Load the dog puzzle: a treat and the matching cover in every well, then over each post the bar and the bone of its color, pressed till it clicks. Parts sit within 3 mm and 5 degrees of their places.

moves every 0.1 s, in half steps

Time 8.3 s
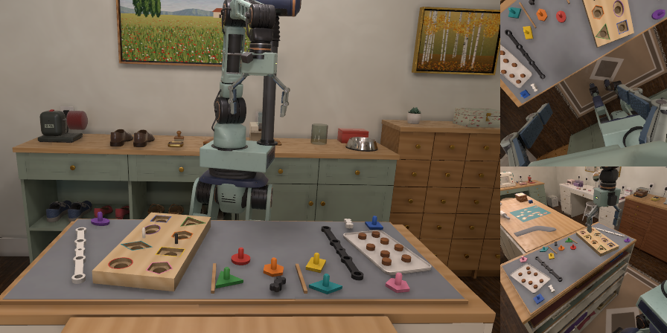C515 R507539555500600499402500522138e486459640

hold
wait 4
Re492500497
hold
hold
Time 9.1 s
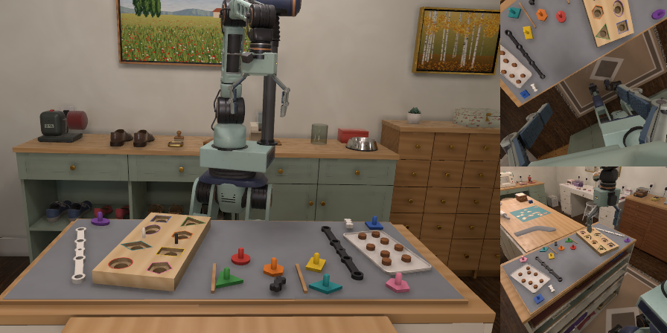C515 R507539555500600499403500522138e485459639

hold
hold
hold
hold
B505502505
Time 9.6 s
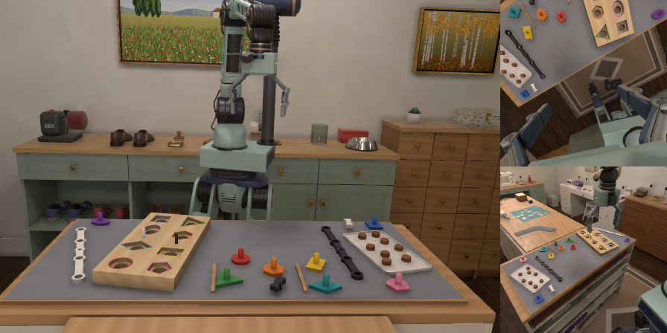C515 R507539555500600499402500522138e485459639

B516507515
B529514528
B541520539
B548524546
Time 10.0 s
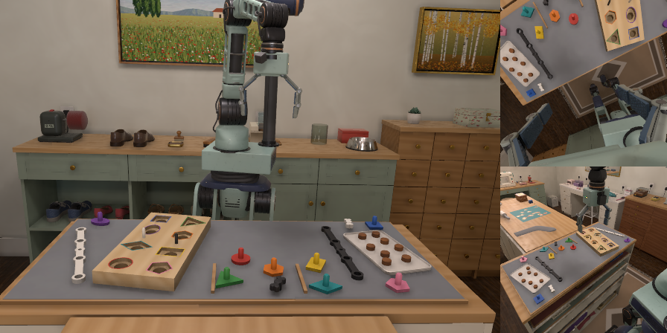C515 R518538545500600499401501514138e489459628

B551526550
B550525549
B546522544
B536518535
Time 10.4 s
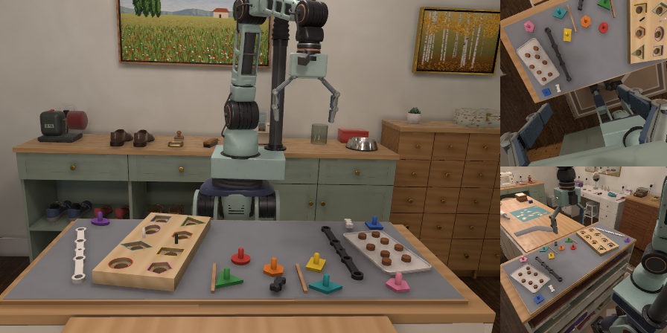C515 R541539527500600500400500500138e501459605

B524512524
B510505511
hold
hold
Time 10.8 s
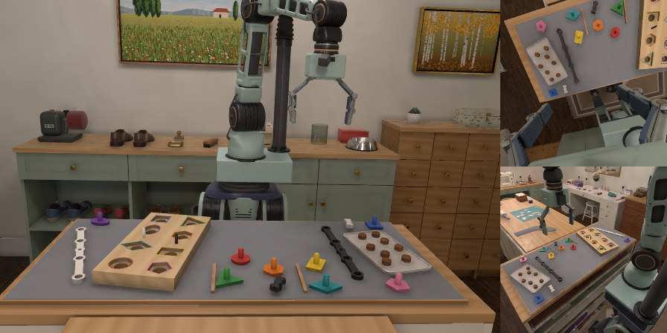C515 R549539523500600500400500495138e505459599

hold
hold
hold
hold
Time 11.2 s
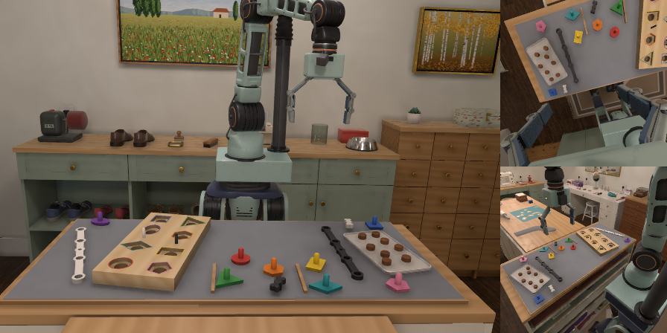C515 R548539524500600499400500496138e505459600

R510510493500500500460
R522522481500500500460
R536536469500500500460
R547546460500500500460
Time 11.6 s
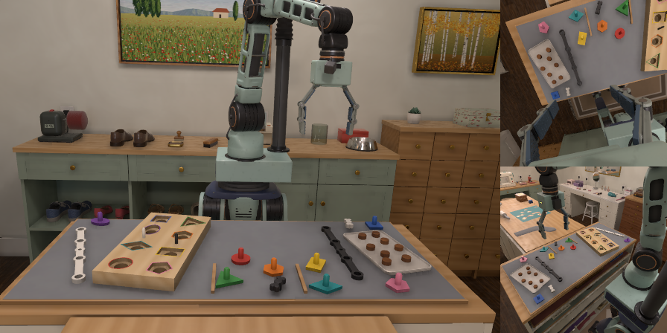C515 R554544519500600500400500496108e507460594

R557554452500500500460
R563560447500500500460
R565562446499500498460
R563564447499500498463
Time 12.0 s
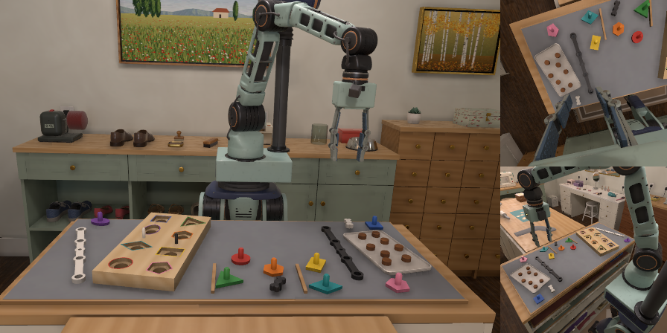C515 R568557507500600500400500496050e516466578

R563564447
R562566448
R558570450
R553574454
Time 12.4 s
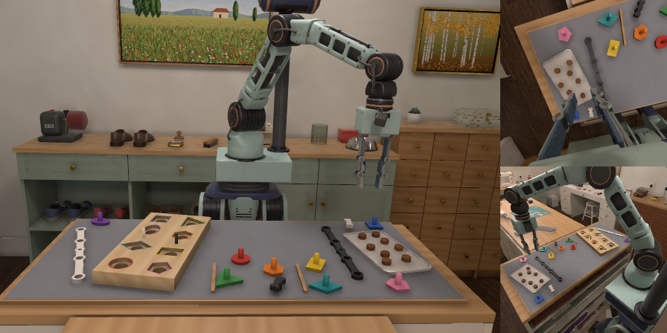C515 R581572496500600501400500496035e527478563

R547582460
R543586464
R534592470
R526594476
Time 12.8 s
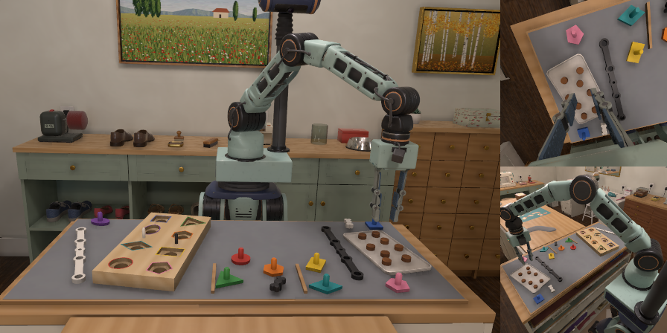C515 R589592489500600501400500496035e536491553

R517590485
R511580490
R505558496
R502538499
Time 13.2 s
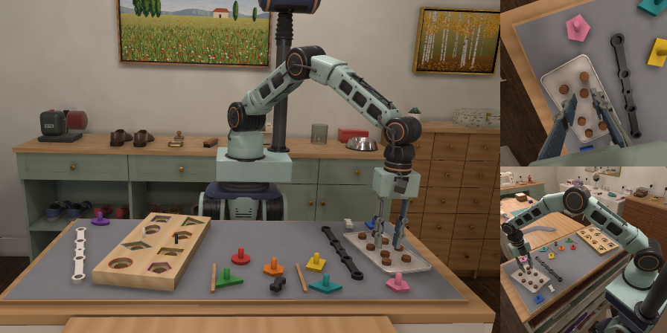C515 R591607487500600500400500496035e540500548

R500518500
R498506501
hold
hold
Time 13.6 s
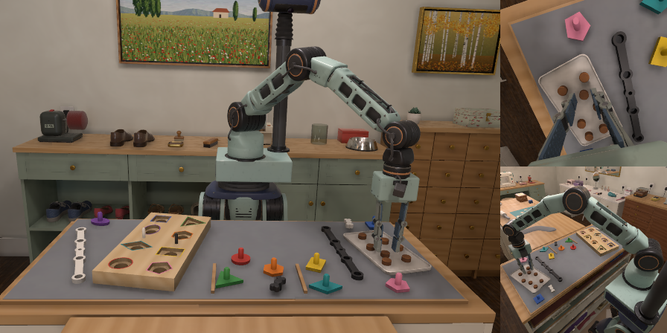C515 R591609487500600500400500496035e540501548

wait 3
R501508502
R502514504501500502500
R499516503
R500510500
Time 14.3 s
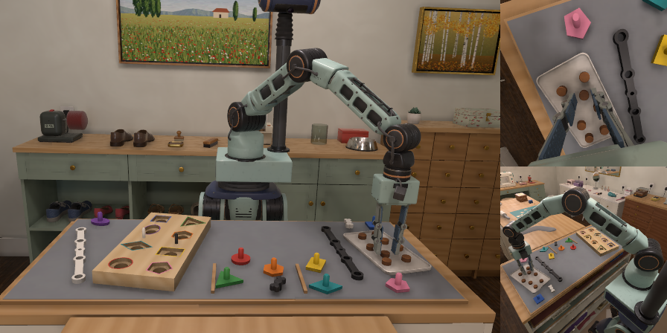C515 R591611488500600500400500496035e541502547

hold
R500502500
hold
R500500500
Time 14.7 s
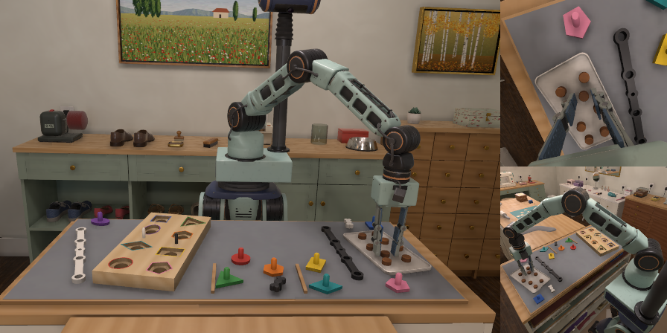C515 R591612487500600500400500496035e541502547

hold
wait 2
R500500500500500500486
hold
hold
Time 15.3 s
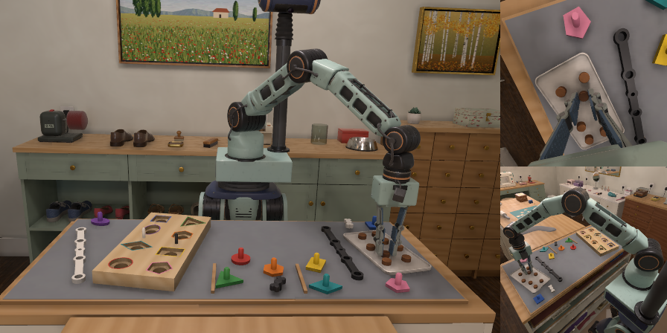C515 R591612487500600500400500496022e541502547

hold
R500492500
R498476501
R486460502
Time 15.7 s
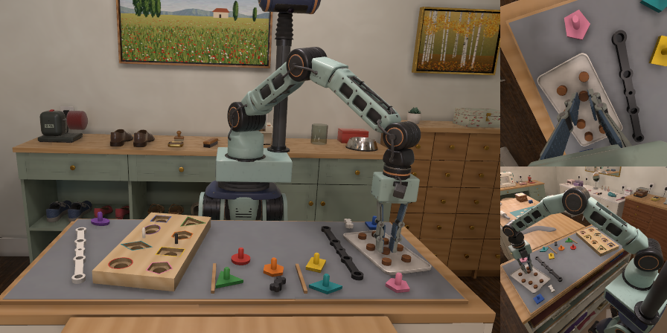C515 R591608488500600500400500496022e541501548

R460450510
R434452516
R413462522
R403476525
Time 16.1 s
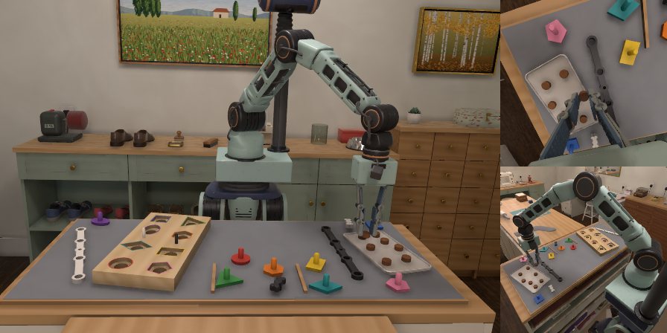C515 R576599491500600500400500496022e532489553

R399486525
R397494525
R397498525
R397498525
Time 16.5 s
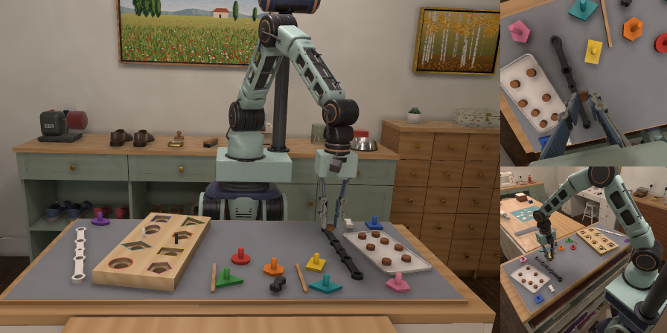C515 R553598497500600500400500496022e519478559

R398498527
R399498526
R397498525
R397498525
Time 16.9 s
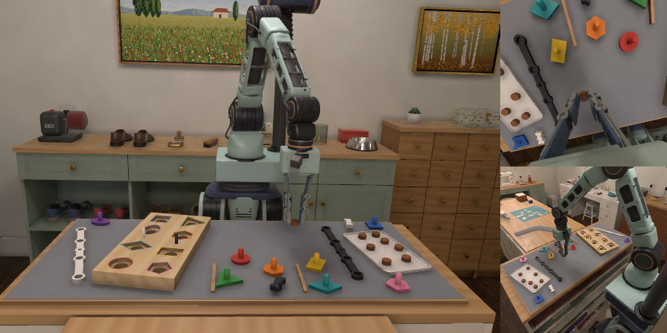C515 R531597503500600500400500496022e509472565

R397500525
R399500525
R399498525
R399498525500500500500
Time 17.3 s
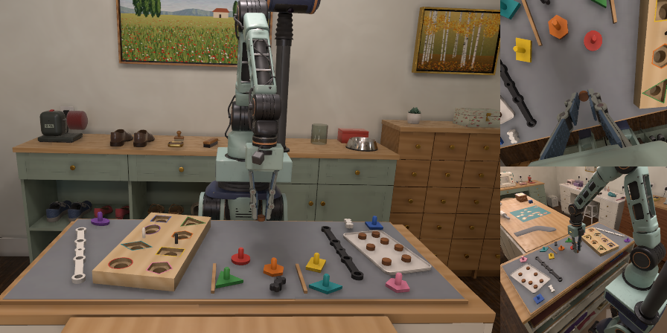C515 R508597508500600500400500496022e501468571

R399498525
R399500525
R399500525
R397502525
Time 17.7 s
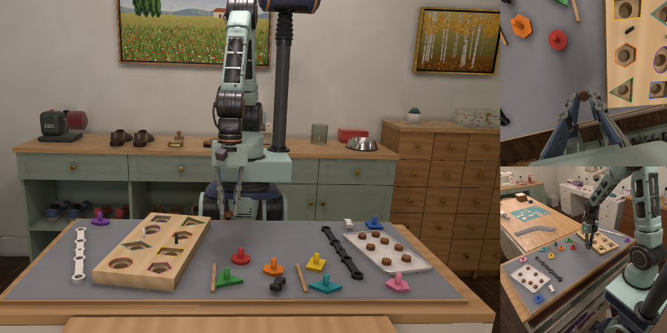C515 R485597514500600500400500496022e493466576

R399504525
R405512524
R416518523
R437524517
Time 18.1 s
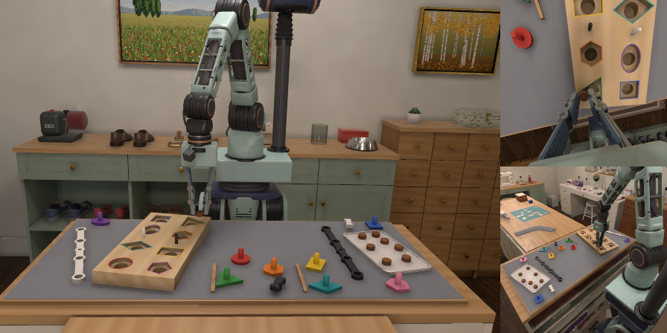C515 R466600519500600500400500496022e486466576

R462526509
R484522503
hold
R500502500500500500500
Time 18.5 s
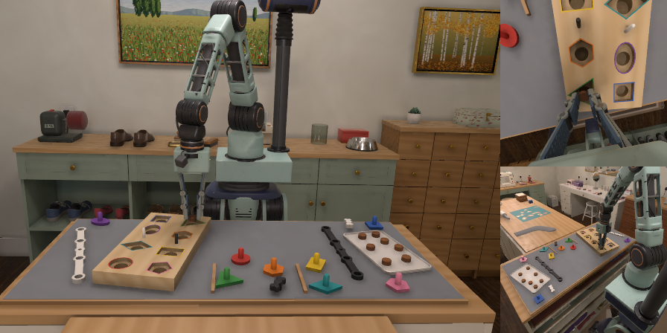C515 R462604519500600500400500496022e483468574

hold
hold
hold
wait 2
R497506499
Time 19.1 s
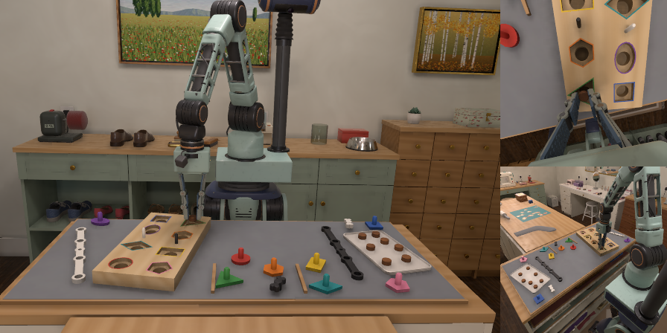C515 R462604519500600500400500496022e483468573

R495512498
R495512498
R497508499
R500504500
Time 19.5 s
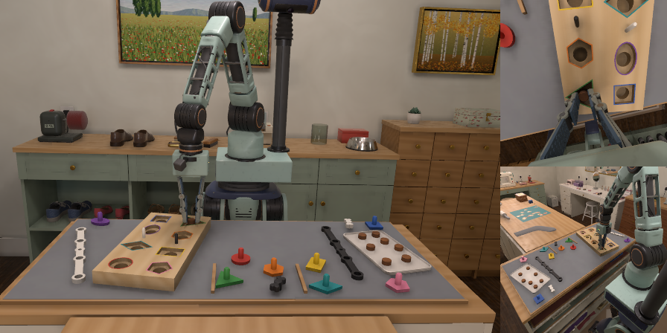C515 R461606519500600500400500496022e482469572

hold
hold
hold
R500500500500500500513
hold
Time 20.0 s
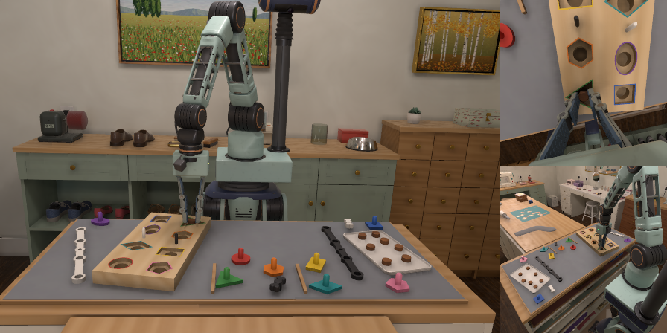C515 R461606519500600500400500496024e482469572

hold
hold
hold
hold
R504492500
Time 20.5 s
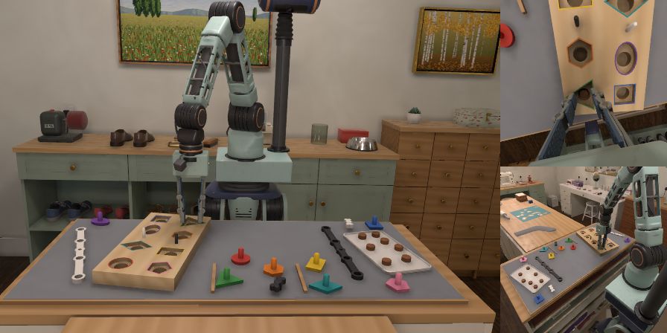C515 R461606519500600500400500496035e482469572

R511482499
R530476494500502500500
R561480488500506500500
R586486485500510500500
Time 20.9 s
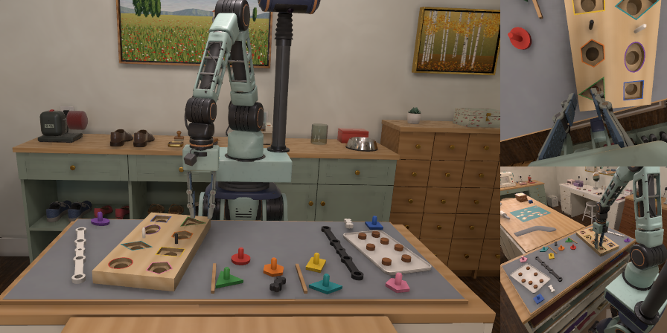C515 R471602517500600500400500499035e486467574

R596490483500514500500
R600494481500516500500
R602498482500518500500
R604500481500520500500
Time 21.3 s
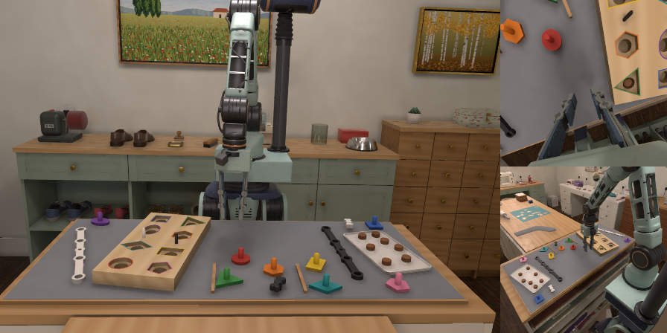C515 R494601513499600500401499512035e495467574

R602500482500520500500
R600500483501518497500
R602500482499518498500
R604500481499518498500
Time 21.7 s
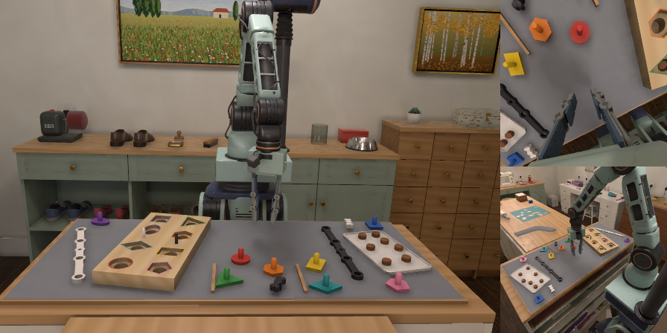C515 R516601509499600500403499526035e504468571

R602500482500518500500
R602500482500520500500
R604500481499520498500
R604500481499518498500e539520479
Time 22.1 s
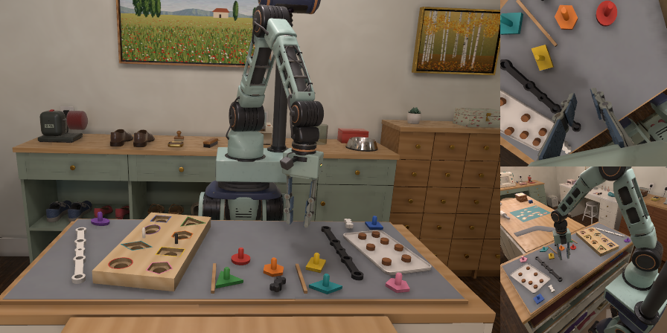C515 R539601505499600500408499540035e514472567

R602502482499518498500
R602502482499520498500
R602502482499518498500
R601504480500518500500
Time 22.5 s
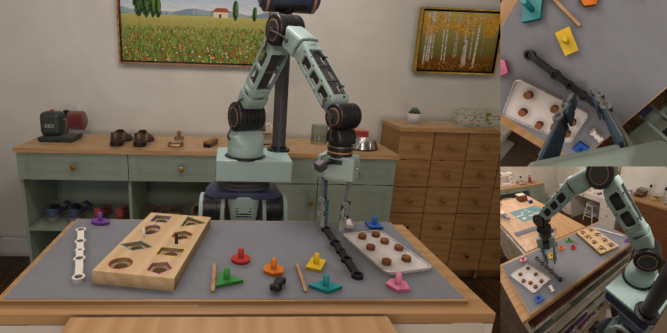C515 R562601501500600500415499552035e525478562

R601508480500518500500
R598514482497516499500
R589520486497510499500
R564524489499506498500
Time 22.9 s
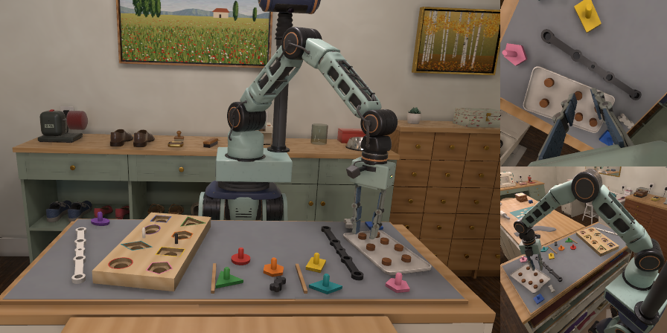C515 R582604498499600500420499560035e537487558

R534528492
R512522497
R504510500
hold
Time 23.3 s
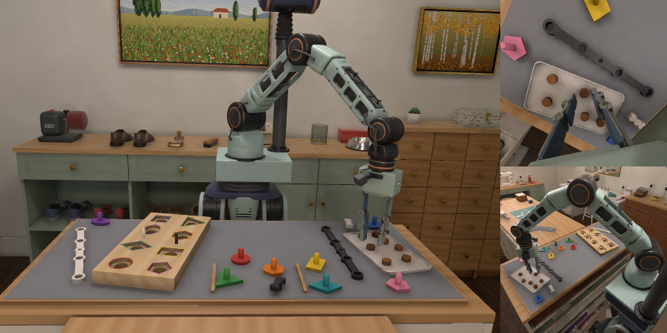C515 R585608497500600500421500561035e541491556

hold
hold
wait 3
R498510501
R498518501
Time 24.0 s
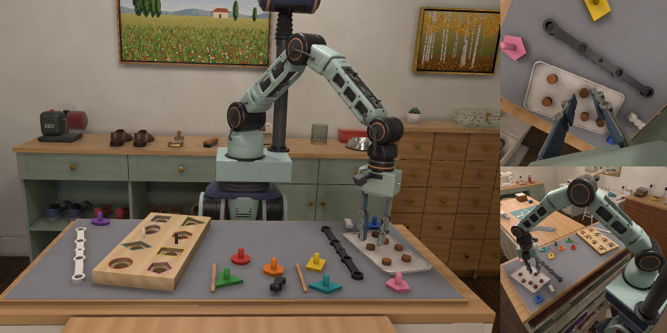C515 R585609497500600500421500561035e541491556

R499518498
R499512498
R500506500
hold
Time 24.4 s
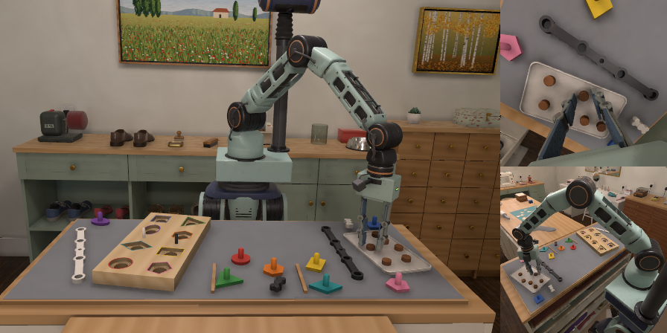C515 R585612497500600500421500561035e541492555

hold
hold
R500500500
hold
hold
R500500500500500500486
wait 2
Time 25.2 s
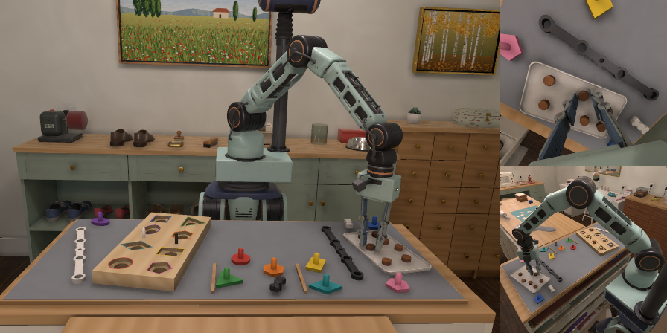C515 R585612497500600500421500561025e541492555

hold
R500492500
R498476501
R484458499
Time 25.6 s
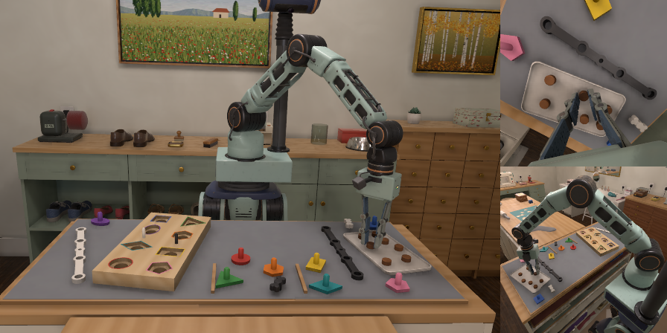C515 R585609497500600500421500561022e541491556

R457448499
R428450499
R407464500
R395478499
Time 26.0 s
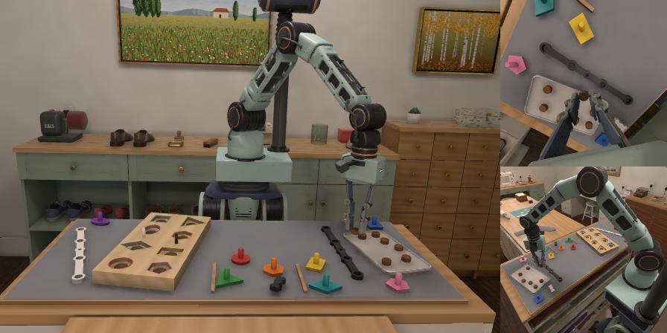C515 R570599497500600500421501561022e531482560

R393488499
R391492499
R391496499
R391498499
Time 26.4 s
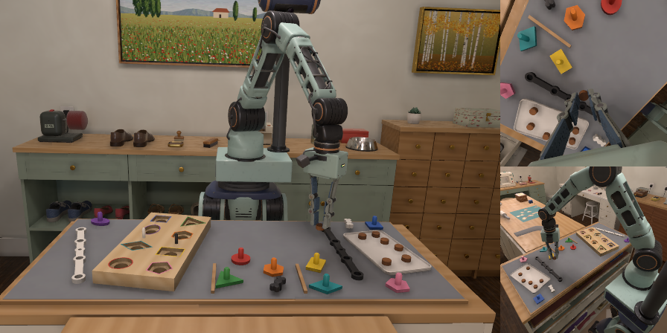C515 R547597497501600500421501561022e520476563

R391500499
R391498499
R391498499
R393498499
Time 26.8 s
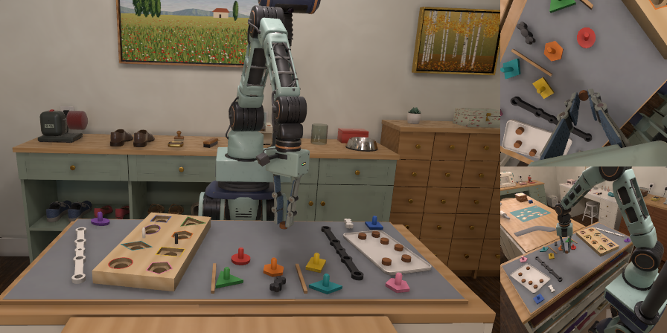C515 R523597497500600500421500561022e510472564

R391500499
R391498499
R391498499
R394498500
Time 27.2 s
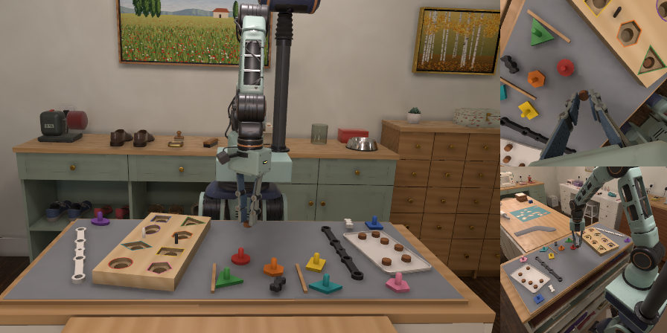C515 R499597497500600500421500561022e501471565

R391500499
R393502499
R393506499500500500500
R397510499
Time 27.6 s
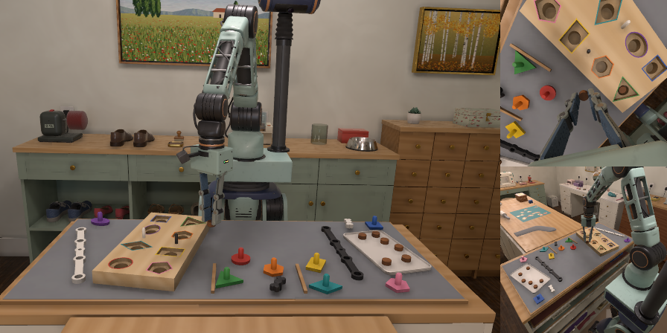C515 R475597497500600500421500561022e491473563

R406518499
R429524501
R461528501
R484522499
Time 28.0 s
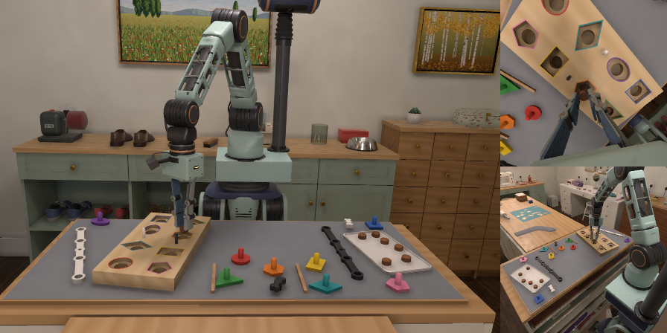C515 R459602497500600500421500561022e484476559

hold
hold
hold
hold
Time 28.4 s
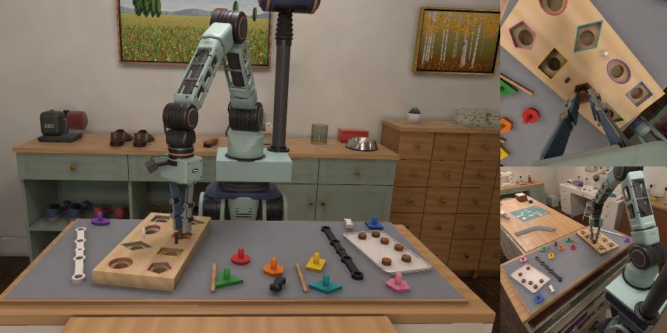C515 R458603497500600500421500561022e484477559

R500500500
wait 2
R498508501
R498514501
R498514501
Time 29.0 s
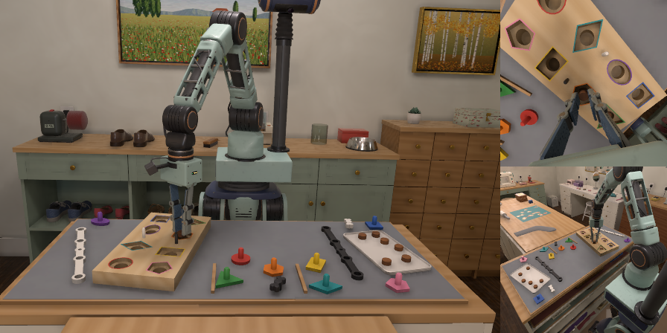C515 R458605497500600500421500561022e484477558

R500510500
hold
hold
R500500500
hold
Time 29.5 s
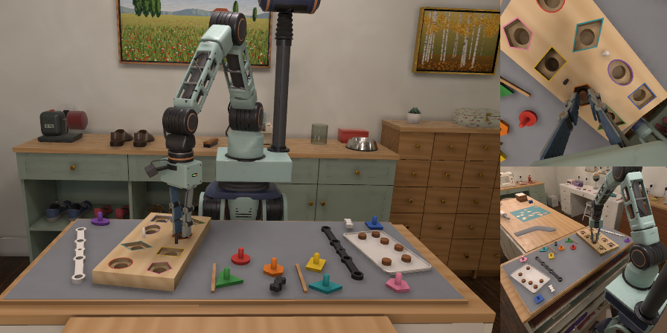C515 R458606497500600500421500561022e483478557

R500500500500500500513
hold
hold
hold
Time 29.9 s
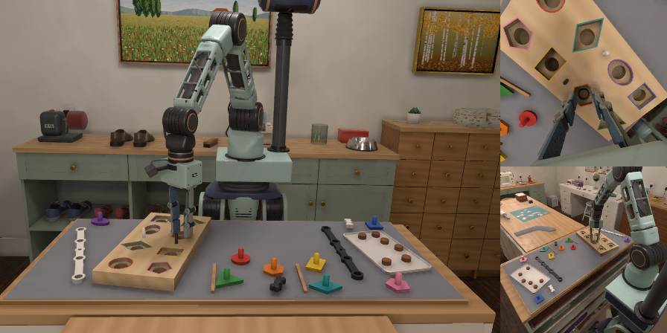C515 R458606497500600500421500561035e483478557

R500498500
R508488498
R522476496
R552476493
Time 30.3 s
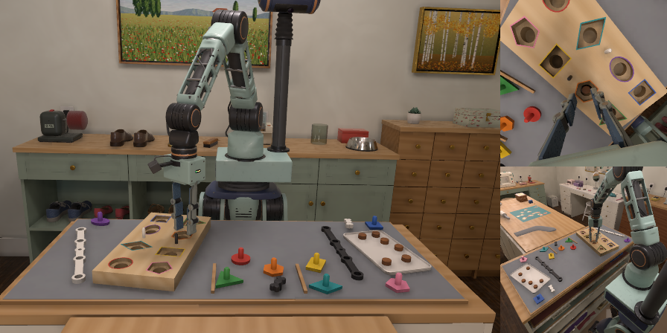C515 R462603496500600500421500561035e485477558

R579482489500502500500
R598490486500504500500
R606494484500504500500
R608496484500504500500
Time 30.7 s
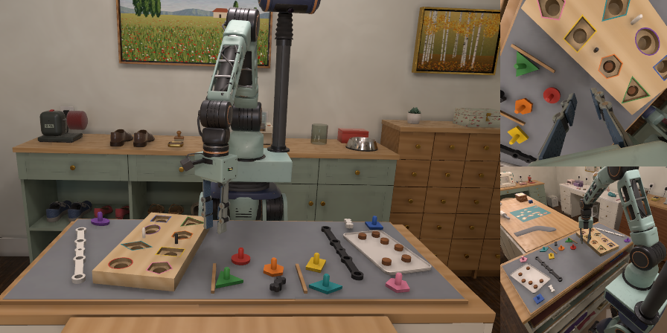C515 R483601493500600500422500563035e494475560

R608498484500504500500
R608500485500504500500
R608500484500504500500
R608500484502506499500
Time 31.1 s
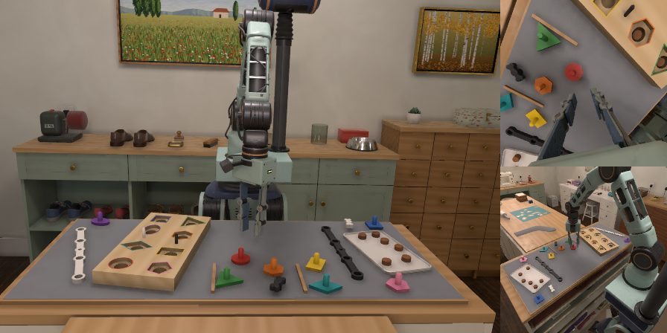C515 R507600489499600500425499566035e505476558

R609502483
R608502485499504498500
R608500484497506499500
R608500484
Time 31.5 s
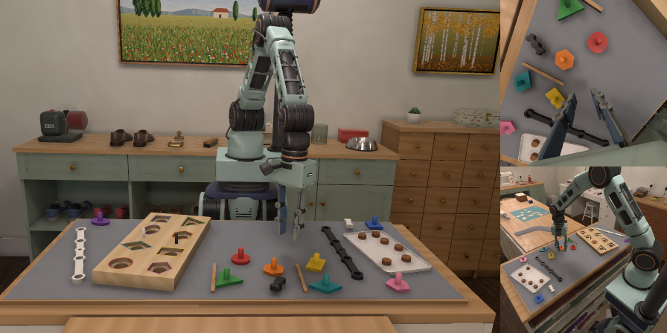C515 R531601486499600500427500569035e515479556

R609500483500504500500
R609500483499506498500e541528484
R608502484499504498500
R608502485499504498500
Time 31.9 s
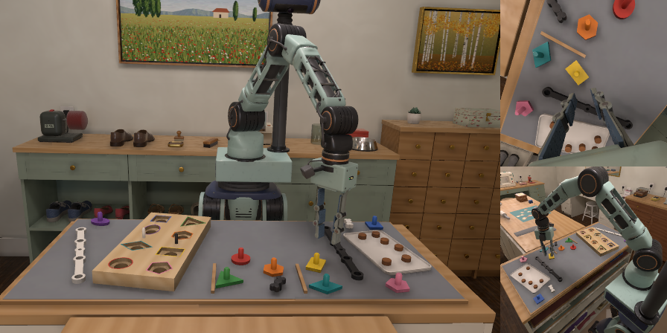C515 R555601482500600500429500571035e526486553

R608502485500504500500
R609504483500504500500
R605510483499504498500
R599516483499504498500
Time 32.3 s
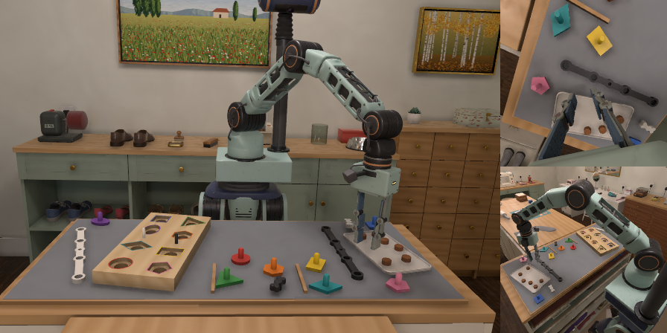C515 R578602479499600501432499573035e538496549

R584522486
R556528491
R525530497
R506518499
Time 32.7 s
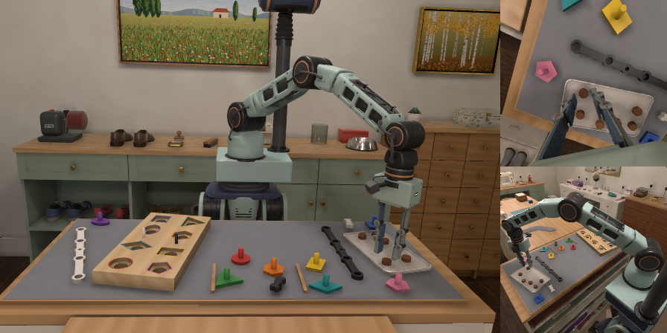C515 R589608478499600501432499574035e545507547

hold
hold
hold
hold
hold
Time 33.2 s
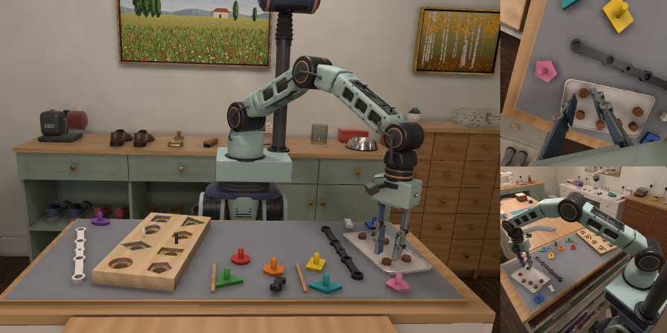C515 R589608477500600500432500573035e545507547

hold
R500508500
R500516500
R500518500500502500500
R500514500
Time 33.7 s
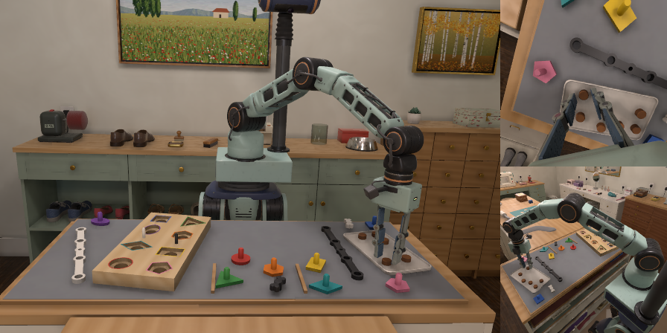C515 R589611477500600500433500574035e545508546

hold
hold
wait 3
R500500500500500500486
hold
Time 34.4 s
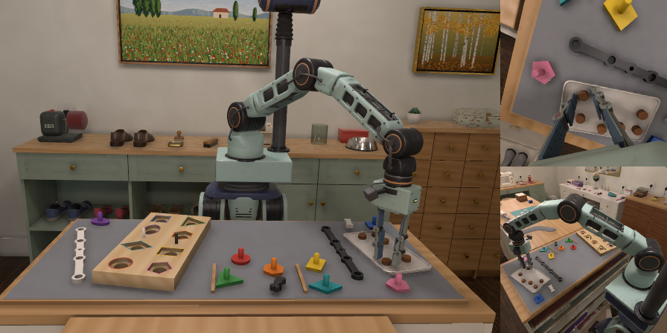C515 R589611477500600500433500574035e545508546

hold
hold
hold
hold
R499492498
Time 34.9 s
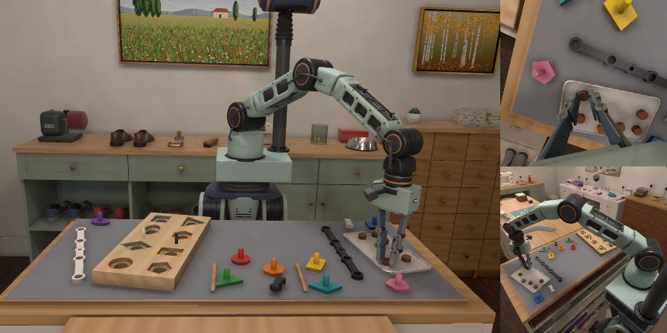C515 R589611477500600500433500574022e545508546

R499476498
R484460499
R460448499500498500500
R432450497500496500500
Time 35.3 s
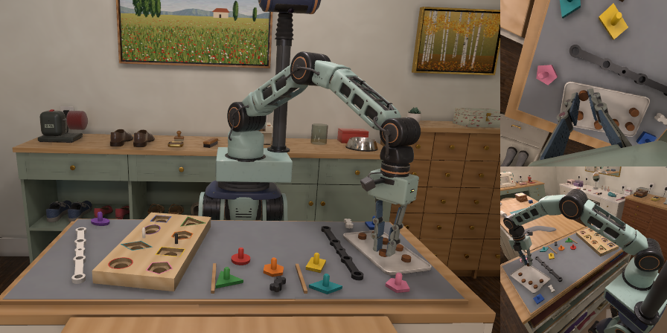C515 R585604477500600500432500574022e542503548

R412462498500494500500
R399478498500494500500
R396488497500494500500
R394492496501494502500
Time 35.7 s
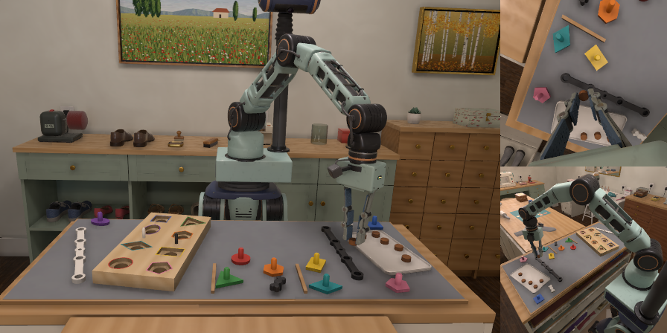C515 R564598477500600499429501571022e531491550

R395496495503494501500
R395498495502494499500
R394500496500494500500
R394498498501494502500
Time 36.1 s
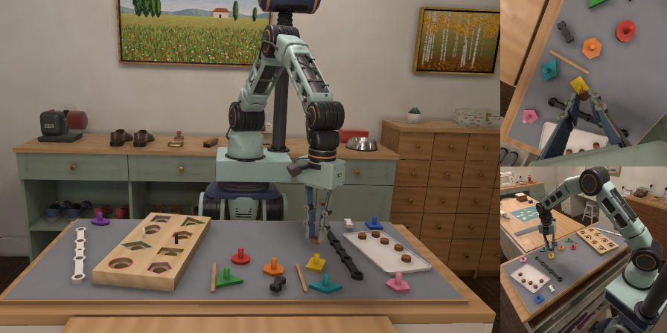C515 R540598475501600500426501567022e520486550

R396498497501494502500
R394500496500494500500
R394498496500494500500
R394498496501492502500
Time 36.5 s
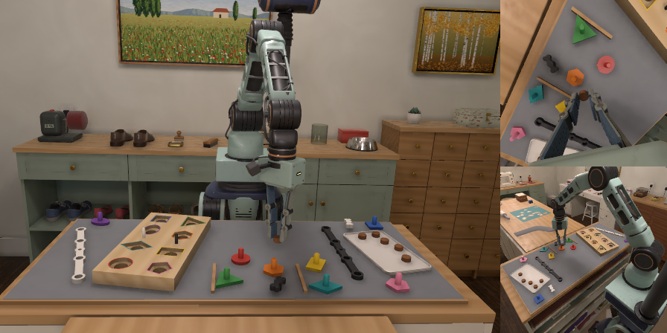C515 R517597475501600500423501564022e509483550

R394498496501492502500
R396500497500494500500
R394500496500494500500
R395500495501494502500
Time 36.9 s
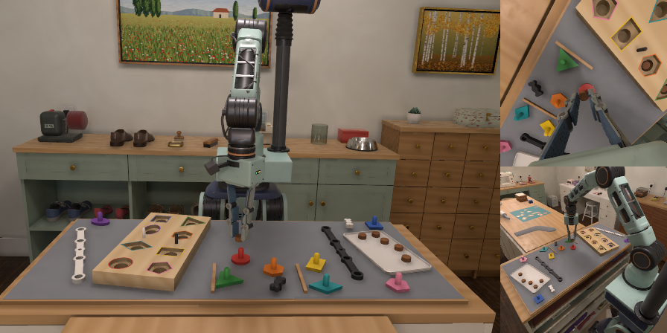C515 R494597474501600500419500559022e499483550

R394500496501494502500
R394502496498494501500
R394504498498494501500
R401510497
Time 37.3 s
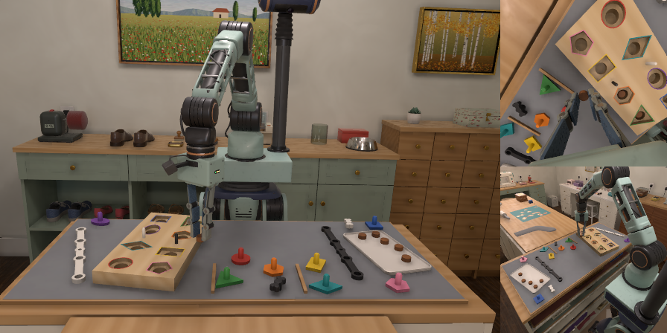C515 R471597473500600500417500555022e488485548

R410518497500496500500
R434524496
R463528498
R486522498
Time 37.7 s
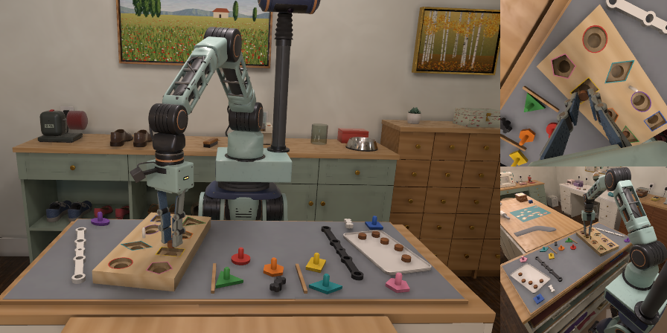C515 R456602473501600500416501554022e481490545

R496510500
hold
hold
hold
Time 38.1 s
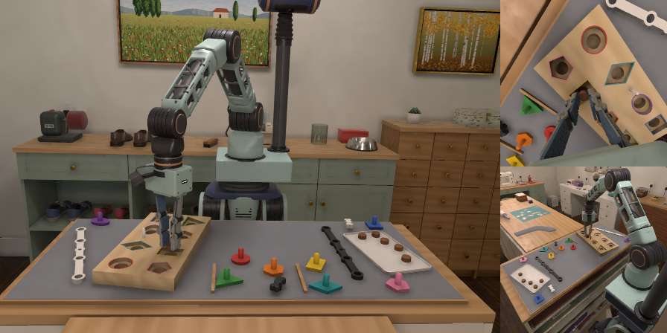C515 R455604473500600500416500554022e480491545

hold
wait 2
R502506499
R500512500
R500514500
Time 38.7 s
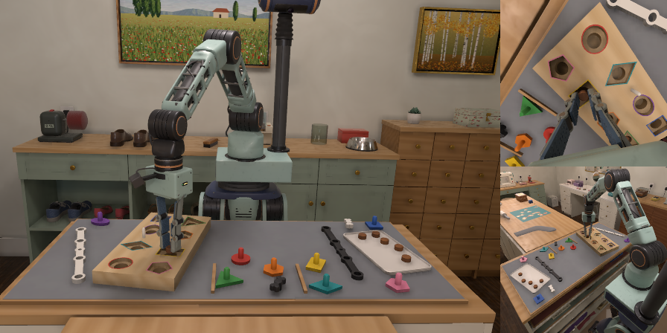C515 R455605472500600500416500554022e480491545

R500510500
R500506500
hold
hold
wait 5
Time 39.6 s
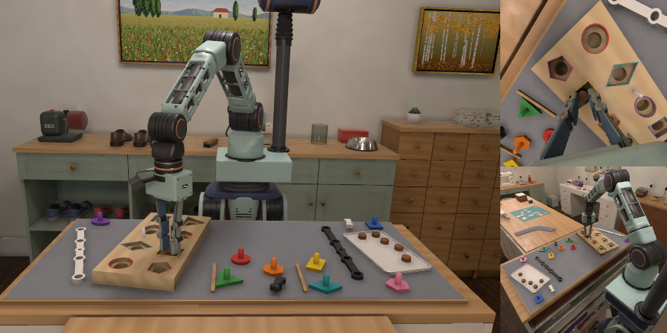C515 R455606472500600500416500554022e480492544

R500500500500500500513
hold
hold
hold
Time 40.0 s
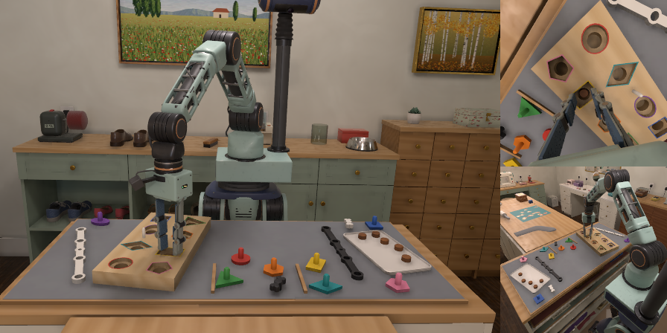C515 R455606472500600500416500554035e480492544

R503494501
R512482501
R533476504
R563478505
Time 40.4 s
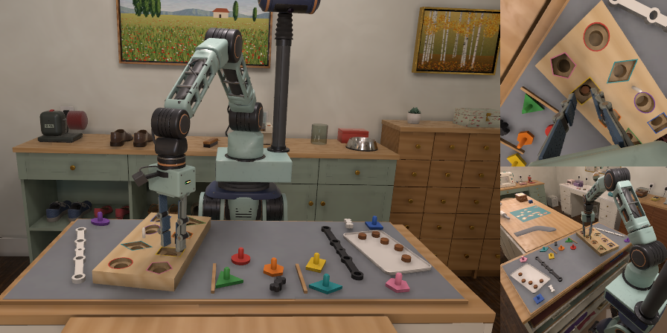C515 R458603473500600500416500554035e482489546

R585486506
R598490506500502500500
R604494508
R605496507500502500500
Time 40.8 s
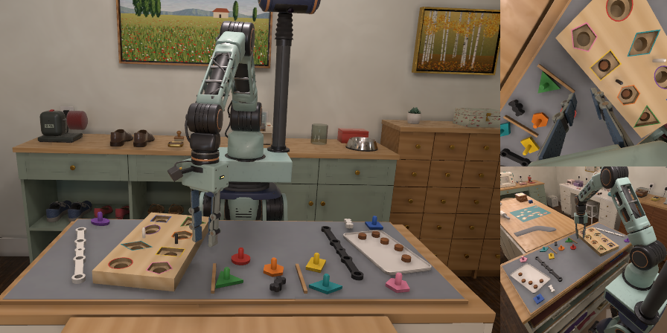C515 R479601474500600499416500555035e492485548

R605500507
R605500507502502499500
R605500507
R604500508500502500500
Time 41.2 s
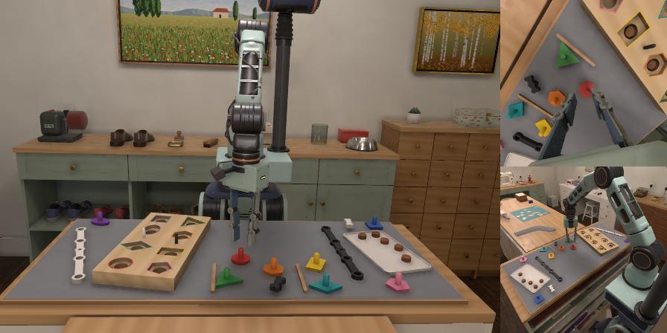C515 R502601476500600500417500556035e503483550

R604500508500502500500
R605500507
R603500506500502500500
R604500508
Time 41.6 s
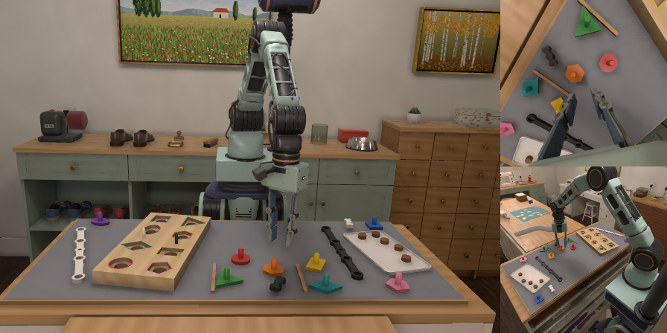C515 R525601477499600500418500557035e513484551

R604500508499502498500
R605500507
R605500505500502500500
R603502506
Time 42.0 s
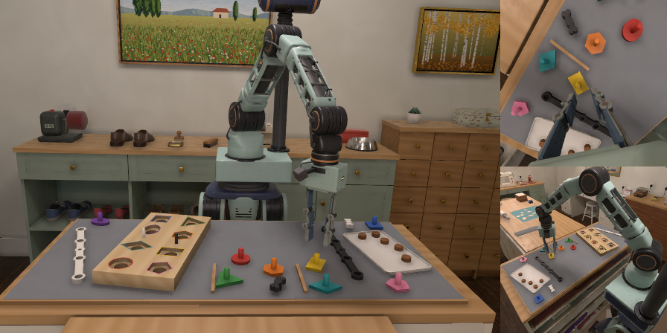C515 R548600479499600500419500558035e524487551

R605502507500502500500
R604500508
R604500508499502498500
R605502507
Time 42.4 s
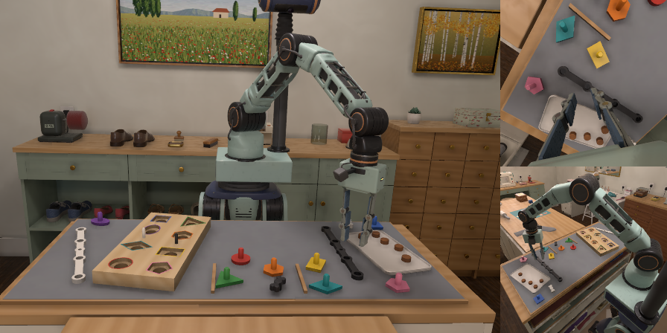C515 R571601481499600500420500560035e535493551

R605504507499502498500
R603508506
R596514505500502500500
R589520504
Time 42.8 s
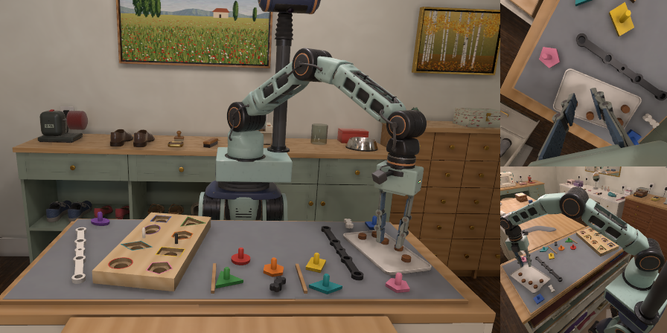C515 R593602482499600500420499561035e547504550

R566526504
R535528503
R512522501
R502510499
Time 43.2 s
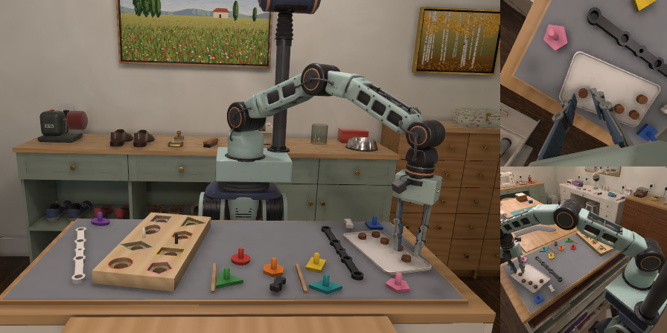C515 R603608483499600500421499561035e552512549

hold
R500500500
hold
hold
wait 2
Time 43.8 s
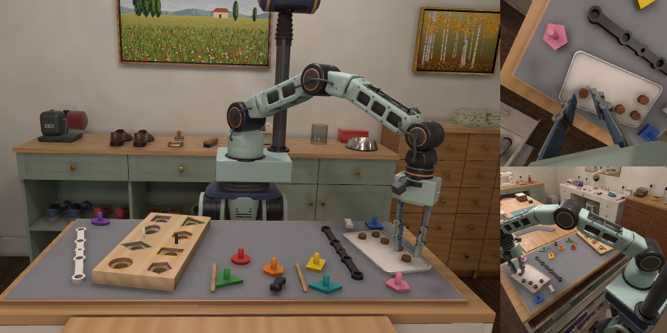C515 R603608483500600500421500561035e552512549

R502508499
R502516499
R500518500
R500514500
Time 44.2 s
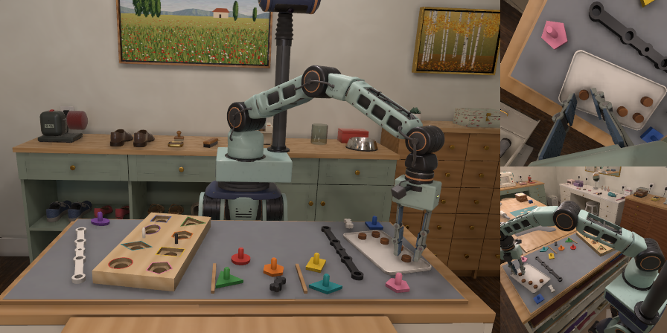C515 R603611483500600500421500561035e552513549

hold
hold
hold
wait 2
R500500500499500498486
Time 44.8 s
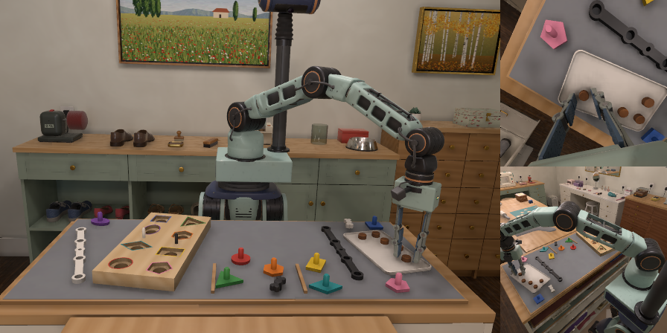C515 R603611483500600500421500561035e552514548

hold
hold
R500500500
R500490500500500500497
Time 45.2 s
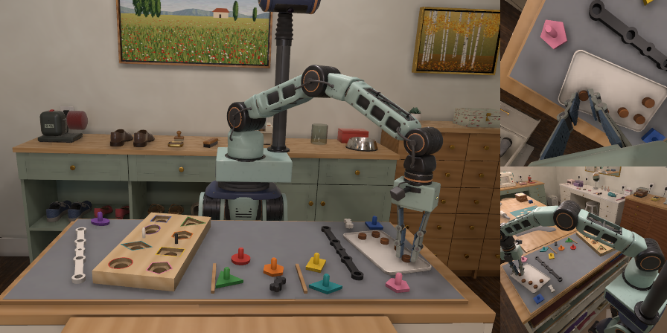C515 R603611483500600500421501561022e552513549

R498474501
R483458497
R455448490500500500496
R426450485503500501509
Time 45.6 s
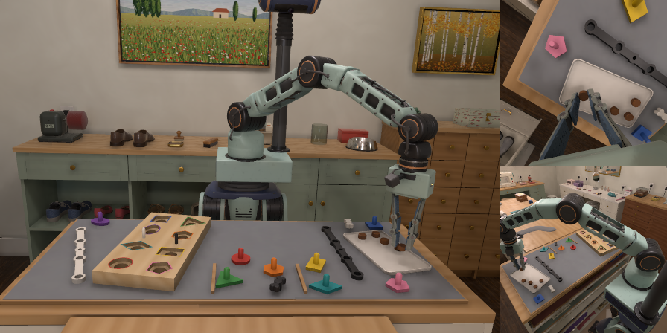C515 R597602481501600499421501561021e549507550

R406464481503498501500
R395480480e439452494
R392488479500496500500
R392492479500496500500
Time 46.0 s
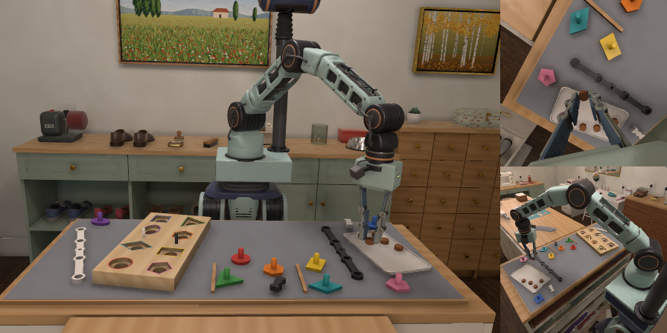C515 R574598477501600500419501559022e536496549

R390498480501496502500
R390498480501496502500
R390498480501496502500
R392498479500496500500
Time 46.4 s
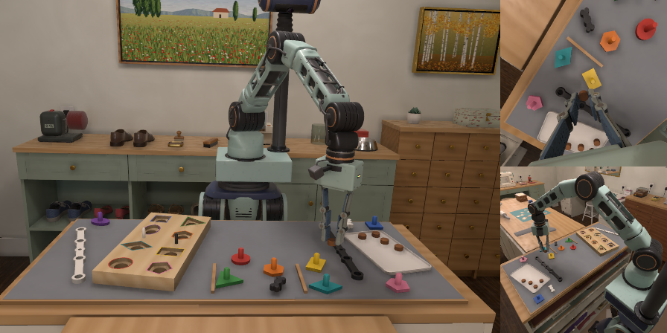C515 R550597472500600500417500556022e525491548

R392500479
R392500479500498500500
R390500480501496502500
R392500479499496503500
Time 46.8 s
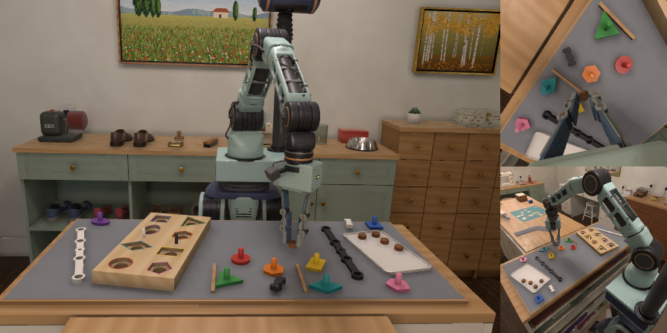C515 R526597468500600500416500554022e514489546

R394498478499496503500
R392498479500496500500
R392500479
R392500479500498500500
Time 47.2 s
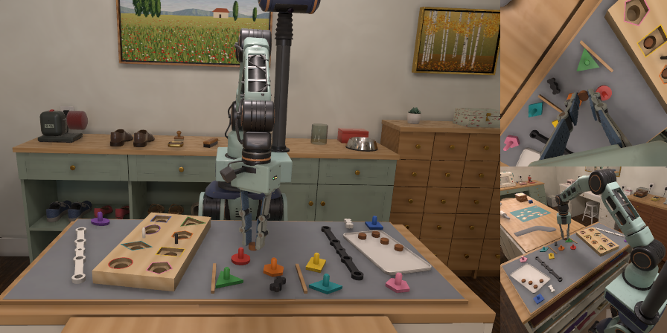C515 R502597463500600500415500552022e503490543

R391498477498496501500
R392500479498496501500
R390502480501496502500
R389502478500496500500
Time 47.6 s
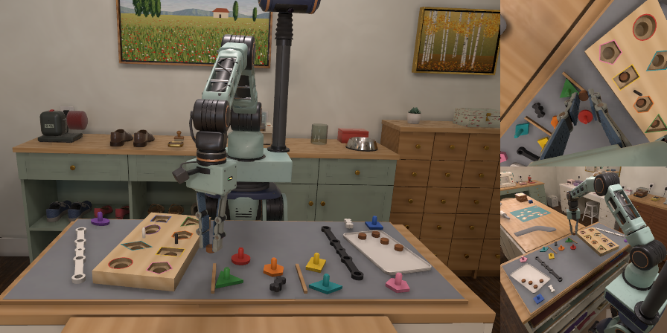C515 R478597458500600500413500549022e492495540

R392504479
R397510479498498501500
R406518481
R429526486
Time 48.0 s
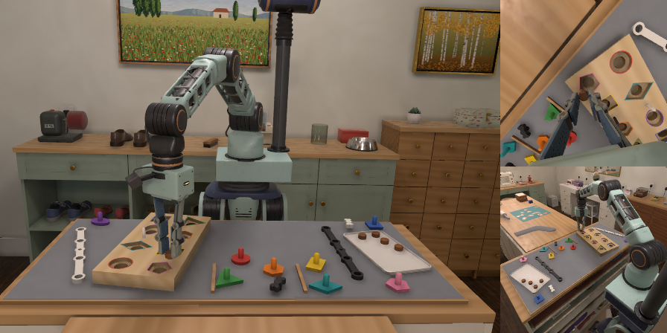C515 R456600454500600500412500548022e480504536

R456528492
R483522497
R496510497
hold
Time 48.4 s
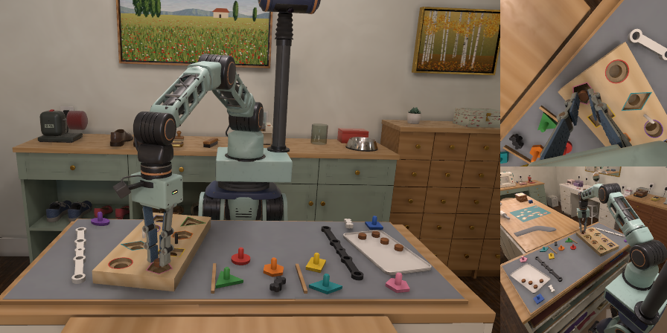C515 R453604453500600499412500548022e477508534

R500500500
hold
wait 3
R500506500
R500512500
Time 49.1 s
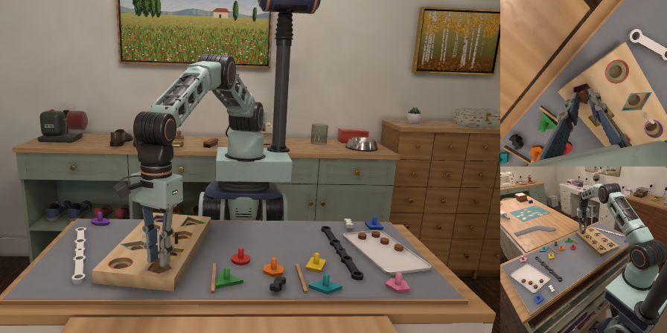C515 R453604453500600499412500548022e477508534

R502514499
R502510499
R501506502
hold
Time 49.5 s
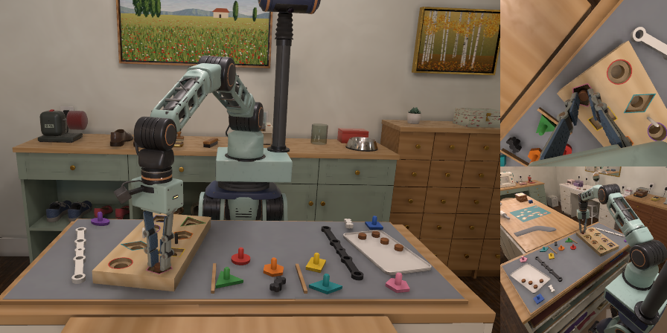C515 R453606453500600500412500548022e477509534

hold
hold
R499500498500500500513
hold
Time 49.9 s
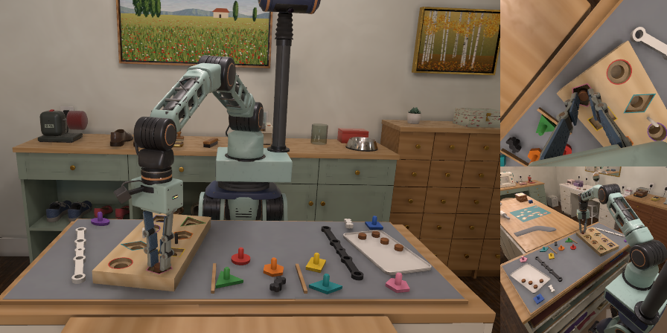C515 R453606453500600499412500548026e477509534

R500500500
hold
R503498501
R509488505
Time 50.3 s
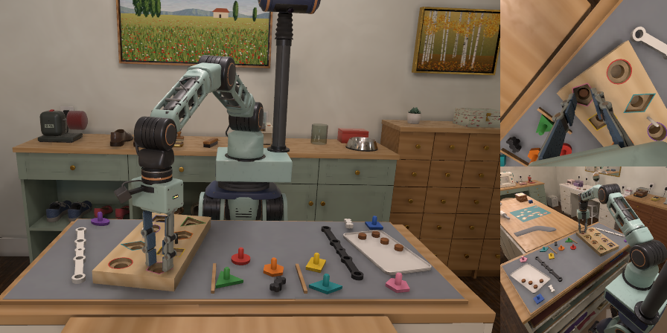C515 R453606454500600499412500548035e477509534

R520478510
R546476522
R574482533
R593488542
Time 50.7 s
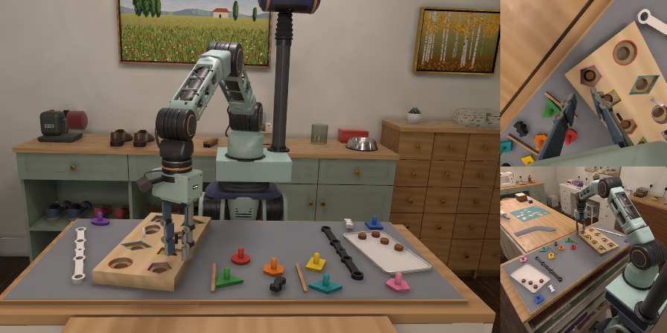C515 R465602459500600499413500548035e483499538

R598492546502498499500
R599496548
R601498549
R600498547
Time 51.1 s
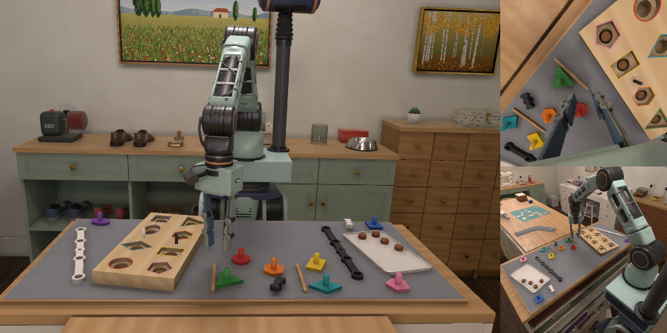C515 R487601469500600499412500548035e493488545

R598498546
R600500547
R600500547
R599500548
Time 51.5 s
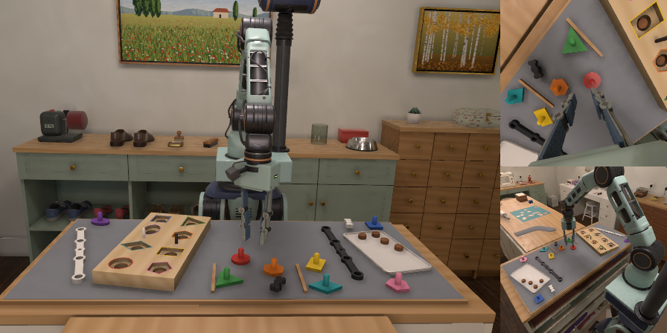C515 R509601480500600499412500548035e503482551

R599498548502498499500
R600498545
R600500545
R600500547500500500500
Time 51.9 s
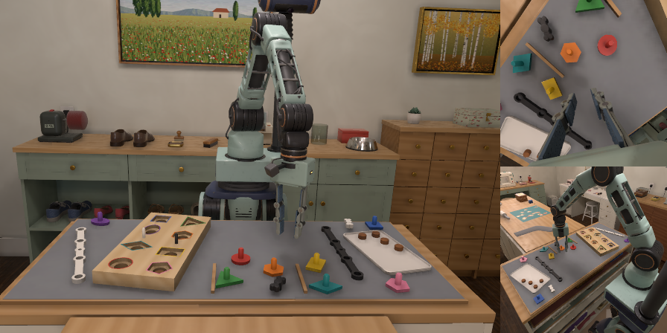C515 R531601490500600500412500547035e513478557

R598500546
R598500546
R600500547
R600500547
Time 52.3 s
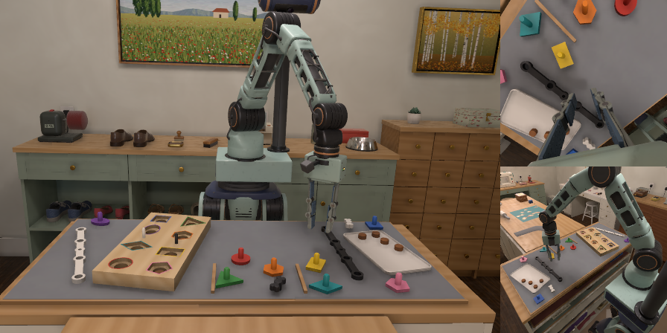C515 R553601500500600500412500547035e522477562

R600502547502498499500
R598504546
R597508544
R589516541
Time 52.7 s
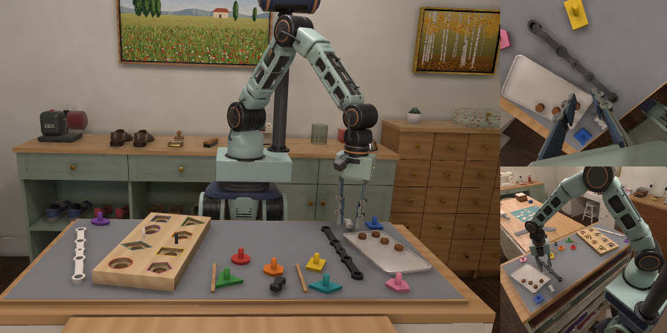C515 R574602510500600500411500546035e532478566

R577522536
R552528524
R526528512
R506518504
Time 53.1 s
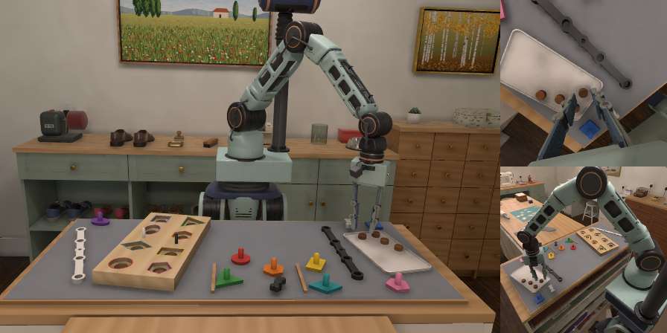C515 R584608515500600500411500546035e539482566

hold
hold
hold
hold
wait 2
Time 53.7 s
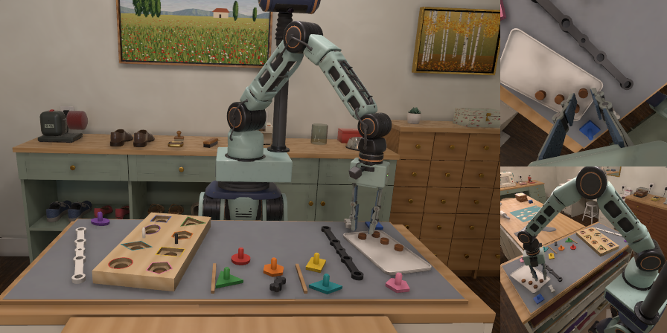C515 R584608515500600500411500546035e539482566

R502510499498500501500
R502518499
R500520500
R500514500
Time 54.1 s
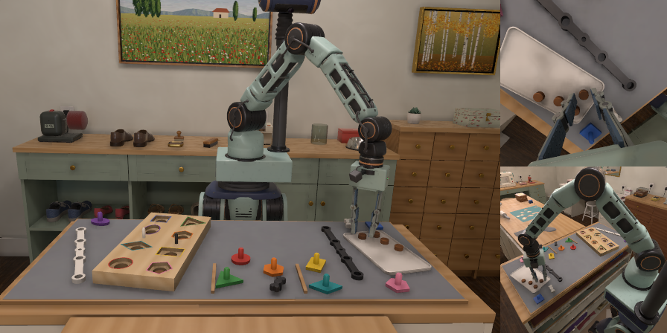C515 R584611515500600500411500546035e540483565

hold
R500502500
hold
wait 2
R500500500500500500486
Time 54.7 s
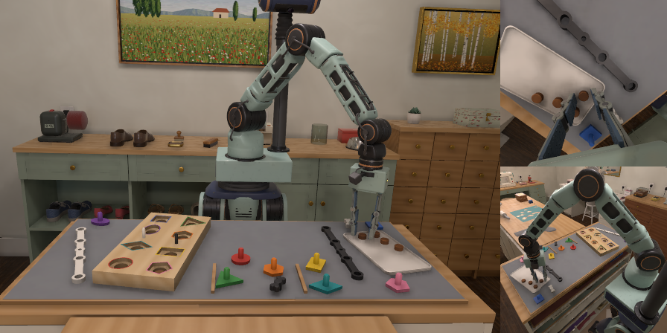C515 R584612515500600500411500546035e540484565

hold
hold
hold
R500490500500500500497e490496498
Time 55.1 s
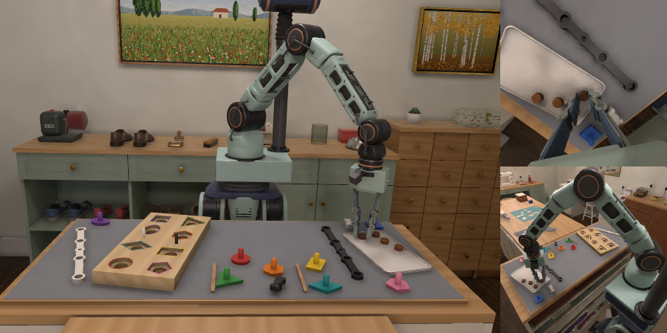C515 R584612515500600500411500546022e540484565

R500476500
R485460501
R461448503500500500496
R433450504500500500509
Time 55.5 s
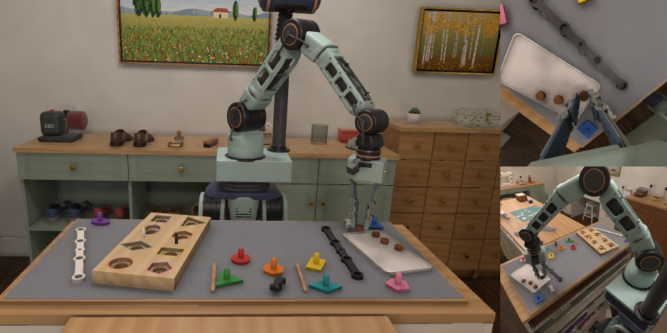C515 R580604515500600499411500546021e535479567

R409464504
R398478505
R394486507
R395492508
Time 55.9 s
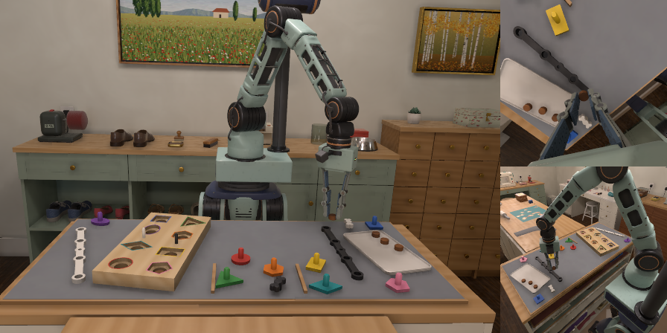C515 R559598516501600499411501546022e523471573

R395498508
R394500507
R394500507
R394498507
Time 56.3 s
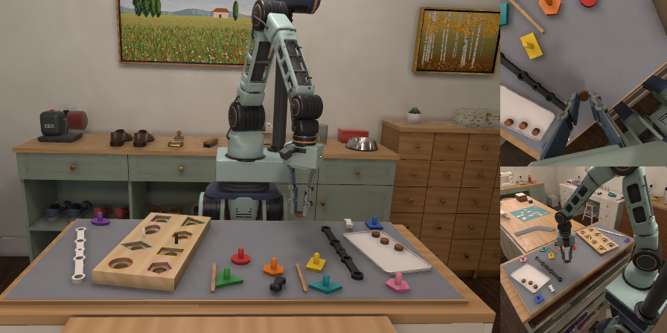C515 R535598518501600499411501546022e513466577

R394498507
R394498507
R396498506
R394500507
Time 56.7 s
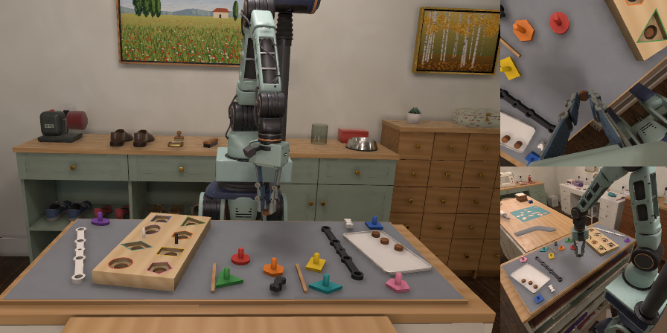C515 R512597519500600499411501546022e504464580

R394500507
R394500507
R396498506
R394498507
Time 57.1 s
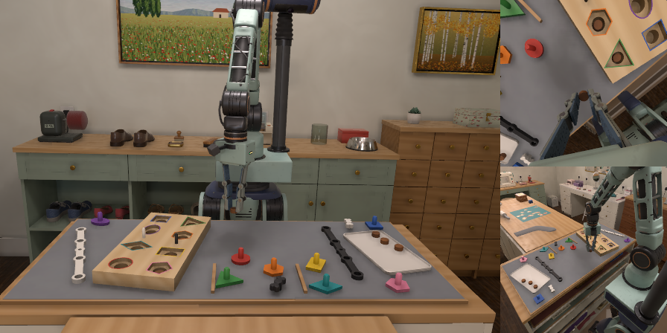C515 R489597520500600499411501546022e498464581

R394500507
R394500507
R394500507
R394502507
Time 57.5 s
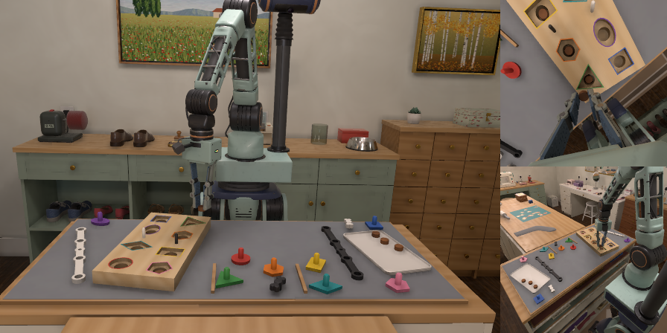C515 R465597522500600499411500546022e490465579

R396506506500500500500
R401512506
R411518505
R433522504
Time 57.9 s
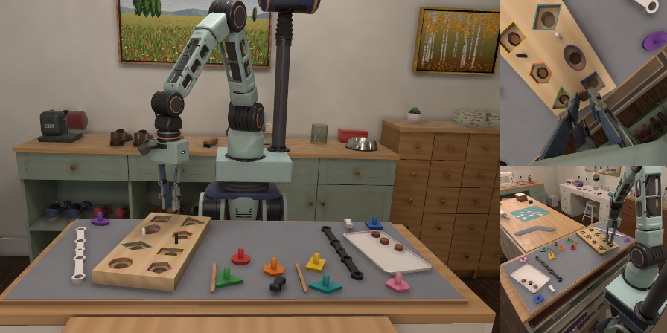C515 R444599523501600500411501546022e481468574

R463526502
R485522501
hold
R500502500
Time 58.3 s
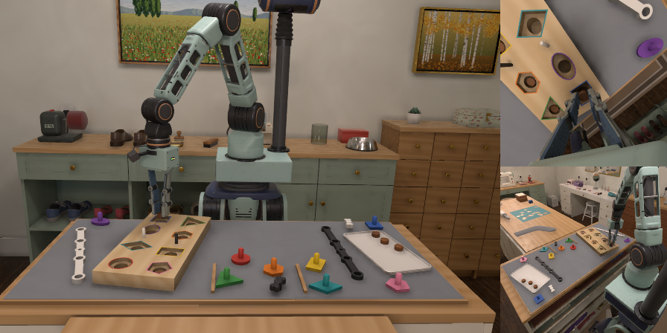C515 R439604524500600499411500546022e478471571

hold
hold
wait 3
R500506500
R498512501
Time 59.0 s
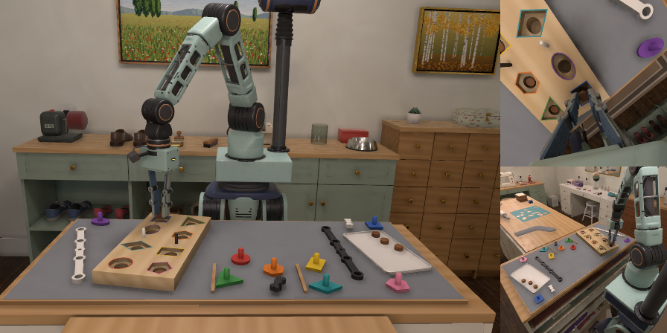C515 R438604524500600499411500546022e478471570

R498514501
R500510500
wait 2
R500500500
hold
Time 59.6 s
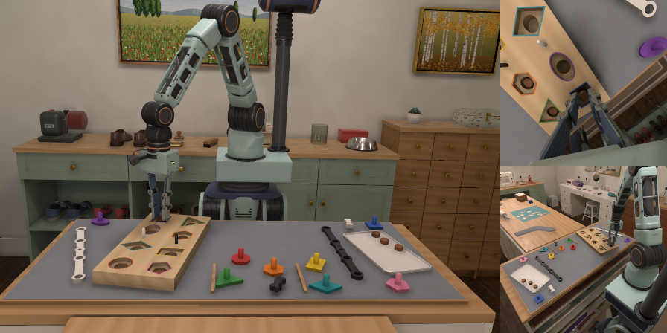C515 R438606524500600499411500546022e477472569

R500500500500500500513
hold
hold
hold
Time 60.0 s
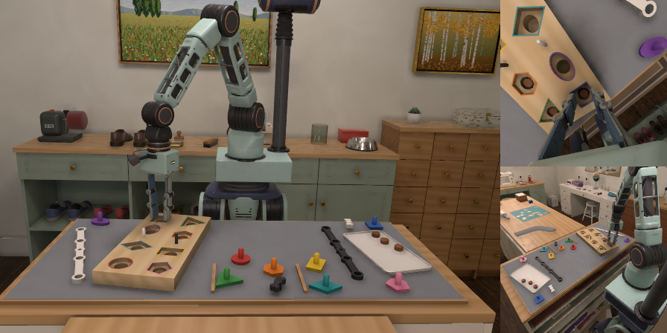C515 R438606524500600499411500546035e477472569

R502498499
R509488500
R522478500
R551476500
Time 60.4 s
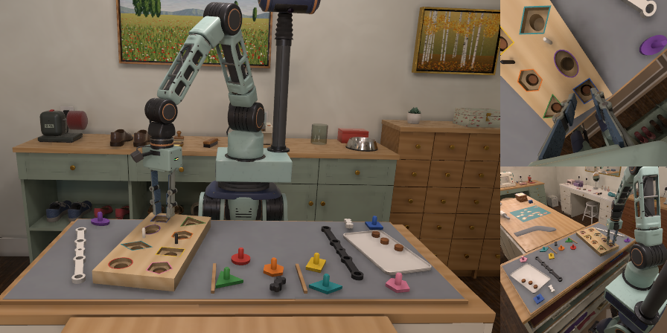C515 R442603524500600499411500546035e479470571

R579482498500498500500
R600490496
R609494496502496499500
R609496496502496499500
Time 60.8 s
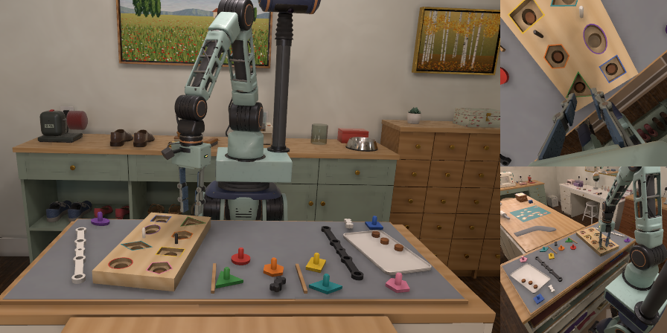C515 R464601523500600500410500544035e488466576

R609498496500496500500
R607500497500496500500
R608500499
R607500497501496497500
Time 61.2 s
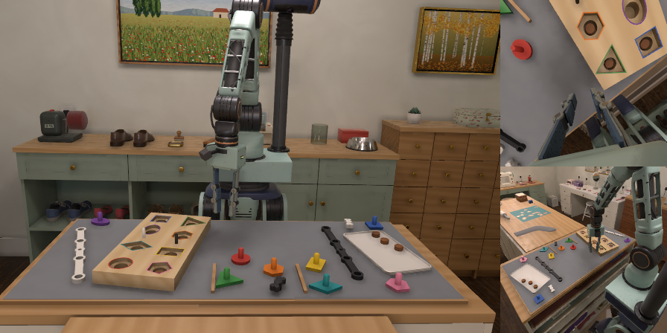C515 R488601522499600500409499542035e497464579

R609500496499494498500
R611500495
R609500496500496500500
R609500496501496497500
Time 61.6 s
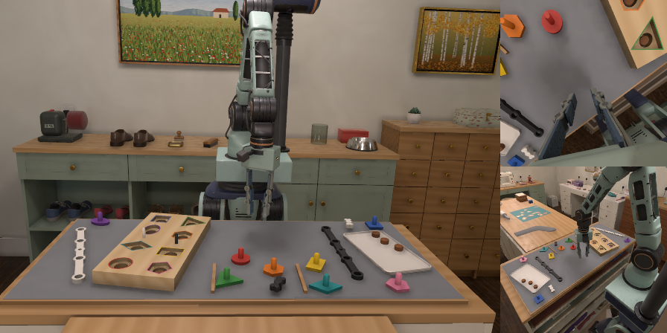C515 R512601521499600500408499539035e505464579

R611500495501496497500
R607500497500496500500
R607500497499496498500
R609500496499496498500
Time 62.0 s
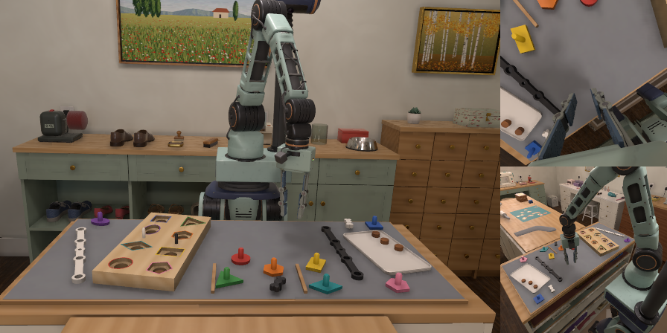C515 R536601521499600500407500536035e513466577

R609500496501496497500
R609502496501496497500
R609502496499496498500
R609500496500496500500
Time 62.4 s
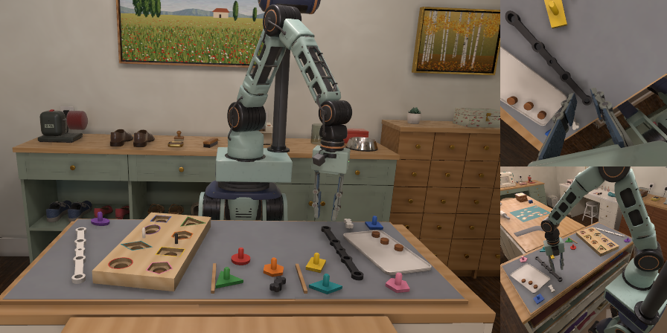C515 R561601520500600500406500533035e523471573

R609500496500496500500
R608506494499496498500
R607510495499496498500
R598516497
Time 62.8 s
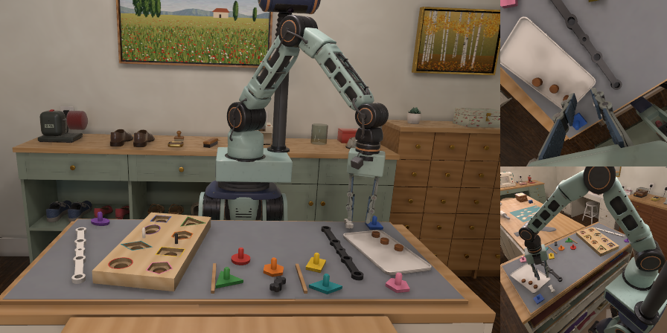C515 R584602519499600500405499531035e535478570

R585522497499498498500
R556528497
R524528499
R506516499
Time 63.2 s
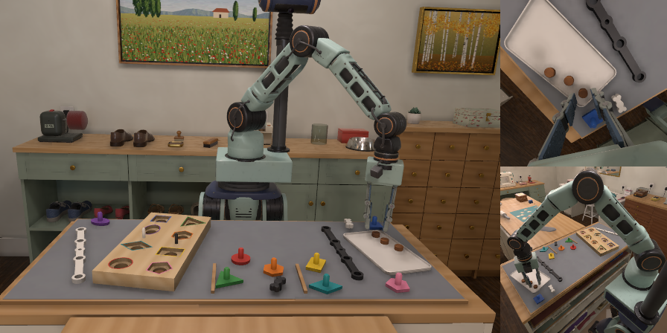C515 R595608519499600500405499530035e544485567

R502504499
hold
hold
hold
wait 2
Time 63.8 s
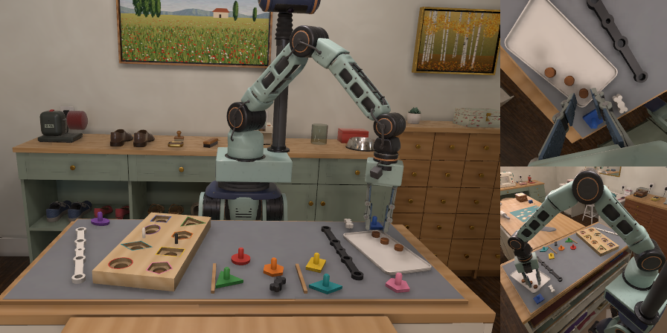C515 R595608519500600500405500530035e544485566

R500510500
R500518500
R500518500
R500512500
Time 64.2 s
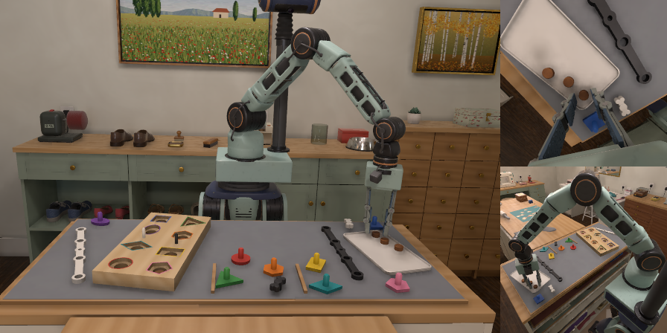C515 R595611519500600500405500530035e545486566

R500506500
hold
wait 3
R500500500500500500486
hold
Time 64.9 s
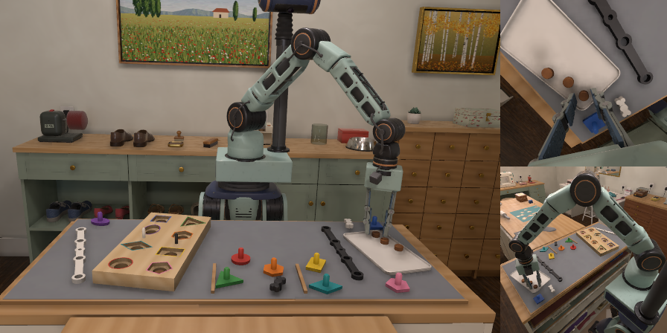C515 R595612519500600500405500530035e545487565

hold
hold
hold
hold
R499492498
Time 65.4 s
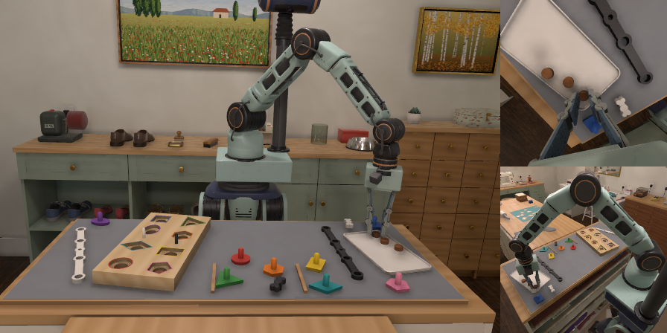C515 R595612519500600500405500530022e545487565

R497476499
R484458499
R459448498
R430452494
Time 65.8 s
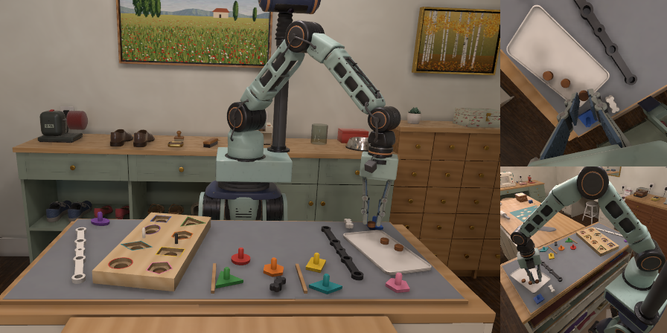C515 R589602518500600500405500530022e540482568

R409462491
R397476490
R394488491
R394494491
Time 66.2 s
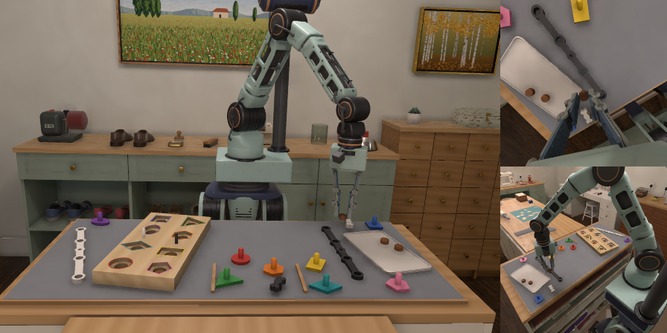C515 R566598516501600500405501530022e528473571

R394498491
R394498491
R394500491
R395498490
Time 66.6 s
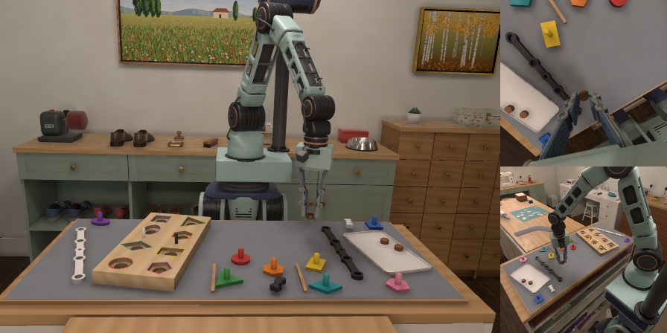C515 R543598514501600500405501530022e517469573

R393498490
R391500490
R394500491
R395498490
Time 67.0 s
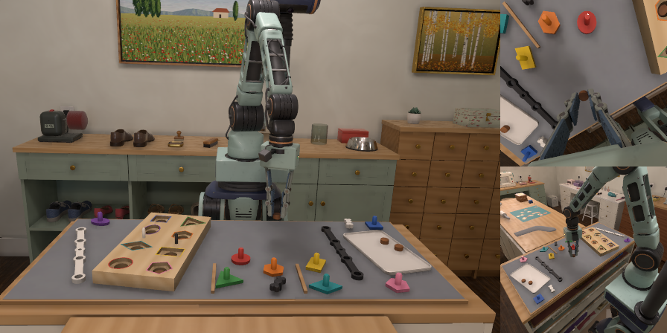C515 R519597512500600500405500530022e508467574

R393498490
R395498489
R395500490
R393500490
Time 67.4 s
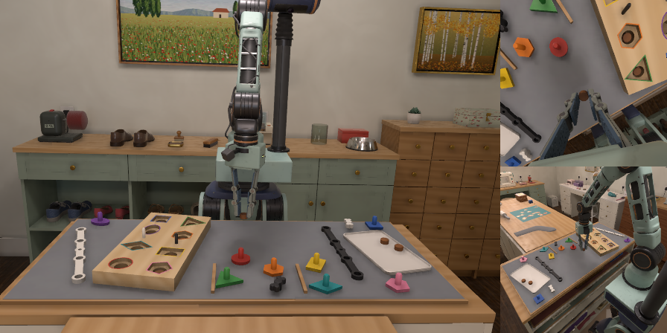C515 R496597510500600500405500530022e501467574

R391498490500500500500
R394498491
R394500491
R395500489
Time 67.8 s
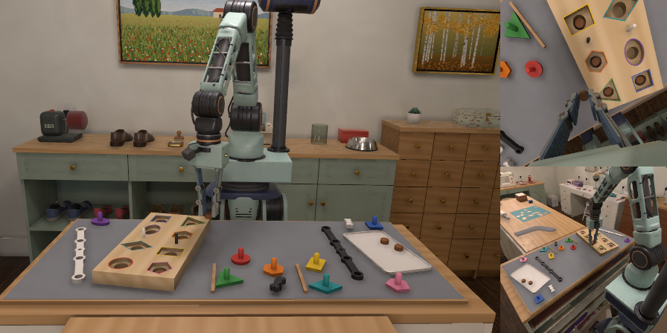C515 R472597508501600500405501530022e492468571

R395500489
R394502491
R393506490
R400512491
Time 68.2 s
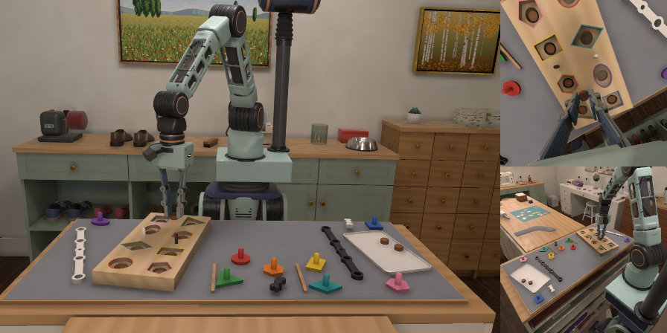C515 R449598506500600500405500530022e483472566

R409518491
R433524495
R463528498
R486522498
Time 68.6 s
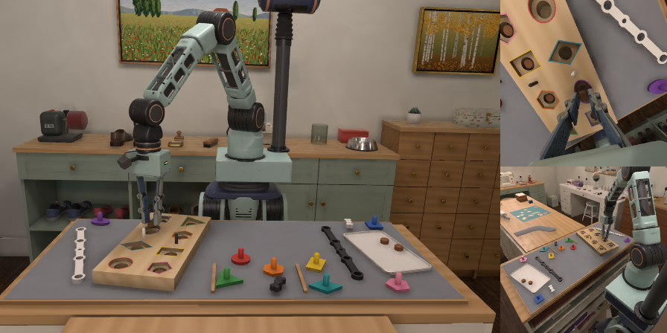C515 R436603505500600500405500530022e475478561

hold
hold
R500500500
hold
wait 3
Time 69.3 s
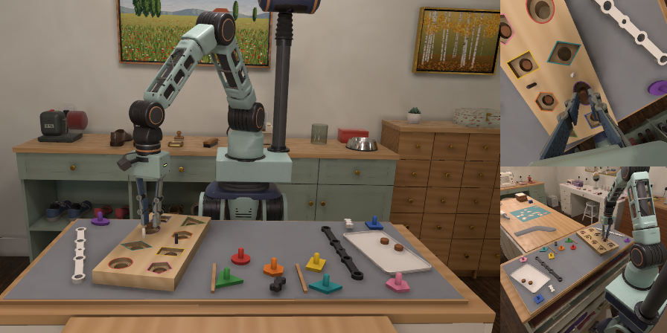C515 R436604504500600500405500530022e474478561

R500506500
R500514500
R500516500
R500510500
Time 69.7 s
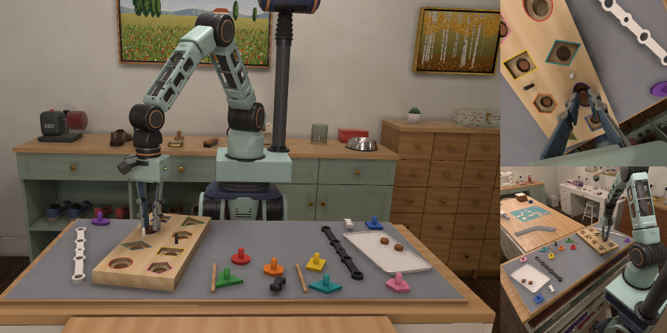C515 R436606504500600500405500530022e474479560

R500504500
R500502500
hold
hold
R500500500500500500513
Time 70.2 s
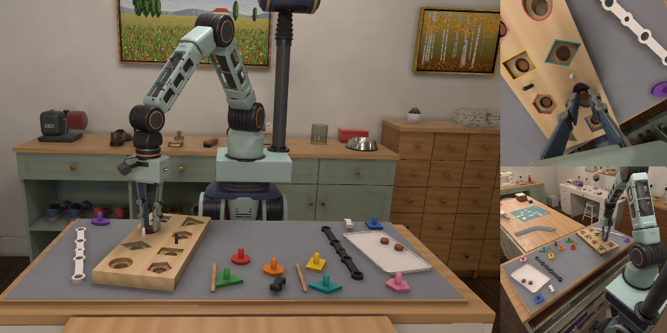C515 R436606504500600500405500530022e474479559

hold
hold
hold
R500498500
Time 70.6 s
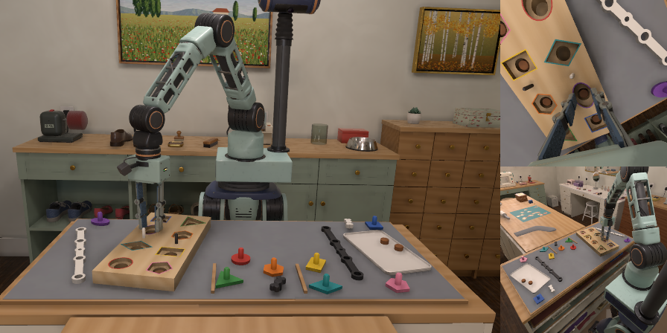C515 R436606504500600500405500530035e474479559

R507488501
R521476501
R552474502500494500500
R579482502500488500500
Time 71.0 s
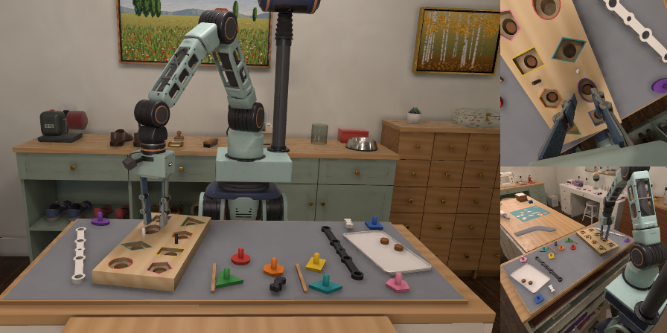C515 R441603505500600500404500528035e477476562

R596488500500478500500
R605492501502470499500
R606496502502466499500
R606498502500464500500
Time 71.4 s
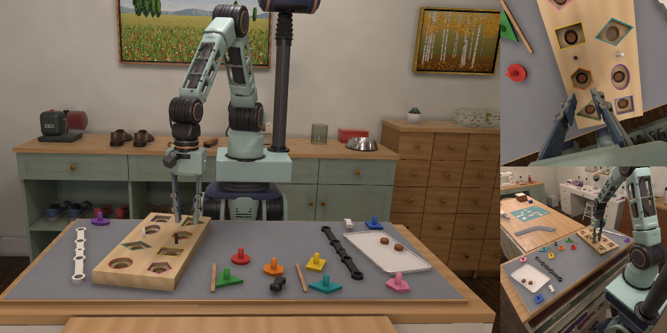C515 R463601505500600500400500508035e486472566

R606500502499462498500
R606500502501462497500
R606500502502464499500
R606500502500464500500
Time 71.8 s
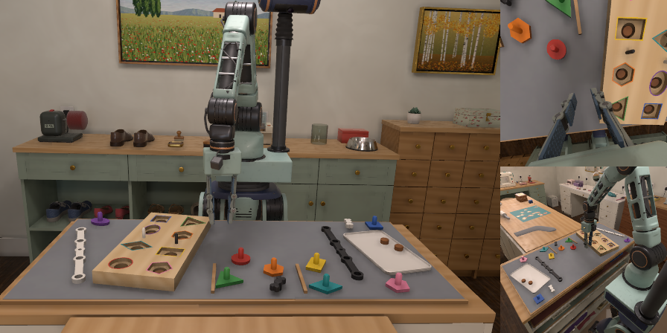C515 R486601505500600500402500480035e493470568

R606500502499462498500
R603500501499464498500
R605500501502464499500
R606500502502464499500
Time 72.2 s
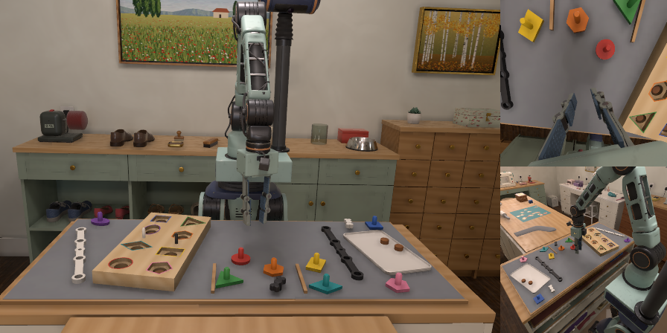C515 R510601506500600500411500454035e501470568

R605500501499464498500
R604500503499464498500
R606500502500464500500
R603500501500464500500
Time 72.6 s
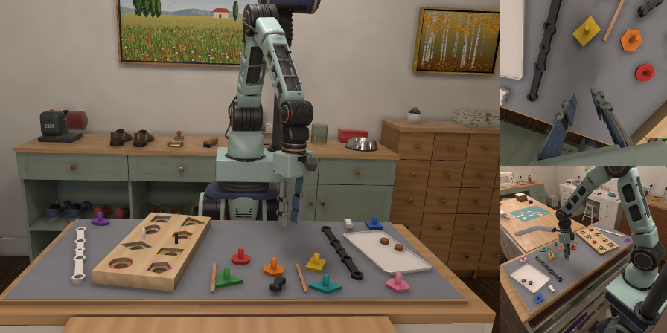C515 R533601506499600500427499431035e508471566

R603500501501464497500
R605500501501462497500
R605500501499464498500
R606500502499464498500
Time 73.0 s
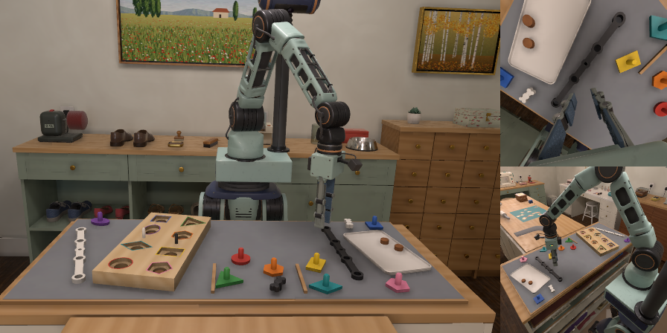C515 R556601507500600500449500414035e516475562

R606500502499464498500
R603504501500464500500
R606506502500466500500
R605510501499468498500
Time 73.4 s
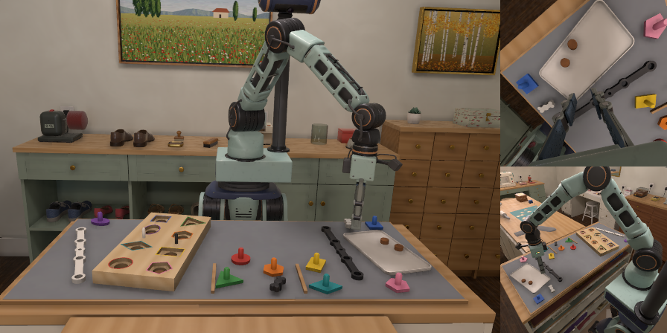C515 R579601507499600500474500403035e526483557

R596516500499476498500
R583522502499486498500
R555528503499494498500
R526528499
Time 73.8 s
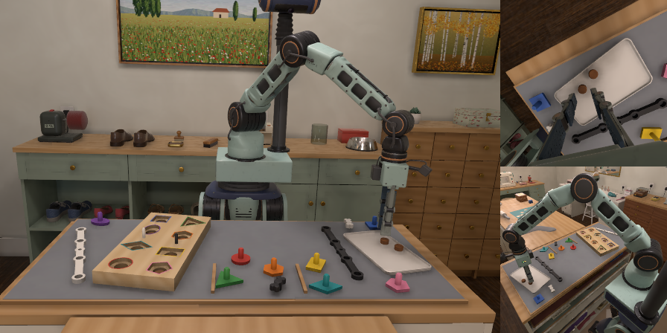C515 R597606508499600500487500401035e536491553

R507516497
hold
hold
R498500501
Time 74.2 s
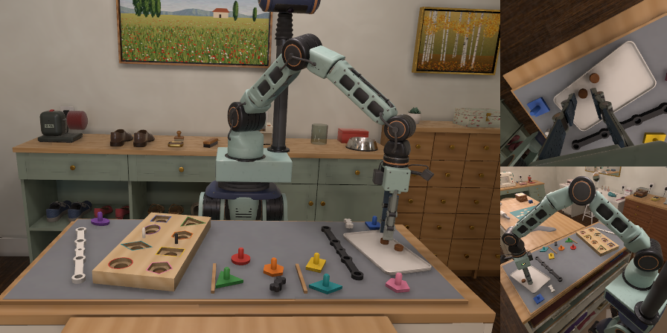C515 R598608507500600500487500401035e537493552

hold
hold
hold
R501510502
R501518502
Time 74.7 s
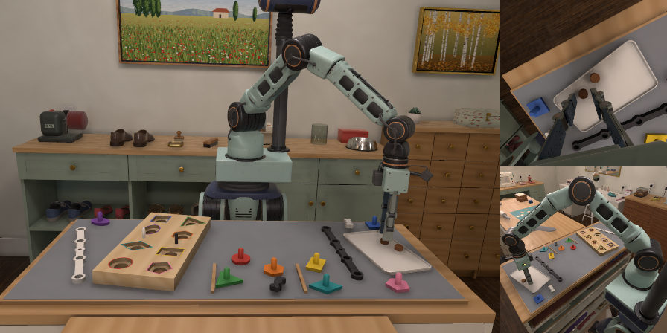C515 R598609508500600500487500401035e537493552

R501520502
R500514500
hold
R500502500
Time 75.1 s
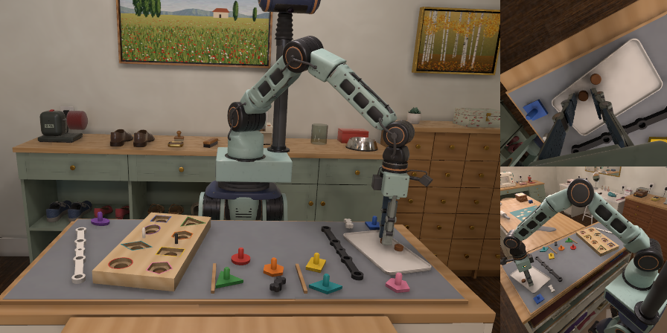C515 R598612508500600500487500401035e538494552

hold
hold
hold
R500500500500500500485
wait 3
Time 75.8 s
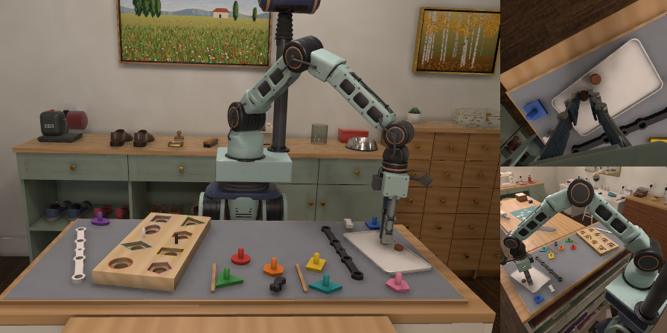C515 R598612508500600500487500401022e538494552

hold
hold
R500490500
R500474500
R488454499
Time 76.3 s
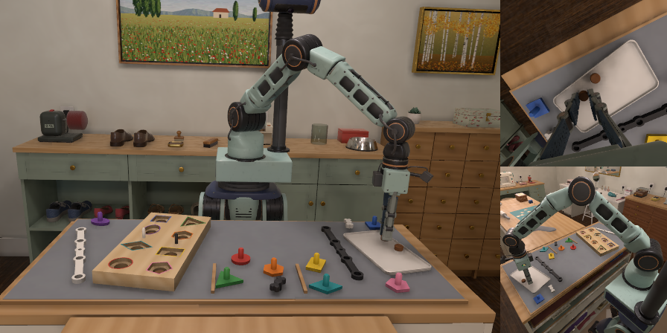C515 R597608508500600500487500401022e538493552

R471438494500502500500
R446434490500506500500
R422446486501510502500
R405466483501512502500
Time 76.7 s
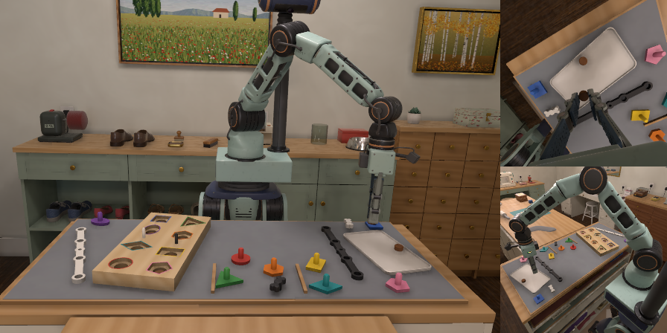C515 R584595505500600500481500402022e529484557

R396482482500514500500
R393490481502516499500
R393496481503516501500
R393498481501516502500
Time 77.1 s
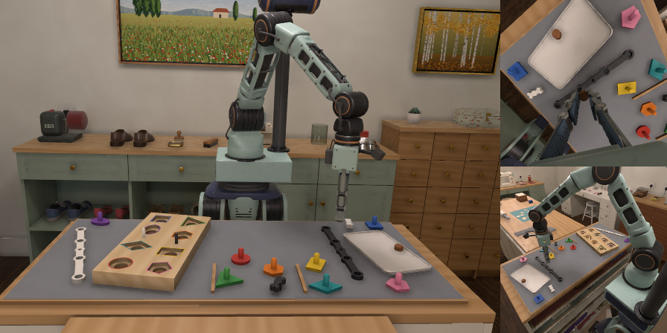C515 R560594501501600500470500405022e516477560

R394500482501516502500
R394498482500516500500
R393500481500516500500
R394498482501516502500
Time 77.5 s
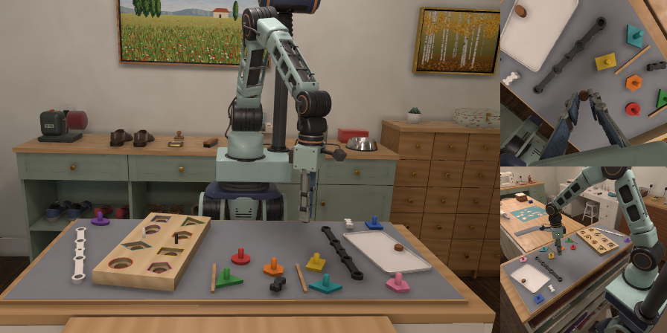C515 R537593497501600500458500409022e507474562

R396498482501514502500
R396498482501514502500
R393500481501516502500
R394500482498516501500
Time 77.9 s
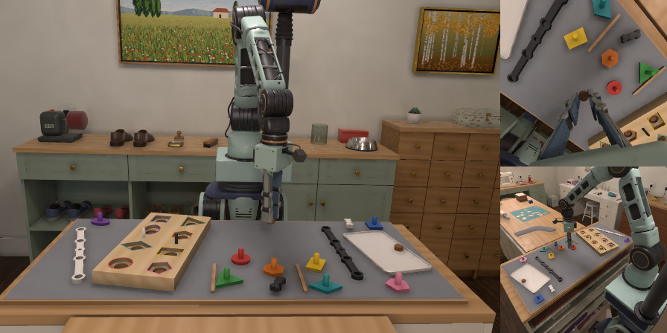C515 R514593493500600500448501414022e498473563

R394500482498516501500
R394498482501516502500
R395500480501516502500
R393500481500516500500
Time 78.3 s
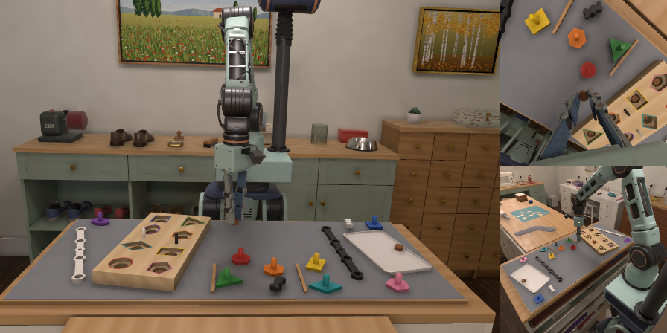C515 R490593489500600500438500421022e490474562

R394498482500514500500
R394500482498514501500
R395500480499516503500
R393500481501516502500
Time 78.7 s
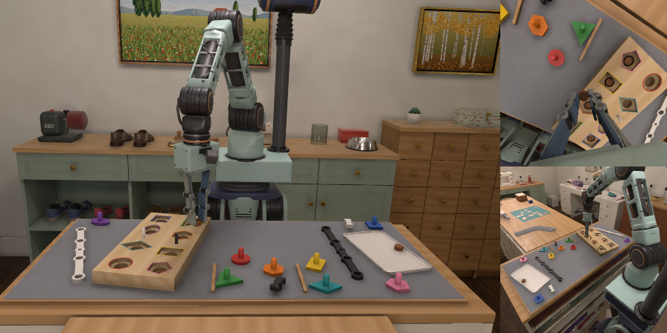C515 R467593485500600500430500429022e482477559

R393500481500516500500
R393504481498516501500
R394510482498514501500
R401522483500512500500
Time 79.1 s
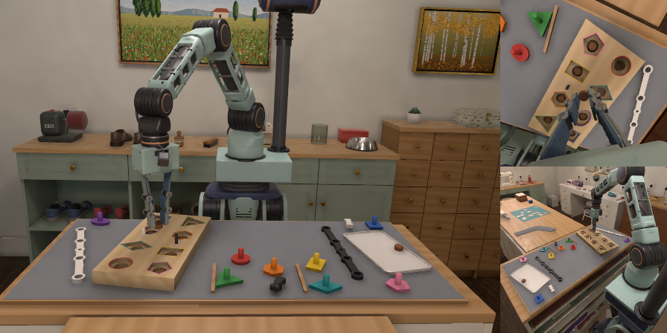C515 R443594481500600500422501437022e472484555

R417536485
R441542488499504503500
R471540496
R493528499498500501500
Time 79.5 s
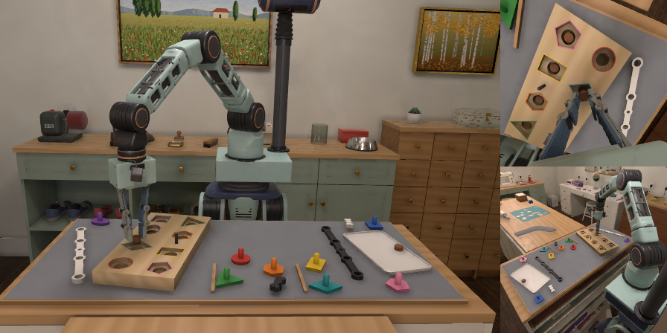C515 R433603479500600501421500439022e465492550

R500512500
hold
hold
hold
hold
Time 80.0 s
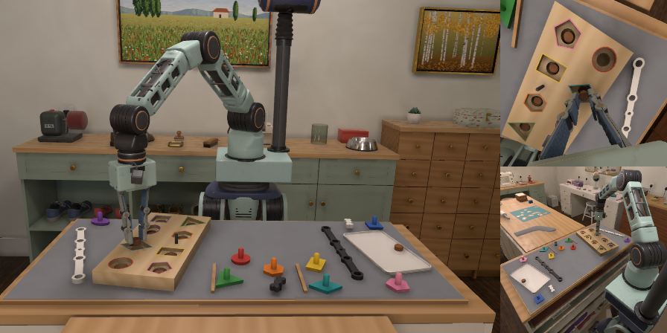C515 R433603479500600500421500439022e464492550

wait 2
R500508500
R500514500
R500514500
R500510500
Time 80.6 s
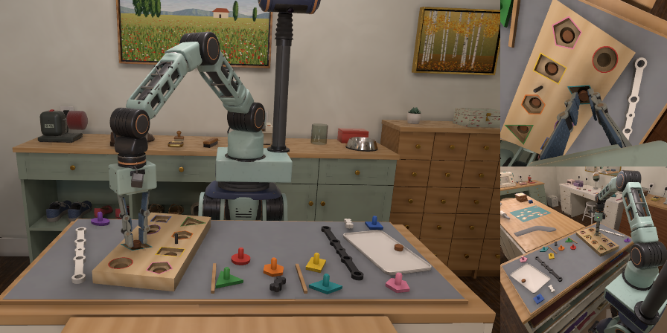C515 R433606479500600500421500439022e464493549

hold
hold
hold
R500500500500500500513
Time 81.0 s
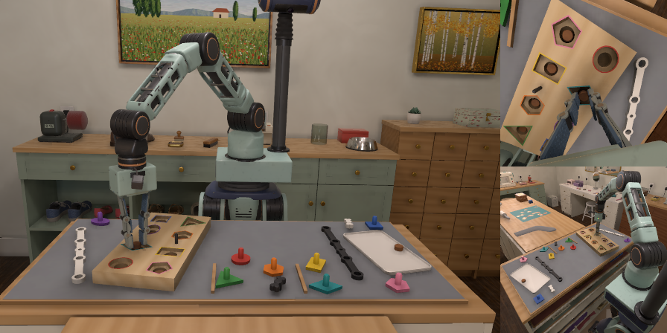C515 R433606479500600500421500439022e464493549

hold
hold
hold
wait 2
R503490501
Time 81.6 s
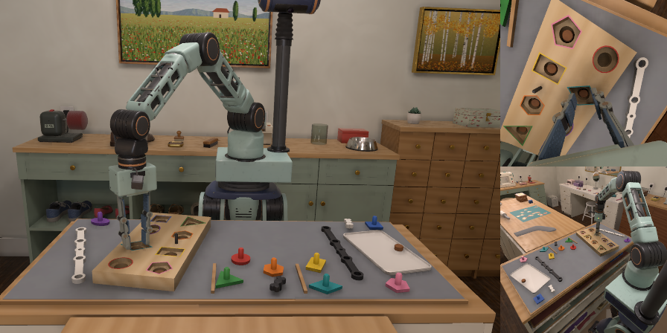C515 R433606479500600500421500439035e464493549

R504474500
R521458501
R546450504500502500500
R578456509
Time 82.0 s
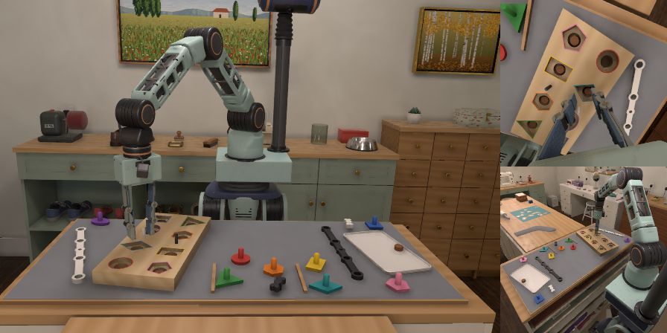C515 R438598480500600500420500440035e468488552

R596470511500504500500
R605484511499504498500
R608492512499504498500
R608498512499506498500
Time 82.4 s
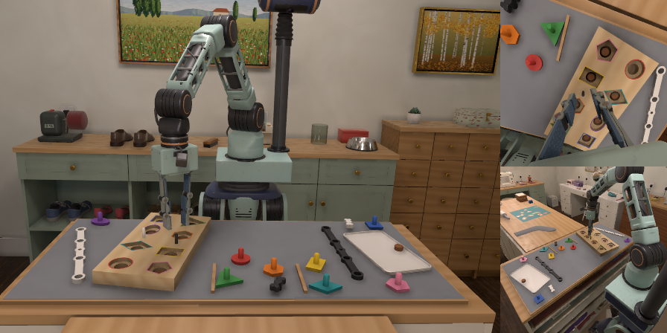C515 R460594482500600499419500442035e479480557

R608500512499506498500
R608500512499504498500
R608500512499504498500
R608500512499506498500
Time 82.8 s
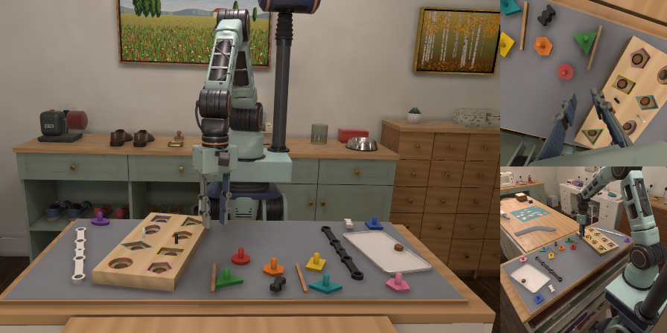C515 R484594485501600498416500445035e489475560

R610500511499506498500
R610500511499504498500
R608500512499504498500
R608500512499506498500
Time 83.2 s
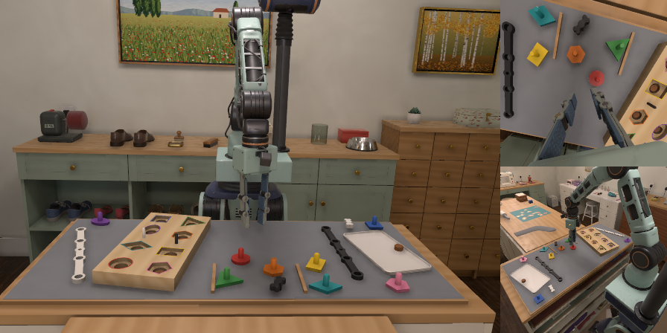C515 R508594488502600497414500449035e498474561

R608500512499506498500
R608500512499504498500
R607500510499504498500
R608500512497506499500
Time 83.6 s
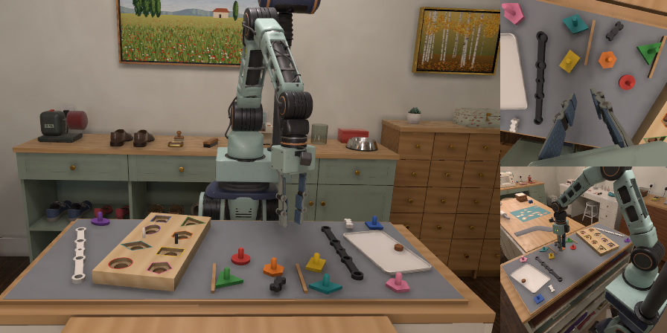C515 R532594490502600496412500452035e508474562

R608500512497506499500
R608500512499504498500
R607500510499504498500
R607500510497504499500
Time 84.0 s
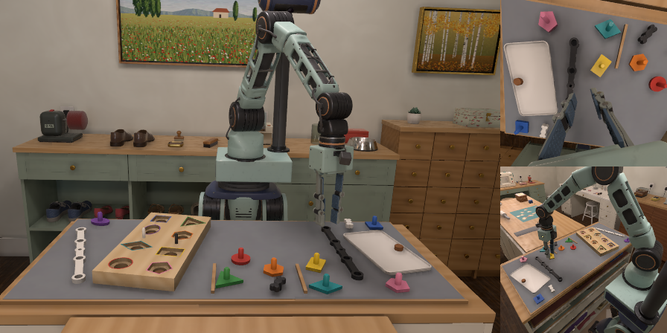C515 R556594493502600494410500456035e519476561

R608500512497506499500
R611500513
R610502511498504496500
R607508510498506496500
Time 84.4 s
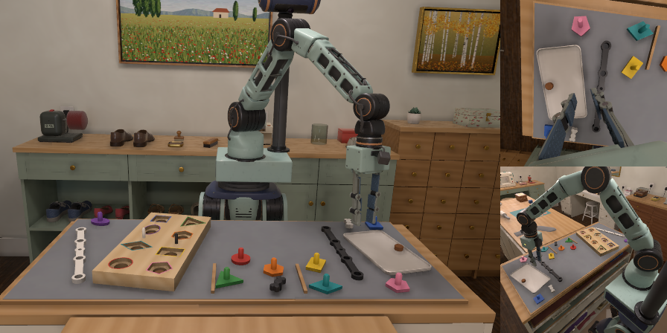C515 R580594496503600493409500459035e530481560

R607516510497506499500
R596532511
R578550509499502498500
R547554506
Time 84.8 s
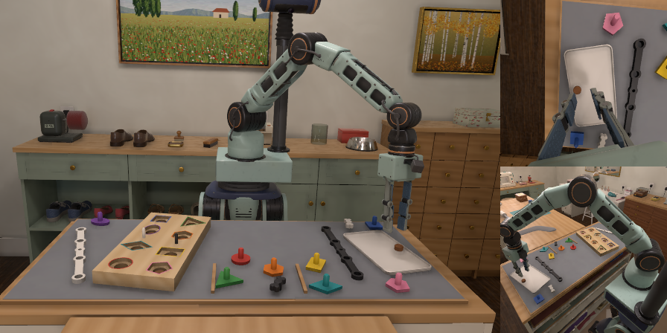C515 R601601498502600492408499462035e543491558

R521546503
R506530499
hold
hold
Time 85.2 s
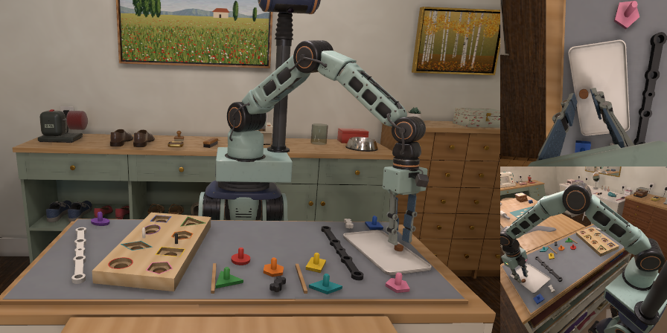C515 R604608498503600492407500462035e546495557

hold
hold
hold
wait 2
R500510500
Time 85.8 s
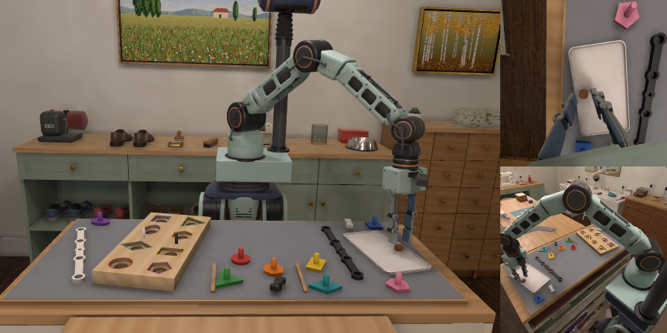C515 R604608498503600492408500462035e546495557

R500518500
R500520500
R500514500
R500508500
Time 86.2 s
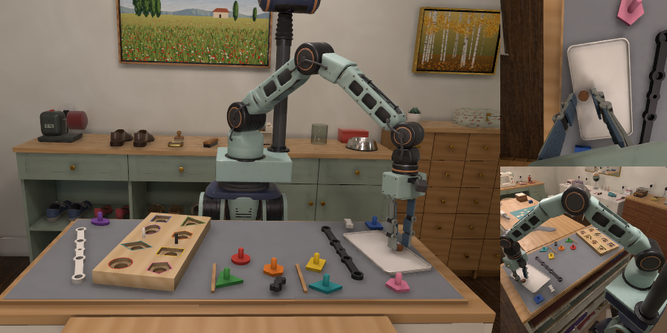C515 R604611498503600492408500462035e547497556

hold
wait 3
R500500500500500500486
hold
hold
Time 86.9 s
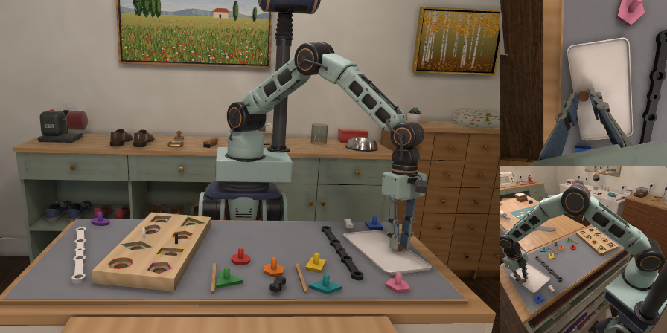C515 R604612498503600492408500462022e547497556

hold
hold
hold
R500490500
R498474501
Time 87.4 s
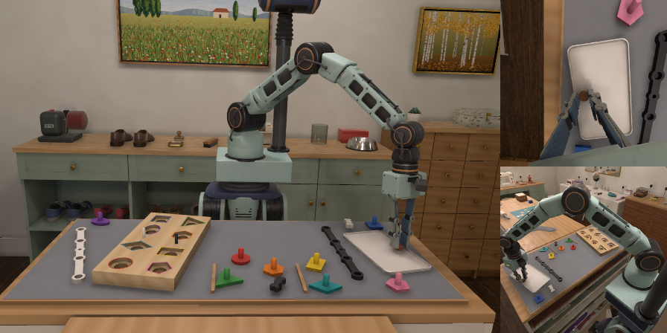C515 R604610498503600492408500462022e547497556

R482458495
R455448489
R425450483
R405464479
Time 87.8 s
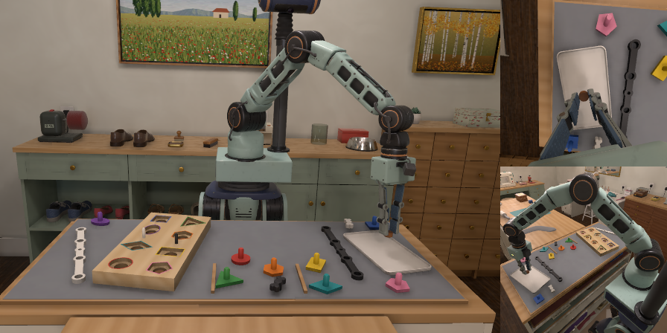C515 R592600495504600492408500462022e540489558

R395478475500500500500
R392490474
R392496474
R393498476
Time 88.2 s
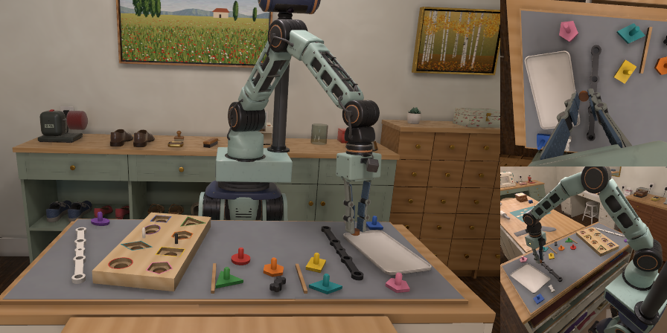C515 R568598490504600491408500462022e527482558

R395498475
R392498474
R392500474
R392500474
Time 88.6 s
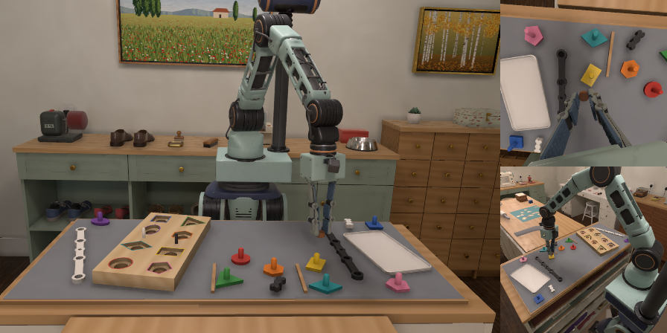C515 R544598484504600492408500462022e515479557

R390498475
R392498474
R392500474
R392500474
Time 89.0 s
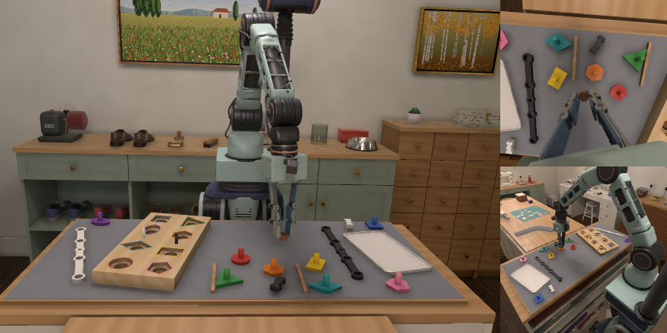C515 R520597479504600492408500462022e505478556

R392500474
R392500474
R391500473
R392498474
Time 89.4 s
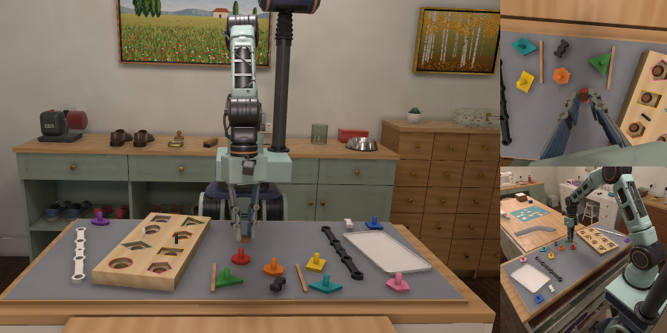C515 R497597473503600492408500462022e494480553

R393498476
R392498474
R392500474
R391500473
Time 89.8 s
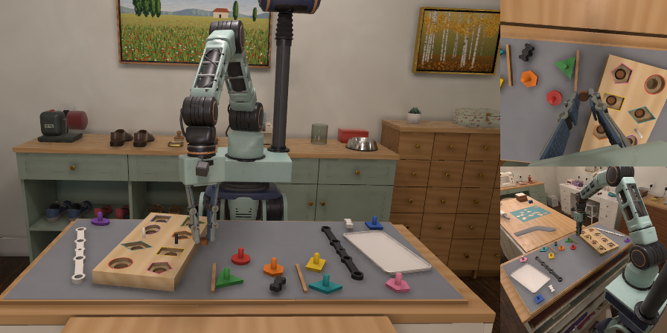C515 R473597467503600492408500462022e483485550

R394500473
R392500474
R392504474
R389506473
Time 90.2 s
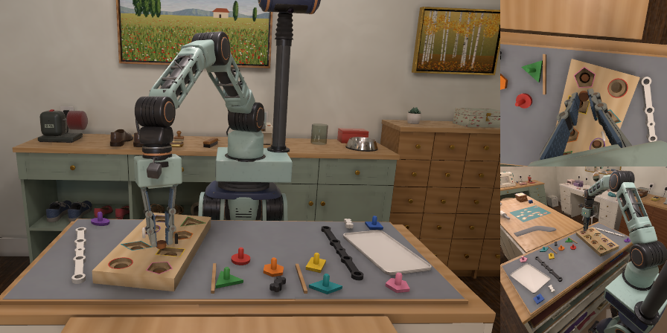C515 R449597462503600492408500462022e472493546

R397512474
R407518478
R427524482
R457528490
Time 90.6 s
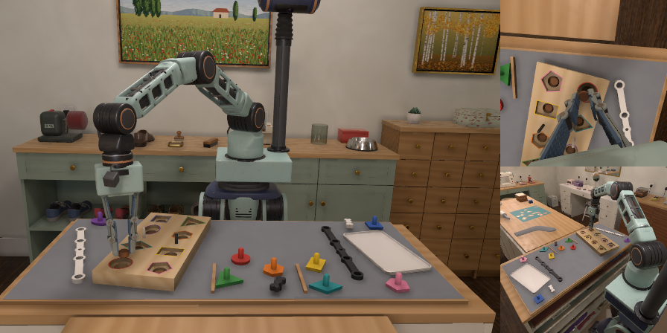C515 R431601457503600492408500462022e462506541

R482524495
hold
hold
hold
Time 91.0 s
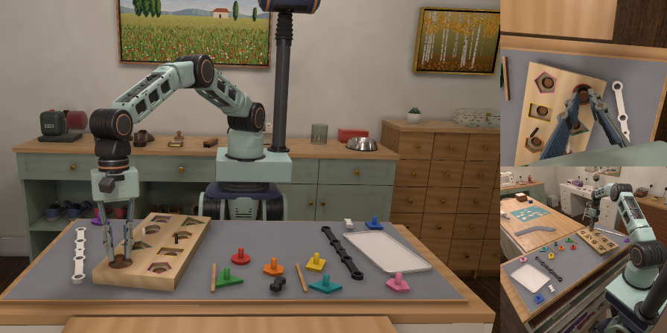C515 R430603457503600492408499462022e461509540

hold
hold
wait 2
R502506499
R502512499
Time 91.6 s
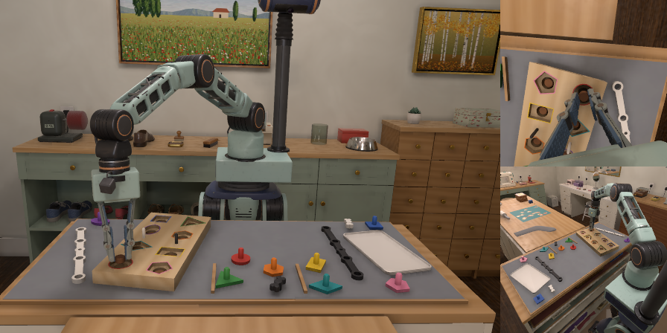C515 R430604457503600492408499462022e461508540

R502514499
R500510500
hold
hold
hold
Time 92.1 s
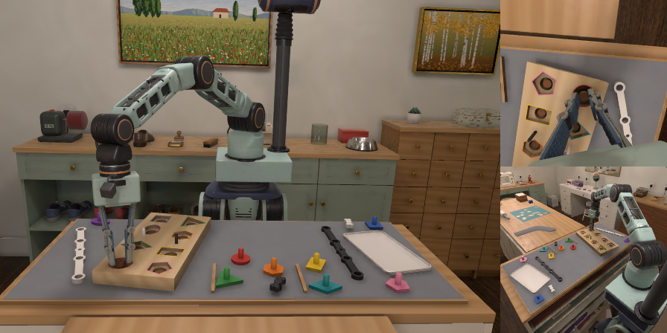C515 R430606457503600492408499462022e461509540

R500500500500500500508
hold
hold
hold
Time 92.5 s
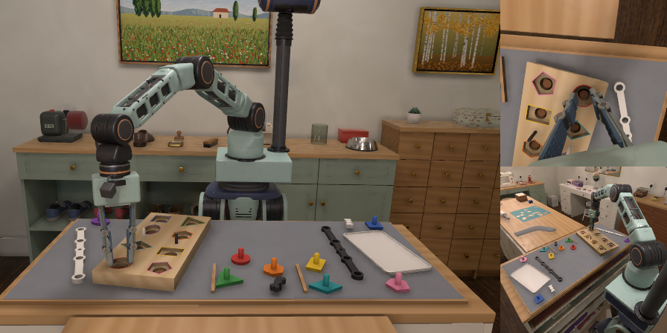C515 R430606457503600492408499462030e461509540

R502492499
R504478500
R521468499502502499500
R547466497502504499500
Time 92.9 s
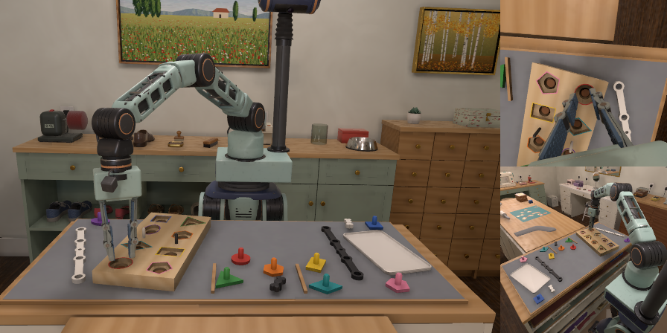C515 R432602457503600492407500462030e462507540

R571470495503504501500
R589478495505506502500
R597488493505508502500
R597494493505508502500
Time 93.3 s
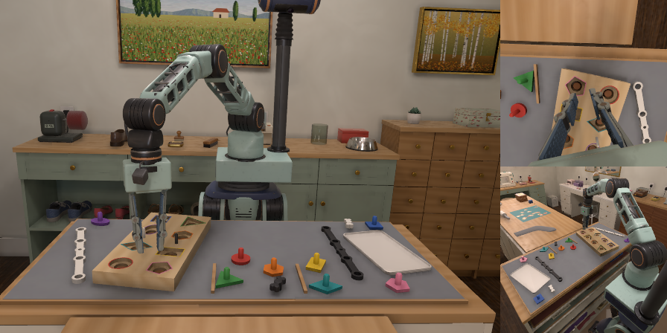C515 R450597456502600495406500467030e473501540

R597496493504508500500
R599498492504508500500
R600502492504508500500
R598506495504508500500
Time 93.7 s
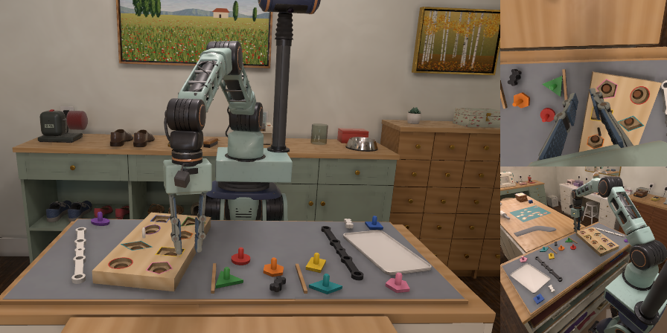C515 R471597454501600498404500473030e484499538

R593512495504506500500
R580520495503506501500
R558526496
R530526499
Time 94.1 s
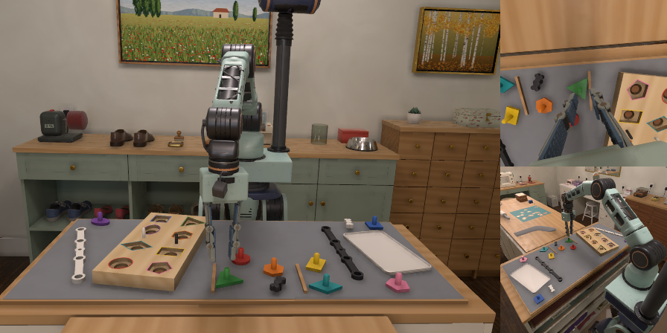C515 R489601453500600500403500477030e493501536

R511520499
hold
hold
hold
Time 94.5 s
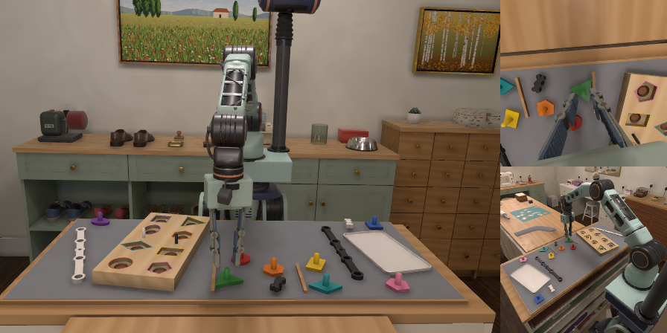C515 R490603453500600500403500477030e493502535

R500500500
hold
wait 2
R500512500502500499500
R502524499
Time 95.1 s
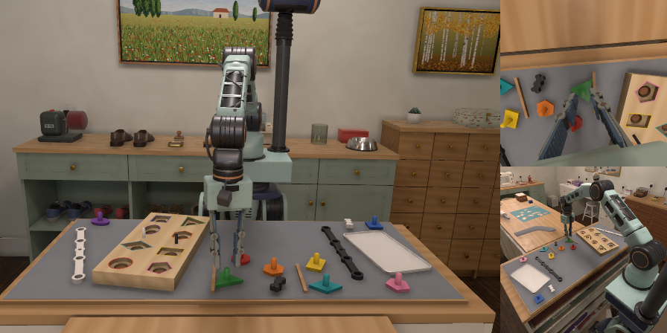C515 R490605453500600500403501477030e493502534

R501528497
R502524499
R500518500
R500514500
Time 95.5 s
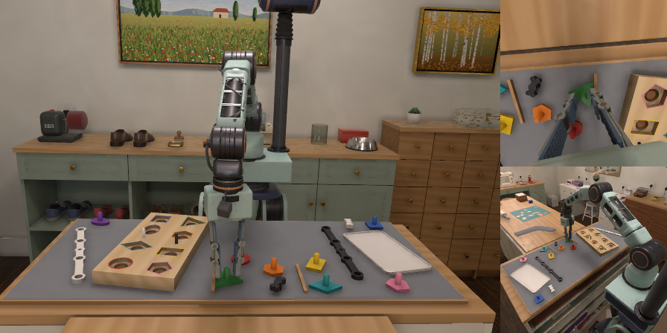C515 R490610453501600500403501477030e493505533

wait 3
R500500500
hold
hold
R500500500500500500479
hold
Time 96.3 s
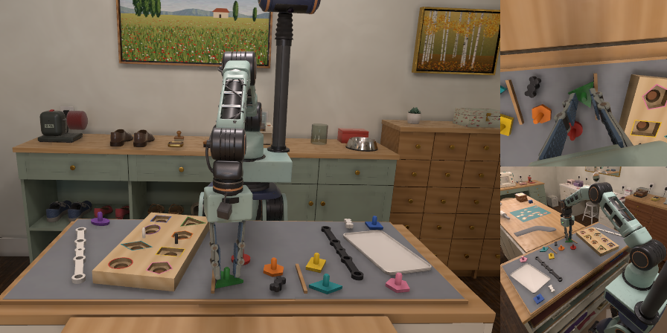C515 R490610453501600500403501477030e493505533

hold
hold
hold
hold
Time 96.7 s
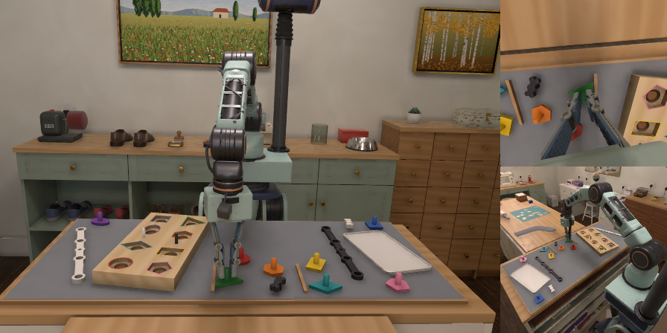C515 R490610453501600500403501477013e493505533

R500492500
R500476500
R494460512
R487446533
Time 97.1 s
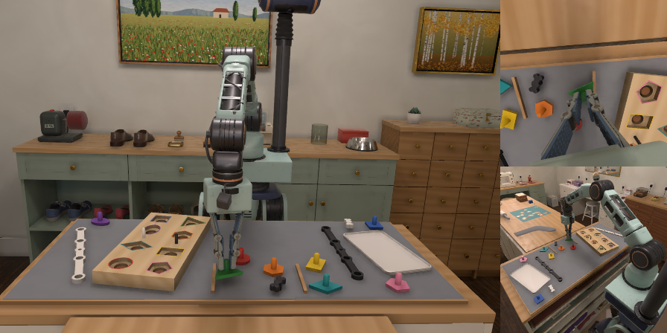C515 R490604455500600500403500477013e493502535

R474448557
R466458576
R461472590
R459482595503502501500
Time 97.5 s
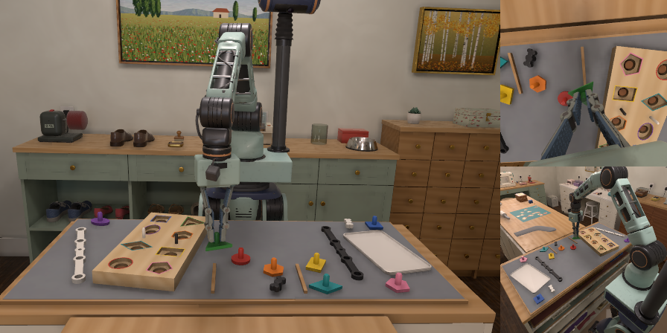C515 R482596472501600499403500477013e490486547

R458488596
R459494595
R459496595
R459498595
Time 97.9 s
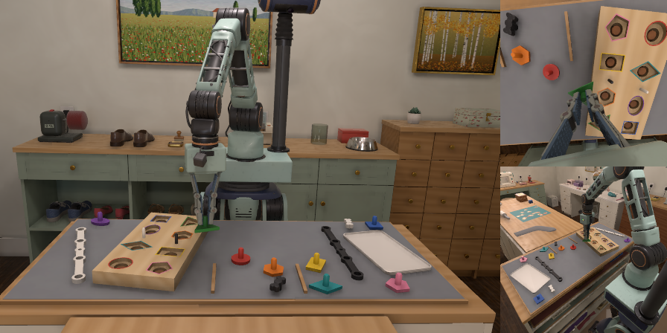C515 R473595493500600500403500478013e487475561

R458500596
R458504596
R461510590
R466516581
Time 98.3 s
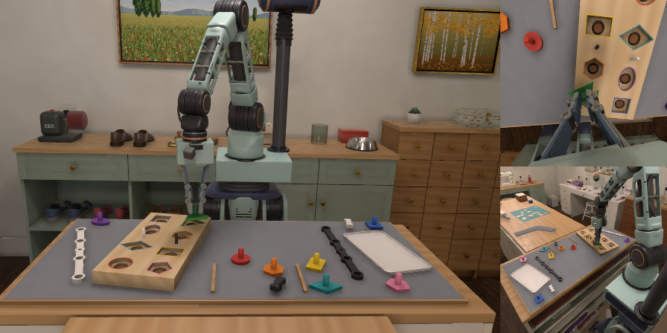C515 R464597513500600500403500478013e485468573

R474522561
R485524534
R494520512
R499510503500502500500
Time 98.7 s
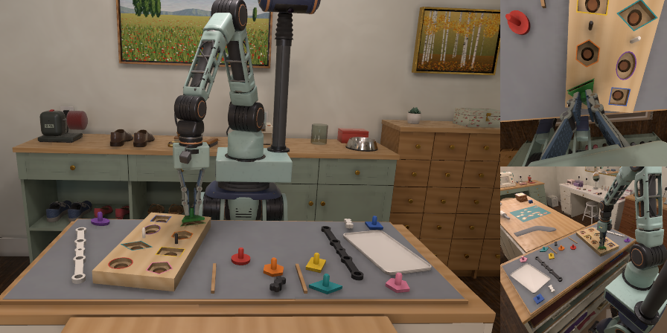C515 R461601520500600501402500478013e484467575

R500502500
R500500500500500500500
hold
hold
hold
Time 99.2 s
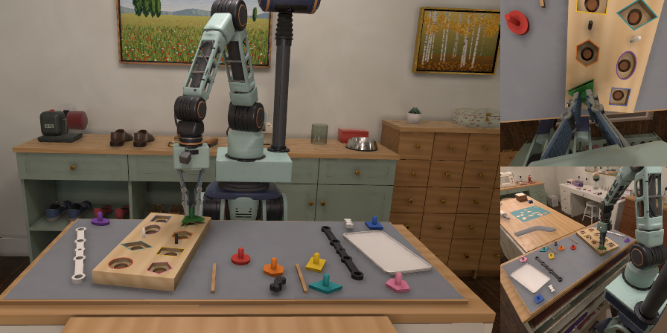C515 R461601520500600500402500478013e483467575

hold
R499502498
R499506498
R499510498
R500512500
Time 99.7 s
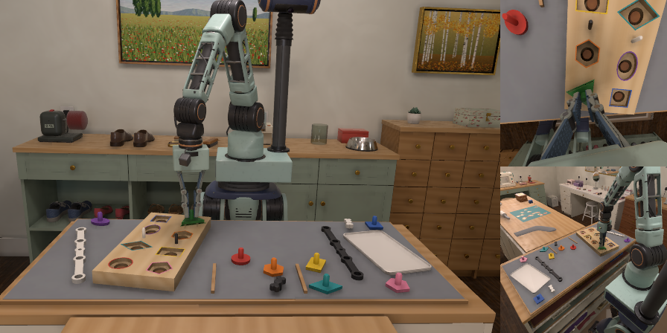C515 R461603519500600500402500478013e483468574

R500510500
R500510500
R500508500
R500506500
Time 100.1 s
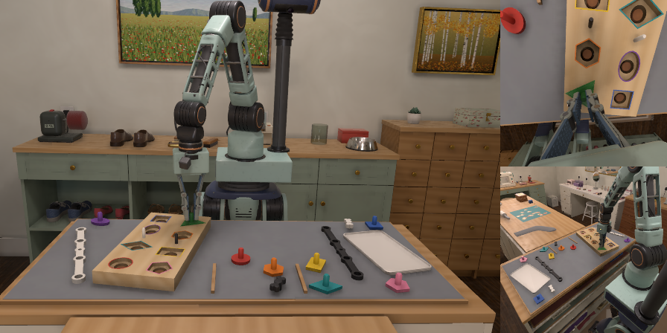C515 R461605519500600500402500478013e482469573

R500504500
hold
hold
R500500500500500500517
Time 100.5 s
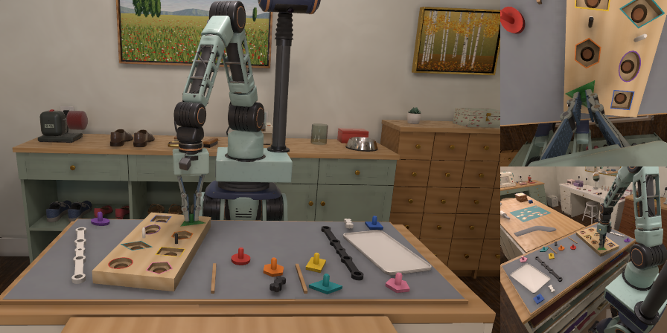C515 R461605519500600500402500478013e482469572

hold
hold
hold
hold
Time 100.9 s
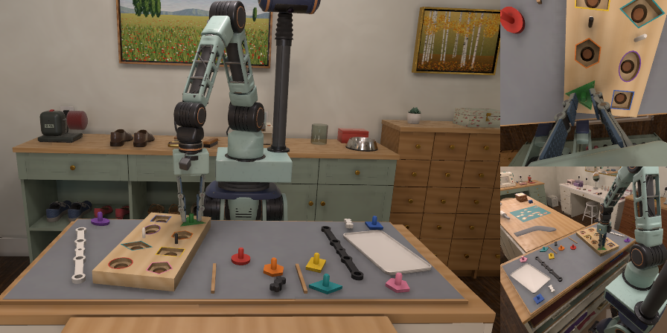C515 R461605519500600500402500478030e482469572

R500490500
R500476500
R509464491
R520456477
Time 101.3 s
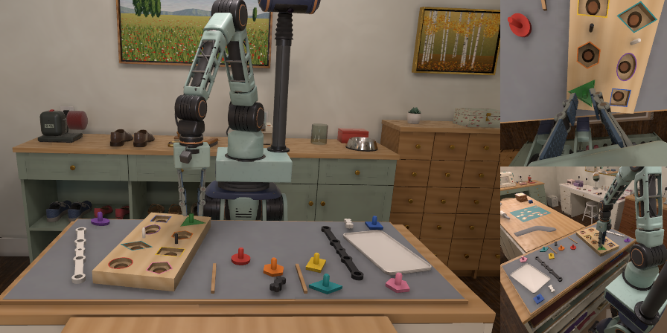C515 R463599518500600500402500478030e484467575

R538462455
R555476438
R563490428
R566496426
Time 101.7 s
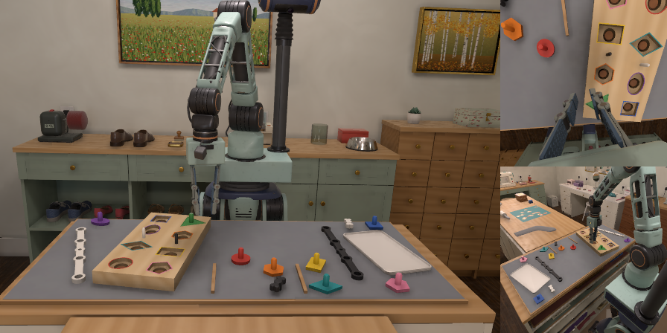C515 R474594504500600501402500478030e488468571

R566498426
R566502426
R565508427
R565512427
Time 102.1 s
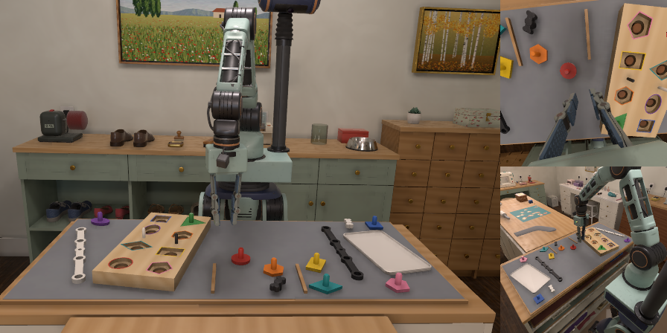C515 R489595488500600501402500478030e492474561

R557522435
R547532446
R529534464
R512530483
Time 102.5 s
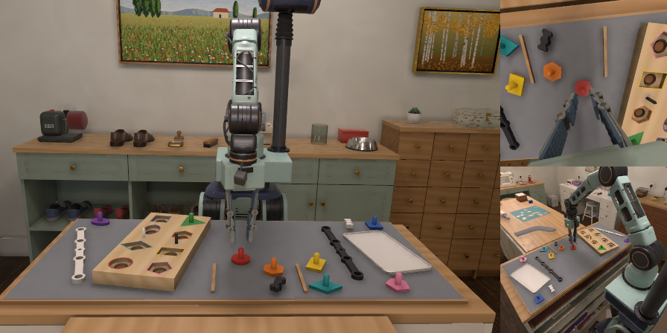C515 R498602478500600501402500478030e496482550

R503520496
hold
hold
hold
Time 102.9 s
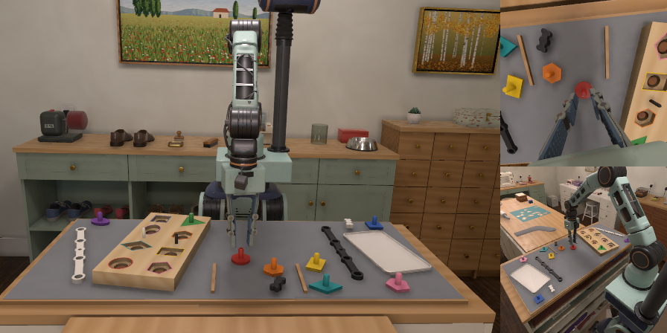C515 R498603478500600500402500478030e496483549

hold
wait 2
R500512500498500501500
R500524500
R500528500
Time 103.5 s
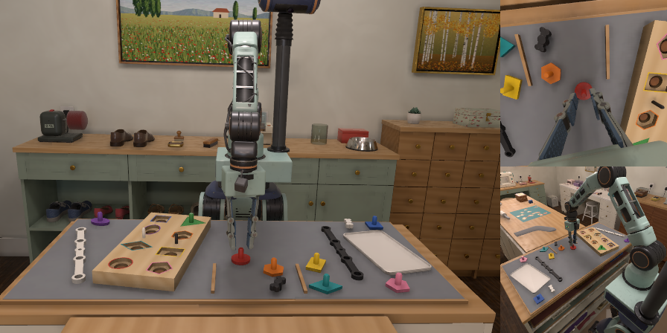C515 R498606478500600500402500478030e496484549

R498524501
R500518500
R500514500
hold
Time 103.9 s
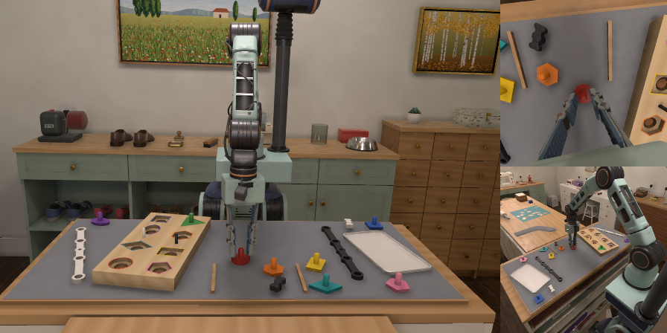C515 R498610478500600500402500478030e496486547

hold
R500500500
hold
hold
R500500500500500500480
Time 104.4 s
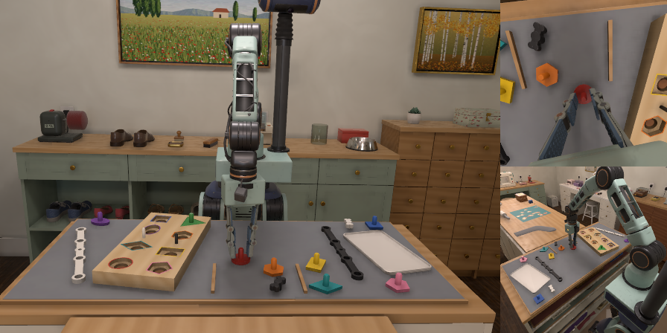C515 R498611478500600500402500478030e496486547

hold
hold
hold
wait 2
R500492500500500500497
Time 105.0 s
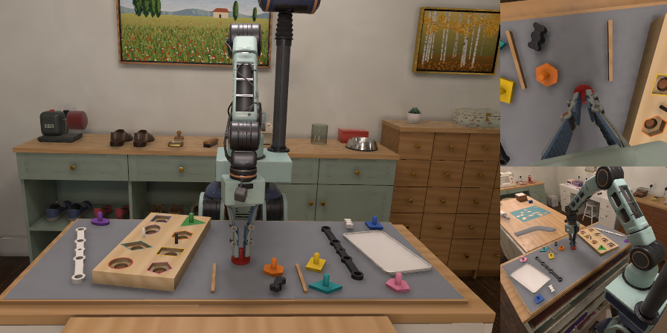C515 R498611478500600500402500478013e496486547

R500476500500500500497
R487460495500500500497
R469448491500500500506
R445448482
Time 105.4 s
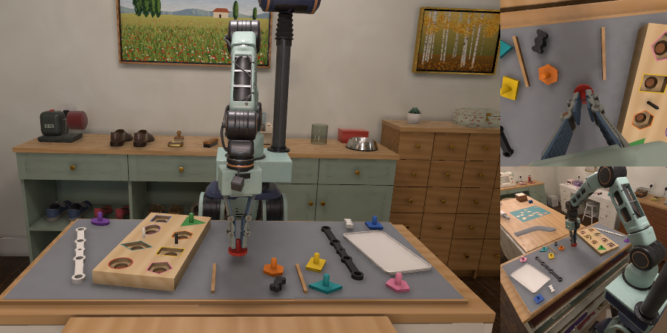C515 R495603477500600499402500478013e495483550

R422458476
R408472471
R403484469
R403490469
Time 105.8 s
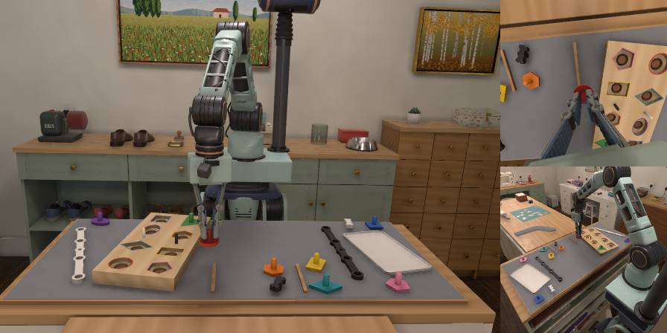C515 R476596471500600500402500478013e487485548

R403494469
R403498469
R403500469
R403502469
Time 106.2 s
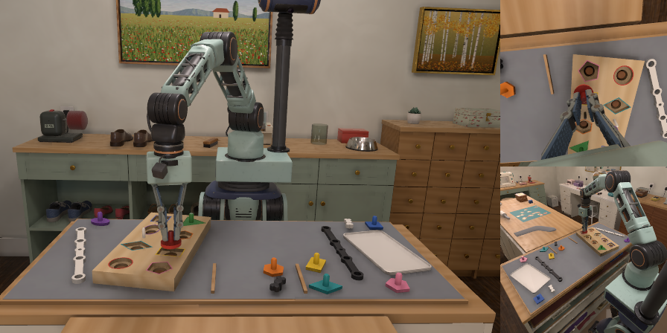C515 R454595464500600500402500478013e477494543

R403504469
R406510472
R417518476498502501500
R439522480
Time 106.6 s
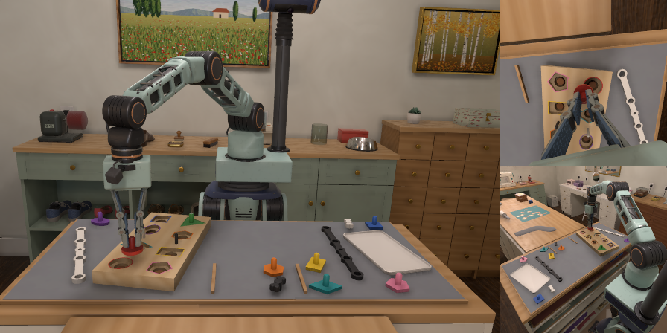C515 R434597459500600500402500479013e466508538

R467526487
R487520495
R497510499
hold
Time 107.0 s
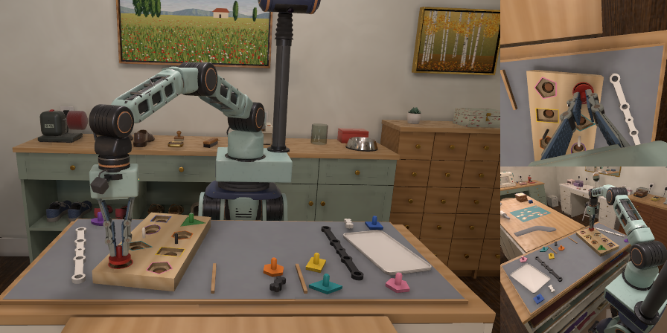C515 R430601457500600499402500479013e464513536

hold
hold
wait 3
R500502500
R500506500
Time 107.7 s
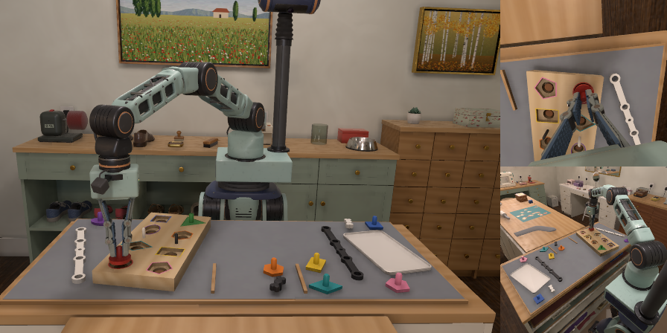C515 R430601457500600499402500479013e464513536

R500510500
R503512501
R503512501
R500510500
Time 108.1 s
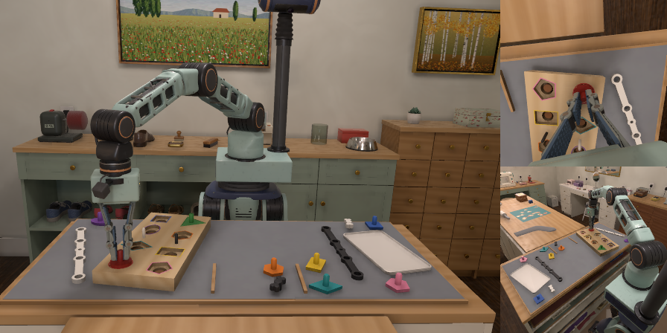C515 R430604457500600499402500479013e464514536

R500510500
R500506500
R500502500
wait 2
R500500500500500500517
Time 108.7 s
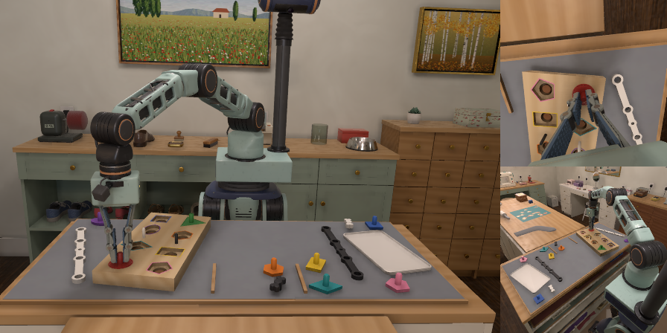C515 R430605457500600499402500479013e464514536

hold
hold
hold
hold
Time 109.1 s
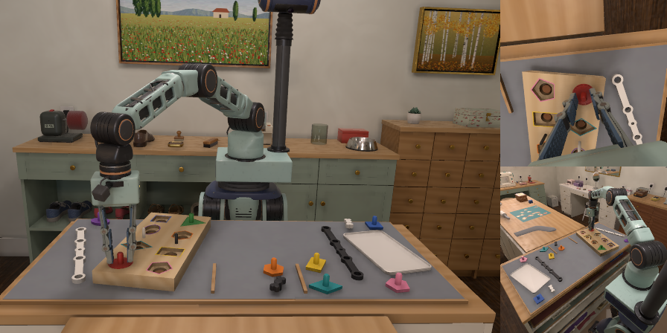C515 R430605457500600499402500479030e464514536

hold
R500494500
R500478500
R495464509
R484458528
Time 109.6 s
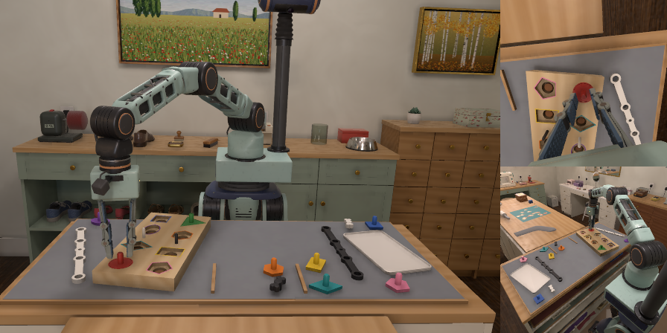C515 R430601458500600499402500479030e464512537

R472462551500498500500
R460474575500496500500
R456486588502494499500
R454494593502494499500
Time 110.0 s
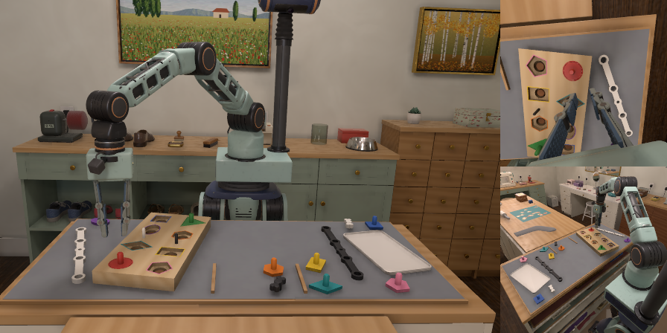C515 R422595472500600499403499476030e461498547

R452496594502494499500
R452498594502494499500
R451500592502494499500
R451500592502494499500
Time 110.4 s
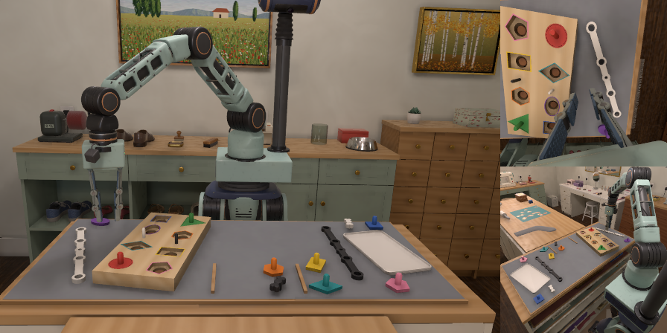C515 R411595493500600499404500472030e457488559

R453500591500494500500
R453502591500494500500
R453504591502494499500
R452508590503494501500
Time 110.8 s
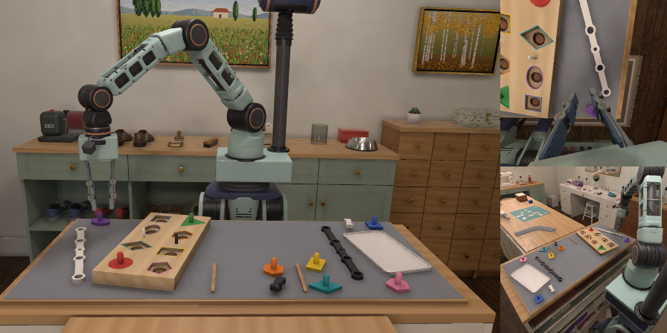C515 R401595513500600499405500467030e454483569

R455516586
R460526575500496500500
R471534556
R485534529
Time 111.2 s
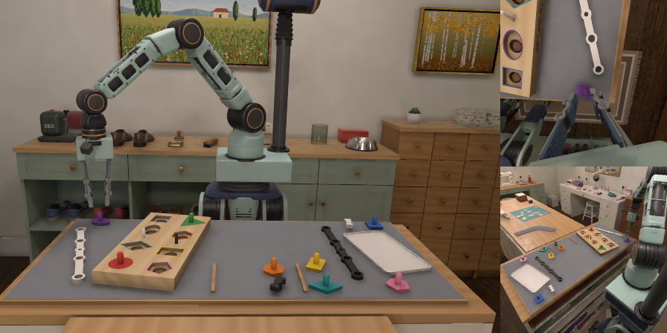C515 R392600529500600499406500465030e449482576

R496526511
R499512503
hold
hold
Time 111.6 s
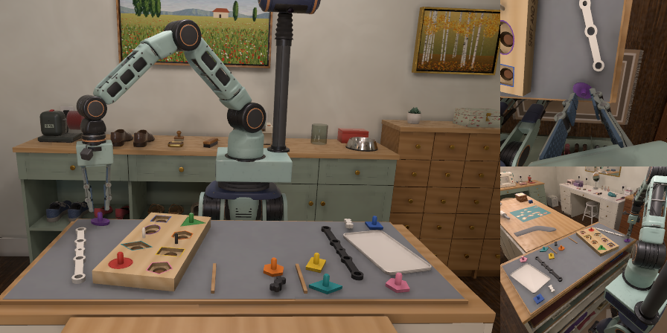C515 R392604531500600500407500465030e448483575

hold
hold
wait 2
R500514500
R500524500
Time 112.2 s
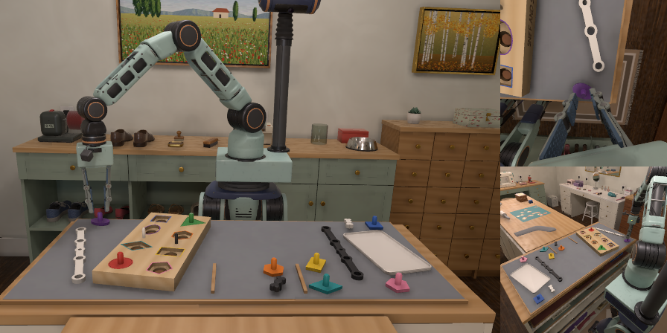C515 R392606531500600500406500465030e447484575

R501528502502500499500
R500522500
R500518500
R500514500
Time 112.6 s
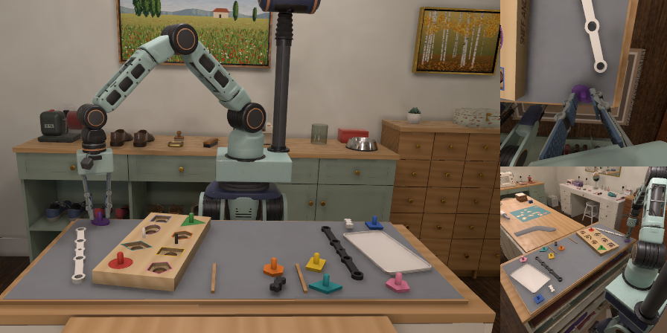C515 R392610531500600500406501465030e446486573

hold
hold
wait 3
R500500500500500500480
hold
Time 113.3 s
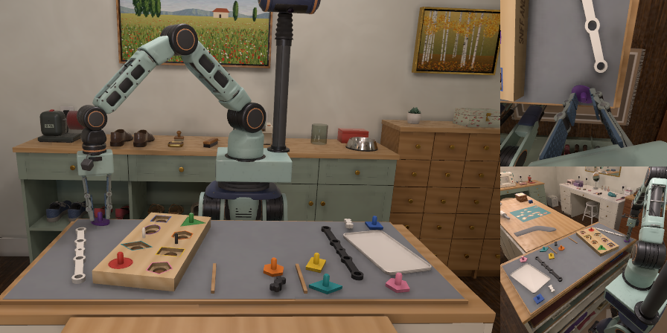C515 R392611531500600500406500465030e445486573

hold
hold
hold
hold
R500492500500500500497
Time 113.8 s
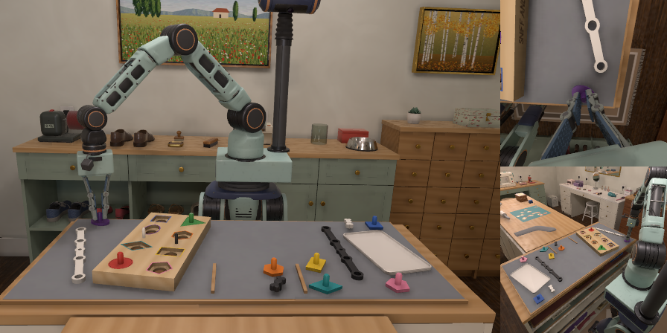C515 R392611531500600500406500465013e445486573

R500476500500502500497
R507460497500508500506
R517454490500520500500
R526456485500530500500
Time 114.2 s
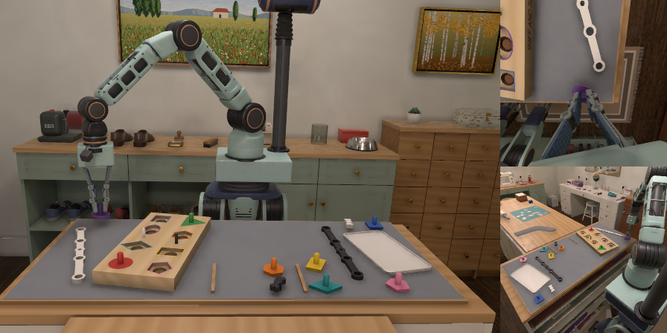C515 R393603530500600500404500472013e449483574

R531468481500534500500
R536478478502536499500
R538482477502536499500
R540486476500536500500
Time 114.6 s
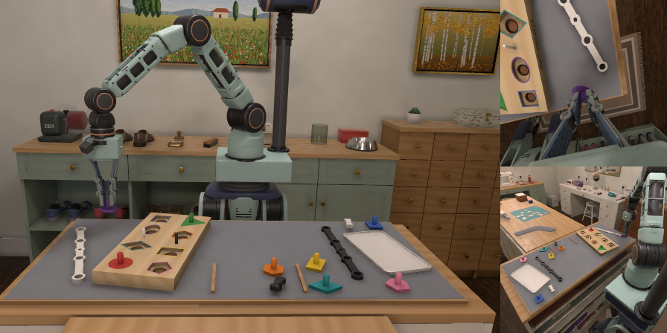C515 R401597525500600500400500498013e456479573

R540490476500536500500
R540492476500536500500
R540494476502536499500
R540496476502536499500
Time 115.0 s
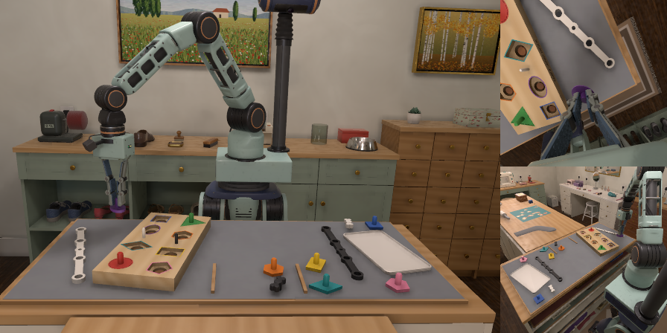C515 R410596520500600500403500525013e462477570

R541498476500536500500
R541498476500536500500
R541498476500536500500
R540500476500536500500
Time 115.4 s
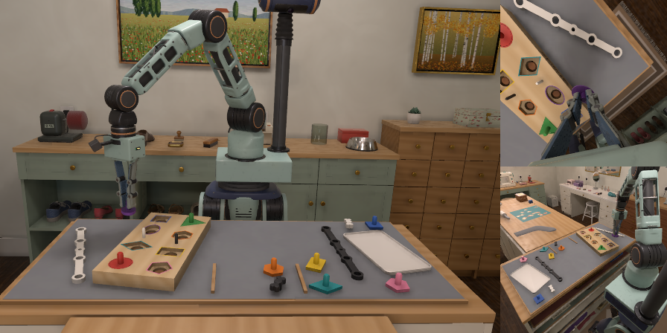C515 R419595515501600500414500551013e468476567

R540502476501536502500
R541504476500536500500
R541504476500536500500
R540508476500534500500
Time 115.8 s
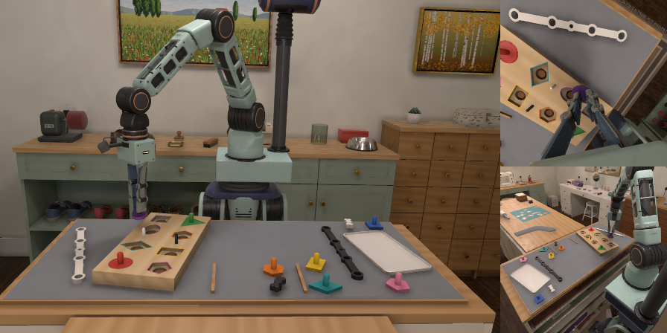C515 R428596509500600500431500573013e474476564

R543514475500534500500
R538520477500526500500
R524526486500514500500
R511522495
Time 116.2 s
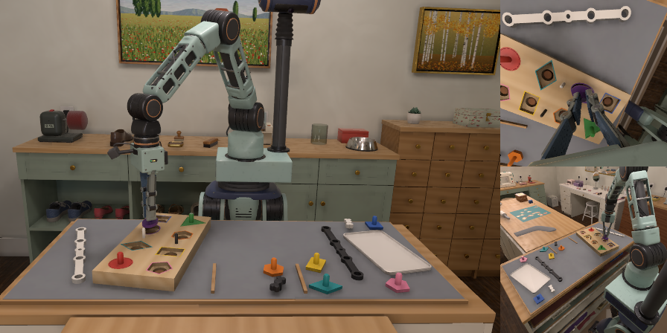C515 R435600505500600500446500584013e478477560

R504510498
hold
hold
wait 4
R500502500
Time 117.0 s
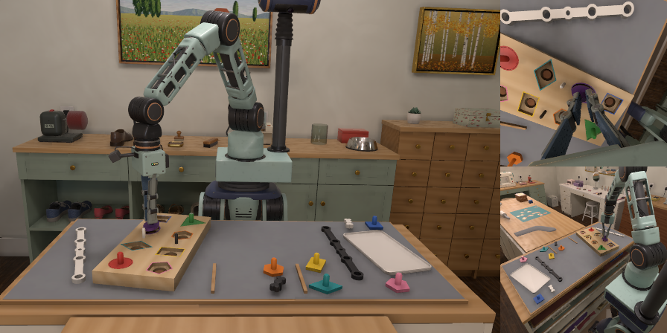C515 R436601504500600500446500584013e478478560

R500508500
R500512500
R500512500
R500510500
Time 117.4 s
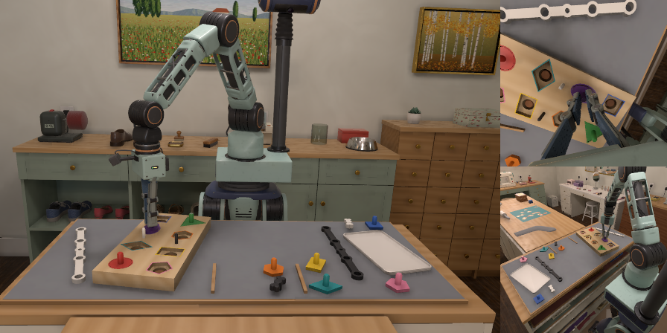C515 R436604504500600500446500584013e477479559

R500508500
R500508500
R500506500
R500504500
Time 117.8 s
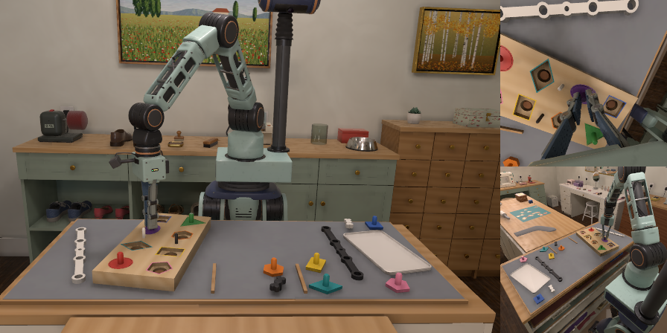C515 R436605504500600500446500584013e477479558

hold
hold
R500502500500500500517
hold
hold
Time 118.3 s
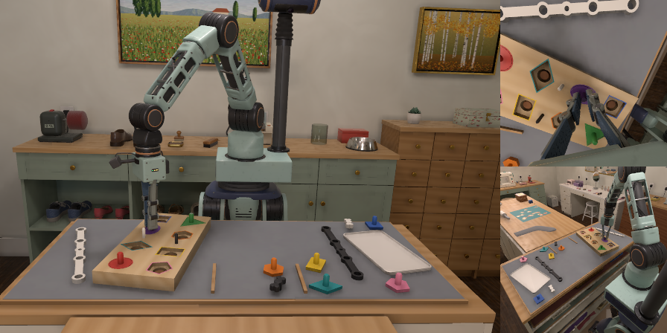C515 R436605504500600500446500584020e477479558

hold
hold
hold
R500494500
R500480500
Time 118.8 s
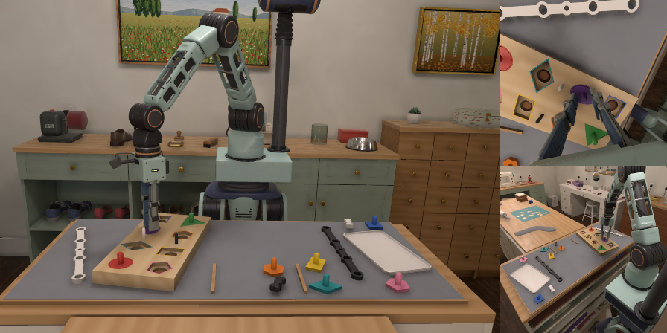C515 R436605504500600500446500584030e477479558

R505464497
R520452490500498500500
R541450480500492500500
R567462468500486500500
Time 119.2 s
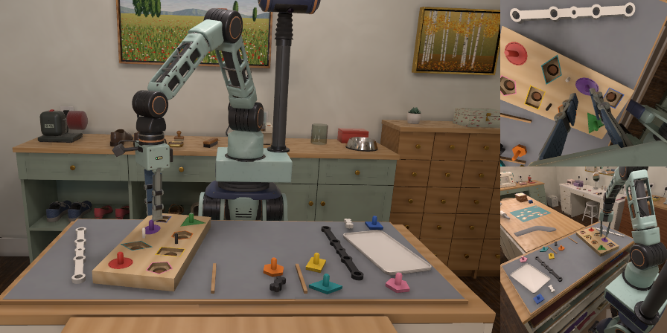C515 R440596502500600500444501583030e481475562

R585478459502480499500
R592490456502478499500
R592496456500478500500
R592498456500476500500
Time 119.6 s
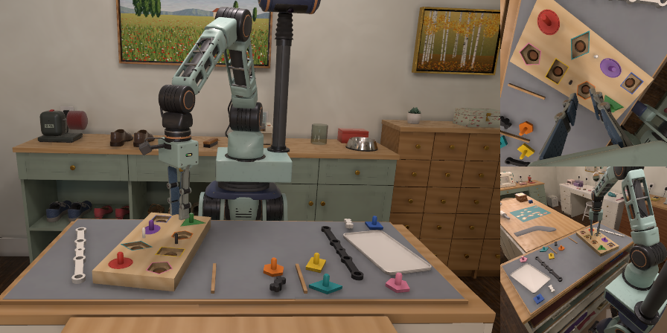C515 R460592493500600500432500573030e488475561

R594500455500476500500
R592500456500476500500
R594500455500478500500
R594500455499478498500
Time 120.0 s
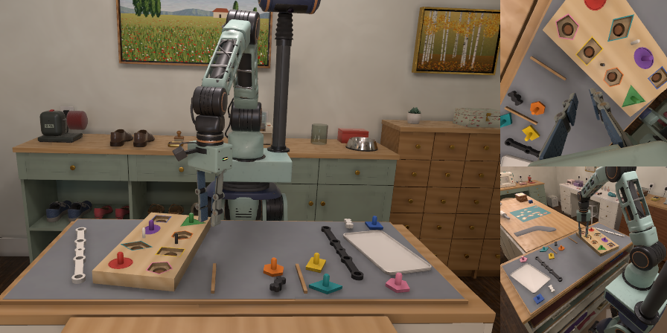C515 R480592483500600501420499560030e495477556

R594502455499476498500
R590504457497476499500
R592506456498476501500
R592512456500478500500
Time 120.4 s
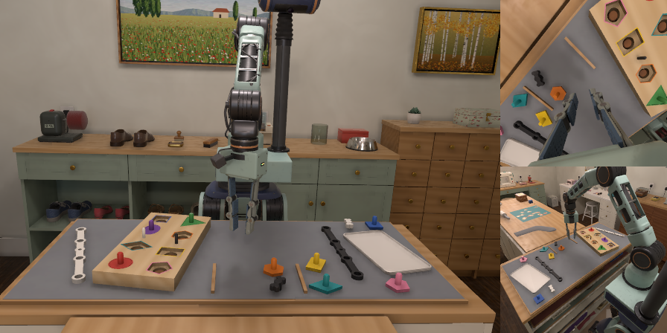C515 R500593474500600500410499544030e502482551

R586522458499480498500
R570536466499484498500
R552542475499490498500
R527540487
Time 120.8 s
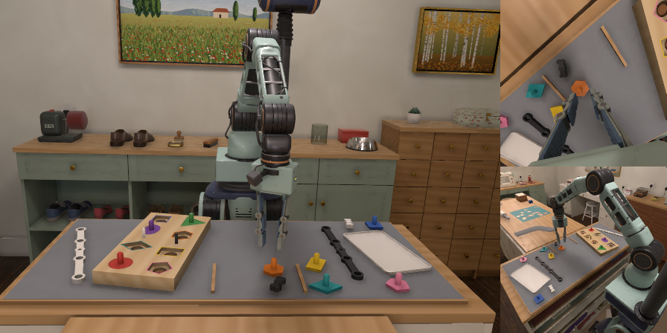C515 R516600466500600501406500533030e508490543

R509528496
R500514500
hold
hold
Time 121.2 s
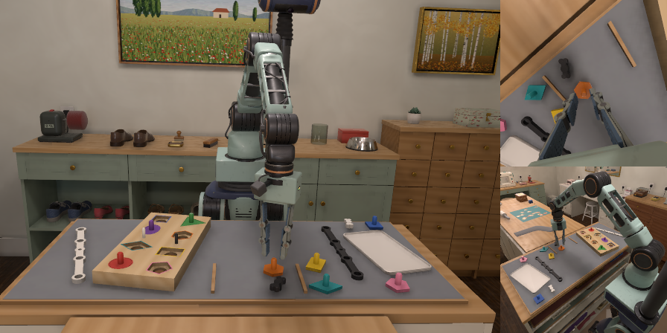C515 R518604465500600500406500533030e509492542

hold
hold
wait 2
R500512500
R500524500
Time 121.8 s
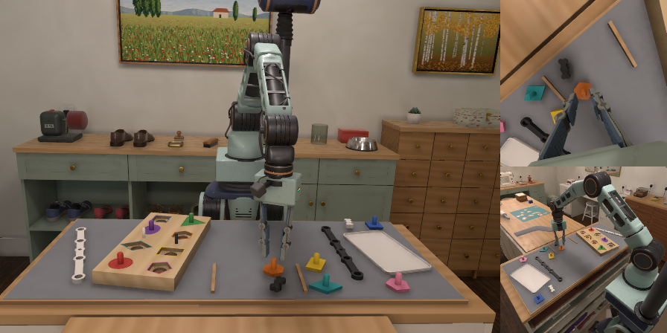C515 R518605465500600500406500533030e509493542

R500526500
R500522500498498501500
R499518503
R501514502
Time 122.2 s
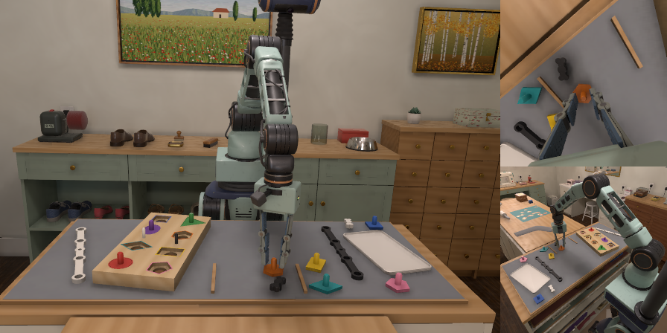C515 R517610466500600500405500532030e509494540

R500506500
hold
hold
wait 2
R500500500500500500480
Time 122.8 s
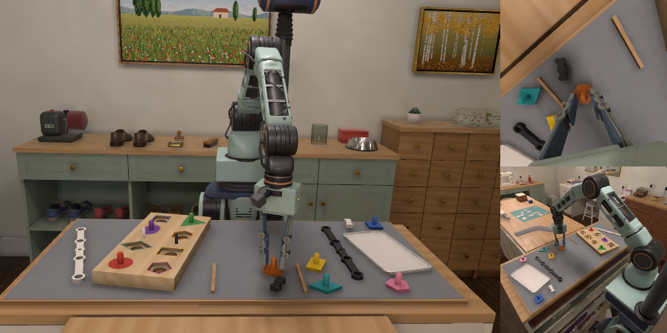C515 R518610466500600500405500532030e509495540

hold
hold
hold
hold
hold
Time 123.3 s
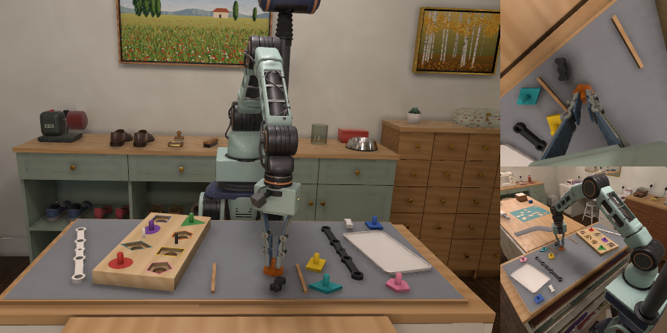C515 R518610466500600500405500532013e509495540

R500492500500500500497
R498476501500500500497
R486456507500500500506
R463444520
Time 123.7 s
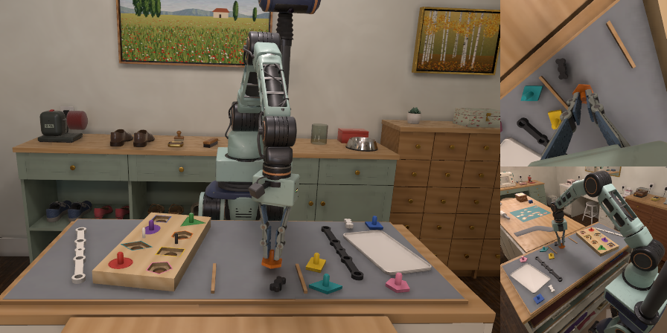C515 R515604467500600499405500532013e508492542

R438446532
R418460542
R406474550503498501500
R404484551
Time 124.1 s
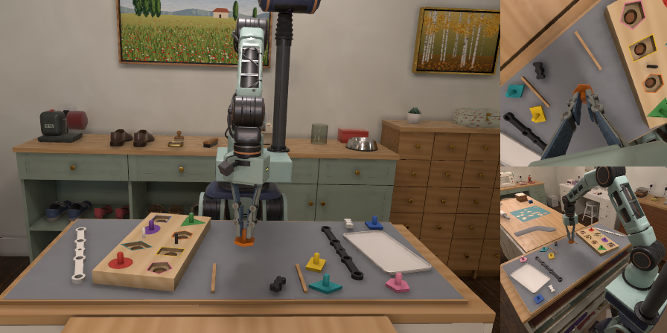C515 R497596476500600500405500531013e501482551

R403490551
R403496551500498500500
R401500552
R404502553
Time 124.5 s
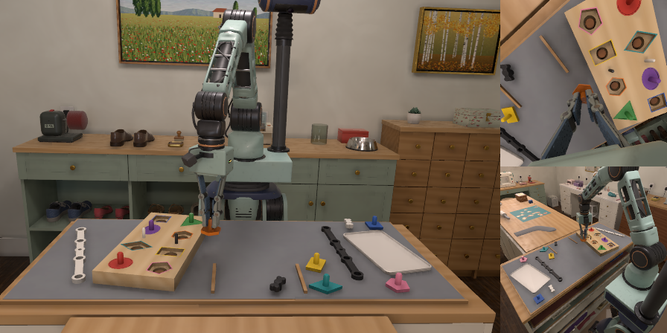C515 R475595488500600499405500531013e492476558

R408506549503498501500
R417514544
R434522534
R463528520
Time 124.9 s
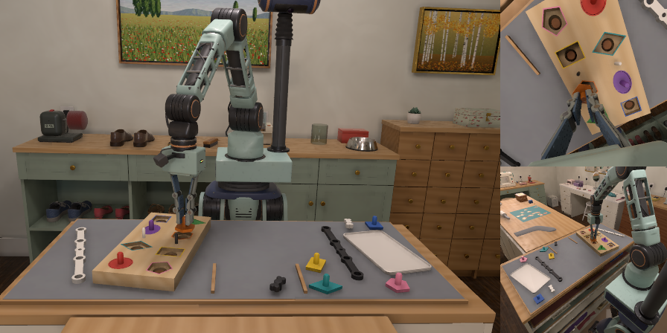C515 R459599496500600500405500530013e484475561

R484524508
hold
R500502500498500501500
hold
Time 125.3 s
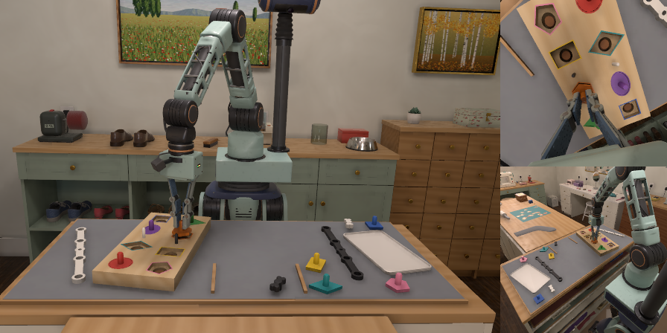C515 R458601497499600500405500530013e483476560

hold
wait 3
R500502500
R500506500
R500510500
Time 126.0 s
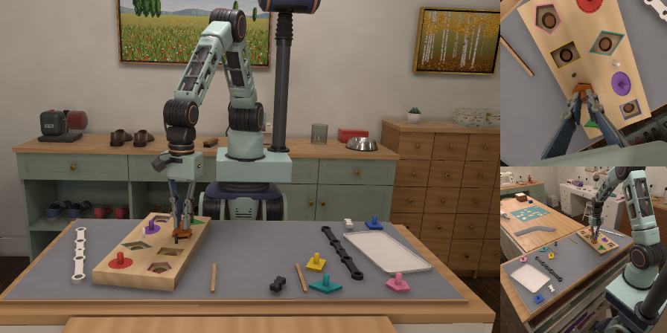C515 R458602497499600500405500530013e483476560

R500512500
R500512500
R500510500
R500508500
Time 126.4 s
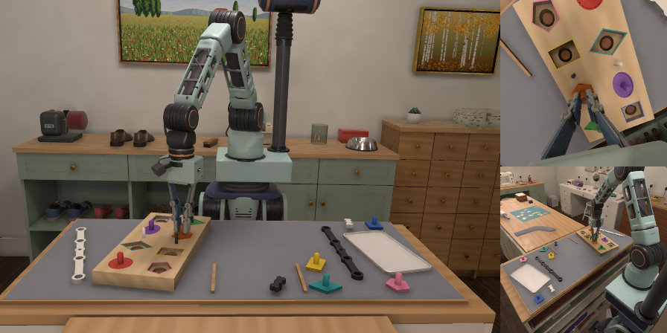C515 R458604497499600500405500530013e483477559

R500506500
R500504500
hold
hold
R500502500500500500517
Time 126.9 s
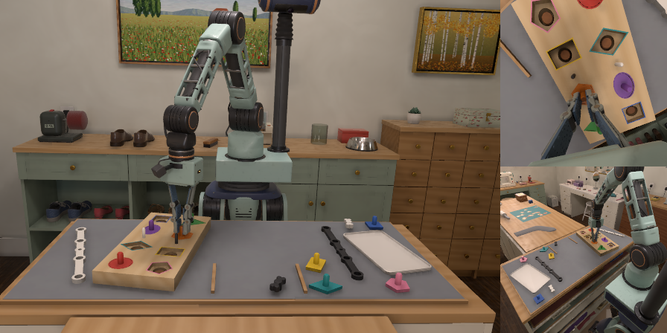C515 R458605497499600499405500530013e483477558

hold
hold
hold
hold
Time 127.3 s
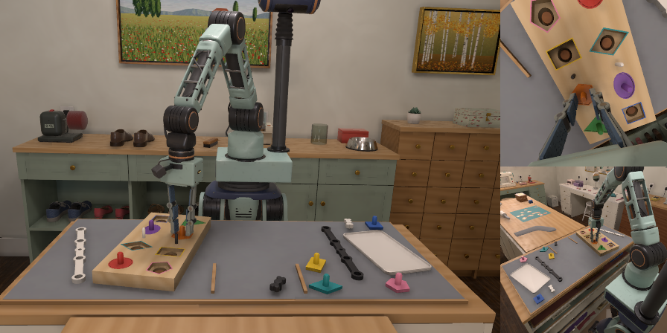C515 R458605497499600500405500530030e483477558

hold
R500494500
R500480500
R506462499
R527450491500496500500
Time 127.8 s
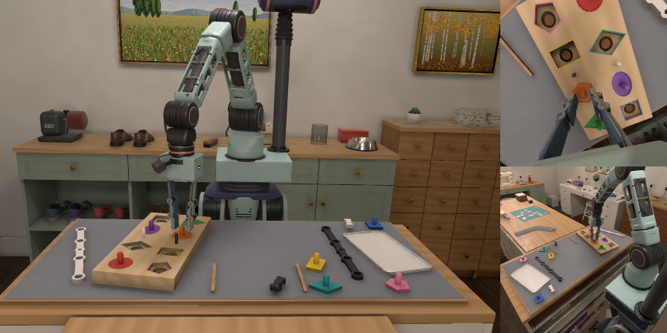C515 R459601497500600499405500530030e484476561

R555450485500490500500
R582464476500482500500
R600478472500474500500
R608490470502470499500
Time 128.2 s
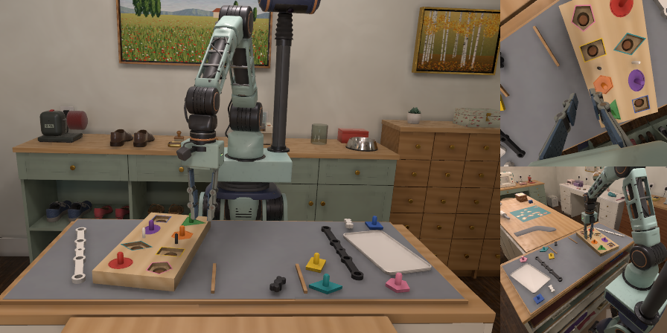C515 R475593492500600499401500517030e490473563

R608498470502470499500
R608502470500470500500
R608500470500470500500
R608500470499470498500
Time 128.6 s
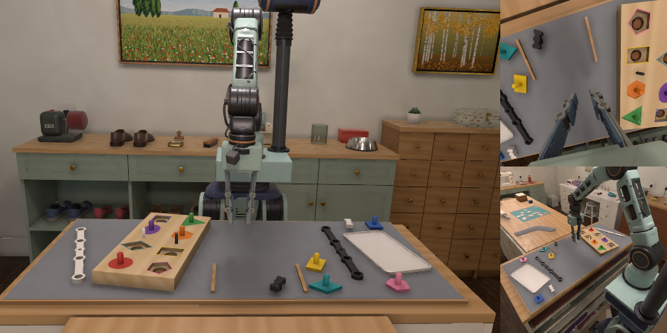C515 R499592485499600500400499494030e498475559

R606502471499472498500
R609502472500470500500
R608502470500470500500
R606508471501472497500
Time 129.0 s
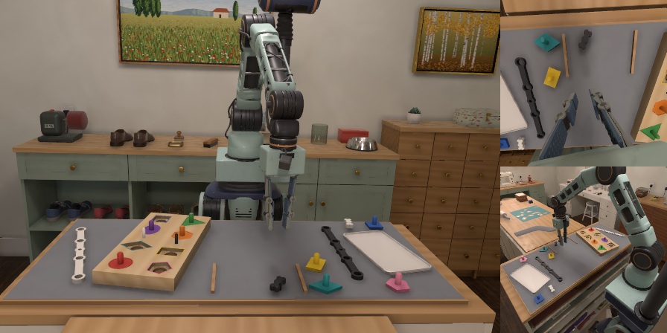C515 R523593479499600500404499472030e506480554

R601518474499474498500
R588534475499478498500
R571544481499484498500
R539544488500490500500e512532474
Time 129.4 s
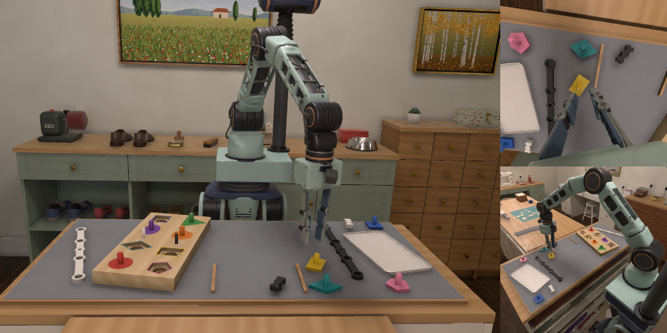C515 R542599474500600501410500456030e514489546

R514532498
R500516500
hold
hold
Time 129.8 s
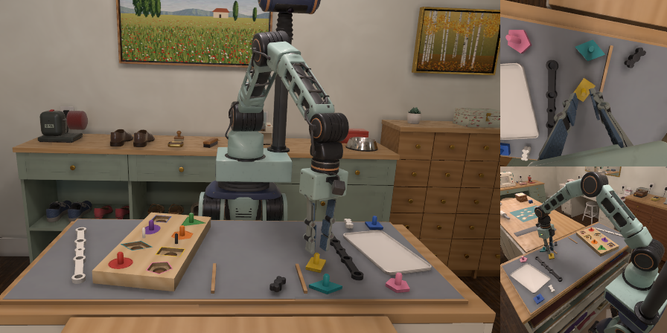C515 R544604473499600501411500455030e514491544

hold
hold
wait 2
R501514497
R502528495499500498500
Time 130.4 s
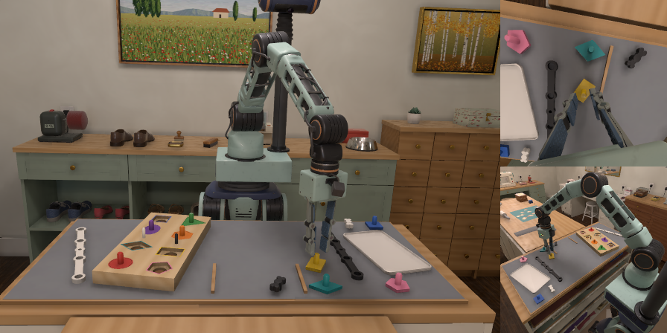C515 R544606473500600500411500455030e514492543

R501532497
R500526500
R500520500
R502516499
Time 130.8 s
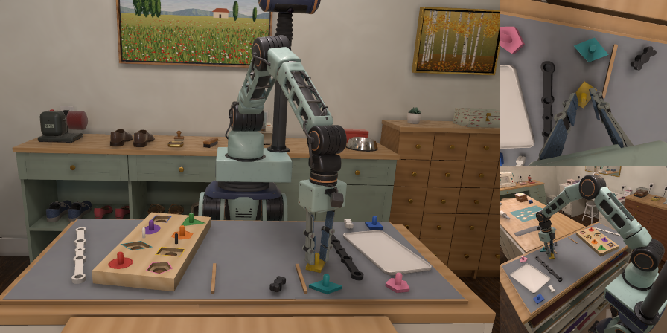C515 R544611473500600500411500455030e515494541

hold
hold
hold
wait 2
R500500500500500500480
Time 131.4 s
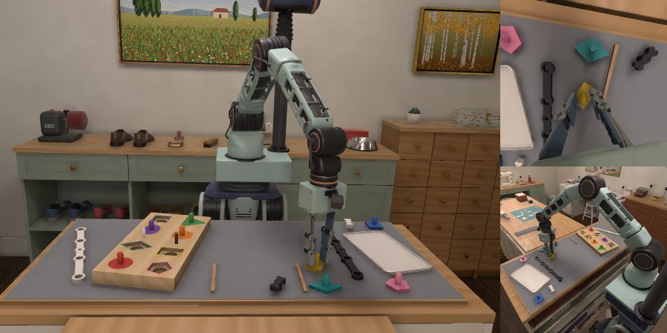C515 R544611473500600500411500455030e515495541

hold
hold
hold
hold
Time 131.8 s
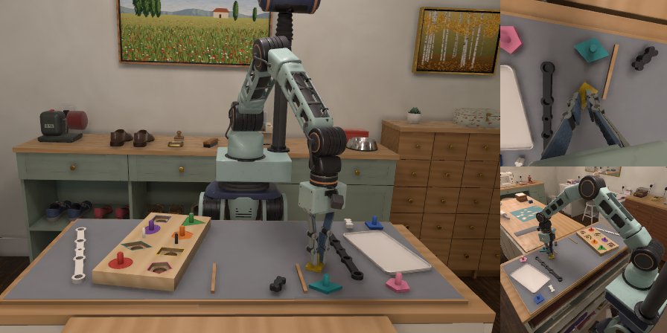C515 R544612473500600500411500455013e515495541

hold
R498492501500502500497
R497476499500502500497
R486456498500506500497
R464444500500514500506
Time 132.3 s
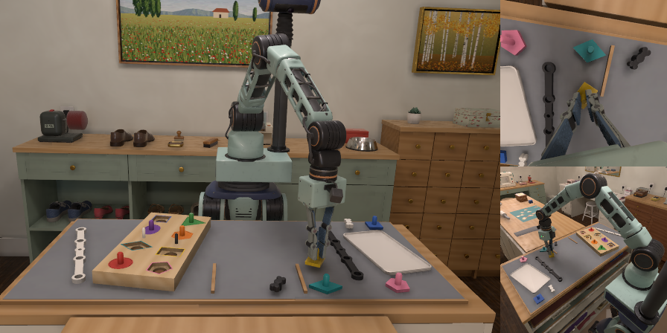C515 R543607473500600500410500457013e514492543

R443446501500524500500
R429462501500530500500
R422476500501534502500
R418484500501536502500
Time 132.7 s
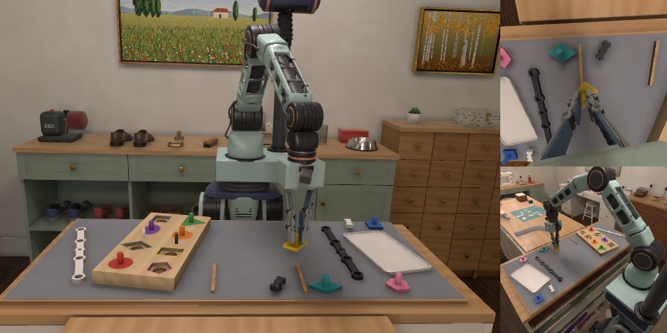C515 R529598473500600499403500477013e508486547

R418488500500538500500
R418494500500538500500
R418496500501536502500
R417498498501536502500
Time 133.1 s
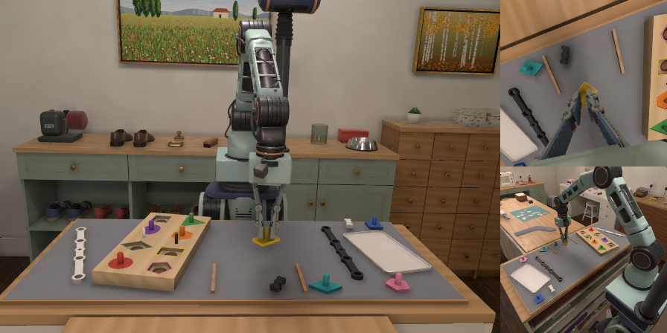C515 R511596473500600499400500505013e502483549

R415498499501536502500
R418498500500536500500
R418498500500536500500
R416498501500536500500
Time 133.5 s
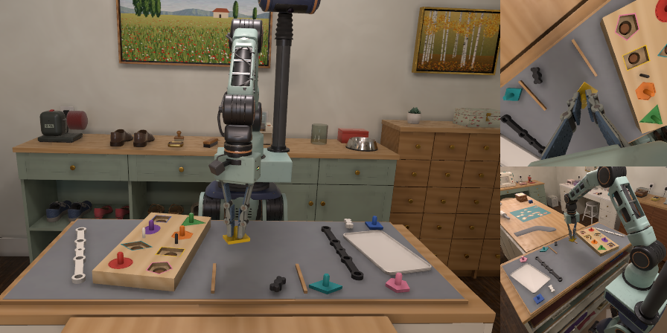C515 R492595472500600500405500532013e496483549

R416498501501536502500
R416500501501538502500
R418502500500538500500
R417504498498536501500
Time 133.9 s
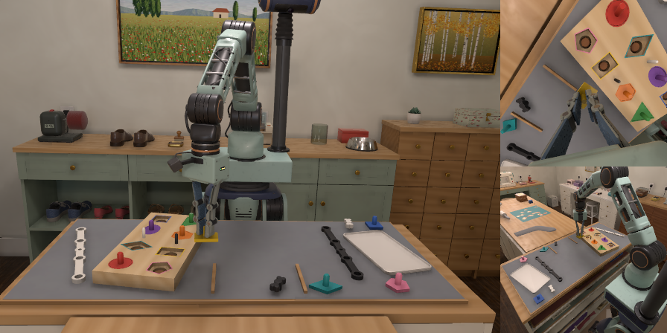C515 R474595473500600500418500558013e491485548

R417508498498532501500
R420516501500528500500
R436522500500520500500
R460526499
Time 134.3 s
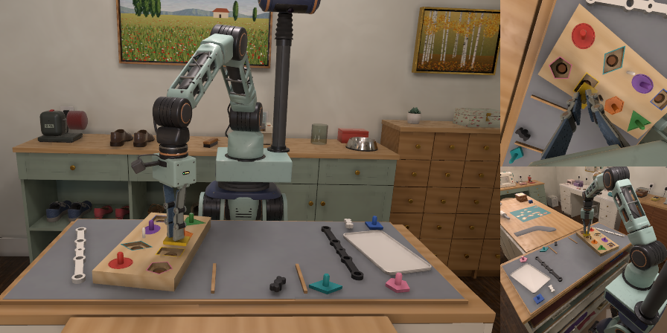C515 R457598473501600500432500573013e484489546

R484522499
hold
hold
hold
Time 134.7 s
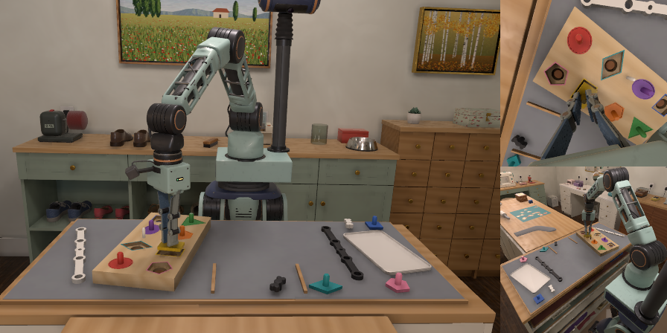C515 R455601472500600500432500574013e483490545

hold
hold
R500500500
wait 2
R500502500
R500508500500502500500
R500510500
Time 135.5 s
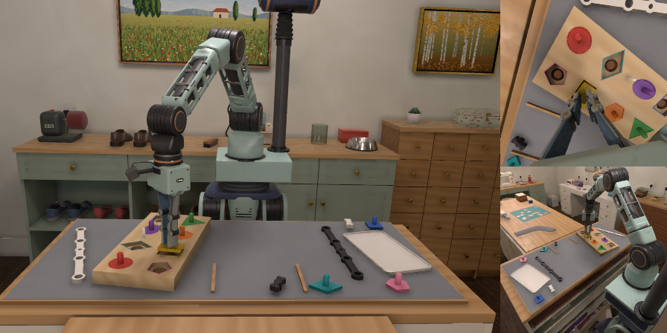C515 R455602472500600500433500574013e483490544

R500512500
R500510500
R500510500
R500508500
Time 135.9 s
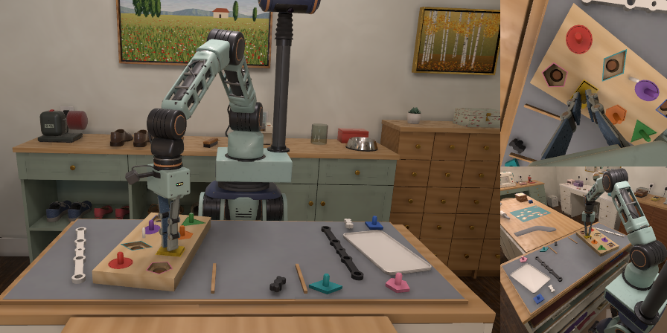C515 R455604472500600500433500574013e483491544

R500508500
hold
hold
hold
R501500502500500500517
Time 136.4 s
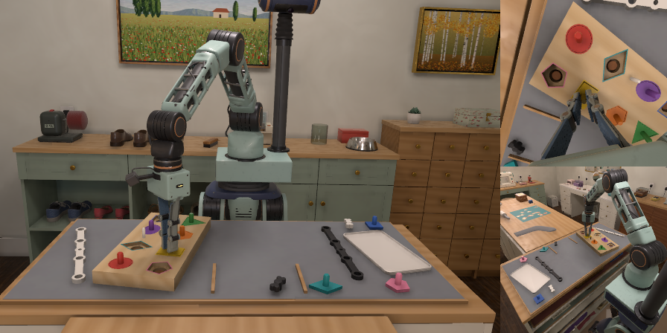C515 R455605472500600500433500574013e483492543

hold
R500500500
hold
hold
hold
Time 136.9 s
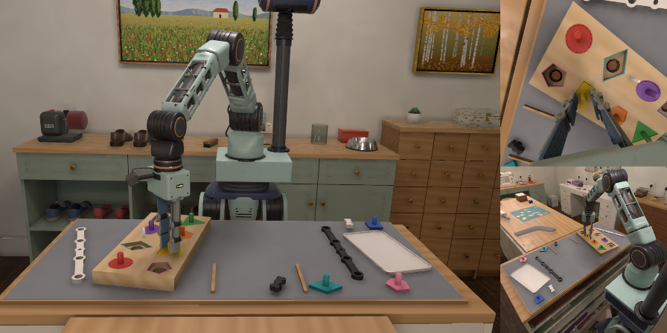C515 R455605472500600500433500574030e483492543

R500492500
R500478500
R508462498500498500500
R528450493
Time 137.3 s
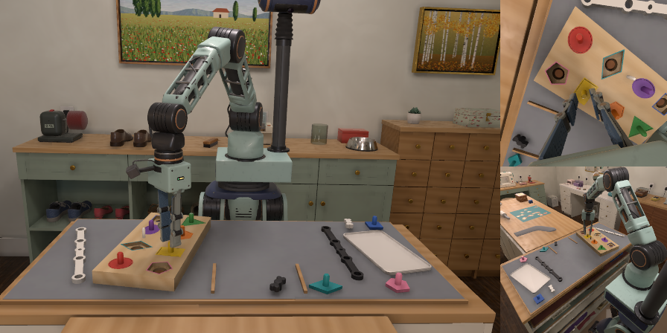C515 R456599472500600500432500574030e483490545

R553452486500494500500
R578466478500486500500
R594482474500480500500
R602492473502478499500
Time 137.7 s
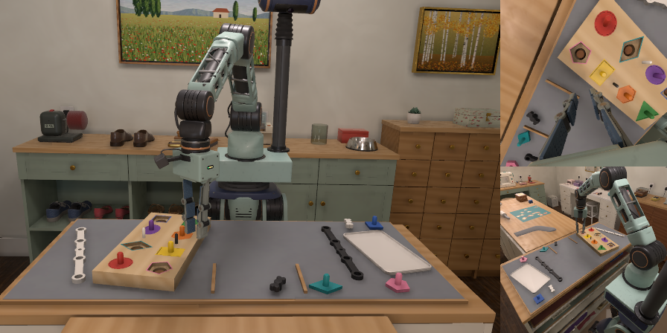C515 R474593467500600500424500565030e490487546

R601496474500478500500
R602500473500478500500
R602500473500478500500
R601500471500478500500
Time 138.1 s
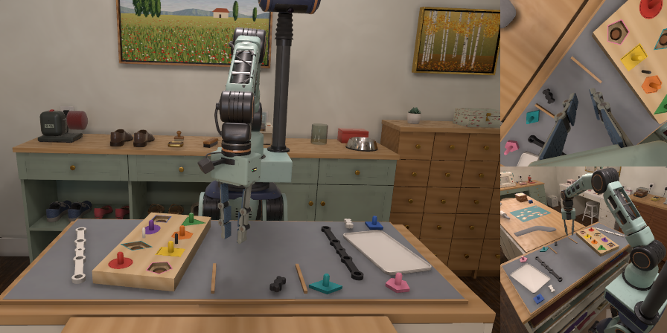C515 R496592461500600500414500552030e499490543

R601500471500478500500
R602500473500478500500
R602502473500478500500
R601502474499480498500
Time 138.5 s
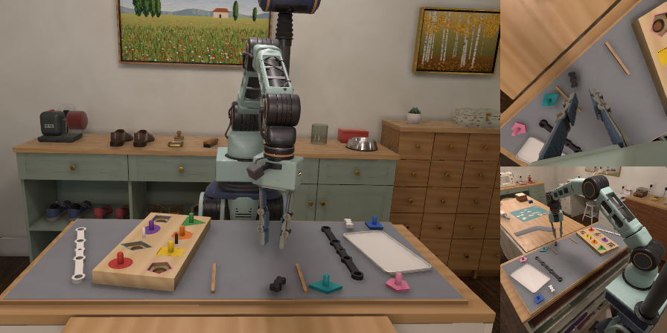C515 R519592455499600500407499537030e508496539

R602506473499478498500
R600512472500478500500
R592524474500482500500
R576538479499486498500
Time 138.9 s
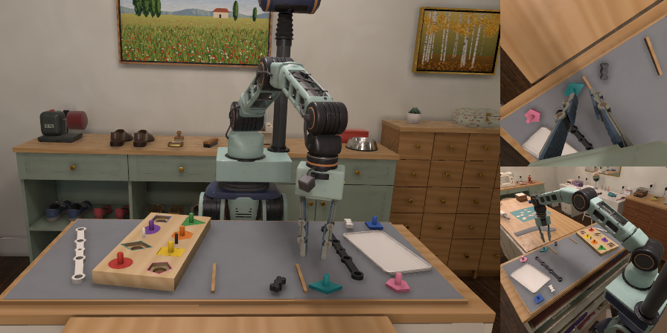C515 R540596450499600501403499523030e518508533

R555544485499490498500
R530540492
R510528497
R499512498
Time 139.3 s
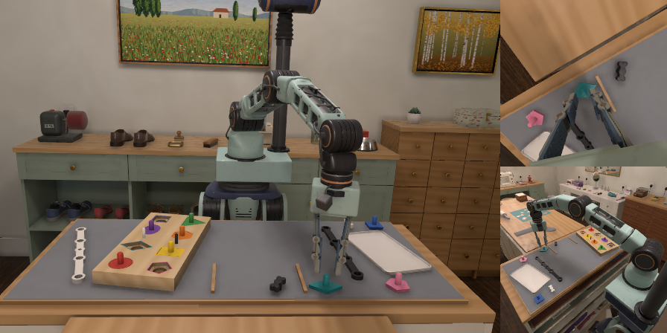C515 R546604448500600500402500520030e522517531

hold
R500500500
hold
hold
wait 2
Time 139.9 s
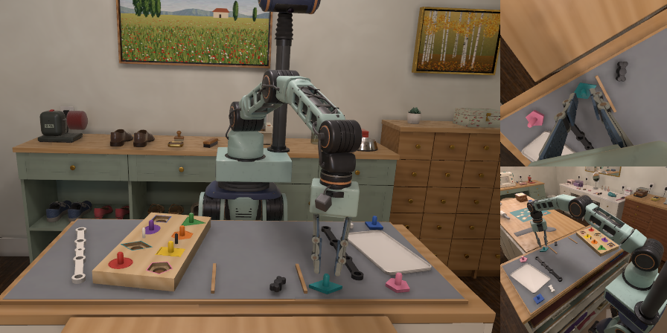C515 R545604448500600500402500520030e522517531

R501512502
R501522502
R501526502
R500522500
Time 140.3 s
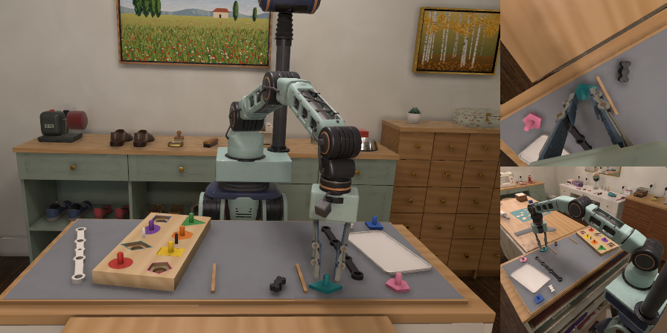C515 R546608448500600500402500520030e522518530

R500516500
R502512499
hold
R500502500
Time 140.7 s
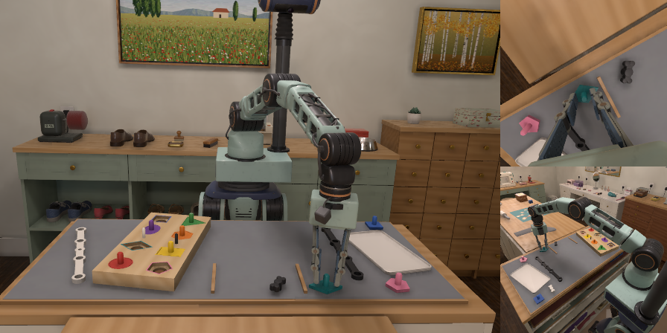C515 R546610448500600500402500520030e522519530

hold
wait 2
R500500500500500500480
hold
hold
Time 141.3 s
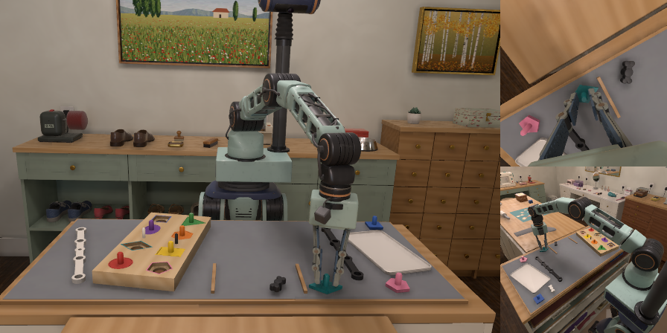C515 R546610448500600500402500520020e522519530

hold
hold
hold
R500492500500500500497
R500476500500500500497
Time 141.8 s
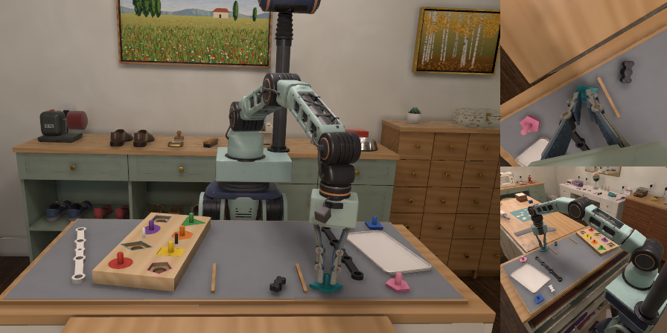C515 R546609448500600500402500520013e522518530

R490454503500500500497
R474436506500500500506
R451432513500502500500
R427444520
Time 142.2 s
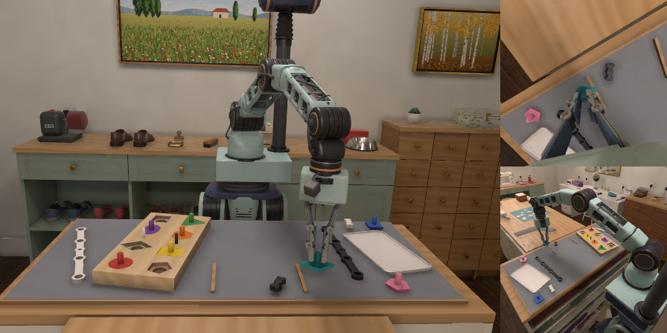C515 R538596450500600499402500521013e519509533

R408460526502502499500
R400476528502504499500
R399488529
R399494529501502502500
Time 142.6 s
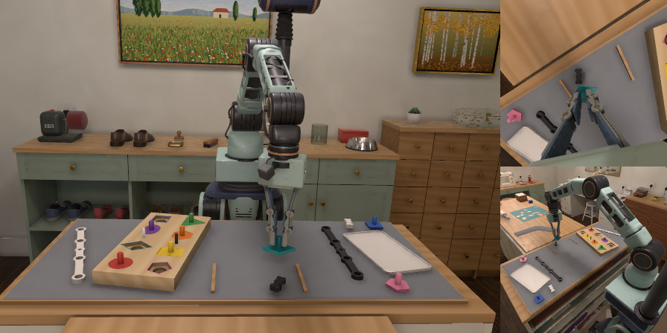C515 R516592456501600500403501523013e508496539

R398498527501502502500
R396498528501504502500
R399498529
R399498529500502500500
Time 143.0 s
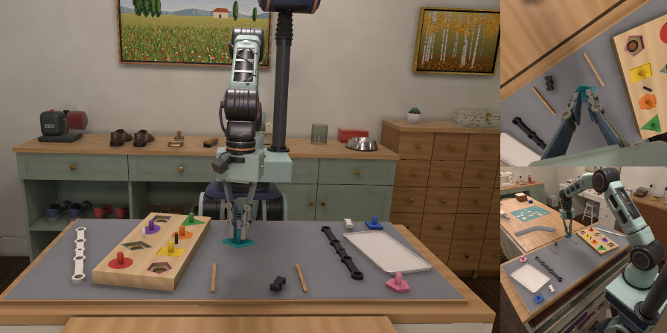C515 R494591463500600500403500525013e498489544

R399498529500502500500
R398498527500504500500
R398498527
R396498528501504502500
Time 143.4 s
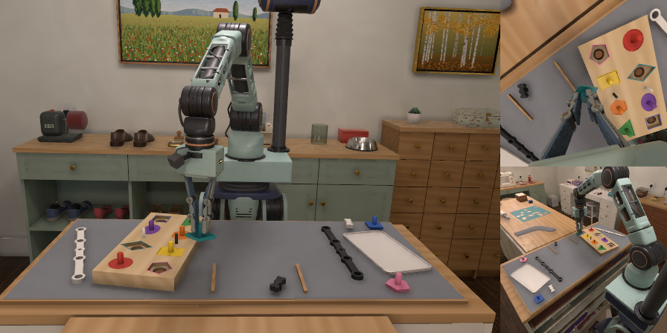C515 R471591469500600500404500527013e488486547

R398498527
R399500529501502502500
R399504529500504500500
R399510529
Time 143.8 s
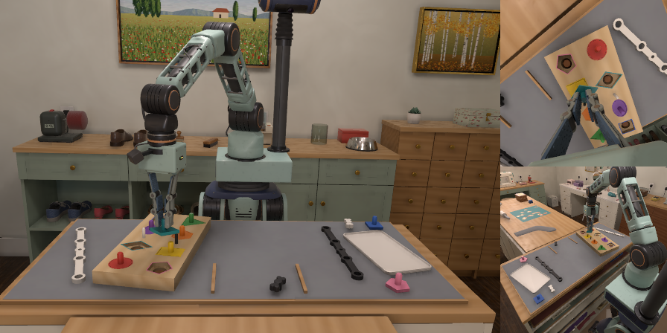C515 R449591475500600500404500530013e479486550

R406522526500502500500
R419534521
R444540514
R470538508
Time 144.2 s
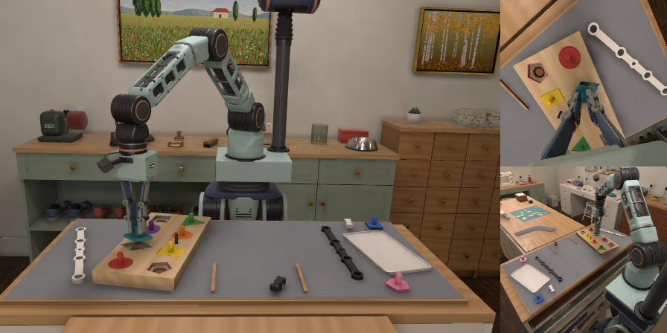C515 R433599479500600500405500530013e470490549

R493528503
hold
hold
R500498500
hold
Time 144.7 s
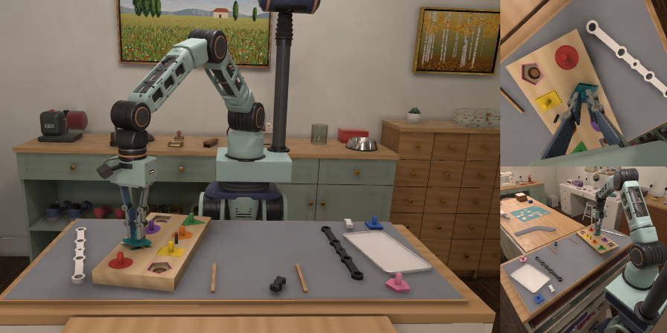C515 R433601480500600500405500530013e469491549

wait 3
R499502498
R499508498
R498512501500502500500
R498512501
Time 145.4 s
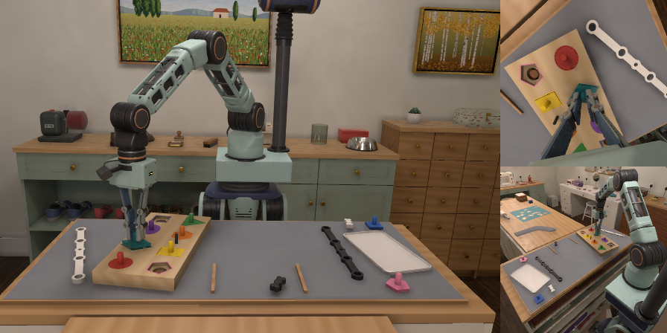C515 R433602479500600500405500530013e469492548

R500512500
R500510500
R500508500
R500506500
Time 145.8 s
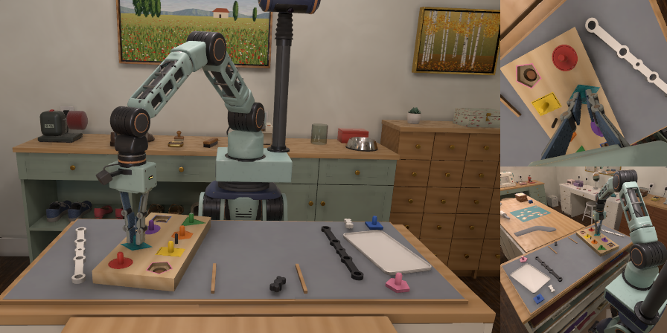C515 R433605479500600500405500531013e469493547

hold
hold
R500502500500500500517
hold
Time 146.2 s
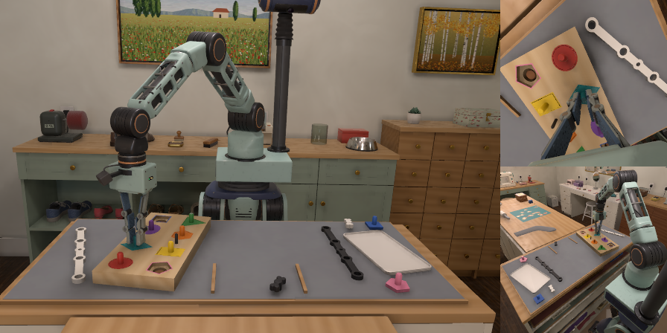C515 R433605479500600500405500531018e469493547

hold
hold
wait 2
R500492500
R500476500
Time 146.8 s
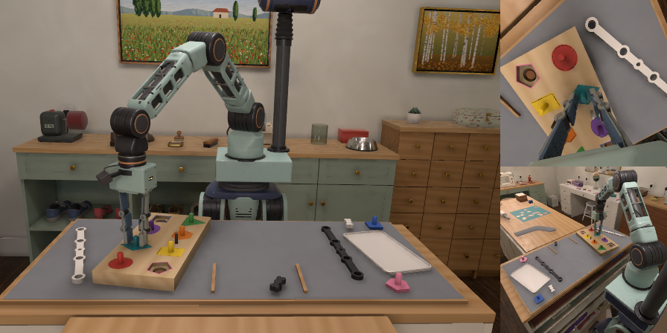C515 R433605479500600500405500531030e469492547

R510460497
R530448494
R556450491500498500500
R583464484498496501500
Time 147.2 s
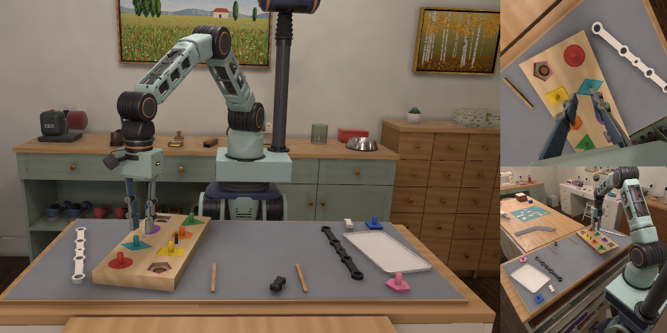C515 R439595478500600499405500530030e473487550

R600480483498496501500
R607490482498496501500
R607496482496496500500
R607500482496496500500
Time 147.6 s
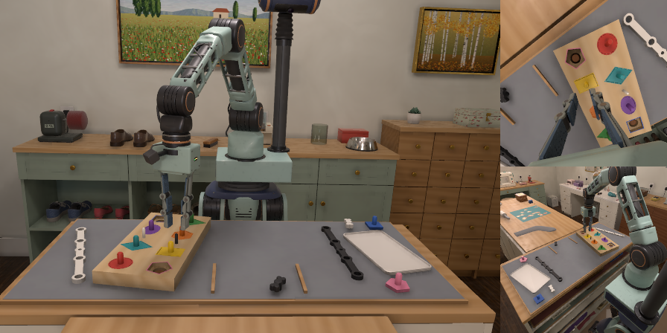C515 R462592474499600497404500527030e484482552

R608500479497496499500
R608500479498496501500
R606500480496496502500
R607500482496494500500
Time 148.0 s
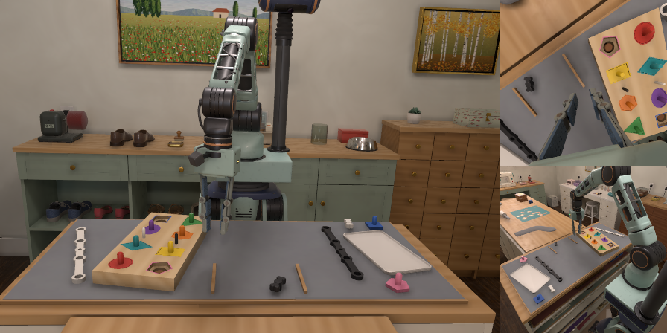C515 R485592470498600495403500524030e495482551

R605500483496494500500
R607500482496496500500
R609500481496496500500
R606500480496496500500
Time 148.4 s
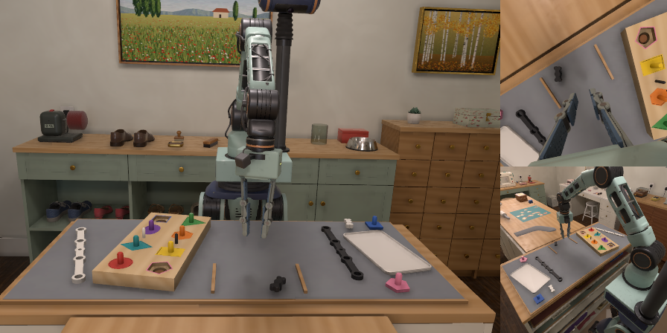C515 R509592466498600491402500521030e505483550

R604500481496494500500
R607500482496494500500
R607500482496496500500
R609500481496496500500
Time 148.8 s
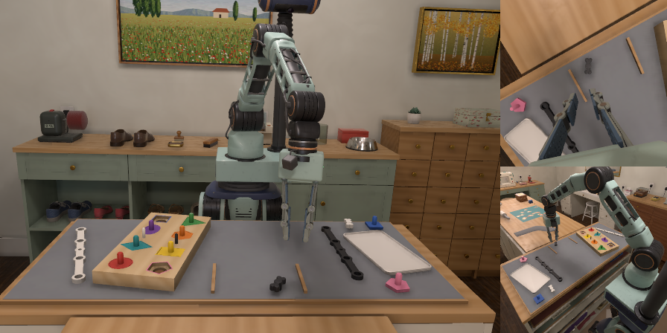C515 R532592462498599489401500517030e515487548

R606500480496496500500
R606500480496496500500
R606502480496494500500
R607502482496494500500
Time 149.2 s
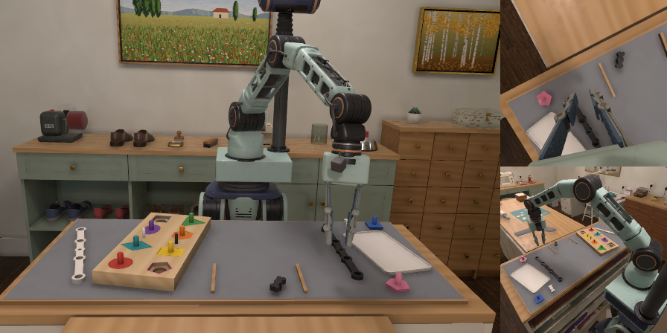C515 R556591458498599486401500514030e526495545

R607506482496496500500
R606512480496496500500
R598522482496496500500
R583536484
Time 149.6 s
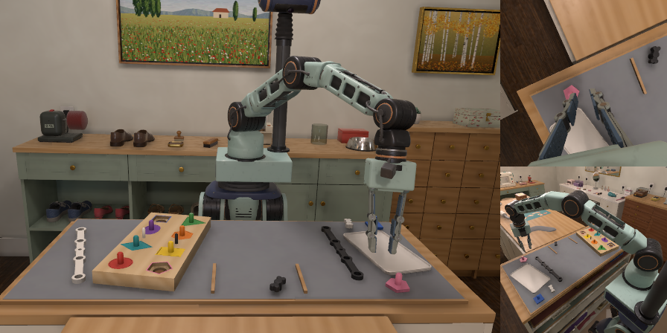C515 R579594454497599483401499511030e539509541

R558544487
R530542492
R512528497
hold
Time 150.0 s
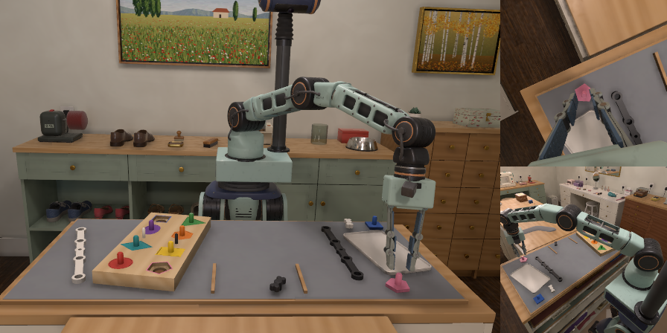C515 R587603452497598483401499510030e544521539

hold
hold
hold
hold
R500502500
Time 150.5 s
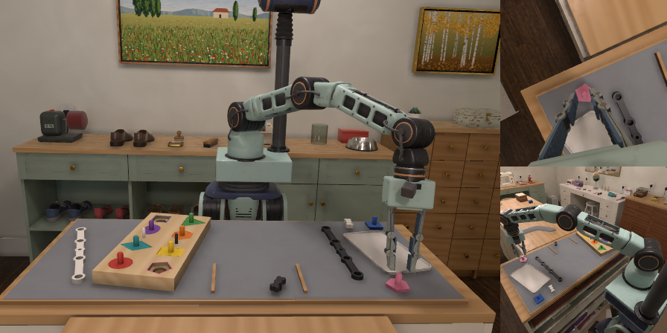C515 R587603452498598482401500510030e544521539

hold
hold
hold
R498512501
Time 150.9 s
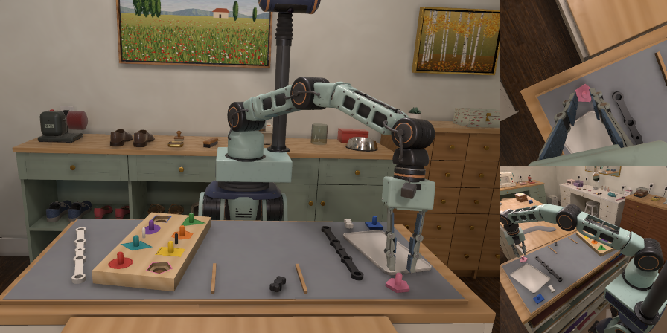C515 R587603452498598482401500510030e544521539

R499526503
R501530502499498498500
R500524500
R500518500500500500500
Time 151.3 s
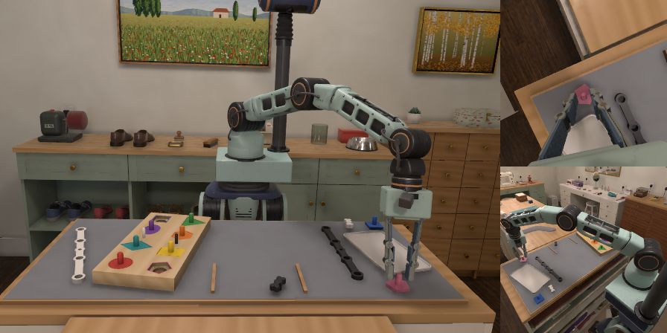C515 R587609452499598482400500510030e544521539

R500514500
R500508500
hold
hold
hold
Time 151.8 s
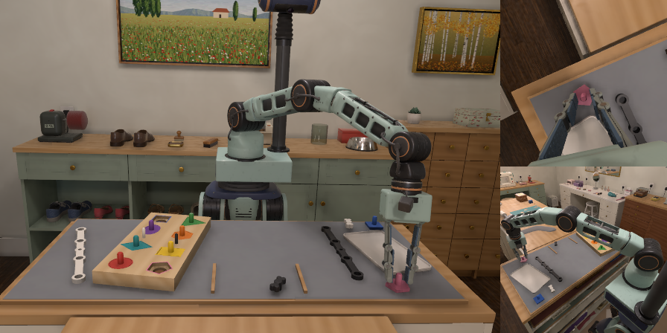C515 R587610452498598482400500510030e544522538

hold
R500500500500500500480
hold
hold
hold
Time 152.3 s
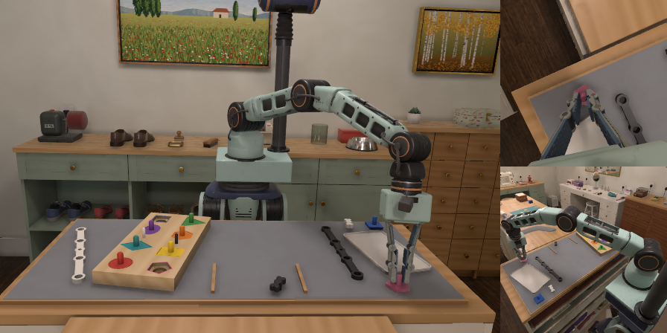C515 R587610452498598482400500510013e544522538

hold
hold
R500492500500500500497
R500476500500500500497
R487458500500498500506
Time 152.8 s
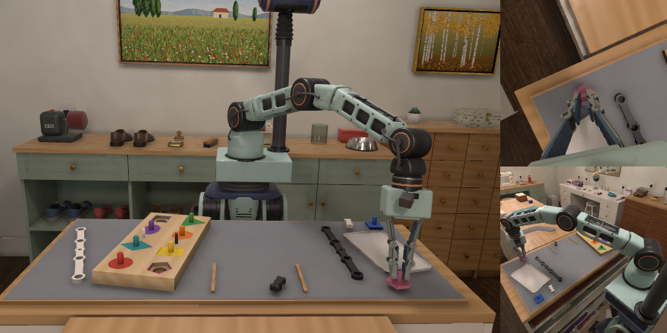C515 R587607452499598482400500510013e544521539

R462444500500496500500
R434446501500494500500
R412460502500490500500
R399476502502488499500
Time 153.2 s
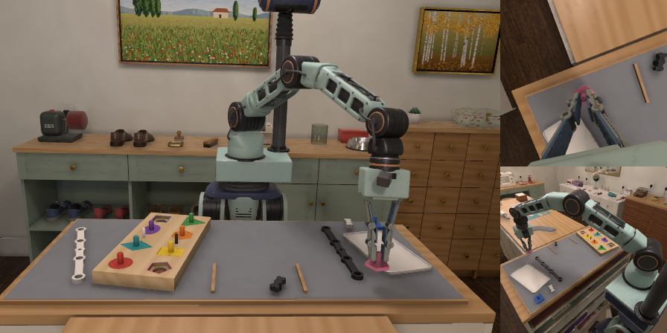C515 R571597453500598481400500504013e536507541

R392484501503486501500
R392490501501484502500
R394496502500484500500
R394498500502486499500
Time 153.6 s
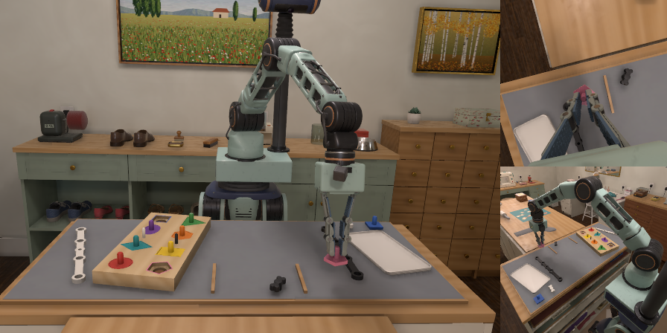C515 R548595453502598482400501492013e522495543

R392498501503486501500
R394498500501486502500
R394498500500486500500e431482504
R394498500500486500500
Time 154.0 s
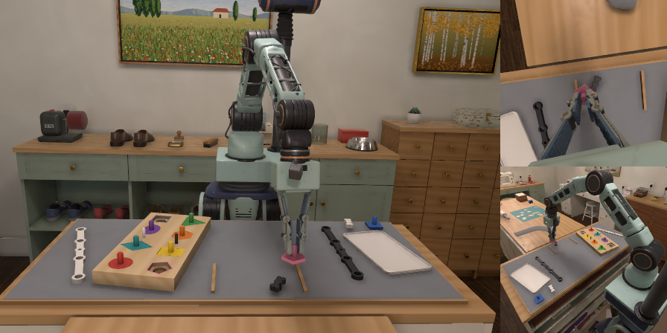C515 R524595453504598482402500482013e507490543

R392498501500484500500
R394498500500484500500
R394498500500486500500
R394498500501486502500
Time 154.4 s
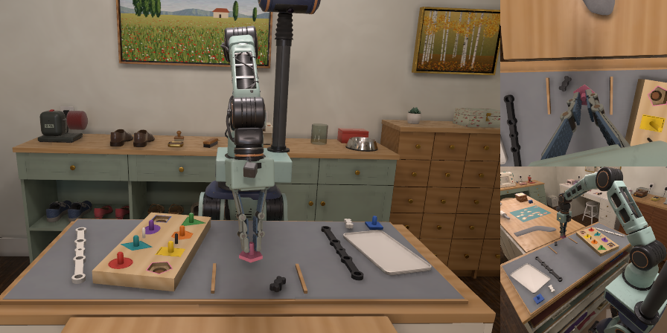C515 R500595453505598483405500470013e493489544

R394498500501486502500
R395500499500486500500
R392502501500486500500
R394502500500486500500
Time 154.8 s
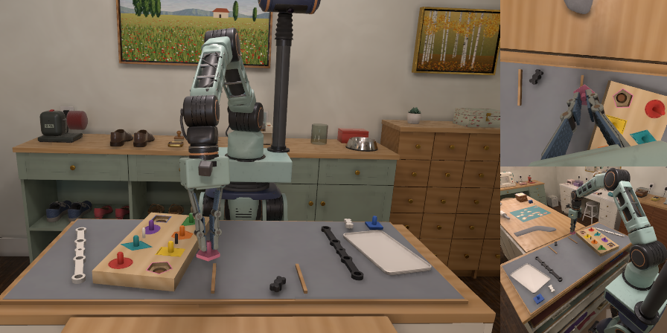C515 R477595453507598484408500460013e481491545

R394504500500486500500
R398510500500488500500
R410518501500492500500
R434524501
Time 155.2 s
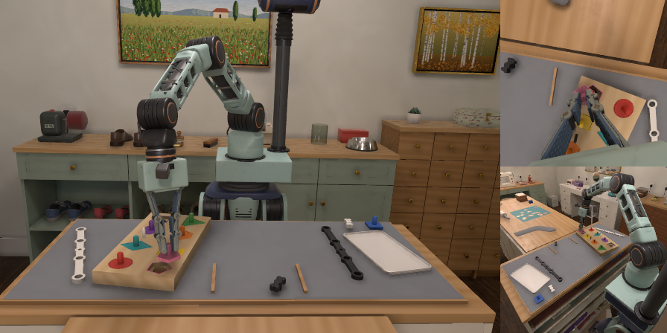C515 R456597453509598485412500453013e469496544

R462528499498498501500
R484522499
hold
hold
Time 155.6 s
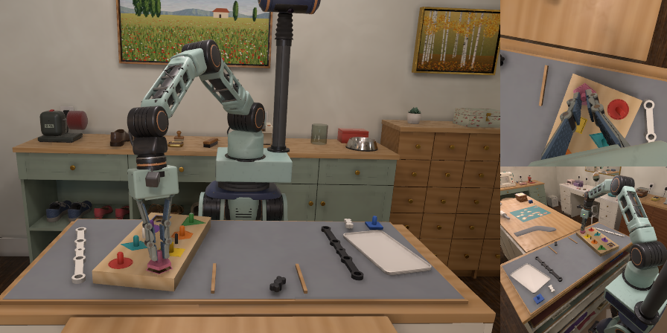C515 R453601453509598484412500452013e466499544

hold
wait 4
R500502500
R498508501
R498512501
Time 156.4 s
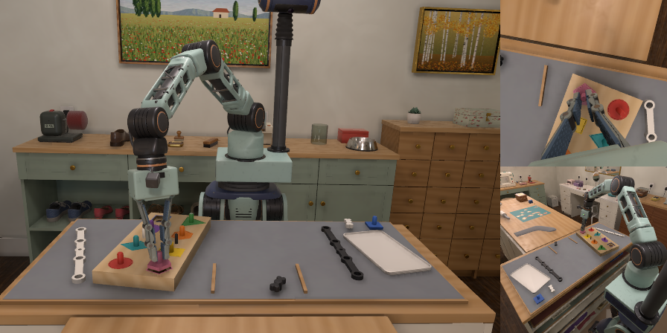C515 R452602454508598484412500452013e466499543

R498512501
R500510500
R500510500
R500508500
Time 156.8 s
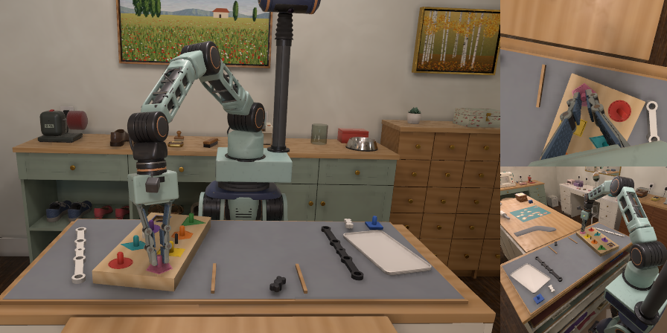C515 R452604454508598484412500452013e466500543

R500506500
R500506500
hold
hold
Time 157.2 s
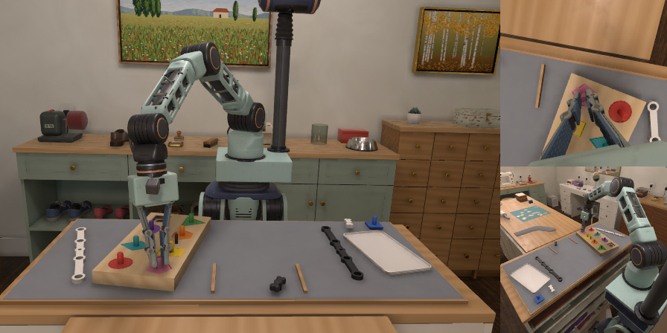C515 R452605454508598484412500452013e466501543

R500502500500500500517
hold
hold
hold
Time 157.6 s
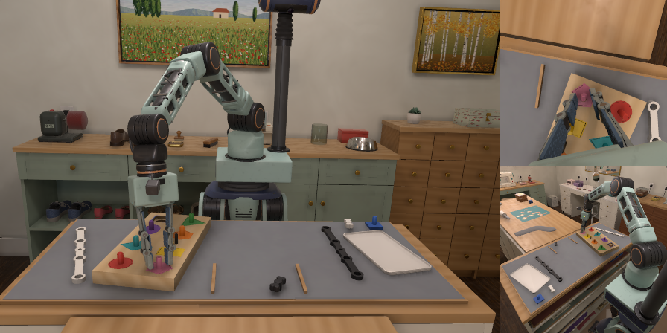C515 R452605454508598484412500452030e466501543

R500496500
R500482500
R505464502
R523450511
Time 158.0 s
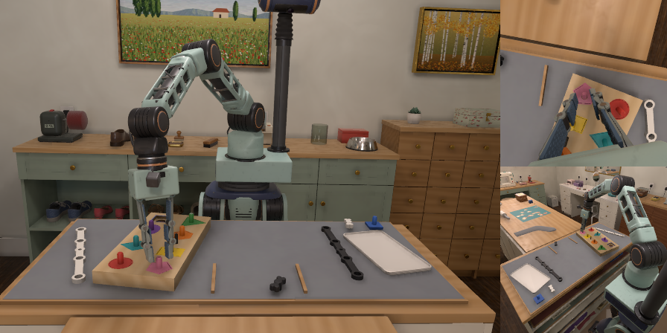C515 R453600454508598484412500452030e466499544

R545448525
R568462540503502501500
R587478551
R595490554503502501500
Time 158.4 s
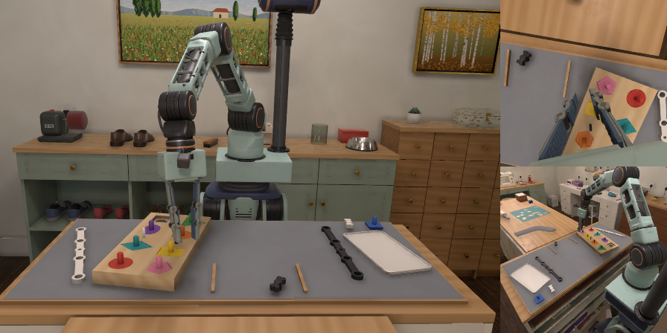C515 R469593463508598484412499453030e474487551

R596494556505502502500
R594498557
R593500555504502500500
R593500555504502500500
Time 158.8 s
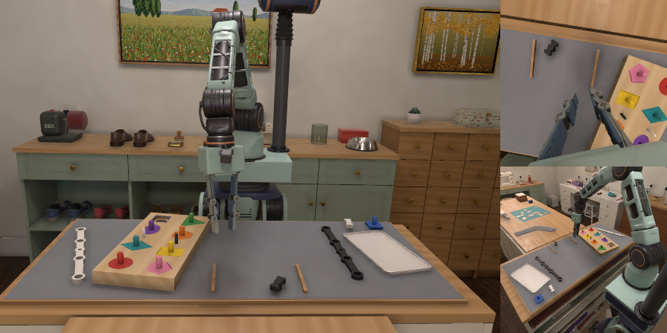C515 R490592475506599487411500455030e484477558

R595500554505502502500
R595500554
R594500552504502500500
R592500553505502502500
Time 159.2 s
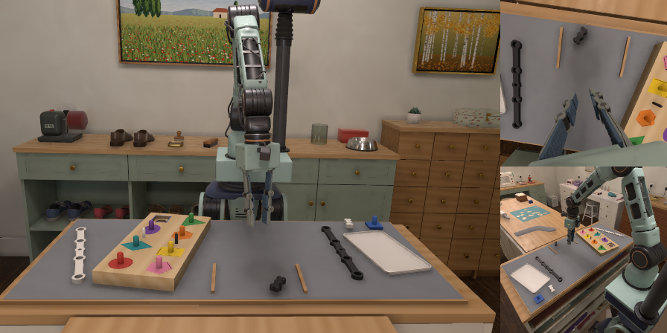C515 R511593487505599490410500456030e494472564

R593500555505502502500
R593498555
R593498555504502500500
R595500554
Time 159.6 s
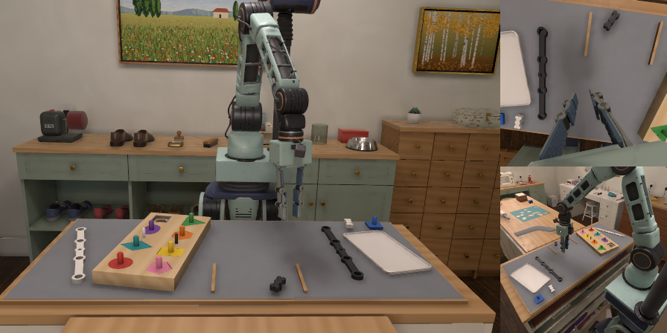C515 R531592499503600492409500458030e503469569

R594502552505502502500
R592500553
R595500554504502500500
R593500555504502500500
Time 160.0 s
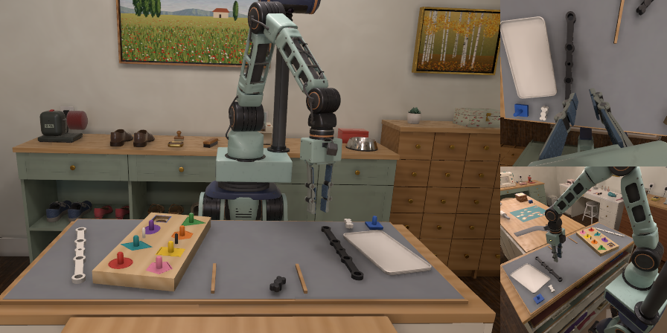C515 R552592511502600495409500459030e511468572

R595500554
R595500554503502501500
R592500553505502502500
R592500553
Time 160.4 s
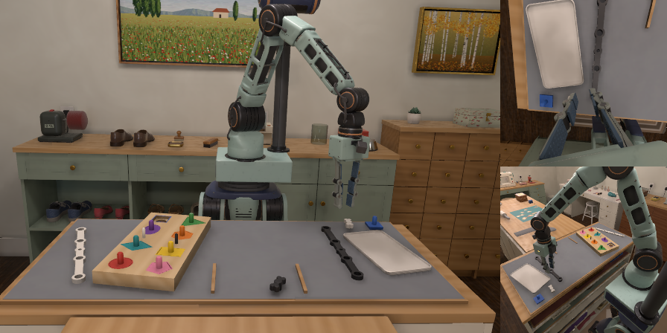C515 R573592523501600498408500460030e520470573

R594504552504502500500
R595508554
R591518551503502501500
R577532545
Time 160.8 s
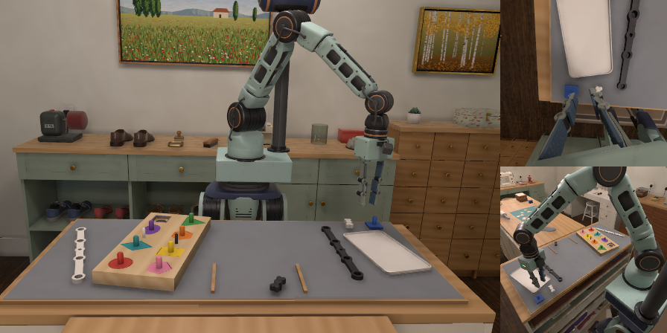C515 R593595534499600500408499462030e531474573

R562542537
R536542520
R512534507e512516483
R500518500e500508487
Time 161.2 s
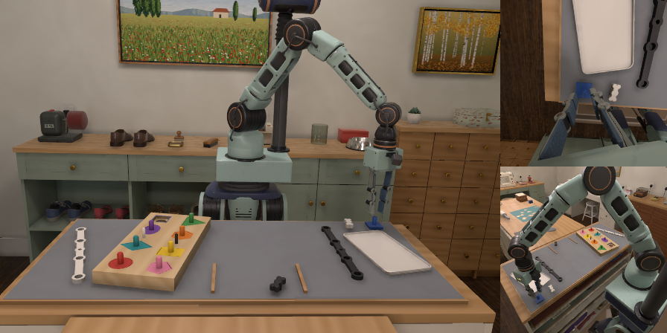C515 R600603538500600500408499462030e539479570

hold
R500500500
hold
hold
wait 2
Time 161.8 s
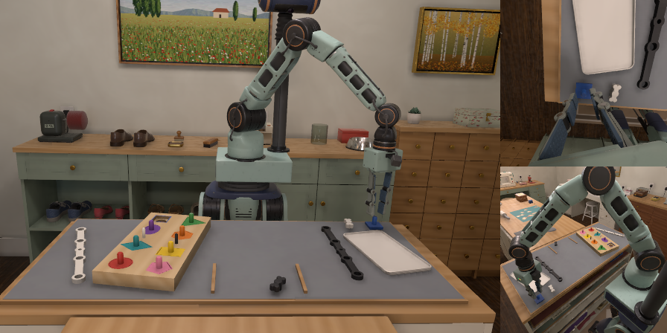C515 R600604538500600500408500462030e538479570

R500512500
R501524502
R501528502
R500524500
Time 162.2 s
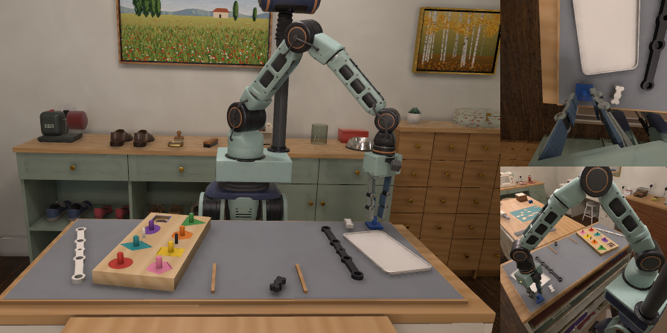C515 R600608538500600500408500462030e540481569

R498518501
R500514500
hold
hold
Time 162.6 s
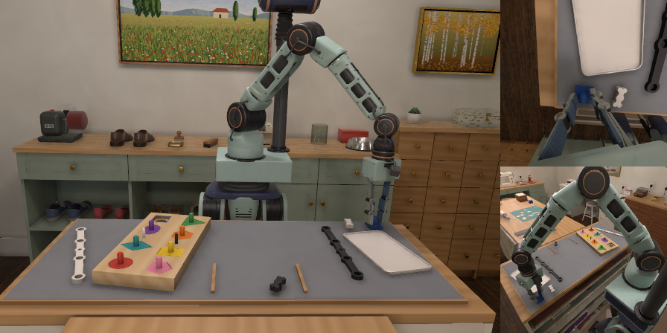C515 R600611538500600500408500462030e541482568

hold
hold
hold
R500500500502500499480
hold
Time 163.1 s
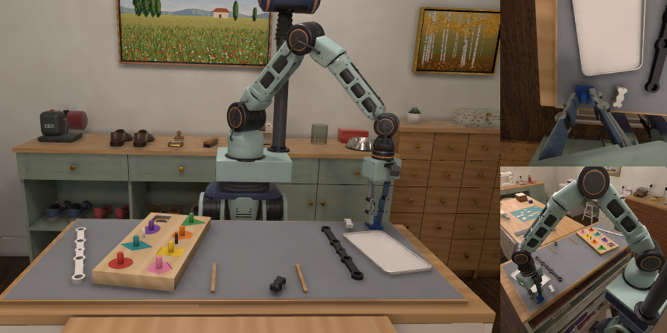C515 R600611538500600500408500462024e541482568

hold
hold
hold
hold
R500490500500500500497
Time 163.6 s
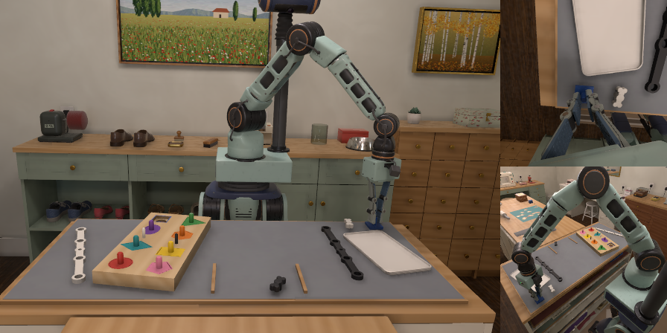C515 R600611538500600501408501462013e541482567

R498474501500500500497
R486454498500500500506
R465440497
R437440495500502500500
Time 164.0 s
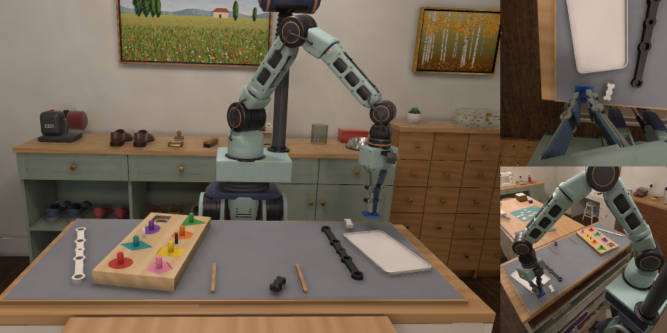C515 R594600538501600500408501462013e535477571

R412452492
R395470490501504502500
R393484490501504502500
R391492490501504502500
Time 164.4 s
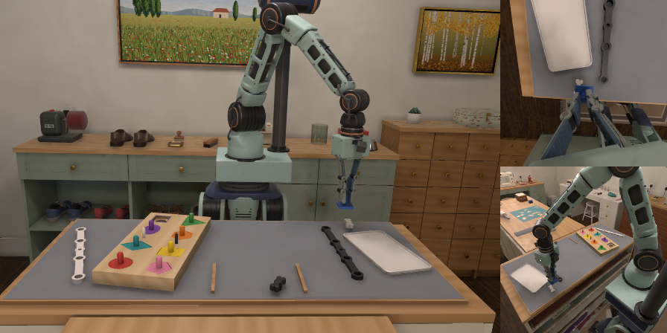C515 R572594536501600500407501464013e521468578

R389496491501504502500
R389498491501504502500
R391500490501504502500
R391500490501504502500
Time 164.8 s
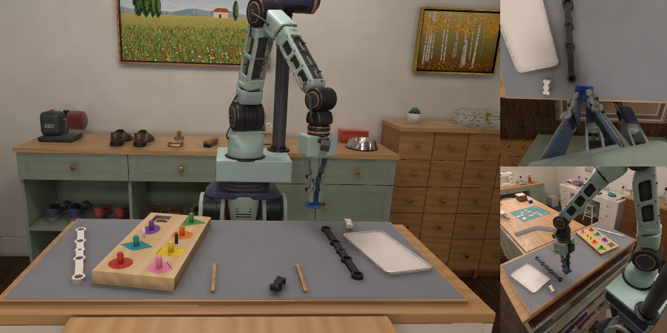C515 R548594534501600500406501467013e511463584

R388500490501504502500
R391498490
R391498490499504503500
R391498490499504503500
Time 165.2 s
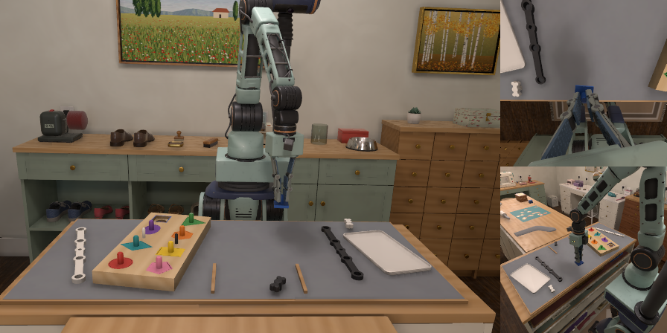C515 R523593531501600500405501470013e503461589

R391498490501504502500
R390498489501504502500
R390500489501504502500
R391500490501504502500
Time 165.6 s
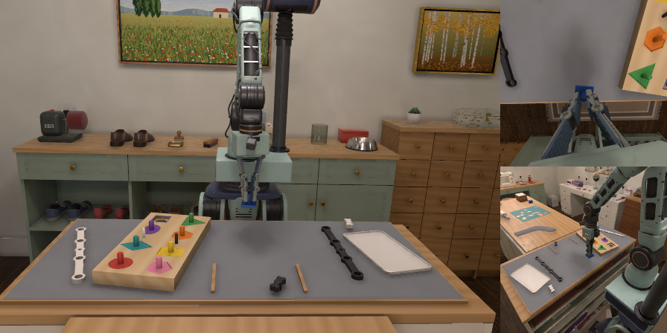C515 R499593529501600501404501472013e498461590

R391498490499504503500
R390498489498504501500
R390500489
R389500491501504502500
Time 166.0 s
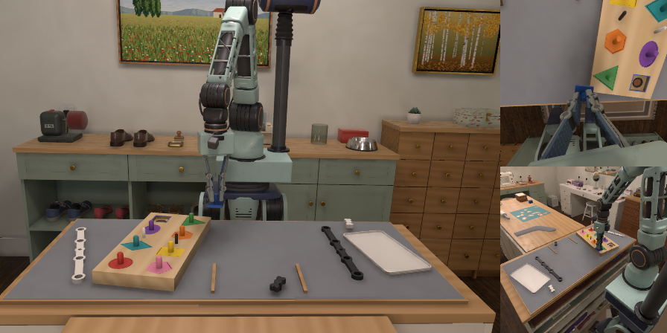C515 R475593527501600500403501475013e492461588

R391500490
R390502489499504503500
R390506489
R397514490498504501500
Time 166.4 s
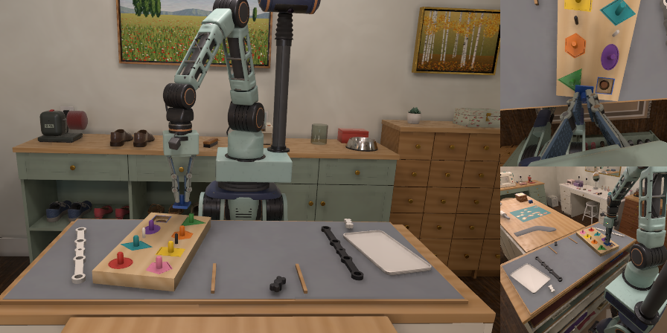C515 R451594525501600500403501477013e485464582

R409526491
R433534495
R465534497
R488524499
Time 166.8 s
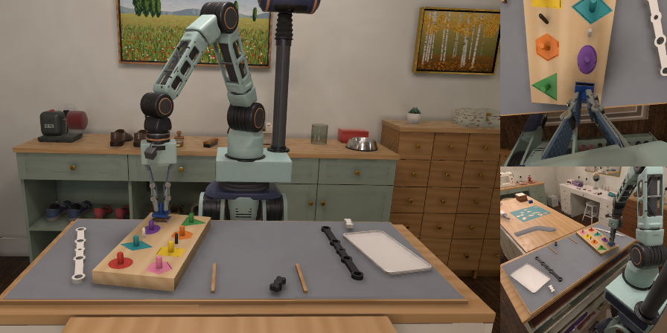C515 R439601524501600500402501478013e476469575

R497510499501500502500
hold
hold
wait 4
R500502500
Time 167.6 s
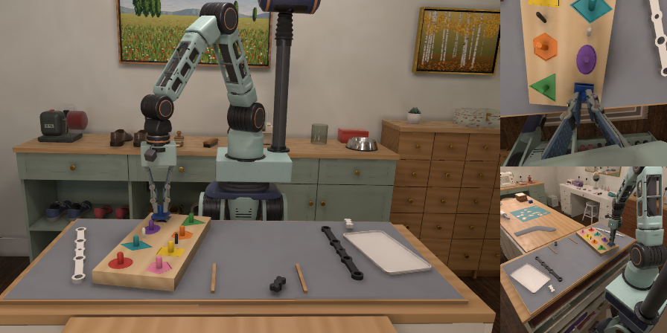C515 R438601524500600500402500478013e476470573

R502508499
R502512499
R502512499
R500510500
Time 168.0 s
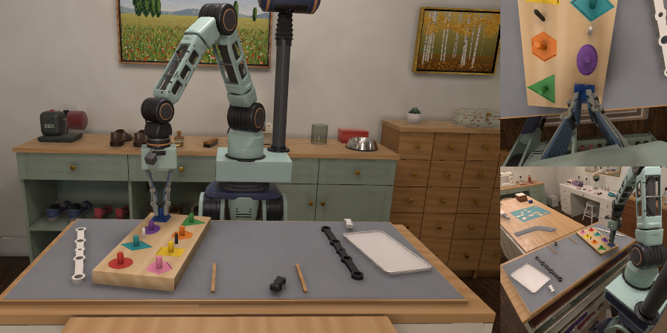C515 R439604524500600500402500478013e475471572

R500510500
R500508500
R500506500
hold
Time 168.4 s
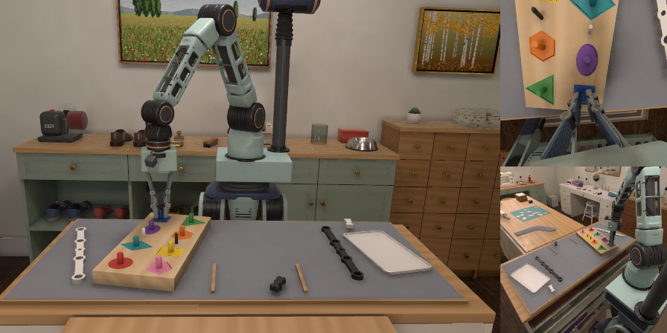C515 R439605524500600500402500478013e475471571

hold
R500502500500500500519
hold
hold
hold
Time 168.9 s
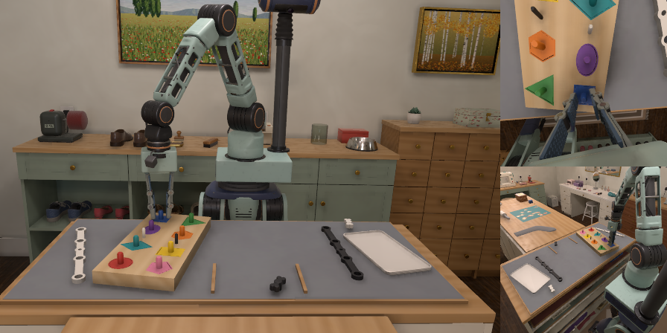C515 R439606524500600500402500478032e475471571

R500496500
R500484500
R497468499
R486452489
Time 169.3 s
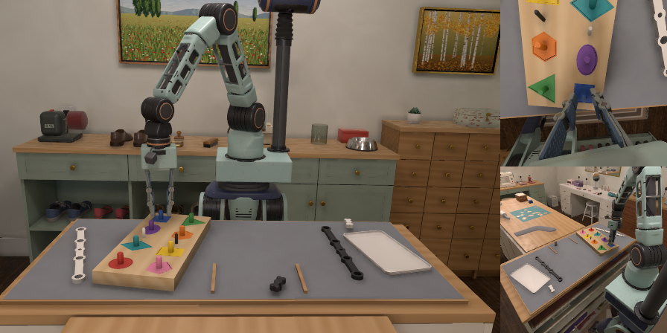C515 R438602524500600500402500478032e476470573

R470442475500498500500
R446456457500496500500
R426474443500494500500
R415492434502492499500
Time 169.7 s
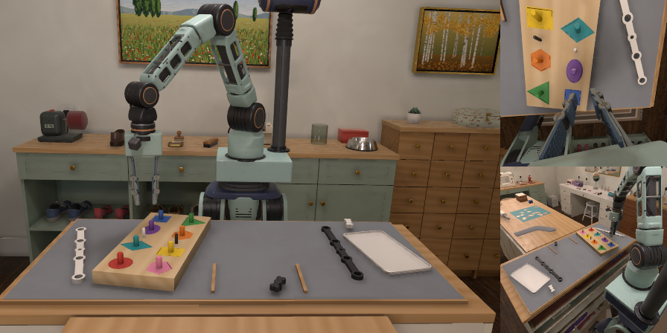C515 R428592515500600500403500476032e472472571

R411500432500492500500
R414508433498492501500
R415514434498492501500
R418526435498494501500
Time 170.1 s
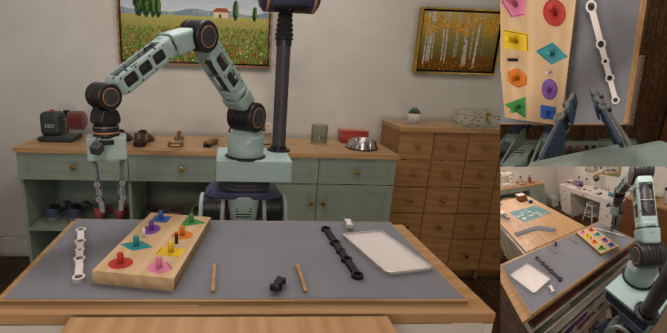C515 R409593501501600501405501470032e460486560

R423538437498494501500
R438554450498494501500
R457566465496494502500
R475560481
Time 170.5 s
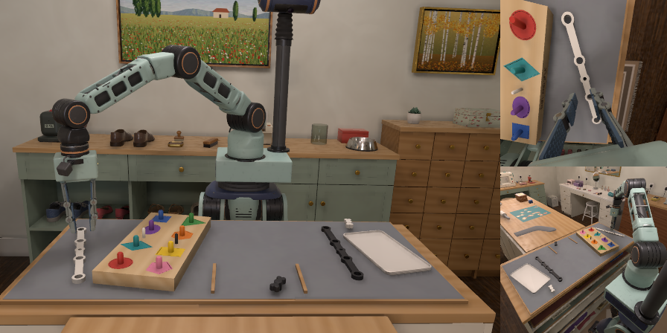C515 R395604490501600501406501465032e449504551

R491542491
R501522497
R502508499
hold
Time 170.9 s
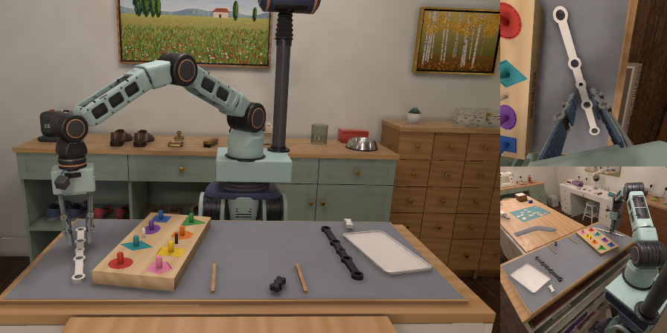C515 R394610489500600500406500465032e448507550

hold
hold
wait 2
R500510500
R500518500
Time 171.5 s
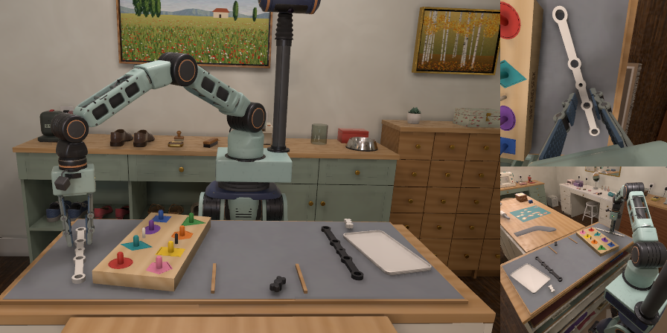C515 R394611489500600500406500465032e448507549

R500520500
R500514500
hold
R500502500
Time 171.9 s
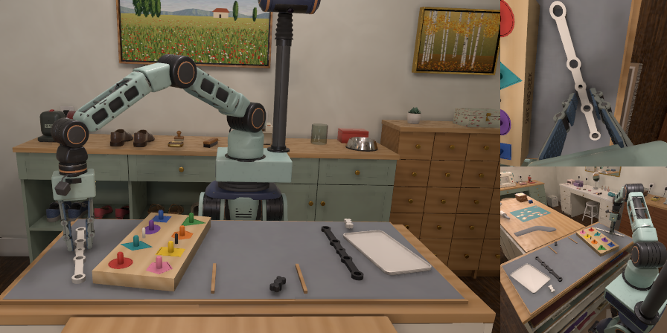C515 R394614489500600500406500465032e447509549

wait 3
R500500500500498500468
hold
R500500500500500500500
hold
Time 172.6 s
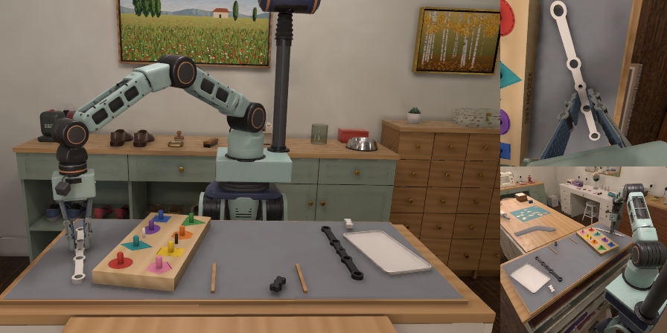C515 R394614489500600500407500464017e447509549

hold
hold
R500492500
R500478500
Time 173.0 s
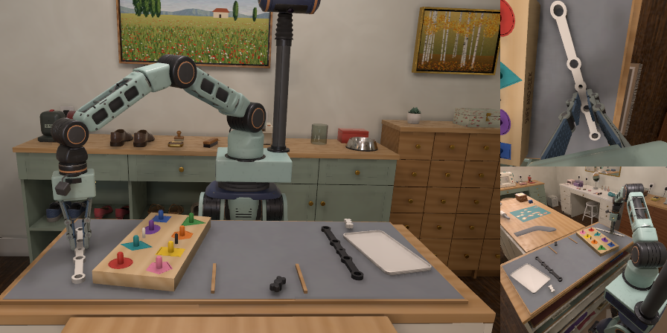C515 R394613489500600500406500465016e447509549

R503458501500504500500
R511440504500510500500
R532432507500518500500
R557434512502526499500
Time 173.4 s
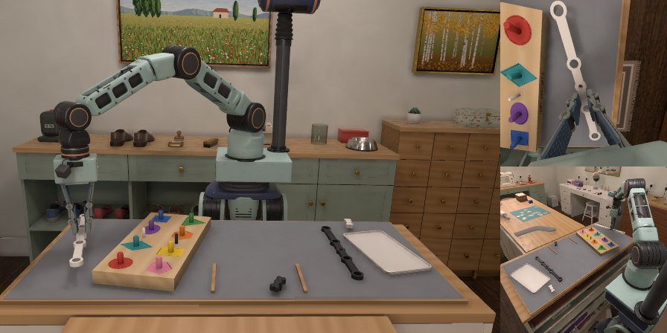C515 R397602489500600499404500472016e451501552

R577448516502530499500
R592466520502530499500
R597480522502530499500
R599490521502532499500
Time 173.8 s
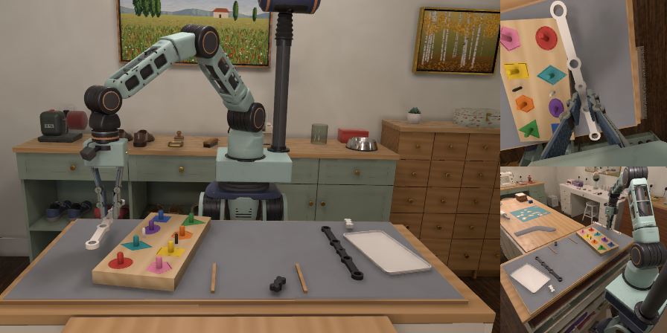C515 R416594493500600499400500494016e465486556

R595500521502530499500
R580510519502524499500
R560518513502516499500
R535522508
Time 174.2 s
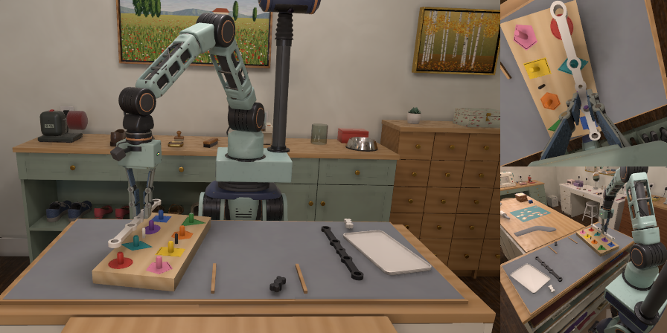C515 R433595497500600500401500513016e475479559

R512520503
hold
hold
hold
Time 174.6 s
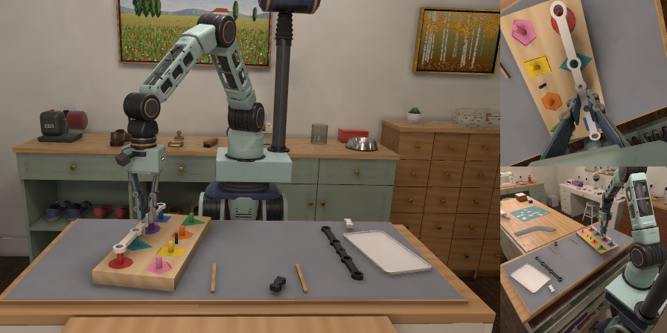C515 R435598498500600500401500513016e475480558

R500500500
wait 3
R500502500
R500506500
R502510499
R502512499498500501500
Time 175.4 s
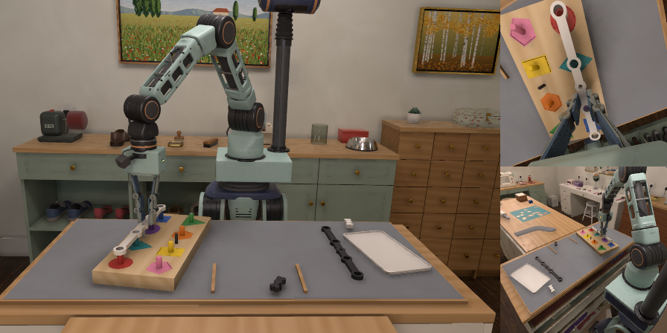C515 R435600498500600500401500513016e475480558

R500512500
R500510500
R499510498
R500510500
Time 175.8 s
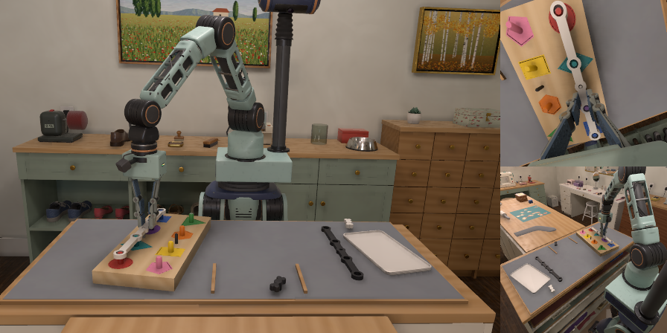C515 R435602497500600500401500513016e474481557

R500510500
R500512500
R500512500
R500510500
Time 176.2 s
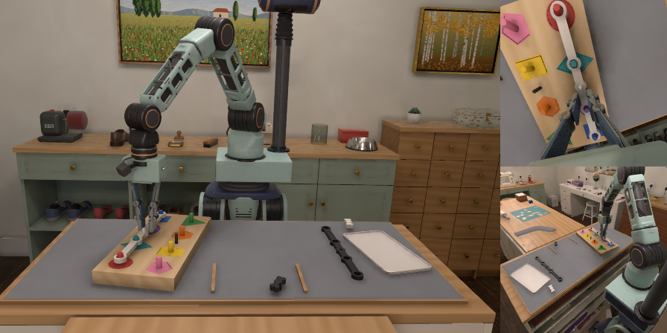C515 R435605497500600500401500513016e474482556

R500508500
R500508500
R500506500
R502504499
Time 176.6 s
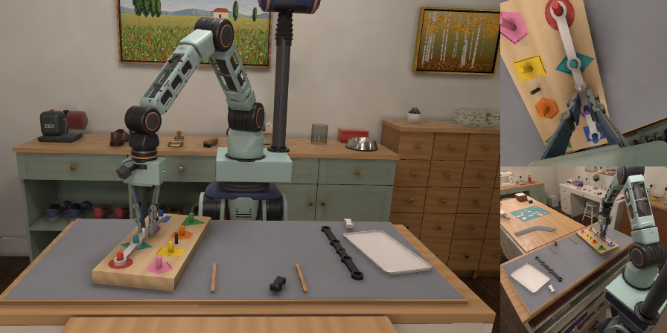C515 R435606497500600499401500513016e474482555

hold
hold
R500502500500500500516
hold
hold
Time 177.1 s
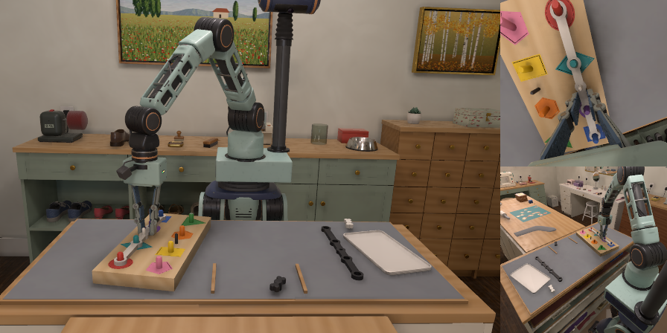C515 R435607497500600499401500513024e474483555

hold
hold
R500488500
R500472500
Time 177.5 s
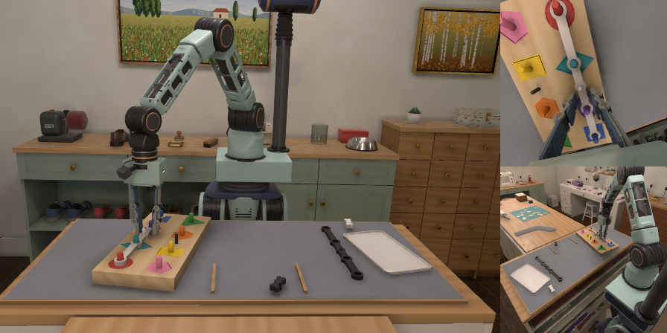C515 R435606497500600499401500513032e474482556

R515456504
R538448510
R567456519
R591472527502498499500
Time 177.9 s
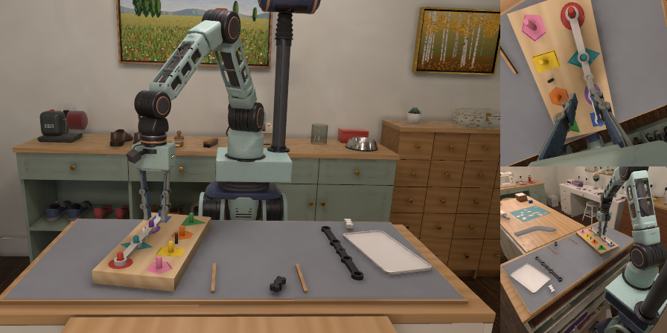C515 R443596500500600499401500513032e480475562

R603488530
R607496528
R610498529
R608500530500498500500
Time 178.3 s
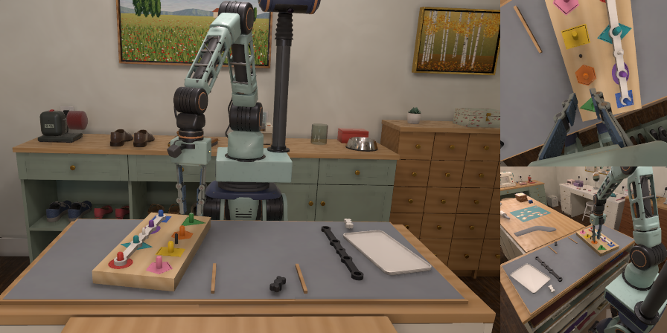C515 R466594506500600499401500513032e490469570

R606500531
R607500528
R607502528502498499500
R608502530
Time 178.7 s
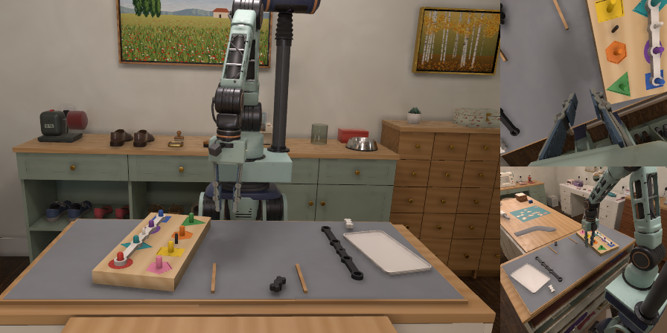C515 R490595512499600499401499511032e498465577

R608500530
R605500529
R607502528501498497500
R605502529
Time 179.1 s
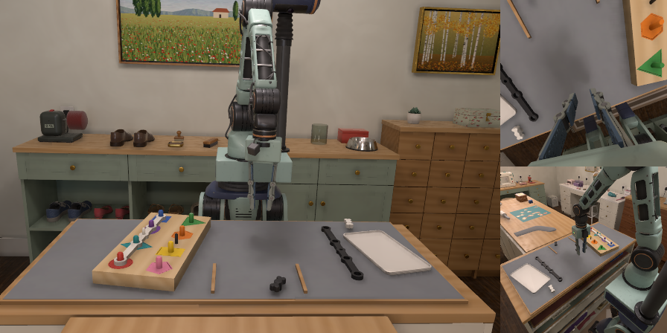C515 R514595519499600500401499510032e505464581

R607500528
R607500528500498500500
R607502528
R604502527
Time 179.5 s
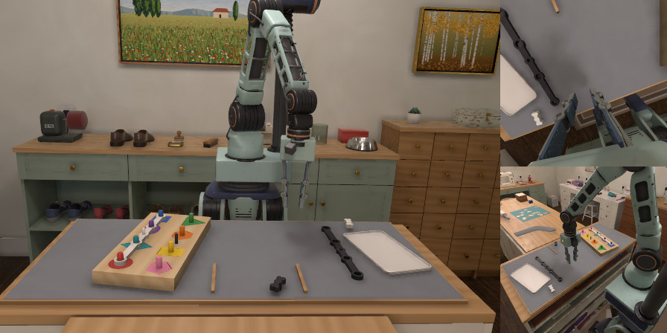C515 R537595525499600500400499509032e512464583

R605502529501498497500
R608502530
R607508528
R604514527
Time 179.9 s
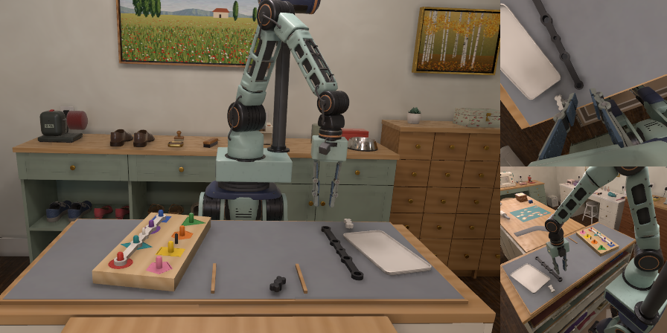C515 R561596532500600500400500508032e520466581

R596528525
R582542523
R556546515499498498500
R526542508
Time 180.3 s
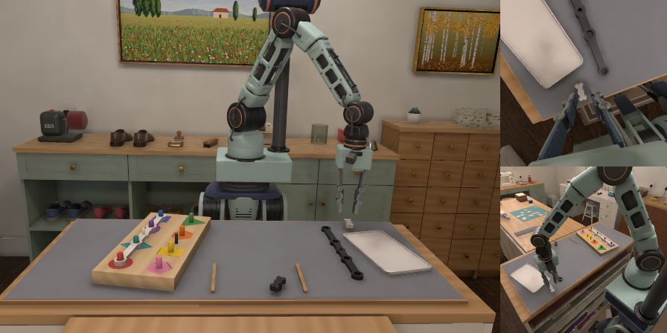C515 R579604537499600500400499508032e532472577

R505526502
hold
R499500498
hold
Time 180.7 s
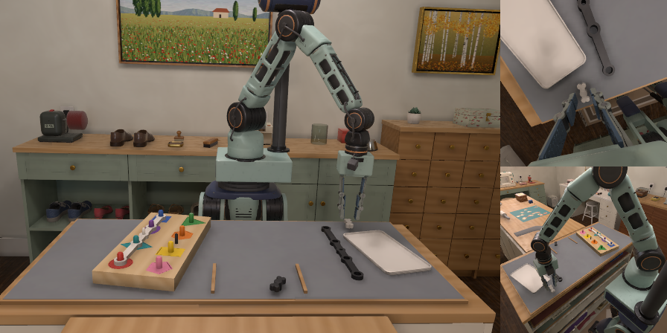C515 R579607537500600500400500507032e533473576

hold
hold
hold
R500514500
R500528500
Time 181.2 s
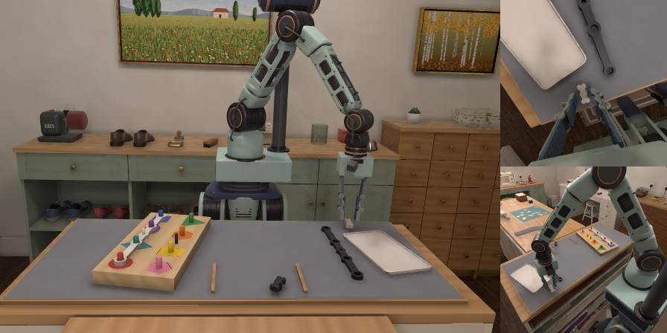C515 R579609537500600500400500507032e534474575

R500530500
R500520500
R500510500
hold
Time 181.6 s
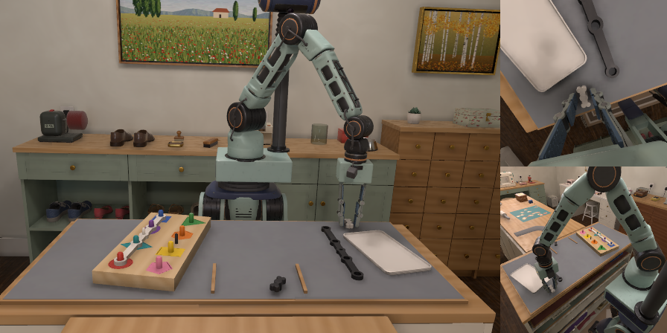C515 R579613537500600500400500507032e536476573

hold
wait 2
R500500500501500502468
hold
hold
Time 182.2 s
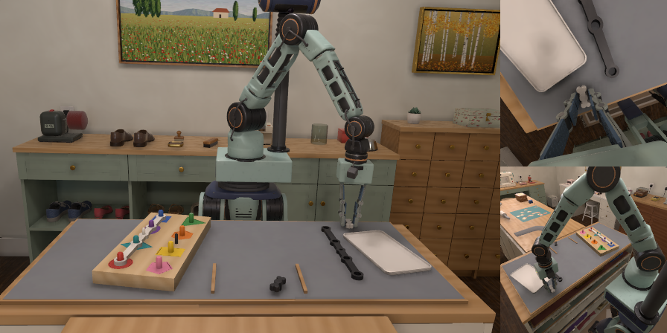C515 R579613537499600500400499507019e536476573

hold
hold
hold
R500490500
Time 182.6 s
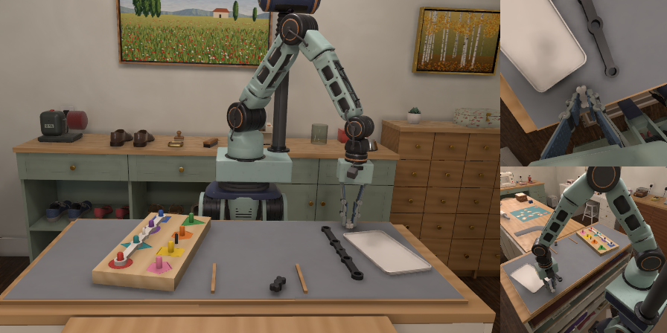C515 R579613537499600500400499507017e536476573

R500476500
R492458497
R479440493
R455434486
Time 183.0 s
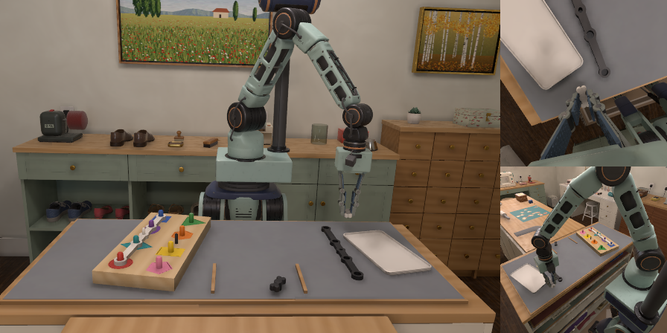C515 R576602536500600500400500507017e531472577

R432442479502502499500
R414458473
R403472469
R400484468
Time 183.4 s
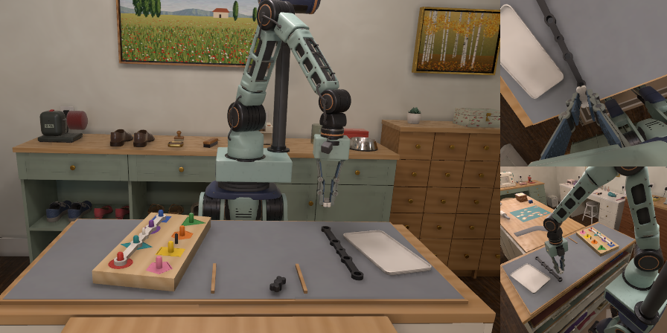C515 R557594530501600500400501508017e519466581

R401492470
R400496468499502503500
R398498469
R400496468500502500500
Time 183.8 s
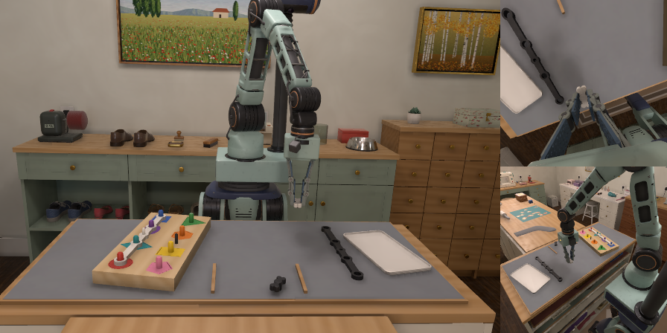C515 R535593523500600500400500509017e511464582

R401498470
R401498470
R400498468
R398498469499502503500
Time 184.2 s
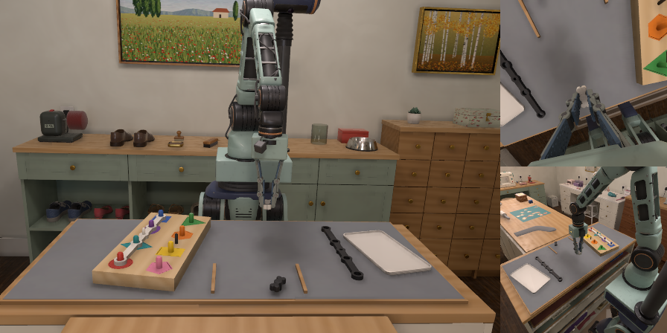C515 R513592516501600500400501510017e504464581

R400498468
R400496468
R400496468500502500500
R398498469
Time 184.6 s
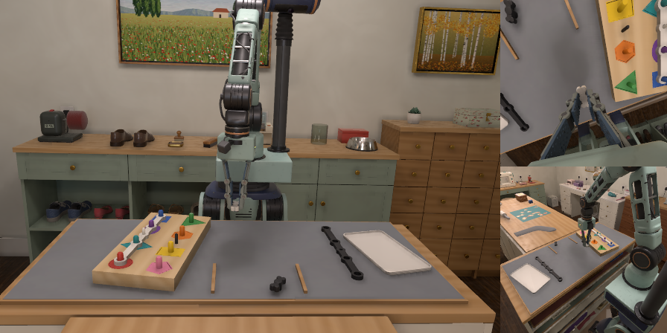C515 R490592509501600501401501511017e499465576

R401498470
R400498468
R400498468
R398498469498502501500
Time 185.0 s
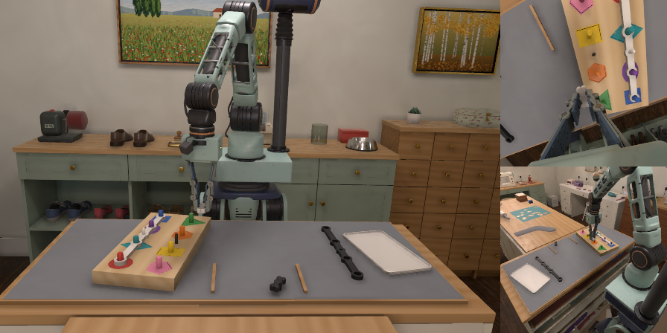C515 R468591502501600501401501511017e491469570

R400498468
R400502468
R400506468501502502500
R406510470
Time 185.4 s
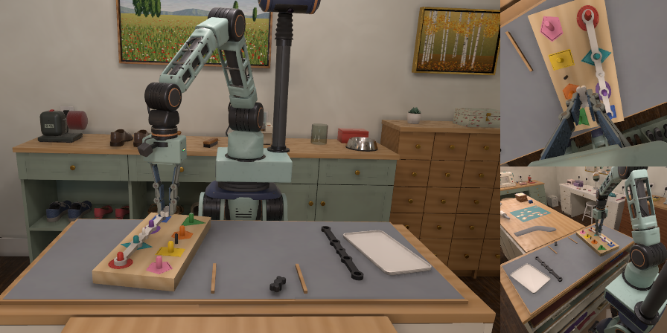C515 R446592495500600501401500513017e482475562

R416516474
R437522479498500501500
R465526488
R487522495
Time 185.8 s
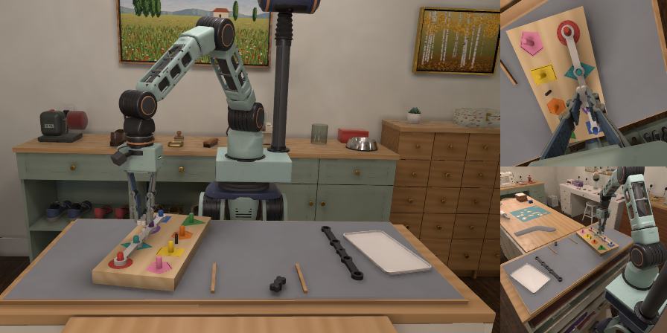C515 R435597492500600501401500513017e474482556

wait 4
R500500500
hold
hold
R500502500
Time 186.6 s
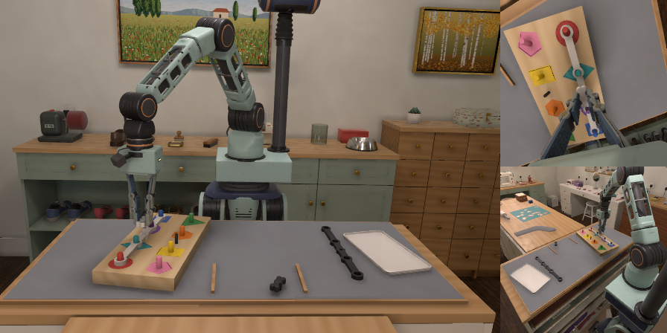C515 R434597492500600500401500513017e474482555

R500508500
R501510497
R501512497
R500512500
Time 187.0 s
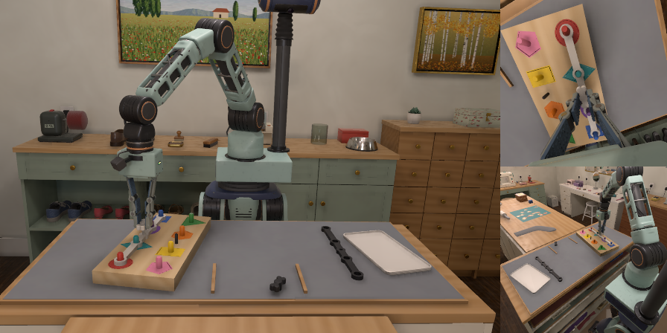C515 R434600491500600500401500513017e474483554

R500512500
R500510500
R500510500
R500510500
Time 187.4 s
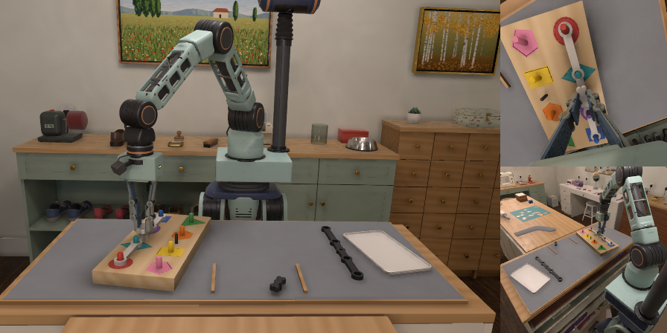C515 R434602491500600500401500513017e473484554

R500508500
R500508500
R500512500
R500514500
R500518500
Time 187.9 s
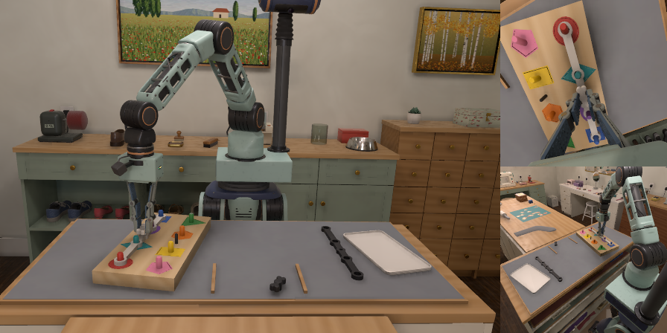C515 R434602491499600500401499513017e473484553

R501522502
R501526502
R500530500
R500534500
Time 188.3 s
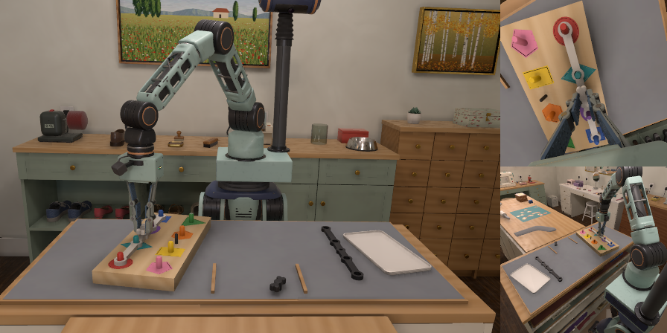C515 R434602491499600500401500513017e473485553

hold
hold
hold
R501536502
R501540502
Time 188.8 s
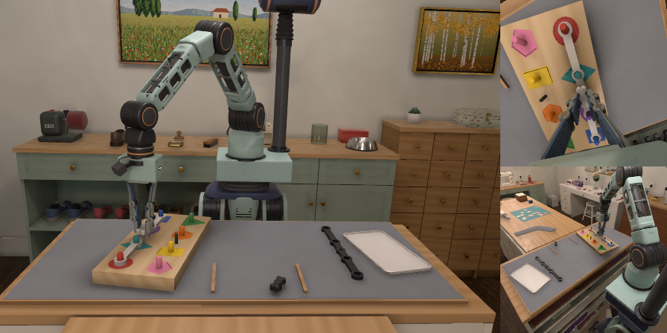C515 R434603491499600499401500513017e473485553

R501540502
hold
hold
hold
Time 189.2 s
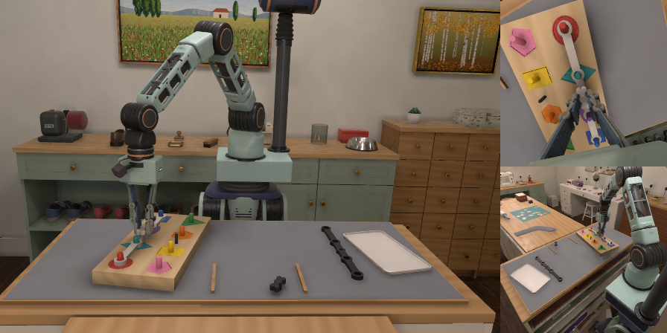C515 R434604491500600499401500513017e473485553

R501522502
R501510502
R501504502
R500500500
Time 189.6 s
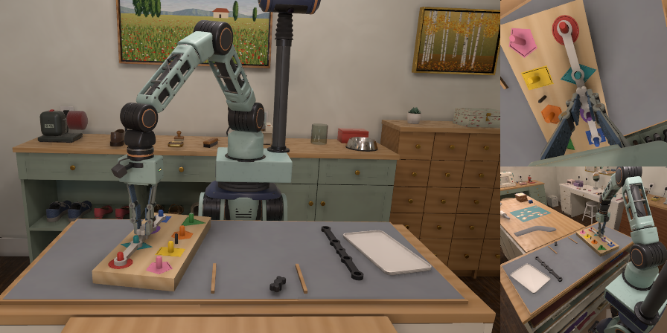C515 R434604491500600500401500513017e473485553

R500498500
hold
hold
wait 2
R501498502500500500515
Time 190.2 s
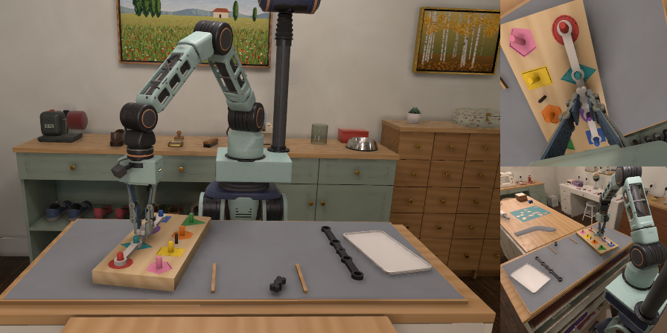C515 R434604491500600500401500513017e473485553

hold
hold
hold
R499492498
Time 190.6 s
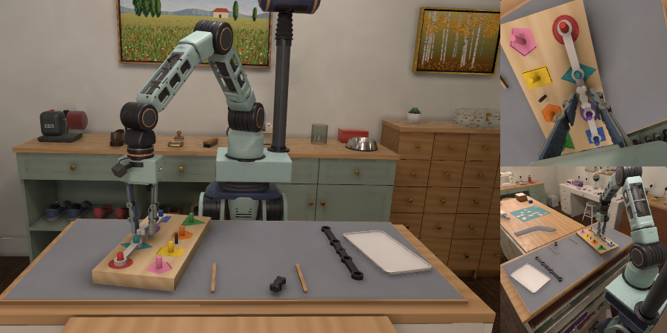C515 R434603492500600500401500513032e473484553

R500476500
R512460501
R537450502
R564454504502498499500
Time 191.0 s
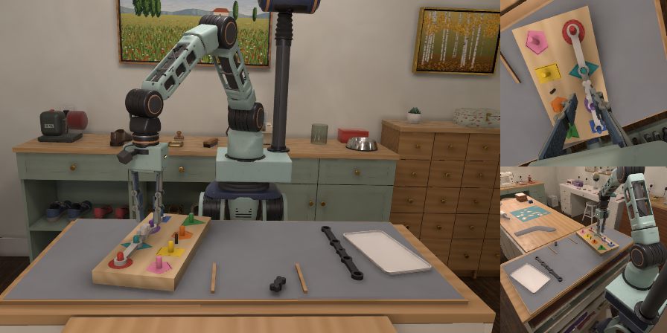C515 R440594492500600500401500513032e476480557

R589468504502496499500
R605484505500494500500
R610494507500494500500
R610500507502496499500
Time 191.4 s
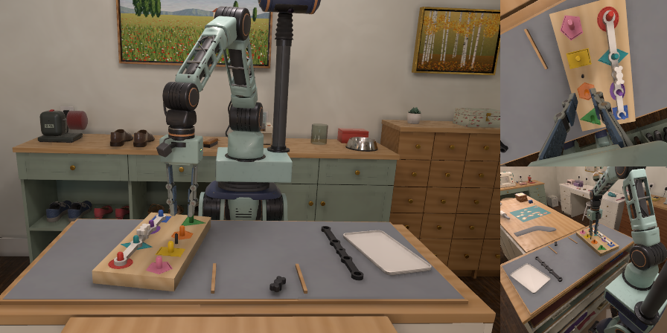C515 R462591493500600500400500509032e486474562

R607502506502496499500
R607502506500494500500
R610502507500494500500
R610502507500494500500
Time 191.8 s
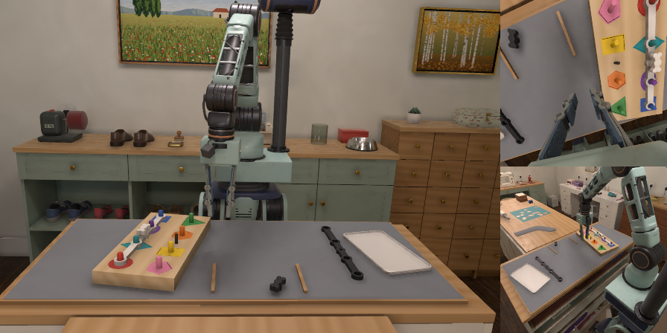C515 R486591494499600500400499505032e496471565

R607502506502494499500
R606500504501494497500
R607502506499494498500
R608502508500494500500
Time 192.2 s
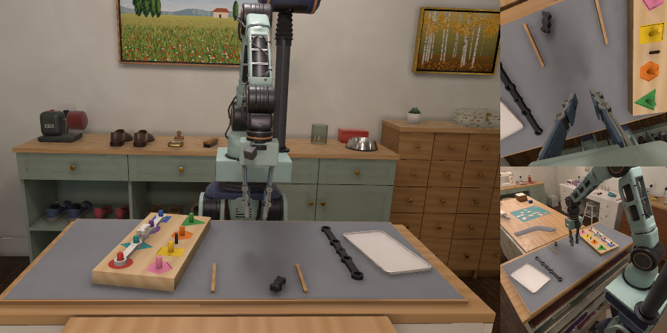C515 R510592496500600500400500500032e504470567

R610502507500494500500
R608502503
R606502504499496498500
R607504506499494498500
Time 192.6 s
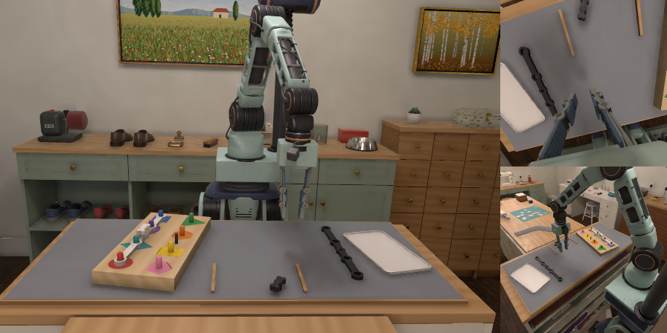C515 R534592497499600500400499497032e512472566

R608508508502494499500
R605516505502494499500
R602532504499494498500
R587550505
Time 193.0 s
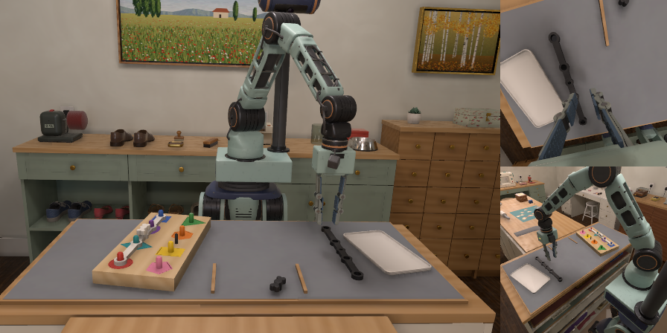C515 R557597498500600501400500492032e522477563

R560564504499496498500
R534564501
R515550499
R503530501
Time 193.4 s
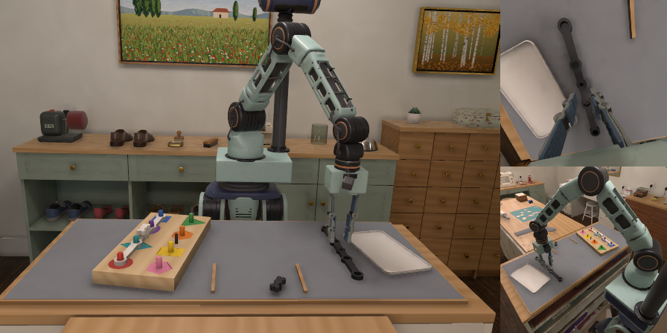C515 R564609499500600501400500491032e529484557

R498512501
hold
R500500500
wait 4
R498510501498500501500
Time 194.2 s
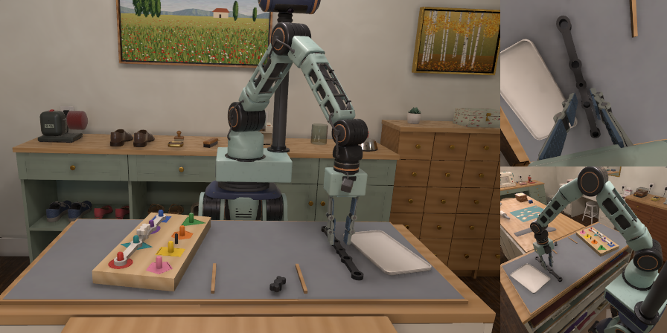C515 R563610499500600500400500491032e529484556

R498520501
R500520500498500501500
R500514500
R501508502
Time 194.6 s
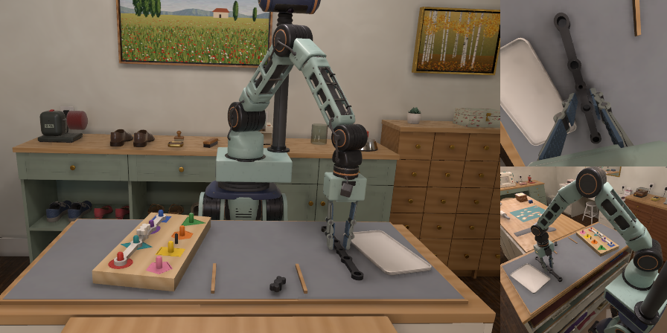C515 R563614499500600499400500491032e530485556

hold
R500500500
hold
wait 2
R500500500500500500468
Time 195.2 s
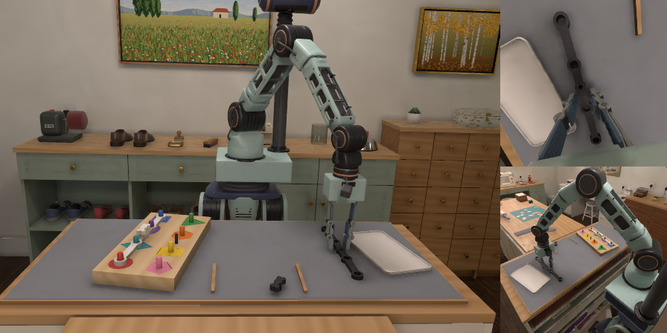C515 R563614499500600499400500491032e530485556

hold
hold
hold
hold
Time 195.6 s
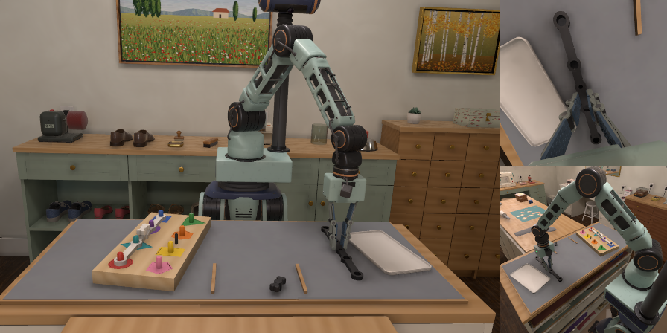C515 R563614499500600499400500491016e530485556

hold
R500492500
R500476500
R493456499
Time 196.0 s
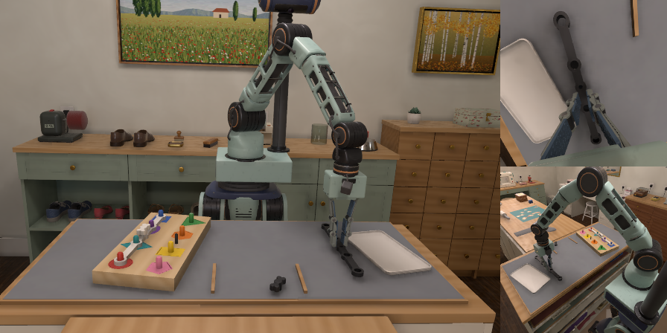C515 R563611499500600499400500491016e530484556

R479436499500502500500
R456432497500504500500
R429440495500506500500
R410456492502506499500
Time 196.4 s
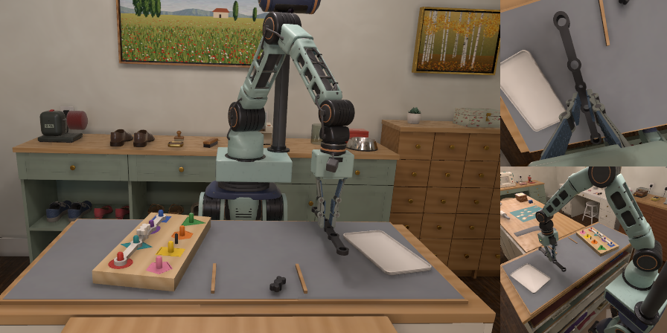C515 R551597498500600499400500494016e522477562

R398470491503506501500
R395482490503506501500
R395490490501506502500
R394494491500506500500
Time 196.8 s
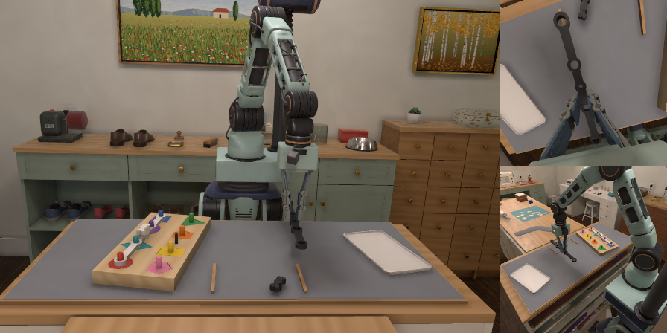C515 R528594496500600500400500499016e512472565

R394496491500508500500
R395496490501508502500
R395494490501506502500
R394496491501506502500
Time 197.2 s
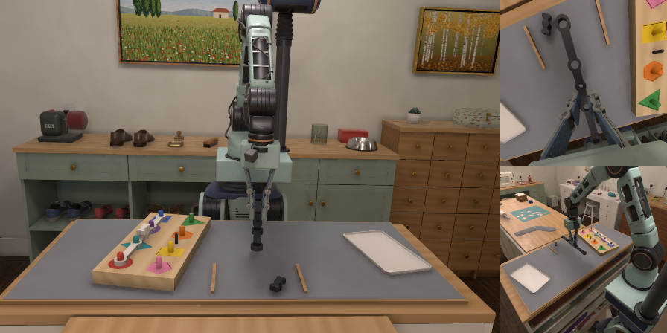C515 R505593494500600500400500504016e504471565

R394496491500506500500
R395498490500508500500
R394498491501508502500
R395500490501506502500e472510487
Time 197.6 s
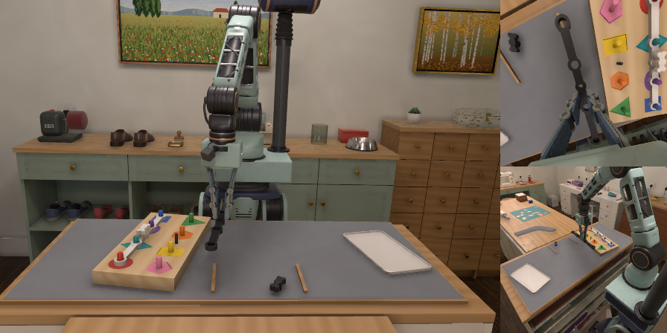C515 R482592492500600501400500509016e495472563

R395500490498506501500e468512484
R401508492498506501500
R408516493
R433522495501502502500
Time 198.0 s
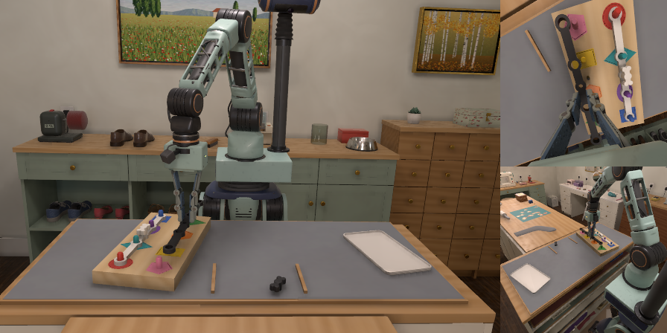C515 R461595491500600500401500513016e488476559

R462524496
R486520498
R497510499
hold
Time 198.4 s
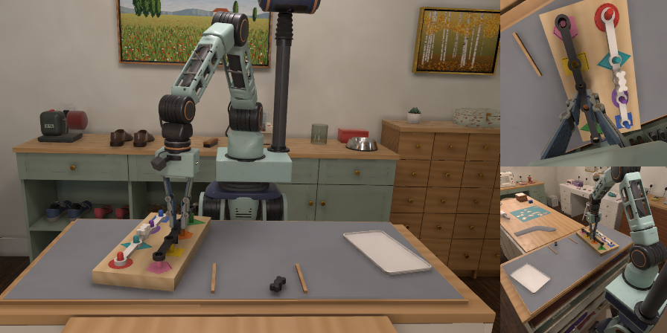C515 R457598490499600501401499513016e485478556

hold
hold
R500500500499500498500
hold
hold
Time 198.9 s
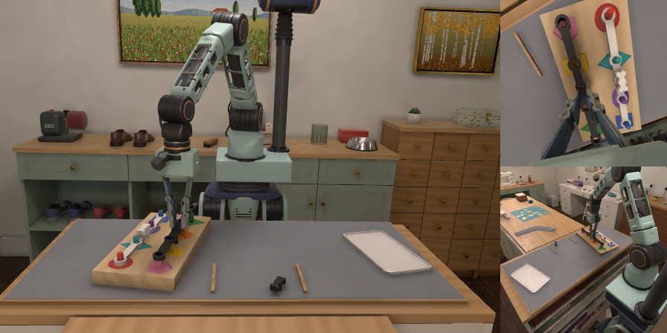C515 R457598490500600500401500513016e485478557

hold
R501496502496500502500
R501494502492502502500
hold
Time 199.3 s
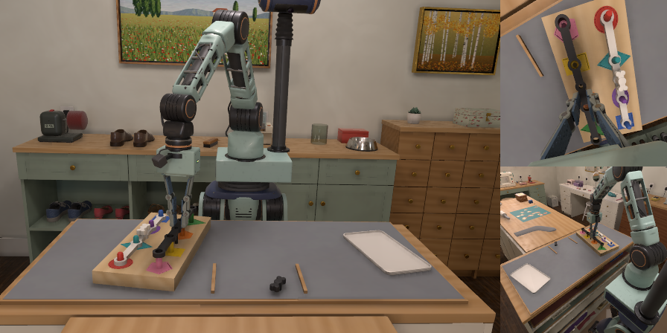C515 R458597490499600497401500514016e485477558

hold
hold
hold
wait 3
R500502500
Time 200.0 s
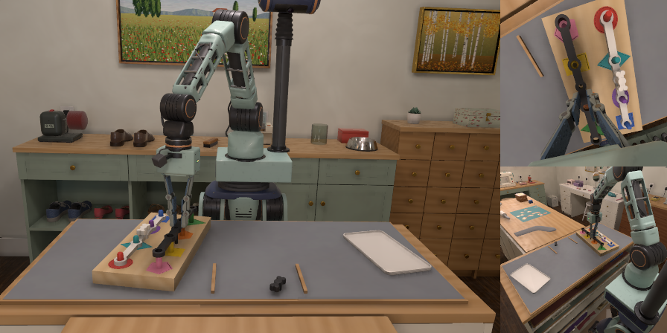C515 R457597490499600497401500514016e485477559

R500506500
R500510500499498498500
R500512500
R500512500
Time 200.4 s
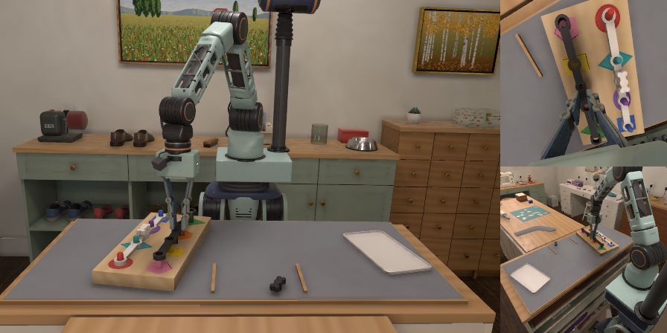C515 R457600490500600496401501513016e484477558

R500510500
R500510500
R500512500
R500512500
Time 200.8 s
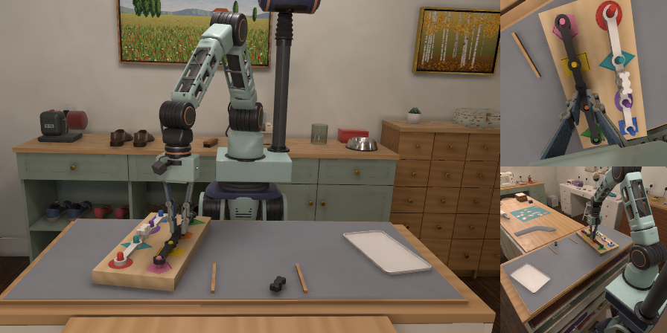C515 R457602490500600496401501513016e484478557

R500510500
R500510500
R500510500
R500510500
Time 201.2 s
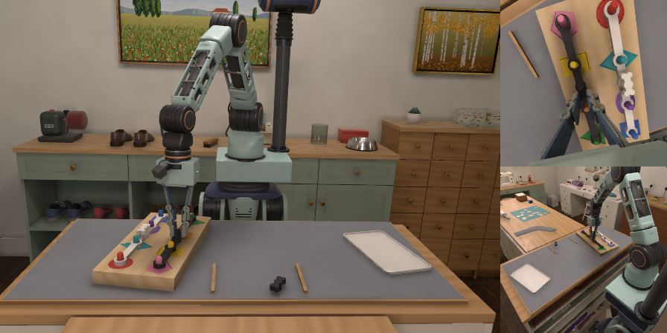C515 R457604490500600496401501513016e484479556

R500508500
R502506499
hold
hold
hold
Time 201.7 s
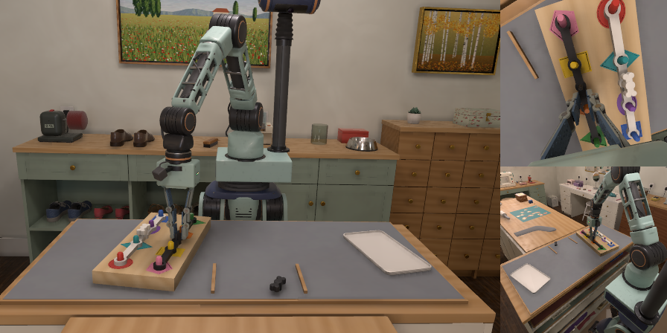C515 R458605490500600496401501513016e484480555

R500500500500500500516
hold
hold
hold
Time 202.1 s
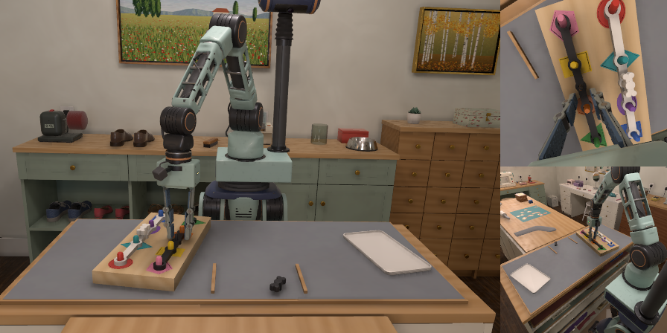C515 R458605490500600496401501513032e484480555

hold
R498486501
R502468499
R517454490500502500500
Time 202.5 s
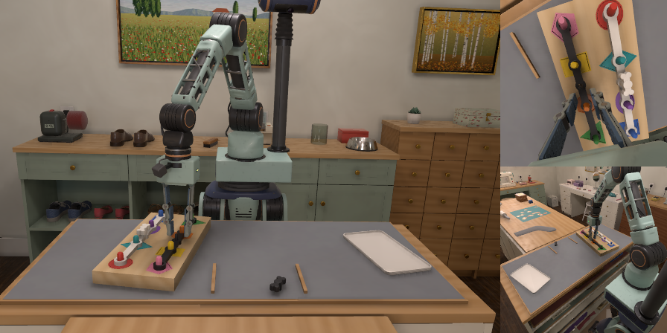C515 R458602490500600496401501513032e484478557

R538448473500504500500
R562462454503508501500
R581480443503512501500
R591494436503516501500
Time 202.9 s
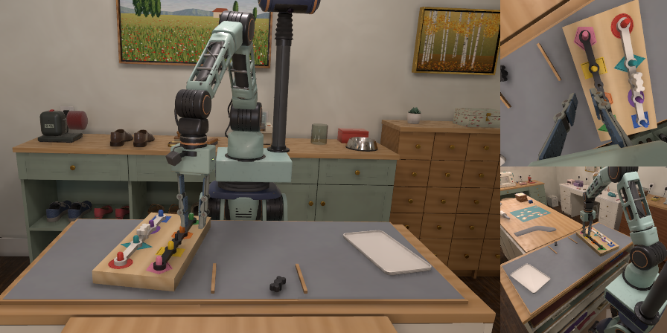C515 R470594481500600497402500519032e491478555

R591500436502516499500
R591502436502516499500
R589504437500514500500
R591504436500514500500
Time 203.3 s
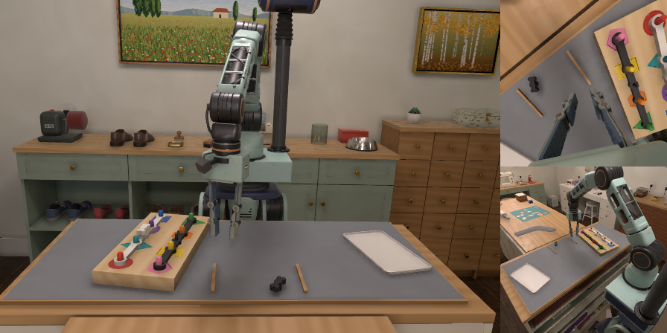C515 R490594467499600499405500531032e500486547

R589506437502516499500
R589514435501516497500
R587522436499516498500
R576536446500512500500
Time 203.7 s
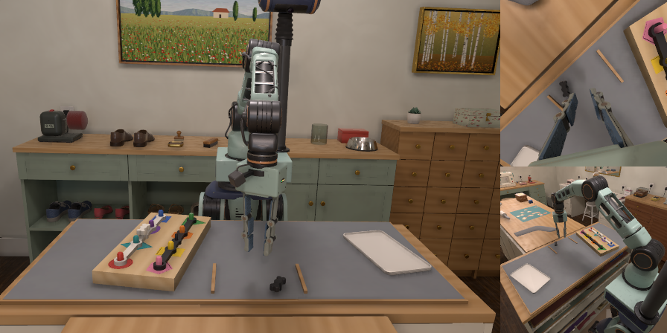C515 R510597453500600500409500542032e509500537

R561548457500510500500
R536548474
R514538489
R504522498
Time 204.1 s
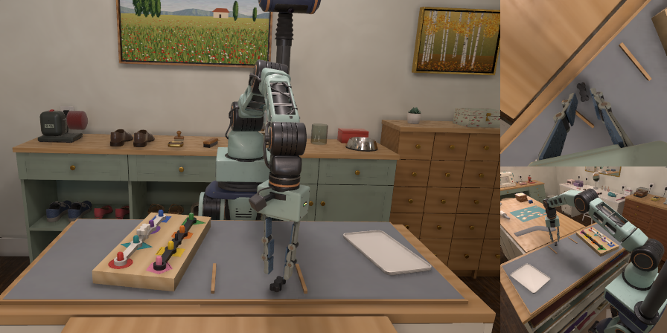C515 R519606447499600501411499546032e513512531

hold
hold
hold
hold
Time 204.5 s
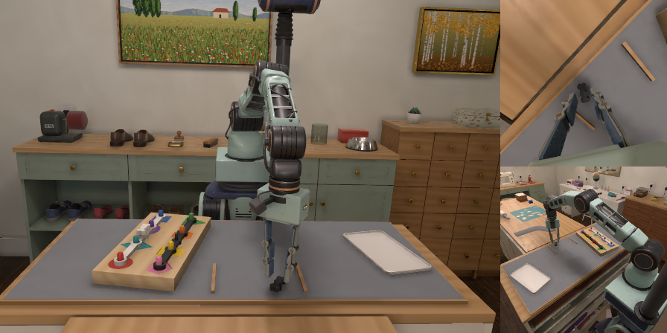C515 R519607447500600500411500546032e513512531

hold
hold
R499512498
R499526498
R500528500
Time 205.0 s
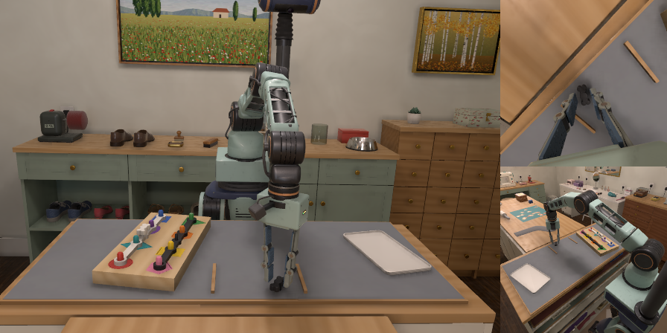C515 R519611447500600500411500546032e513513530

R501520502
R501510502
R500504500
hold
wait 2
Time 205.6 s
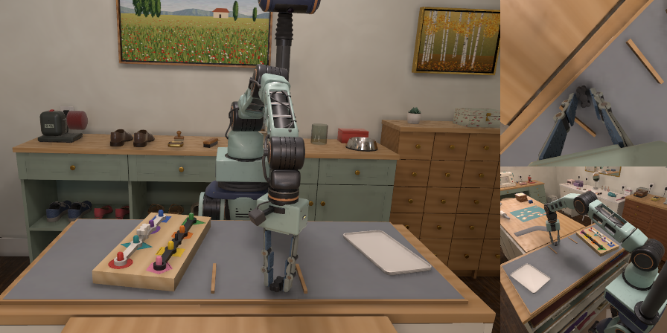C515 R519613447500600500411500546032e513514530

R500500500500502500468
hold
hold
hold
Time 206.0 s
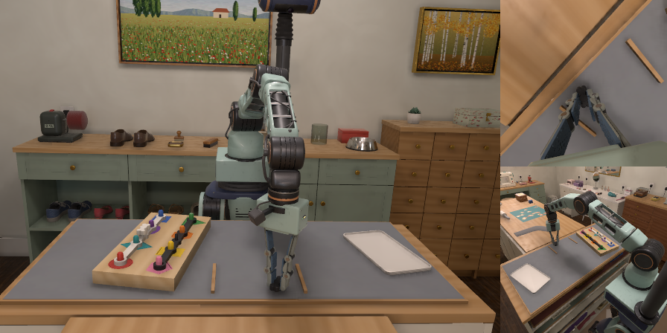C515 R519613447500600500412500547017e513514530

hold
hold
R499490498
R499474498
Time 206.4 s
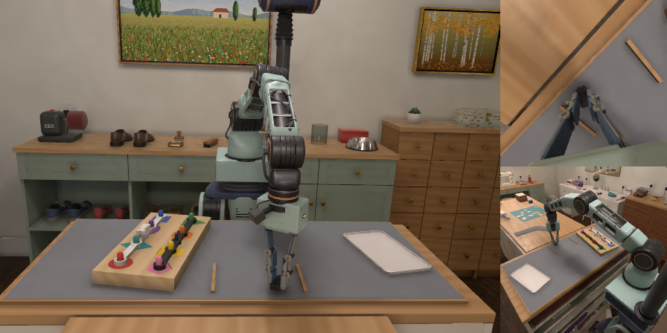C515 R519611447500600500412500547017e513514530

R491456504500498500500
R480440514500494500500
R459432524499492498500
R437440539500488500500
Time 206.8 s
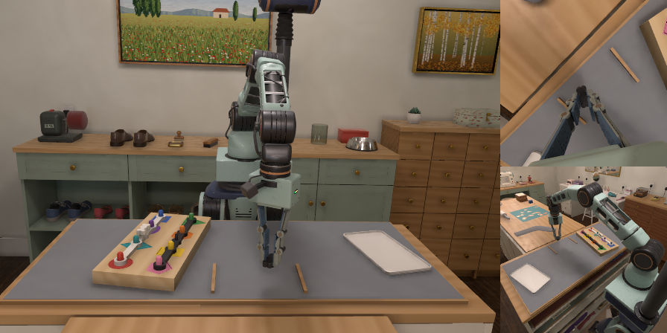C515 R512599451500600499409501542017e511504534

R417456549502486499500
R412470553502484499500
R411482554503484501500
R410488557501484502500
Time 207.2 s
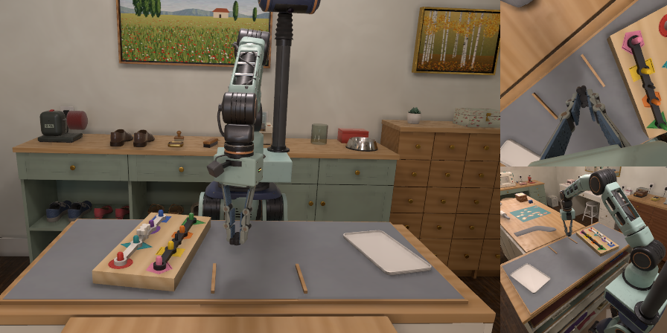C515 R493593463500600500405500531017e502491543

R409492555501486502500
R407494556502486499500
R409498555502484499500
R407500556503484501500
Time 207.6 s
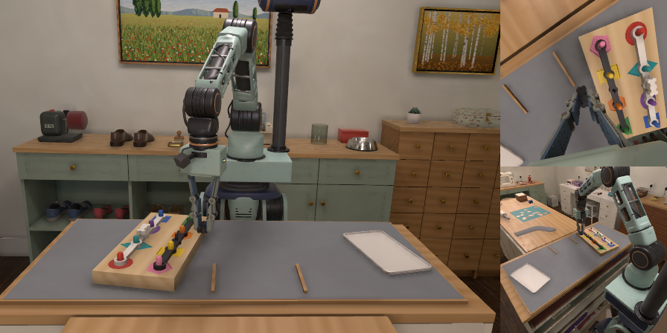C515 R473592475501600500402501520017e492483550

R413504551501488502500
R422514546500490500500
R440522536500492500500
R466524521
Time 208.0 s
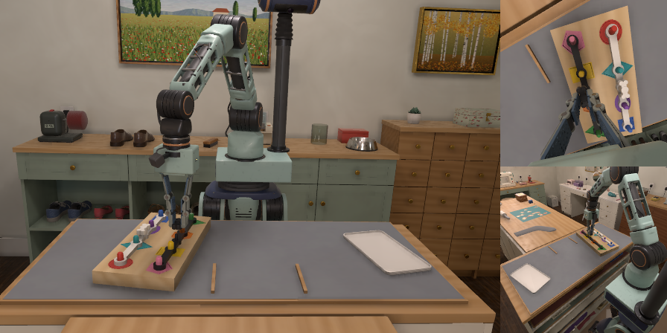C515 R457595484501600500401501513017e485480554

R488520508
R496512502
hold
hold
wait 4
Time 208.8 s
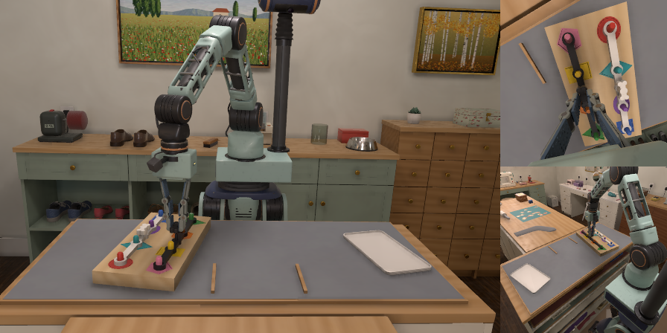C515 R457597484500600500401500513017e484481554

R502502499
R502506499
R500510500500502500500
R500512500
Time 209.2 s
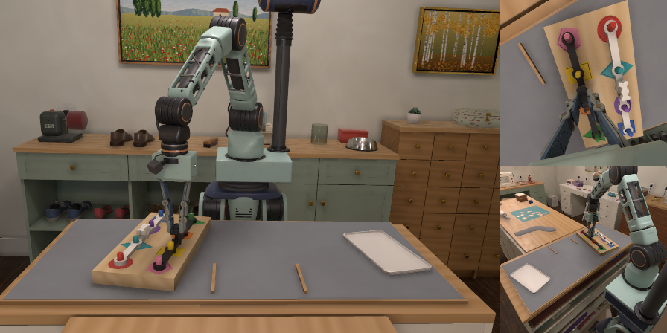C515 R457599484500600500401500514017e484481553

R500512500
R500512500
R500512500
R500510500
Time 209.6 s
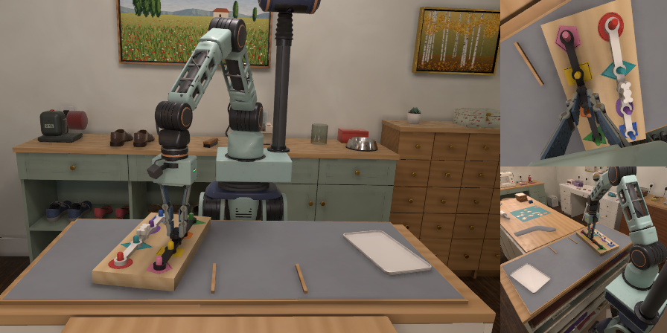C515 R457602484500600500401500514017e483482552

R500508500
R500506500
R500508500
R500512500
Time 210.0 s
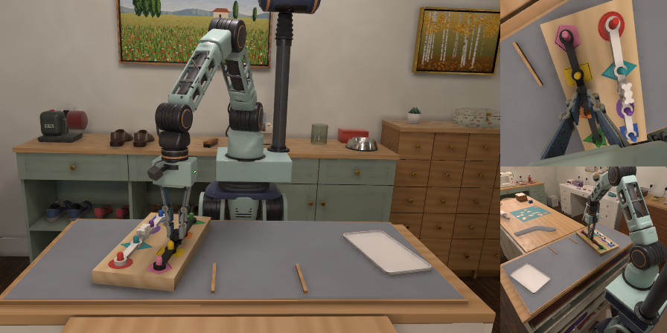C515 R457602484500600500401500514017e483483552

R500516500
R500520500
R500524500
R500526500
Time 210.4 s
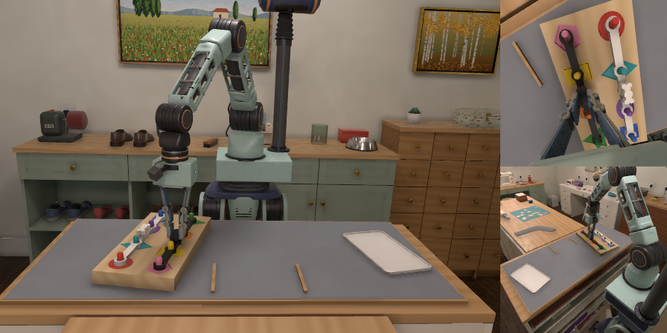C515 R457603484500600499401500514017e483483551

R500530500
R502534499
hold
hold
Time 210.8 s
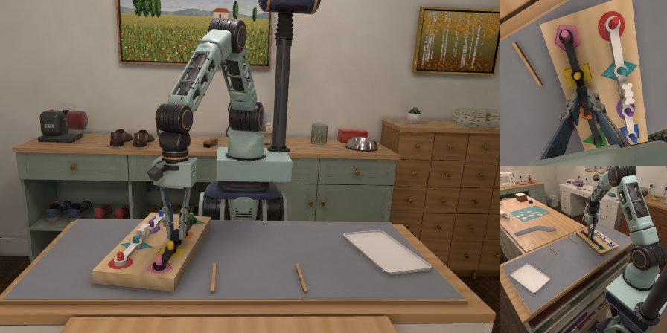C515 R457603484500600499401500514017e483483551

hold
R500520500
R500510500
R500504500
R500500500
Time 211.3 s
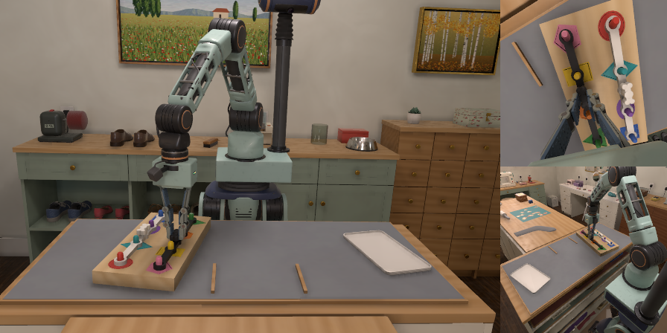C515 R457603484500600499401500514017e483483552

R500498500
hold
hold
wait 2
R500498500500500500540
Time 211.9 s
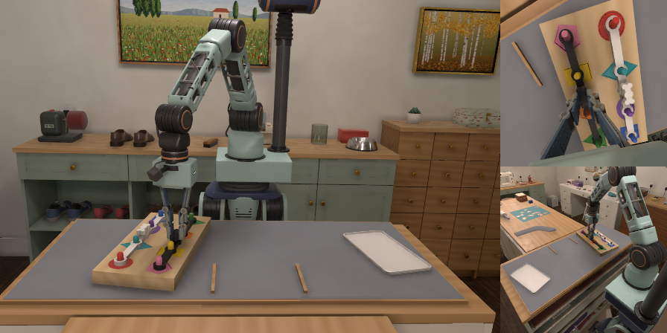C515 R457603484500600500401500514017e483483552

R500498500500500500540
R500498500502500499540
R500500500502500499540
R501502502500500500539
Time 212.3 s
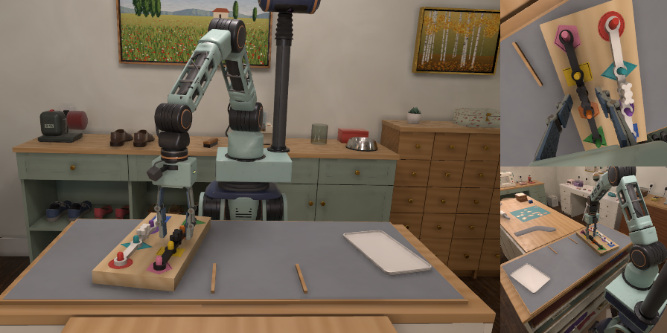C515 R457603484500600500401500514062e483483551

R501502502
hold
hold
R500492500
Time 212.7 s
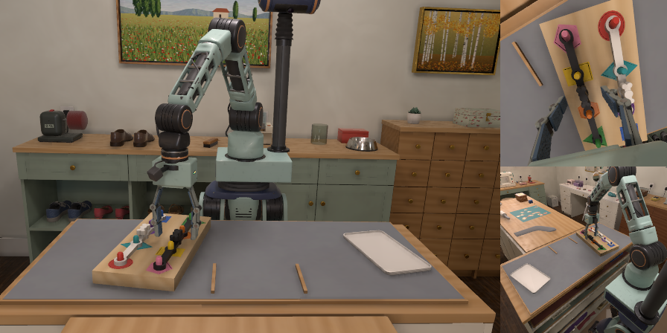C515 R457603484500600500401500514080e483483552

R500476500
R501452502
R503428507
R507416523
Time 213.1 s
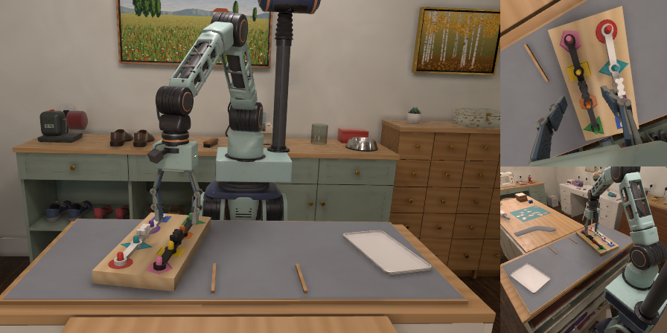C515 R457590486500600500401500514080e485479556

R514412542
R518416556
R520426559
R515442550
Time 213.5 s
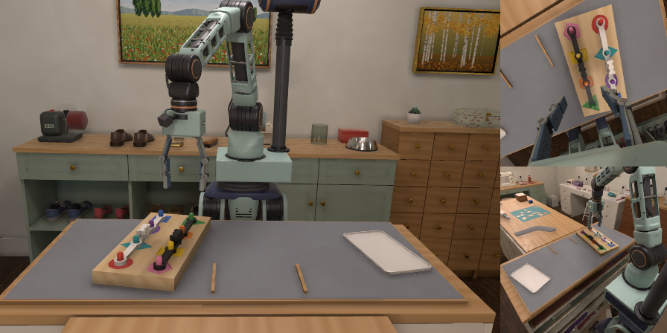C515 R461573497500600499401500514080e489468571

R510462535
R507480519
R503492507
hold
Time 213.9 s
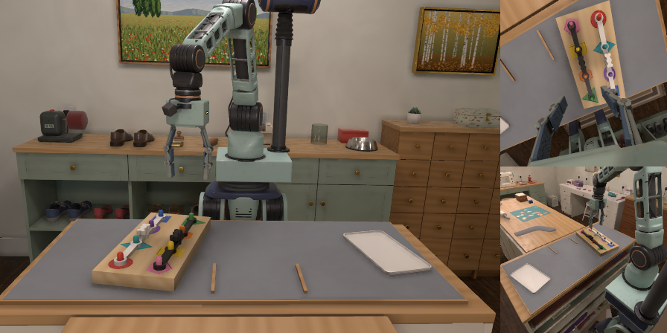C515 R462569501500600500401500514080e490465577

hold
hold
R500500500
hold
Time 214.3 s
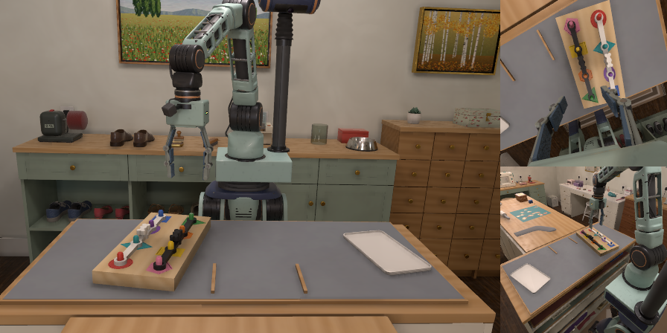C515 R462569501500600500401500514080e490465577

hold
hold
hold
hold
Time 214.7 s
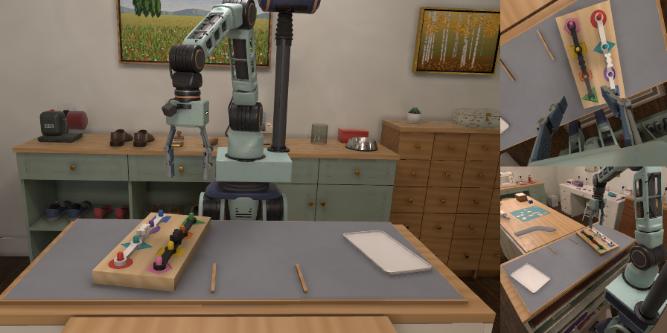C515 R462569501500600500401500514080e490465577

done
